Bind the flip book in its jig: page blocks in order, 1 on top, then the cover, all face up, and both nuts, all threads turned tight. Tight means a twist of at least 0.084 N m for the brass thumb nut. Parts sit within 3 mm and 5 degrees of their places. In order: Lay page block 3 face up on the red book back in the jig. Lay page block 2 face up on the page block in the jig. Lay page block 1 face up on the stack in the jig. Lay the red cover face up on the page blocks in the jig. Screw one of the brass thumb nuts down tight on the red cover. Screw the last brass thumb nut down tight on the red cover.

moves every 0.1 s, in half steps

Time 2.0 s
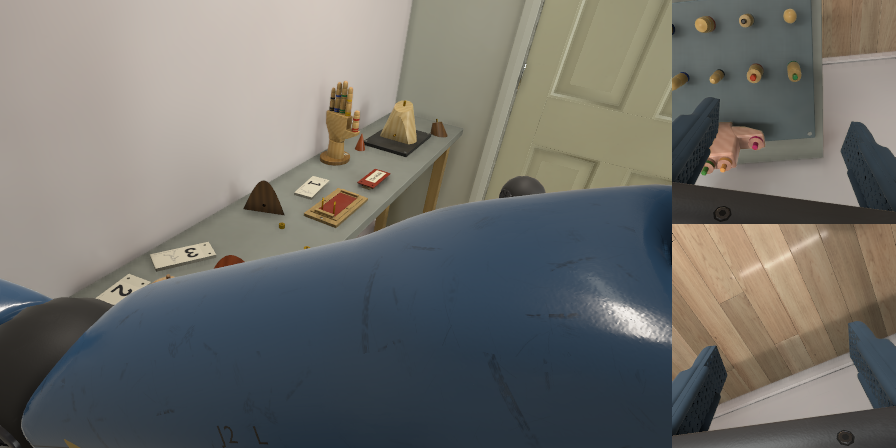C532 R587643426500600500430500429094e608600351 L388601322500600500430500429094e462558295

hold
R490482504 L514500492
R477456512 L537500480501500502500
R472446515503500501500 L550500471504500510500
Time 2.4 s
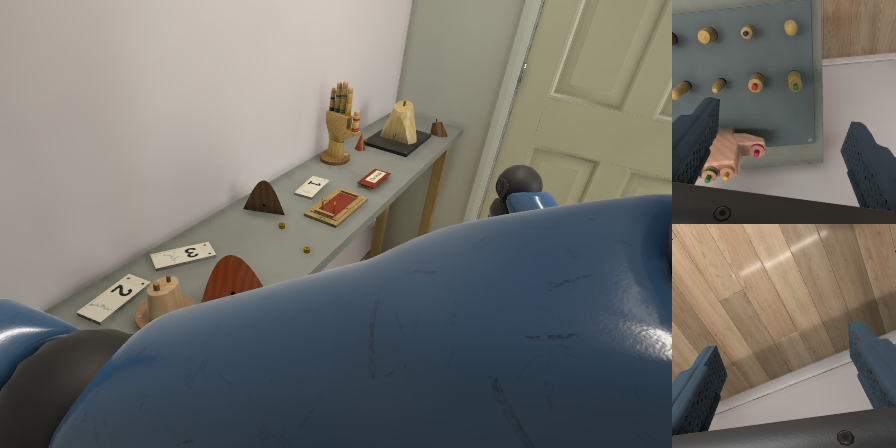C532 R583637428500600501430500429094e607599353 L393601319498600501429499429094e465563293

R476452515506500501500 L554500469507500519500
R481462512507500503500 L557500470507500524500
R490480506 L551498473505500520500
R498494501 L539498479503500512500
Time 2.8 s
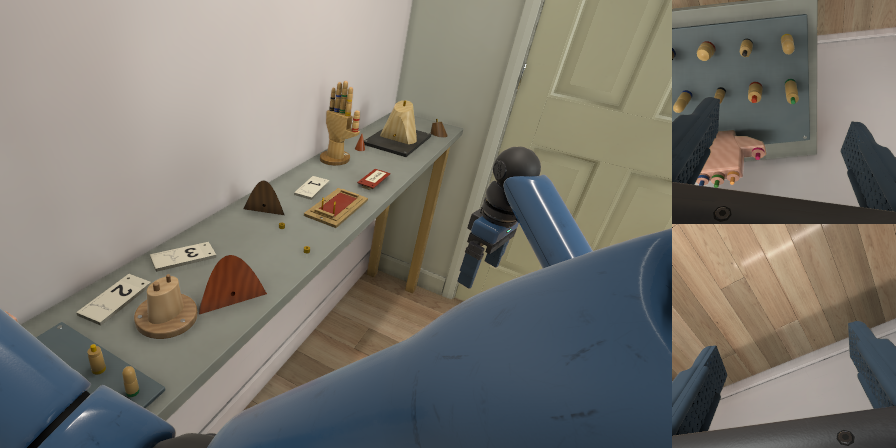C532 R580631430499600504429502429094e606599357 L404601313482598506430492429094e480580287

R500500500 L520500490503500505500
hold
hold
hold
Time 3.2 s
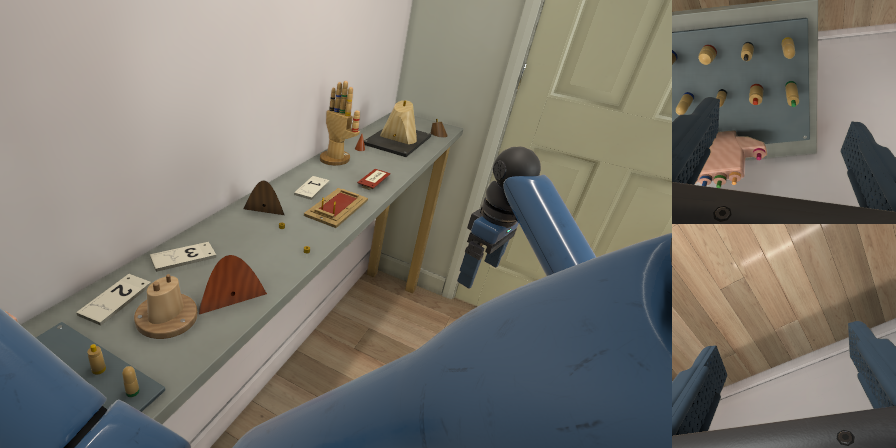C532 R580631430499600504429502429094e606599357 L406601312481598507430492429094e483583286

hold
hold
L502498499
R502498499
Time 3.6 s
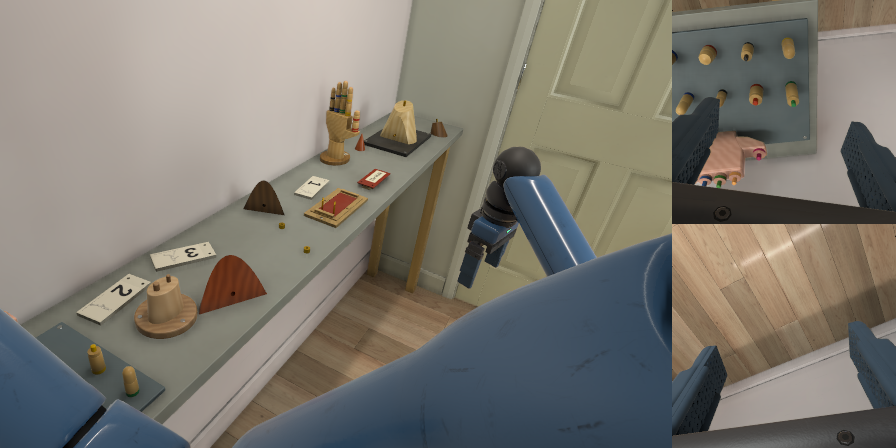C532 R580631430499600504429502429094e606599357 L406601312481598507430492429094e483582286

hold
hold
hold
B501499500
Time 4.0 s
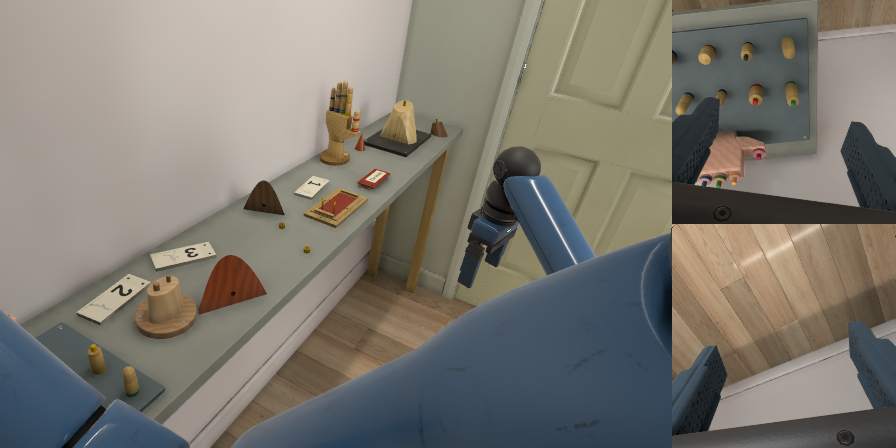C532 R580631430499600504429502429094e606599357 L406601312481598507430492429094e483582286

B504495502
B507490504
B511485505
B514481506
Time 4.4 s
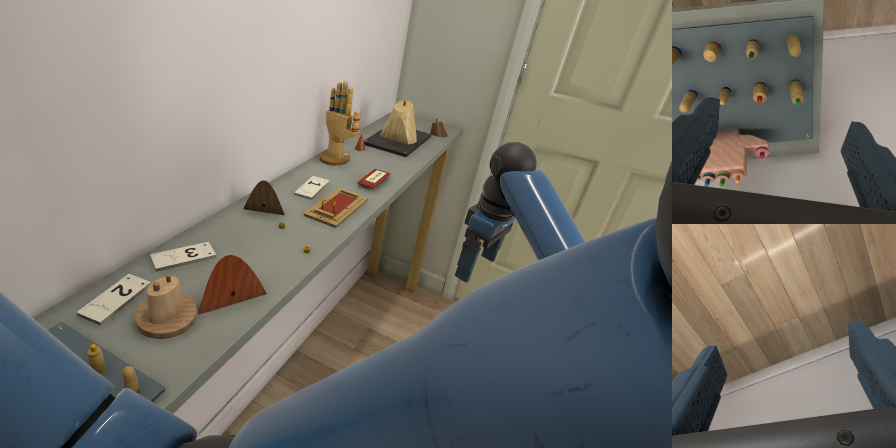C532 R579630435499600504430502428094e606599361 L406601315481598507431492428094e484582289

B518476508
B521472510
B524469511
B526466512
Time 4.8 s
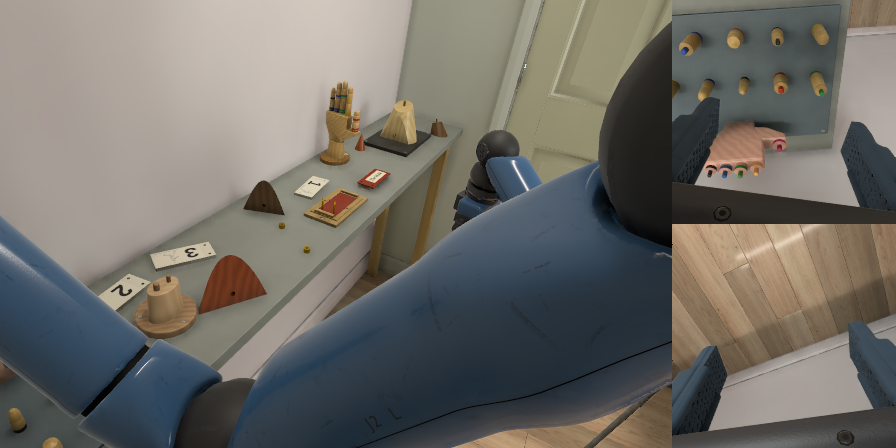C532 R577631452499600504433502426094e606599377 L408601326481598506433492426094e486582301

B528462514
B531459515
B533457515
B534455516
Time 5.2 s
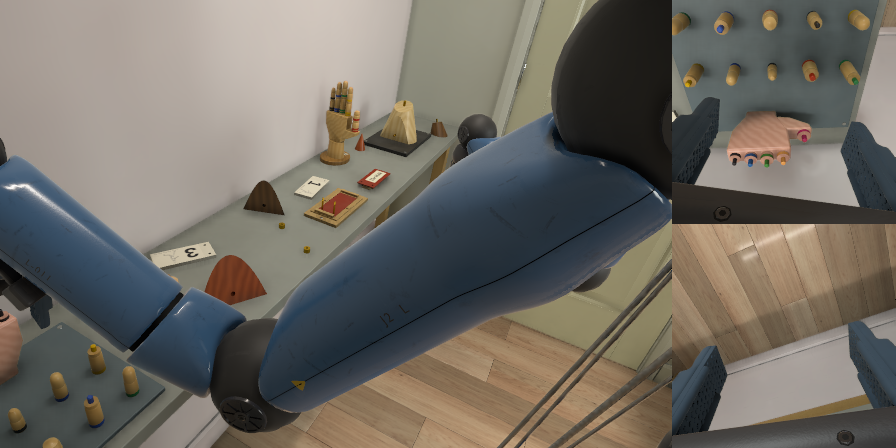C532 R573631474498600504436502423094e605599400 L410601341481598505437492423094e488582319

B535453517
B537452517
B538452517
B537452518
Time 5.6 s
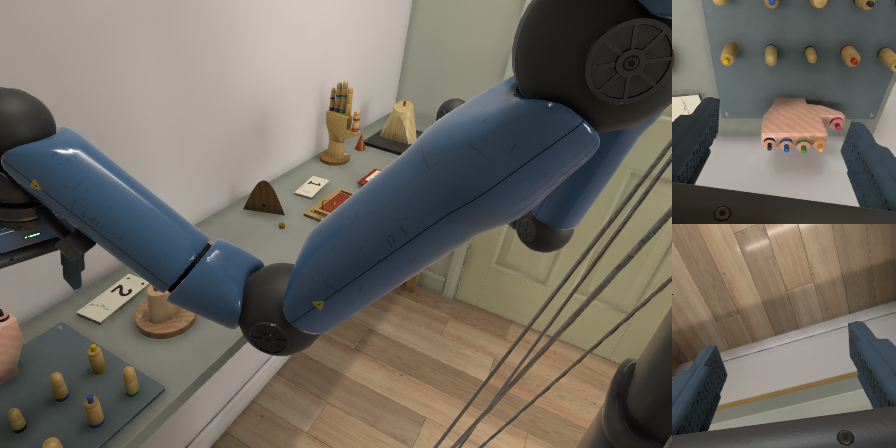C532 R566631500498600504440502420094e602599428 L410601358480598504441492420094e490582341

B537452518
B536452517
B535453516
B534455516
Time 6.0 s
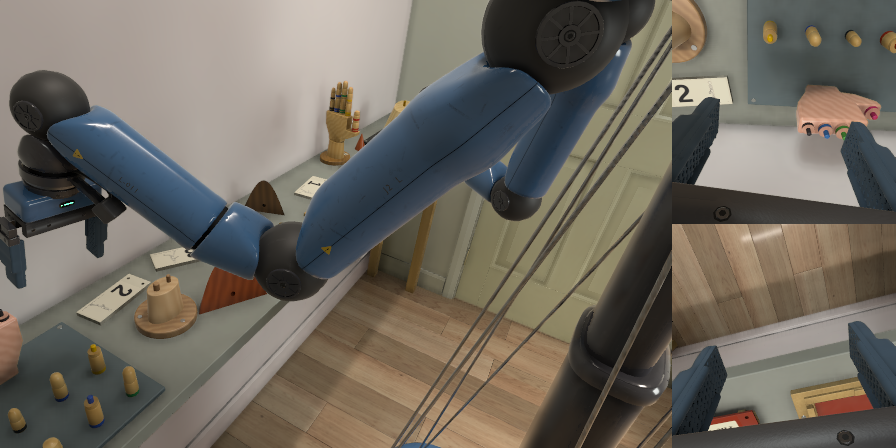C532 R558631525498600503445502417094e598599455 L410601376480598503445492417094e491582362

B533457516
B531460515
B529462513
B526465512
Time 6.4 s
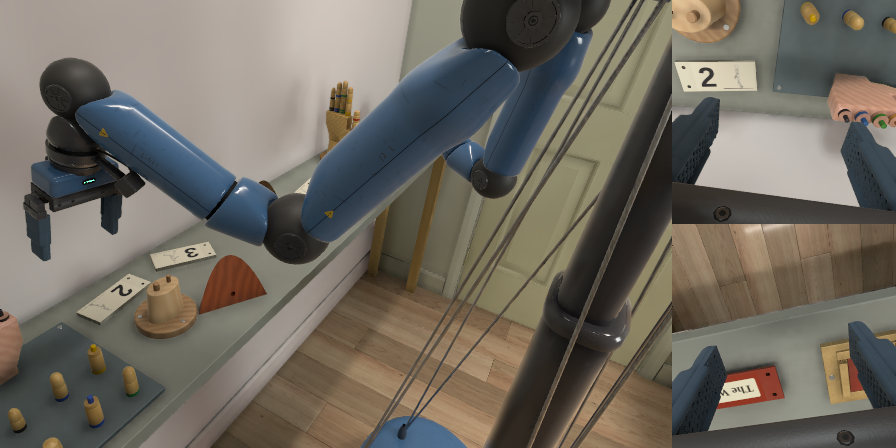C532 R551631546498600503448502414094e594599478 L409601390480598502449492414094e491582380

B523469511
B520473510
L502498496500500500500 B517477508
B514482506
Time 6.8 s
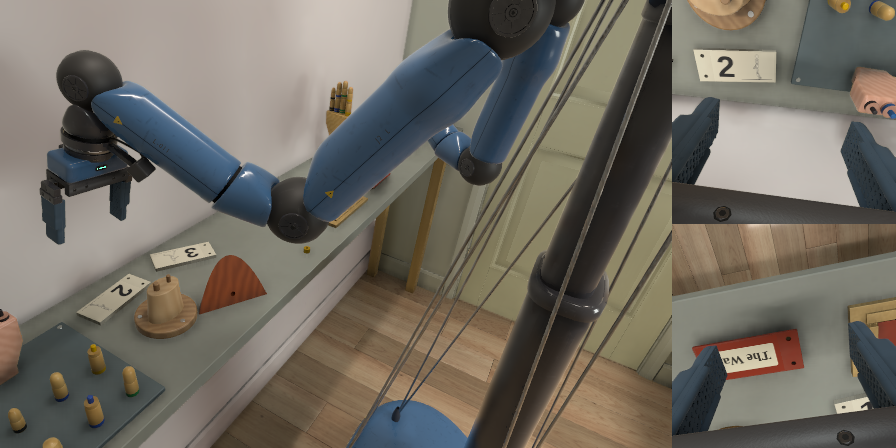C532 R546631559498600503451502413094e590599494 L409601399480598501452491413094e490582393

B511486505
B507491504
B503495502
hold
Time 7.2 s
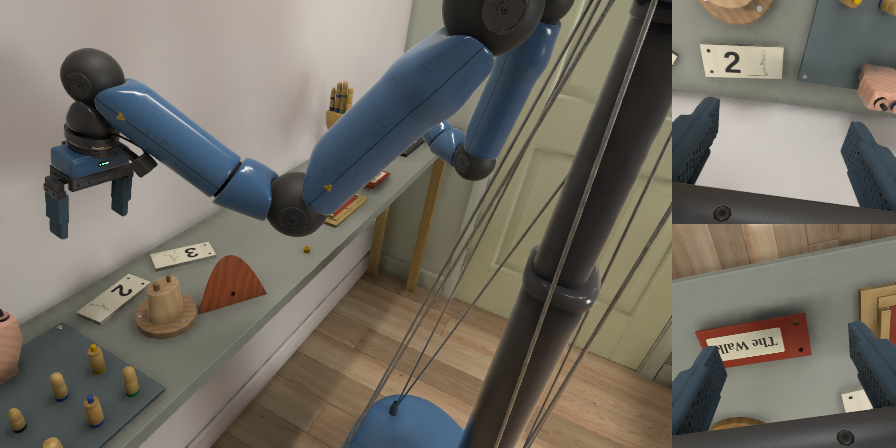C532 R544631563498600503452502412094e588599499 L408601402480598501452491412094e490582397

hold
hold
hold
hold
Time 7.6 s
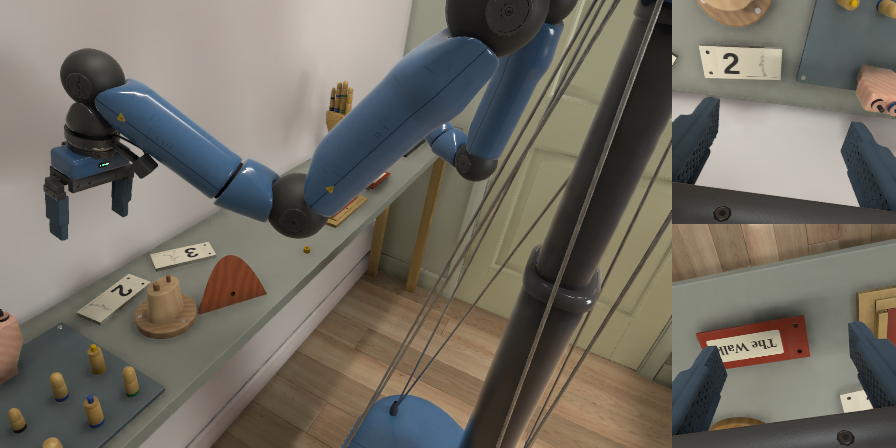C532 R544631562498600503452502412094e589599499 L409601401480598501452492412094e490582397

L500502507500500500479
L506510522501498497500
L515522540503494493500
L523534561505482492500
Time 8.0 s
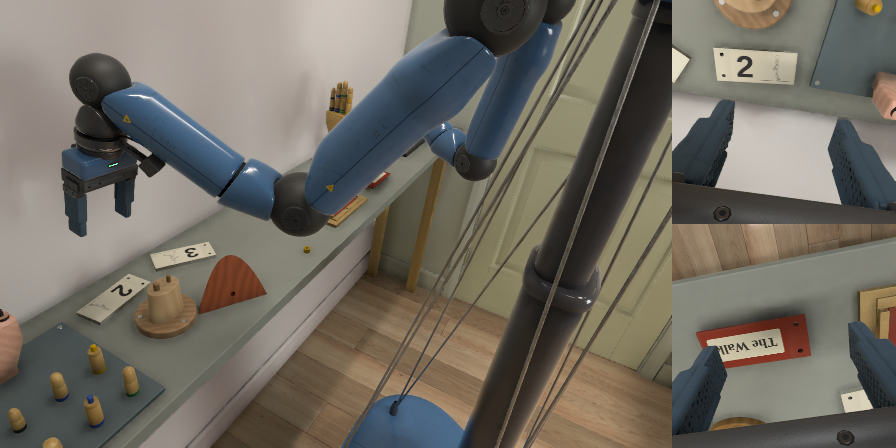C532 R544631563498600503452502412094e589599499 L411605408483599502456494410073e491583399

L528542577506470491500
L532544586504460488500
L534544589505456485500
L535544591502454485500
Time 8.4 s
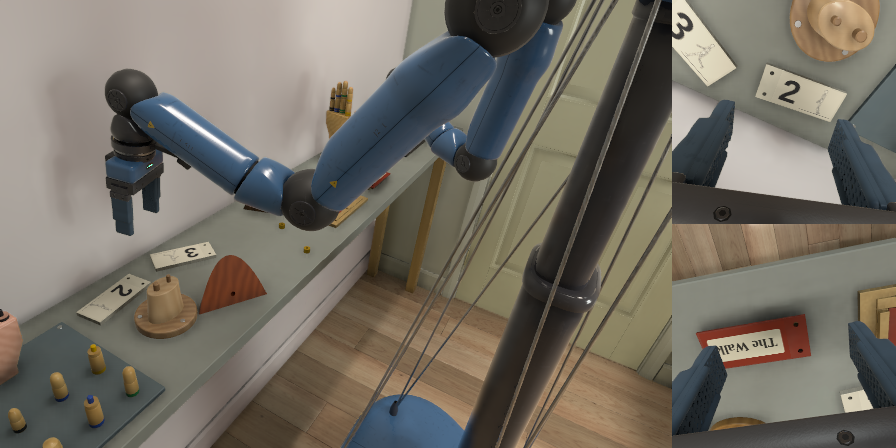C532 R544631563498600503452502412094e589599499 L418615427493600501485500401073e495585406

L537542587499452484500
L535544584500450488500
L533548583500450493500
L530554580501450497500
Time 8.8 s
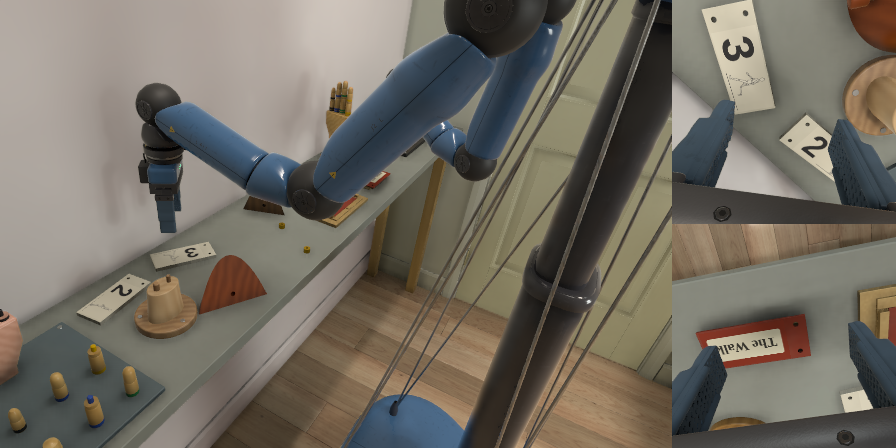C532 R544631563498600503452502412094e589599499 L426625446500600499523499403073e496584414

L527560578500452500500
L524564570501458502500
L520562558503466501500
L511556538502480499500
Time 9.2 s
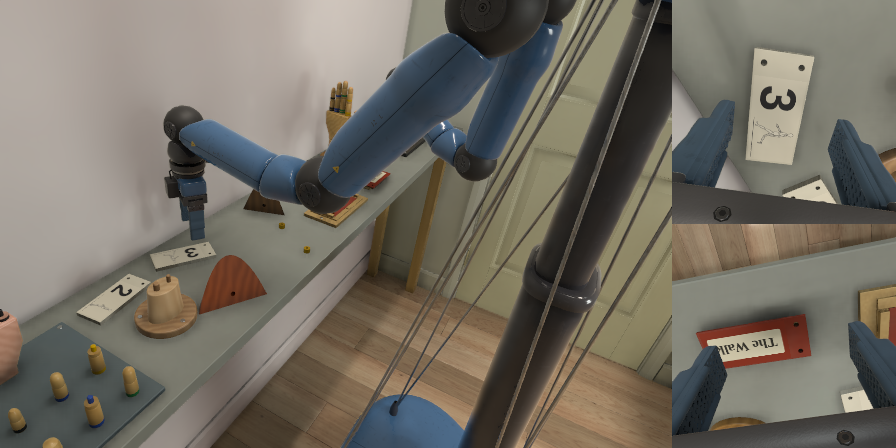C532 R544631563498600503452502412094e589599499 L431639460501600499550499413073e499584420

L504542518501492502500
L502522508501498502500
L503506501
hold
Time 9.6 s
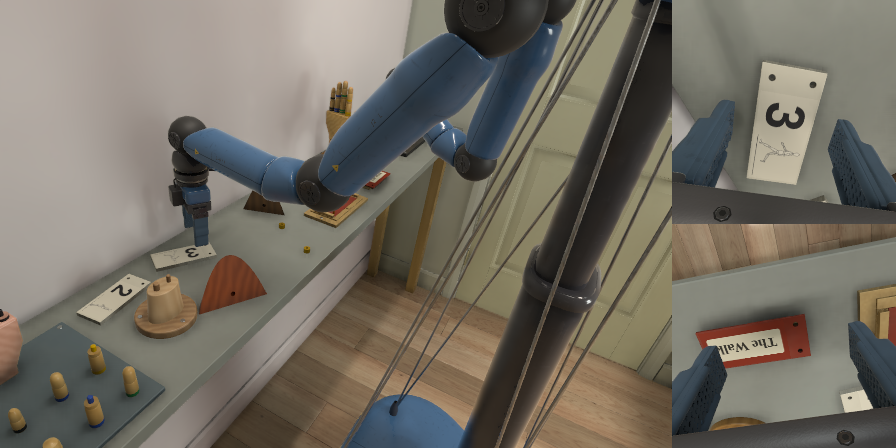C532 R544631563498600503452502412094e589599499 L431644462500600500551500414073e500584421

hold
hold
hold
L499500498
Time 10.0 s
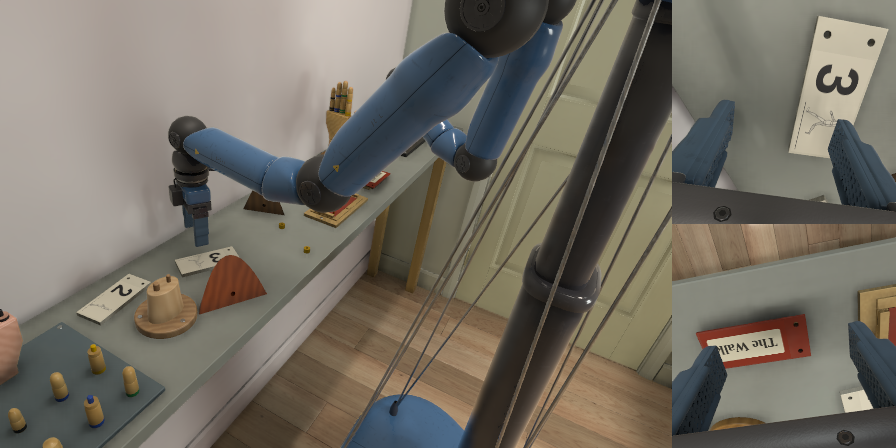C532 R544631563498600503452502412094e589599499 L431644462500600500551500414073e500584421

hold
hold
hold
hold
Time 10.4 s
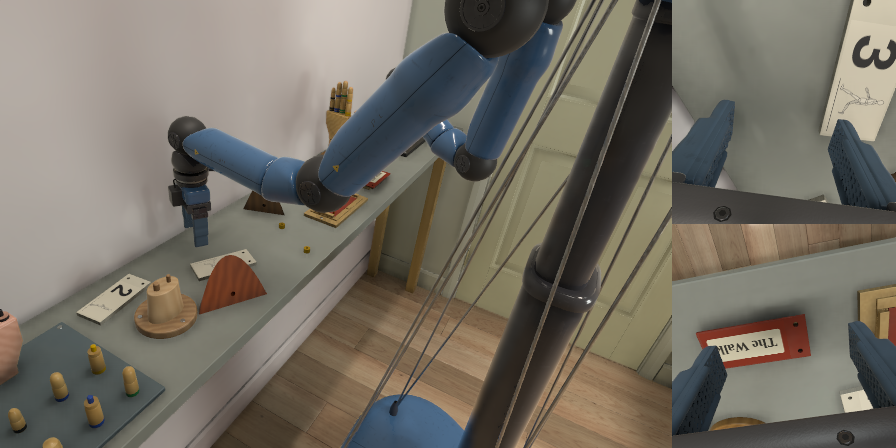C532 R544631563498600503452502412094e589599499 L431644462500600500551500414073e500584421

L513478502500498500500
L530458503500496500500
L556460499500494500500
L577476492500494500500
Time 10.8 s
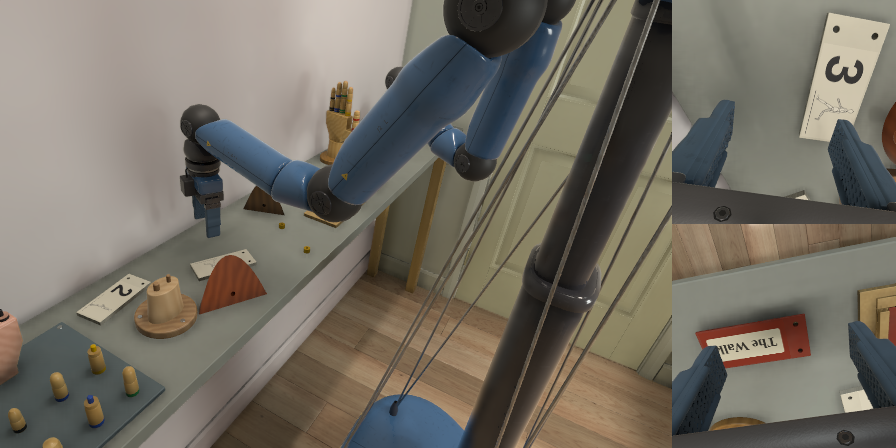C532 R544631563498600503452502412094e589599499 L440637462500600500554500416073e505587419

L584500484500496500500
L579524475
L555538478499498498500
L526540489
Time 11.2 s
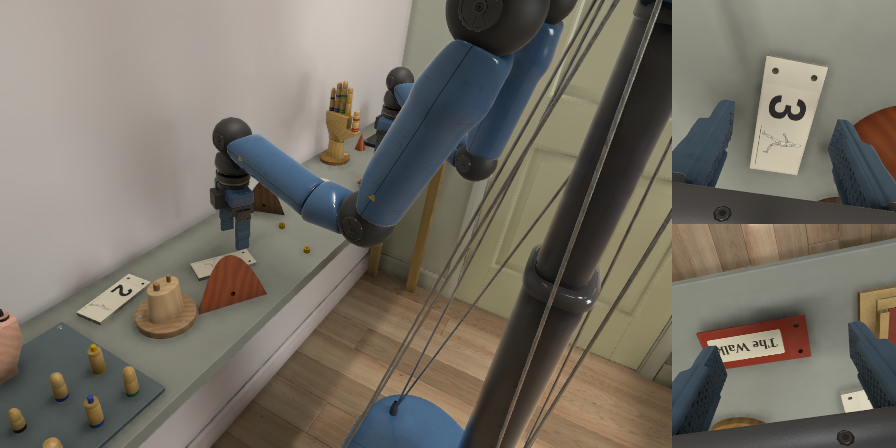C532 R544631563498600503452502412094e589599499 L454642457500600500556500417073e518594412

L509526495
L502510499
hold
hold
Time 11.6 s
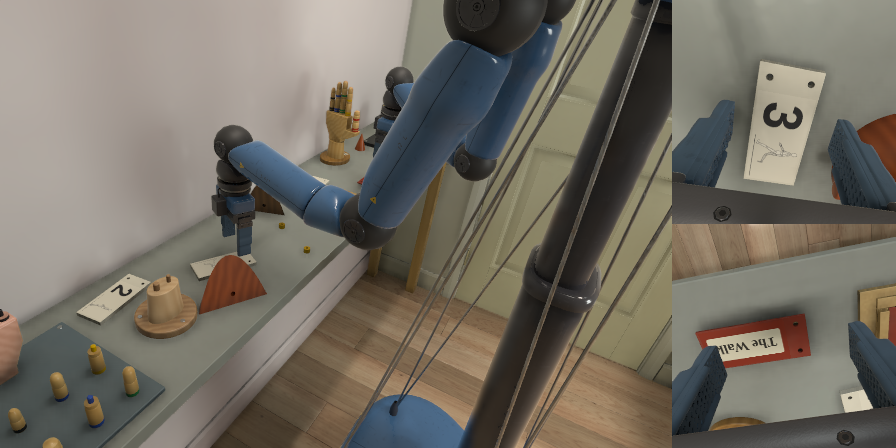C532 R544631563498600503452502412094e589599499 L454644457500600500556500417073e519595412

hold
hold
L502518499
L502536499
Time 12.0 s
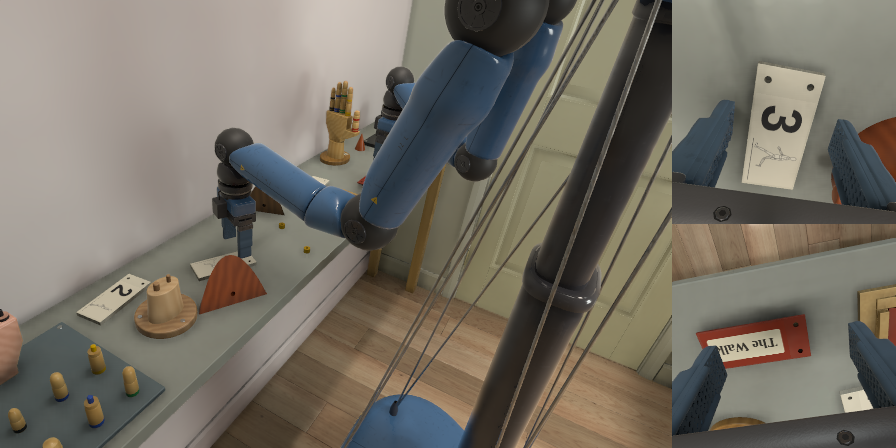C532 R544631563498600503452502412094e589599499 L455647457500600500556499417073e520595411

L502544499
L500540500
L500530500
L500518500
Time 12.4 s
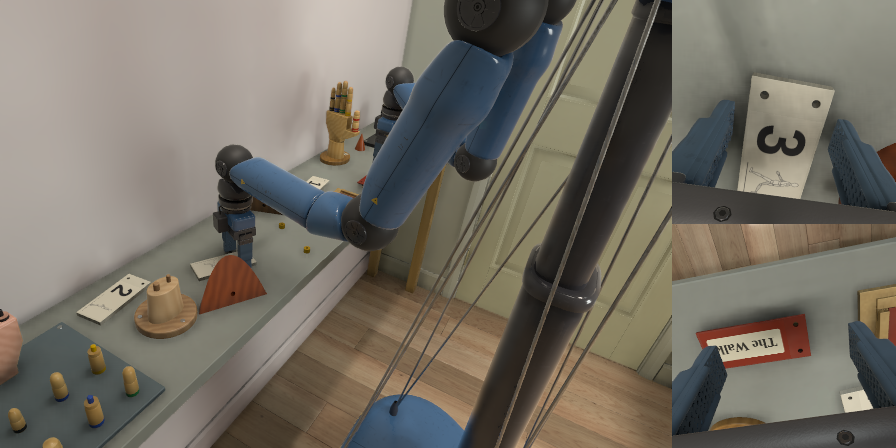C532 R544631563498600503452502412094e589599499 L455655457500600499556499417073e520595411

L500508500
hold
hold
L502500499501502502479
hold
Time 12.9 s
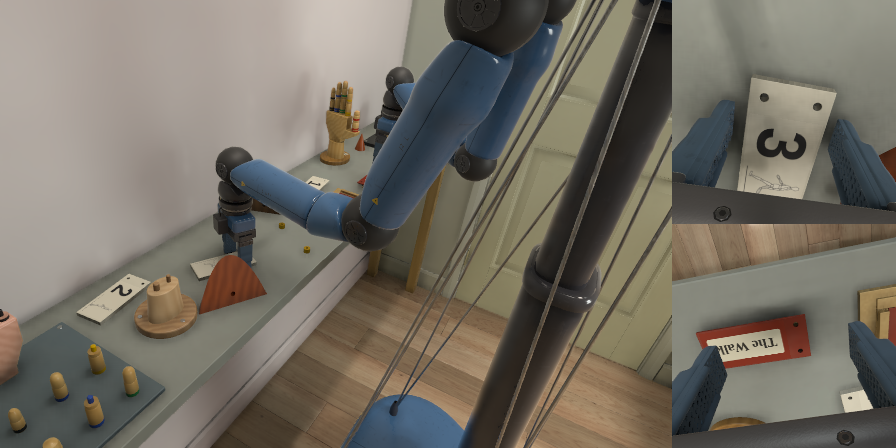C532 R544631563498600503452502412094e589599499 L455656457500600500555500417073e520595411

L500500500500500500500
hold
hold
L500498500
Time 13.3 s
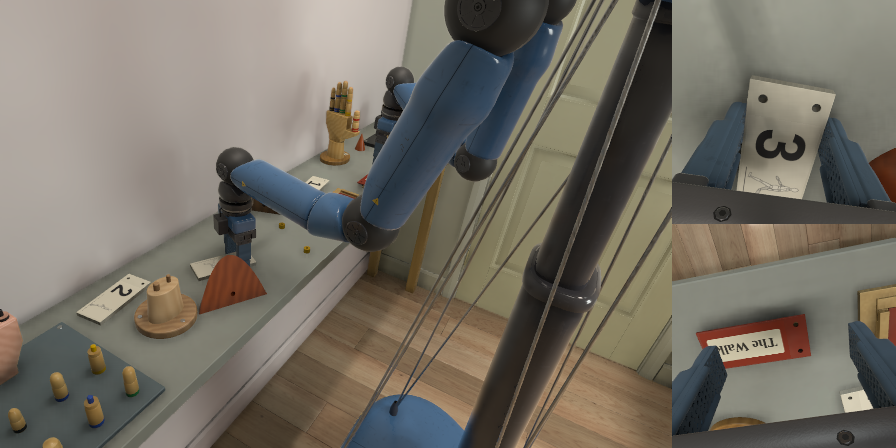C532 R544631563498600503452502412094e589599499 L455656457500600500555500417056e520595411

L501488502500500500494
L502468503500502500500
L508450514500512500500
L518442529500530500500
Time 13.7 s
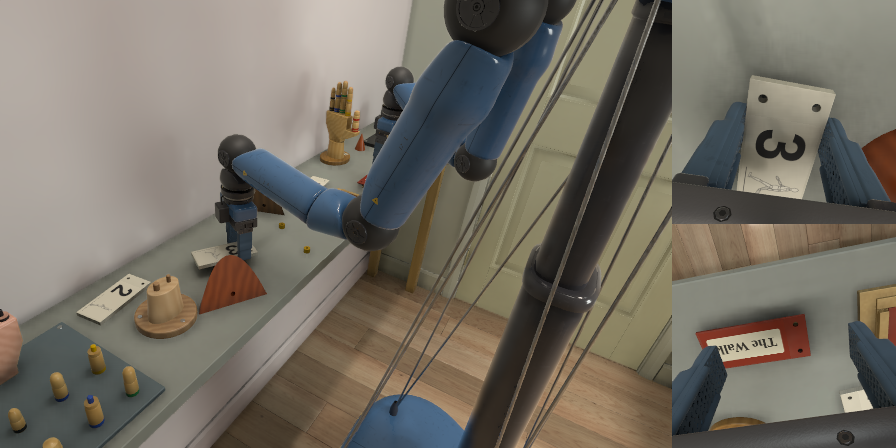C532 R544631563498600503452502412094e589599499 L456648459500600500549500413056e520595411

L525440541500546500500
L529440550500560500500
L533438557500564500500
L535436565504562502500
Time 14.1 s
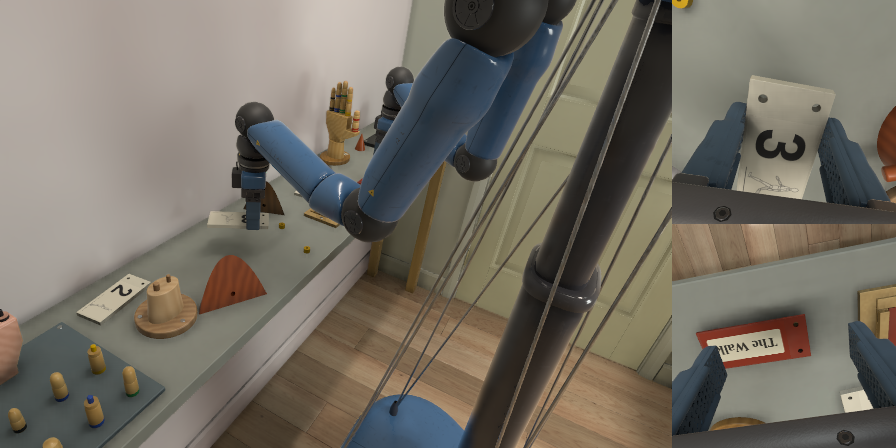C532 R544631563498600503452502412094e589599499 L463634471499600501506501400056e520594416

L538440566505560504500
L538446566504562507500
L538454561504566507500
L538464554503570505500
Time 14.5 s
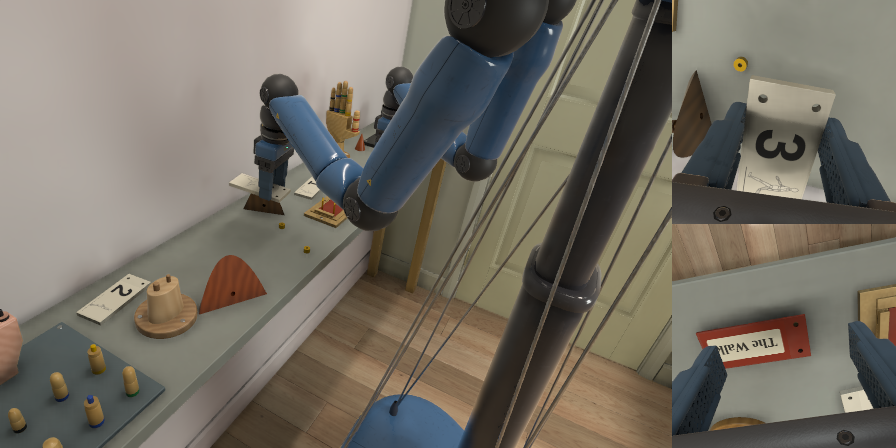C532 R544631563498600503452502412094e589599499 L471623485495600505458503410056e521592423

L540474553500572504500
L541478555499572503500
L548486559499568503500
L561494568498562501500
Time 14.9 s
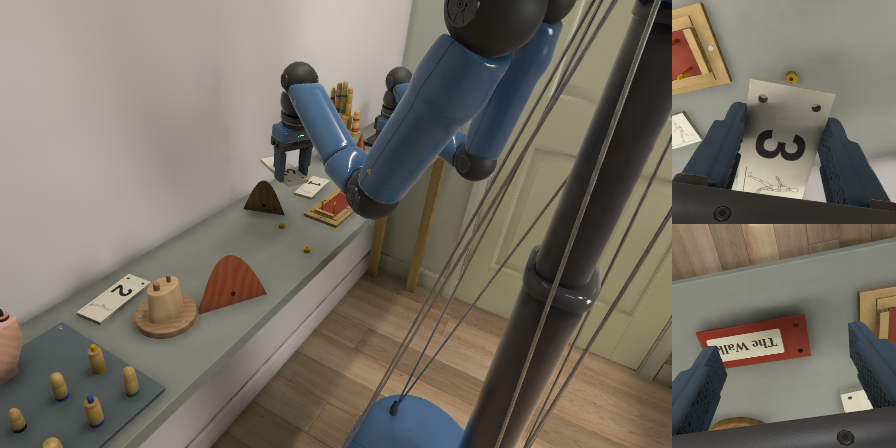C532 R544631563498600503452502412094e589599499 L482619498496600507417501444056e522590429

L566502570496562500500
L562508563493566500500
L555514555492568498500
L551520548492570498500
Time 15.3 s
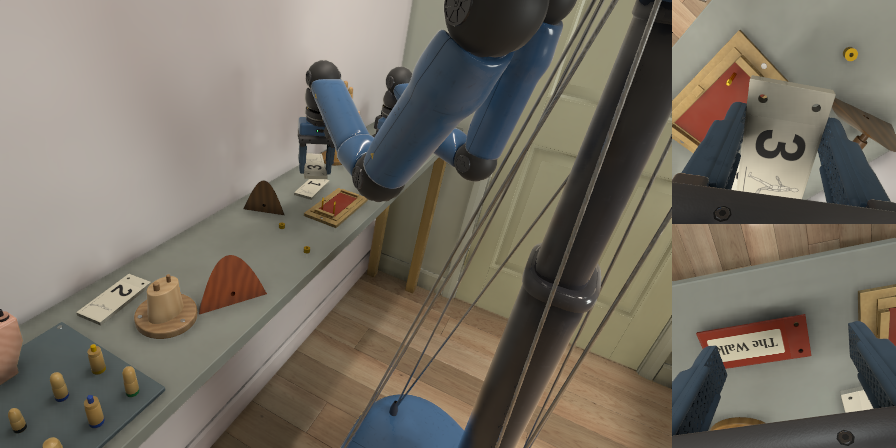C532 R544631563498600503452502412094e589599499 L495621511499600502400499492056e525586438

L548528548494572499500
L547536549499570498500
L544542545499558498500
L539546537500542500500
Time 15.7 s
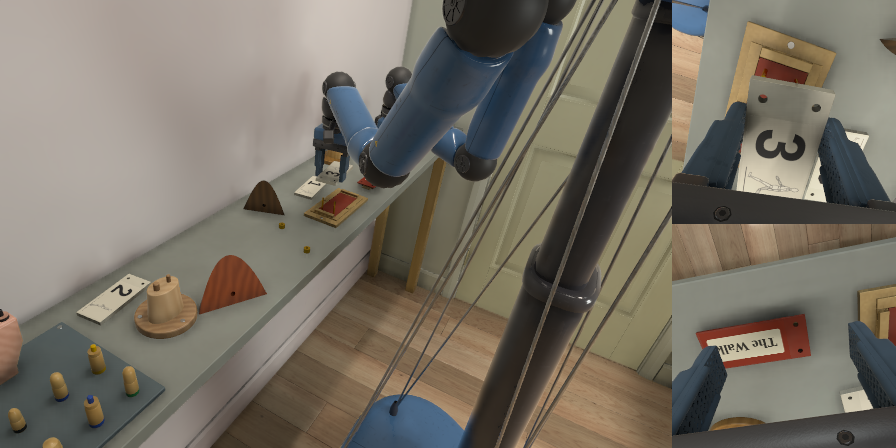C532 R544631563498600503452502412094e589599499 L505630522500600499408501539056e528583446

L529542529503528501500
L517534516502514499500
L507524507500506500500
L502516503
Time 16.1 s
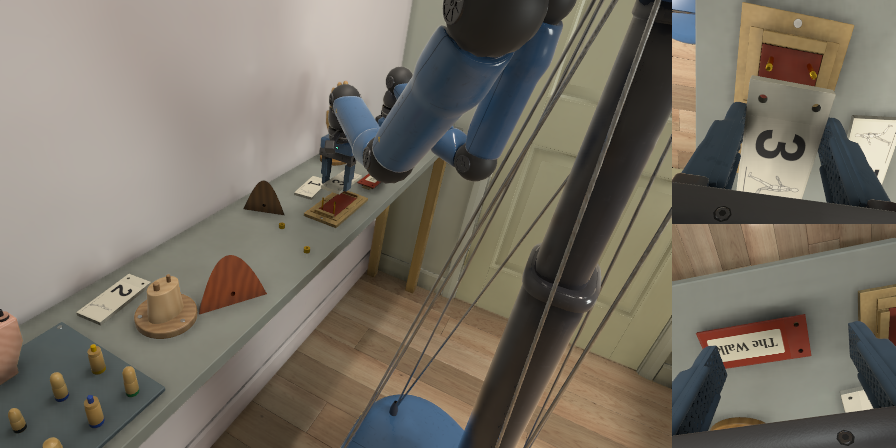C532 R544631563498600503452502412094e589599499 L509637525500600499413500549056e529581448

L500508500
hold
L500500500
hold
hold
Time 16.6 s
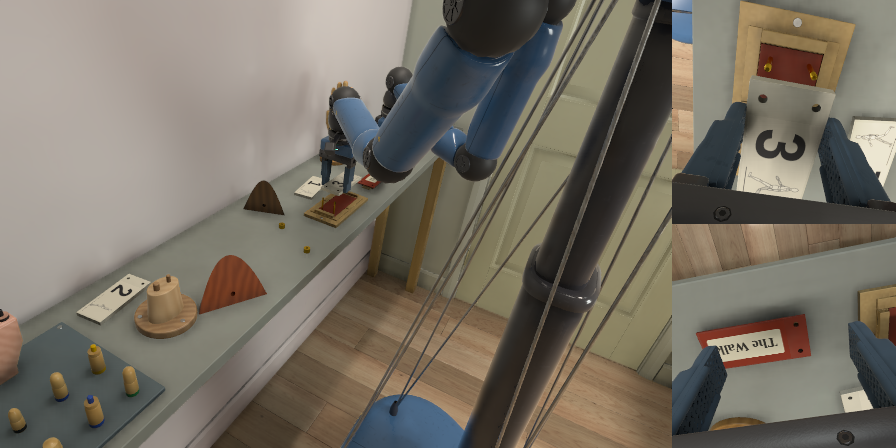C532 R544631563498600503452502412094e589599499 L509638525500600500413500549056e529581448

L495508489
L490518480
L492516484502498499500
L498510492
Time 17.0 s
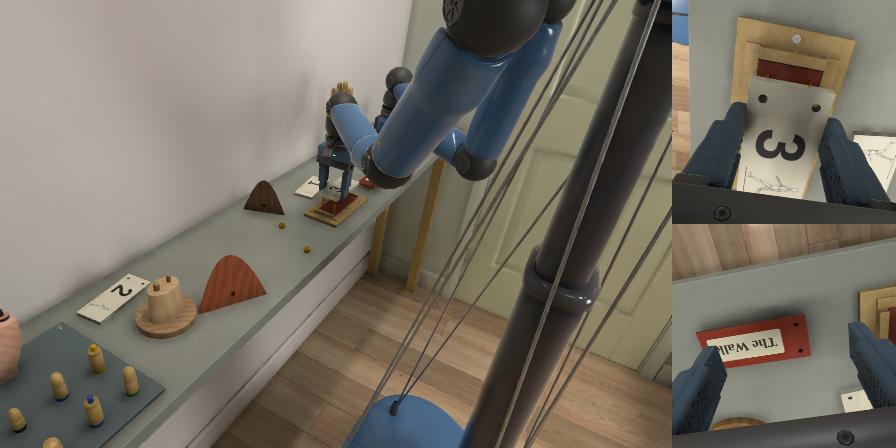C532 R544631563498600503452502412094e589599499 L507641522500600500412500548056e529583445

L500506500500500500500
L501506502
L501506502
L500510500
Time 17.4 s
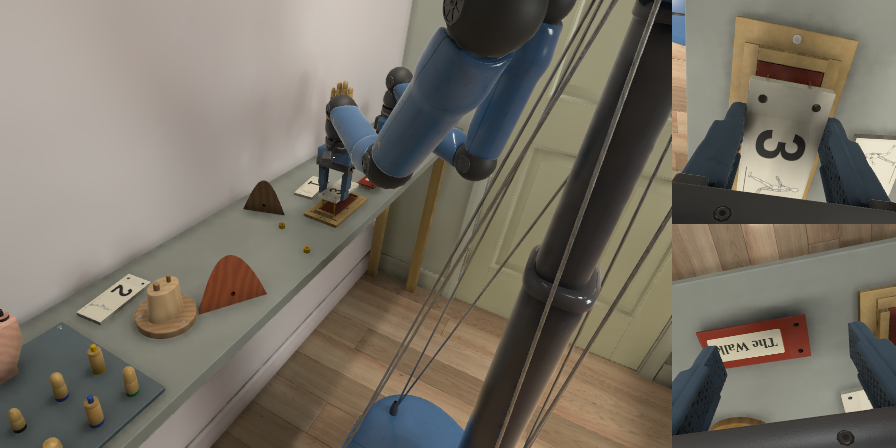C532 R544631563498600503452502412094e589599499 L507643523500600500412500548056e529583446

L499518498
L499524498
L500528500
L500528500
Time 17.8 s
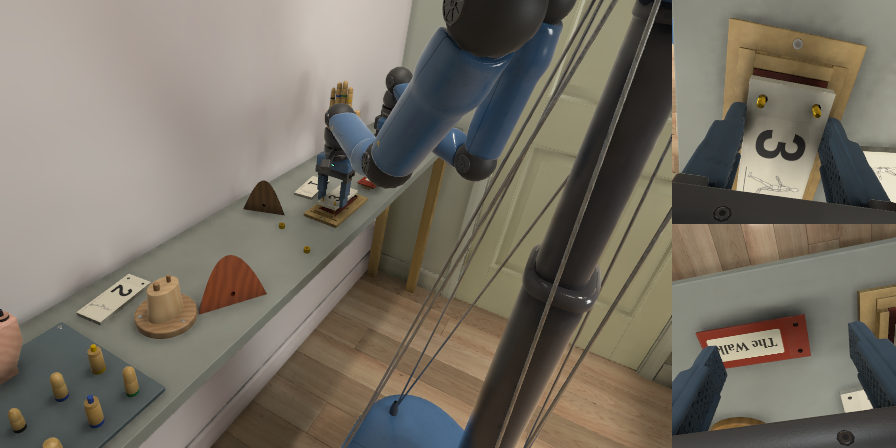C532 R544631563498600503452502412094e589599499 L507649522500600500412501548056e529583446

L502526499
L502522499
L500512500
L500502500
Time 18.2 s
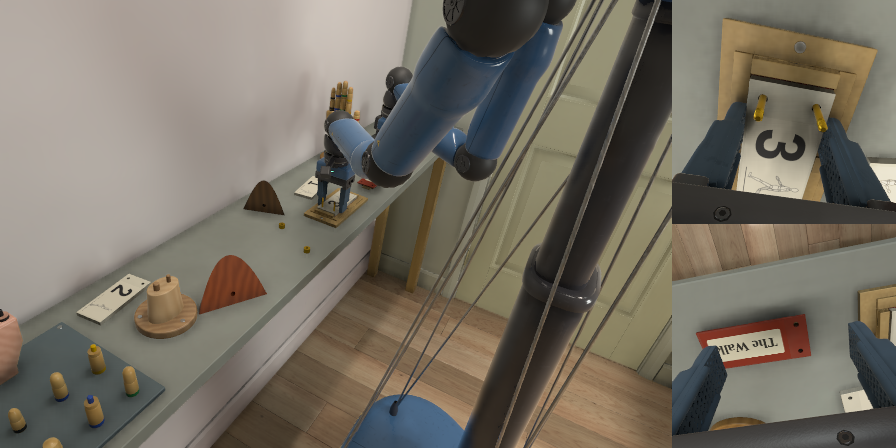C532 R544631563498600503452502412094e589599499 L507652522500600500412500548056e529582446

hold
hold
L500500500500500500517
hold
hold
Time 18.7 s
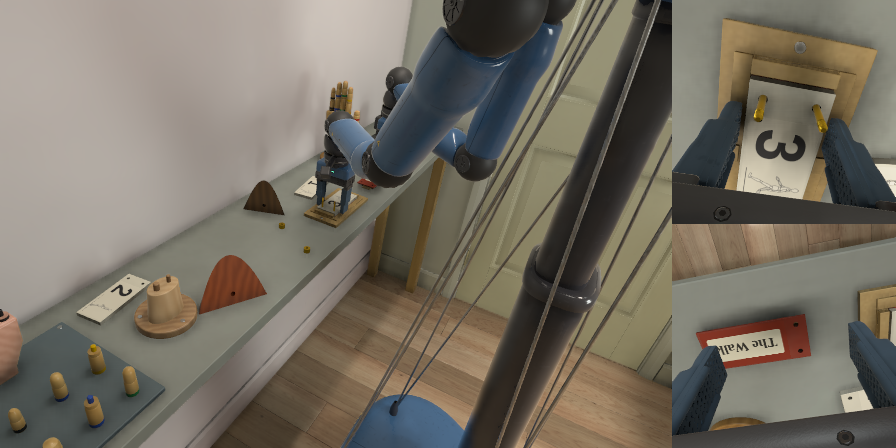C532 R544631563498600503452502412094e589599499 L507652522500600500412500548070e529583446

hold
L500500500
hold
L500486500
L500462500
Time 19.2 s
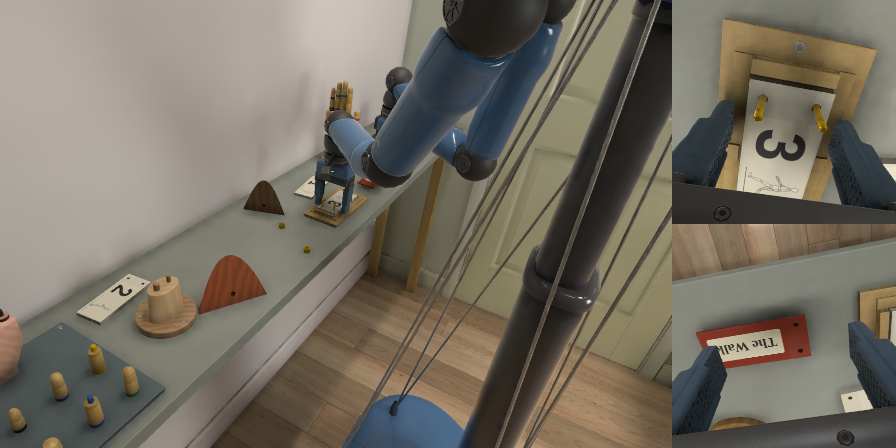C532 R544631563498600503452502412094e589599499 L507652522500600500412500548073e529583446

L500444496
L496434493500498500500
L486434481500492500500
L469438461497482499500
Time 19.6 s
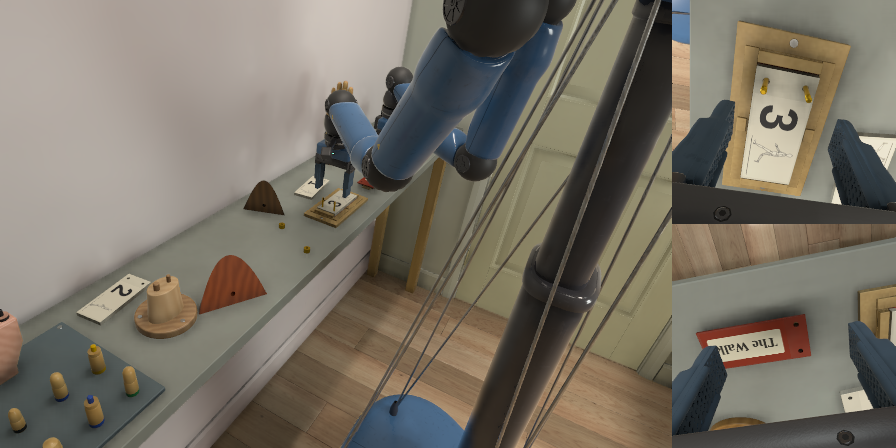C532 R544631563498600503452502412094e589599499 L506638521500600501411500546073e529584444

L454448444497468499500
L444462431500452500500
L442474428500442500500
L441480431500436500500
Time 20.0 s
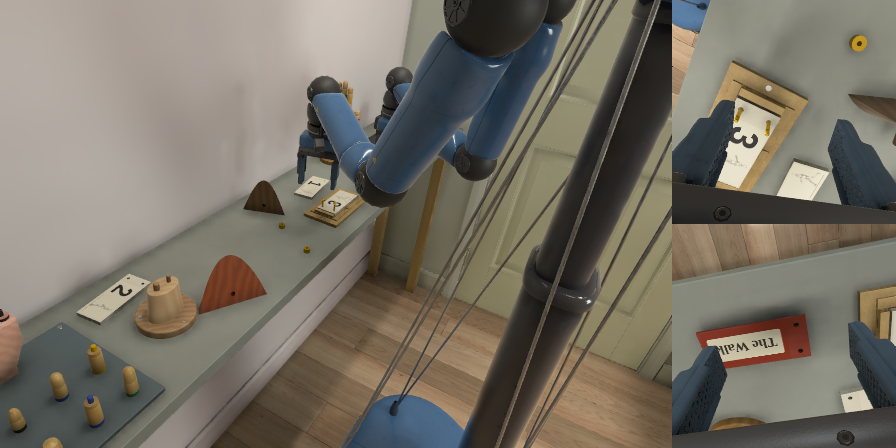C532 R544631563498600503452502412094e589599499 L494628507500600501401500514073e526588435

L441484435498434501500
L440488441497434499500
L437492443499434498500
L431496446500434500500
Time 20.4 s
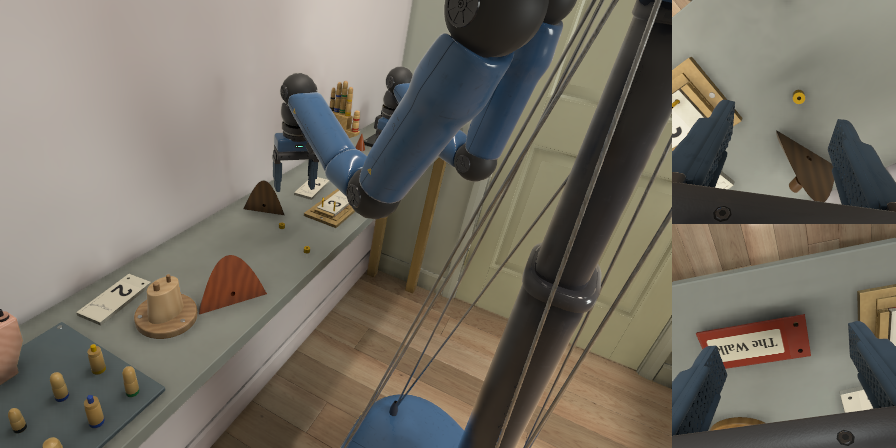C532 R544631563498600503452502412094e589599499 L481626493501600500407501463073e522590429

L431502449498434501500
L431506449498434501500
L431508449500434500500
L433510448500434500500
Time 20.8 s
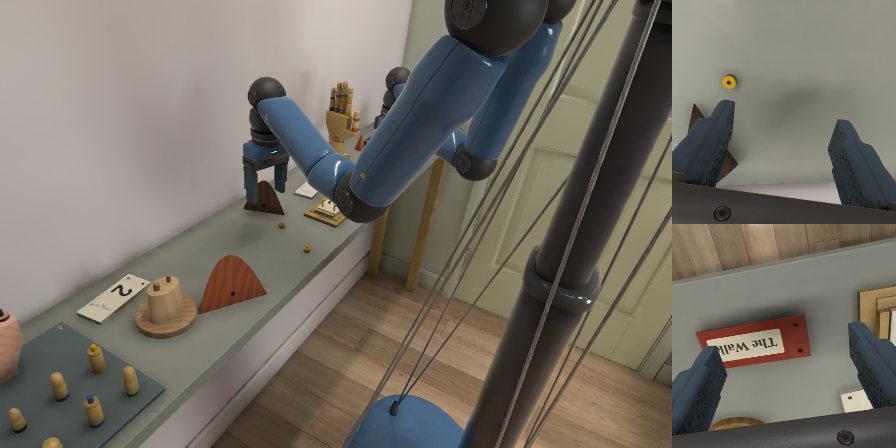C532 R544631563498600503452502412094e589599499 L465627482501600500437501422073e516590425

L434510447498434501500
L437512443498434501500
L437512443499434503500
L437512443501434502500
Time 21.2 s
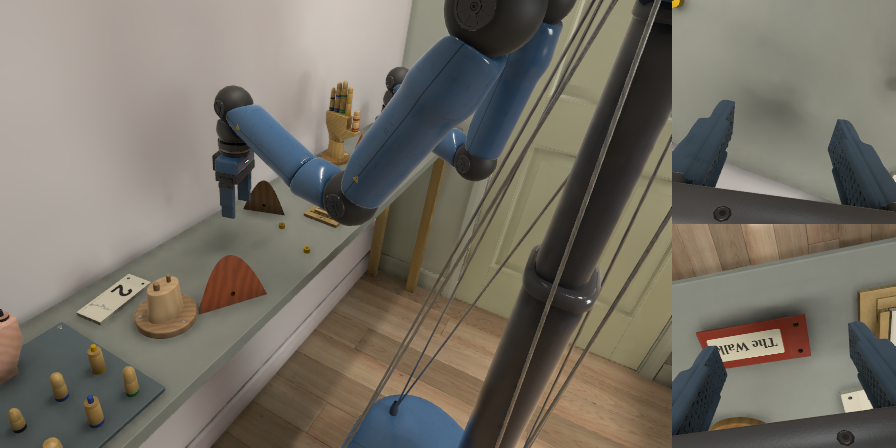C532 R544631563498600503452502412094e589599499 L450629469500600500484500401073e511590421

L438512442500434500500
L439514439500434500500
L439512439498434501500
L440512441498434501500
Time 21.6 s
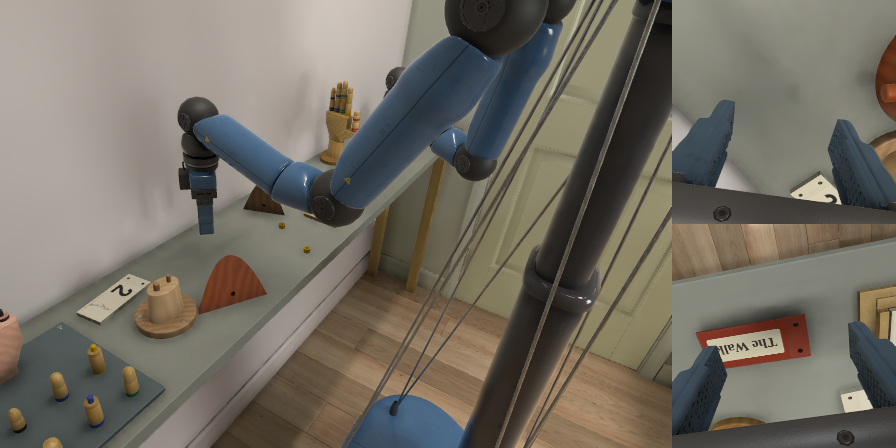C532 R544631563498600503452502412094e589599499 L438632458501600500528500404073e505588417

L440514441500434500500
L440514441501434502500
L439516439498436501500
L434518435498438501500
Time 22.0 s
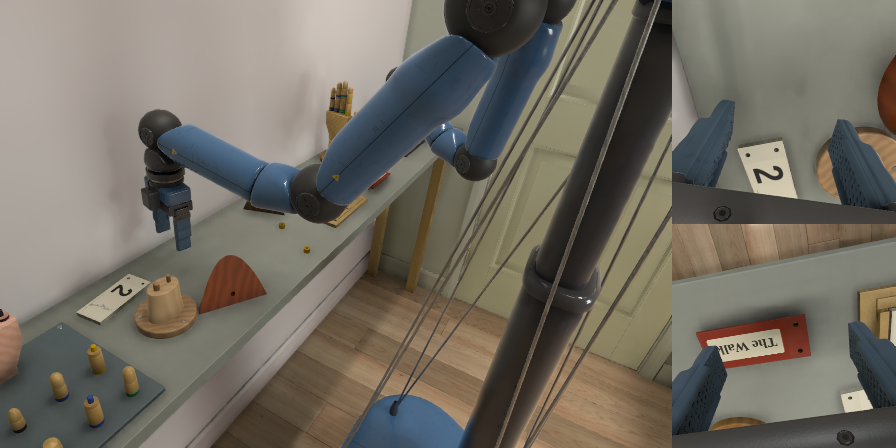C532 R544631563498600503452502412094e589599499 L423636443500600500576500435073e496585413

L433520433501448502500
L433524433501460502500
L444528443498474501500
L463528462498488501500
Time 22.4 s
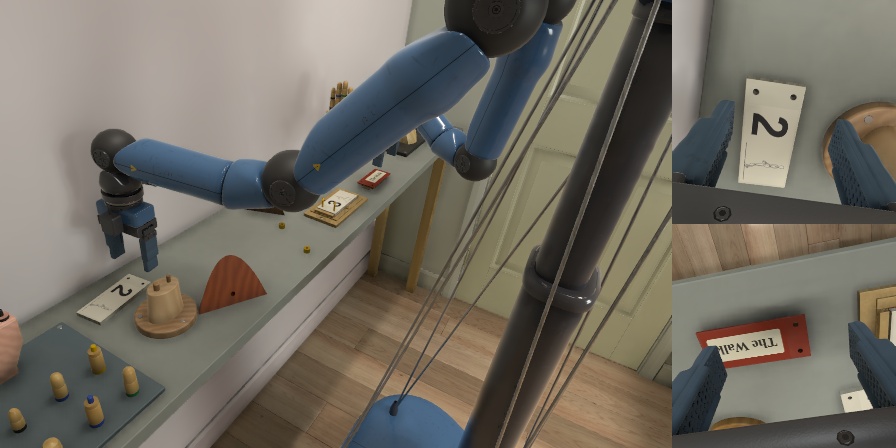C532 R544631563498600503452502412094e589599499 L408642429500600500593500462073e486578409

L480520482
L493508493
hold
hold
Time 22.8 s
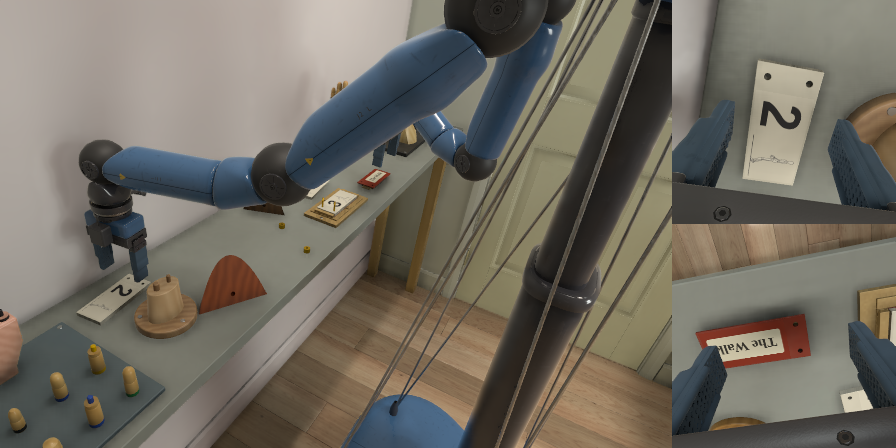C532 R544631563498600503452502412094e589599499 L406645426500600500593500463073e483576408

hold
L501518502
L499538503
L498544501
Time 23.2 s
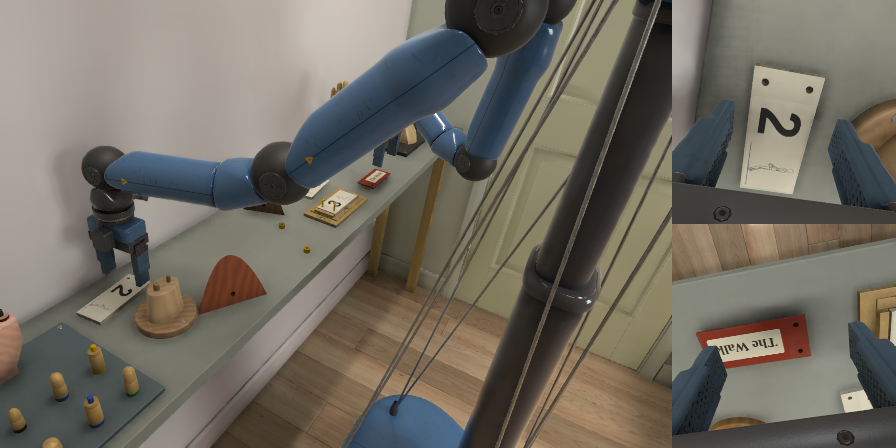C532 R544631563498600503452502412094e589599499 L406649426500600500593500463073e482575409

L500540500
L502530499
L500518500
hold
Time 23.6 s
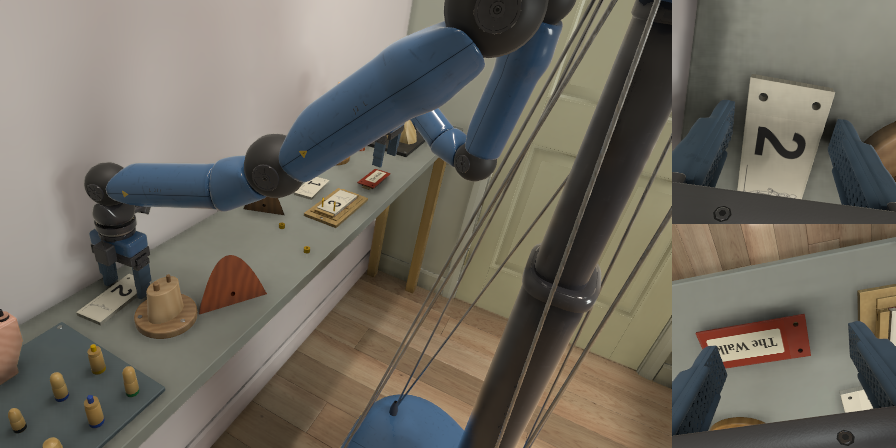C532 R544631563498600503452502412094e589599499 L406655426500600500593500463073e480572409

L502502499
hold
hold
L500500500500500500479
hold
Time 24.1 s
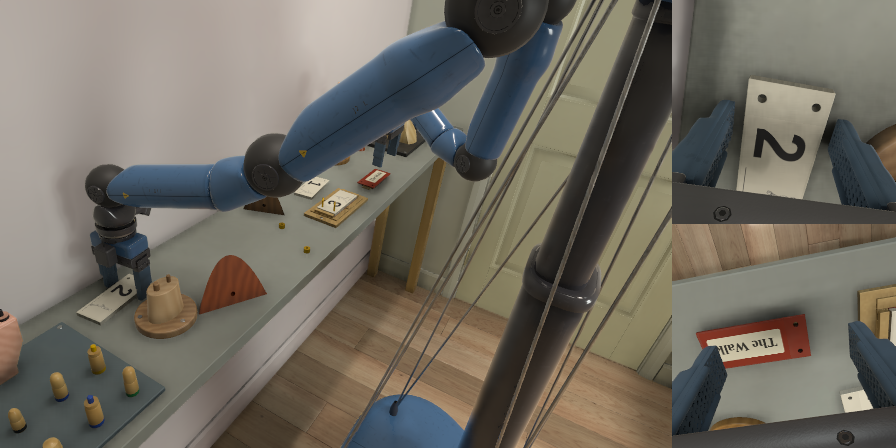C532 R544631563498600503452502412094e589599499 L406656426500600500593500463073e480573409

hold
hold
hold
hold
L500496500
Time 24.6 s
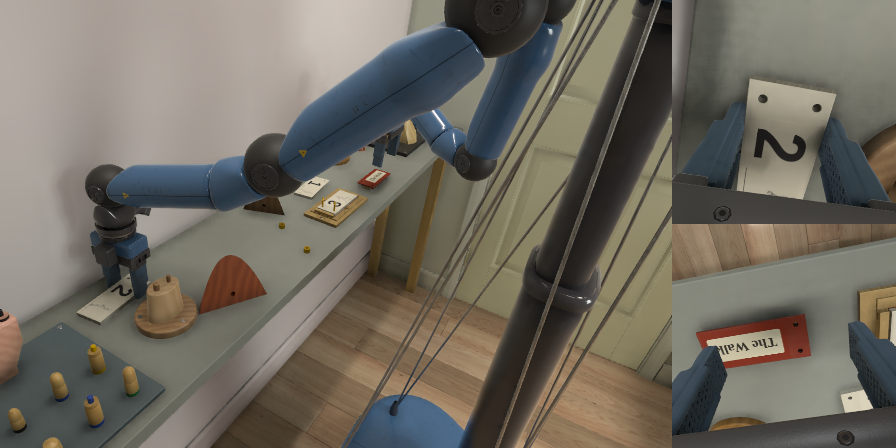C532 R544631563498600503452502412094e589599499 L406656426500600500593500463056e480572409

L503482501500500500494
L509466506
L523458521500504500500
L540456539500512500500
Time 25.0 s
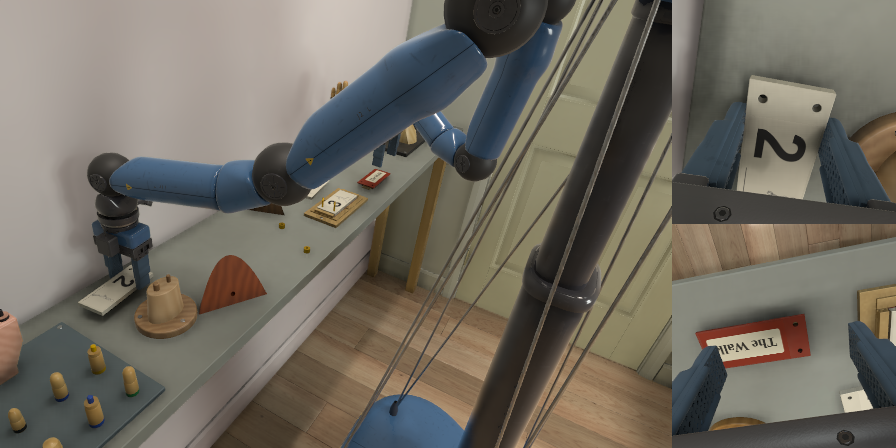C532 R544631563498600503452502412094e589599499 L408650428499600500593500462056e485577409

L560456555500526500500
L571456566499540498500
L574460570501550497500
L570462567501556497500
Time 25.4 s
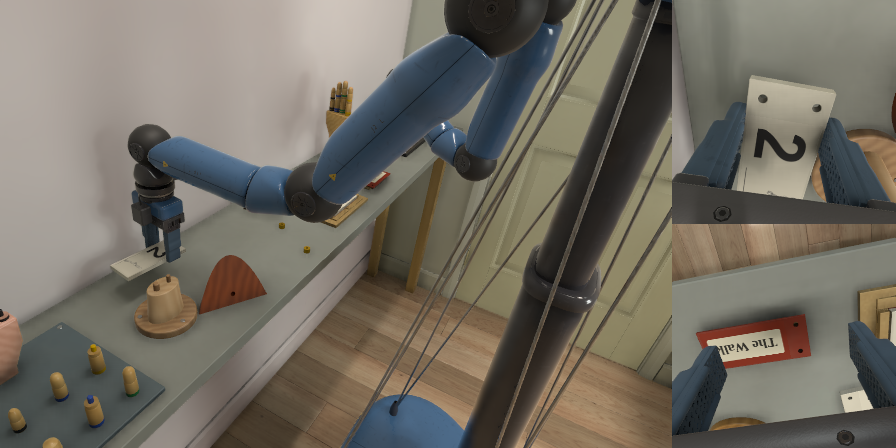C532 R544631563498600503452502412094e589599499 L422640442499600500579500438056e497585413

L568466564500560500500
L568468564500562500500
L569468566502562499500
L570468567502558499500
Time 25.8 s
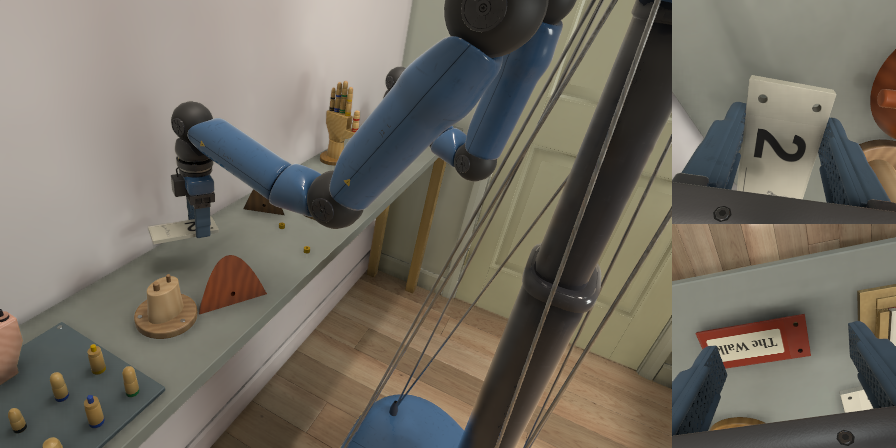C532 R544631563498600503452502412094e589599499 L437633456499600500542501409056e506589416

L574466570501552502500
L575466572502550503500
L568470569502554503500
L562474563503562505500
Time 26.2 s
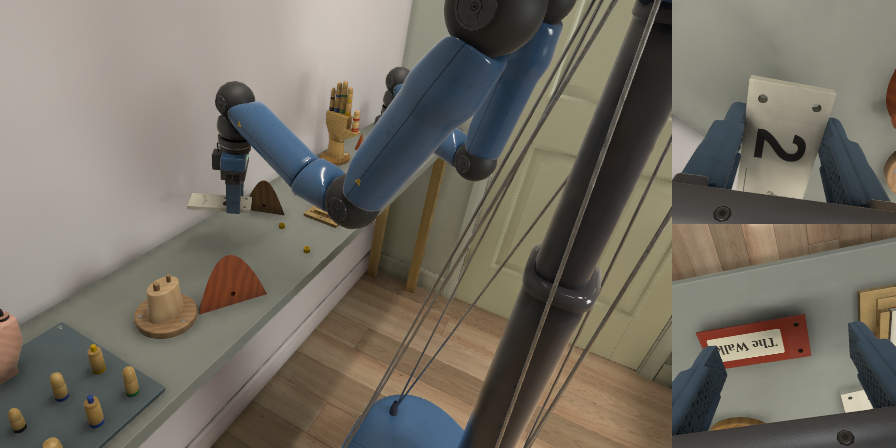C532 R544631563498600503452502412094e589599499 L453626471497600502502502400056e513591421

L554478554503568505500
L548480548502570503500
L548480548500572504500
L549482550500572504500
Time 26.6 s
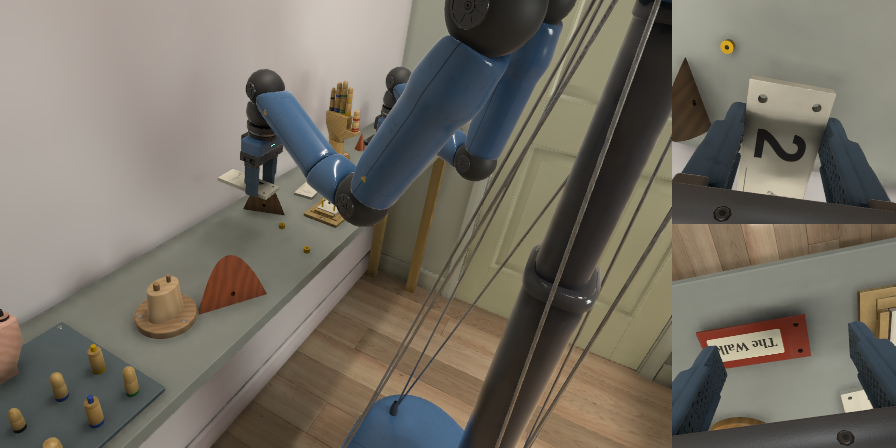C532 R544631563498600503452502412094e589599499 L464621481495600505457503410056e518591424

L554486554500570504500
L560488559498568504500
L565496563497564502500
L566504565497562499500
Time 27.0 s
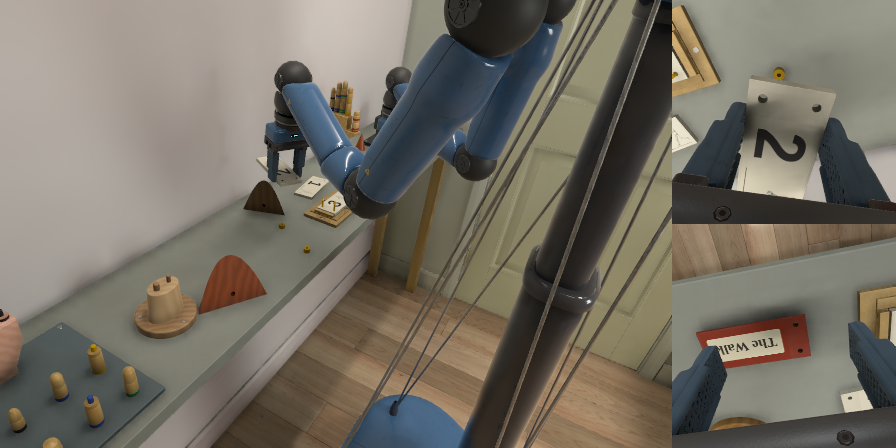C532 R544631563498600503452502412094e589599499 L478619496496600506413499450056e521590429

L569510566494562499500
L568518564493560500500
L565524563493562497500
L563526560493562497500
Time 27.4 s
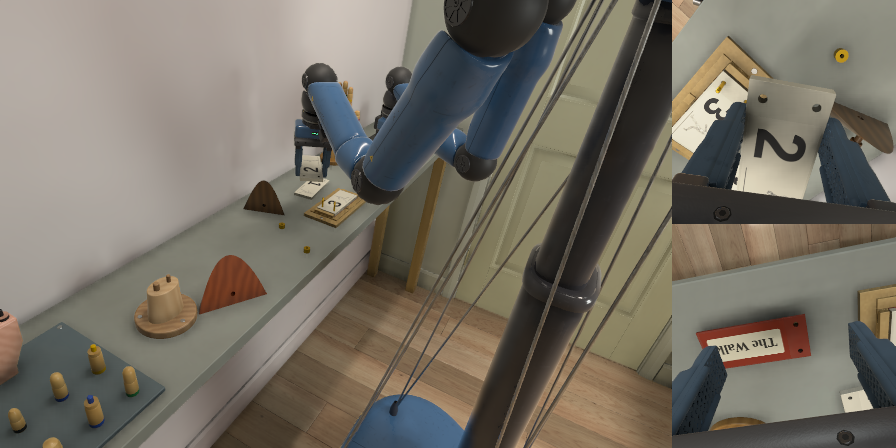C532 R544631563498600503452502412094e589599499 L493623510499600502400499496056e525586438

L559530558496564498500
L553536552497562499500
L546540544500550500500
L538540535502534499500
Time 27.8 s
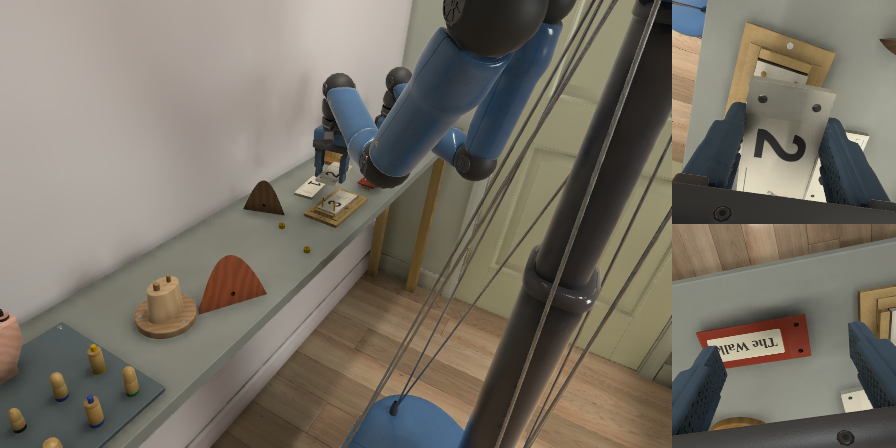C532 R544631563498600503452502412094e589599499 L505631522500600499408500540056e528582446

L524534523502518499500
L512528512500508500500
L505520504
L500512500
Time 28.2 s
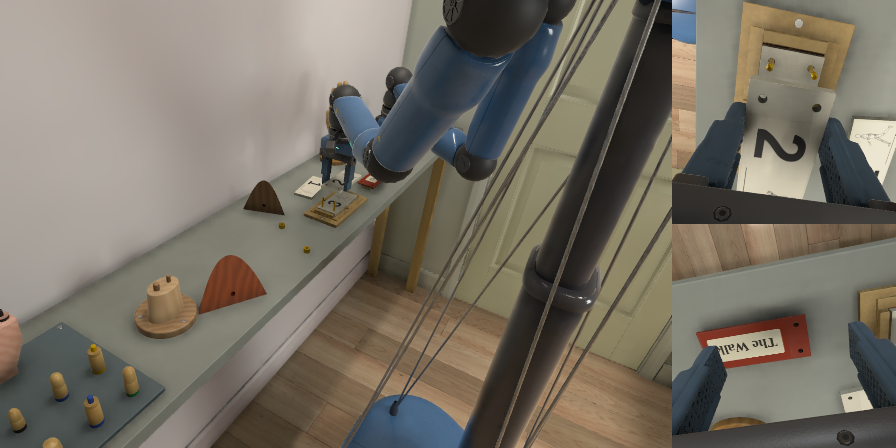C532 R544631563498600503452502412094e589599499 L509637525500600499412500548056e529581448

L500506500
hold
hold
hold
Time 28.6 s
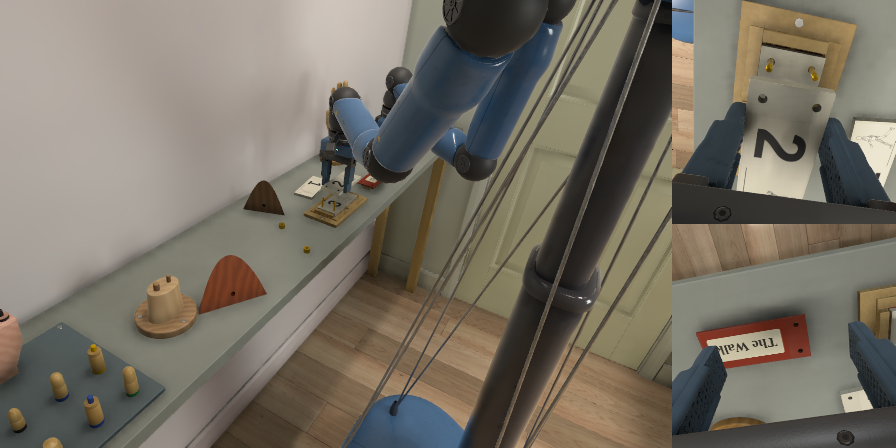C532 R544631563498600503452502412094e589599499 L509638525500600499412500548056e529581448

L495508489
L490518480502502499500
L493518485
L497510495
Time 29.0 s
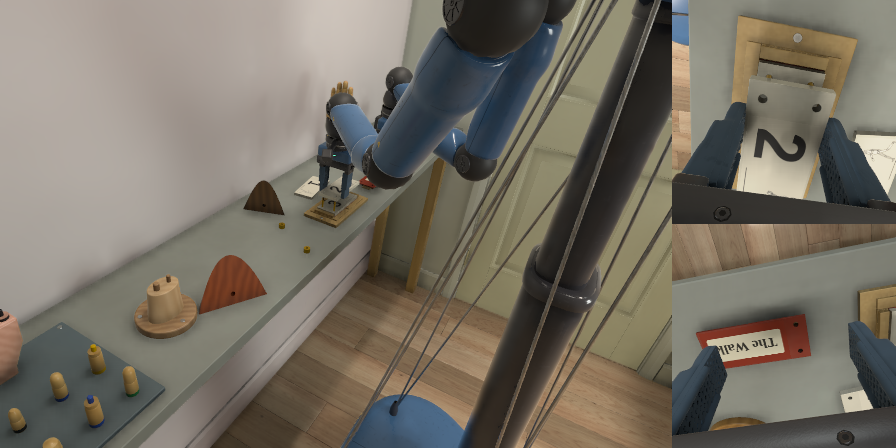C532 R544631563498600503452502412094e589599499 L508641522501600500413500549056e529583445

L499506498
L500506500
L501510502
L500514500
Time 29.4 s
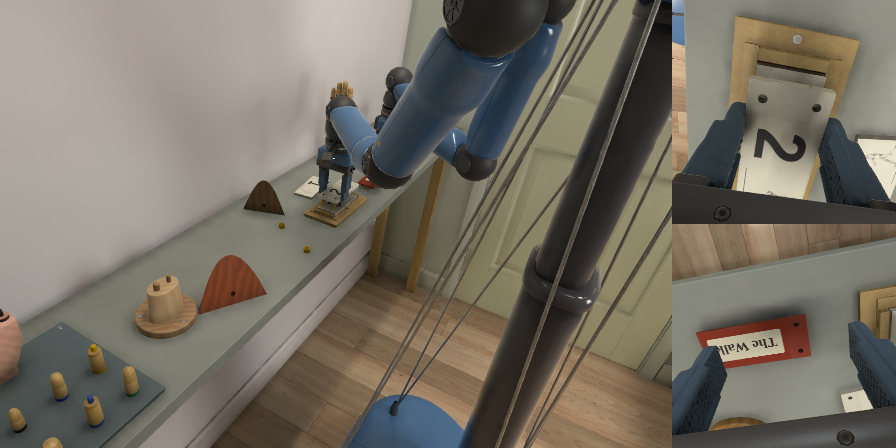C532 R544631563498600503452502412094e589599499 L508643523501600500413500549056e529583446

L500522500
L500528500
L500526500
L500522500
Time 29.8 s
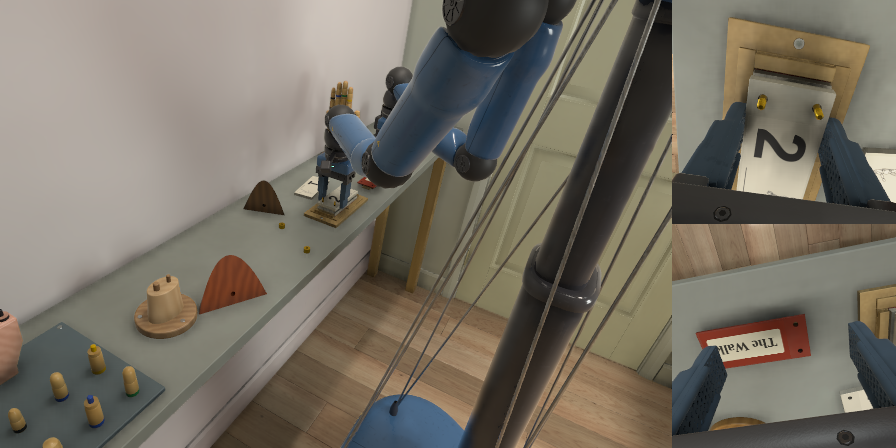C532 R544631563498600503452502412094e589599499 L507649523501600500413500549056e529583446

L500512500
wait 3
R500500500500500500479 L500500500500500500512
hold
hold
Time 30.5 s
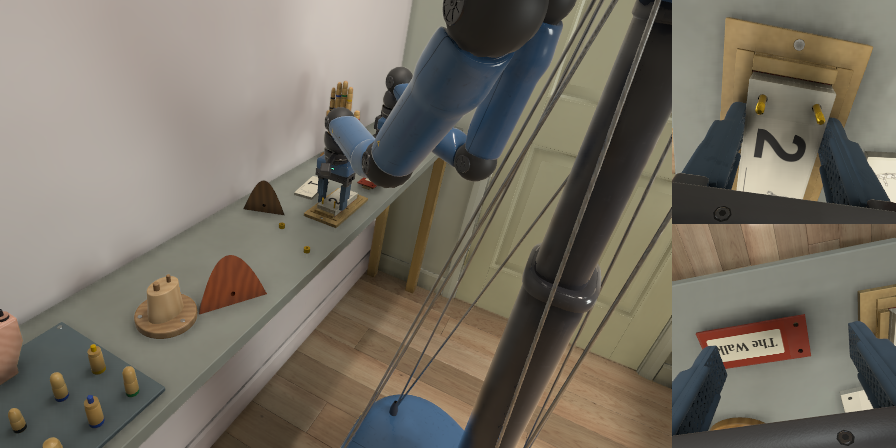C532 R544631563498600503452502412094e589599499 L507650523500600500413500549056e529583446

hold
hold
hold
R487498498500496500500 L500486500
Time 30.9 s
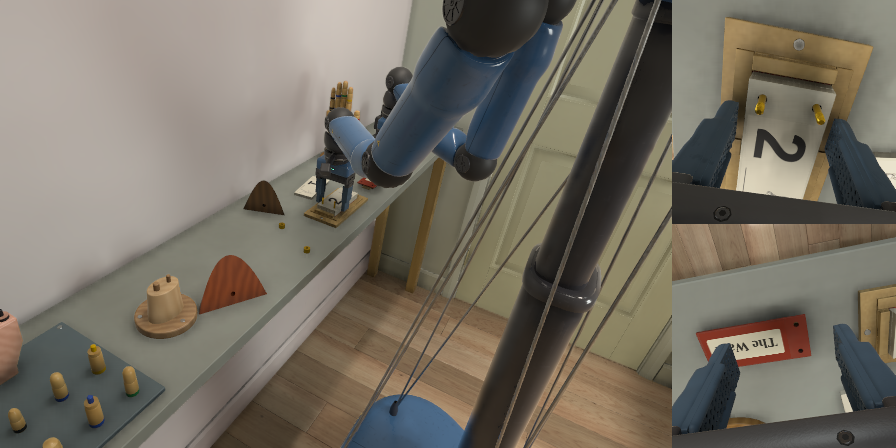C532 R544631563498600503452502412073e589599499 L507650523500600500413500549068e529583446

R467498499499488498500 L502460499
R449500501499472498500 L498444492500498500500
R437500501499452498500 L491438485500492500500
R433500501499438498500 L477444467498478501500
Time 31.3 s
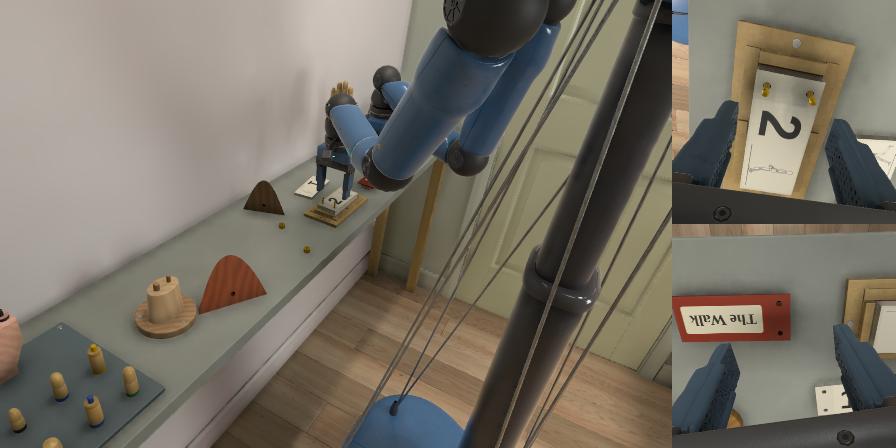C532 R534631563498600502472502404073e583598504 L507639521500600501411500546068e529584444

R434500500499432498500 L465454444498458501500
R436500499498428497500 L454466430500442500500
R435500498498428497500 L448476424499434498500
R434504500497428499500 L445486426499430498500
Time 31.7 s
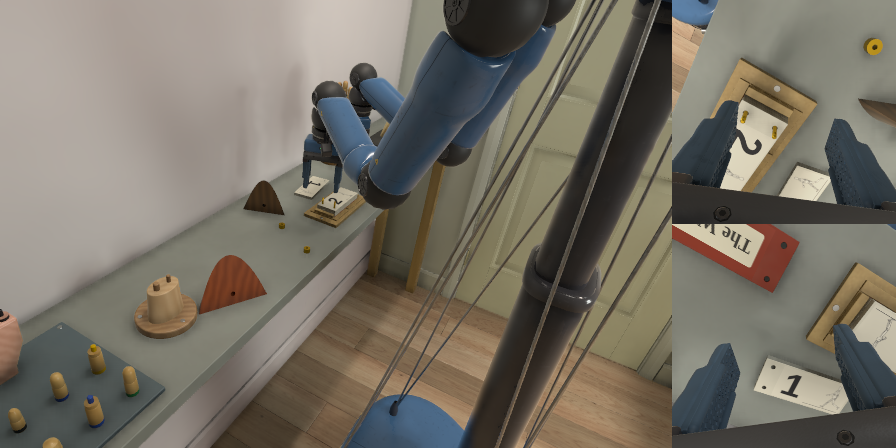C532 R521631563500600500519500402073e574595510 L499632509500600501401500514068e527589434

R436510502498428501500 L438496430500430500500
R437516501501428502500 L433506433498430501500
R439520500501428502500 L431512437498430501500
R440524502500432500500 L428516441498432501500
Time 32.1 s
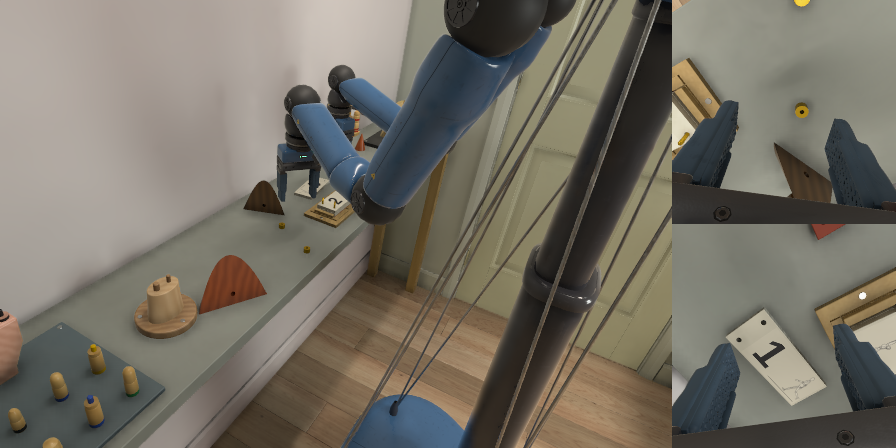C532 R505635564501600500573499432073e565591514 L482632492500600500411500455068e524592426

R444530501500438500500 L427520442500432500500
R458536500501452502500 L427522442500436500500
R474540500501472502500 L428522444500444500500
R488530500501488502500 L436518453498458501500
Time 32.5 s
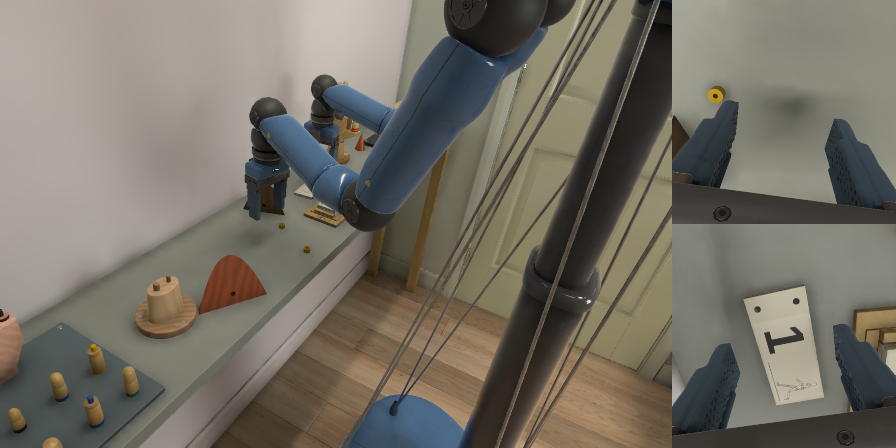C532 R495643564501600500592499462073e559588516 L466637479500600501442501418068e519592421

L451514462498476501500
R500500500 L469508477
L489504490
L499500498
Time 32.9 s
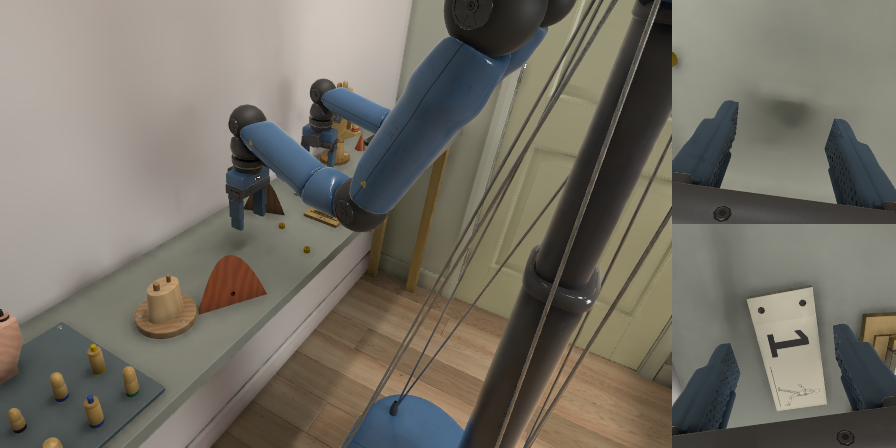C532 R495644564500600500593500463073e559588516 L458639474500600500451500413068e516592420

L500498500500500500500
L500498500
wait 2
R500500500
hold
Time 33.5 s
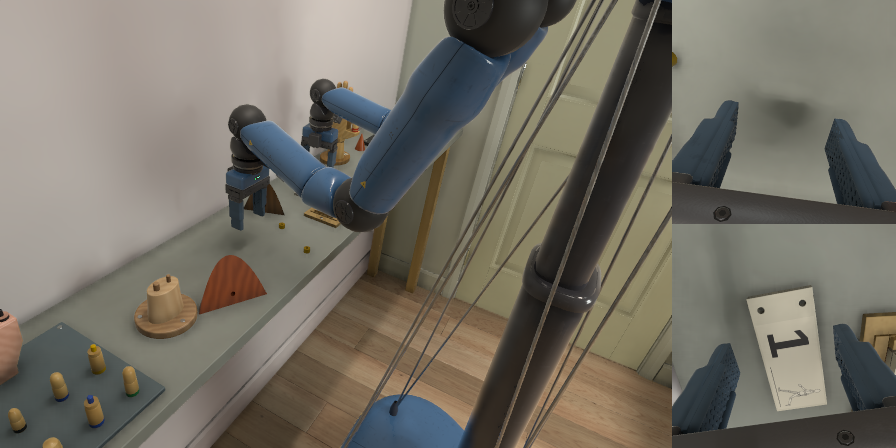C532 R495644564500600500593500463073e559588516 L458639474500600500451500413068e516592420

hold
R499518498
R501536497
R502544499
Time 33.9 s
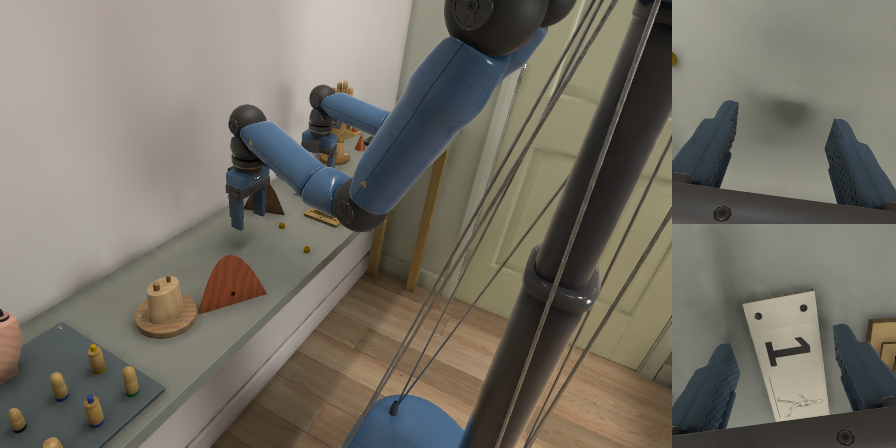C532 R495650564500600500593500463073e559588516 L458639474500600500451500413068e516592420

R500540500
R500530500
R500518500
R502508499
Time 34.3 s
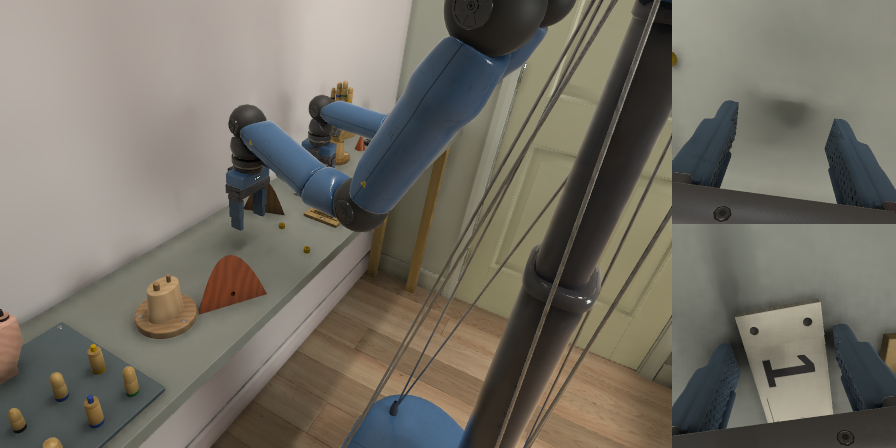C532 R495656564500600500593500463073e559587516 L458639474500600500451500413068e516592420

hold
hold
hold
R500500500498500501479
hold
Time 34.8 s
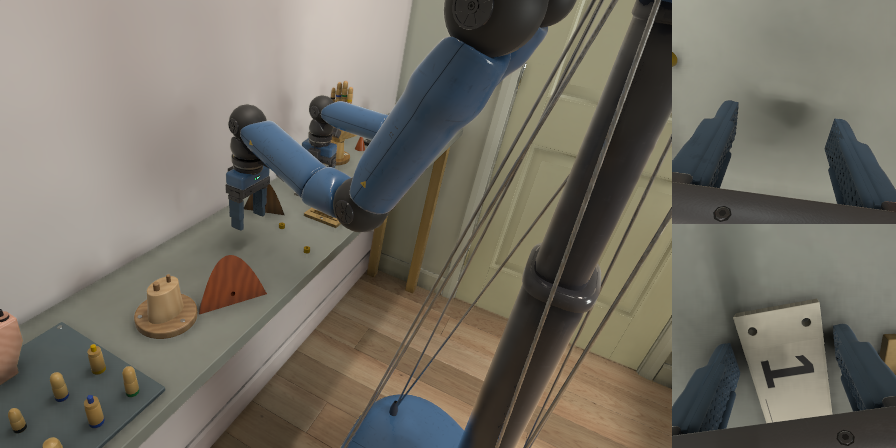C532 R495656563500600500593500463073e559588516 L458639474500600500451500413068e516592420

hold
hold
hold
hold
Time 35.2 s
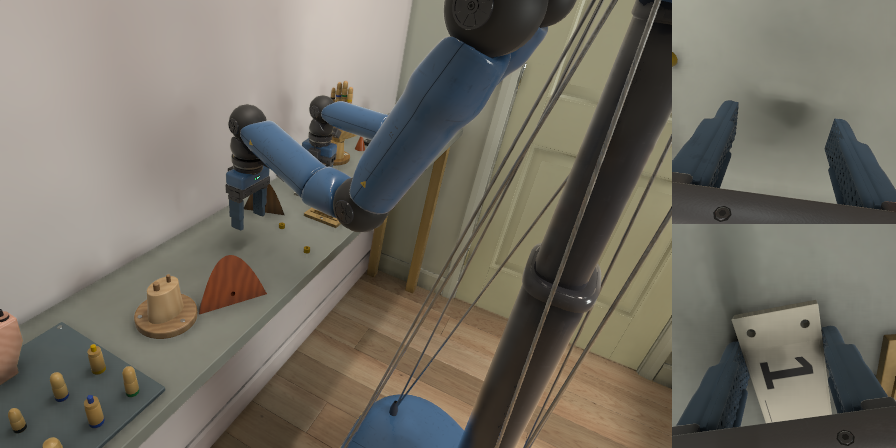C532 R495656564500600500593500463056e559587516 L458639474500600500451500413068e516592420

hold
hold
R500494500500500500494
R501474497500504500500
R501454494500512500500
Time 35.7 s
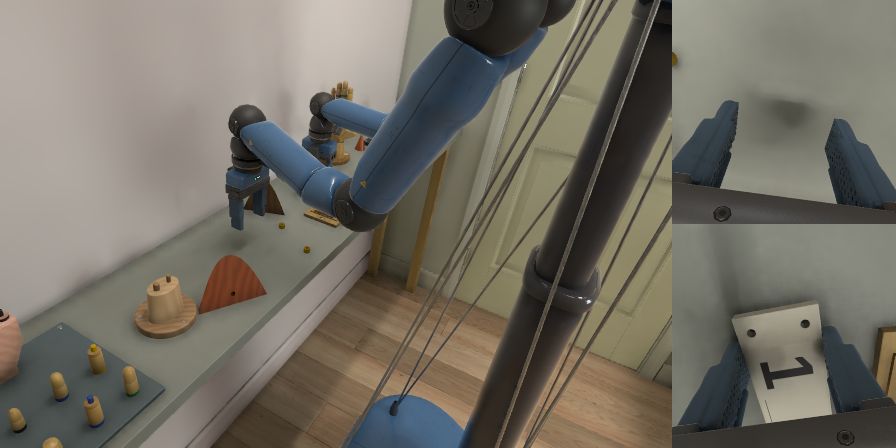C532 R495652563499600500592500461056e559588516 L458639474500600500451500413068e516592420

R506448487499534498500
R508450479499558498500
R509458476500570500500
R509466476500574500500
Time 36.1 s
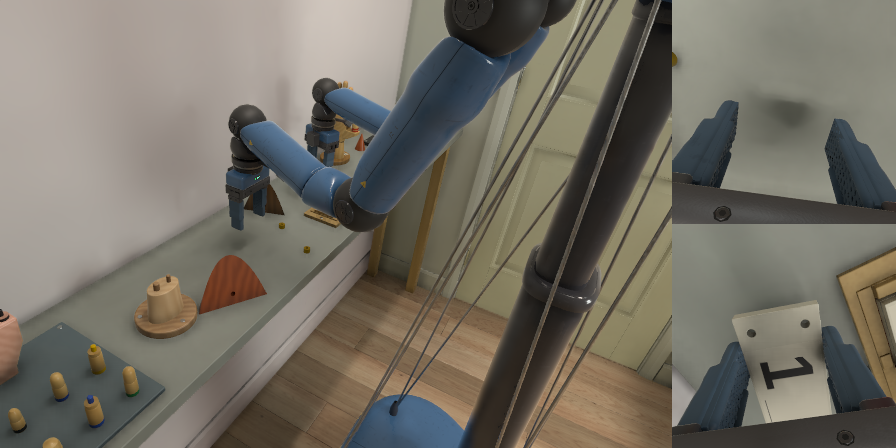C532 R496642559499600500566500425056e561590513 L458639474500600500451500413068e516592420

R510470475499576498500
R509472473499578498500
R508474471500578500500
R510478470500578500500
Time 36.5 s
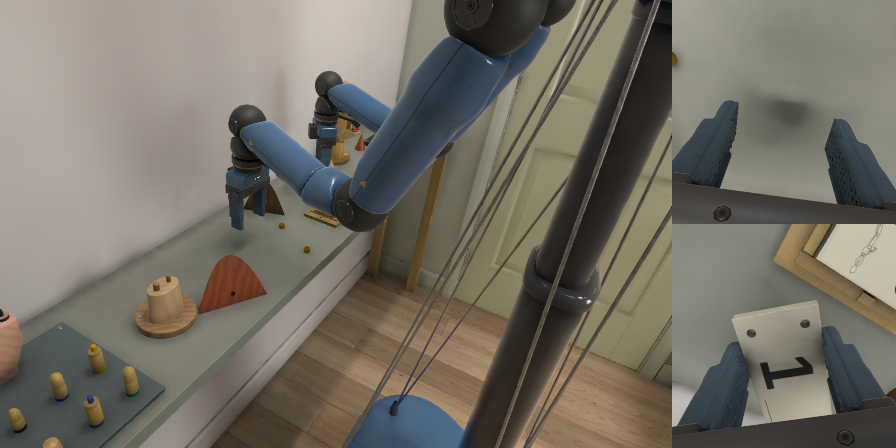C532 R498636553500600500513500401056e564592510 L458639474500600500451500413068e516592420

R512480469498578501500
R513480468498576501500
R512482467500576500500
R511484468500578500500
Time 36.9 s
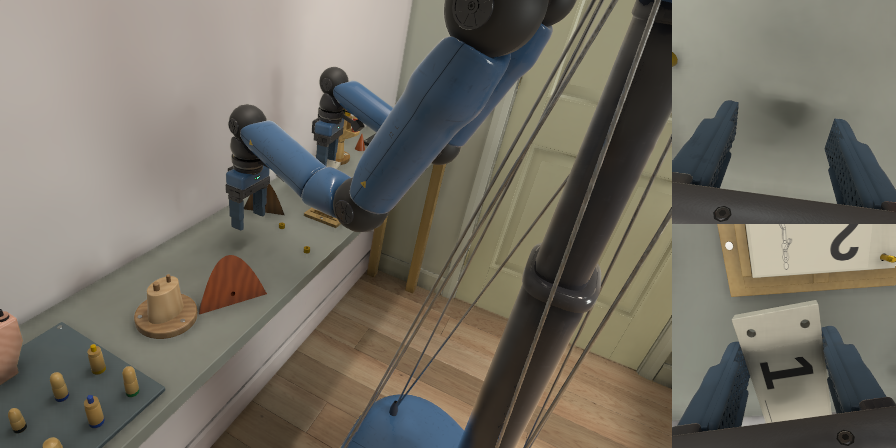C532 R501632546499600500455500411056e567594506 L458639474500600500451500413068e516592420

R511488468500578500500
R511490468499578503500
R513494468499578503500
R513496468499578503500
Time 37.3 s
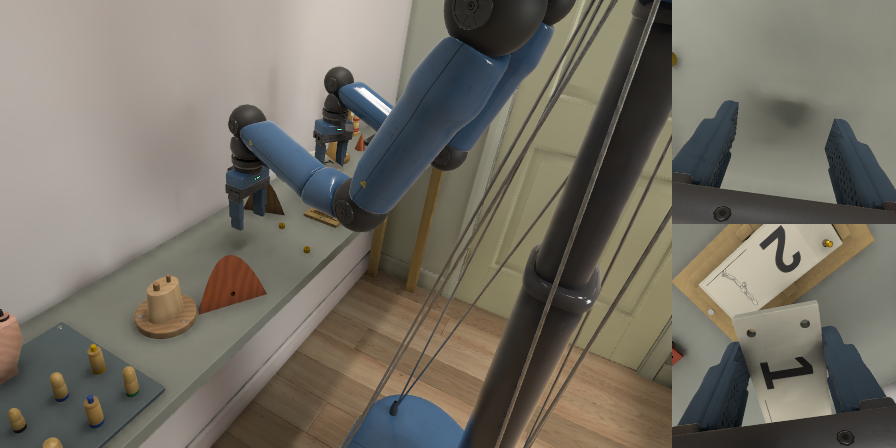C532 R503630539498600501413499452056e571595502 L458639474500600500451500413068e516592420

R512498467498578501500
R512502467498576501500
R512506467498576501500
R512510469498576501500
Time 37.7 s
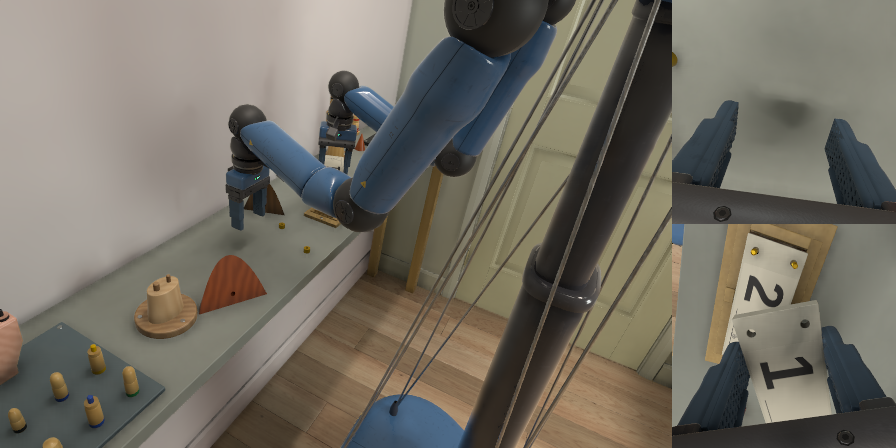C532 R506631531498600501400498509056e576597499 L458639474500600500451500413068e516592420

R512516469497570499500
R513520471498558497500
R511524479498540497500
R506524487499524498500
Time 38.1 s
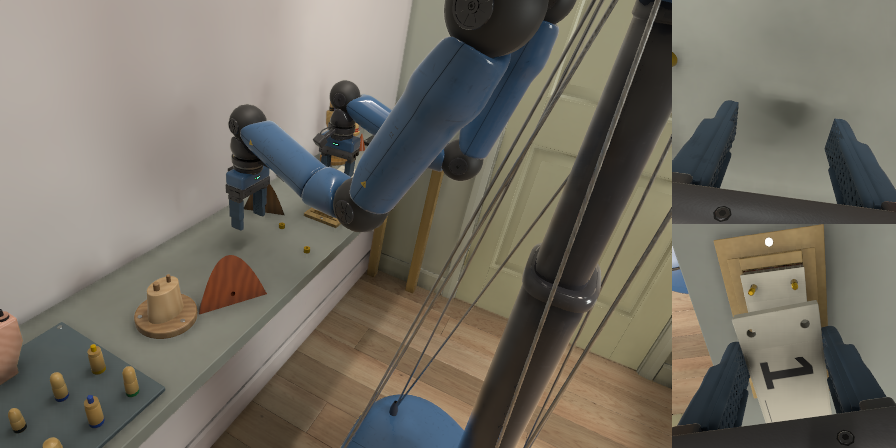C532 R508635526500600500410500543056e579598496 L458639474500600500451500413068e516592420

R505518492500512500500
R502512496
hold
hold
hold
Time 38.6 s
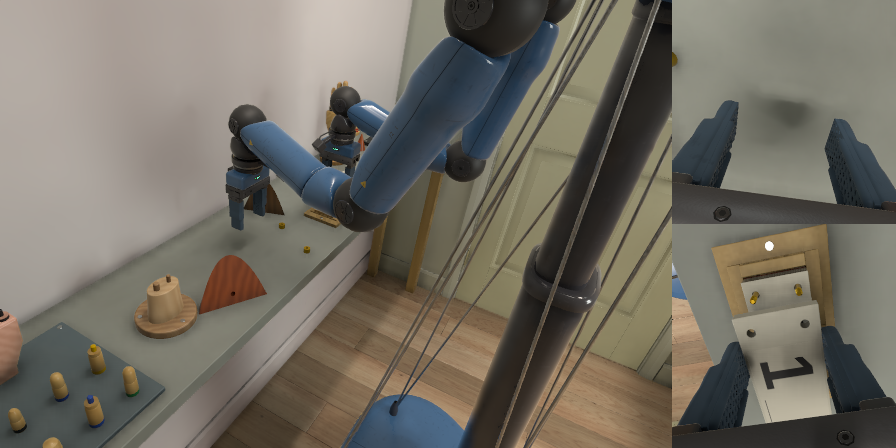C532 R509638525500600500412500548056e581598495 L458639474500600500451500413068e516592420

R494508490
R488518481
R491516485
R497510495
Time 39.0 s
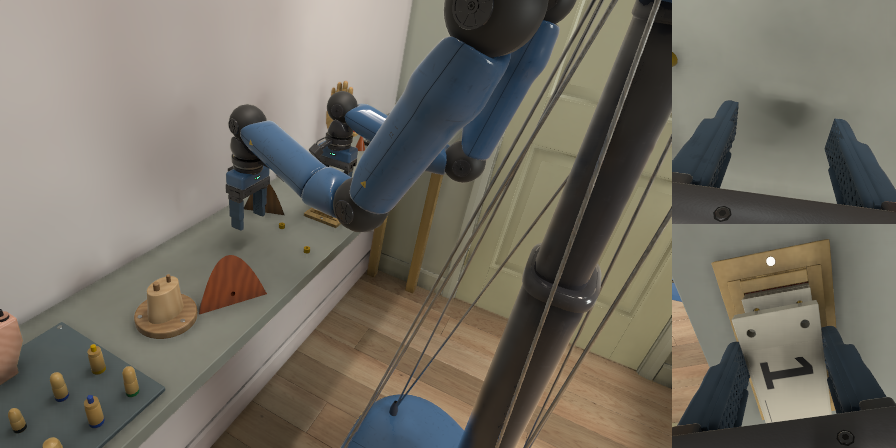C532 R507641522500600500412500548056e580598495 L458639474500600500451500413068e516592420

R500508500
R500506500
R500506500
R500506500
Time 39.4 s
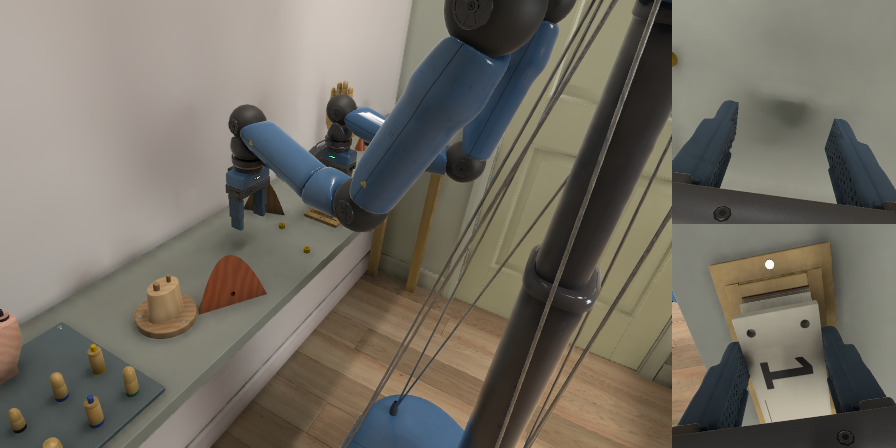C532 R507643522500600500412500548056e581598495 L458639474500600500451500413068e516592420

R502514499
R502522499
R500524500
R500520500
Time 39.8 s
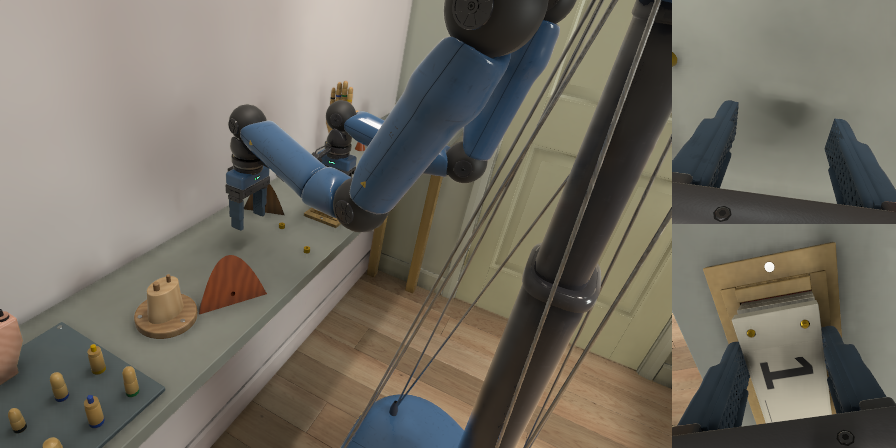C532 R507647522500600500412500548056e581599494 L458639474500600500451500413068e516592420

hold
R502502499
R500500500
hold
R500500500500502500517
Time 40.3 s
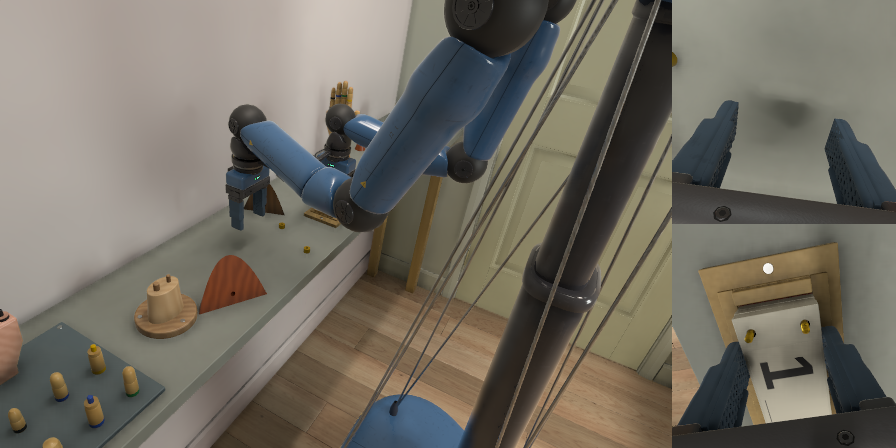C532 R507648522500600501412500548056e581599494 L458639474500600500451500413068e516592420

hold
hold
hold
hold
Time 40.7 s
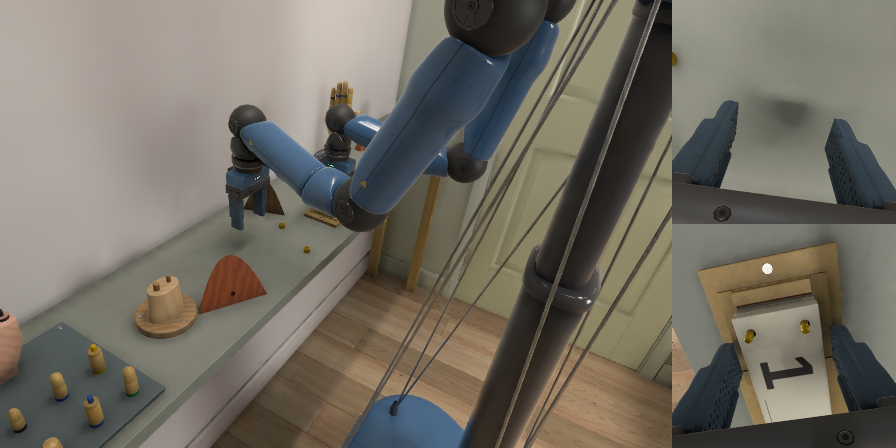C532 R507648522500600501413500549073e581599494 L458639474500600500451500413068e516592420

hold
R500496500
R500474500
R502454503
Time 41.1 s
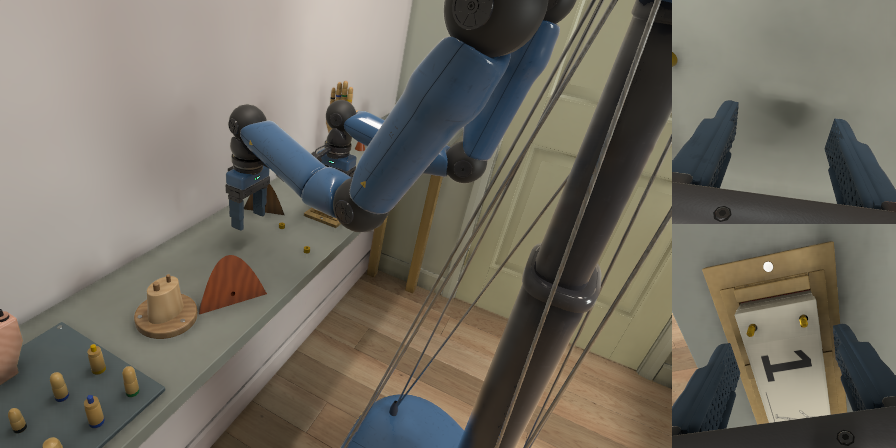C532 R507644522500600501413500549073e581599494 L458639474500600500451500413068e516592420

R509448515
R518450533
R534460563500498500500
R549472587
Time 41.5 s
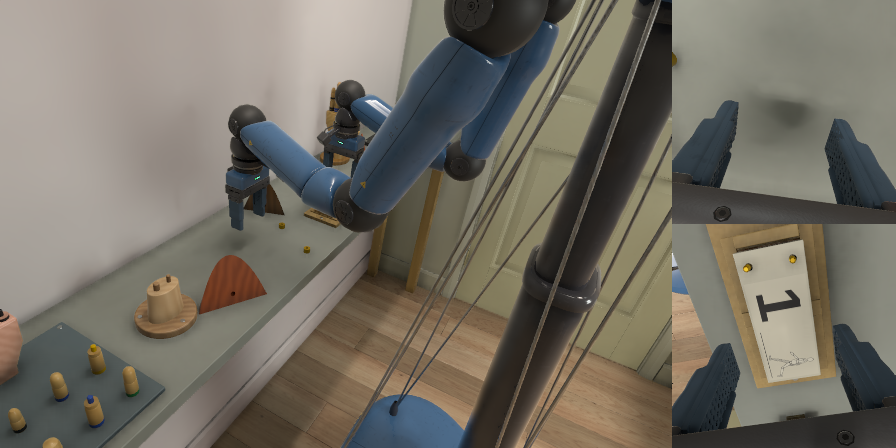C532 R511635530500600501412499548073e581598496 L458639474500600500451500413068e516592420

R559484600
R562490605
R562500605
R563512602
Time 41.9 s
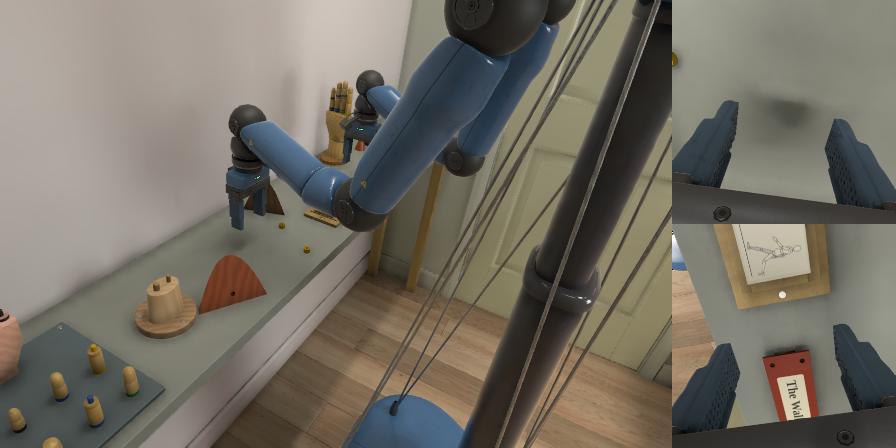C532 R526633556499600500412500548073e582598502 L458639474500600500451500413068e516592420

R560522594
R552530581
R534538554
R518538529
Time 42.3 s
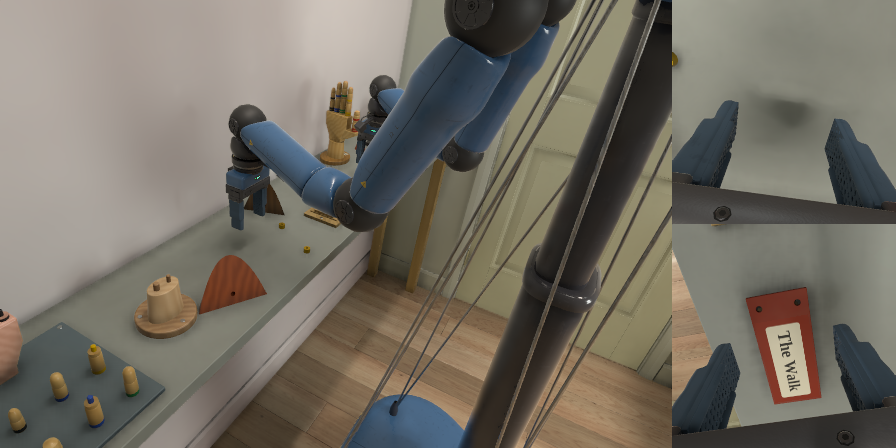C532 R536641571500600500412500548073e582597507 L458639474500600500451500413068e516592420

R506522510
hold
R499500498
hold
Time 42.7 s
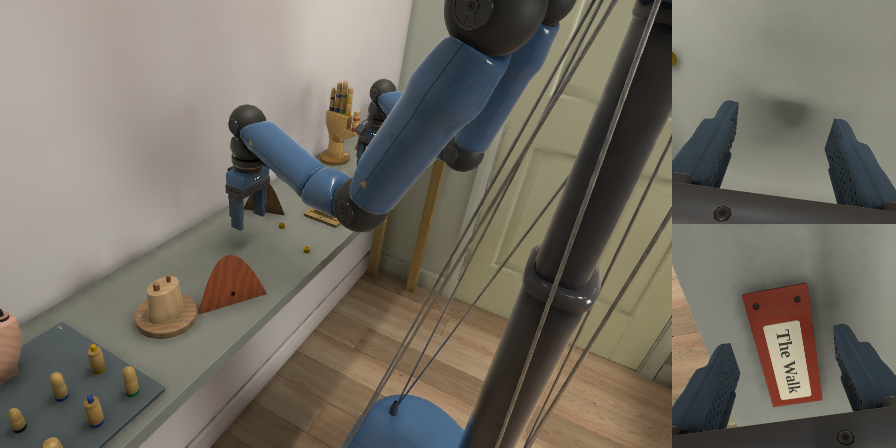C532 R537642571500600500412500548073e583597507 L458639474500600500451500413068e516592420

R500504500
R502518499
R502534499
R502542499
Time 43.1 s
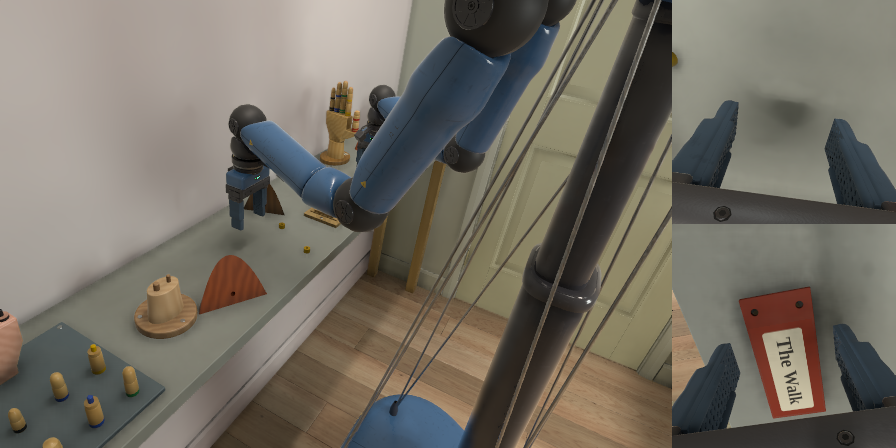C532 R537648571500600500412500548073e583597506 L458639474500600500451500413068e516592420

R502540499
R500530500
R500518500
R500508500
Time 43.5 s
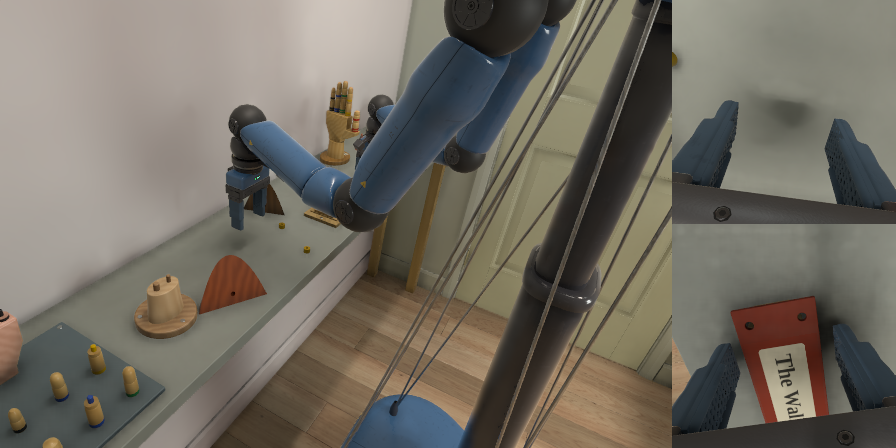C532 R537653571500600501412500548073e583597506 L458639474500600500451500413068e516592420

hold
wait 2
R499500498500500500483
hold
hold
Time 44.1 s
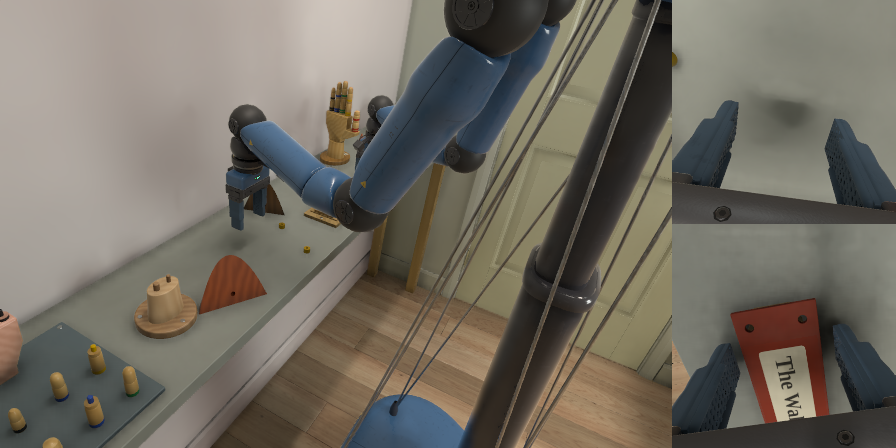C532 R537654571500600501412500548069e583597506 L458639474500600500451500413068e516592420

hold
hold
R502498499500500500497
hold
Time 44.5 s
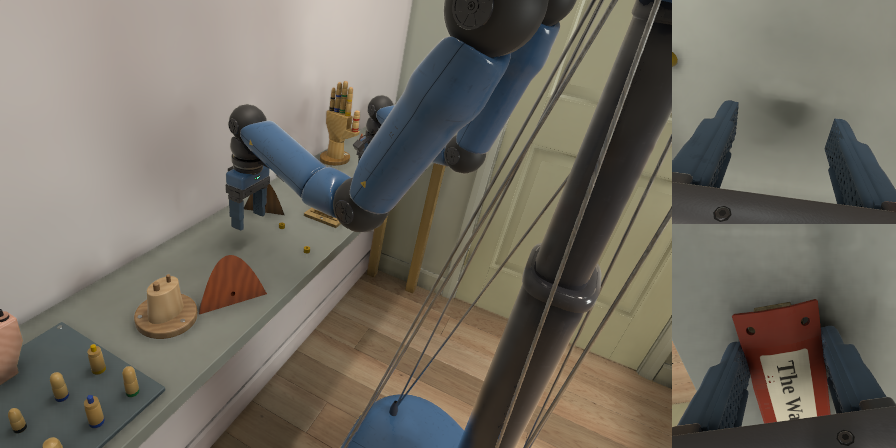C532 R537654571500600501412500548056e584597506 L458639474500600500451500413068e516592420

R500500500
hold
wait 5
R500500500500500500505
hold
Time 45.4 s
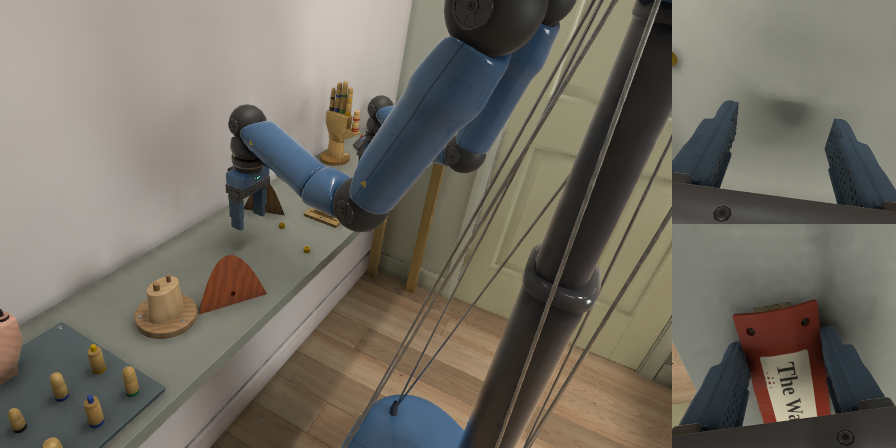C532 R537654571500600501412500548055e583597506 L458639474500600500451500413068e516592420

hold
hold
hold
hold
R502498499500500500497
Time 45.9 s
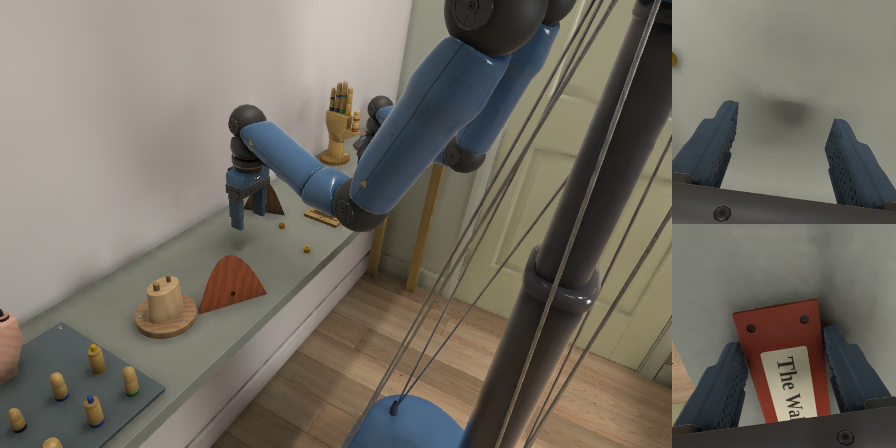C532 R537654571500600501412500548060e583597506 L458639474500600500451500413068e516592420

hold
R500500500
hold
hold
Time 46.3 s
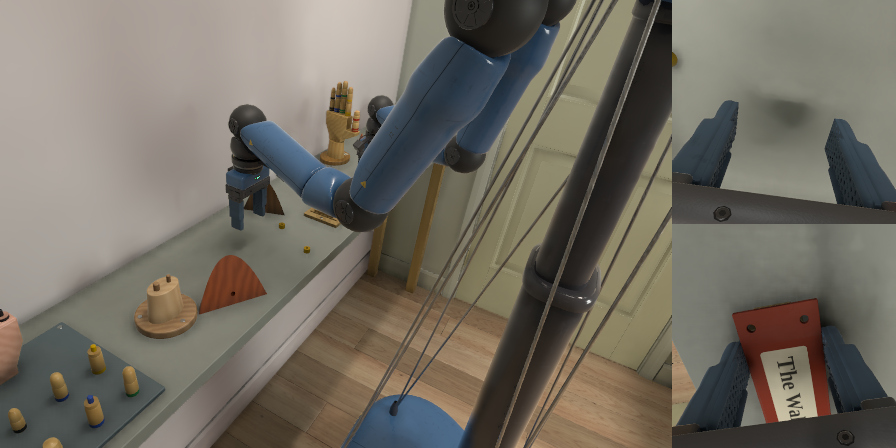C532 R537654571500600501412500548057e583597506 L458639474500600500451500413068e516592420

R500500500500500500497
hold
hold
hold
hold
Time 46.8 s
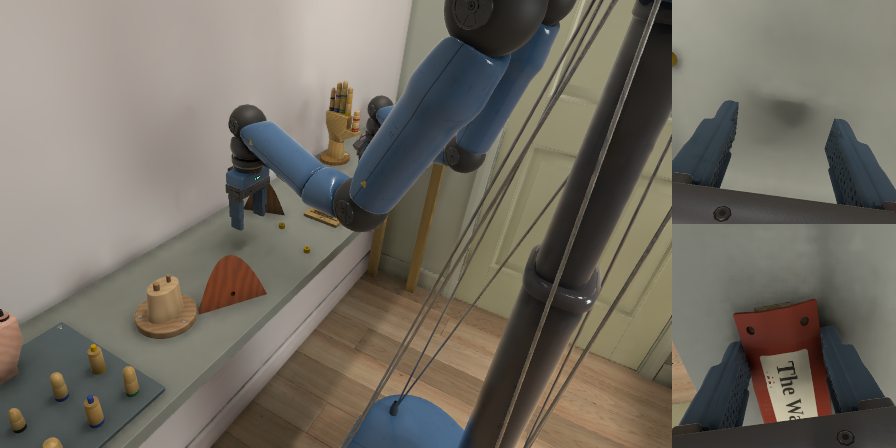C532 R537654571500600500412500548055e583597506 L458639474500600500451500413068e516592420

R501476497
R496452490
R483442473
R470440451
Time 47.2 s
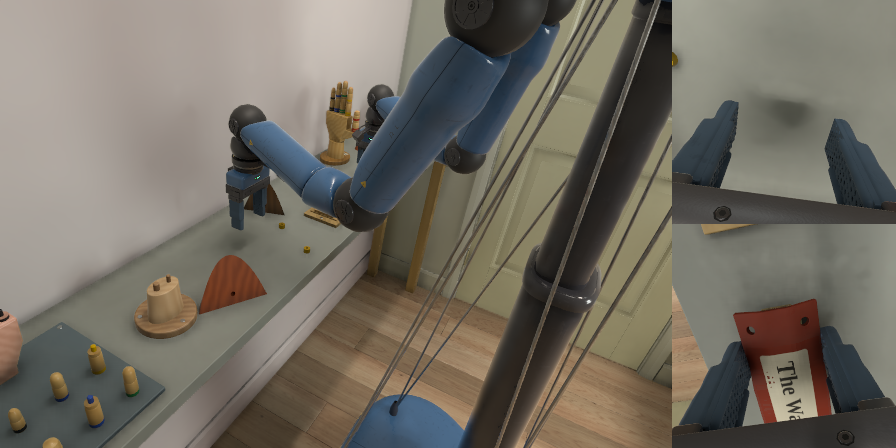C532 R534644567500600501412500548055e583598505 L458639474500600500451500413068e516592420

R456442428
R445450414
R441462407498500501500
R440474403
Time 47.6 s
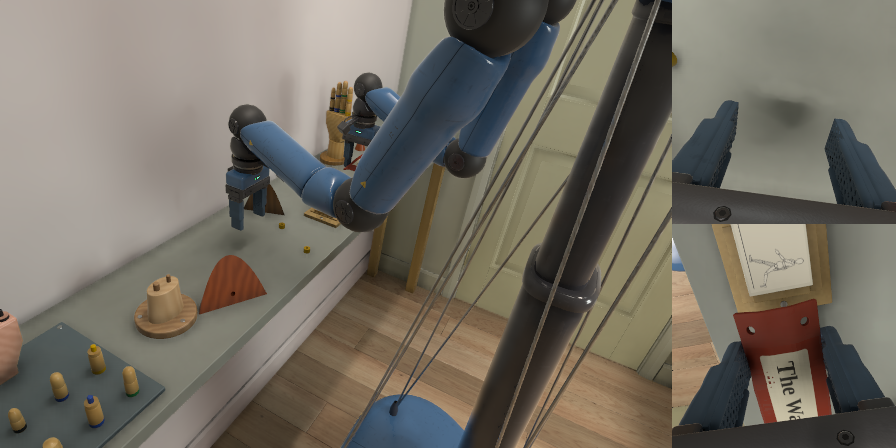C532 R524634551500600501412499548055e582598500 L458639474500600500451500413068e516592420

R442486402
R447498406
R456512421
R468522440
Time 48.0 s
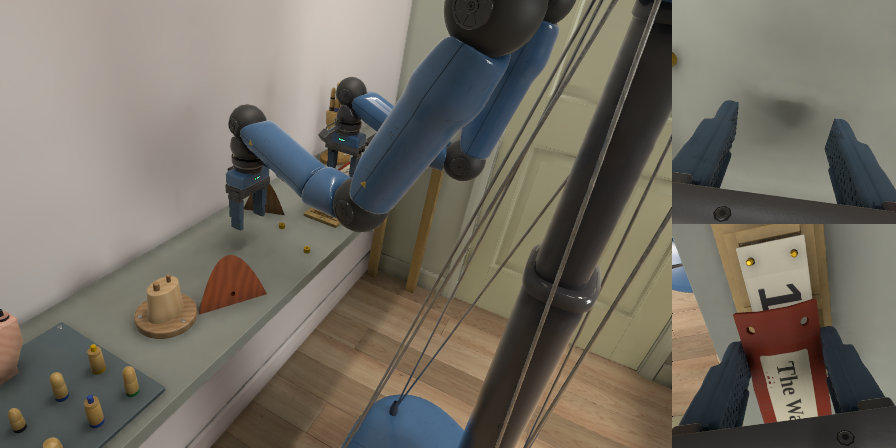C532 R511634529500600501412500548055e581598496 L458639474500600500451500413068e516592420

R480526463
R488524481
R495518491
R499510498
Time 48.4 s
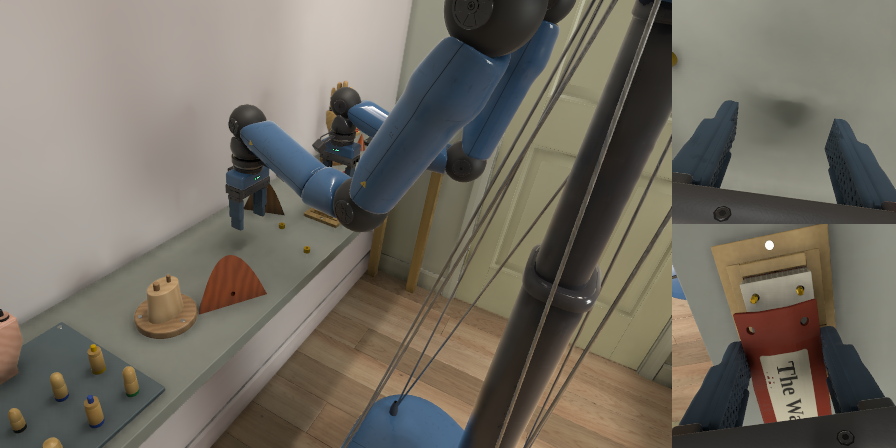C532 R509639525500600500412500548055e581598495 L458639474500600500451500413068e516592420

R500506500
hold
hold
hold
R494506490
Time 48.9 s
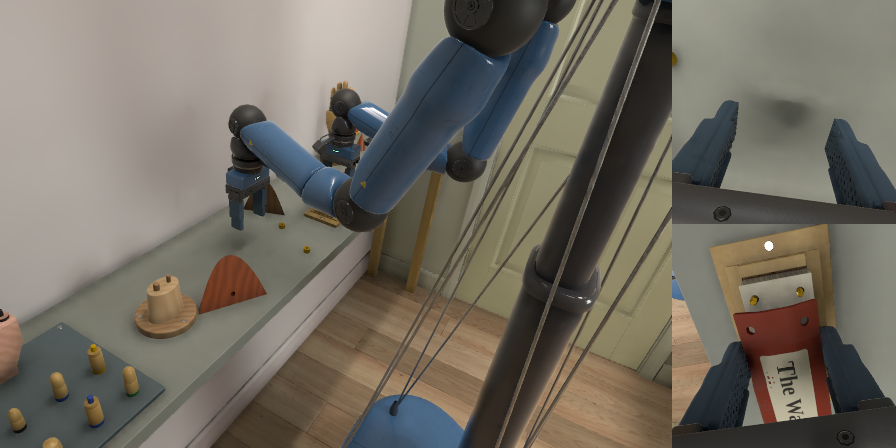C532 R509639525500600500412500548055e581599495 L458639474500600500451500413068e516592420

R488514481499502498500
R492514486
R498508497
R500506500
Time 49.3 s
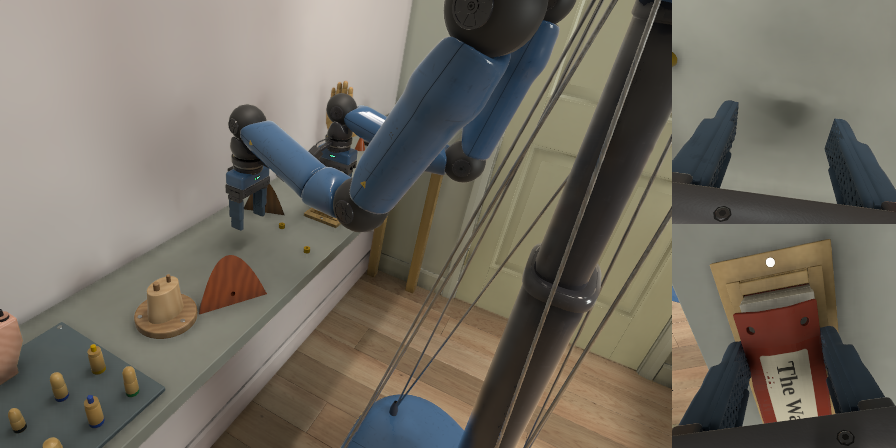C532 R507642523500600500413501549055e581598495 L458639474500600500451500413068e516592420

R502504499
R502506499
R500508500
R500514500
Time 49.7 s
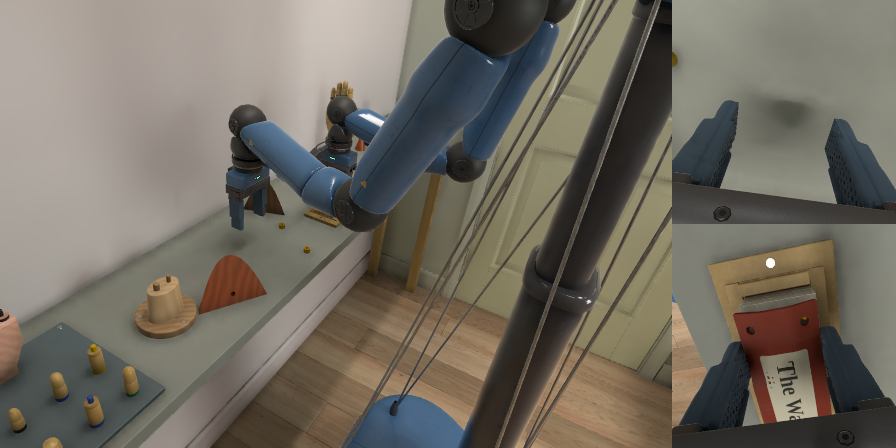C532 R507644523500600500413500549055e581598495 L458639474500600500451500413068e516592420

R500518500
R500512500
hold
hold
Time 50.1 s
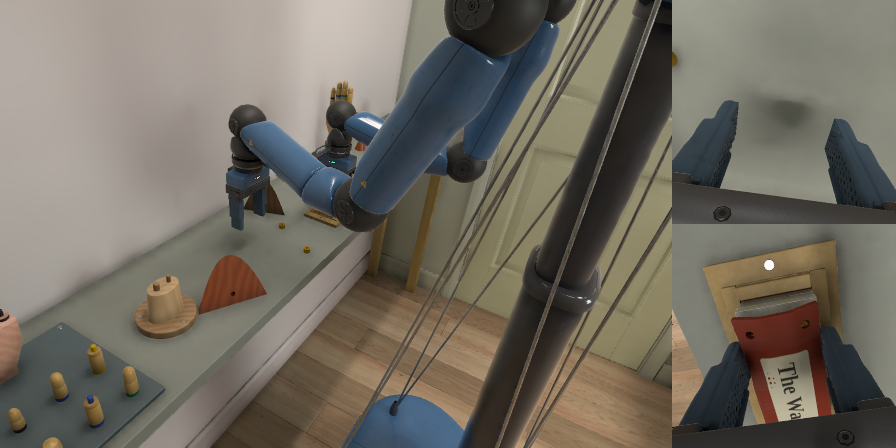C532 R507646523500600500413500549055e581599495 L458639474500600500451500413068e516592420

R500502500500500500504
hold
hold
hold
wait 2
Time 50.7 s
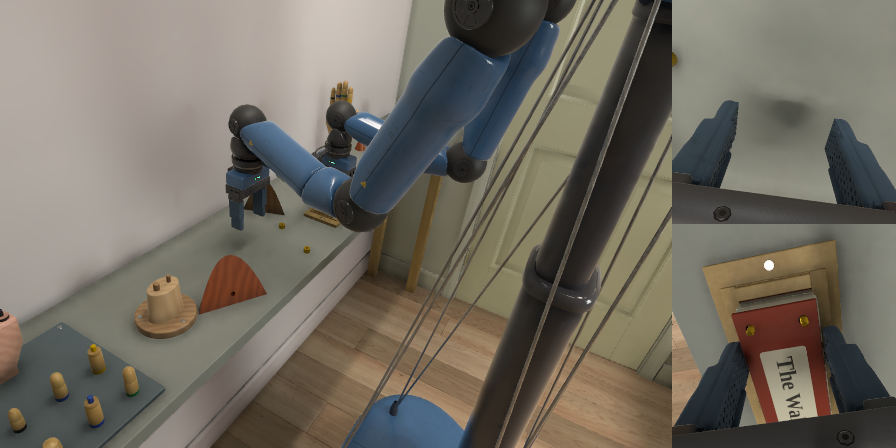C532 R507646523500600500413500549059e581599495 L458639474500600500451500413068e516592420

hold
hold
R502498499500500500510 L500500500500500500462
hold
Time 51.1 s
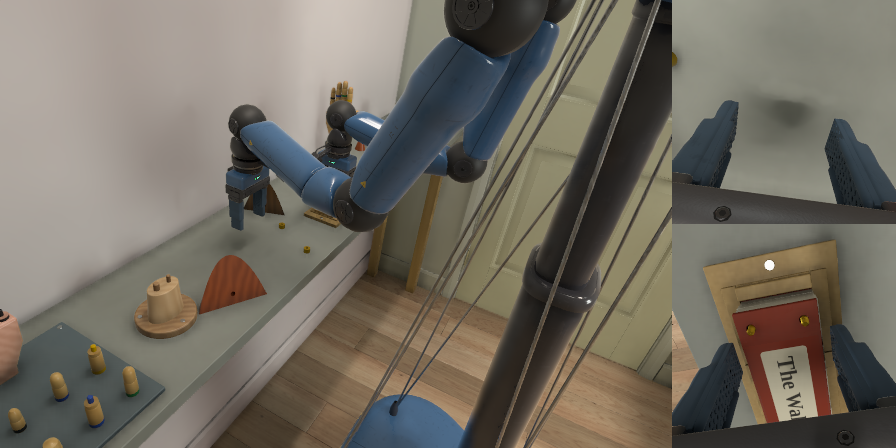C532 R507646522500600500413500549069e581599494 L458639474500600500451500413068e516592420

hold
hold
hold
hold
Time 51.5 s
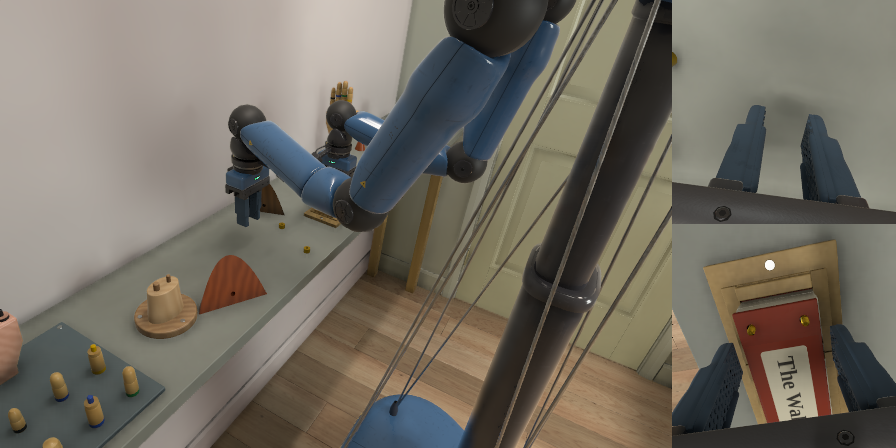C532 R507646522500600500413501549069e581599494 L458639474500600500451500413030e516592420

L502498499
hold
R501486502 L506498506500494500500
R502464503 L514494519500486500500
R512452516 L521490530500470500500
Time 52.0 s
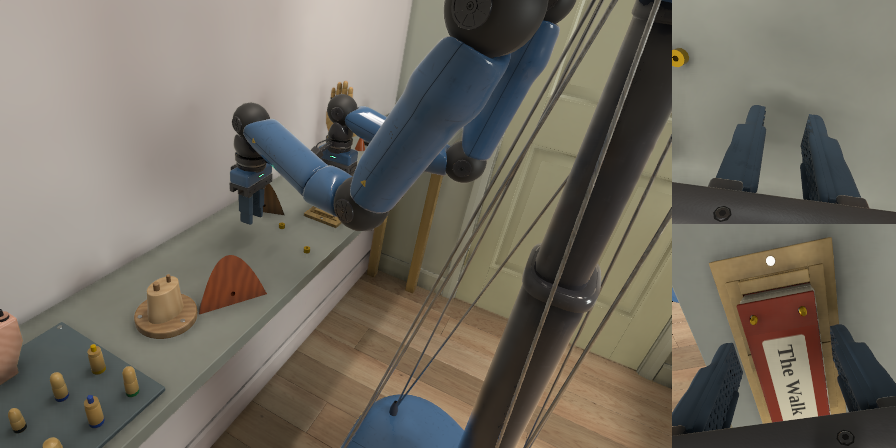C532 R508641523500600500413500549069e581598495 L460638477500600500459500409030e516592421

R528454537 L523488533500450500500
R548464562 L525488534500434500500
R566476584 L525488534500426500500
R576486597 L525490536500424500500
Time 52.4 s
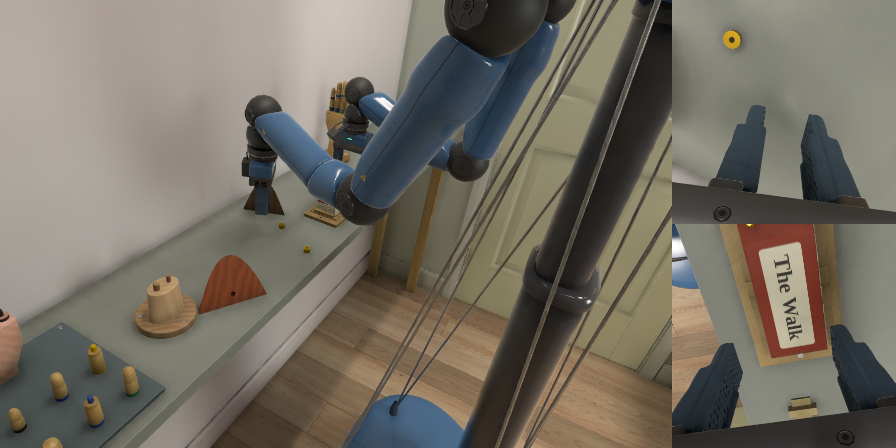C532 R517634536500600499413500549069e583599497 L465636483500600500501500400030e517591424

R581496601 L525490536500424500500
R582502602 L525490534500424500500
R582504602502500499500 L525488534500424500500
R580502599 L524492532500424500500
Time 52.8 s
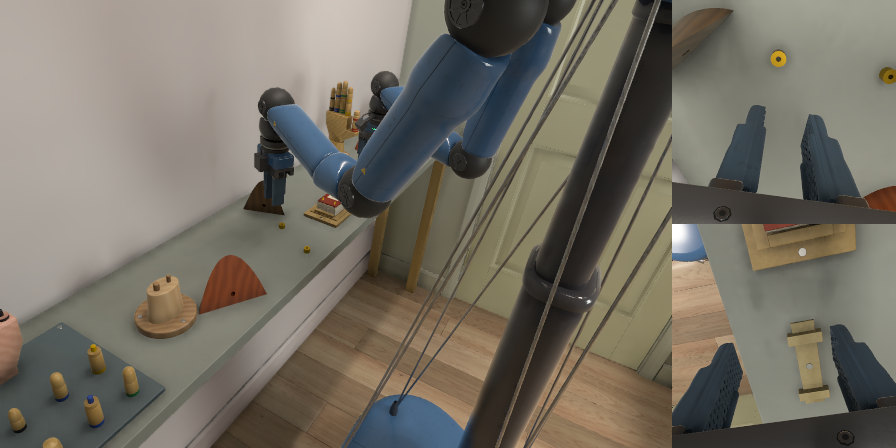C532 R537634561500600499413500549069e586599501 L471633492500600500562500421030e518590428

R577500594 L524498532500424500500
R564498581 L520508528500428500500
R547498558 L514522519500432500500
R528498534 L509534511501444502500
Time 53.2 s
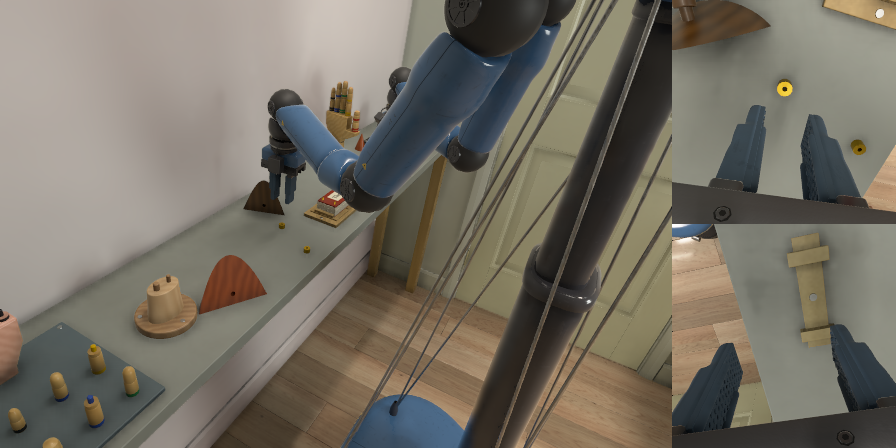C532 R550634576500600499413500549069e586597508 L475637497500600499593500464030e519588431

R511498514 L502536503503464501500
L500528500502482499500
hold
R499500498 L500502500500498500500
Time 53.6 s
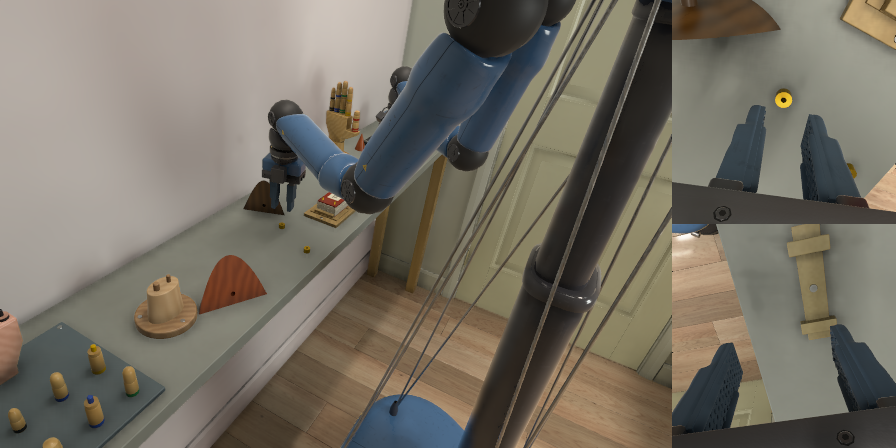C532 R551634577500600500413500549069e586597509 L476642497500600500597500476030e519589431

hold
hold
L500522500
L500546500
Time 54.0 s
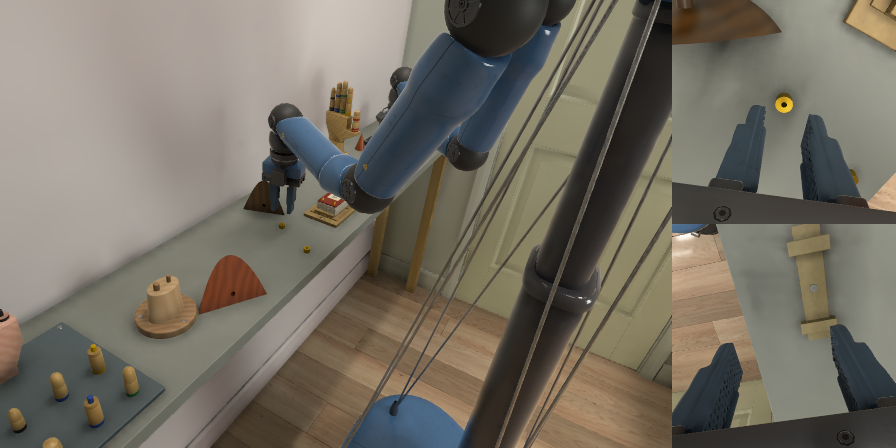C532 R551634577500600500413500549069e586597509 L476645498500600500597500476030e519589431

L501554497
L499550498
L500538500
L500524500
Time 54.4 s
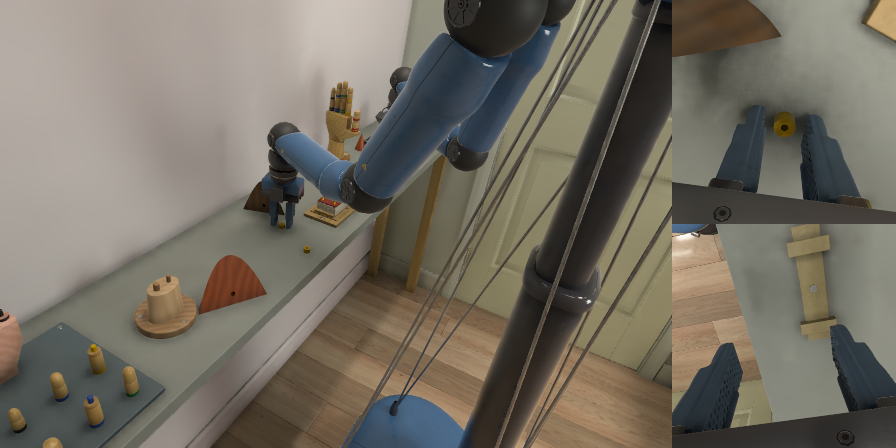C532 R551634577500600500413500549069e586597509 L475655498500600500597500476030e519589431

L500512500
hold
hold
L502498499500500500470
hold
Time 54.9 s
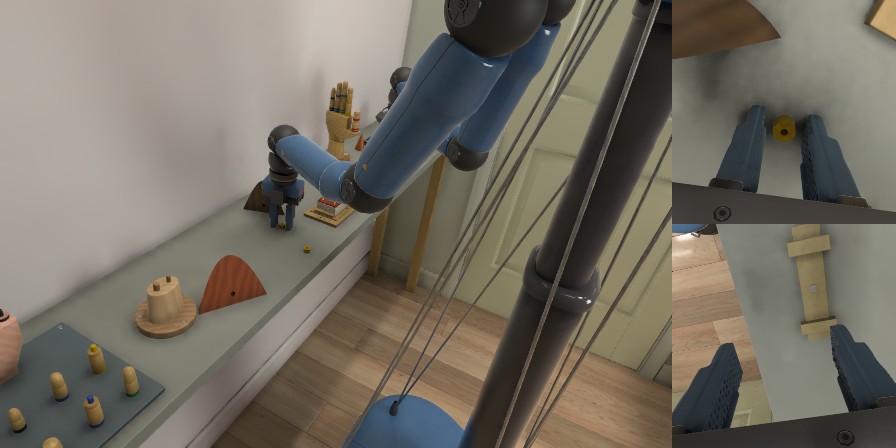C532 R551634577500600500413500549069e586597509 L476656497500600500597500476030e519589431

hold
L500500500
hold
hold
L500496500
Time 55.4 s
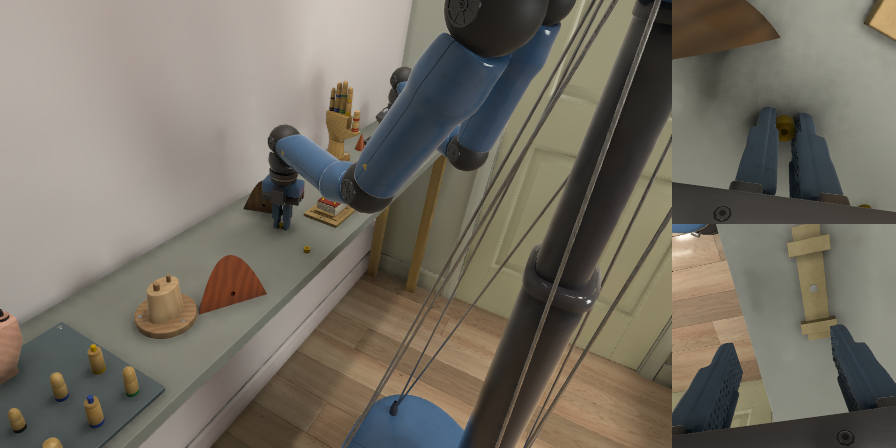C532 R551634577500600500413500549069e586597509 L476656497500600500597500476015e519589431

L501476502
L507452503500498500500
L525430510500488500500
L543418520500478500500
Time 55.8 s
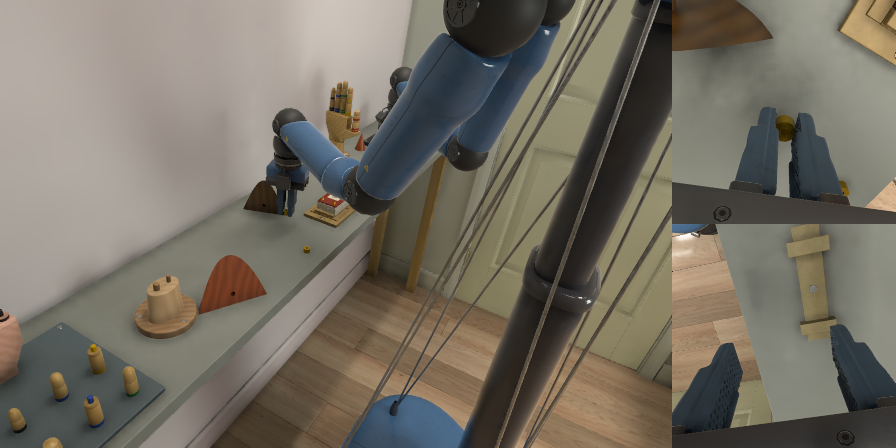C532 R551634577500600500413500549069e586597509 L479644499500600501598500482015e521589431

L557418535498472501500
L564428550498470501500
L564446562500472500500
L561468565501474497500
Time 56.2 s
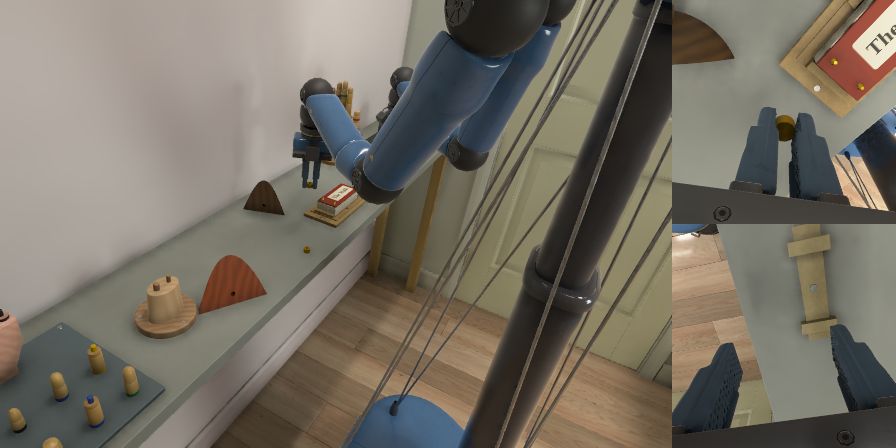C532 R551634577500600500413500549069e586597509 L493630511499600500600501504015e524587437

L550494558499478498500
L538514547500484500500
L524522528502490499500
L512522512
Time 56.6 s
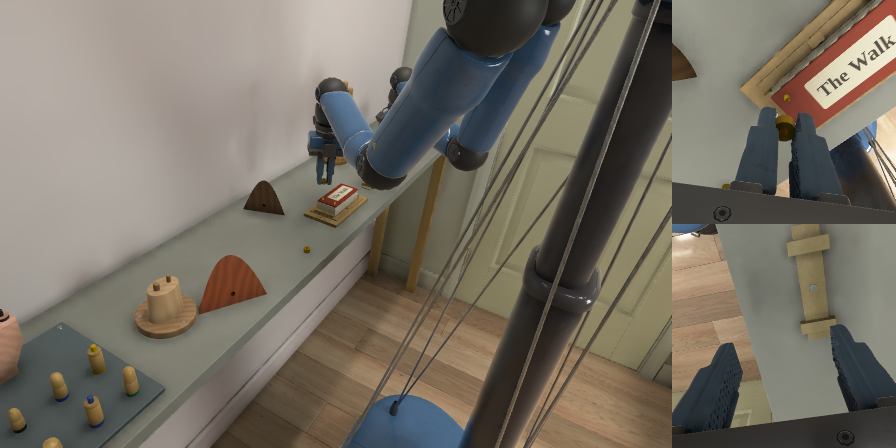C532 R551634577500600500413500549069e586597509 L500633519500600500599500515015e526583444

L503518505
L501512502
hold
hold
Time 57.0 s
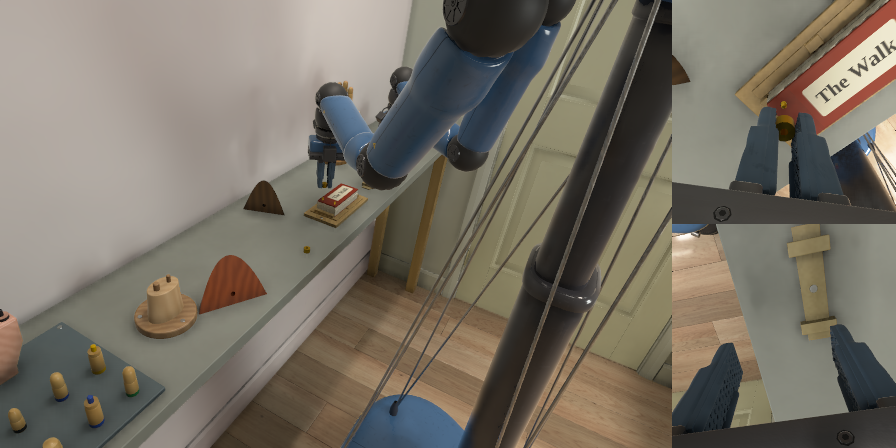C532 R551634577500600500413500549069e586597508 L501635520500600500599500515015e526583444

hold
L501516497
L501530497
L501530497
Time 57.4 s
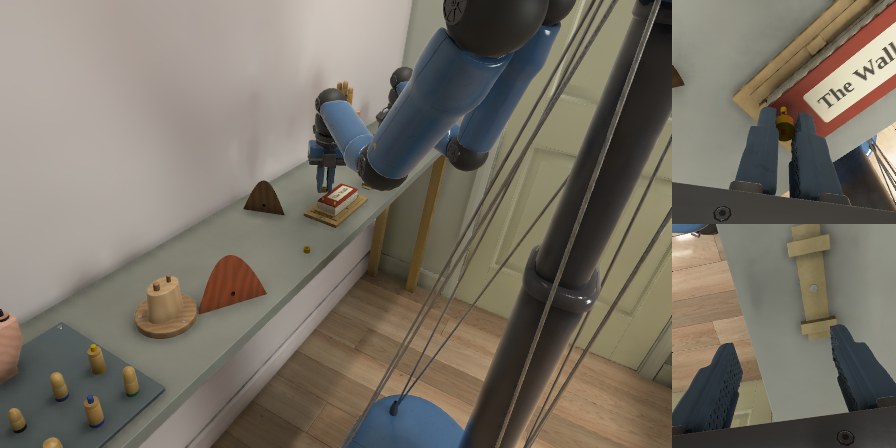C532 R551634577500600500413500549069e586597509 L501639520500600500599500515015e527583444

L500522500
L500518500
L500516500
L500514500
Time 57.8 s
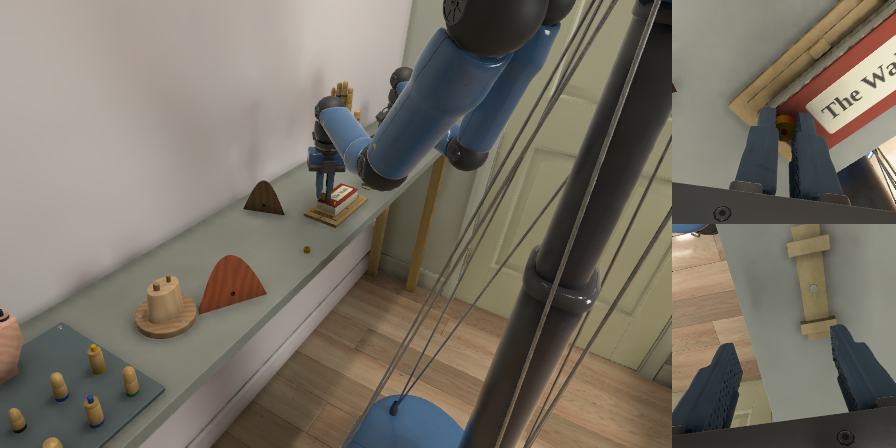C532 R551634577500600500413500549069e586597509 L501644520500600500599500515015e527583444

L500510500
L500506500
hold
hold
L500502500501546502500
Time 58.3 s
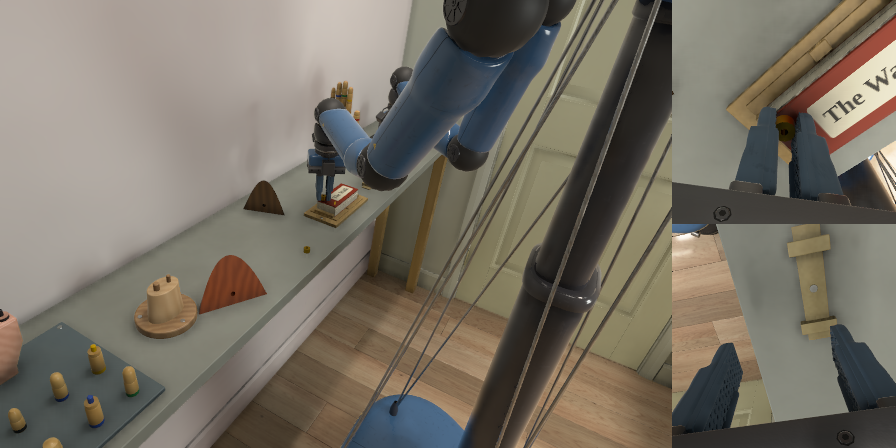C532 R551634577500600500413500549069e586597509 L501645520500600500599500515015e527583444

L500502500501594502500
L500502500500610500500
L500502500500612500500
L500502500501612502500
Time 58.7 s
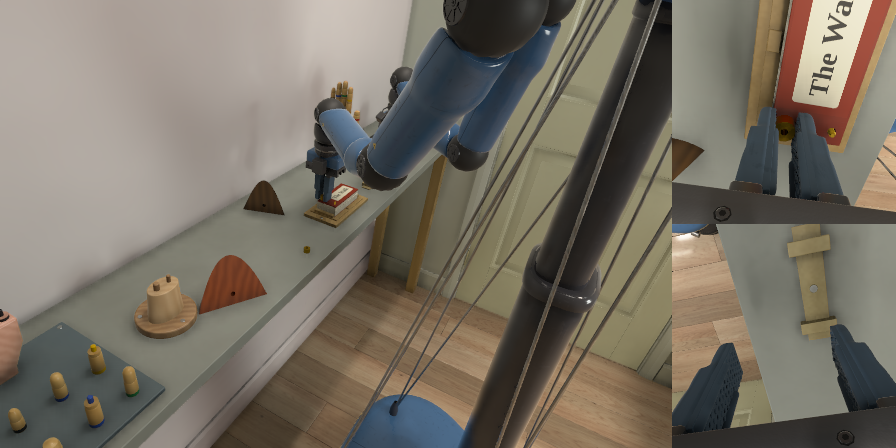C532 R551634577500600500413500549069e586597508 L501645520500600500582500442015e526583444

L500502500501612502500
L500502500500612500500
L500502500500612500500
L500502500500612500500
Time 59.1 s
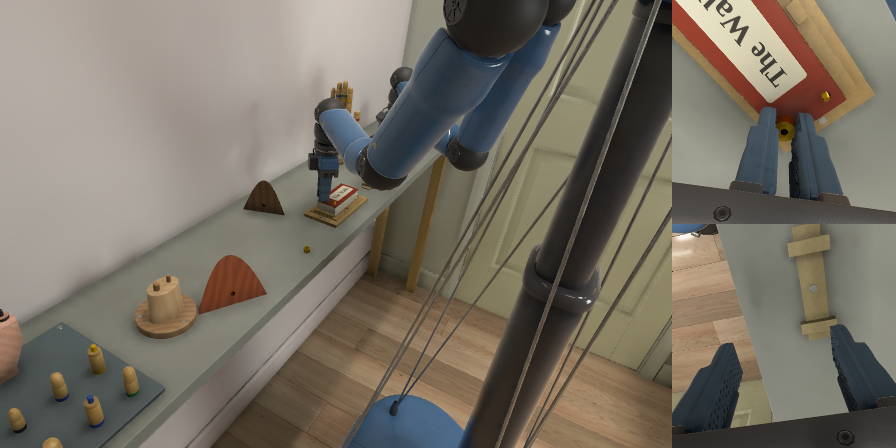C532 R551634577500600500413500549069e586597509 L501645520500600500510500401015e526583444

L500502500500612500500
L500502500502612499500
L500502500502612499500
L502502499500612500500
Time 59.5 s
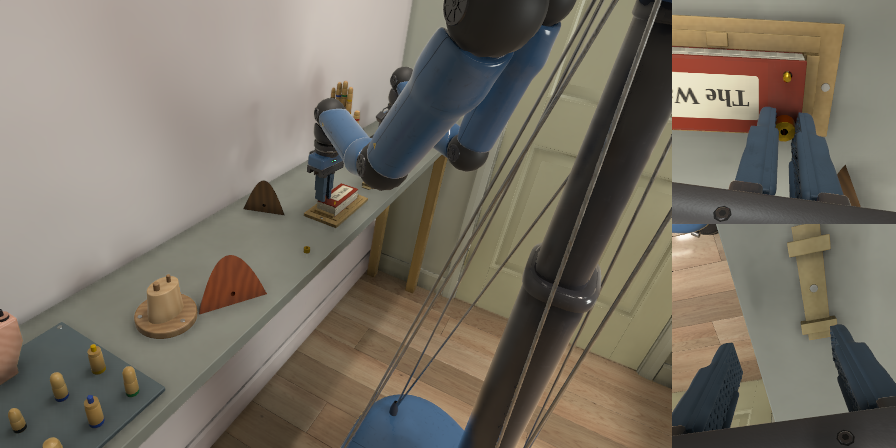C532 R551634577500600500413500549069e586597509 L501645520500600500432500427015e526583444

L502502499500612500500
L502502499500612500500
L502502499500612500500
L502502499500612500500
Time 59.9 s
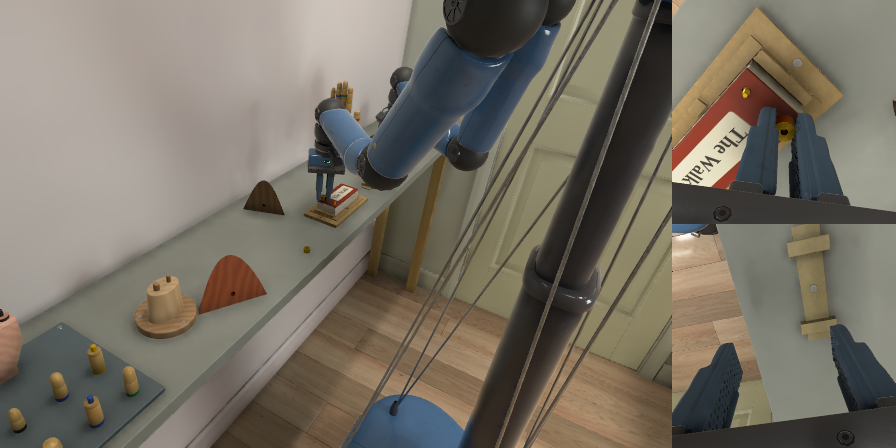C532 R551634577500600500413500549069e586597509 L501645520500600500400500503015e527583444

L502502499499612498500
L502502499499612498500
L502502499500612500500
L502502499500612500500
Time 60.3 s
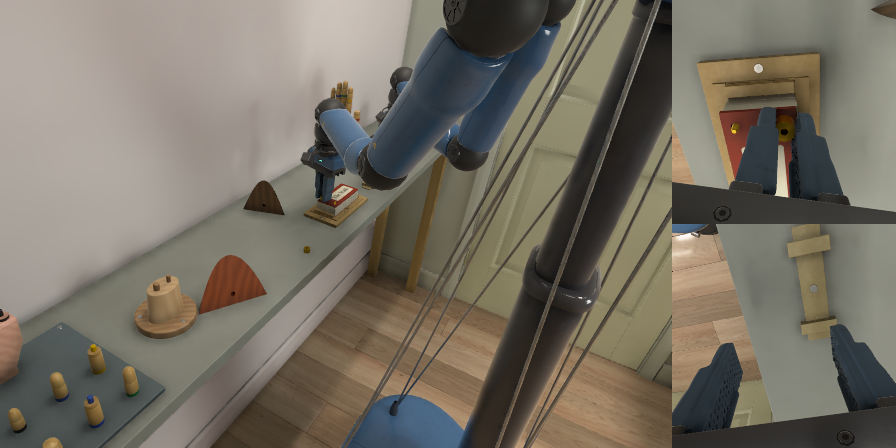C532 R551634577500600500413500549069e586597508 L501645520500600500436500577015e527583444

L501502497500612500500
L501502497500614500500
L501502497498612501500
L501502497498612501500
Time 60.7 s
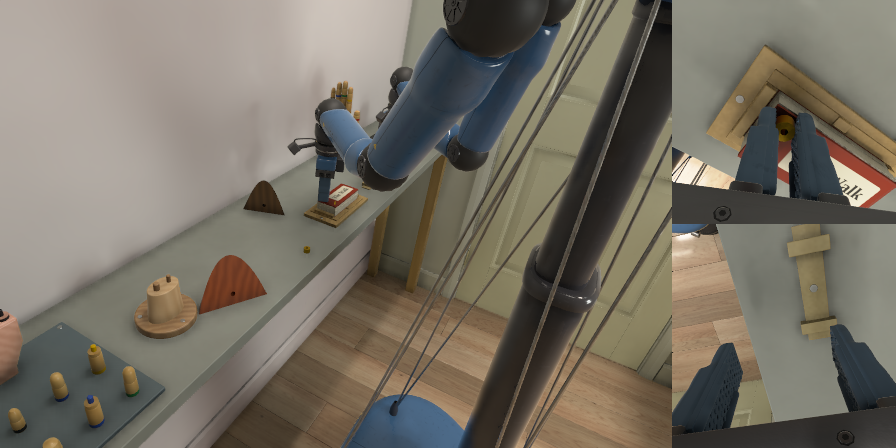C532 R551634577500600500413500549069e586597509 L501645520500600500516500599015e527584444

L499502498498612501500
L499502498498612501500
L499502498498604501500
L499502498498564501500
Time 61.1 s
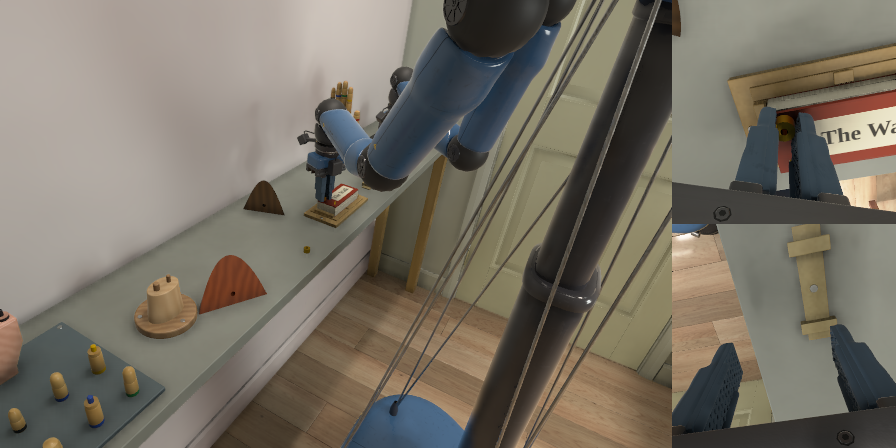C532 R551634577500600500413500549069e586597509 L501645520500600500583500555015e527583444

L500502500498522501500
hold
hold
L500502500498500501510
L499502498498500501507
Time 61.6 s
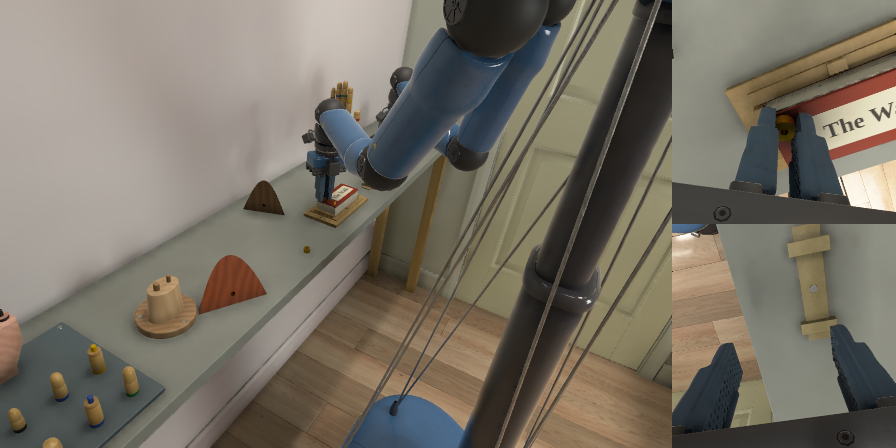C532 R551634577500600500413500549069e586597508 L501645520500600500589500546015e527583444

hold
hold
hold
L500500500
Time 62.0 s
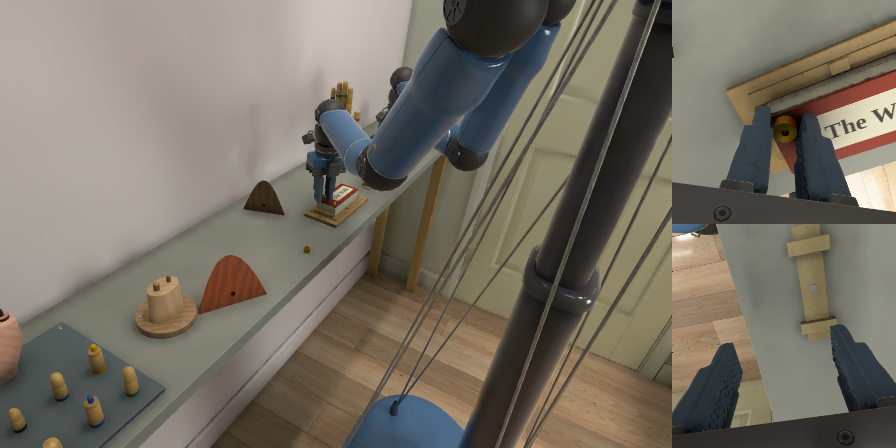C532 R551634577500600500413500549069e586597509 L501645520500600500589500546022e527583444

L501498502500492500500
L502498499500452500500
L502498499500410500500
L500498500500392500500
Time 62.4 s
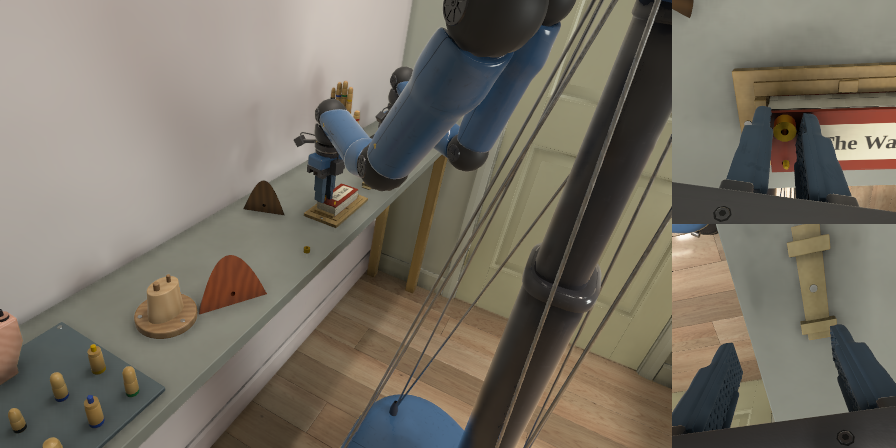C532 R551634577500600500413500549069e586597509 L501645520500600500559500581022e527583444

L500500500500390500500
L500500500500390500500
L500500500500388500500
L500498500500388500500
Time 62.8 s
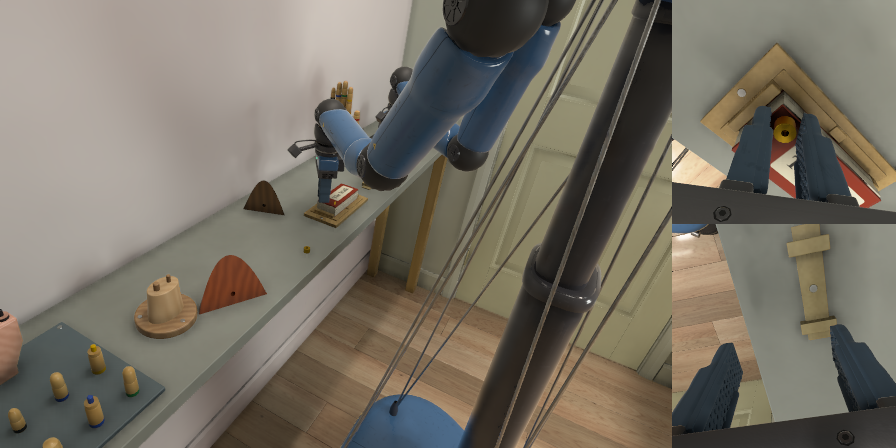C532 R551634577500600500413500549069e586597509 L501645520500600500478500597022e527583444

L500498500498390501500
L500500500498390501500
L500500500500390500500
L500500500500388500500
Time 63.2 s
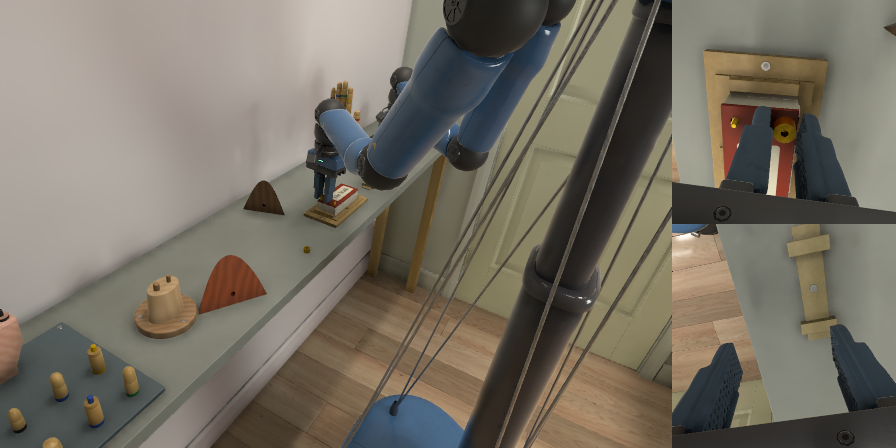C532 R551634577500600500413500549069e586597509 L501645520500600500412500548022e527583444

L500498500500388500500
L500498500500390500500
L501500497500390500500
L502500499500388500500
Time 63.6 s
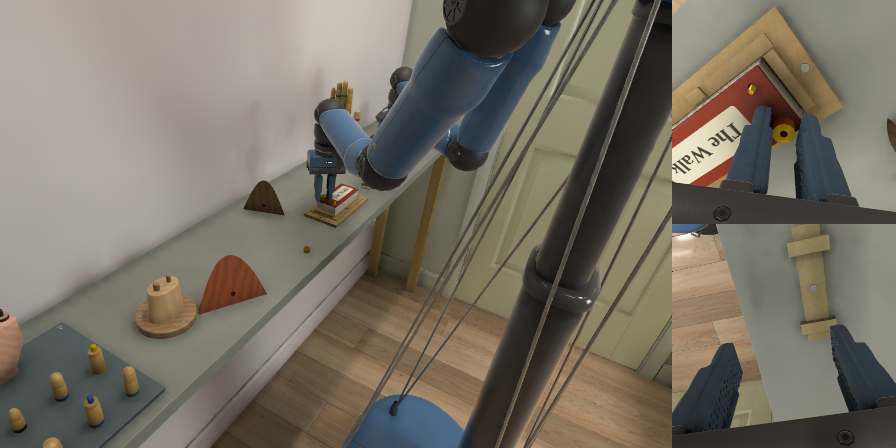C532 R551634577500600500413500549069e586597509 L501645520500600500406500465022e527583444

L500500500500388500500
L500498500500390500500
L500498500500390500500
L500500500500388500500
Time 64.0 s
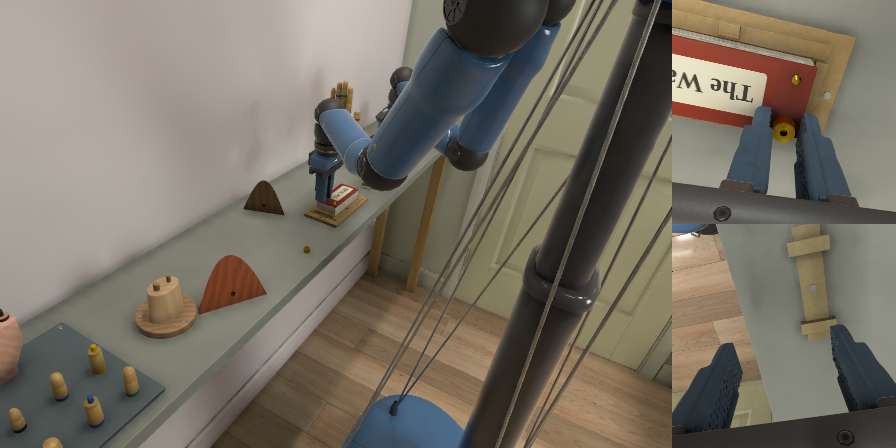C532 R551634577500600500413500549069e586597509 L501645520500600500454500411022e527583444

L500500500500388500500
L500500500500390500500
L500500500500390500500
L500500500500388500500
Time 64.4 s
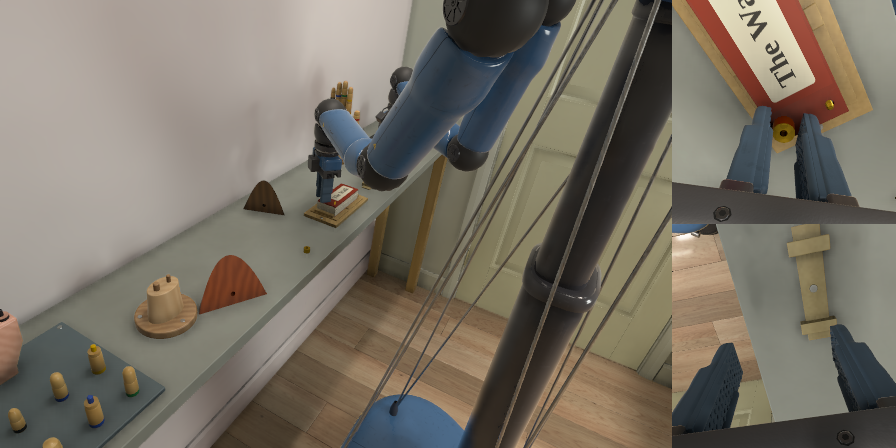C532 R551634577500600500413500549069e586597509 L501645520500600500546500411022e527583444

L500498500500388500500
L500498500500390500500
L500498500500390500500
L502500499500388500500
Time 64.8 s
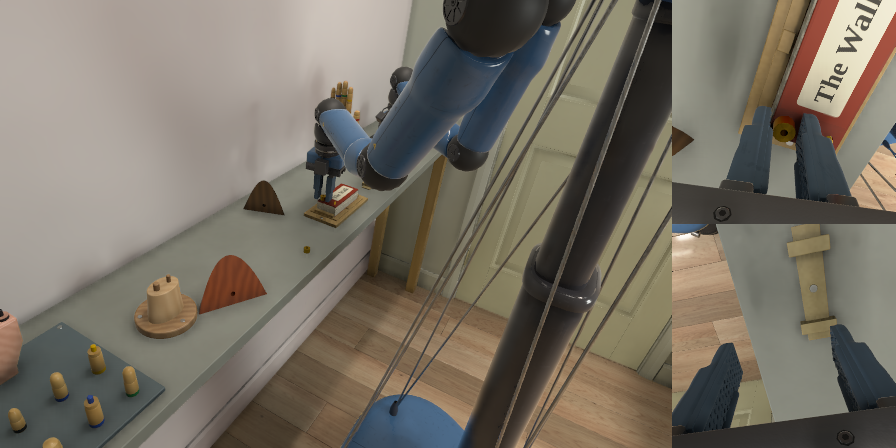C532 R551634577500600500413500549069e586597509 L501645520500600500597500476022e527583444

L502500499500396500500
L499500498500436500500
hold
hold
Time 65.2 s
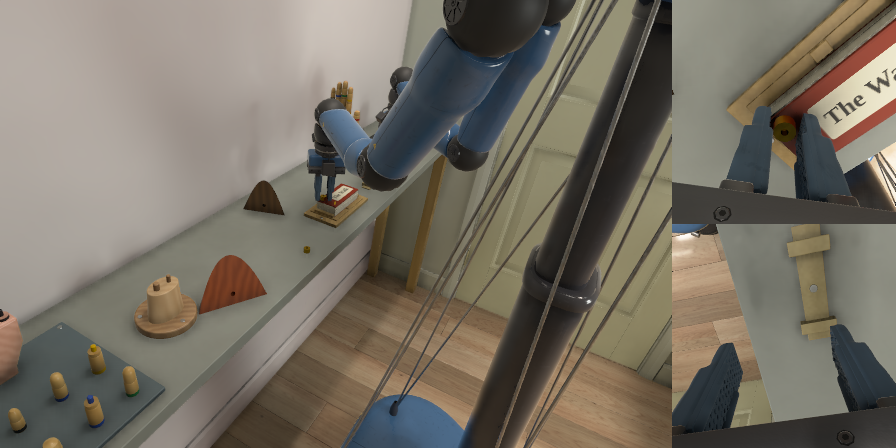C532 R551634577500600500413500549069e586597509 L501645520500600500599500515022e527583444

L500500500500500500500
hold
L502498499500500500478
hold
L500500500
hold
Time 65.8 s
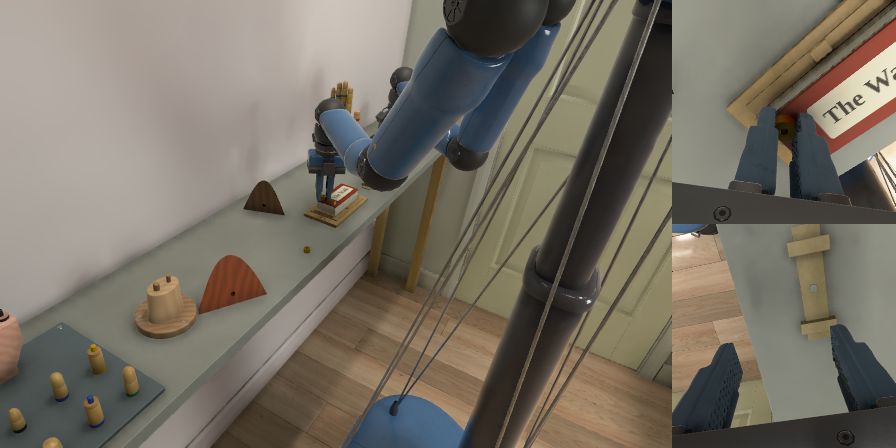C532 R551634577500600500413500549069e586597509 L501645520500600500599500515014e527583444

hold
hold
L500500500500508500500
L500500500500548500500
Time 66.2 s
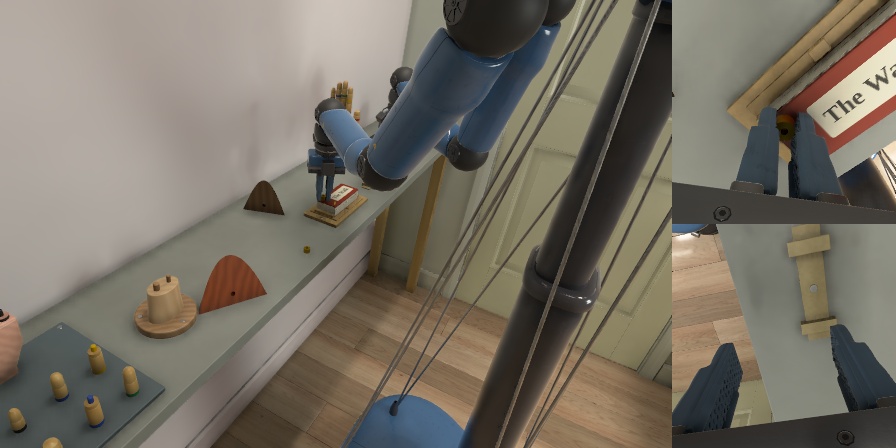C532 R551634577500600500413500549069e586597509 L501645520500600500600500508014e527583444

L500500500500588500500
L500500500500606500500
L500500500500610500500
L500500500500612500500
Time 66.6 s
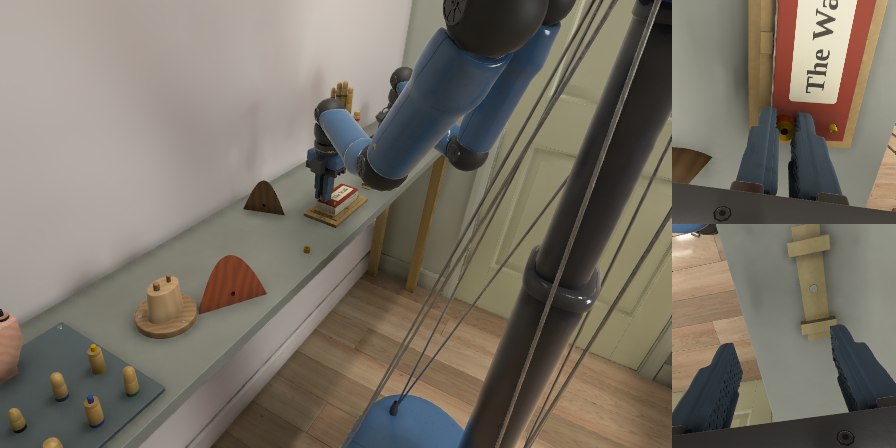C532 R551634577500600500413500549069e586597509 L501645520500600500575500434014e527583444

L502500499500612500500
L502500499500612500500
L502500499500612500500
L500500500500610500500
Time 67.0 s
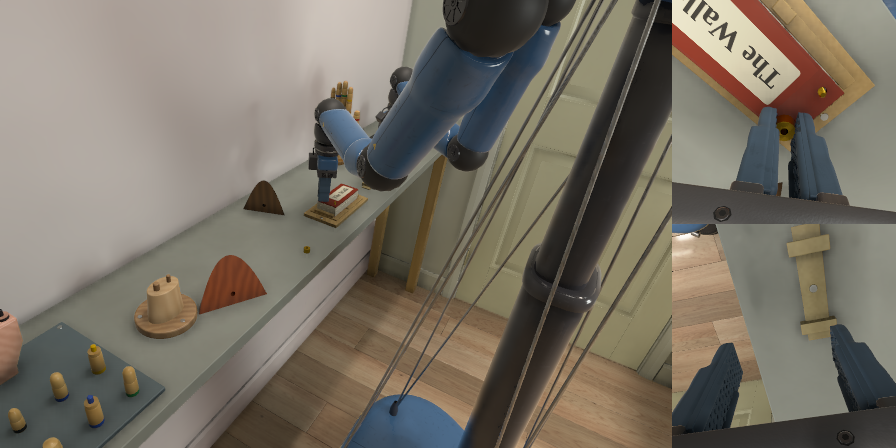C532 R551634577500600500413500549069e586597509 L501645520500600500499500400014e527583444

L500500500500610500500
L500500500500612500500
L500500500500612500500
L502500499500610500500
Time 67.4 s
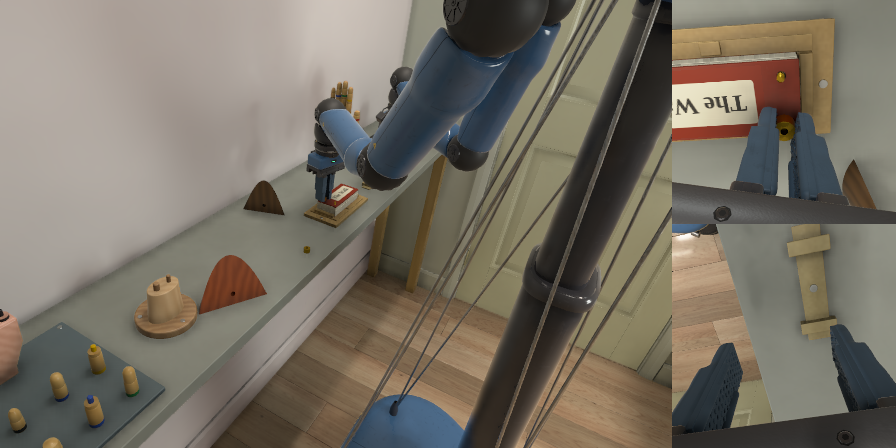C532 R551634577500600500413500549069e586597509 L501645520500600500424500435014e527583444

L502500499500610500500
L500500500500612500500
L500500500500612500500
L500500500500612500500
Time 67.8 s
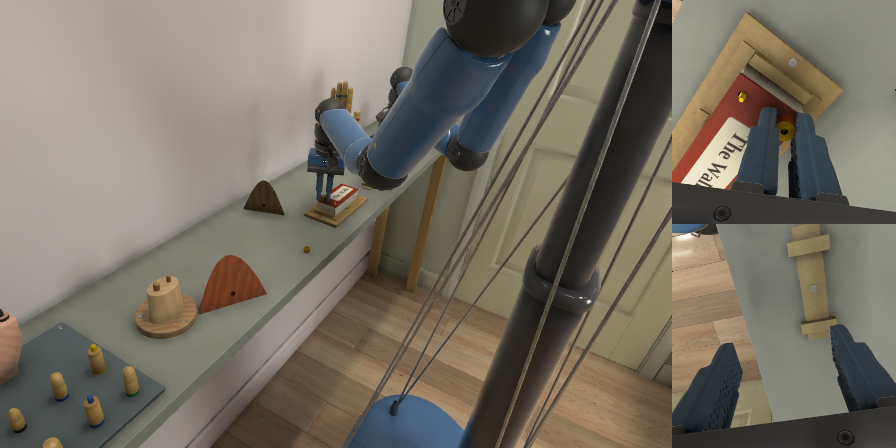C532 R551634577500600500413500549069e586597509 L501645520500600500401500514014e527583444

L499500498500610500500
L499500498500610500500
L500500500500612500500
L500500500500612500500
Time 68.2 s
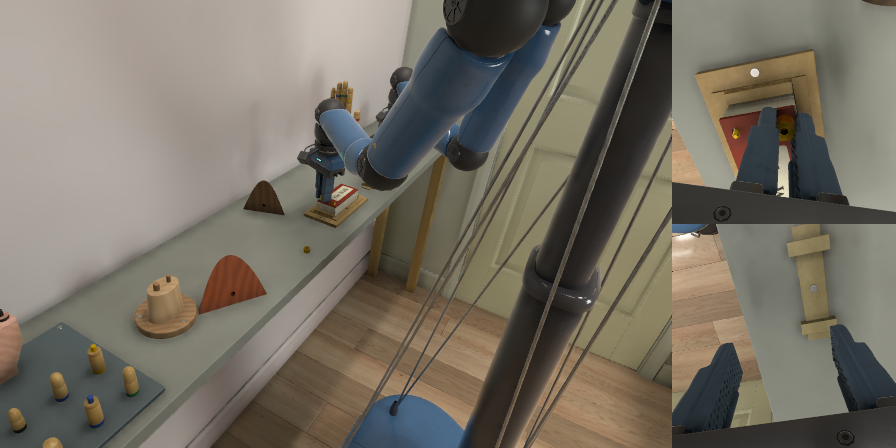C532 R551634577500600500413500549069e586597509 L501645520500600500445500584014e527583444

L500500500500610500500
L500500500500610500500
L500500500500610500500
L500500500500612500500
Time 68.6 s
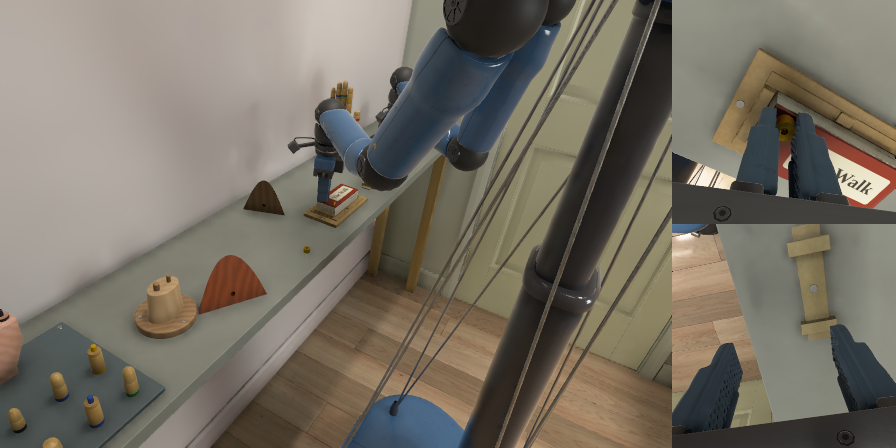C532 R551634577500600500413500549069e586597508 L501645520500600500526500596014e527583444

L500500500500612500500
L500500500500612500500
L500500500500604500500
L500500500500564500500
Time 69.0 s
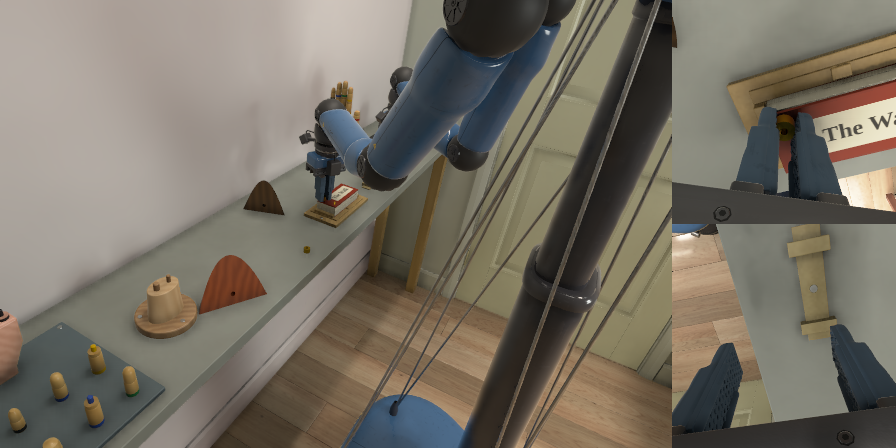C532 R551634577500600500413500549069e586597508 L501645520500600500587500550014e527583444

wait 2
L500500500500500500500
hold
L500500500500500500510
L500500500500500500508
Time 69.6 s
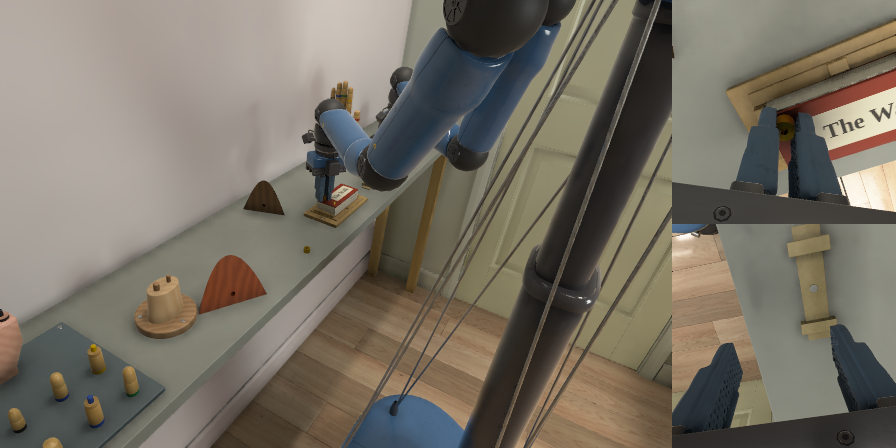C532 R551634577500600500413500549069e586597509 L501645520500600500588500547015e527583444

hold
hold
L500500500500492500500
L500500500500454500500
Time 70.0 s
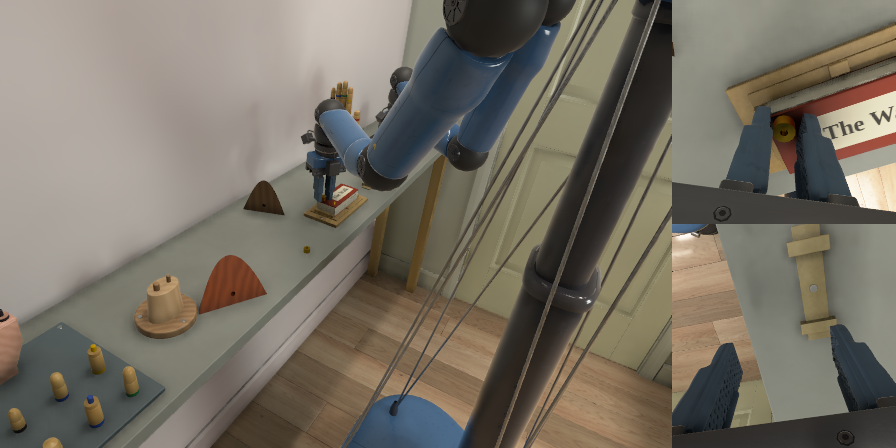C532 R551634577500600500413500549069e586597509 L501645520500600500585500553022e527583444

L500498500500412500500
L502498499500392500500
L502500499498388501500
L500500500498388501500
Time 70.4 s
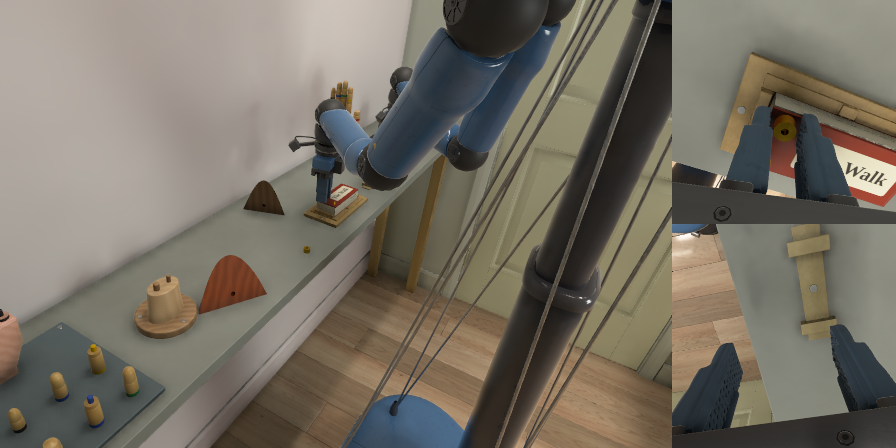C532 R551634577500600500413500549069e586597509 L501645520500600499520501598022e527583444

L500498500500390500500
L500500500500390500500
L500500500500388500500
L500498500500390500500
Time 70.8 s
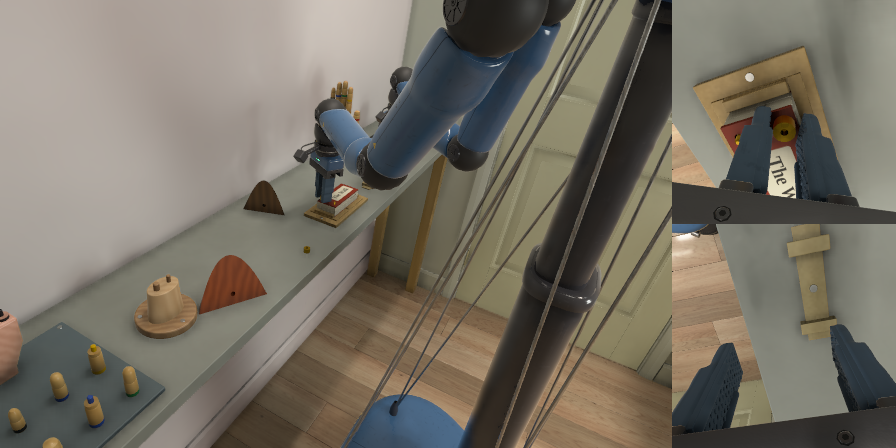C532 R551634577500600500413500549069e586597509 L501645520500600500440500580022e527583444

L500498500500390500500
L500500500500388500500
L500500500500388500500
L502500499500390500500
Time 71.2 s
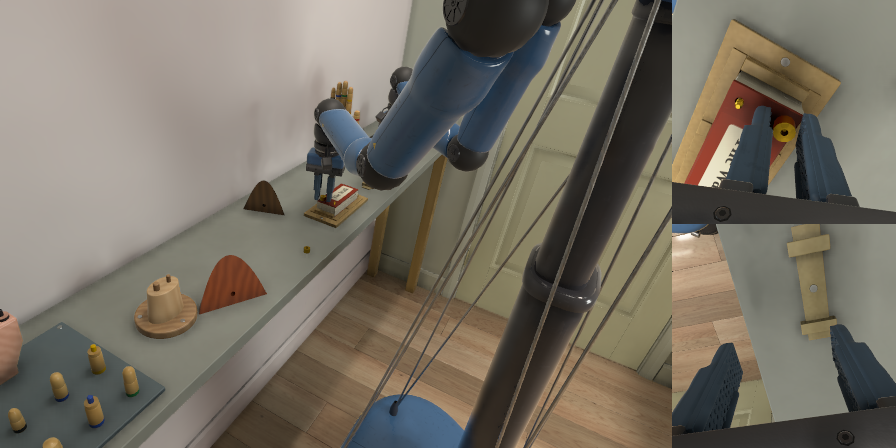C532 R551634577500600500413500549069e586597509 L501645520500600500400500507022e526583444

L502500499500390500500
L500500500500388500500
L500498500500388500500
L500498500500388500500
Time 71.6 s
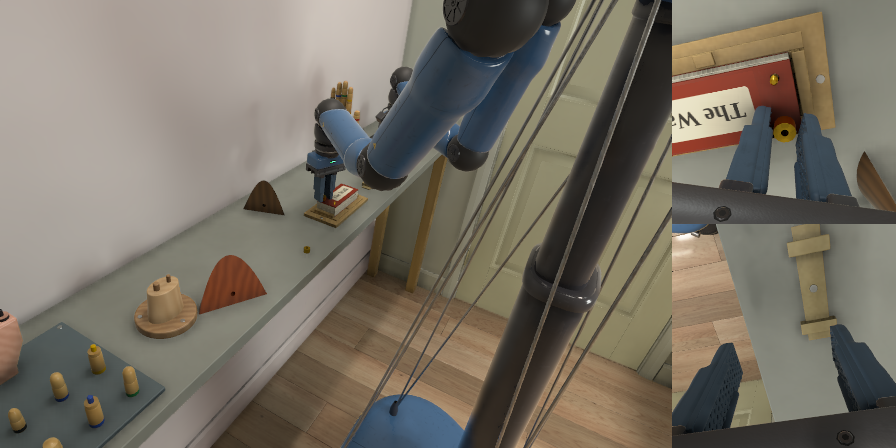C532 R551634577500600500413500549069e586597509 L501645520500600500429500430022e527583444

L500500500500390500500
L500500500500390500500
L500500500500388500500
L499500498500388500500
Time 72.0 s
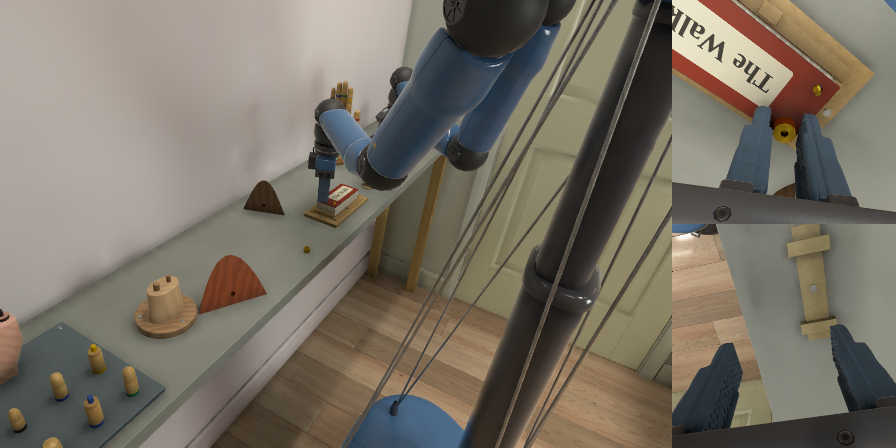C532 R551634577500600500413500549069e586597509 L501645520500600500495500400022e527583444

L499500498500390500500
L502498499500390500500
L502498499500388500500
L500500500500388500500
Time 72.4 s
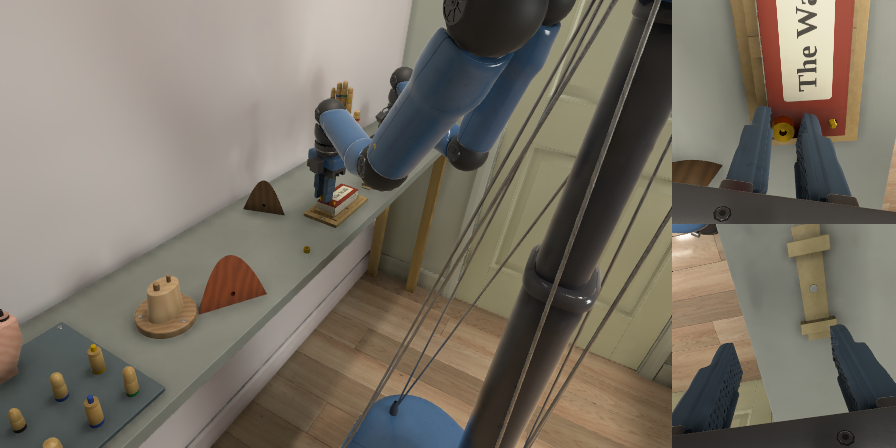C532 R551634577500600500413500549069e586597509 L501645520500600500579500439022e527583444

L500500500500390500500
L500500500500390500500
L500500500500396500500
L500498500500436500500
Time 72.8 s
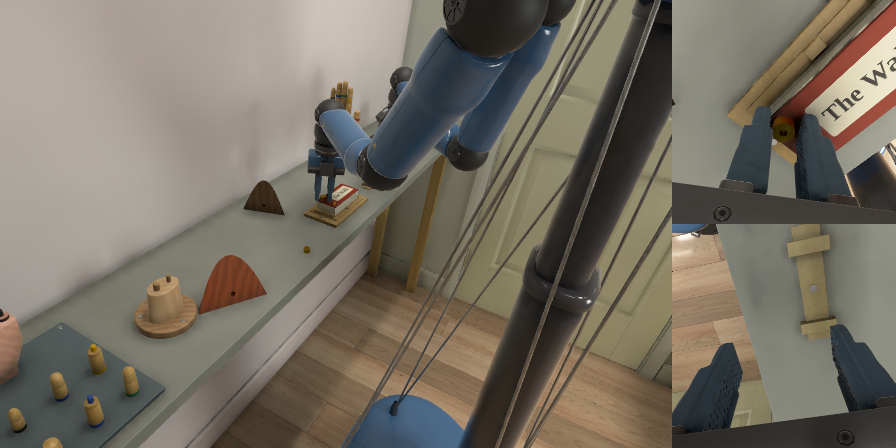C532 R551634577500600500413500549069e586597509 L501645520500600500599500512022e527583444

L500498500500478500500
hold
hold
L500500500500502500478
hold
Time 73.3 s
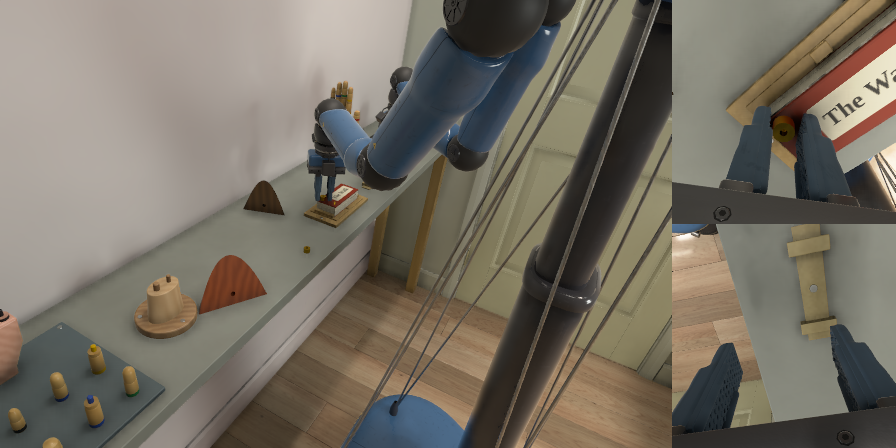C532 R551634577500600500413500549069e586597509 L501645520500600500599500515022e527583444

hold
hold
hold
hold
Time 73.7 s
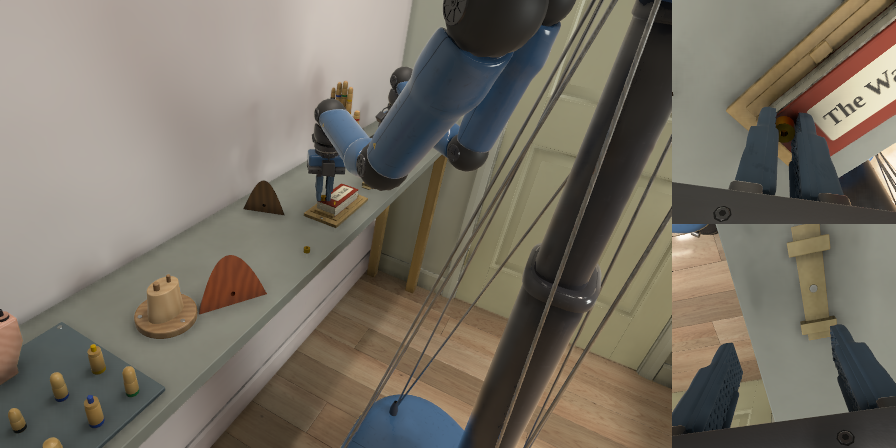C532 R551634577500600500413500549069e586597509 L501645520500600500599500515015e526583444

L502498499500508500500
L502498499500546500500
L500500500500588500500
L500500500500608500500
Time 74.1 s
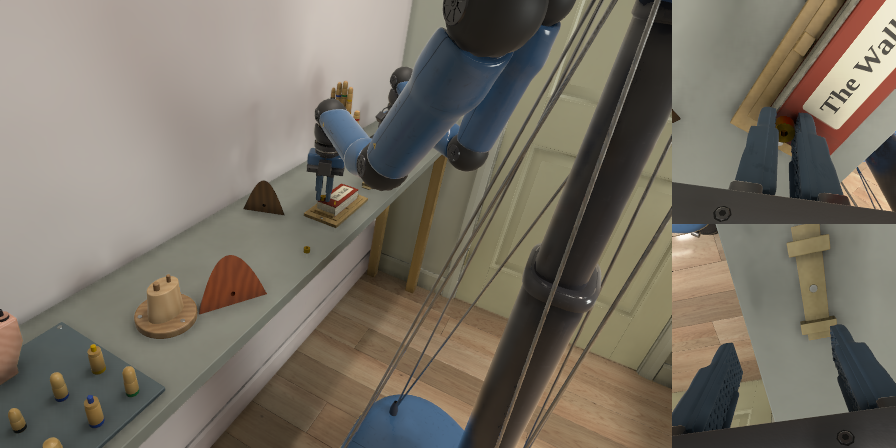C532 R551634577500600500413500549069e586597509 L501645520500600500600500490015e527583444

L500498500500610500500
L500498500500610500500
L500500500500610500500
L502500499500612500500
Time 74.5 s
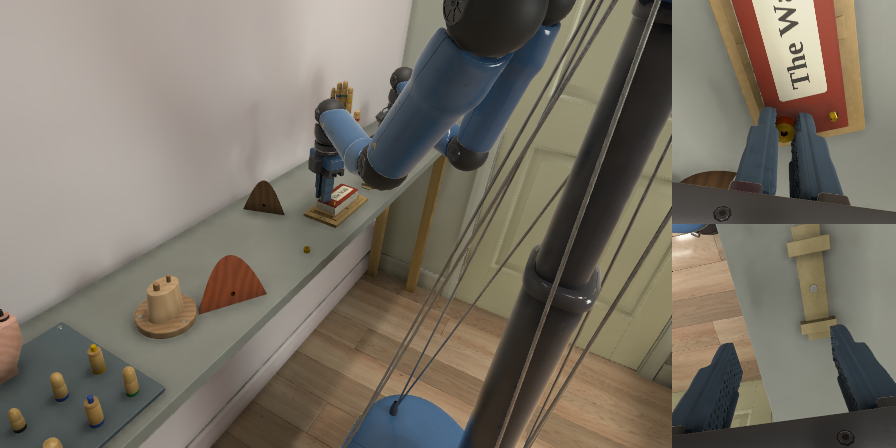C532 R551634577500600500413500549069e586597509 L501645520500600500550500414015e527583444

L502500499500612500500
L500500500500612500500
L500500500500612500500
L500498500500610500500
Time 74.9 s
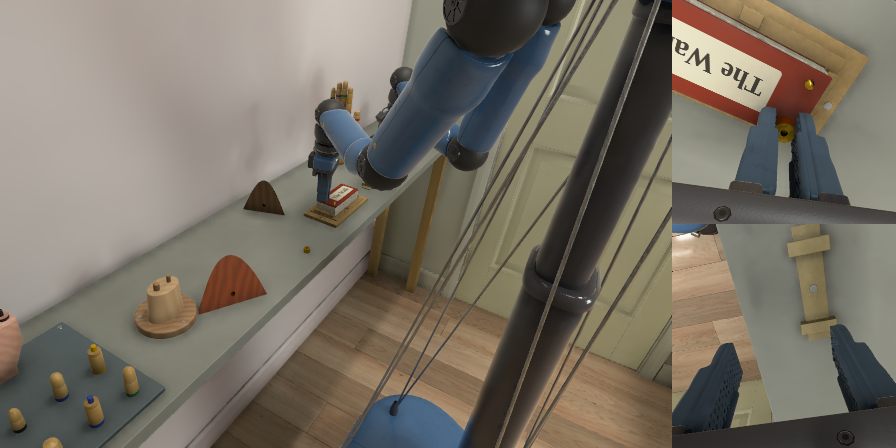C532 R551634577500600500413500549069e586597509 L501645520500600500468500405015e527583444

L500498500500610500500
L502500499499612498500
L502500499499612498500
L500500500500612500500
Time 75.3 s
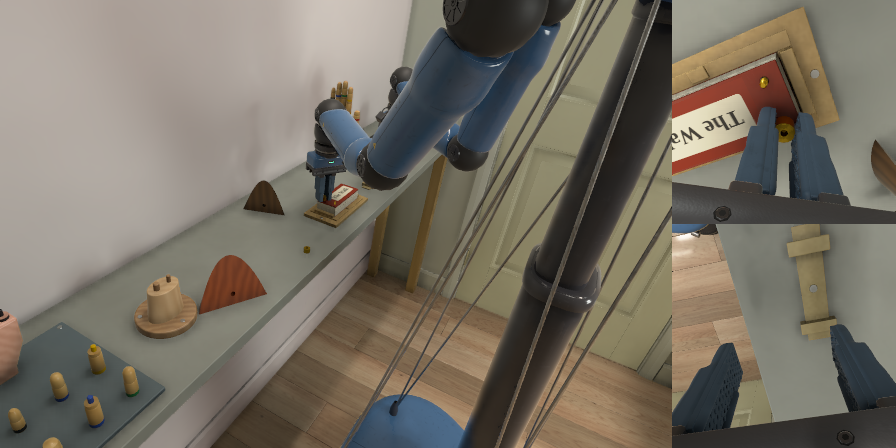C532 R551634577500600500413500549069e586597509 L501645520500600500408500462015e527583444

L500498500500612500500
L502498499500612500500
L500500500500610500500
L500500500500612500500
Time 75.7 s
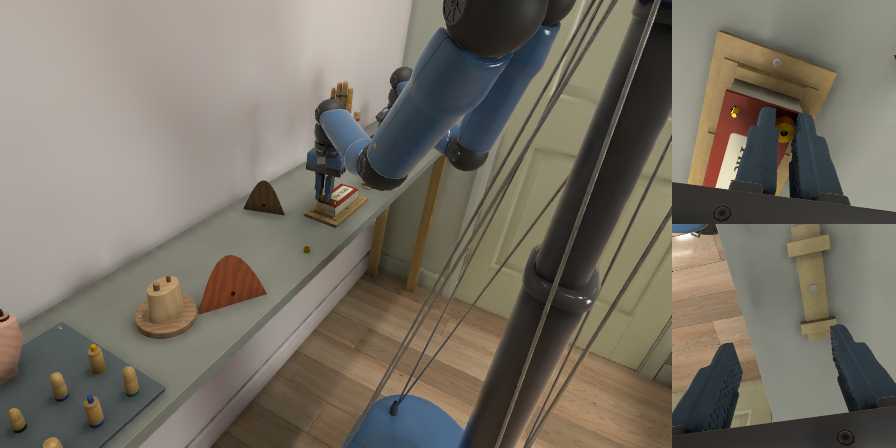C532 R551634577500600500413500549069e586597509 L501645520500600500410500544015e527583444

L502500499499612498500
L502500499499612498500
L500500500500612500500
L500500500500610500500
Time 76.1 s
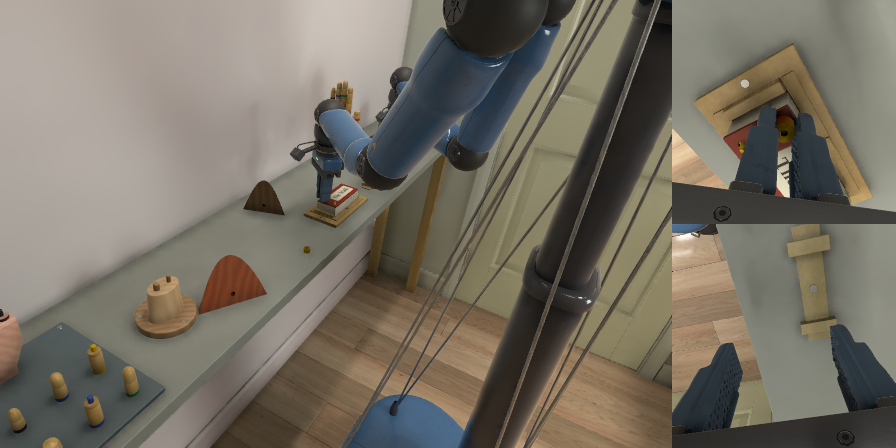C532 R551634577500600500413500549069e586597509 L501645520500600500474500597015e527583444

L502498499500610500500
L502498499500612500500
L500500500500612500500
L500500500500612500500
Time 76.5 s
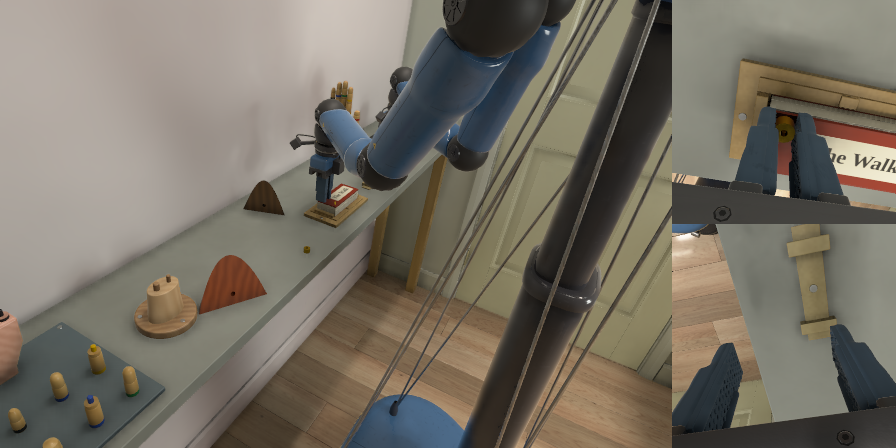C532 R551634577500600500413500549069e586597509 L501645520500600500555500583015e527583444

L499500498500604500500
L501500497500564500500
L502498499500522500500
hold
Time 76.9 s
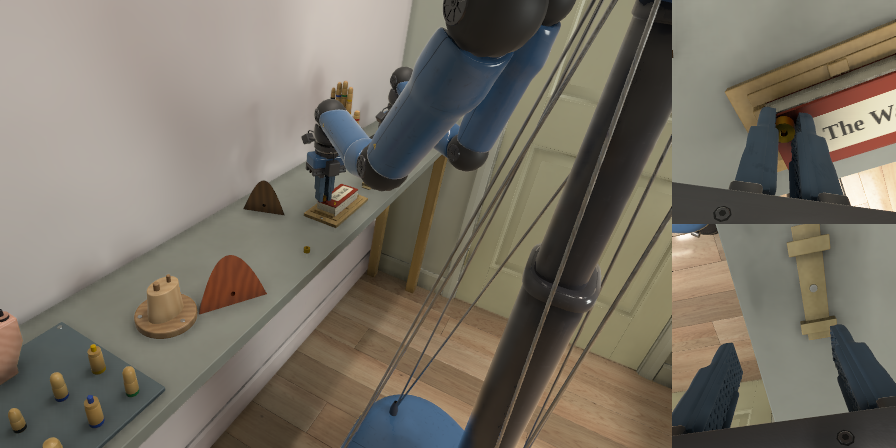C532 R551634577500600500413500549069e586597509 L501645520500600500588500547015e527583444

hold
L500500500
L500500500500500500510
L500498500500500500507
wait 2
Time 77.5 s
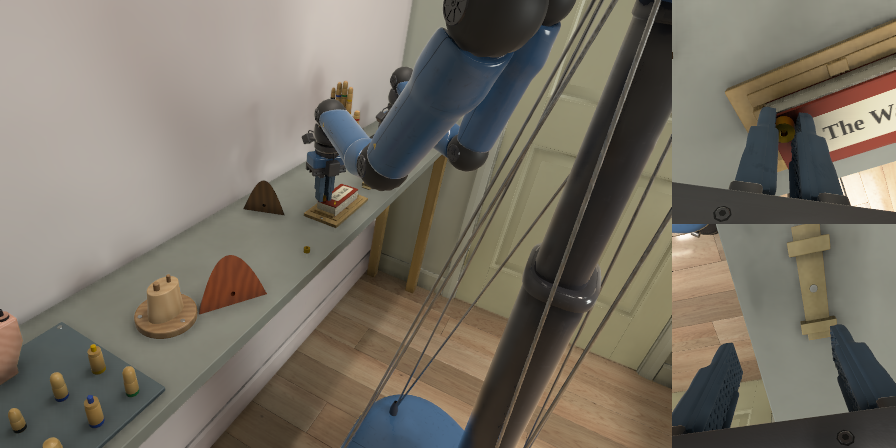C532 R551634577500600500413500549069e586597509 L501645520500600500588500547019e527583444

hold
hold
L500500500500492500500
L500500500500454500500
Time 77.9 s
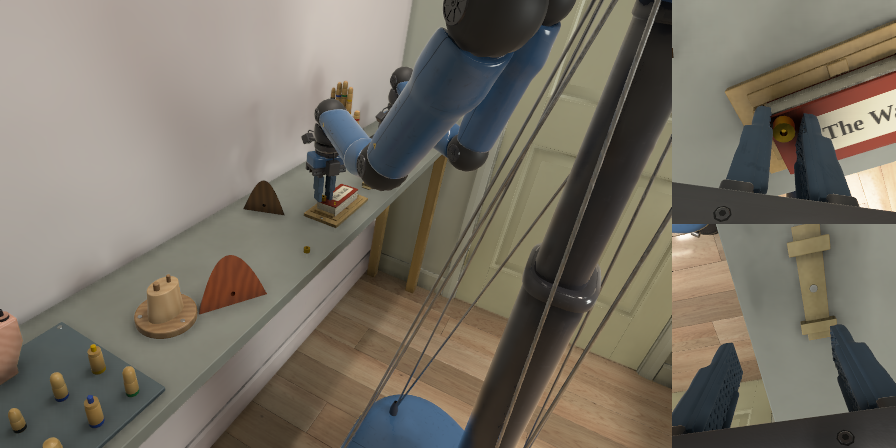C532 R551634577500600500413500549069e586597509 L501645520500600500587500549022e527583444

L500500500498412501500
L502500499498392501500
L502500499500390500500
L499500498500390500500
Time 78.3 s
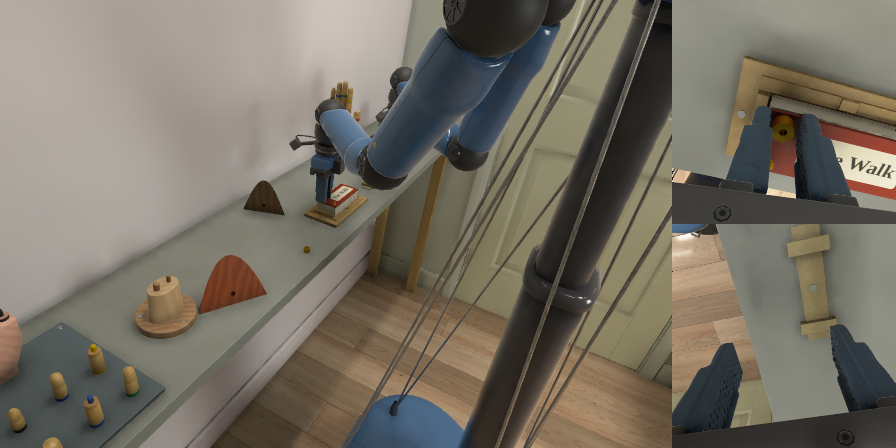C532 R551634577500600500413500549069e586597509 L501645520500600500531500595022e527583444

L499498498500388500500
L500498500500388500500
L500500500500390500500
L500500500500388500500
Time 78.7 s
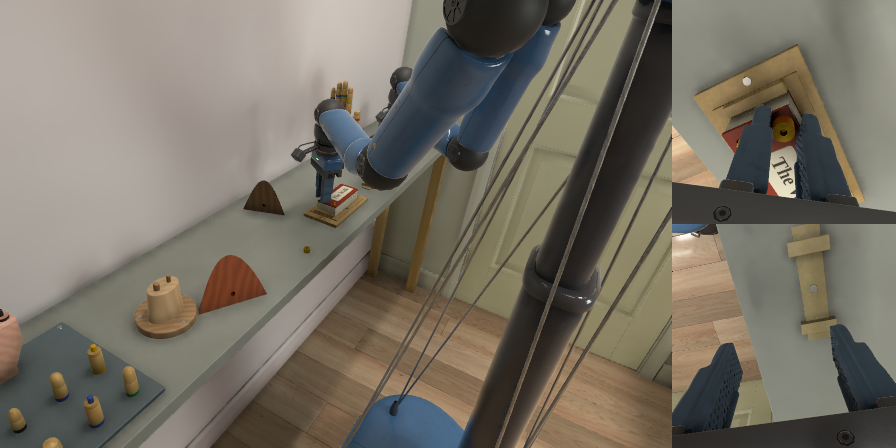C532 R551634577500600500413500549069e586597509 L501645520500600500458500591022e526583444

L500500500500388500500
L500500500500390500500
L502500499498390501500
L502498499500390500500
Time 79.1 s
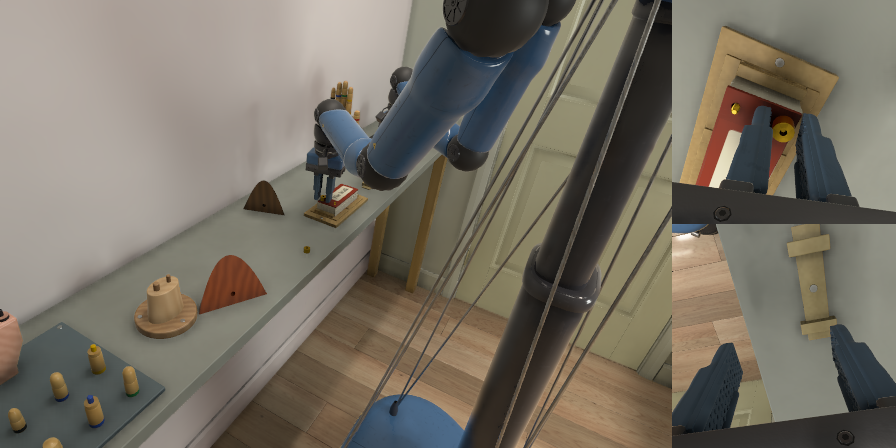C532 R551634577500600500413500549069e586597509 L501645520500600500402500518022e527583444

L500498500500388500500
L500500500500388500500
L500500500500390500500
L500500500500390500500
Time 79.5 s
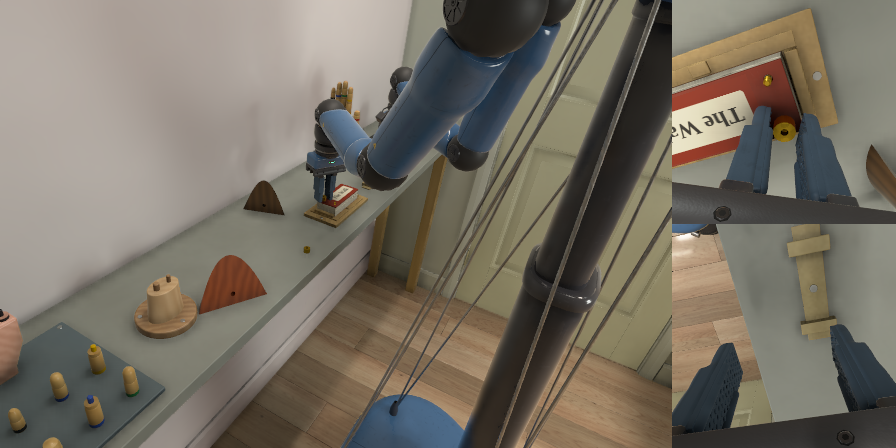C532 R551634577500600500413500549069e586597509 L501645520500600500422500438022e527583444

L500498500500388500500
L500498500500388500500
L500500500500388500500
L500500500500390500500
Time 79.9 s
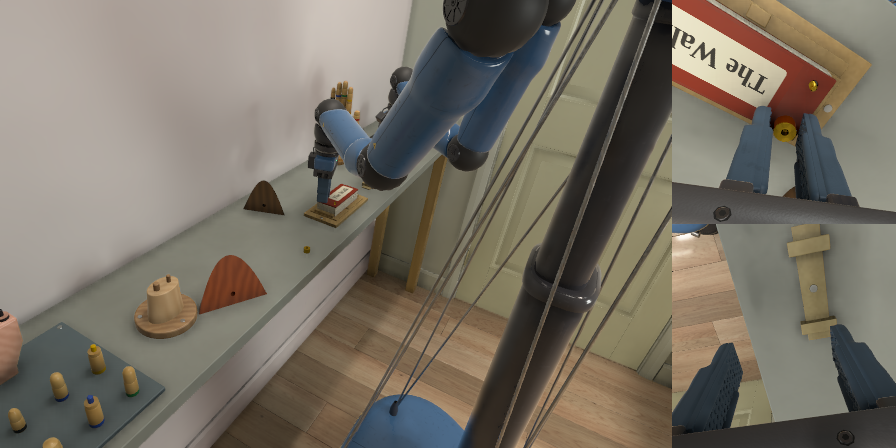C532 R551634577500600500413500549069e586597509 L501645520500600500495500400022e527583444

L500500500500390500500
L502498499500390500500
L502498499500388500500
L499500498500388500500
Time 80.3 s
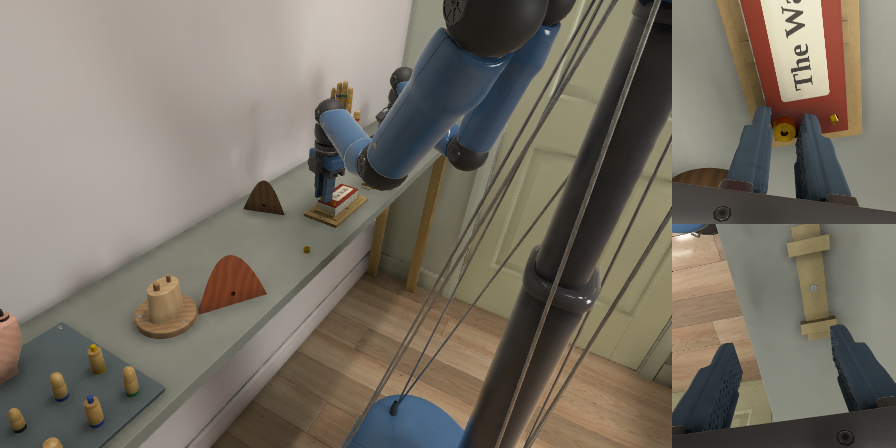C532 R551634577500600500413500549069e586597509 L501645520500600500572500430022e527583444

L499500498500390500500
L500500500500390500500
L500500500500396500500
L500500500500436500500
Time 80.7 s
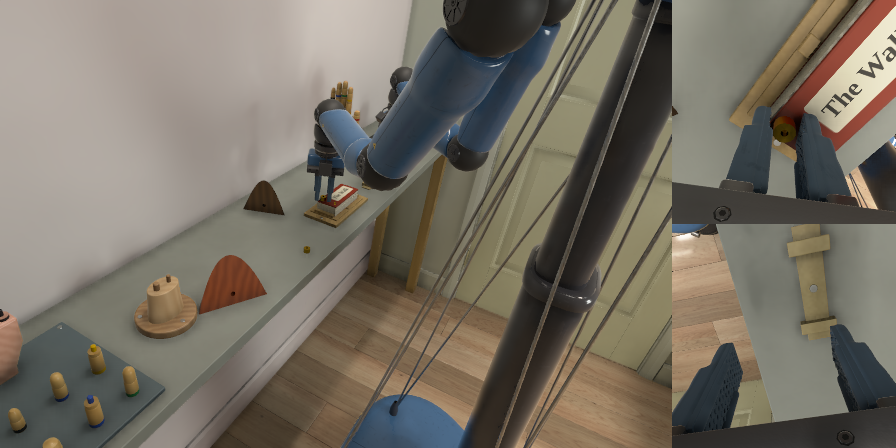C532 R551634577500600500413500549069e586597509 L501645520500600500600500506022e526583444

L500498500500478500500
hold
hold
L502500499501500502478
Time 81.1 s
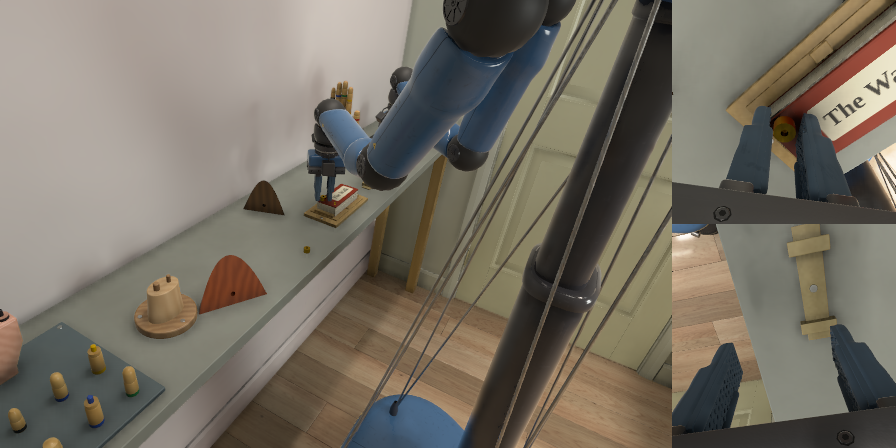C532 R551634577500600500413500549069e586597509 L501645520500600500599500516022e526583444

hold
hold
hold
L500500500497508499500
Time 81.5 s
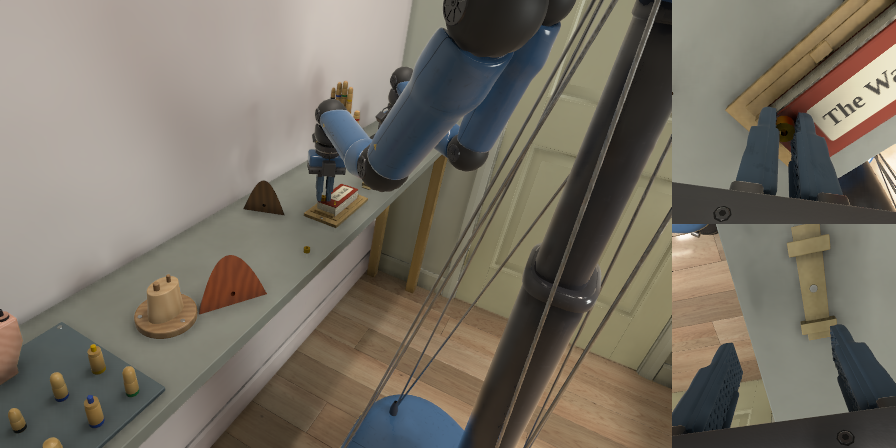C532 R551634577500600500413500549069e586597509 L501645520500600501599500516014e527584444

L500500500498544501500
L500500500500584500500
L500500500500600500500
L500500500500602500500
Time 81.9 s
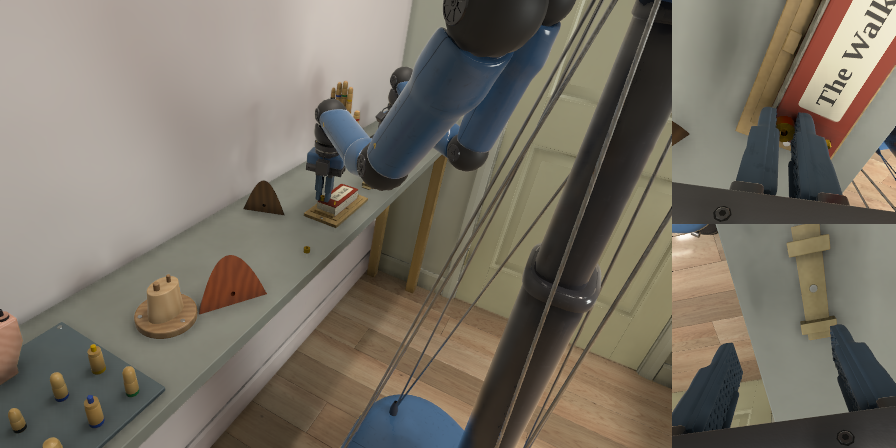C532 R551634577500600500413500549069e586597509 L501645520500600500593500464014e527583444

L502500499500602500500
L501500497500604500500
L502500499500604500500
L500500500499602498500
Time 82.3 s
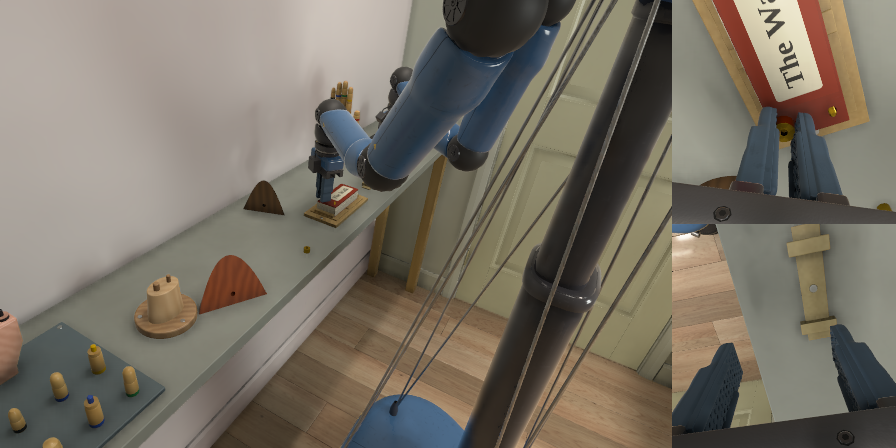C532 R551634577500600500413500549069e586597509 L501645520500600500541501409014e527584444

L500500500500602500500
L502500499500596500500
L502500499500562500500
L500500500500524500500
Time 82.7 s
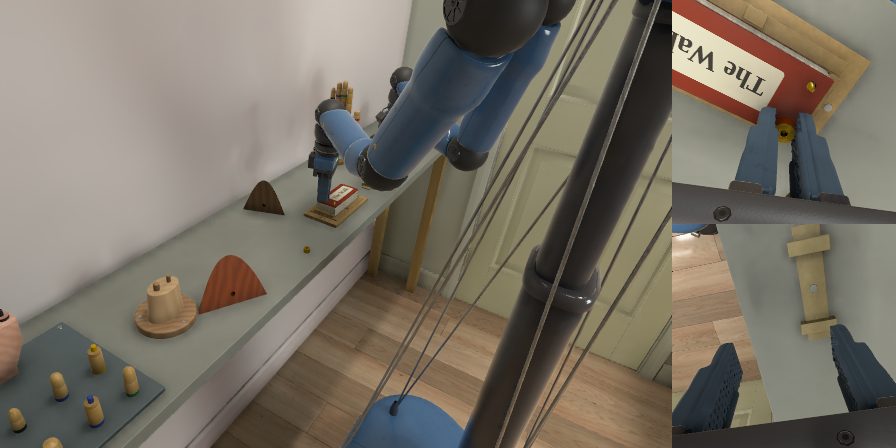C532 R551634577500600500413500549069e586597509 L501645520500600500479500402015e527583444

hold
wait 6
L498500501500502500510
L498500501500502500507
hold
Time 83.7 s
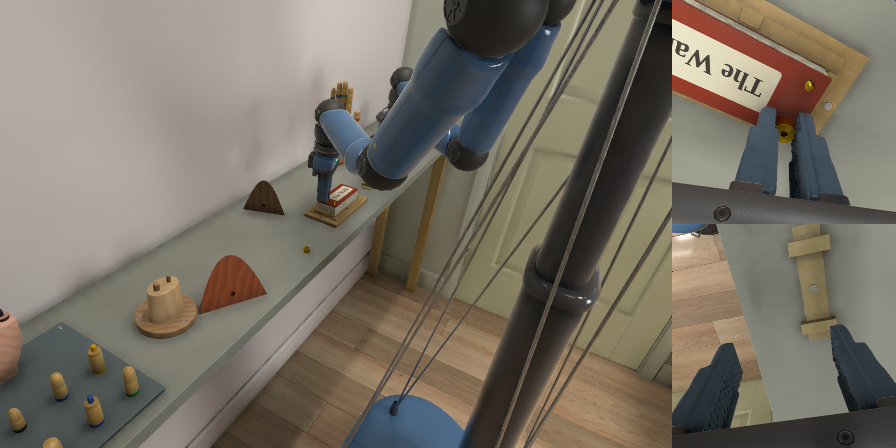C532 R551634577500600500413500549069e586597509 L501645520500600500477500403019e527583444

hold
L500488500
L501468497
L501454486500496500500
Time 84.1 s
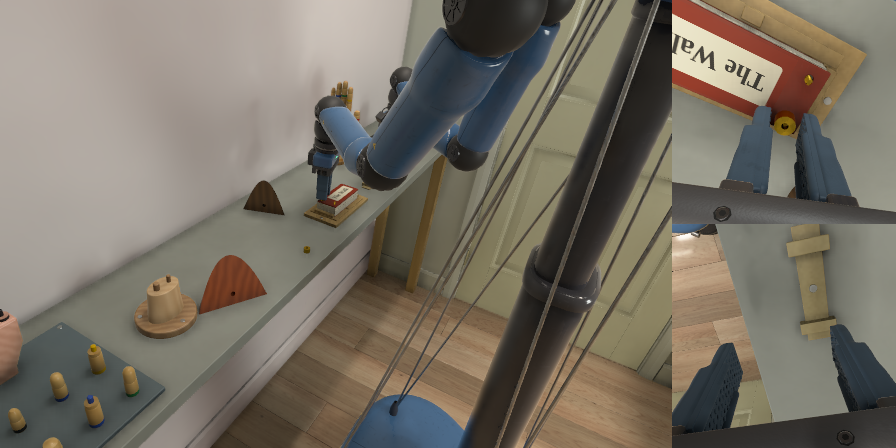C532 R551634577500600500413500549069e586597509 L501642520500600500477500403022e527583444

L495450465500486500500
L490454442500474500500
L488464420500462500500
L487478407499456498500
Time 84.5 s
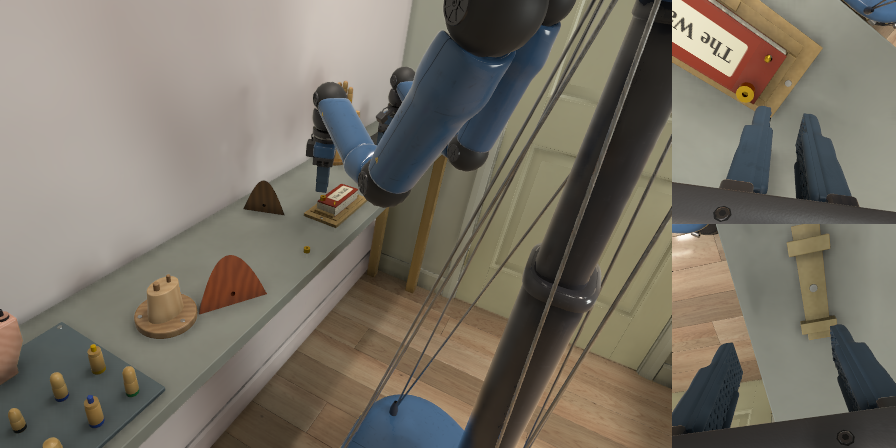C532 R551634577500600500413500549069e586597509 L499632508500600501495501400022e528589435

L485492399499452498500
L485508399498452501500
L486522401498452501500
L488534411499454498500
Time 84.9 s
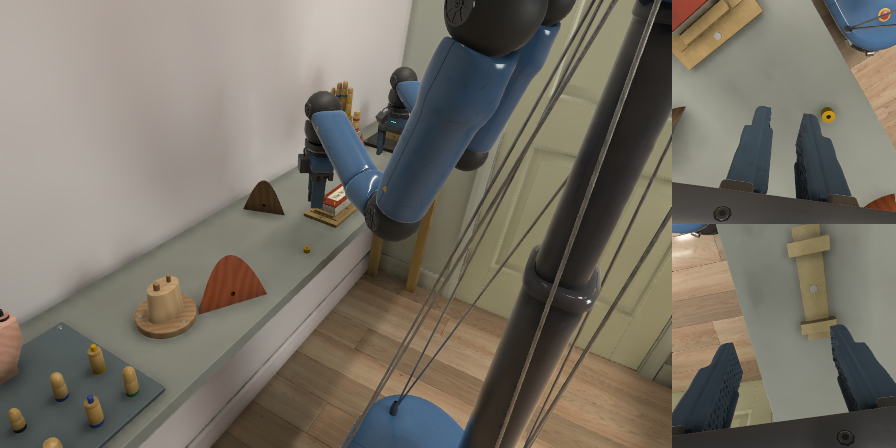C532 R551634577500600500413500549069e586597509 L496632489500600501527501404022e531596418

L489544425499460498500
L491548444498472501500
L494544468498486501500
L499530487
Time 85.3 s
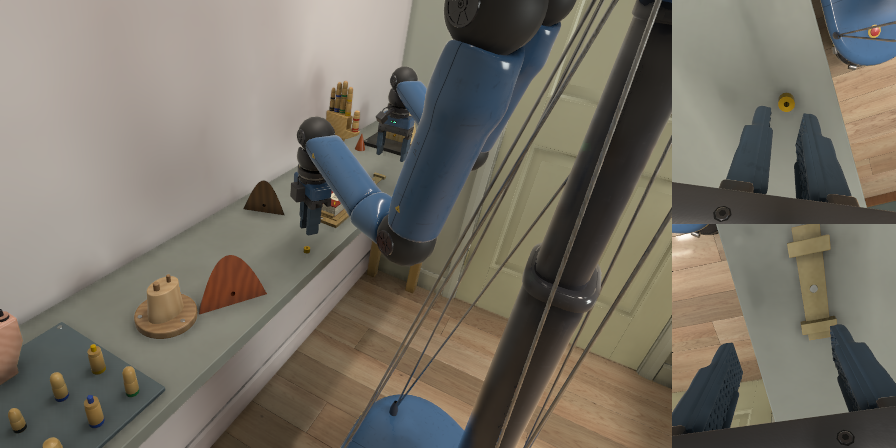C532 R551634577500600500413500549069e586597509 L493643474500600500551500414022e535599407

L500514496
hold
hold
hold
hold
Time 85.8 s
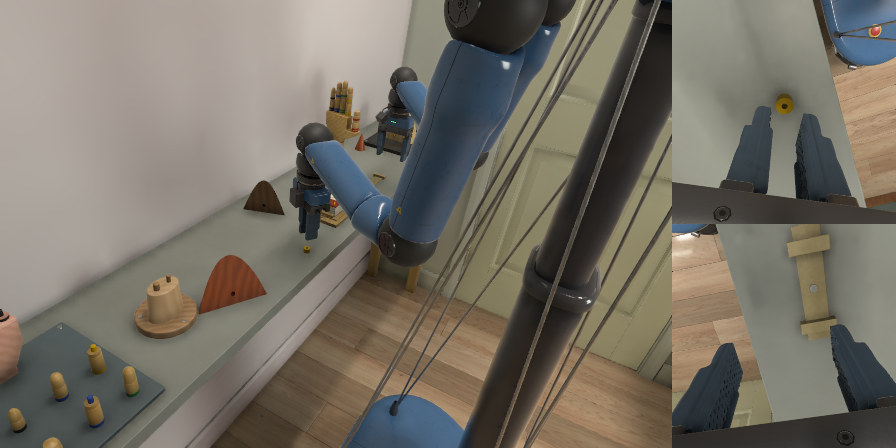C532 R551634577500600500413500549069e586597509 L493645473500600500551500414022e536599407

L500518500500498500508
L501536502
L502542499500500500500
L502540499
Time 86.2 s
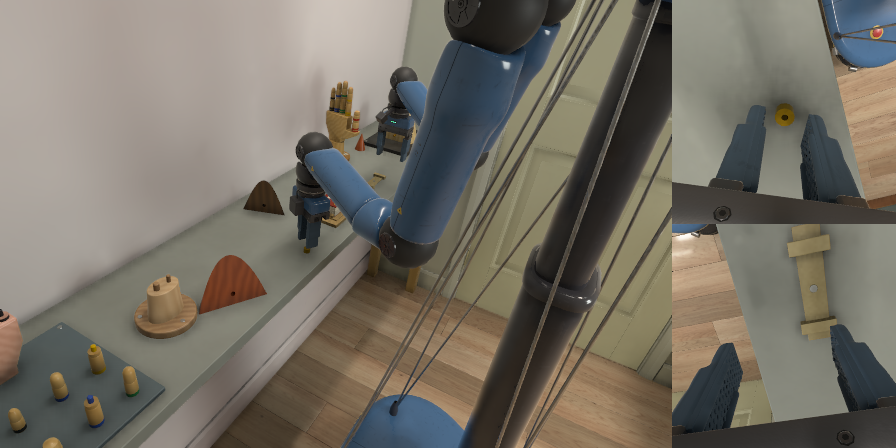C532 R551634577500600500413500549069e586597509 L493650473500600500552500415030e536599406

L500532500
L500520500
L500508500
hold
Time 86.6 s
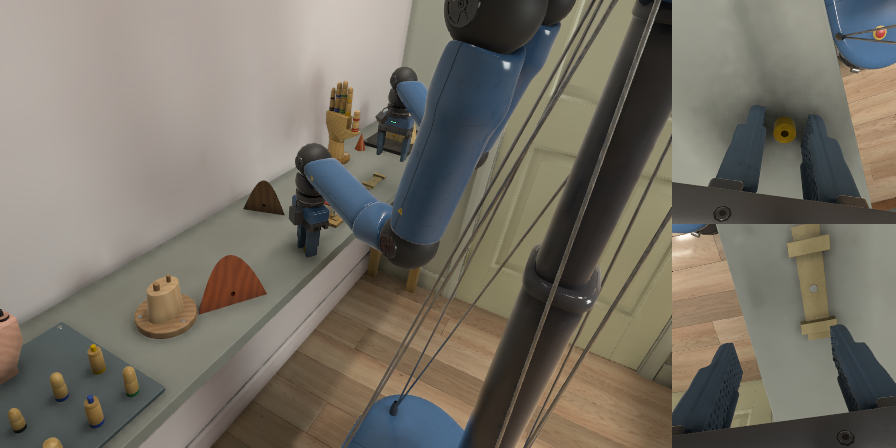C532 R551634577500600500413500549069e586597509 L493656473500600500552500414030e536599406

hold
hold
L500500500500500500470
hold
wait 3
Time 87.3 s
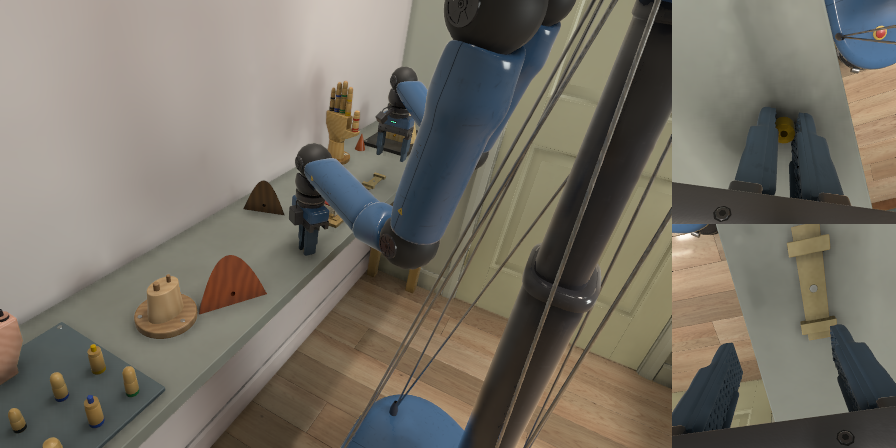C532 R551634577500600500413500549069e586597509 L493656473500600500552500414014e536599406

hold
L500494500
L501472502500498500500
L502448508500494500500
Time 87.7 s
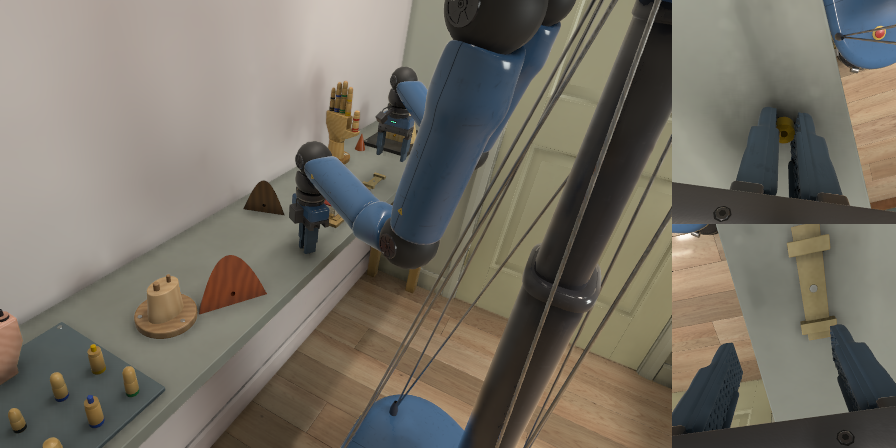C532 R551634577500600500413500549069e586597509 L493653473500600500552500415014e536599406

L510432527500476500500
L518424548500456500500
L524430562500444500500
L525438571500438500500
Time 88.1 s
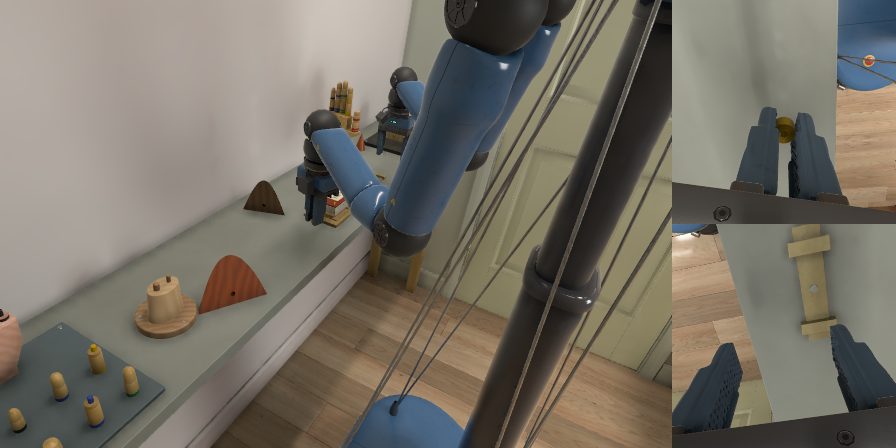C532 R551634577500600500413500549069e586597508 L497638483499600501575501434014e534597414

L527448578499434498500
L529456581499434498500
L531470584500434500500
L532486586501438502500
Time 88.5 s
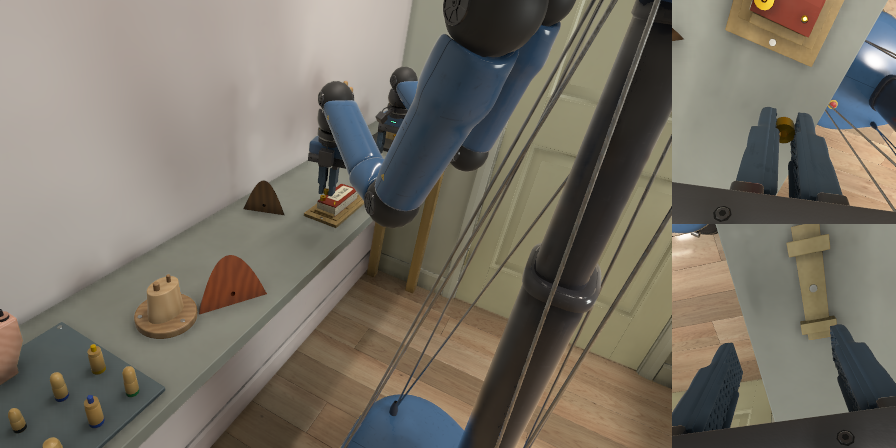C532 R551634577500600500413500549069e586597509 L503629501500600499597500478014e531592429

L528506577503448501500
L522520562502460499500
L514526538502474499500
L507526519502488499500
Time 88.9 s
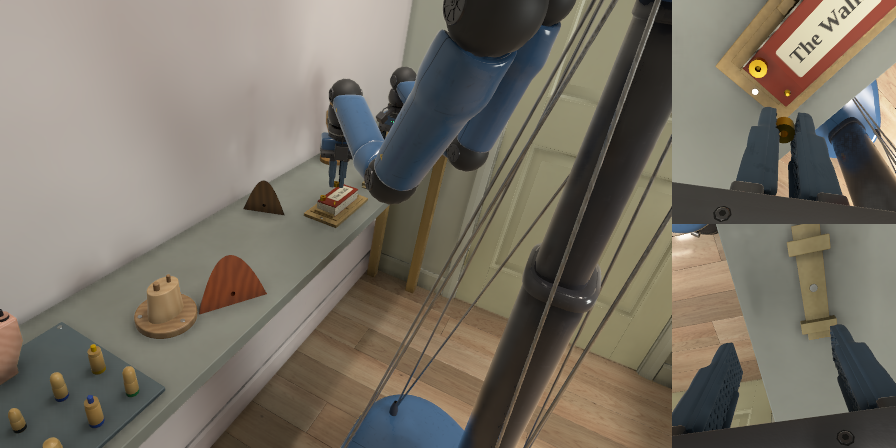C532 R551634577500600500413500549069e586597508 L508632515500600500600500509014e531587439

L501522506
L501512502
L500506500
L500502500
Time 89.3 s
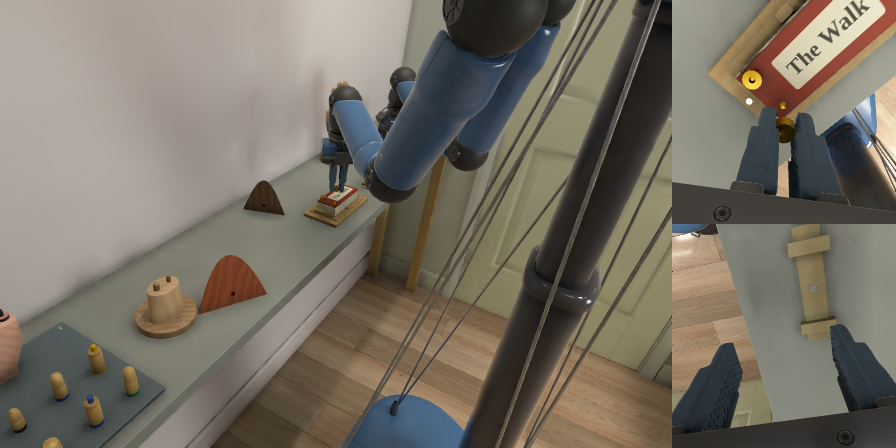C532 R551634577500600500413500549069e586597508 L509635516500600500599500510014e531587439

hold
hold
L499516498
L499530498
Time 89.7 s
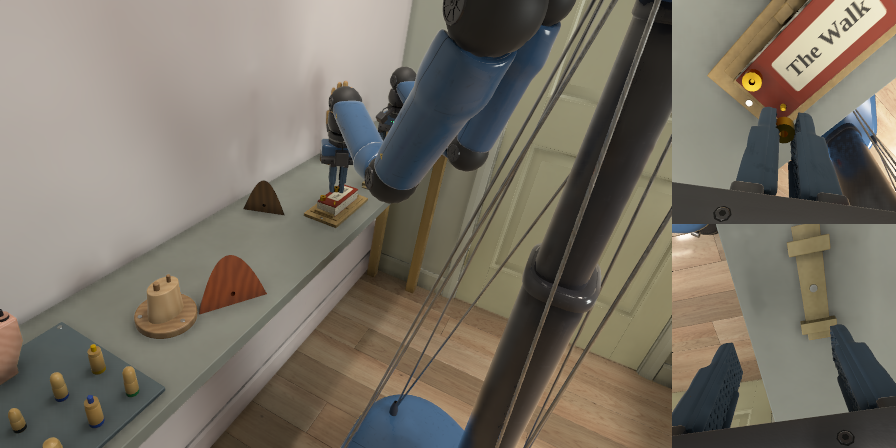C532 R551634577500600500413500549069e586597509 L509637516500600500599500510014e531587439

L502530499
L500520500501500502500
L500516500
L500516500
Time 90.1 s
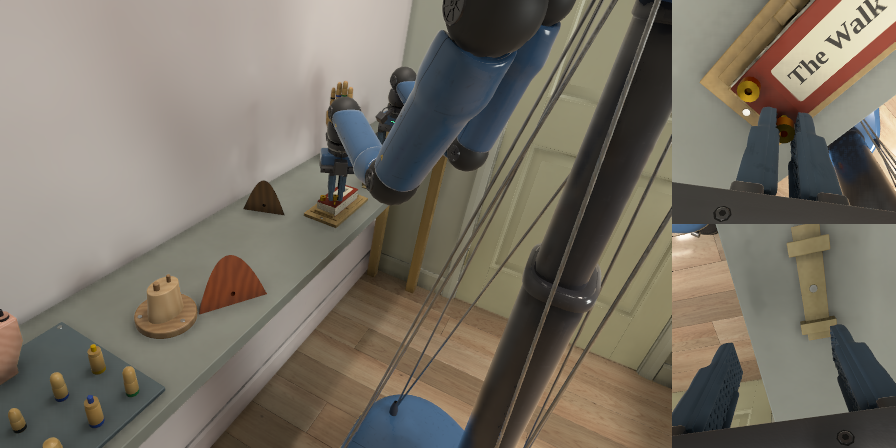C532 R551634577500600500413500549069e586597509 L509642516500600500599500510014e531588439

L500514500
L500512500
hold
hold
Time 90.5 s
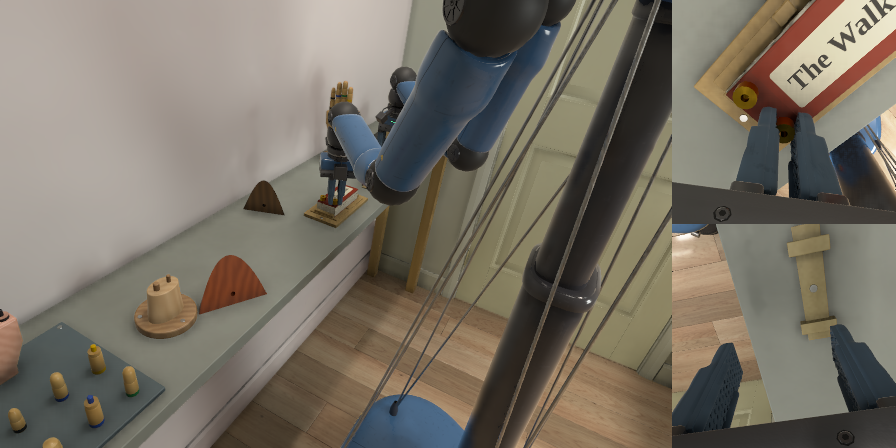C532 R551634577500600500413500549069e586597509 L509645516500600500599500510014e531588439

hold
L500500500500546500500
L502500499500594500500
L502500499500610500500
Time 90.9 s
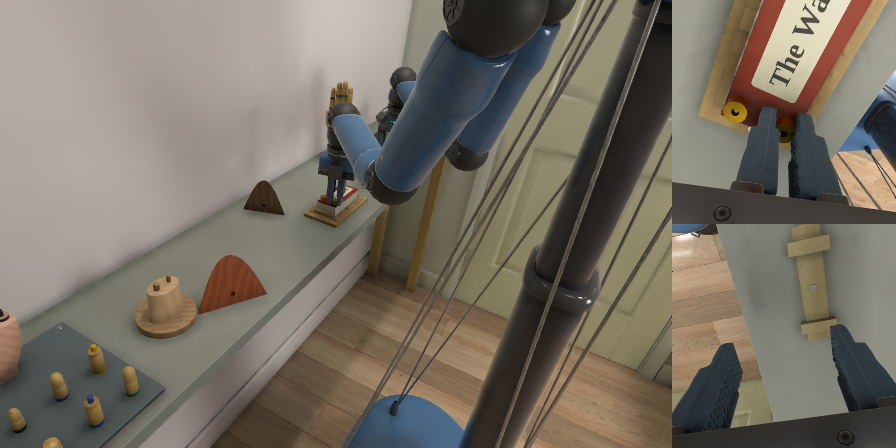C532 R551634577500600500413500549069e586597509 L509645516500600500594500465014e531588439

L502500499500610500500
L502500499500610500500
L502500499500610500500
L502500499500612500500
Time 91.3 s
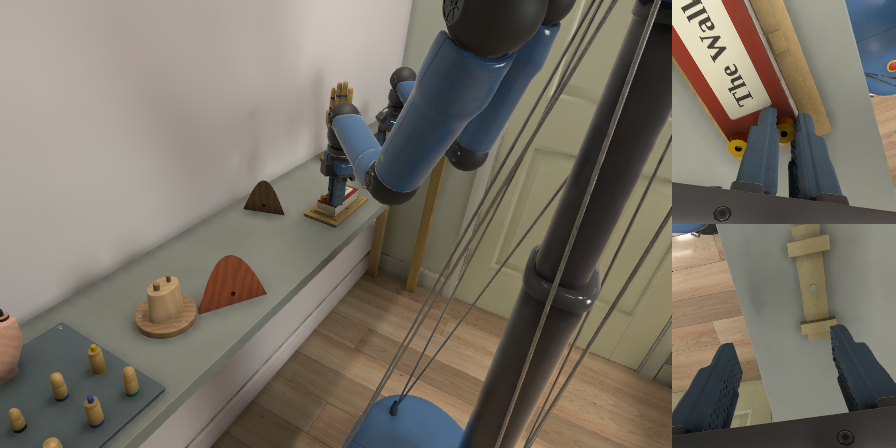C532 R551634577500600500413500549069e586597509 L509645515500600500536500407014e531588438

L502500499500612500500
L500500500500610500500
L500500500500610500500
L499500498500612500500
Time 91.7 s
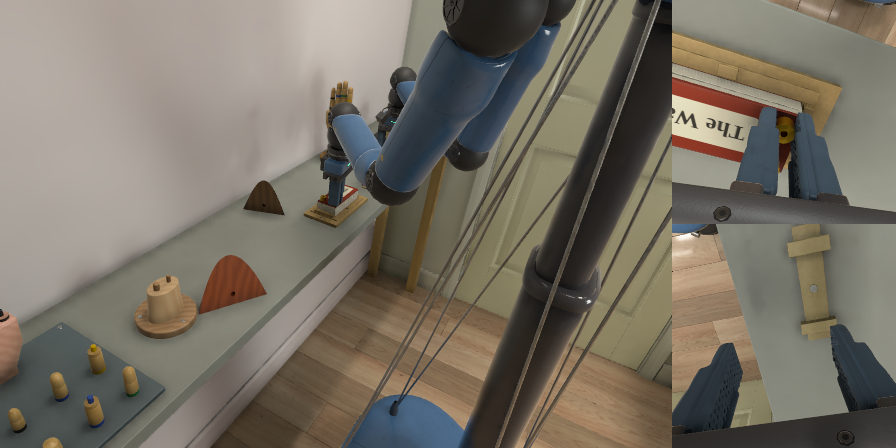C532 R551634577500600500413500549069e586597509 L509645515500600500454500411014e531588438

L499500498500612500500
L500500500500610500500
L500500500500610500500
L500500500500612500500
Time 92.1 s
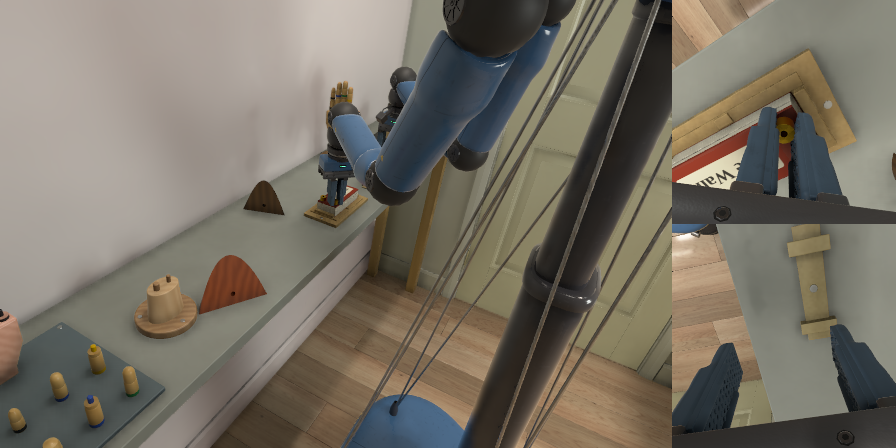C532 R551634577500600500413500549069e586597509 L509645515500600500403500476014e531588438

L499500498500612500500
L499500498500610500500
L500500500500610500500
L500500500500612500500
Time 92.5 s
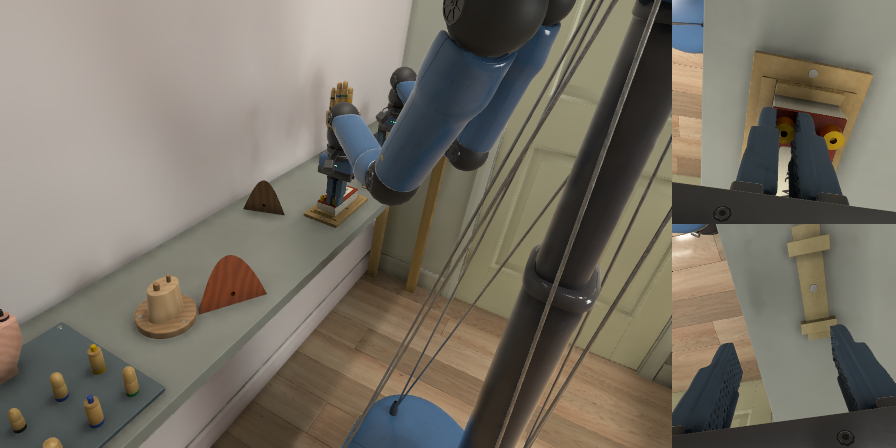C532 R551634577500600500413500549069e586597509 L509645515500600500418500557014e531588438

L500500500500612500500
L500500500500610500500
L500500500500610500500
L500500500500610500500
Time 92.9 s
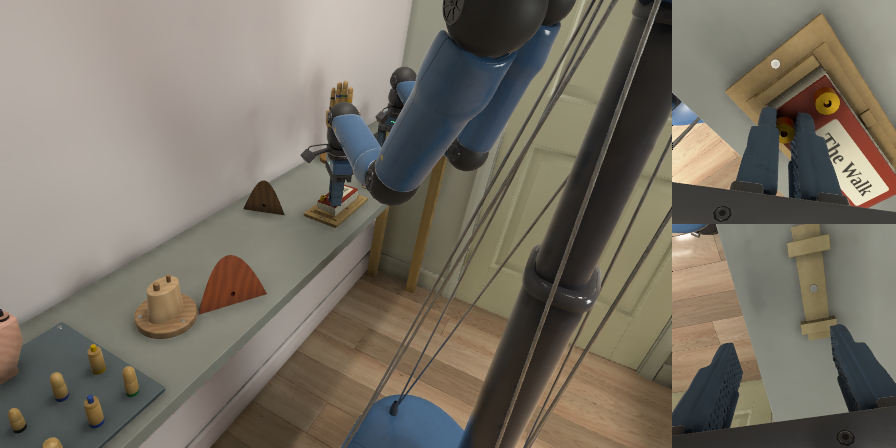C532 R551634577500600500413500549069e586597509 L509645515500600500489500599014e531588438

L500500500500612500500
L500500500500612500500
L500500500500610500500
L500500500500610500500
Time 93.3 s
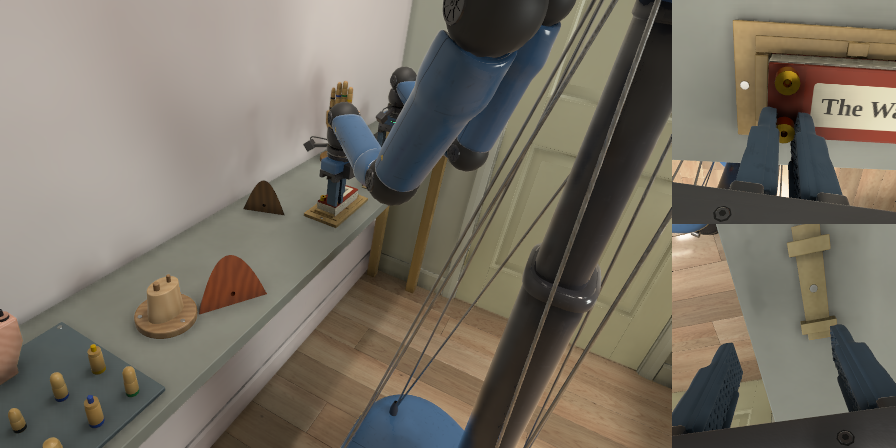C532 R551634577500600500413500549069e586597509 L509645515500600500567500574014e531588439

L500500500500604500500
L500500500500564500500
L500500500500522500500
hold
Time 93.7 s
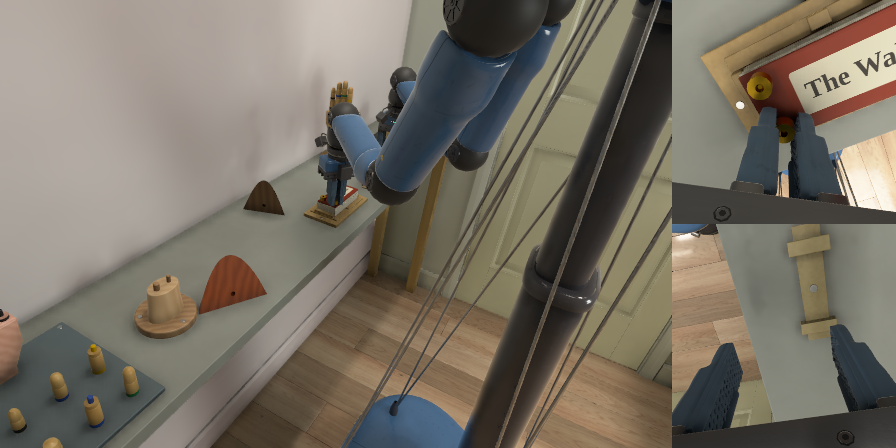C532 R551634577500600500413500549069e586597509 L509645515500600500591500542014e531588439

hold
L500500500500500500510
L500500500500500500508
hold
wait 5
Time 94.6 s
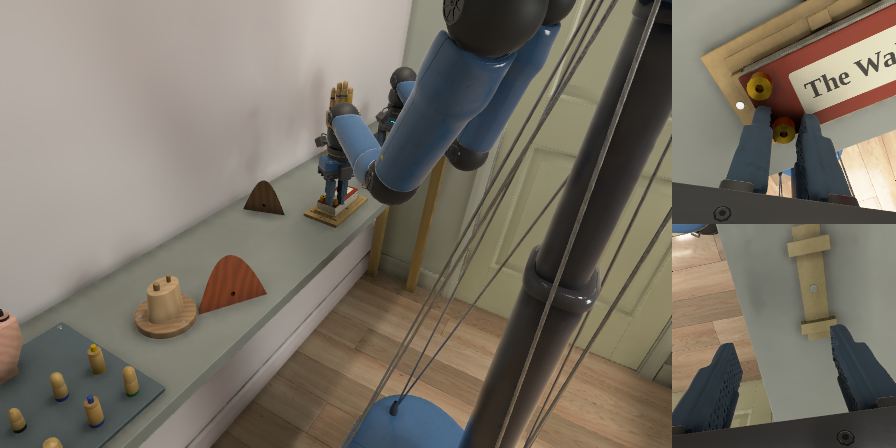C532 R551634577500600500413500549069e586597509 L509645516500600500591500542022e531588439

L500498500500492500500
L500498500500452500500
L500500500500410500500
L500500500500394500500
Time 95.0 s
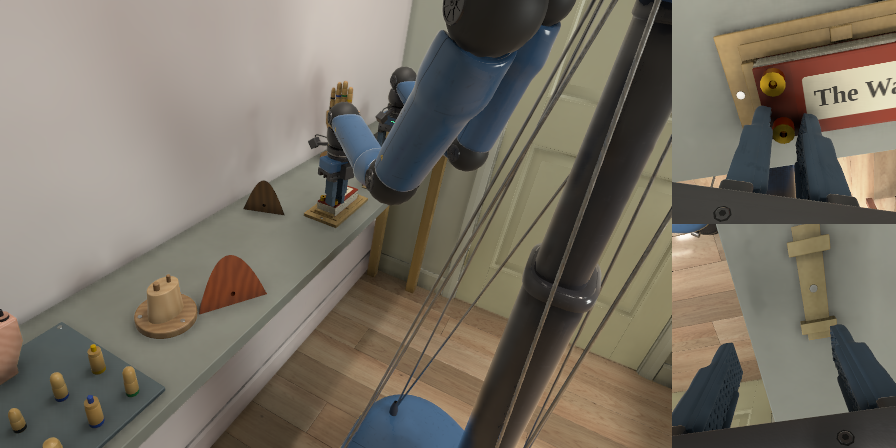C532 R551634577500600500413500549069e586597509 L509645516500600500577500564022e531587439

L500500500500390500500
L500498500500388500500
L502498499500390500500
L502500499500390500500
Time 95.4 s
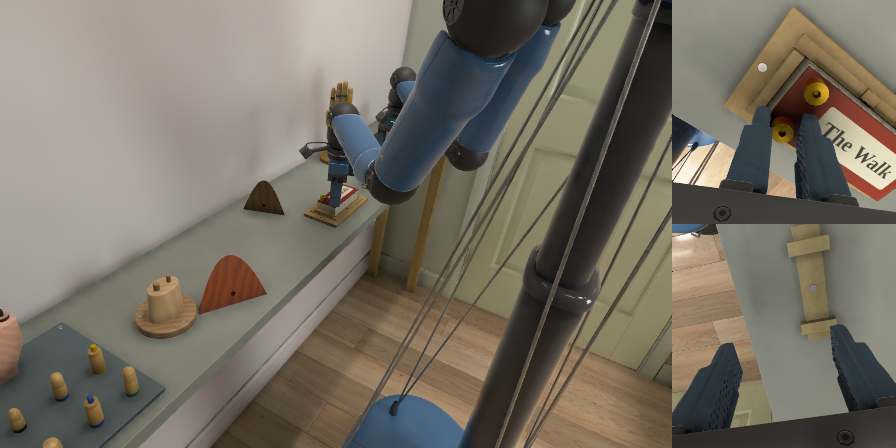C532 R551634577500600500413500549069e586597509 L509645516500600500493500600022e531588439

L502500499500388500500
L500500500500388500500
L500500500499390498500
L500498500499390498500
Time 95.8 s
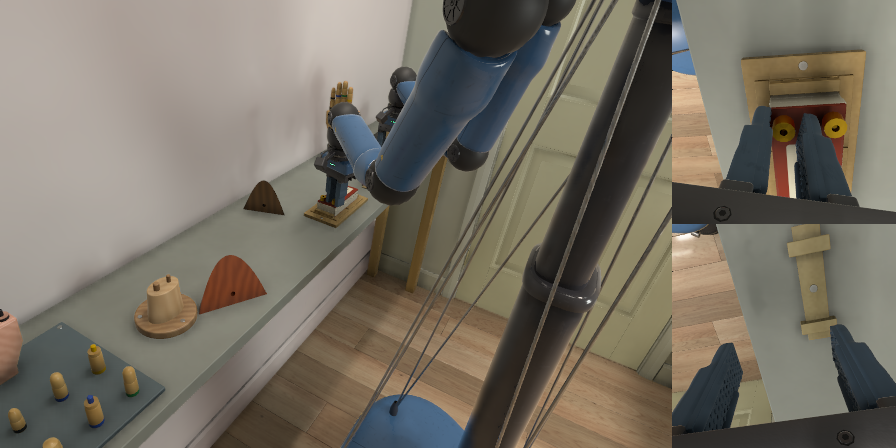C532 R551634577500600500413500549069e586597509 L509645516500600500421500561022e531587439

L500498500500388500500
L500500500500388500500
L501500497500390500500
L499498498500390500500
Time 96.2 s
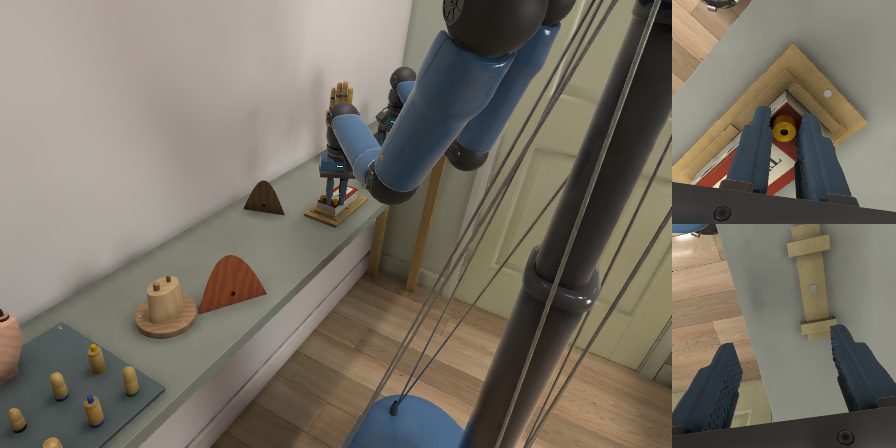C532 R551634577500600500413500549069e586597509 L509645516500600500402500480022e531588438

L500500500500390500500
L500500500500390500500
L500500500500388500500
L500498500500388500500
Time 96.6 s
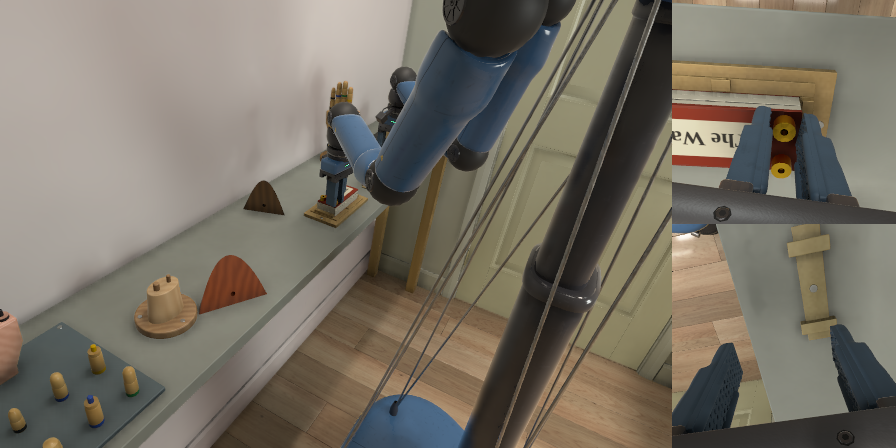C532 R551634577500600500413500549069e586597509 L509645515500600500441500419022e531588438

L502498499500390500500
L502500499500390500500
L500500500500388500500
L500498500500388500500
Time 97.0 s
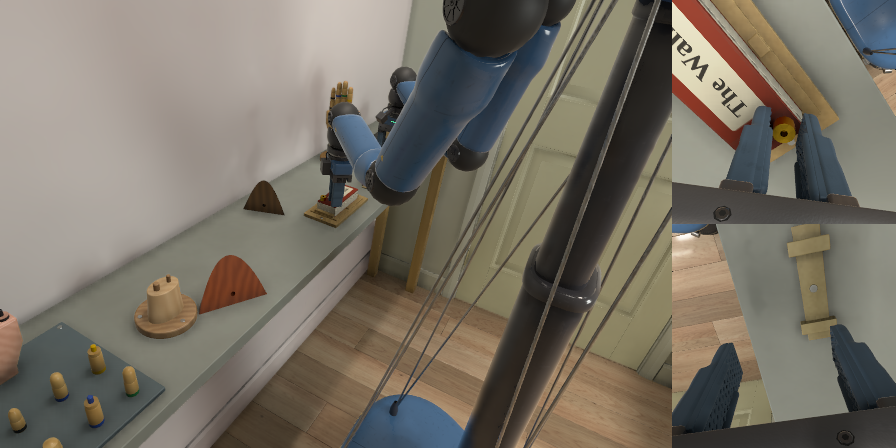C532 R551634577500600500413500549069e586597509 L509645516500600500532500405022e531588438

L500498500500390500500
L500500500500390500500
L500500500500388500500
L499500498500388500500
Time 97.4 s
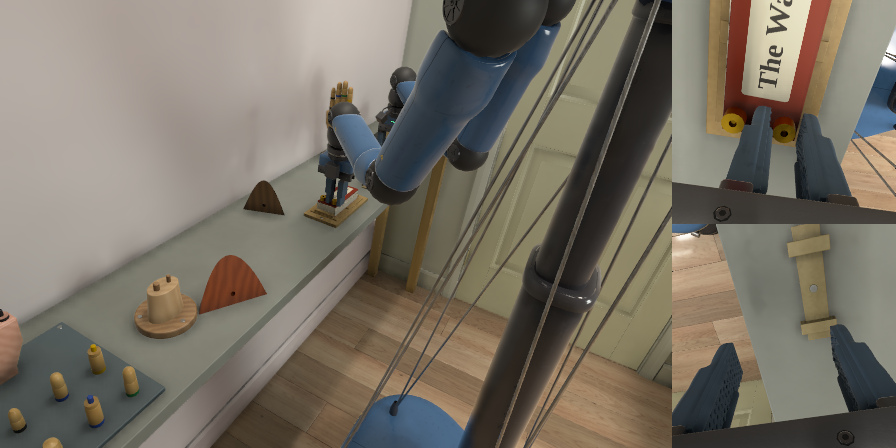C532 R551634577500600500413500549069e586597509 L509645516500600500592500462022e531587439

L499500498500398500500
L502500499500438500500
L502498499500478500500
hold
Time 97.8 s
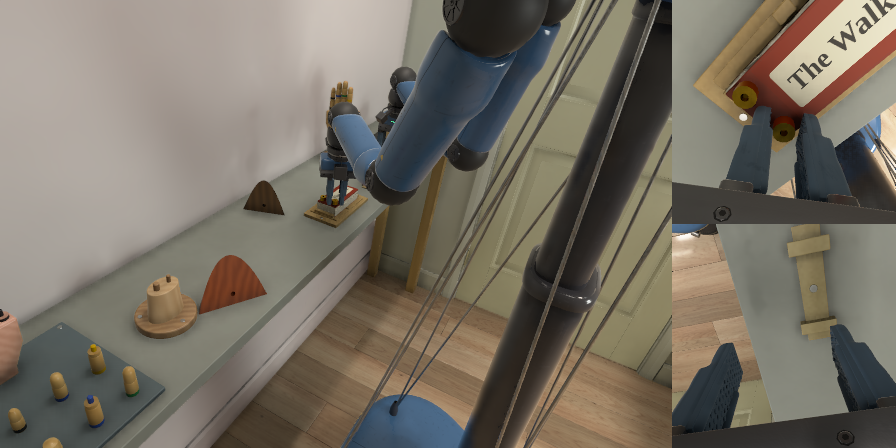C532 R551634577500600500413500549069e586597509 L509645515500600500599500510022e531588439

L500500500
L500500500500500500478
hold
hold
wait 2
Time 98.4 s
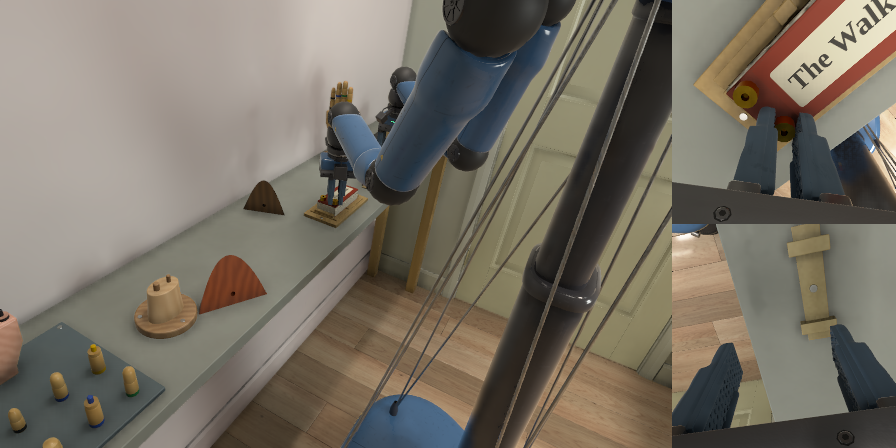C532 R551634577500600500413500549069e586597509 L509645515500600500599500511015e531588439

hold
L500500500500508500500
L500500500500548500500
L500500500500590500500
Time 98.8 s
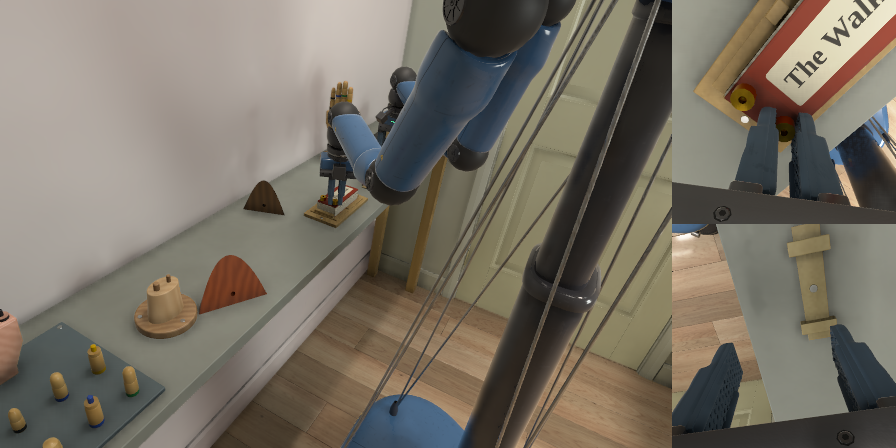C532 R551634577500600500413500549069e586597509 L509645515500600500600500495015e531588439

L500500500500606500500
L500500500500610500500
L500500500500612500500
L500500500500610500500
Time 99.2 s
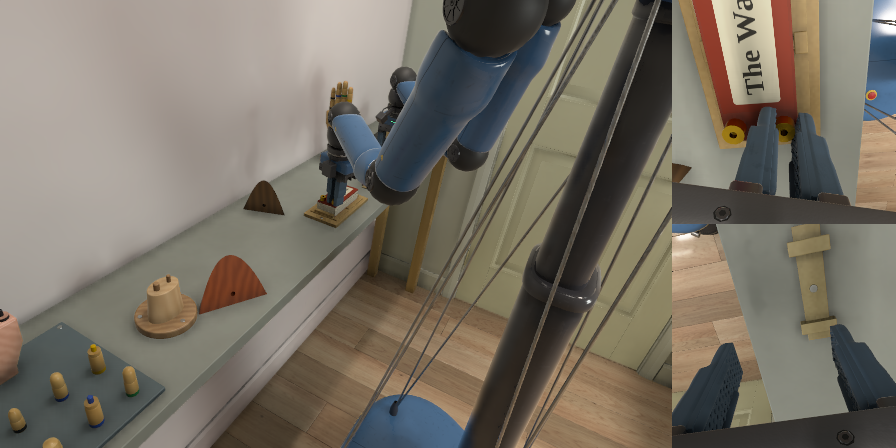C532 R551634577500600500413500549069e586597509 L509645515500600500563500423015e531588439

L500500500500610500500
L500500500500612500500
L500500500500612500500
L500500500500610500500
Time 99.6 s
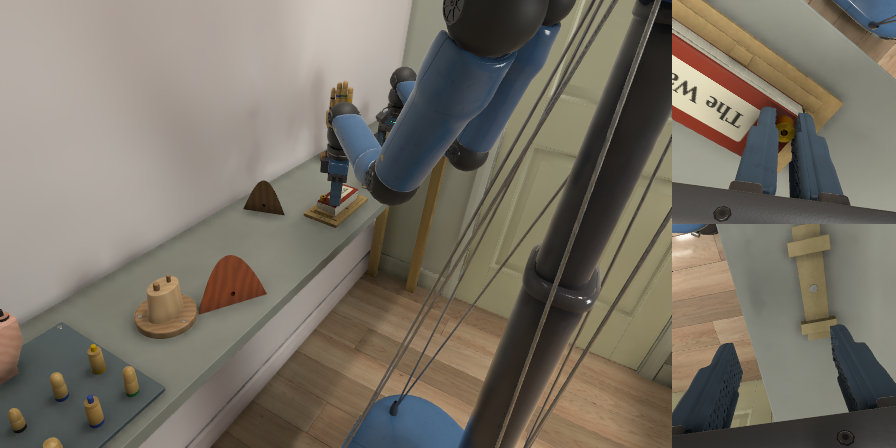C532 R551634577500600500413500549069e586597509 L509645515500600500483500401015e531588438

L500500500500610500500
L500500500500612500500
L500500500499612498500
L500500500499610498500
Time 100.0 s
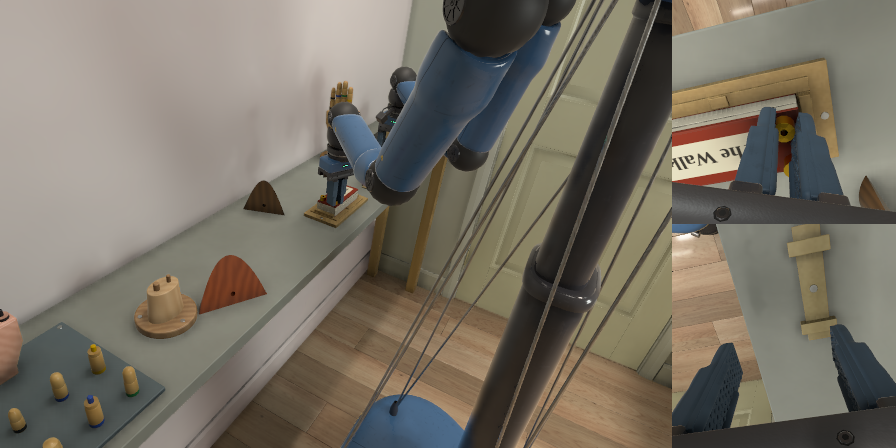C532 R551634577500600500413500549069e586597509 L509645515500600500415500447015e531588439

L502500499500610500500
L502500499500610500500
L500500500500612500500
L500500500500612500500
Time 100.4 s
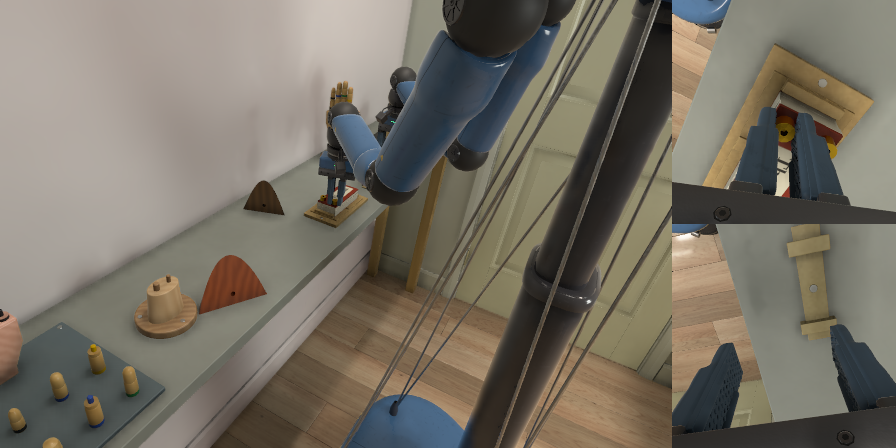C532 R551634577500600500413500549069e586597509 L509645515500600500404500529015e531588438

L500500500500612500500
L500500500500610500500
L500500500500610500500
L500500500500612500500
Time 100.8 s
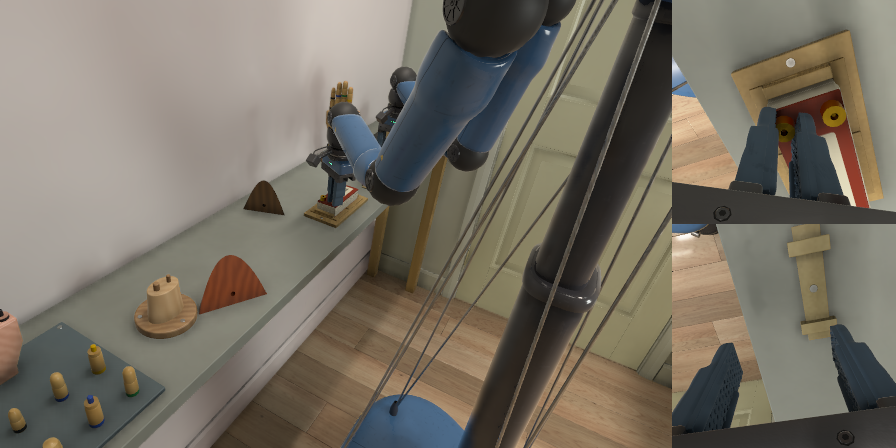C532 R551634577500600500413500549069e586597509 L509645515500600500458500591015e531588438

L500500500498612501500
L500500500498610501500
L500500500500610500500
L500500500500612500500
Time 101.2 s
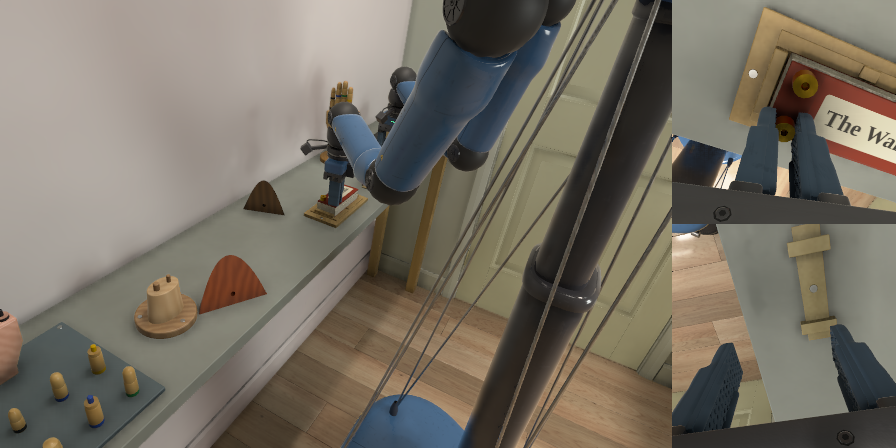C532 R551634577500600500413500549069e586597509 L509645515500600500531500595015e531588439

L500500500500612500500
L500500500500602500500
L500500500500564500500
hold
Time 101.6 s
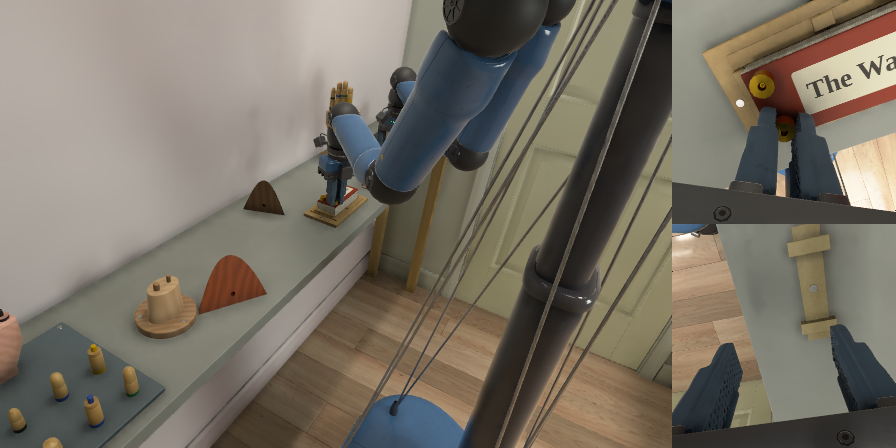C532 R551634577500600500413500549069e586597509 L509645515500600500590500544015e531587439

hold
hold
L500500500500500500510
L500500500500500500507
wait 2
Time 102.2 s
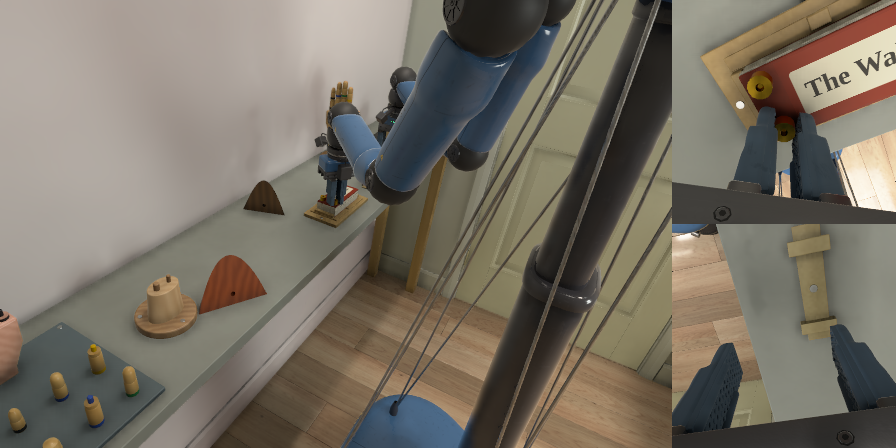C532 R551634577500600500413500549069e586597509 L509645515500600500591500542023e531587439

hold
hold
L502498499500474500500
L502498499500430500500
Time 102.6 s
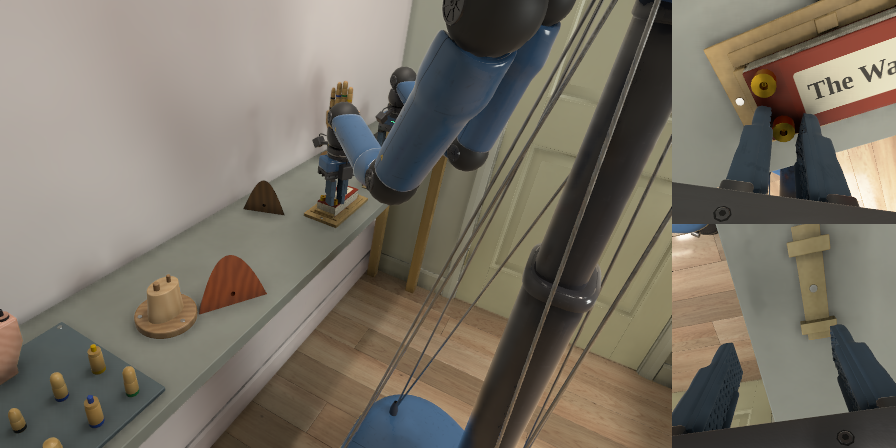C532 R551634577500600500413500549069e586597509 L509645515500600500583500556022e531588439

L500500500500400500500
L499500498500390500500
L500500500498390501500
L500500500498390501500
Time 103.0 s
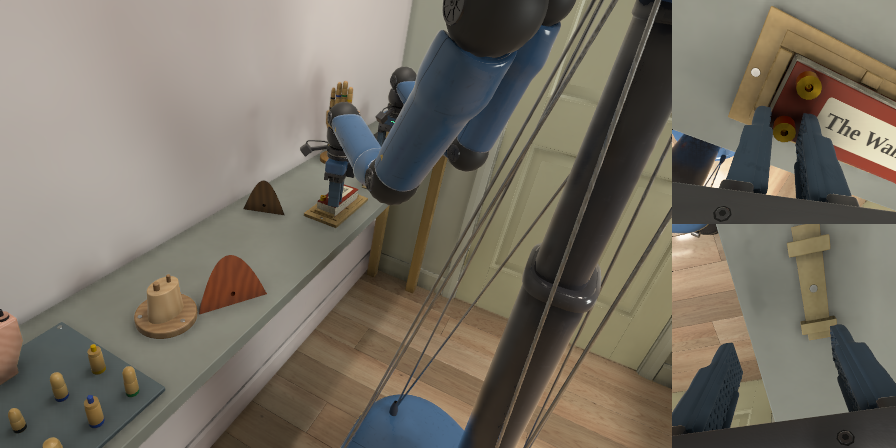C532 R551634577500600500413500549069e586597509 L509645515500600499515501599022e531587439

L500498500500388500500
L502498499500388500500
L502500499500390500500
L500500500500390500500
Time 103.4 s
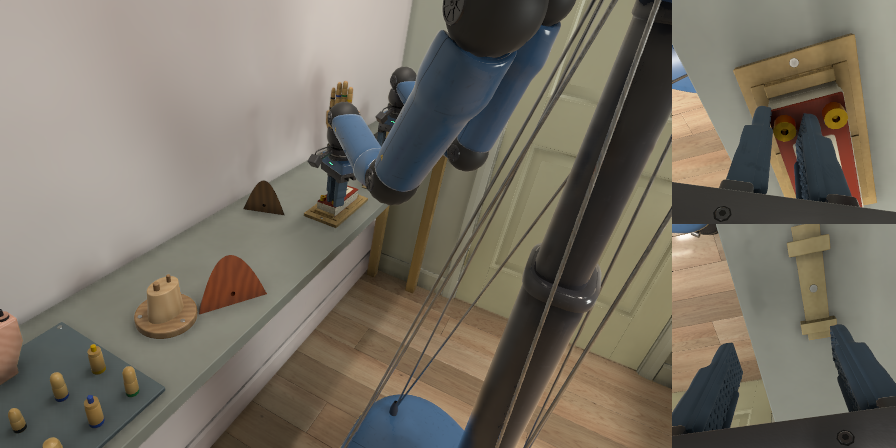C532 R551634577500600500413500549069e586597509 L509645515500600500435500576022e531587439

L500500500500388500500
L500500500500388500500
L500500500500390500500
L500498500500390500500
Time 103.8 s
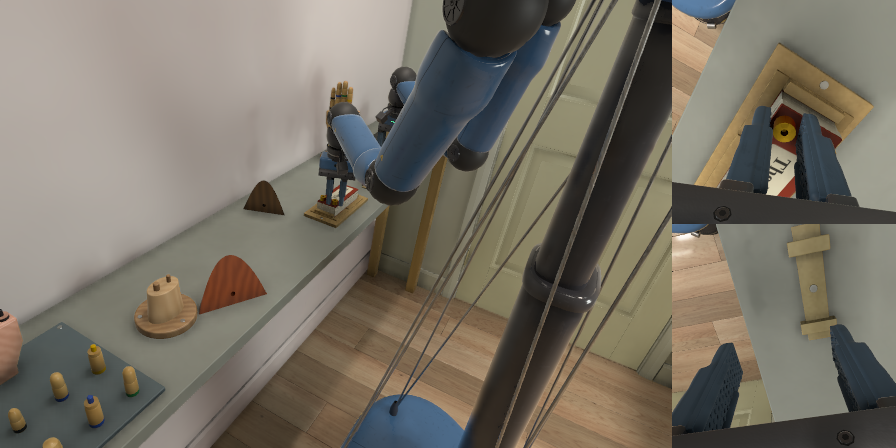C532 R551634577500600500413500549069e586597509 L509645516500600500400500502022e531588439

L500498500500388500500
L500500500500388500500
L502500499500390500500
L502500499500390500500
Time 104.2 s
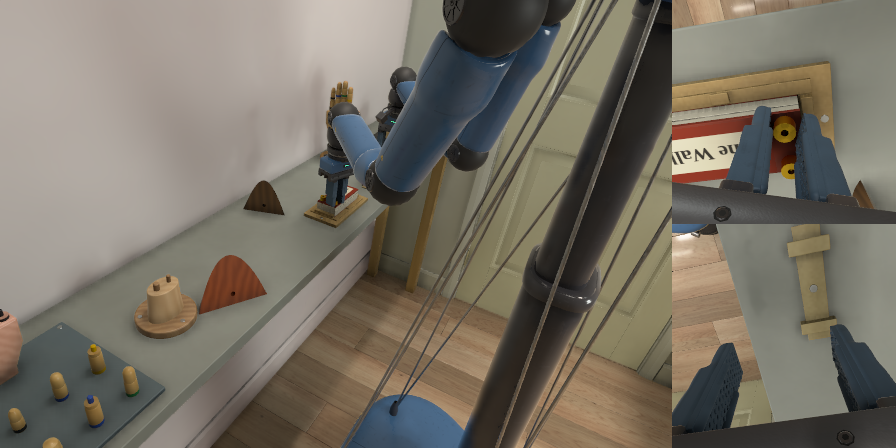C532 R551634577500600500413500549069e586597509 L509645515500600500433500426022e531588438

L500500500500390500500
L499500498500390500500
L499498498500388500500
L500500500500388500500
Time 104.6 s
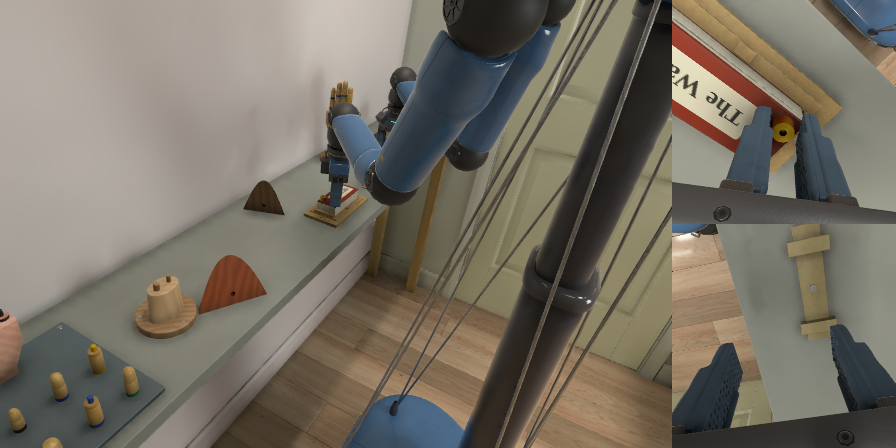C532 R551634577500600500413500549069e586597509 L509645515500600500512500401022e531588438

L500500500500388500500
L500498500500390500500
L500498500500390500500
L500500500500390500500
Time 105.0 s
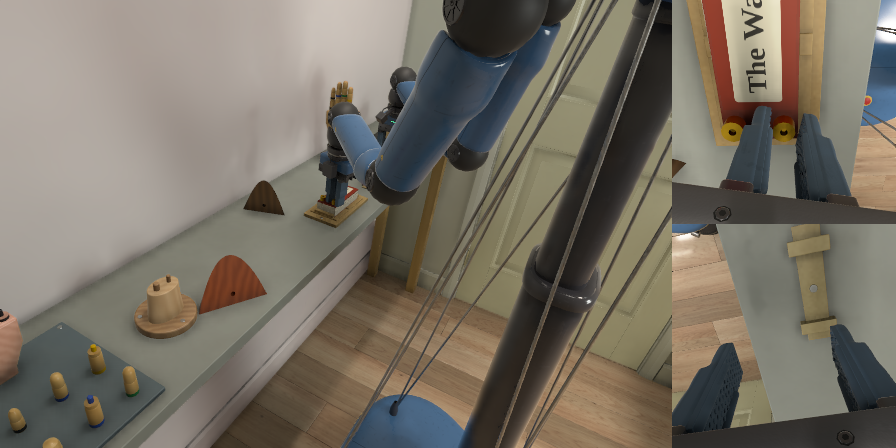C532 R551634577500600500413500549069e586597509 L509645515500600500582500443022e531588439

L500500500500388500500
L500500500500388500500
L500500500500416500500
L500498500500460500500
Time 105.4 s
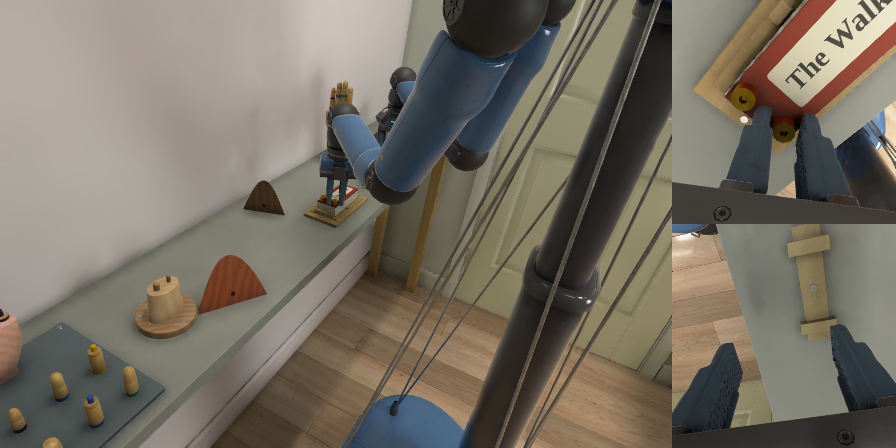C532 R551634577500600500413500549069e586597509 L509645515500600500600500509022e531587439

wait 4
L502500499
hold
hold
hold
L501500497500500500478
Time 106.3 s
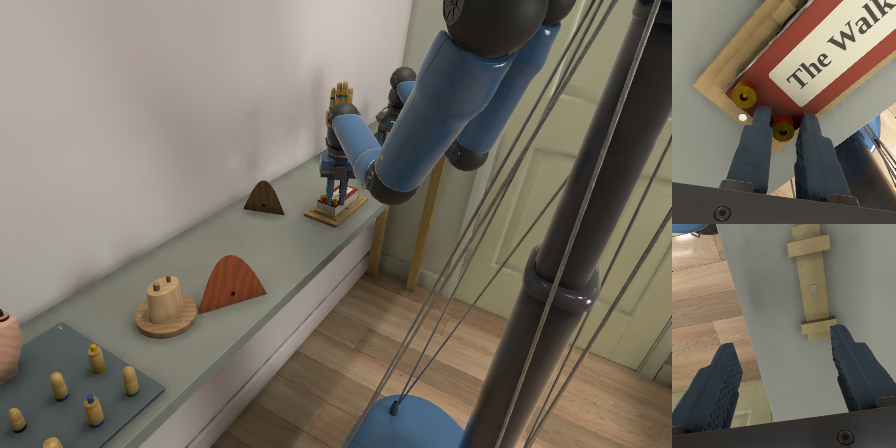C532 R551634577500600500413500549069e586597509 L509645515500600500599500510022e531588439

hold
hold
hold
hold
hold
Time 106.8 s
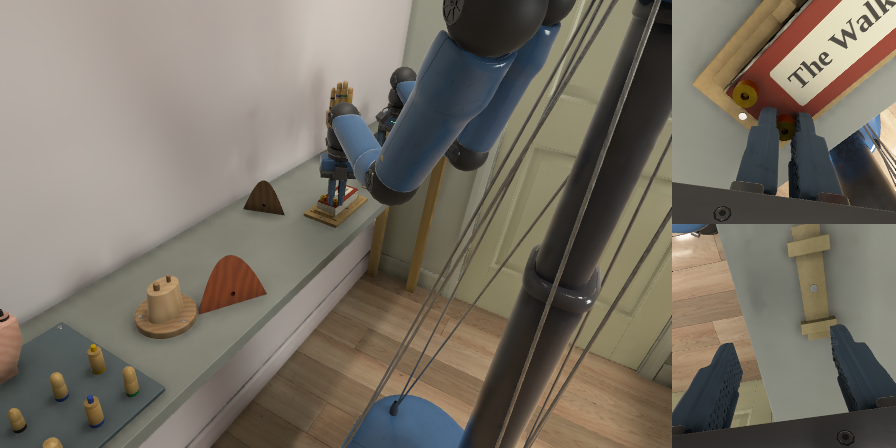C532 R551634577500600500413500549069e586597509 L509645515500600500599500510014e531588438

L500498500500524500500
L500500500500570500500
L500500500500600500500
L501500502500610500500
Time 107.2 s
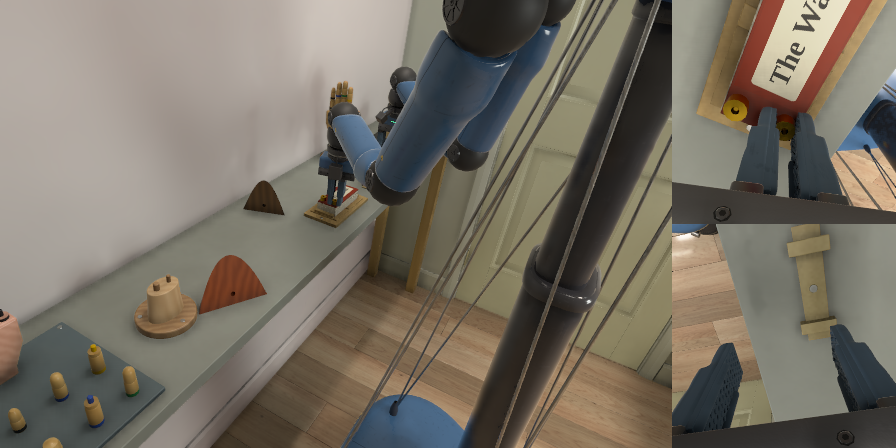C532 R551634577500600500413500549069e586597509 L509645515500600500594500466014e531588438

L501500502500612500500
L501500502500612500500
L502500499500610500500
L502500499500610500500
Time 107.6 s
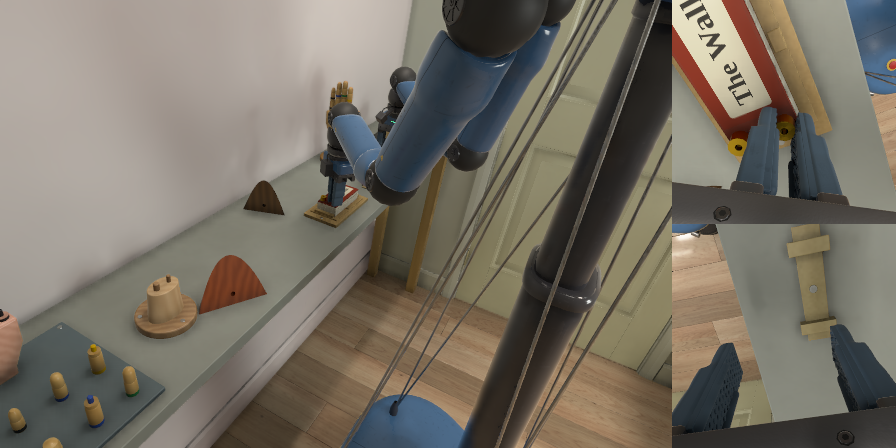C532 R551634577500600500413500549069e586597508 L509645515500600500536500407014e531588438

L502500499500612500500
L502500499499612498500
L502500499499610498500
L502500499499610498500
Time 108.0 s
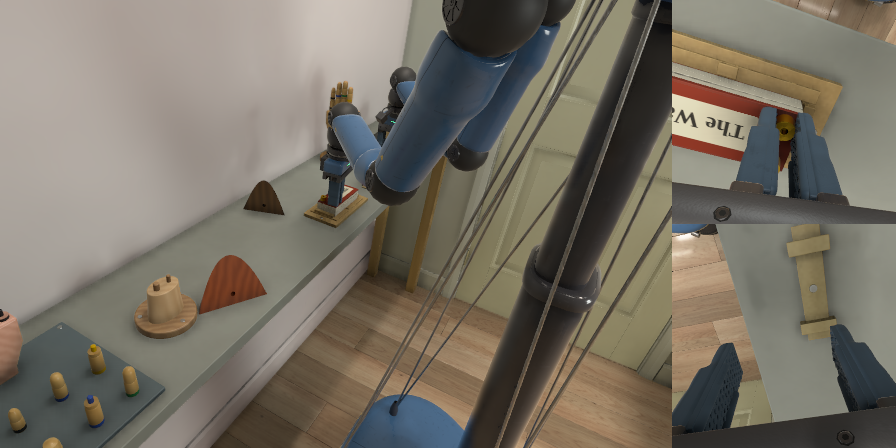C532 R551634577500600500413500549069e586597509 L509645516500600500454500411014e531588438

L503498498499612498500
L503500498499612498500
L502500496499612498500
L501498497500610500500
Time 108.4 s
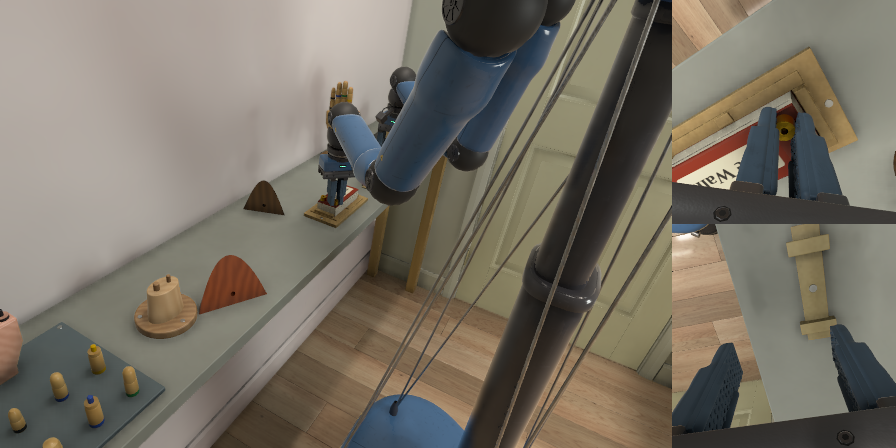C532 R551634577500600500413500549069e586597509 L509645516500600500403500477014e531588438

L501500497500610500500
L501500497499610498500
L501498497499612498500
L501500497500612500500
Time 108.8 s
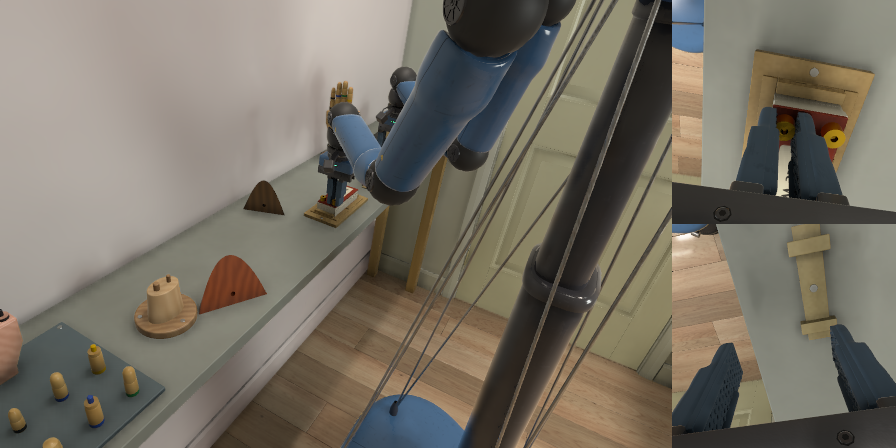C532 R551634577500600500413500549069e586597509 L509645515500600500418500557014e531588438

L502500499500610500500
L500500500500612500500
L500500500500612500500
L500500500500610500500
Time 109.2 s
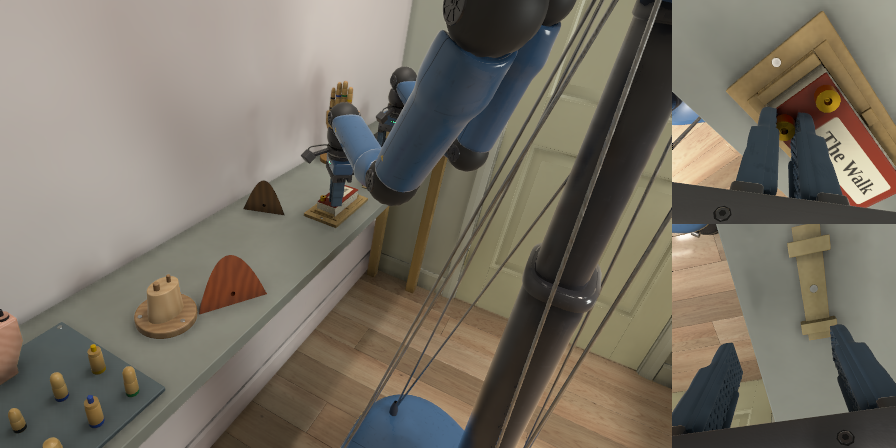C532 R551634577500600500413500549069e586597508 L509645515500600500489500599014e531588438

L500500500500612500500
L500500500500612500500
L500500500500612500500
L500498500500610500500
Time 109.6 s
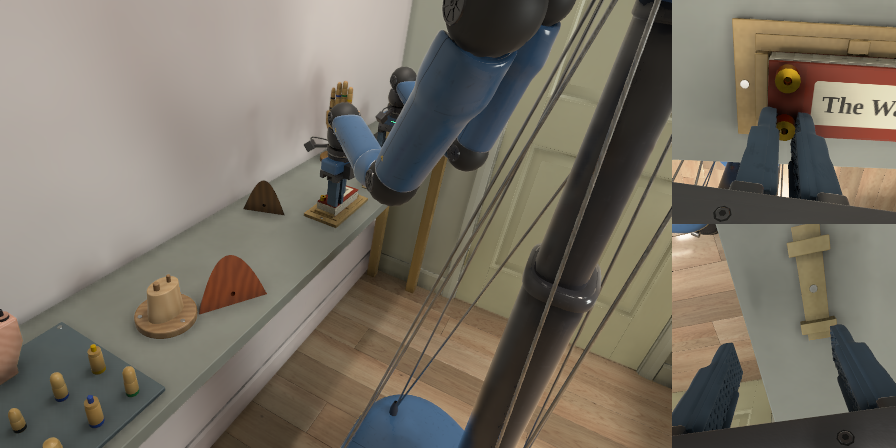C532 R551634577500600500413500549069e586597508 L509645515500600500568500574014e531588438

L500498500500584500500
L500500500500540500500
L500500500500512500500
hold
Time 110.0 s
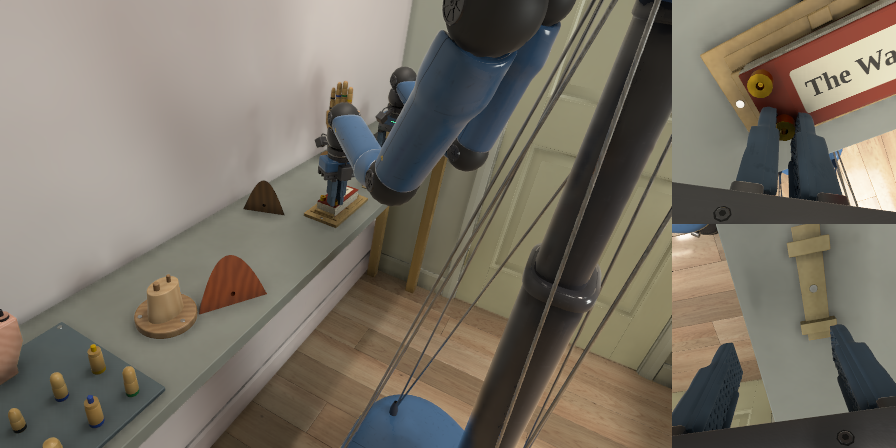C532 R551634577500600500413500549069e586597509 L509645515500600500591500542014e531588438

hold
L500498500500500500510
L500498500500500500508
hold
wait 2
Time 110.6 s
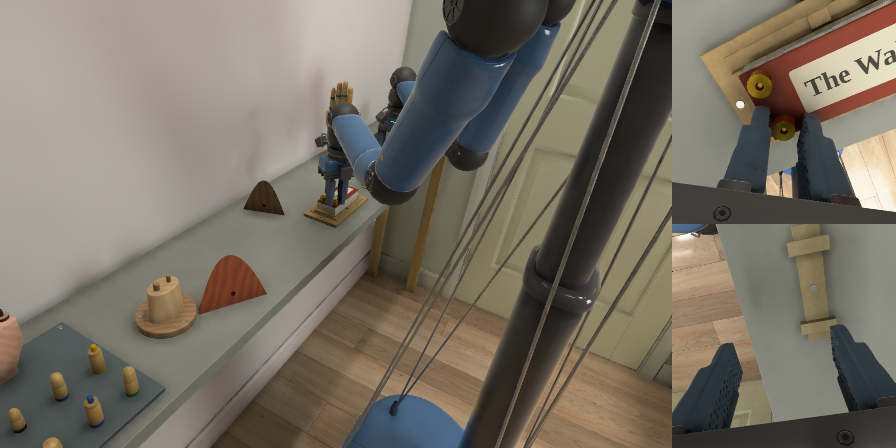C532 R551634577500600500413500549069e586597509 L509645515500600500591500542024e531588438

L502500499
L502500499500474500500
L500500500500428500500
L500500500500398500500
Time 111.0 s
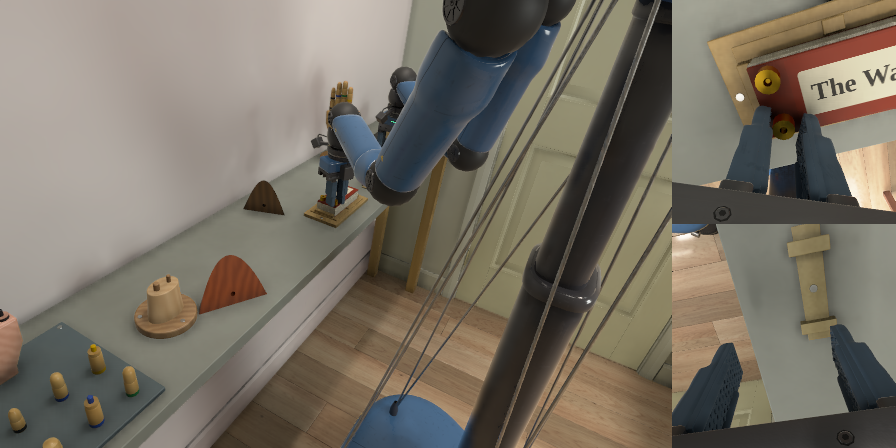C532 R551634577500600500413500549069e586597509 L509645515500600500577500564022e531588438

L500500500500390500500
L500500500498390501500
L500500500498390501500
L502498499500388500500
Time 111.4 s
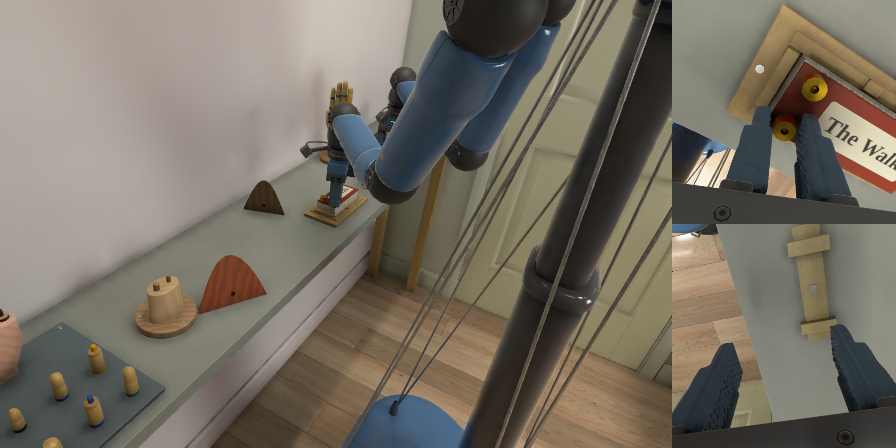C532 R551634577500600500413500549069e586597509 L509645515500600499504501600022e531587439

L502498499500388500500
L500500500500390500500
L500500500500390500500
L500500500500388500500
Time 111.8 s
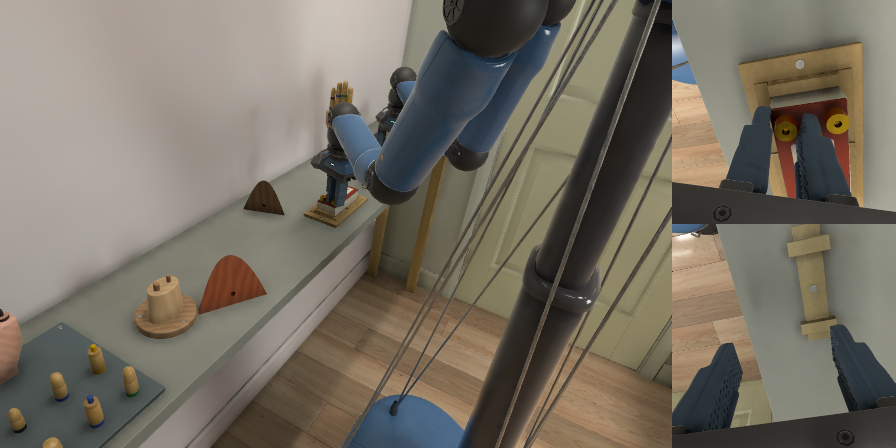C532 R551634577500600500413500549069e586597509 L509645515500600500427500569022e531588439

L500500500500390500500
L500500500500390500500
L500498500500388500500
L500498500500388500500
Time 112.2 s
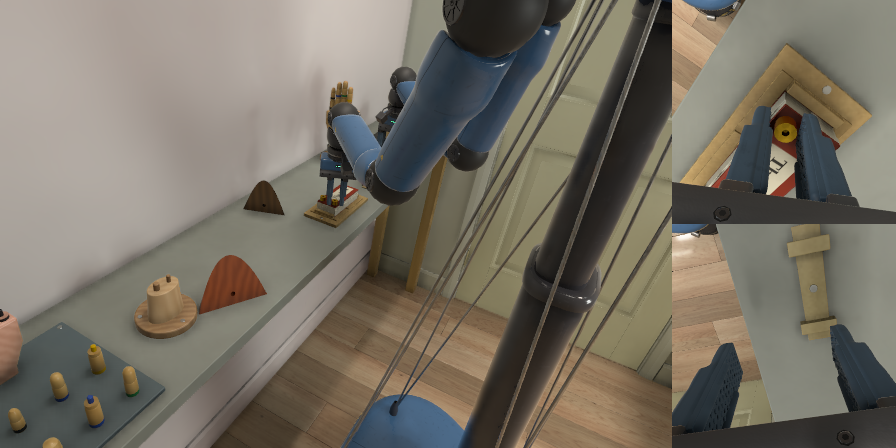C532 R551634577500600500413500549069e586597509 L509645515500600500400500491022e531588438

L499500498500390500500
L499500498500390500500
L500500500500388500500
L502500499500388500500
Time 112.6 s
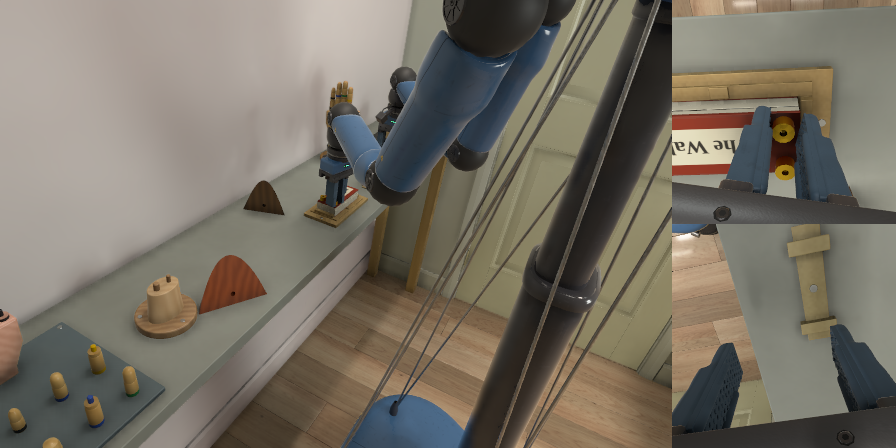C532 R551634577500600500413500549069e586597509 L509645515500600500441500419022e531588438

L502500499500388500500
L500498500500390500500
L500498500500390500500
L500500500500390500500
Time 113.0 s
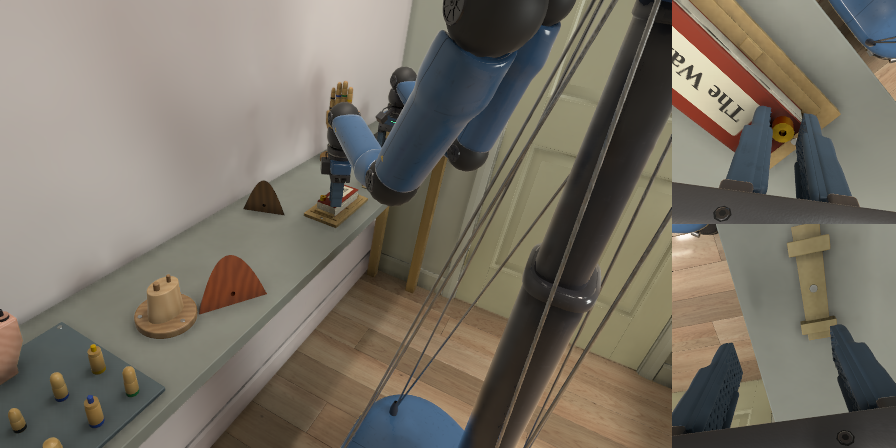C532 R551634577500600500413500549069e586597509 L509645515500600500522500402022e531588438

L500500500500388500500
L500500500500388500500
L500500500500390500500
L500498500500390500500
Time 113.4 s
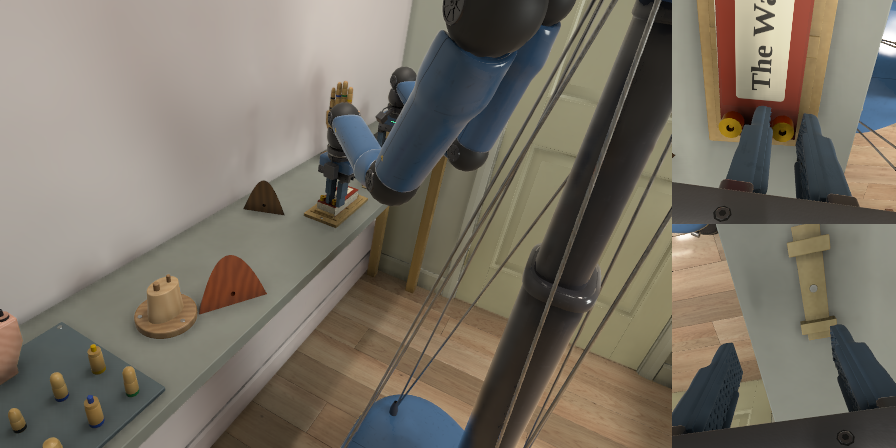C532 R551634577500600500413500549069e586597509 L509645515500600500588500452022e531588438

L500498500500388500500
L500500500500414500500
L502500499500460500500
hold
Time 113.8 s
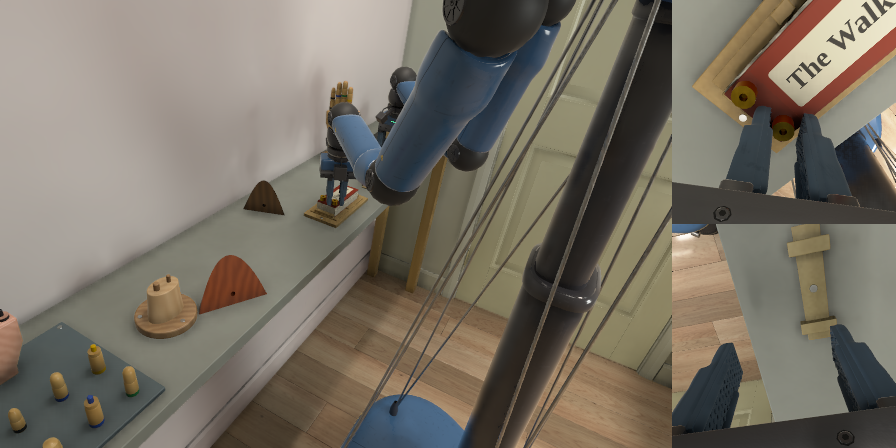C532 R551634577500600500413500549069e586597509 L509645515500600500599500510022e531588438

hold
hold
L500500500500500500478
hold
hold
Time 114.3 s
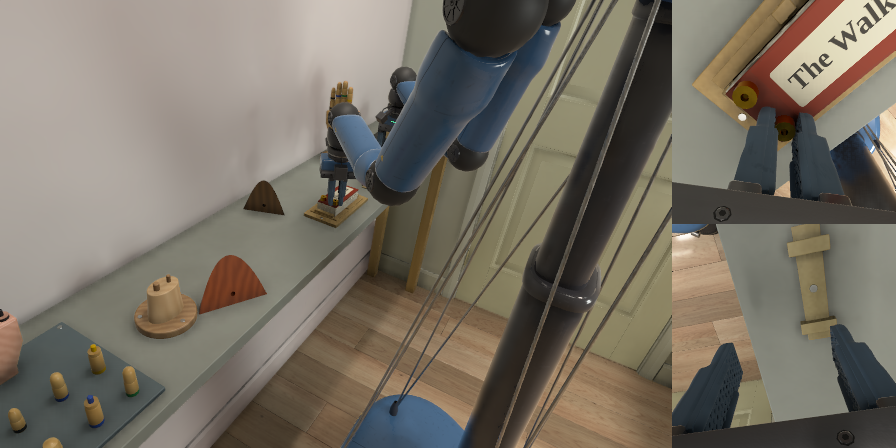C532 R551634577500600500413500549069e586597509 L509645515500600500599500511015e531588438

hold
hold
hold
L500498500500524500500
L500498500500566500500
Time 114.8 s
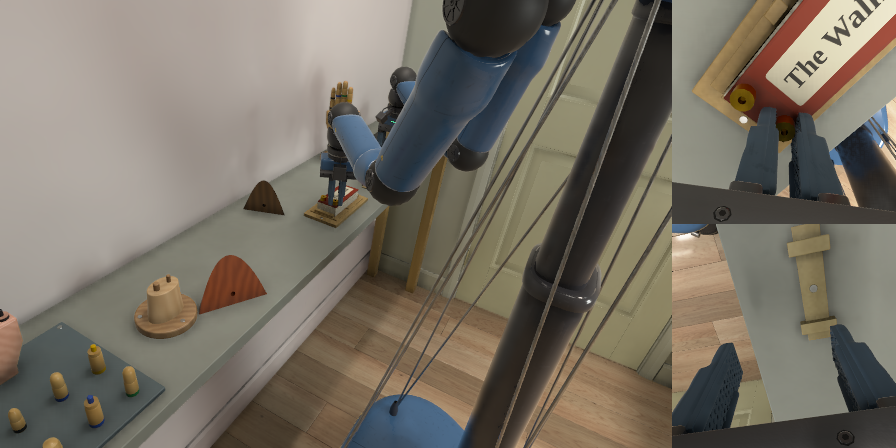C532 R551634577500600500413500549069e586597509 L509645515500600500600500503015e531588438

L500500500500594500500
L500500500500600500500
L500498500500602500500
L502498499500604500500
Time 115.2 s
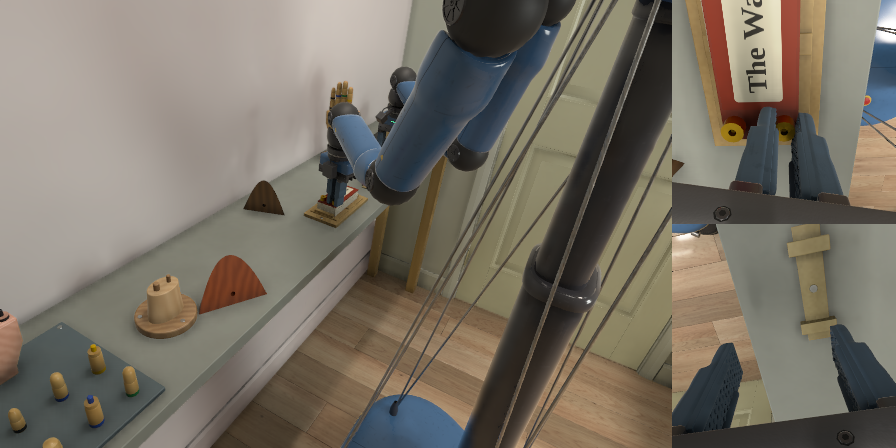C532 R551634577500600500413500549069e586597509 L509645515500600500569500428015e531588439

L502500499500602500500
L500500500502602499500
L500500500502604499500
L502500499500604500500
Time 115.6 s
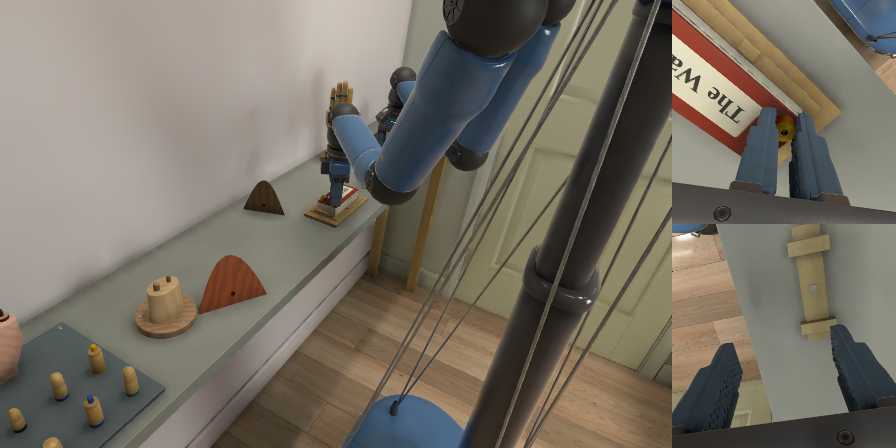C532 R551634577500600500413500549069e586597509 L509645515500600500498500400015e531588438

L502500499500578500500
L502500499500538500500
hold
hold
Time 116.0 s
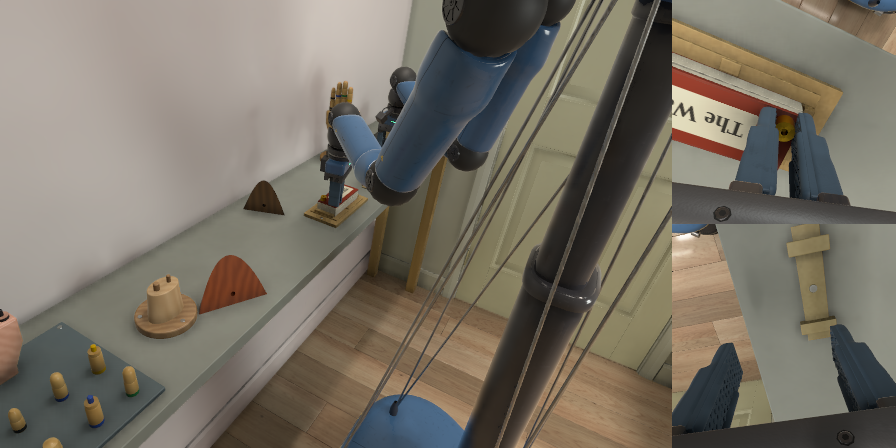C532 R551634577500600500413500549069e586597509 L509645515499600500472500404015e531588438

L502500499499544498500
L502500499499588498500
L502500499500602500500
L502500499500602500500
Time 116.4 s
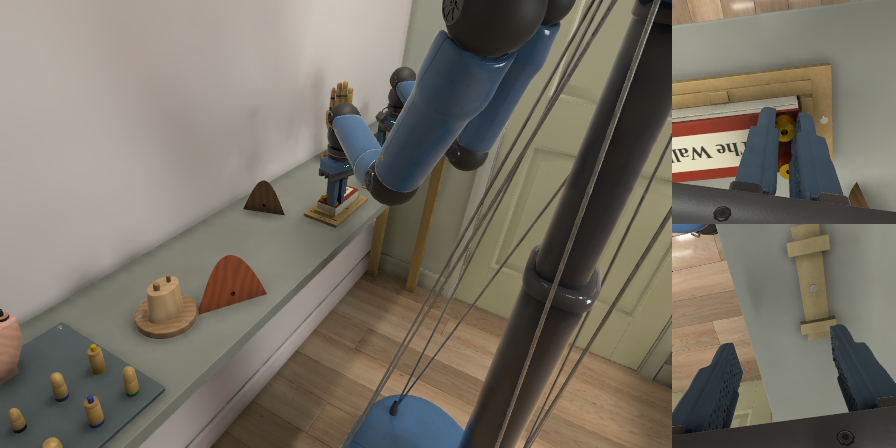C532 R551634577500600500413500549069e586597509 L509645515500600500421500438015e531588438

L502500499499602498500
L502500499499602498500
L501500497499604498500
L501500497500604500500
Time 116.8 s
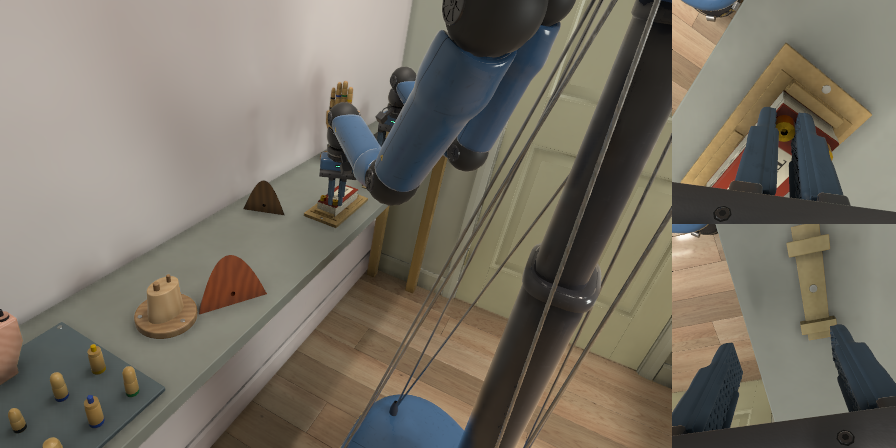C532 R551634577500600500413500549069e586597509 L509645515500600500401500512015e531588439

L501500497500602500500
L501500497500596500500
L501500497500560500500
L502500499500522500500
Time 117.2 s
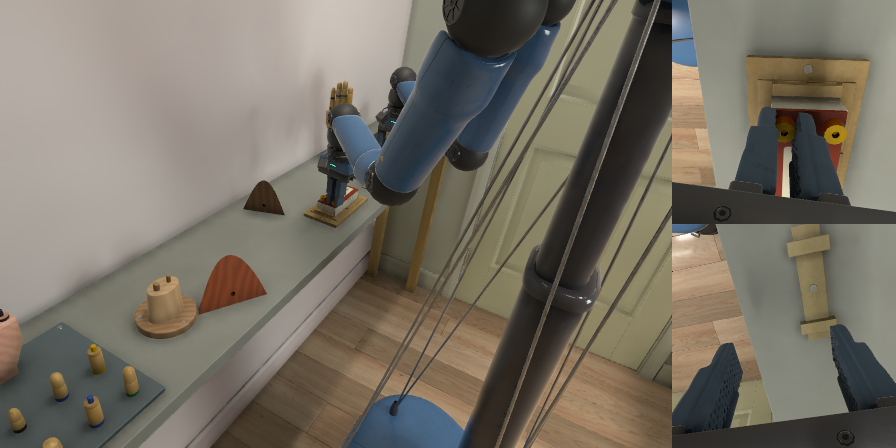C532 R551634577500600500413500549069e586597509 L509645515500600500421500562015e531588438

hold
hold
L502498499499500498510
L502498499499500498507
hold
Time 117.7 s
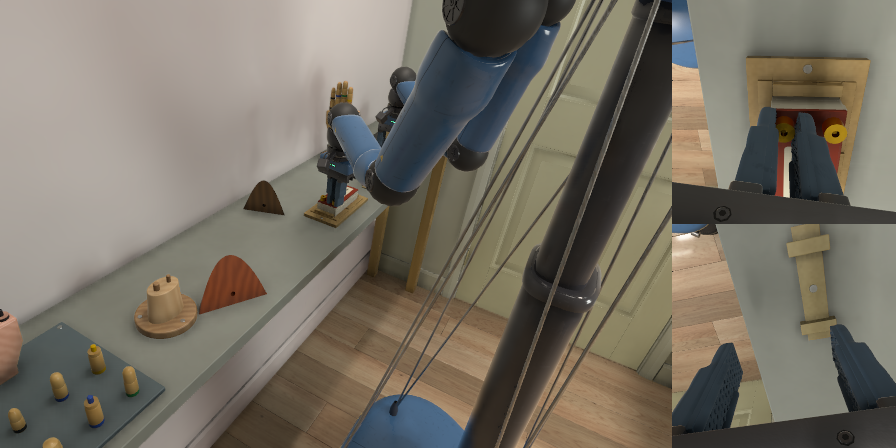C532 R551634577500600500413500549069e586597508 L509645515500600500422500562015e531588438

L502498499500502500500
hold
L500500500
L500498500
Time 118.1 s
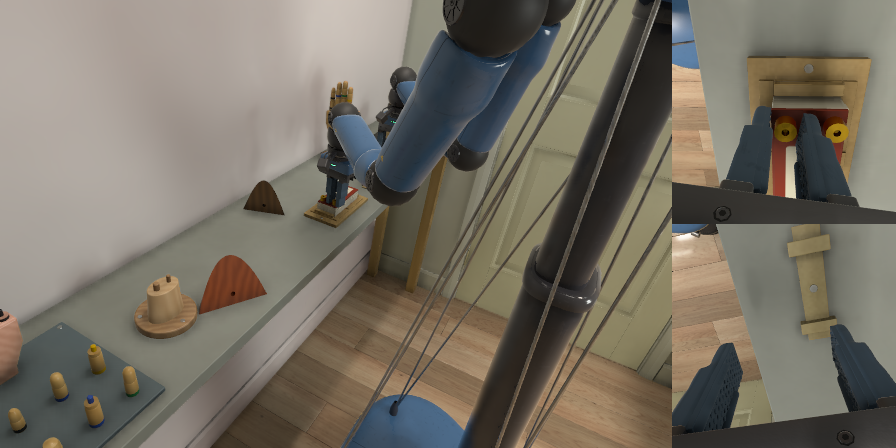C532 R551634577500600500413500549069e586597509 L509645515500600500422500563022e531588438

L500486500
L500476500
L500482500
hold
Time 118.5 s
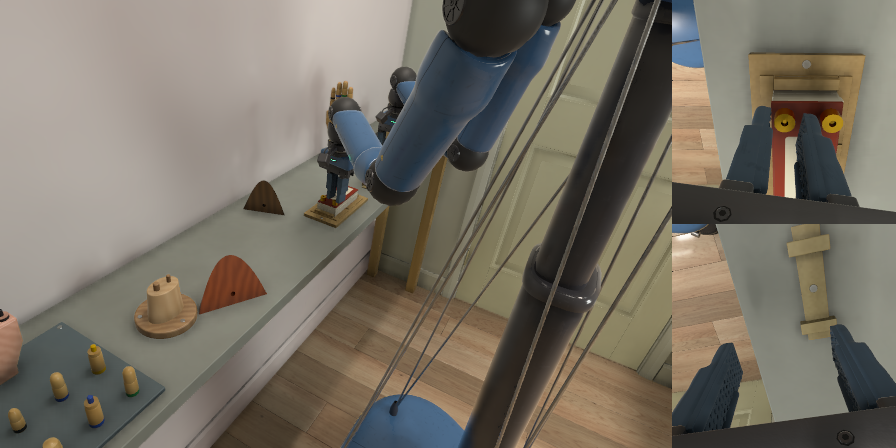C532 R551634577500600500413500549069e586597509 L509642515500600500422500563022e531588438

L500498500
hold
hold
hold
L517482490500500500538
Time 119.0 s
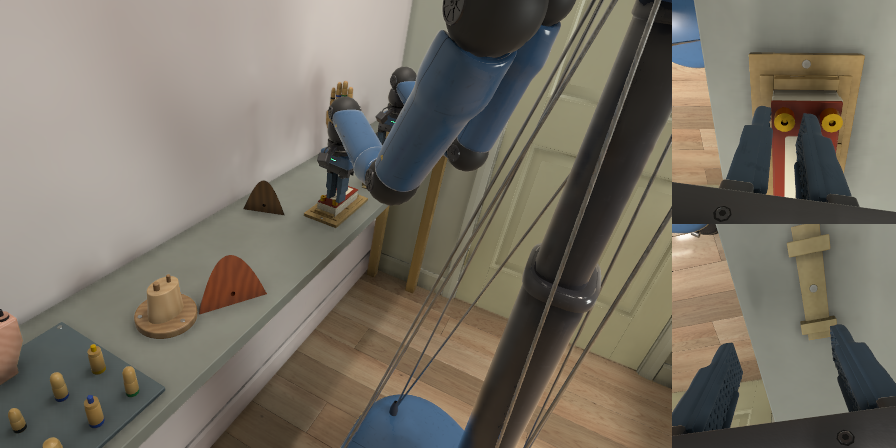C532 R551634577500600500413500549069e586597509 L509641515500600500422500563022e531588439

L537464480
L552450470
L560442468
L552452470
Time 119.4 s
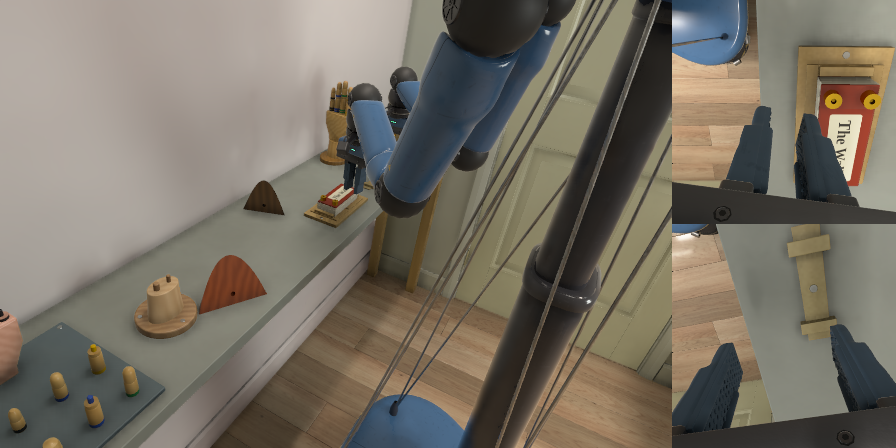C532 R551634577500600500413500549069e586597509 L521630509500600501422500563022e535591433

L537466480
L518482491
hold
hold
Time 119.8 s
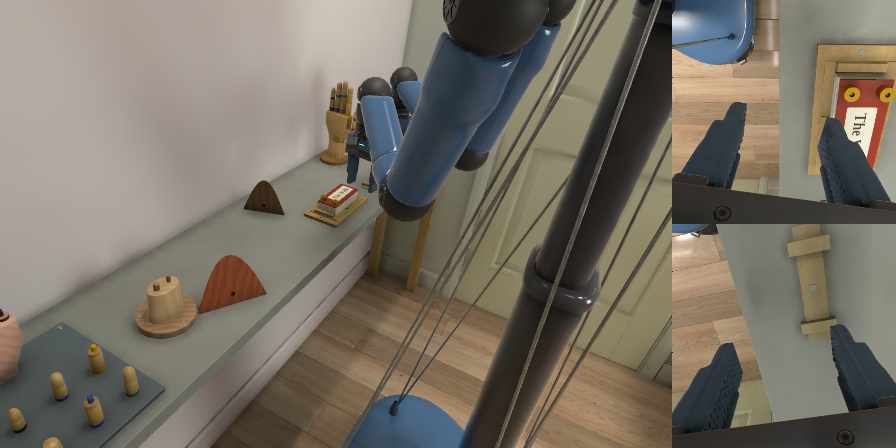C532 R551634577500600500413500549069e586597509 L524627507500600500422500563056e537592432

hold
hold
hold
hold
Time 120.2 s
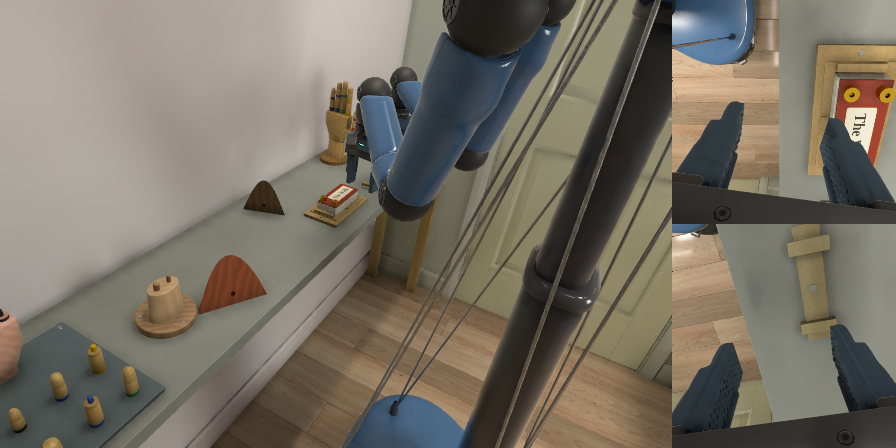C532 R551634577500600500413500549069e586597509 L524627507500600500422500563060e537592432

hold
hold
hold
hold
hold
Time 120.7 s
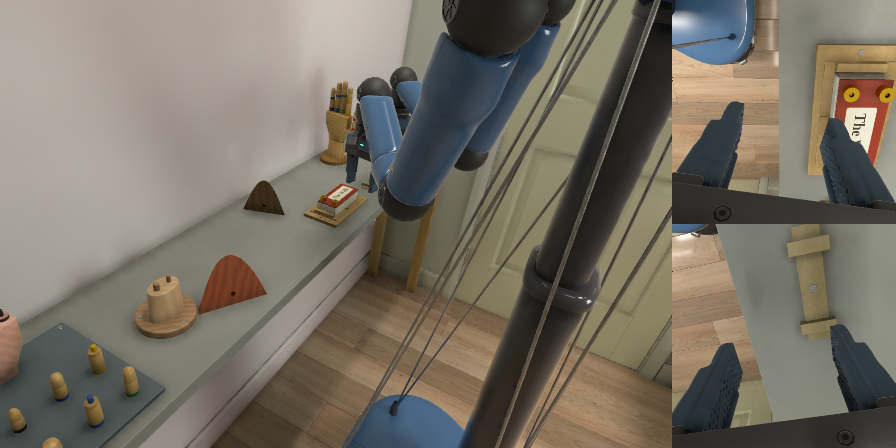C532 R551634577500600500413500549069e586597509 L524627507500600500422500563060e537592432

hold
hold
hold
hold
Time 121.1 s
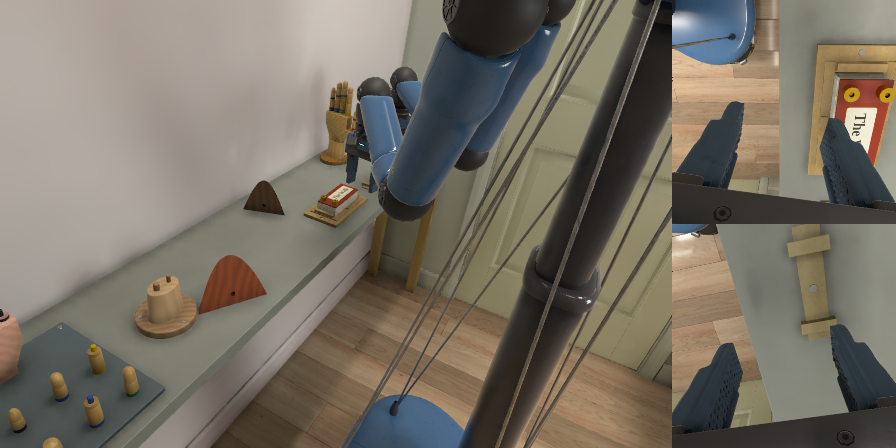C532 R551634577500600500413500549069e586597509 L524627507500600500422500563060e537592432

done
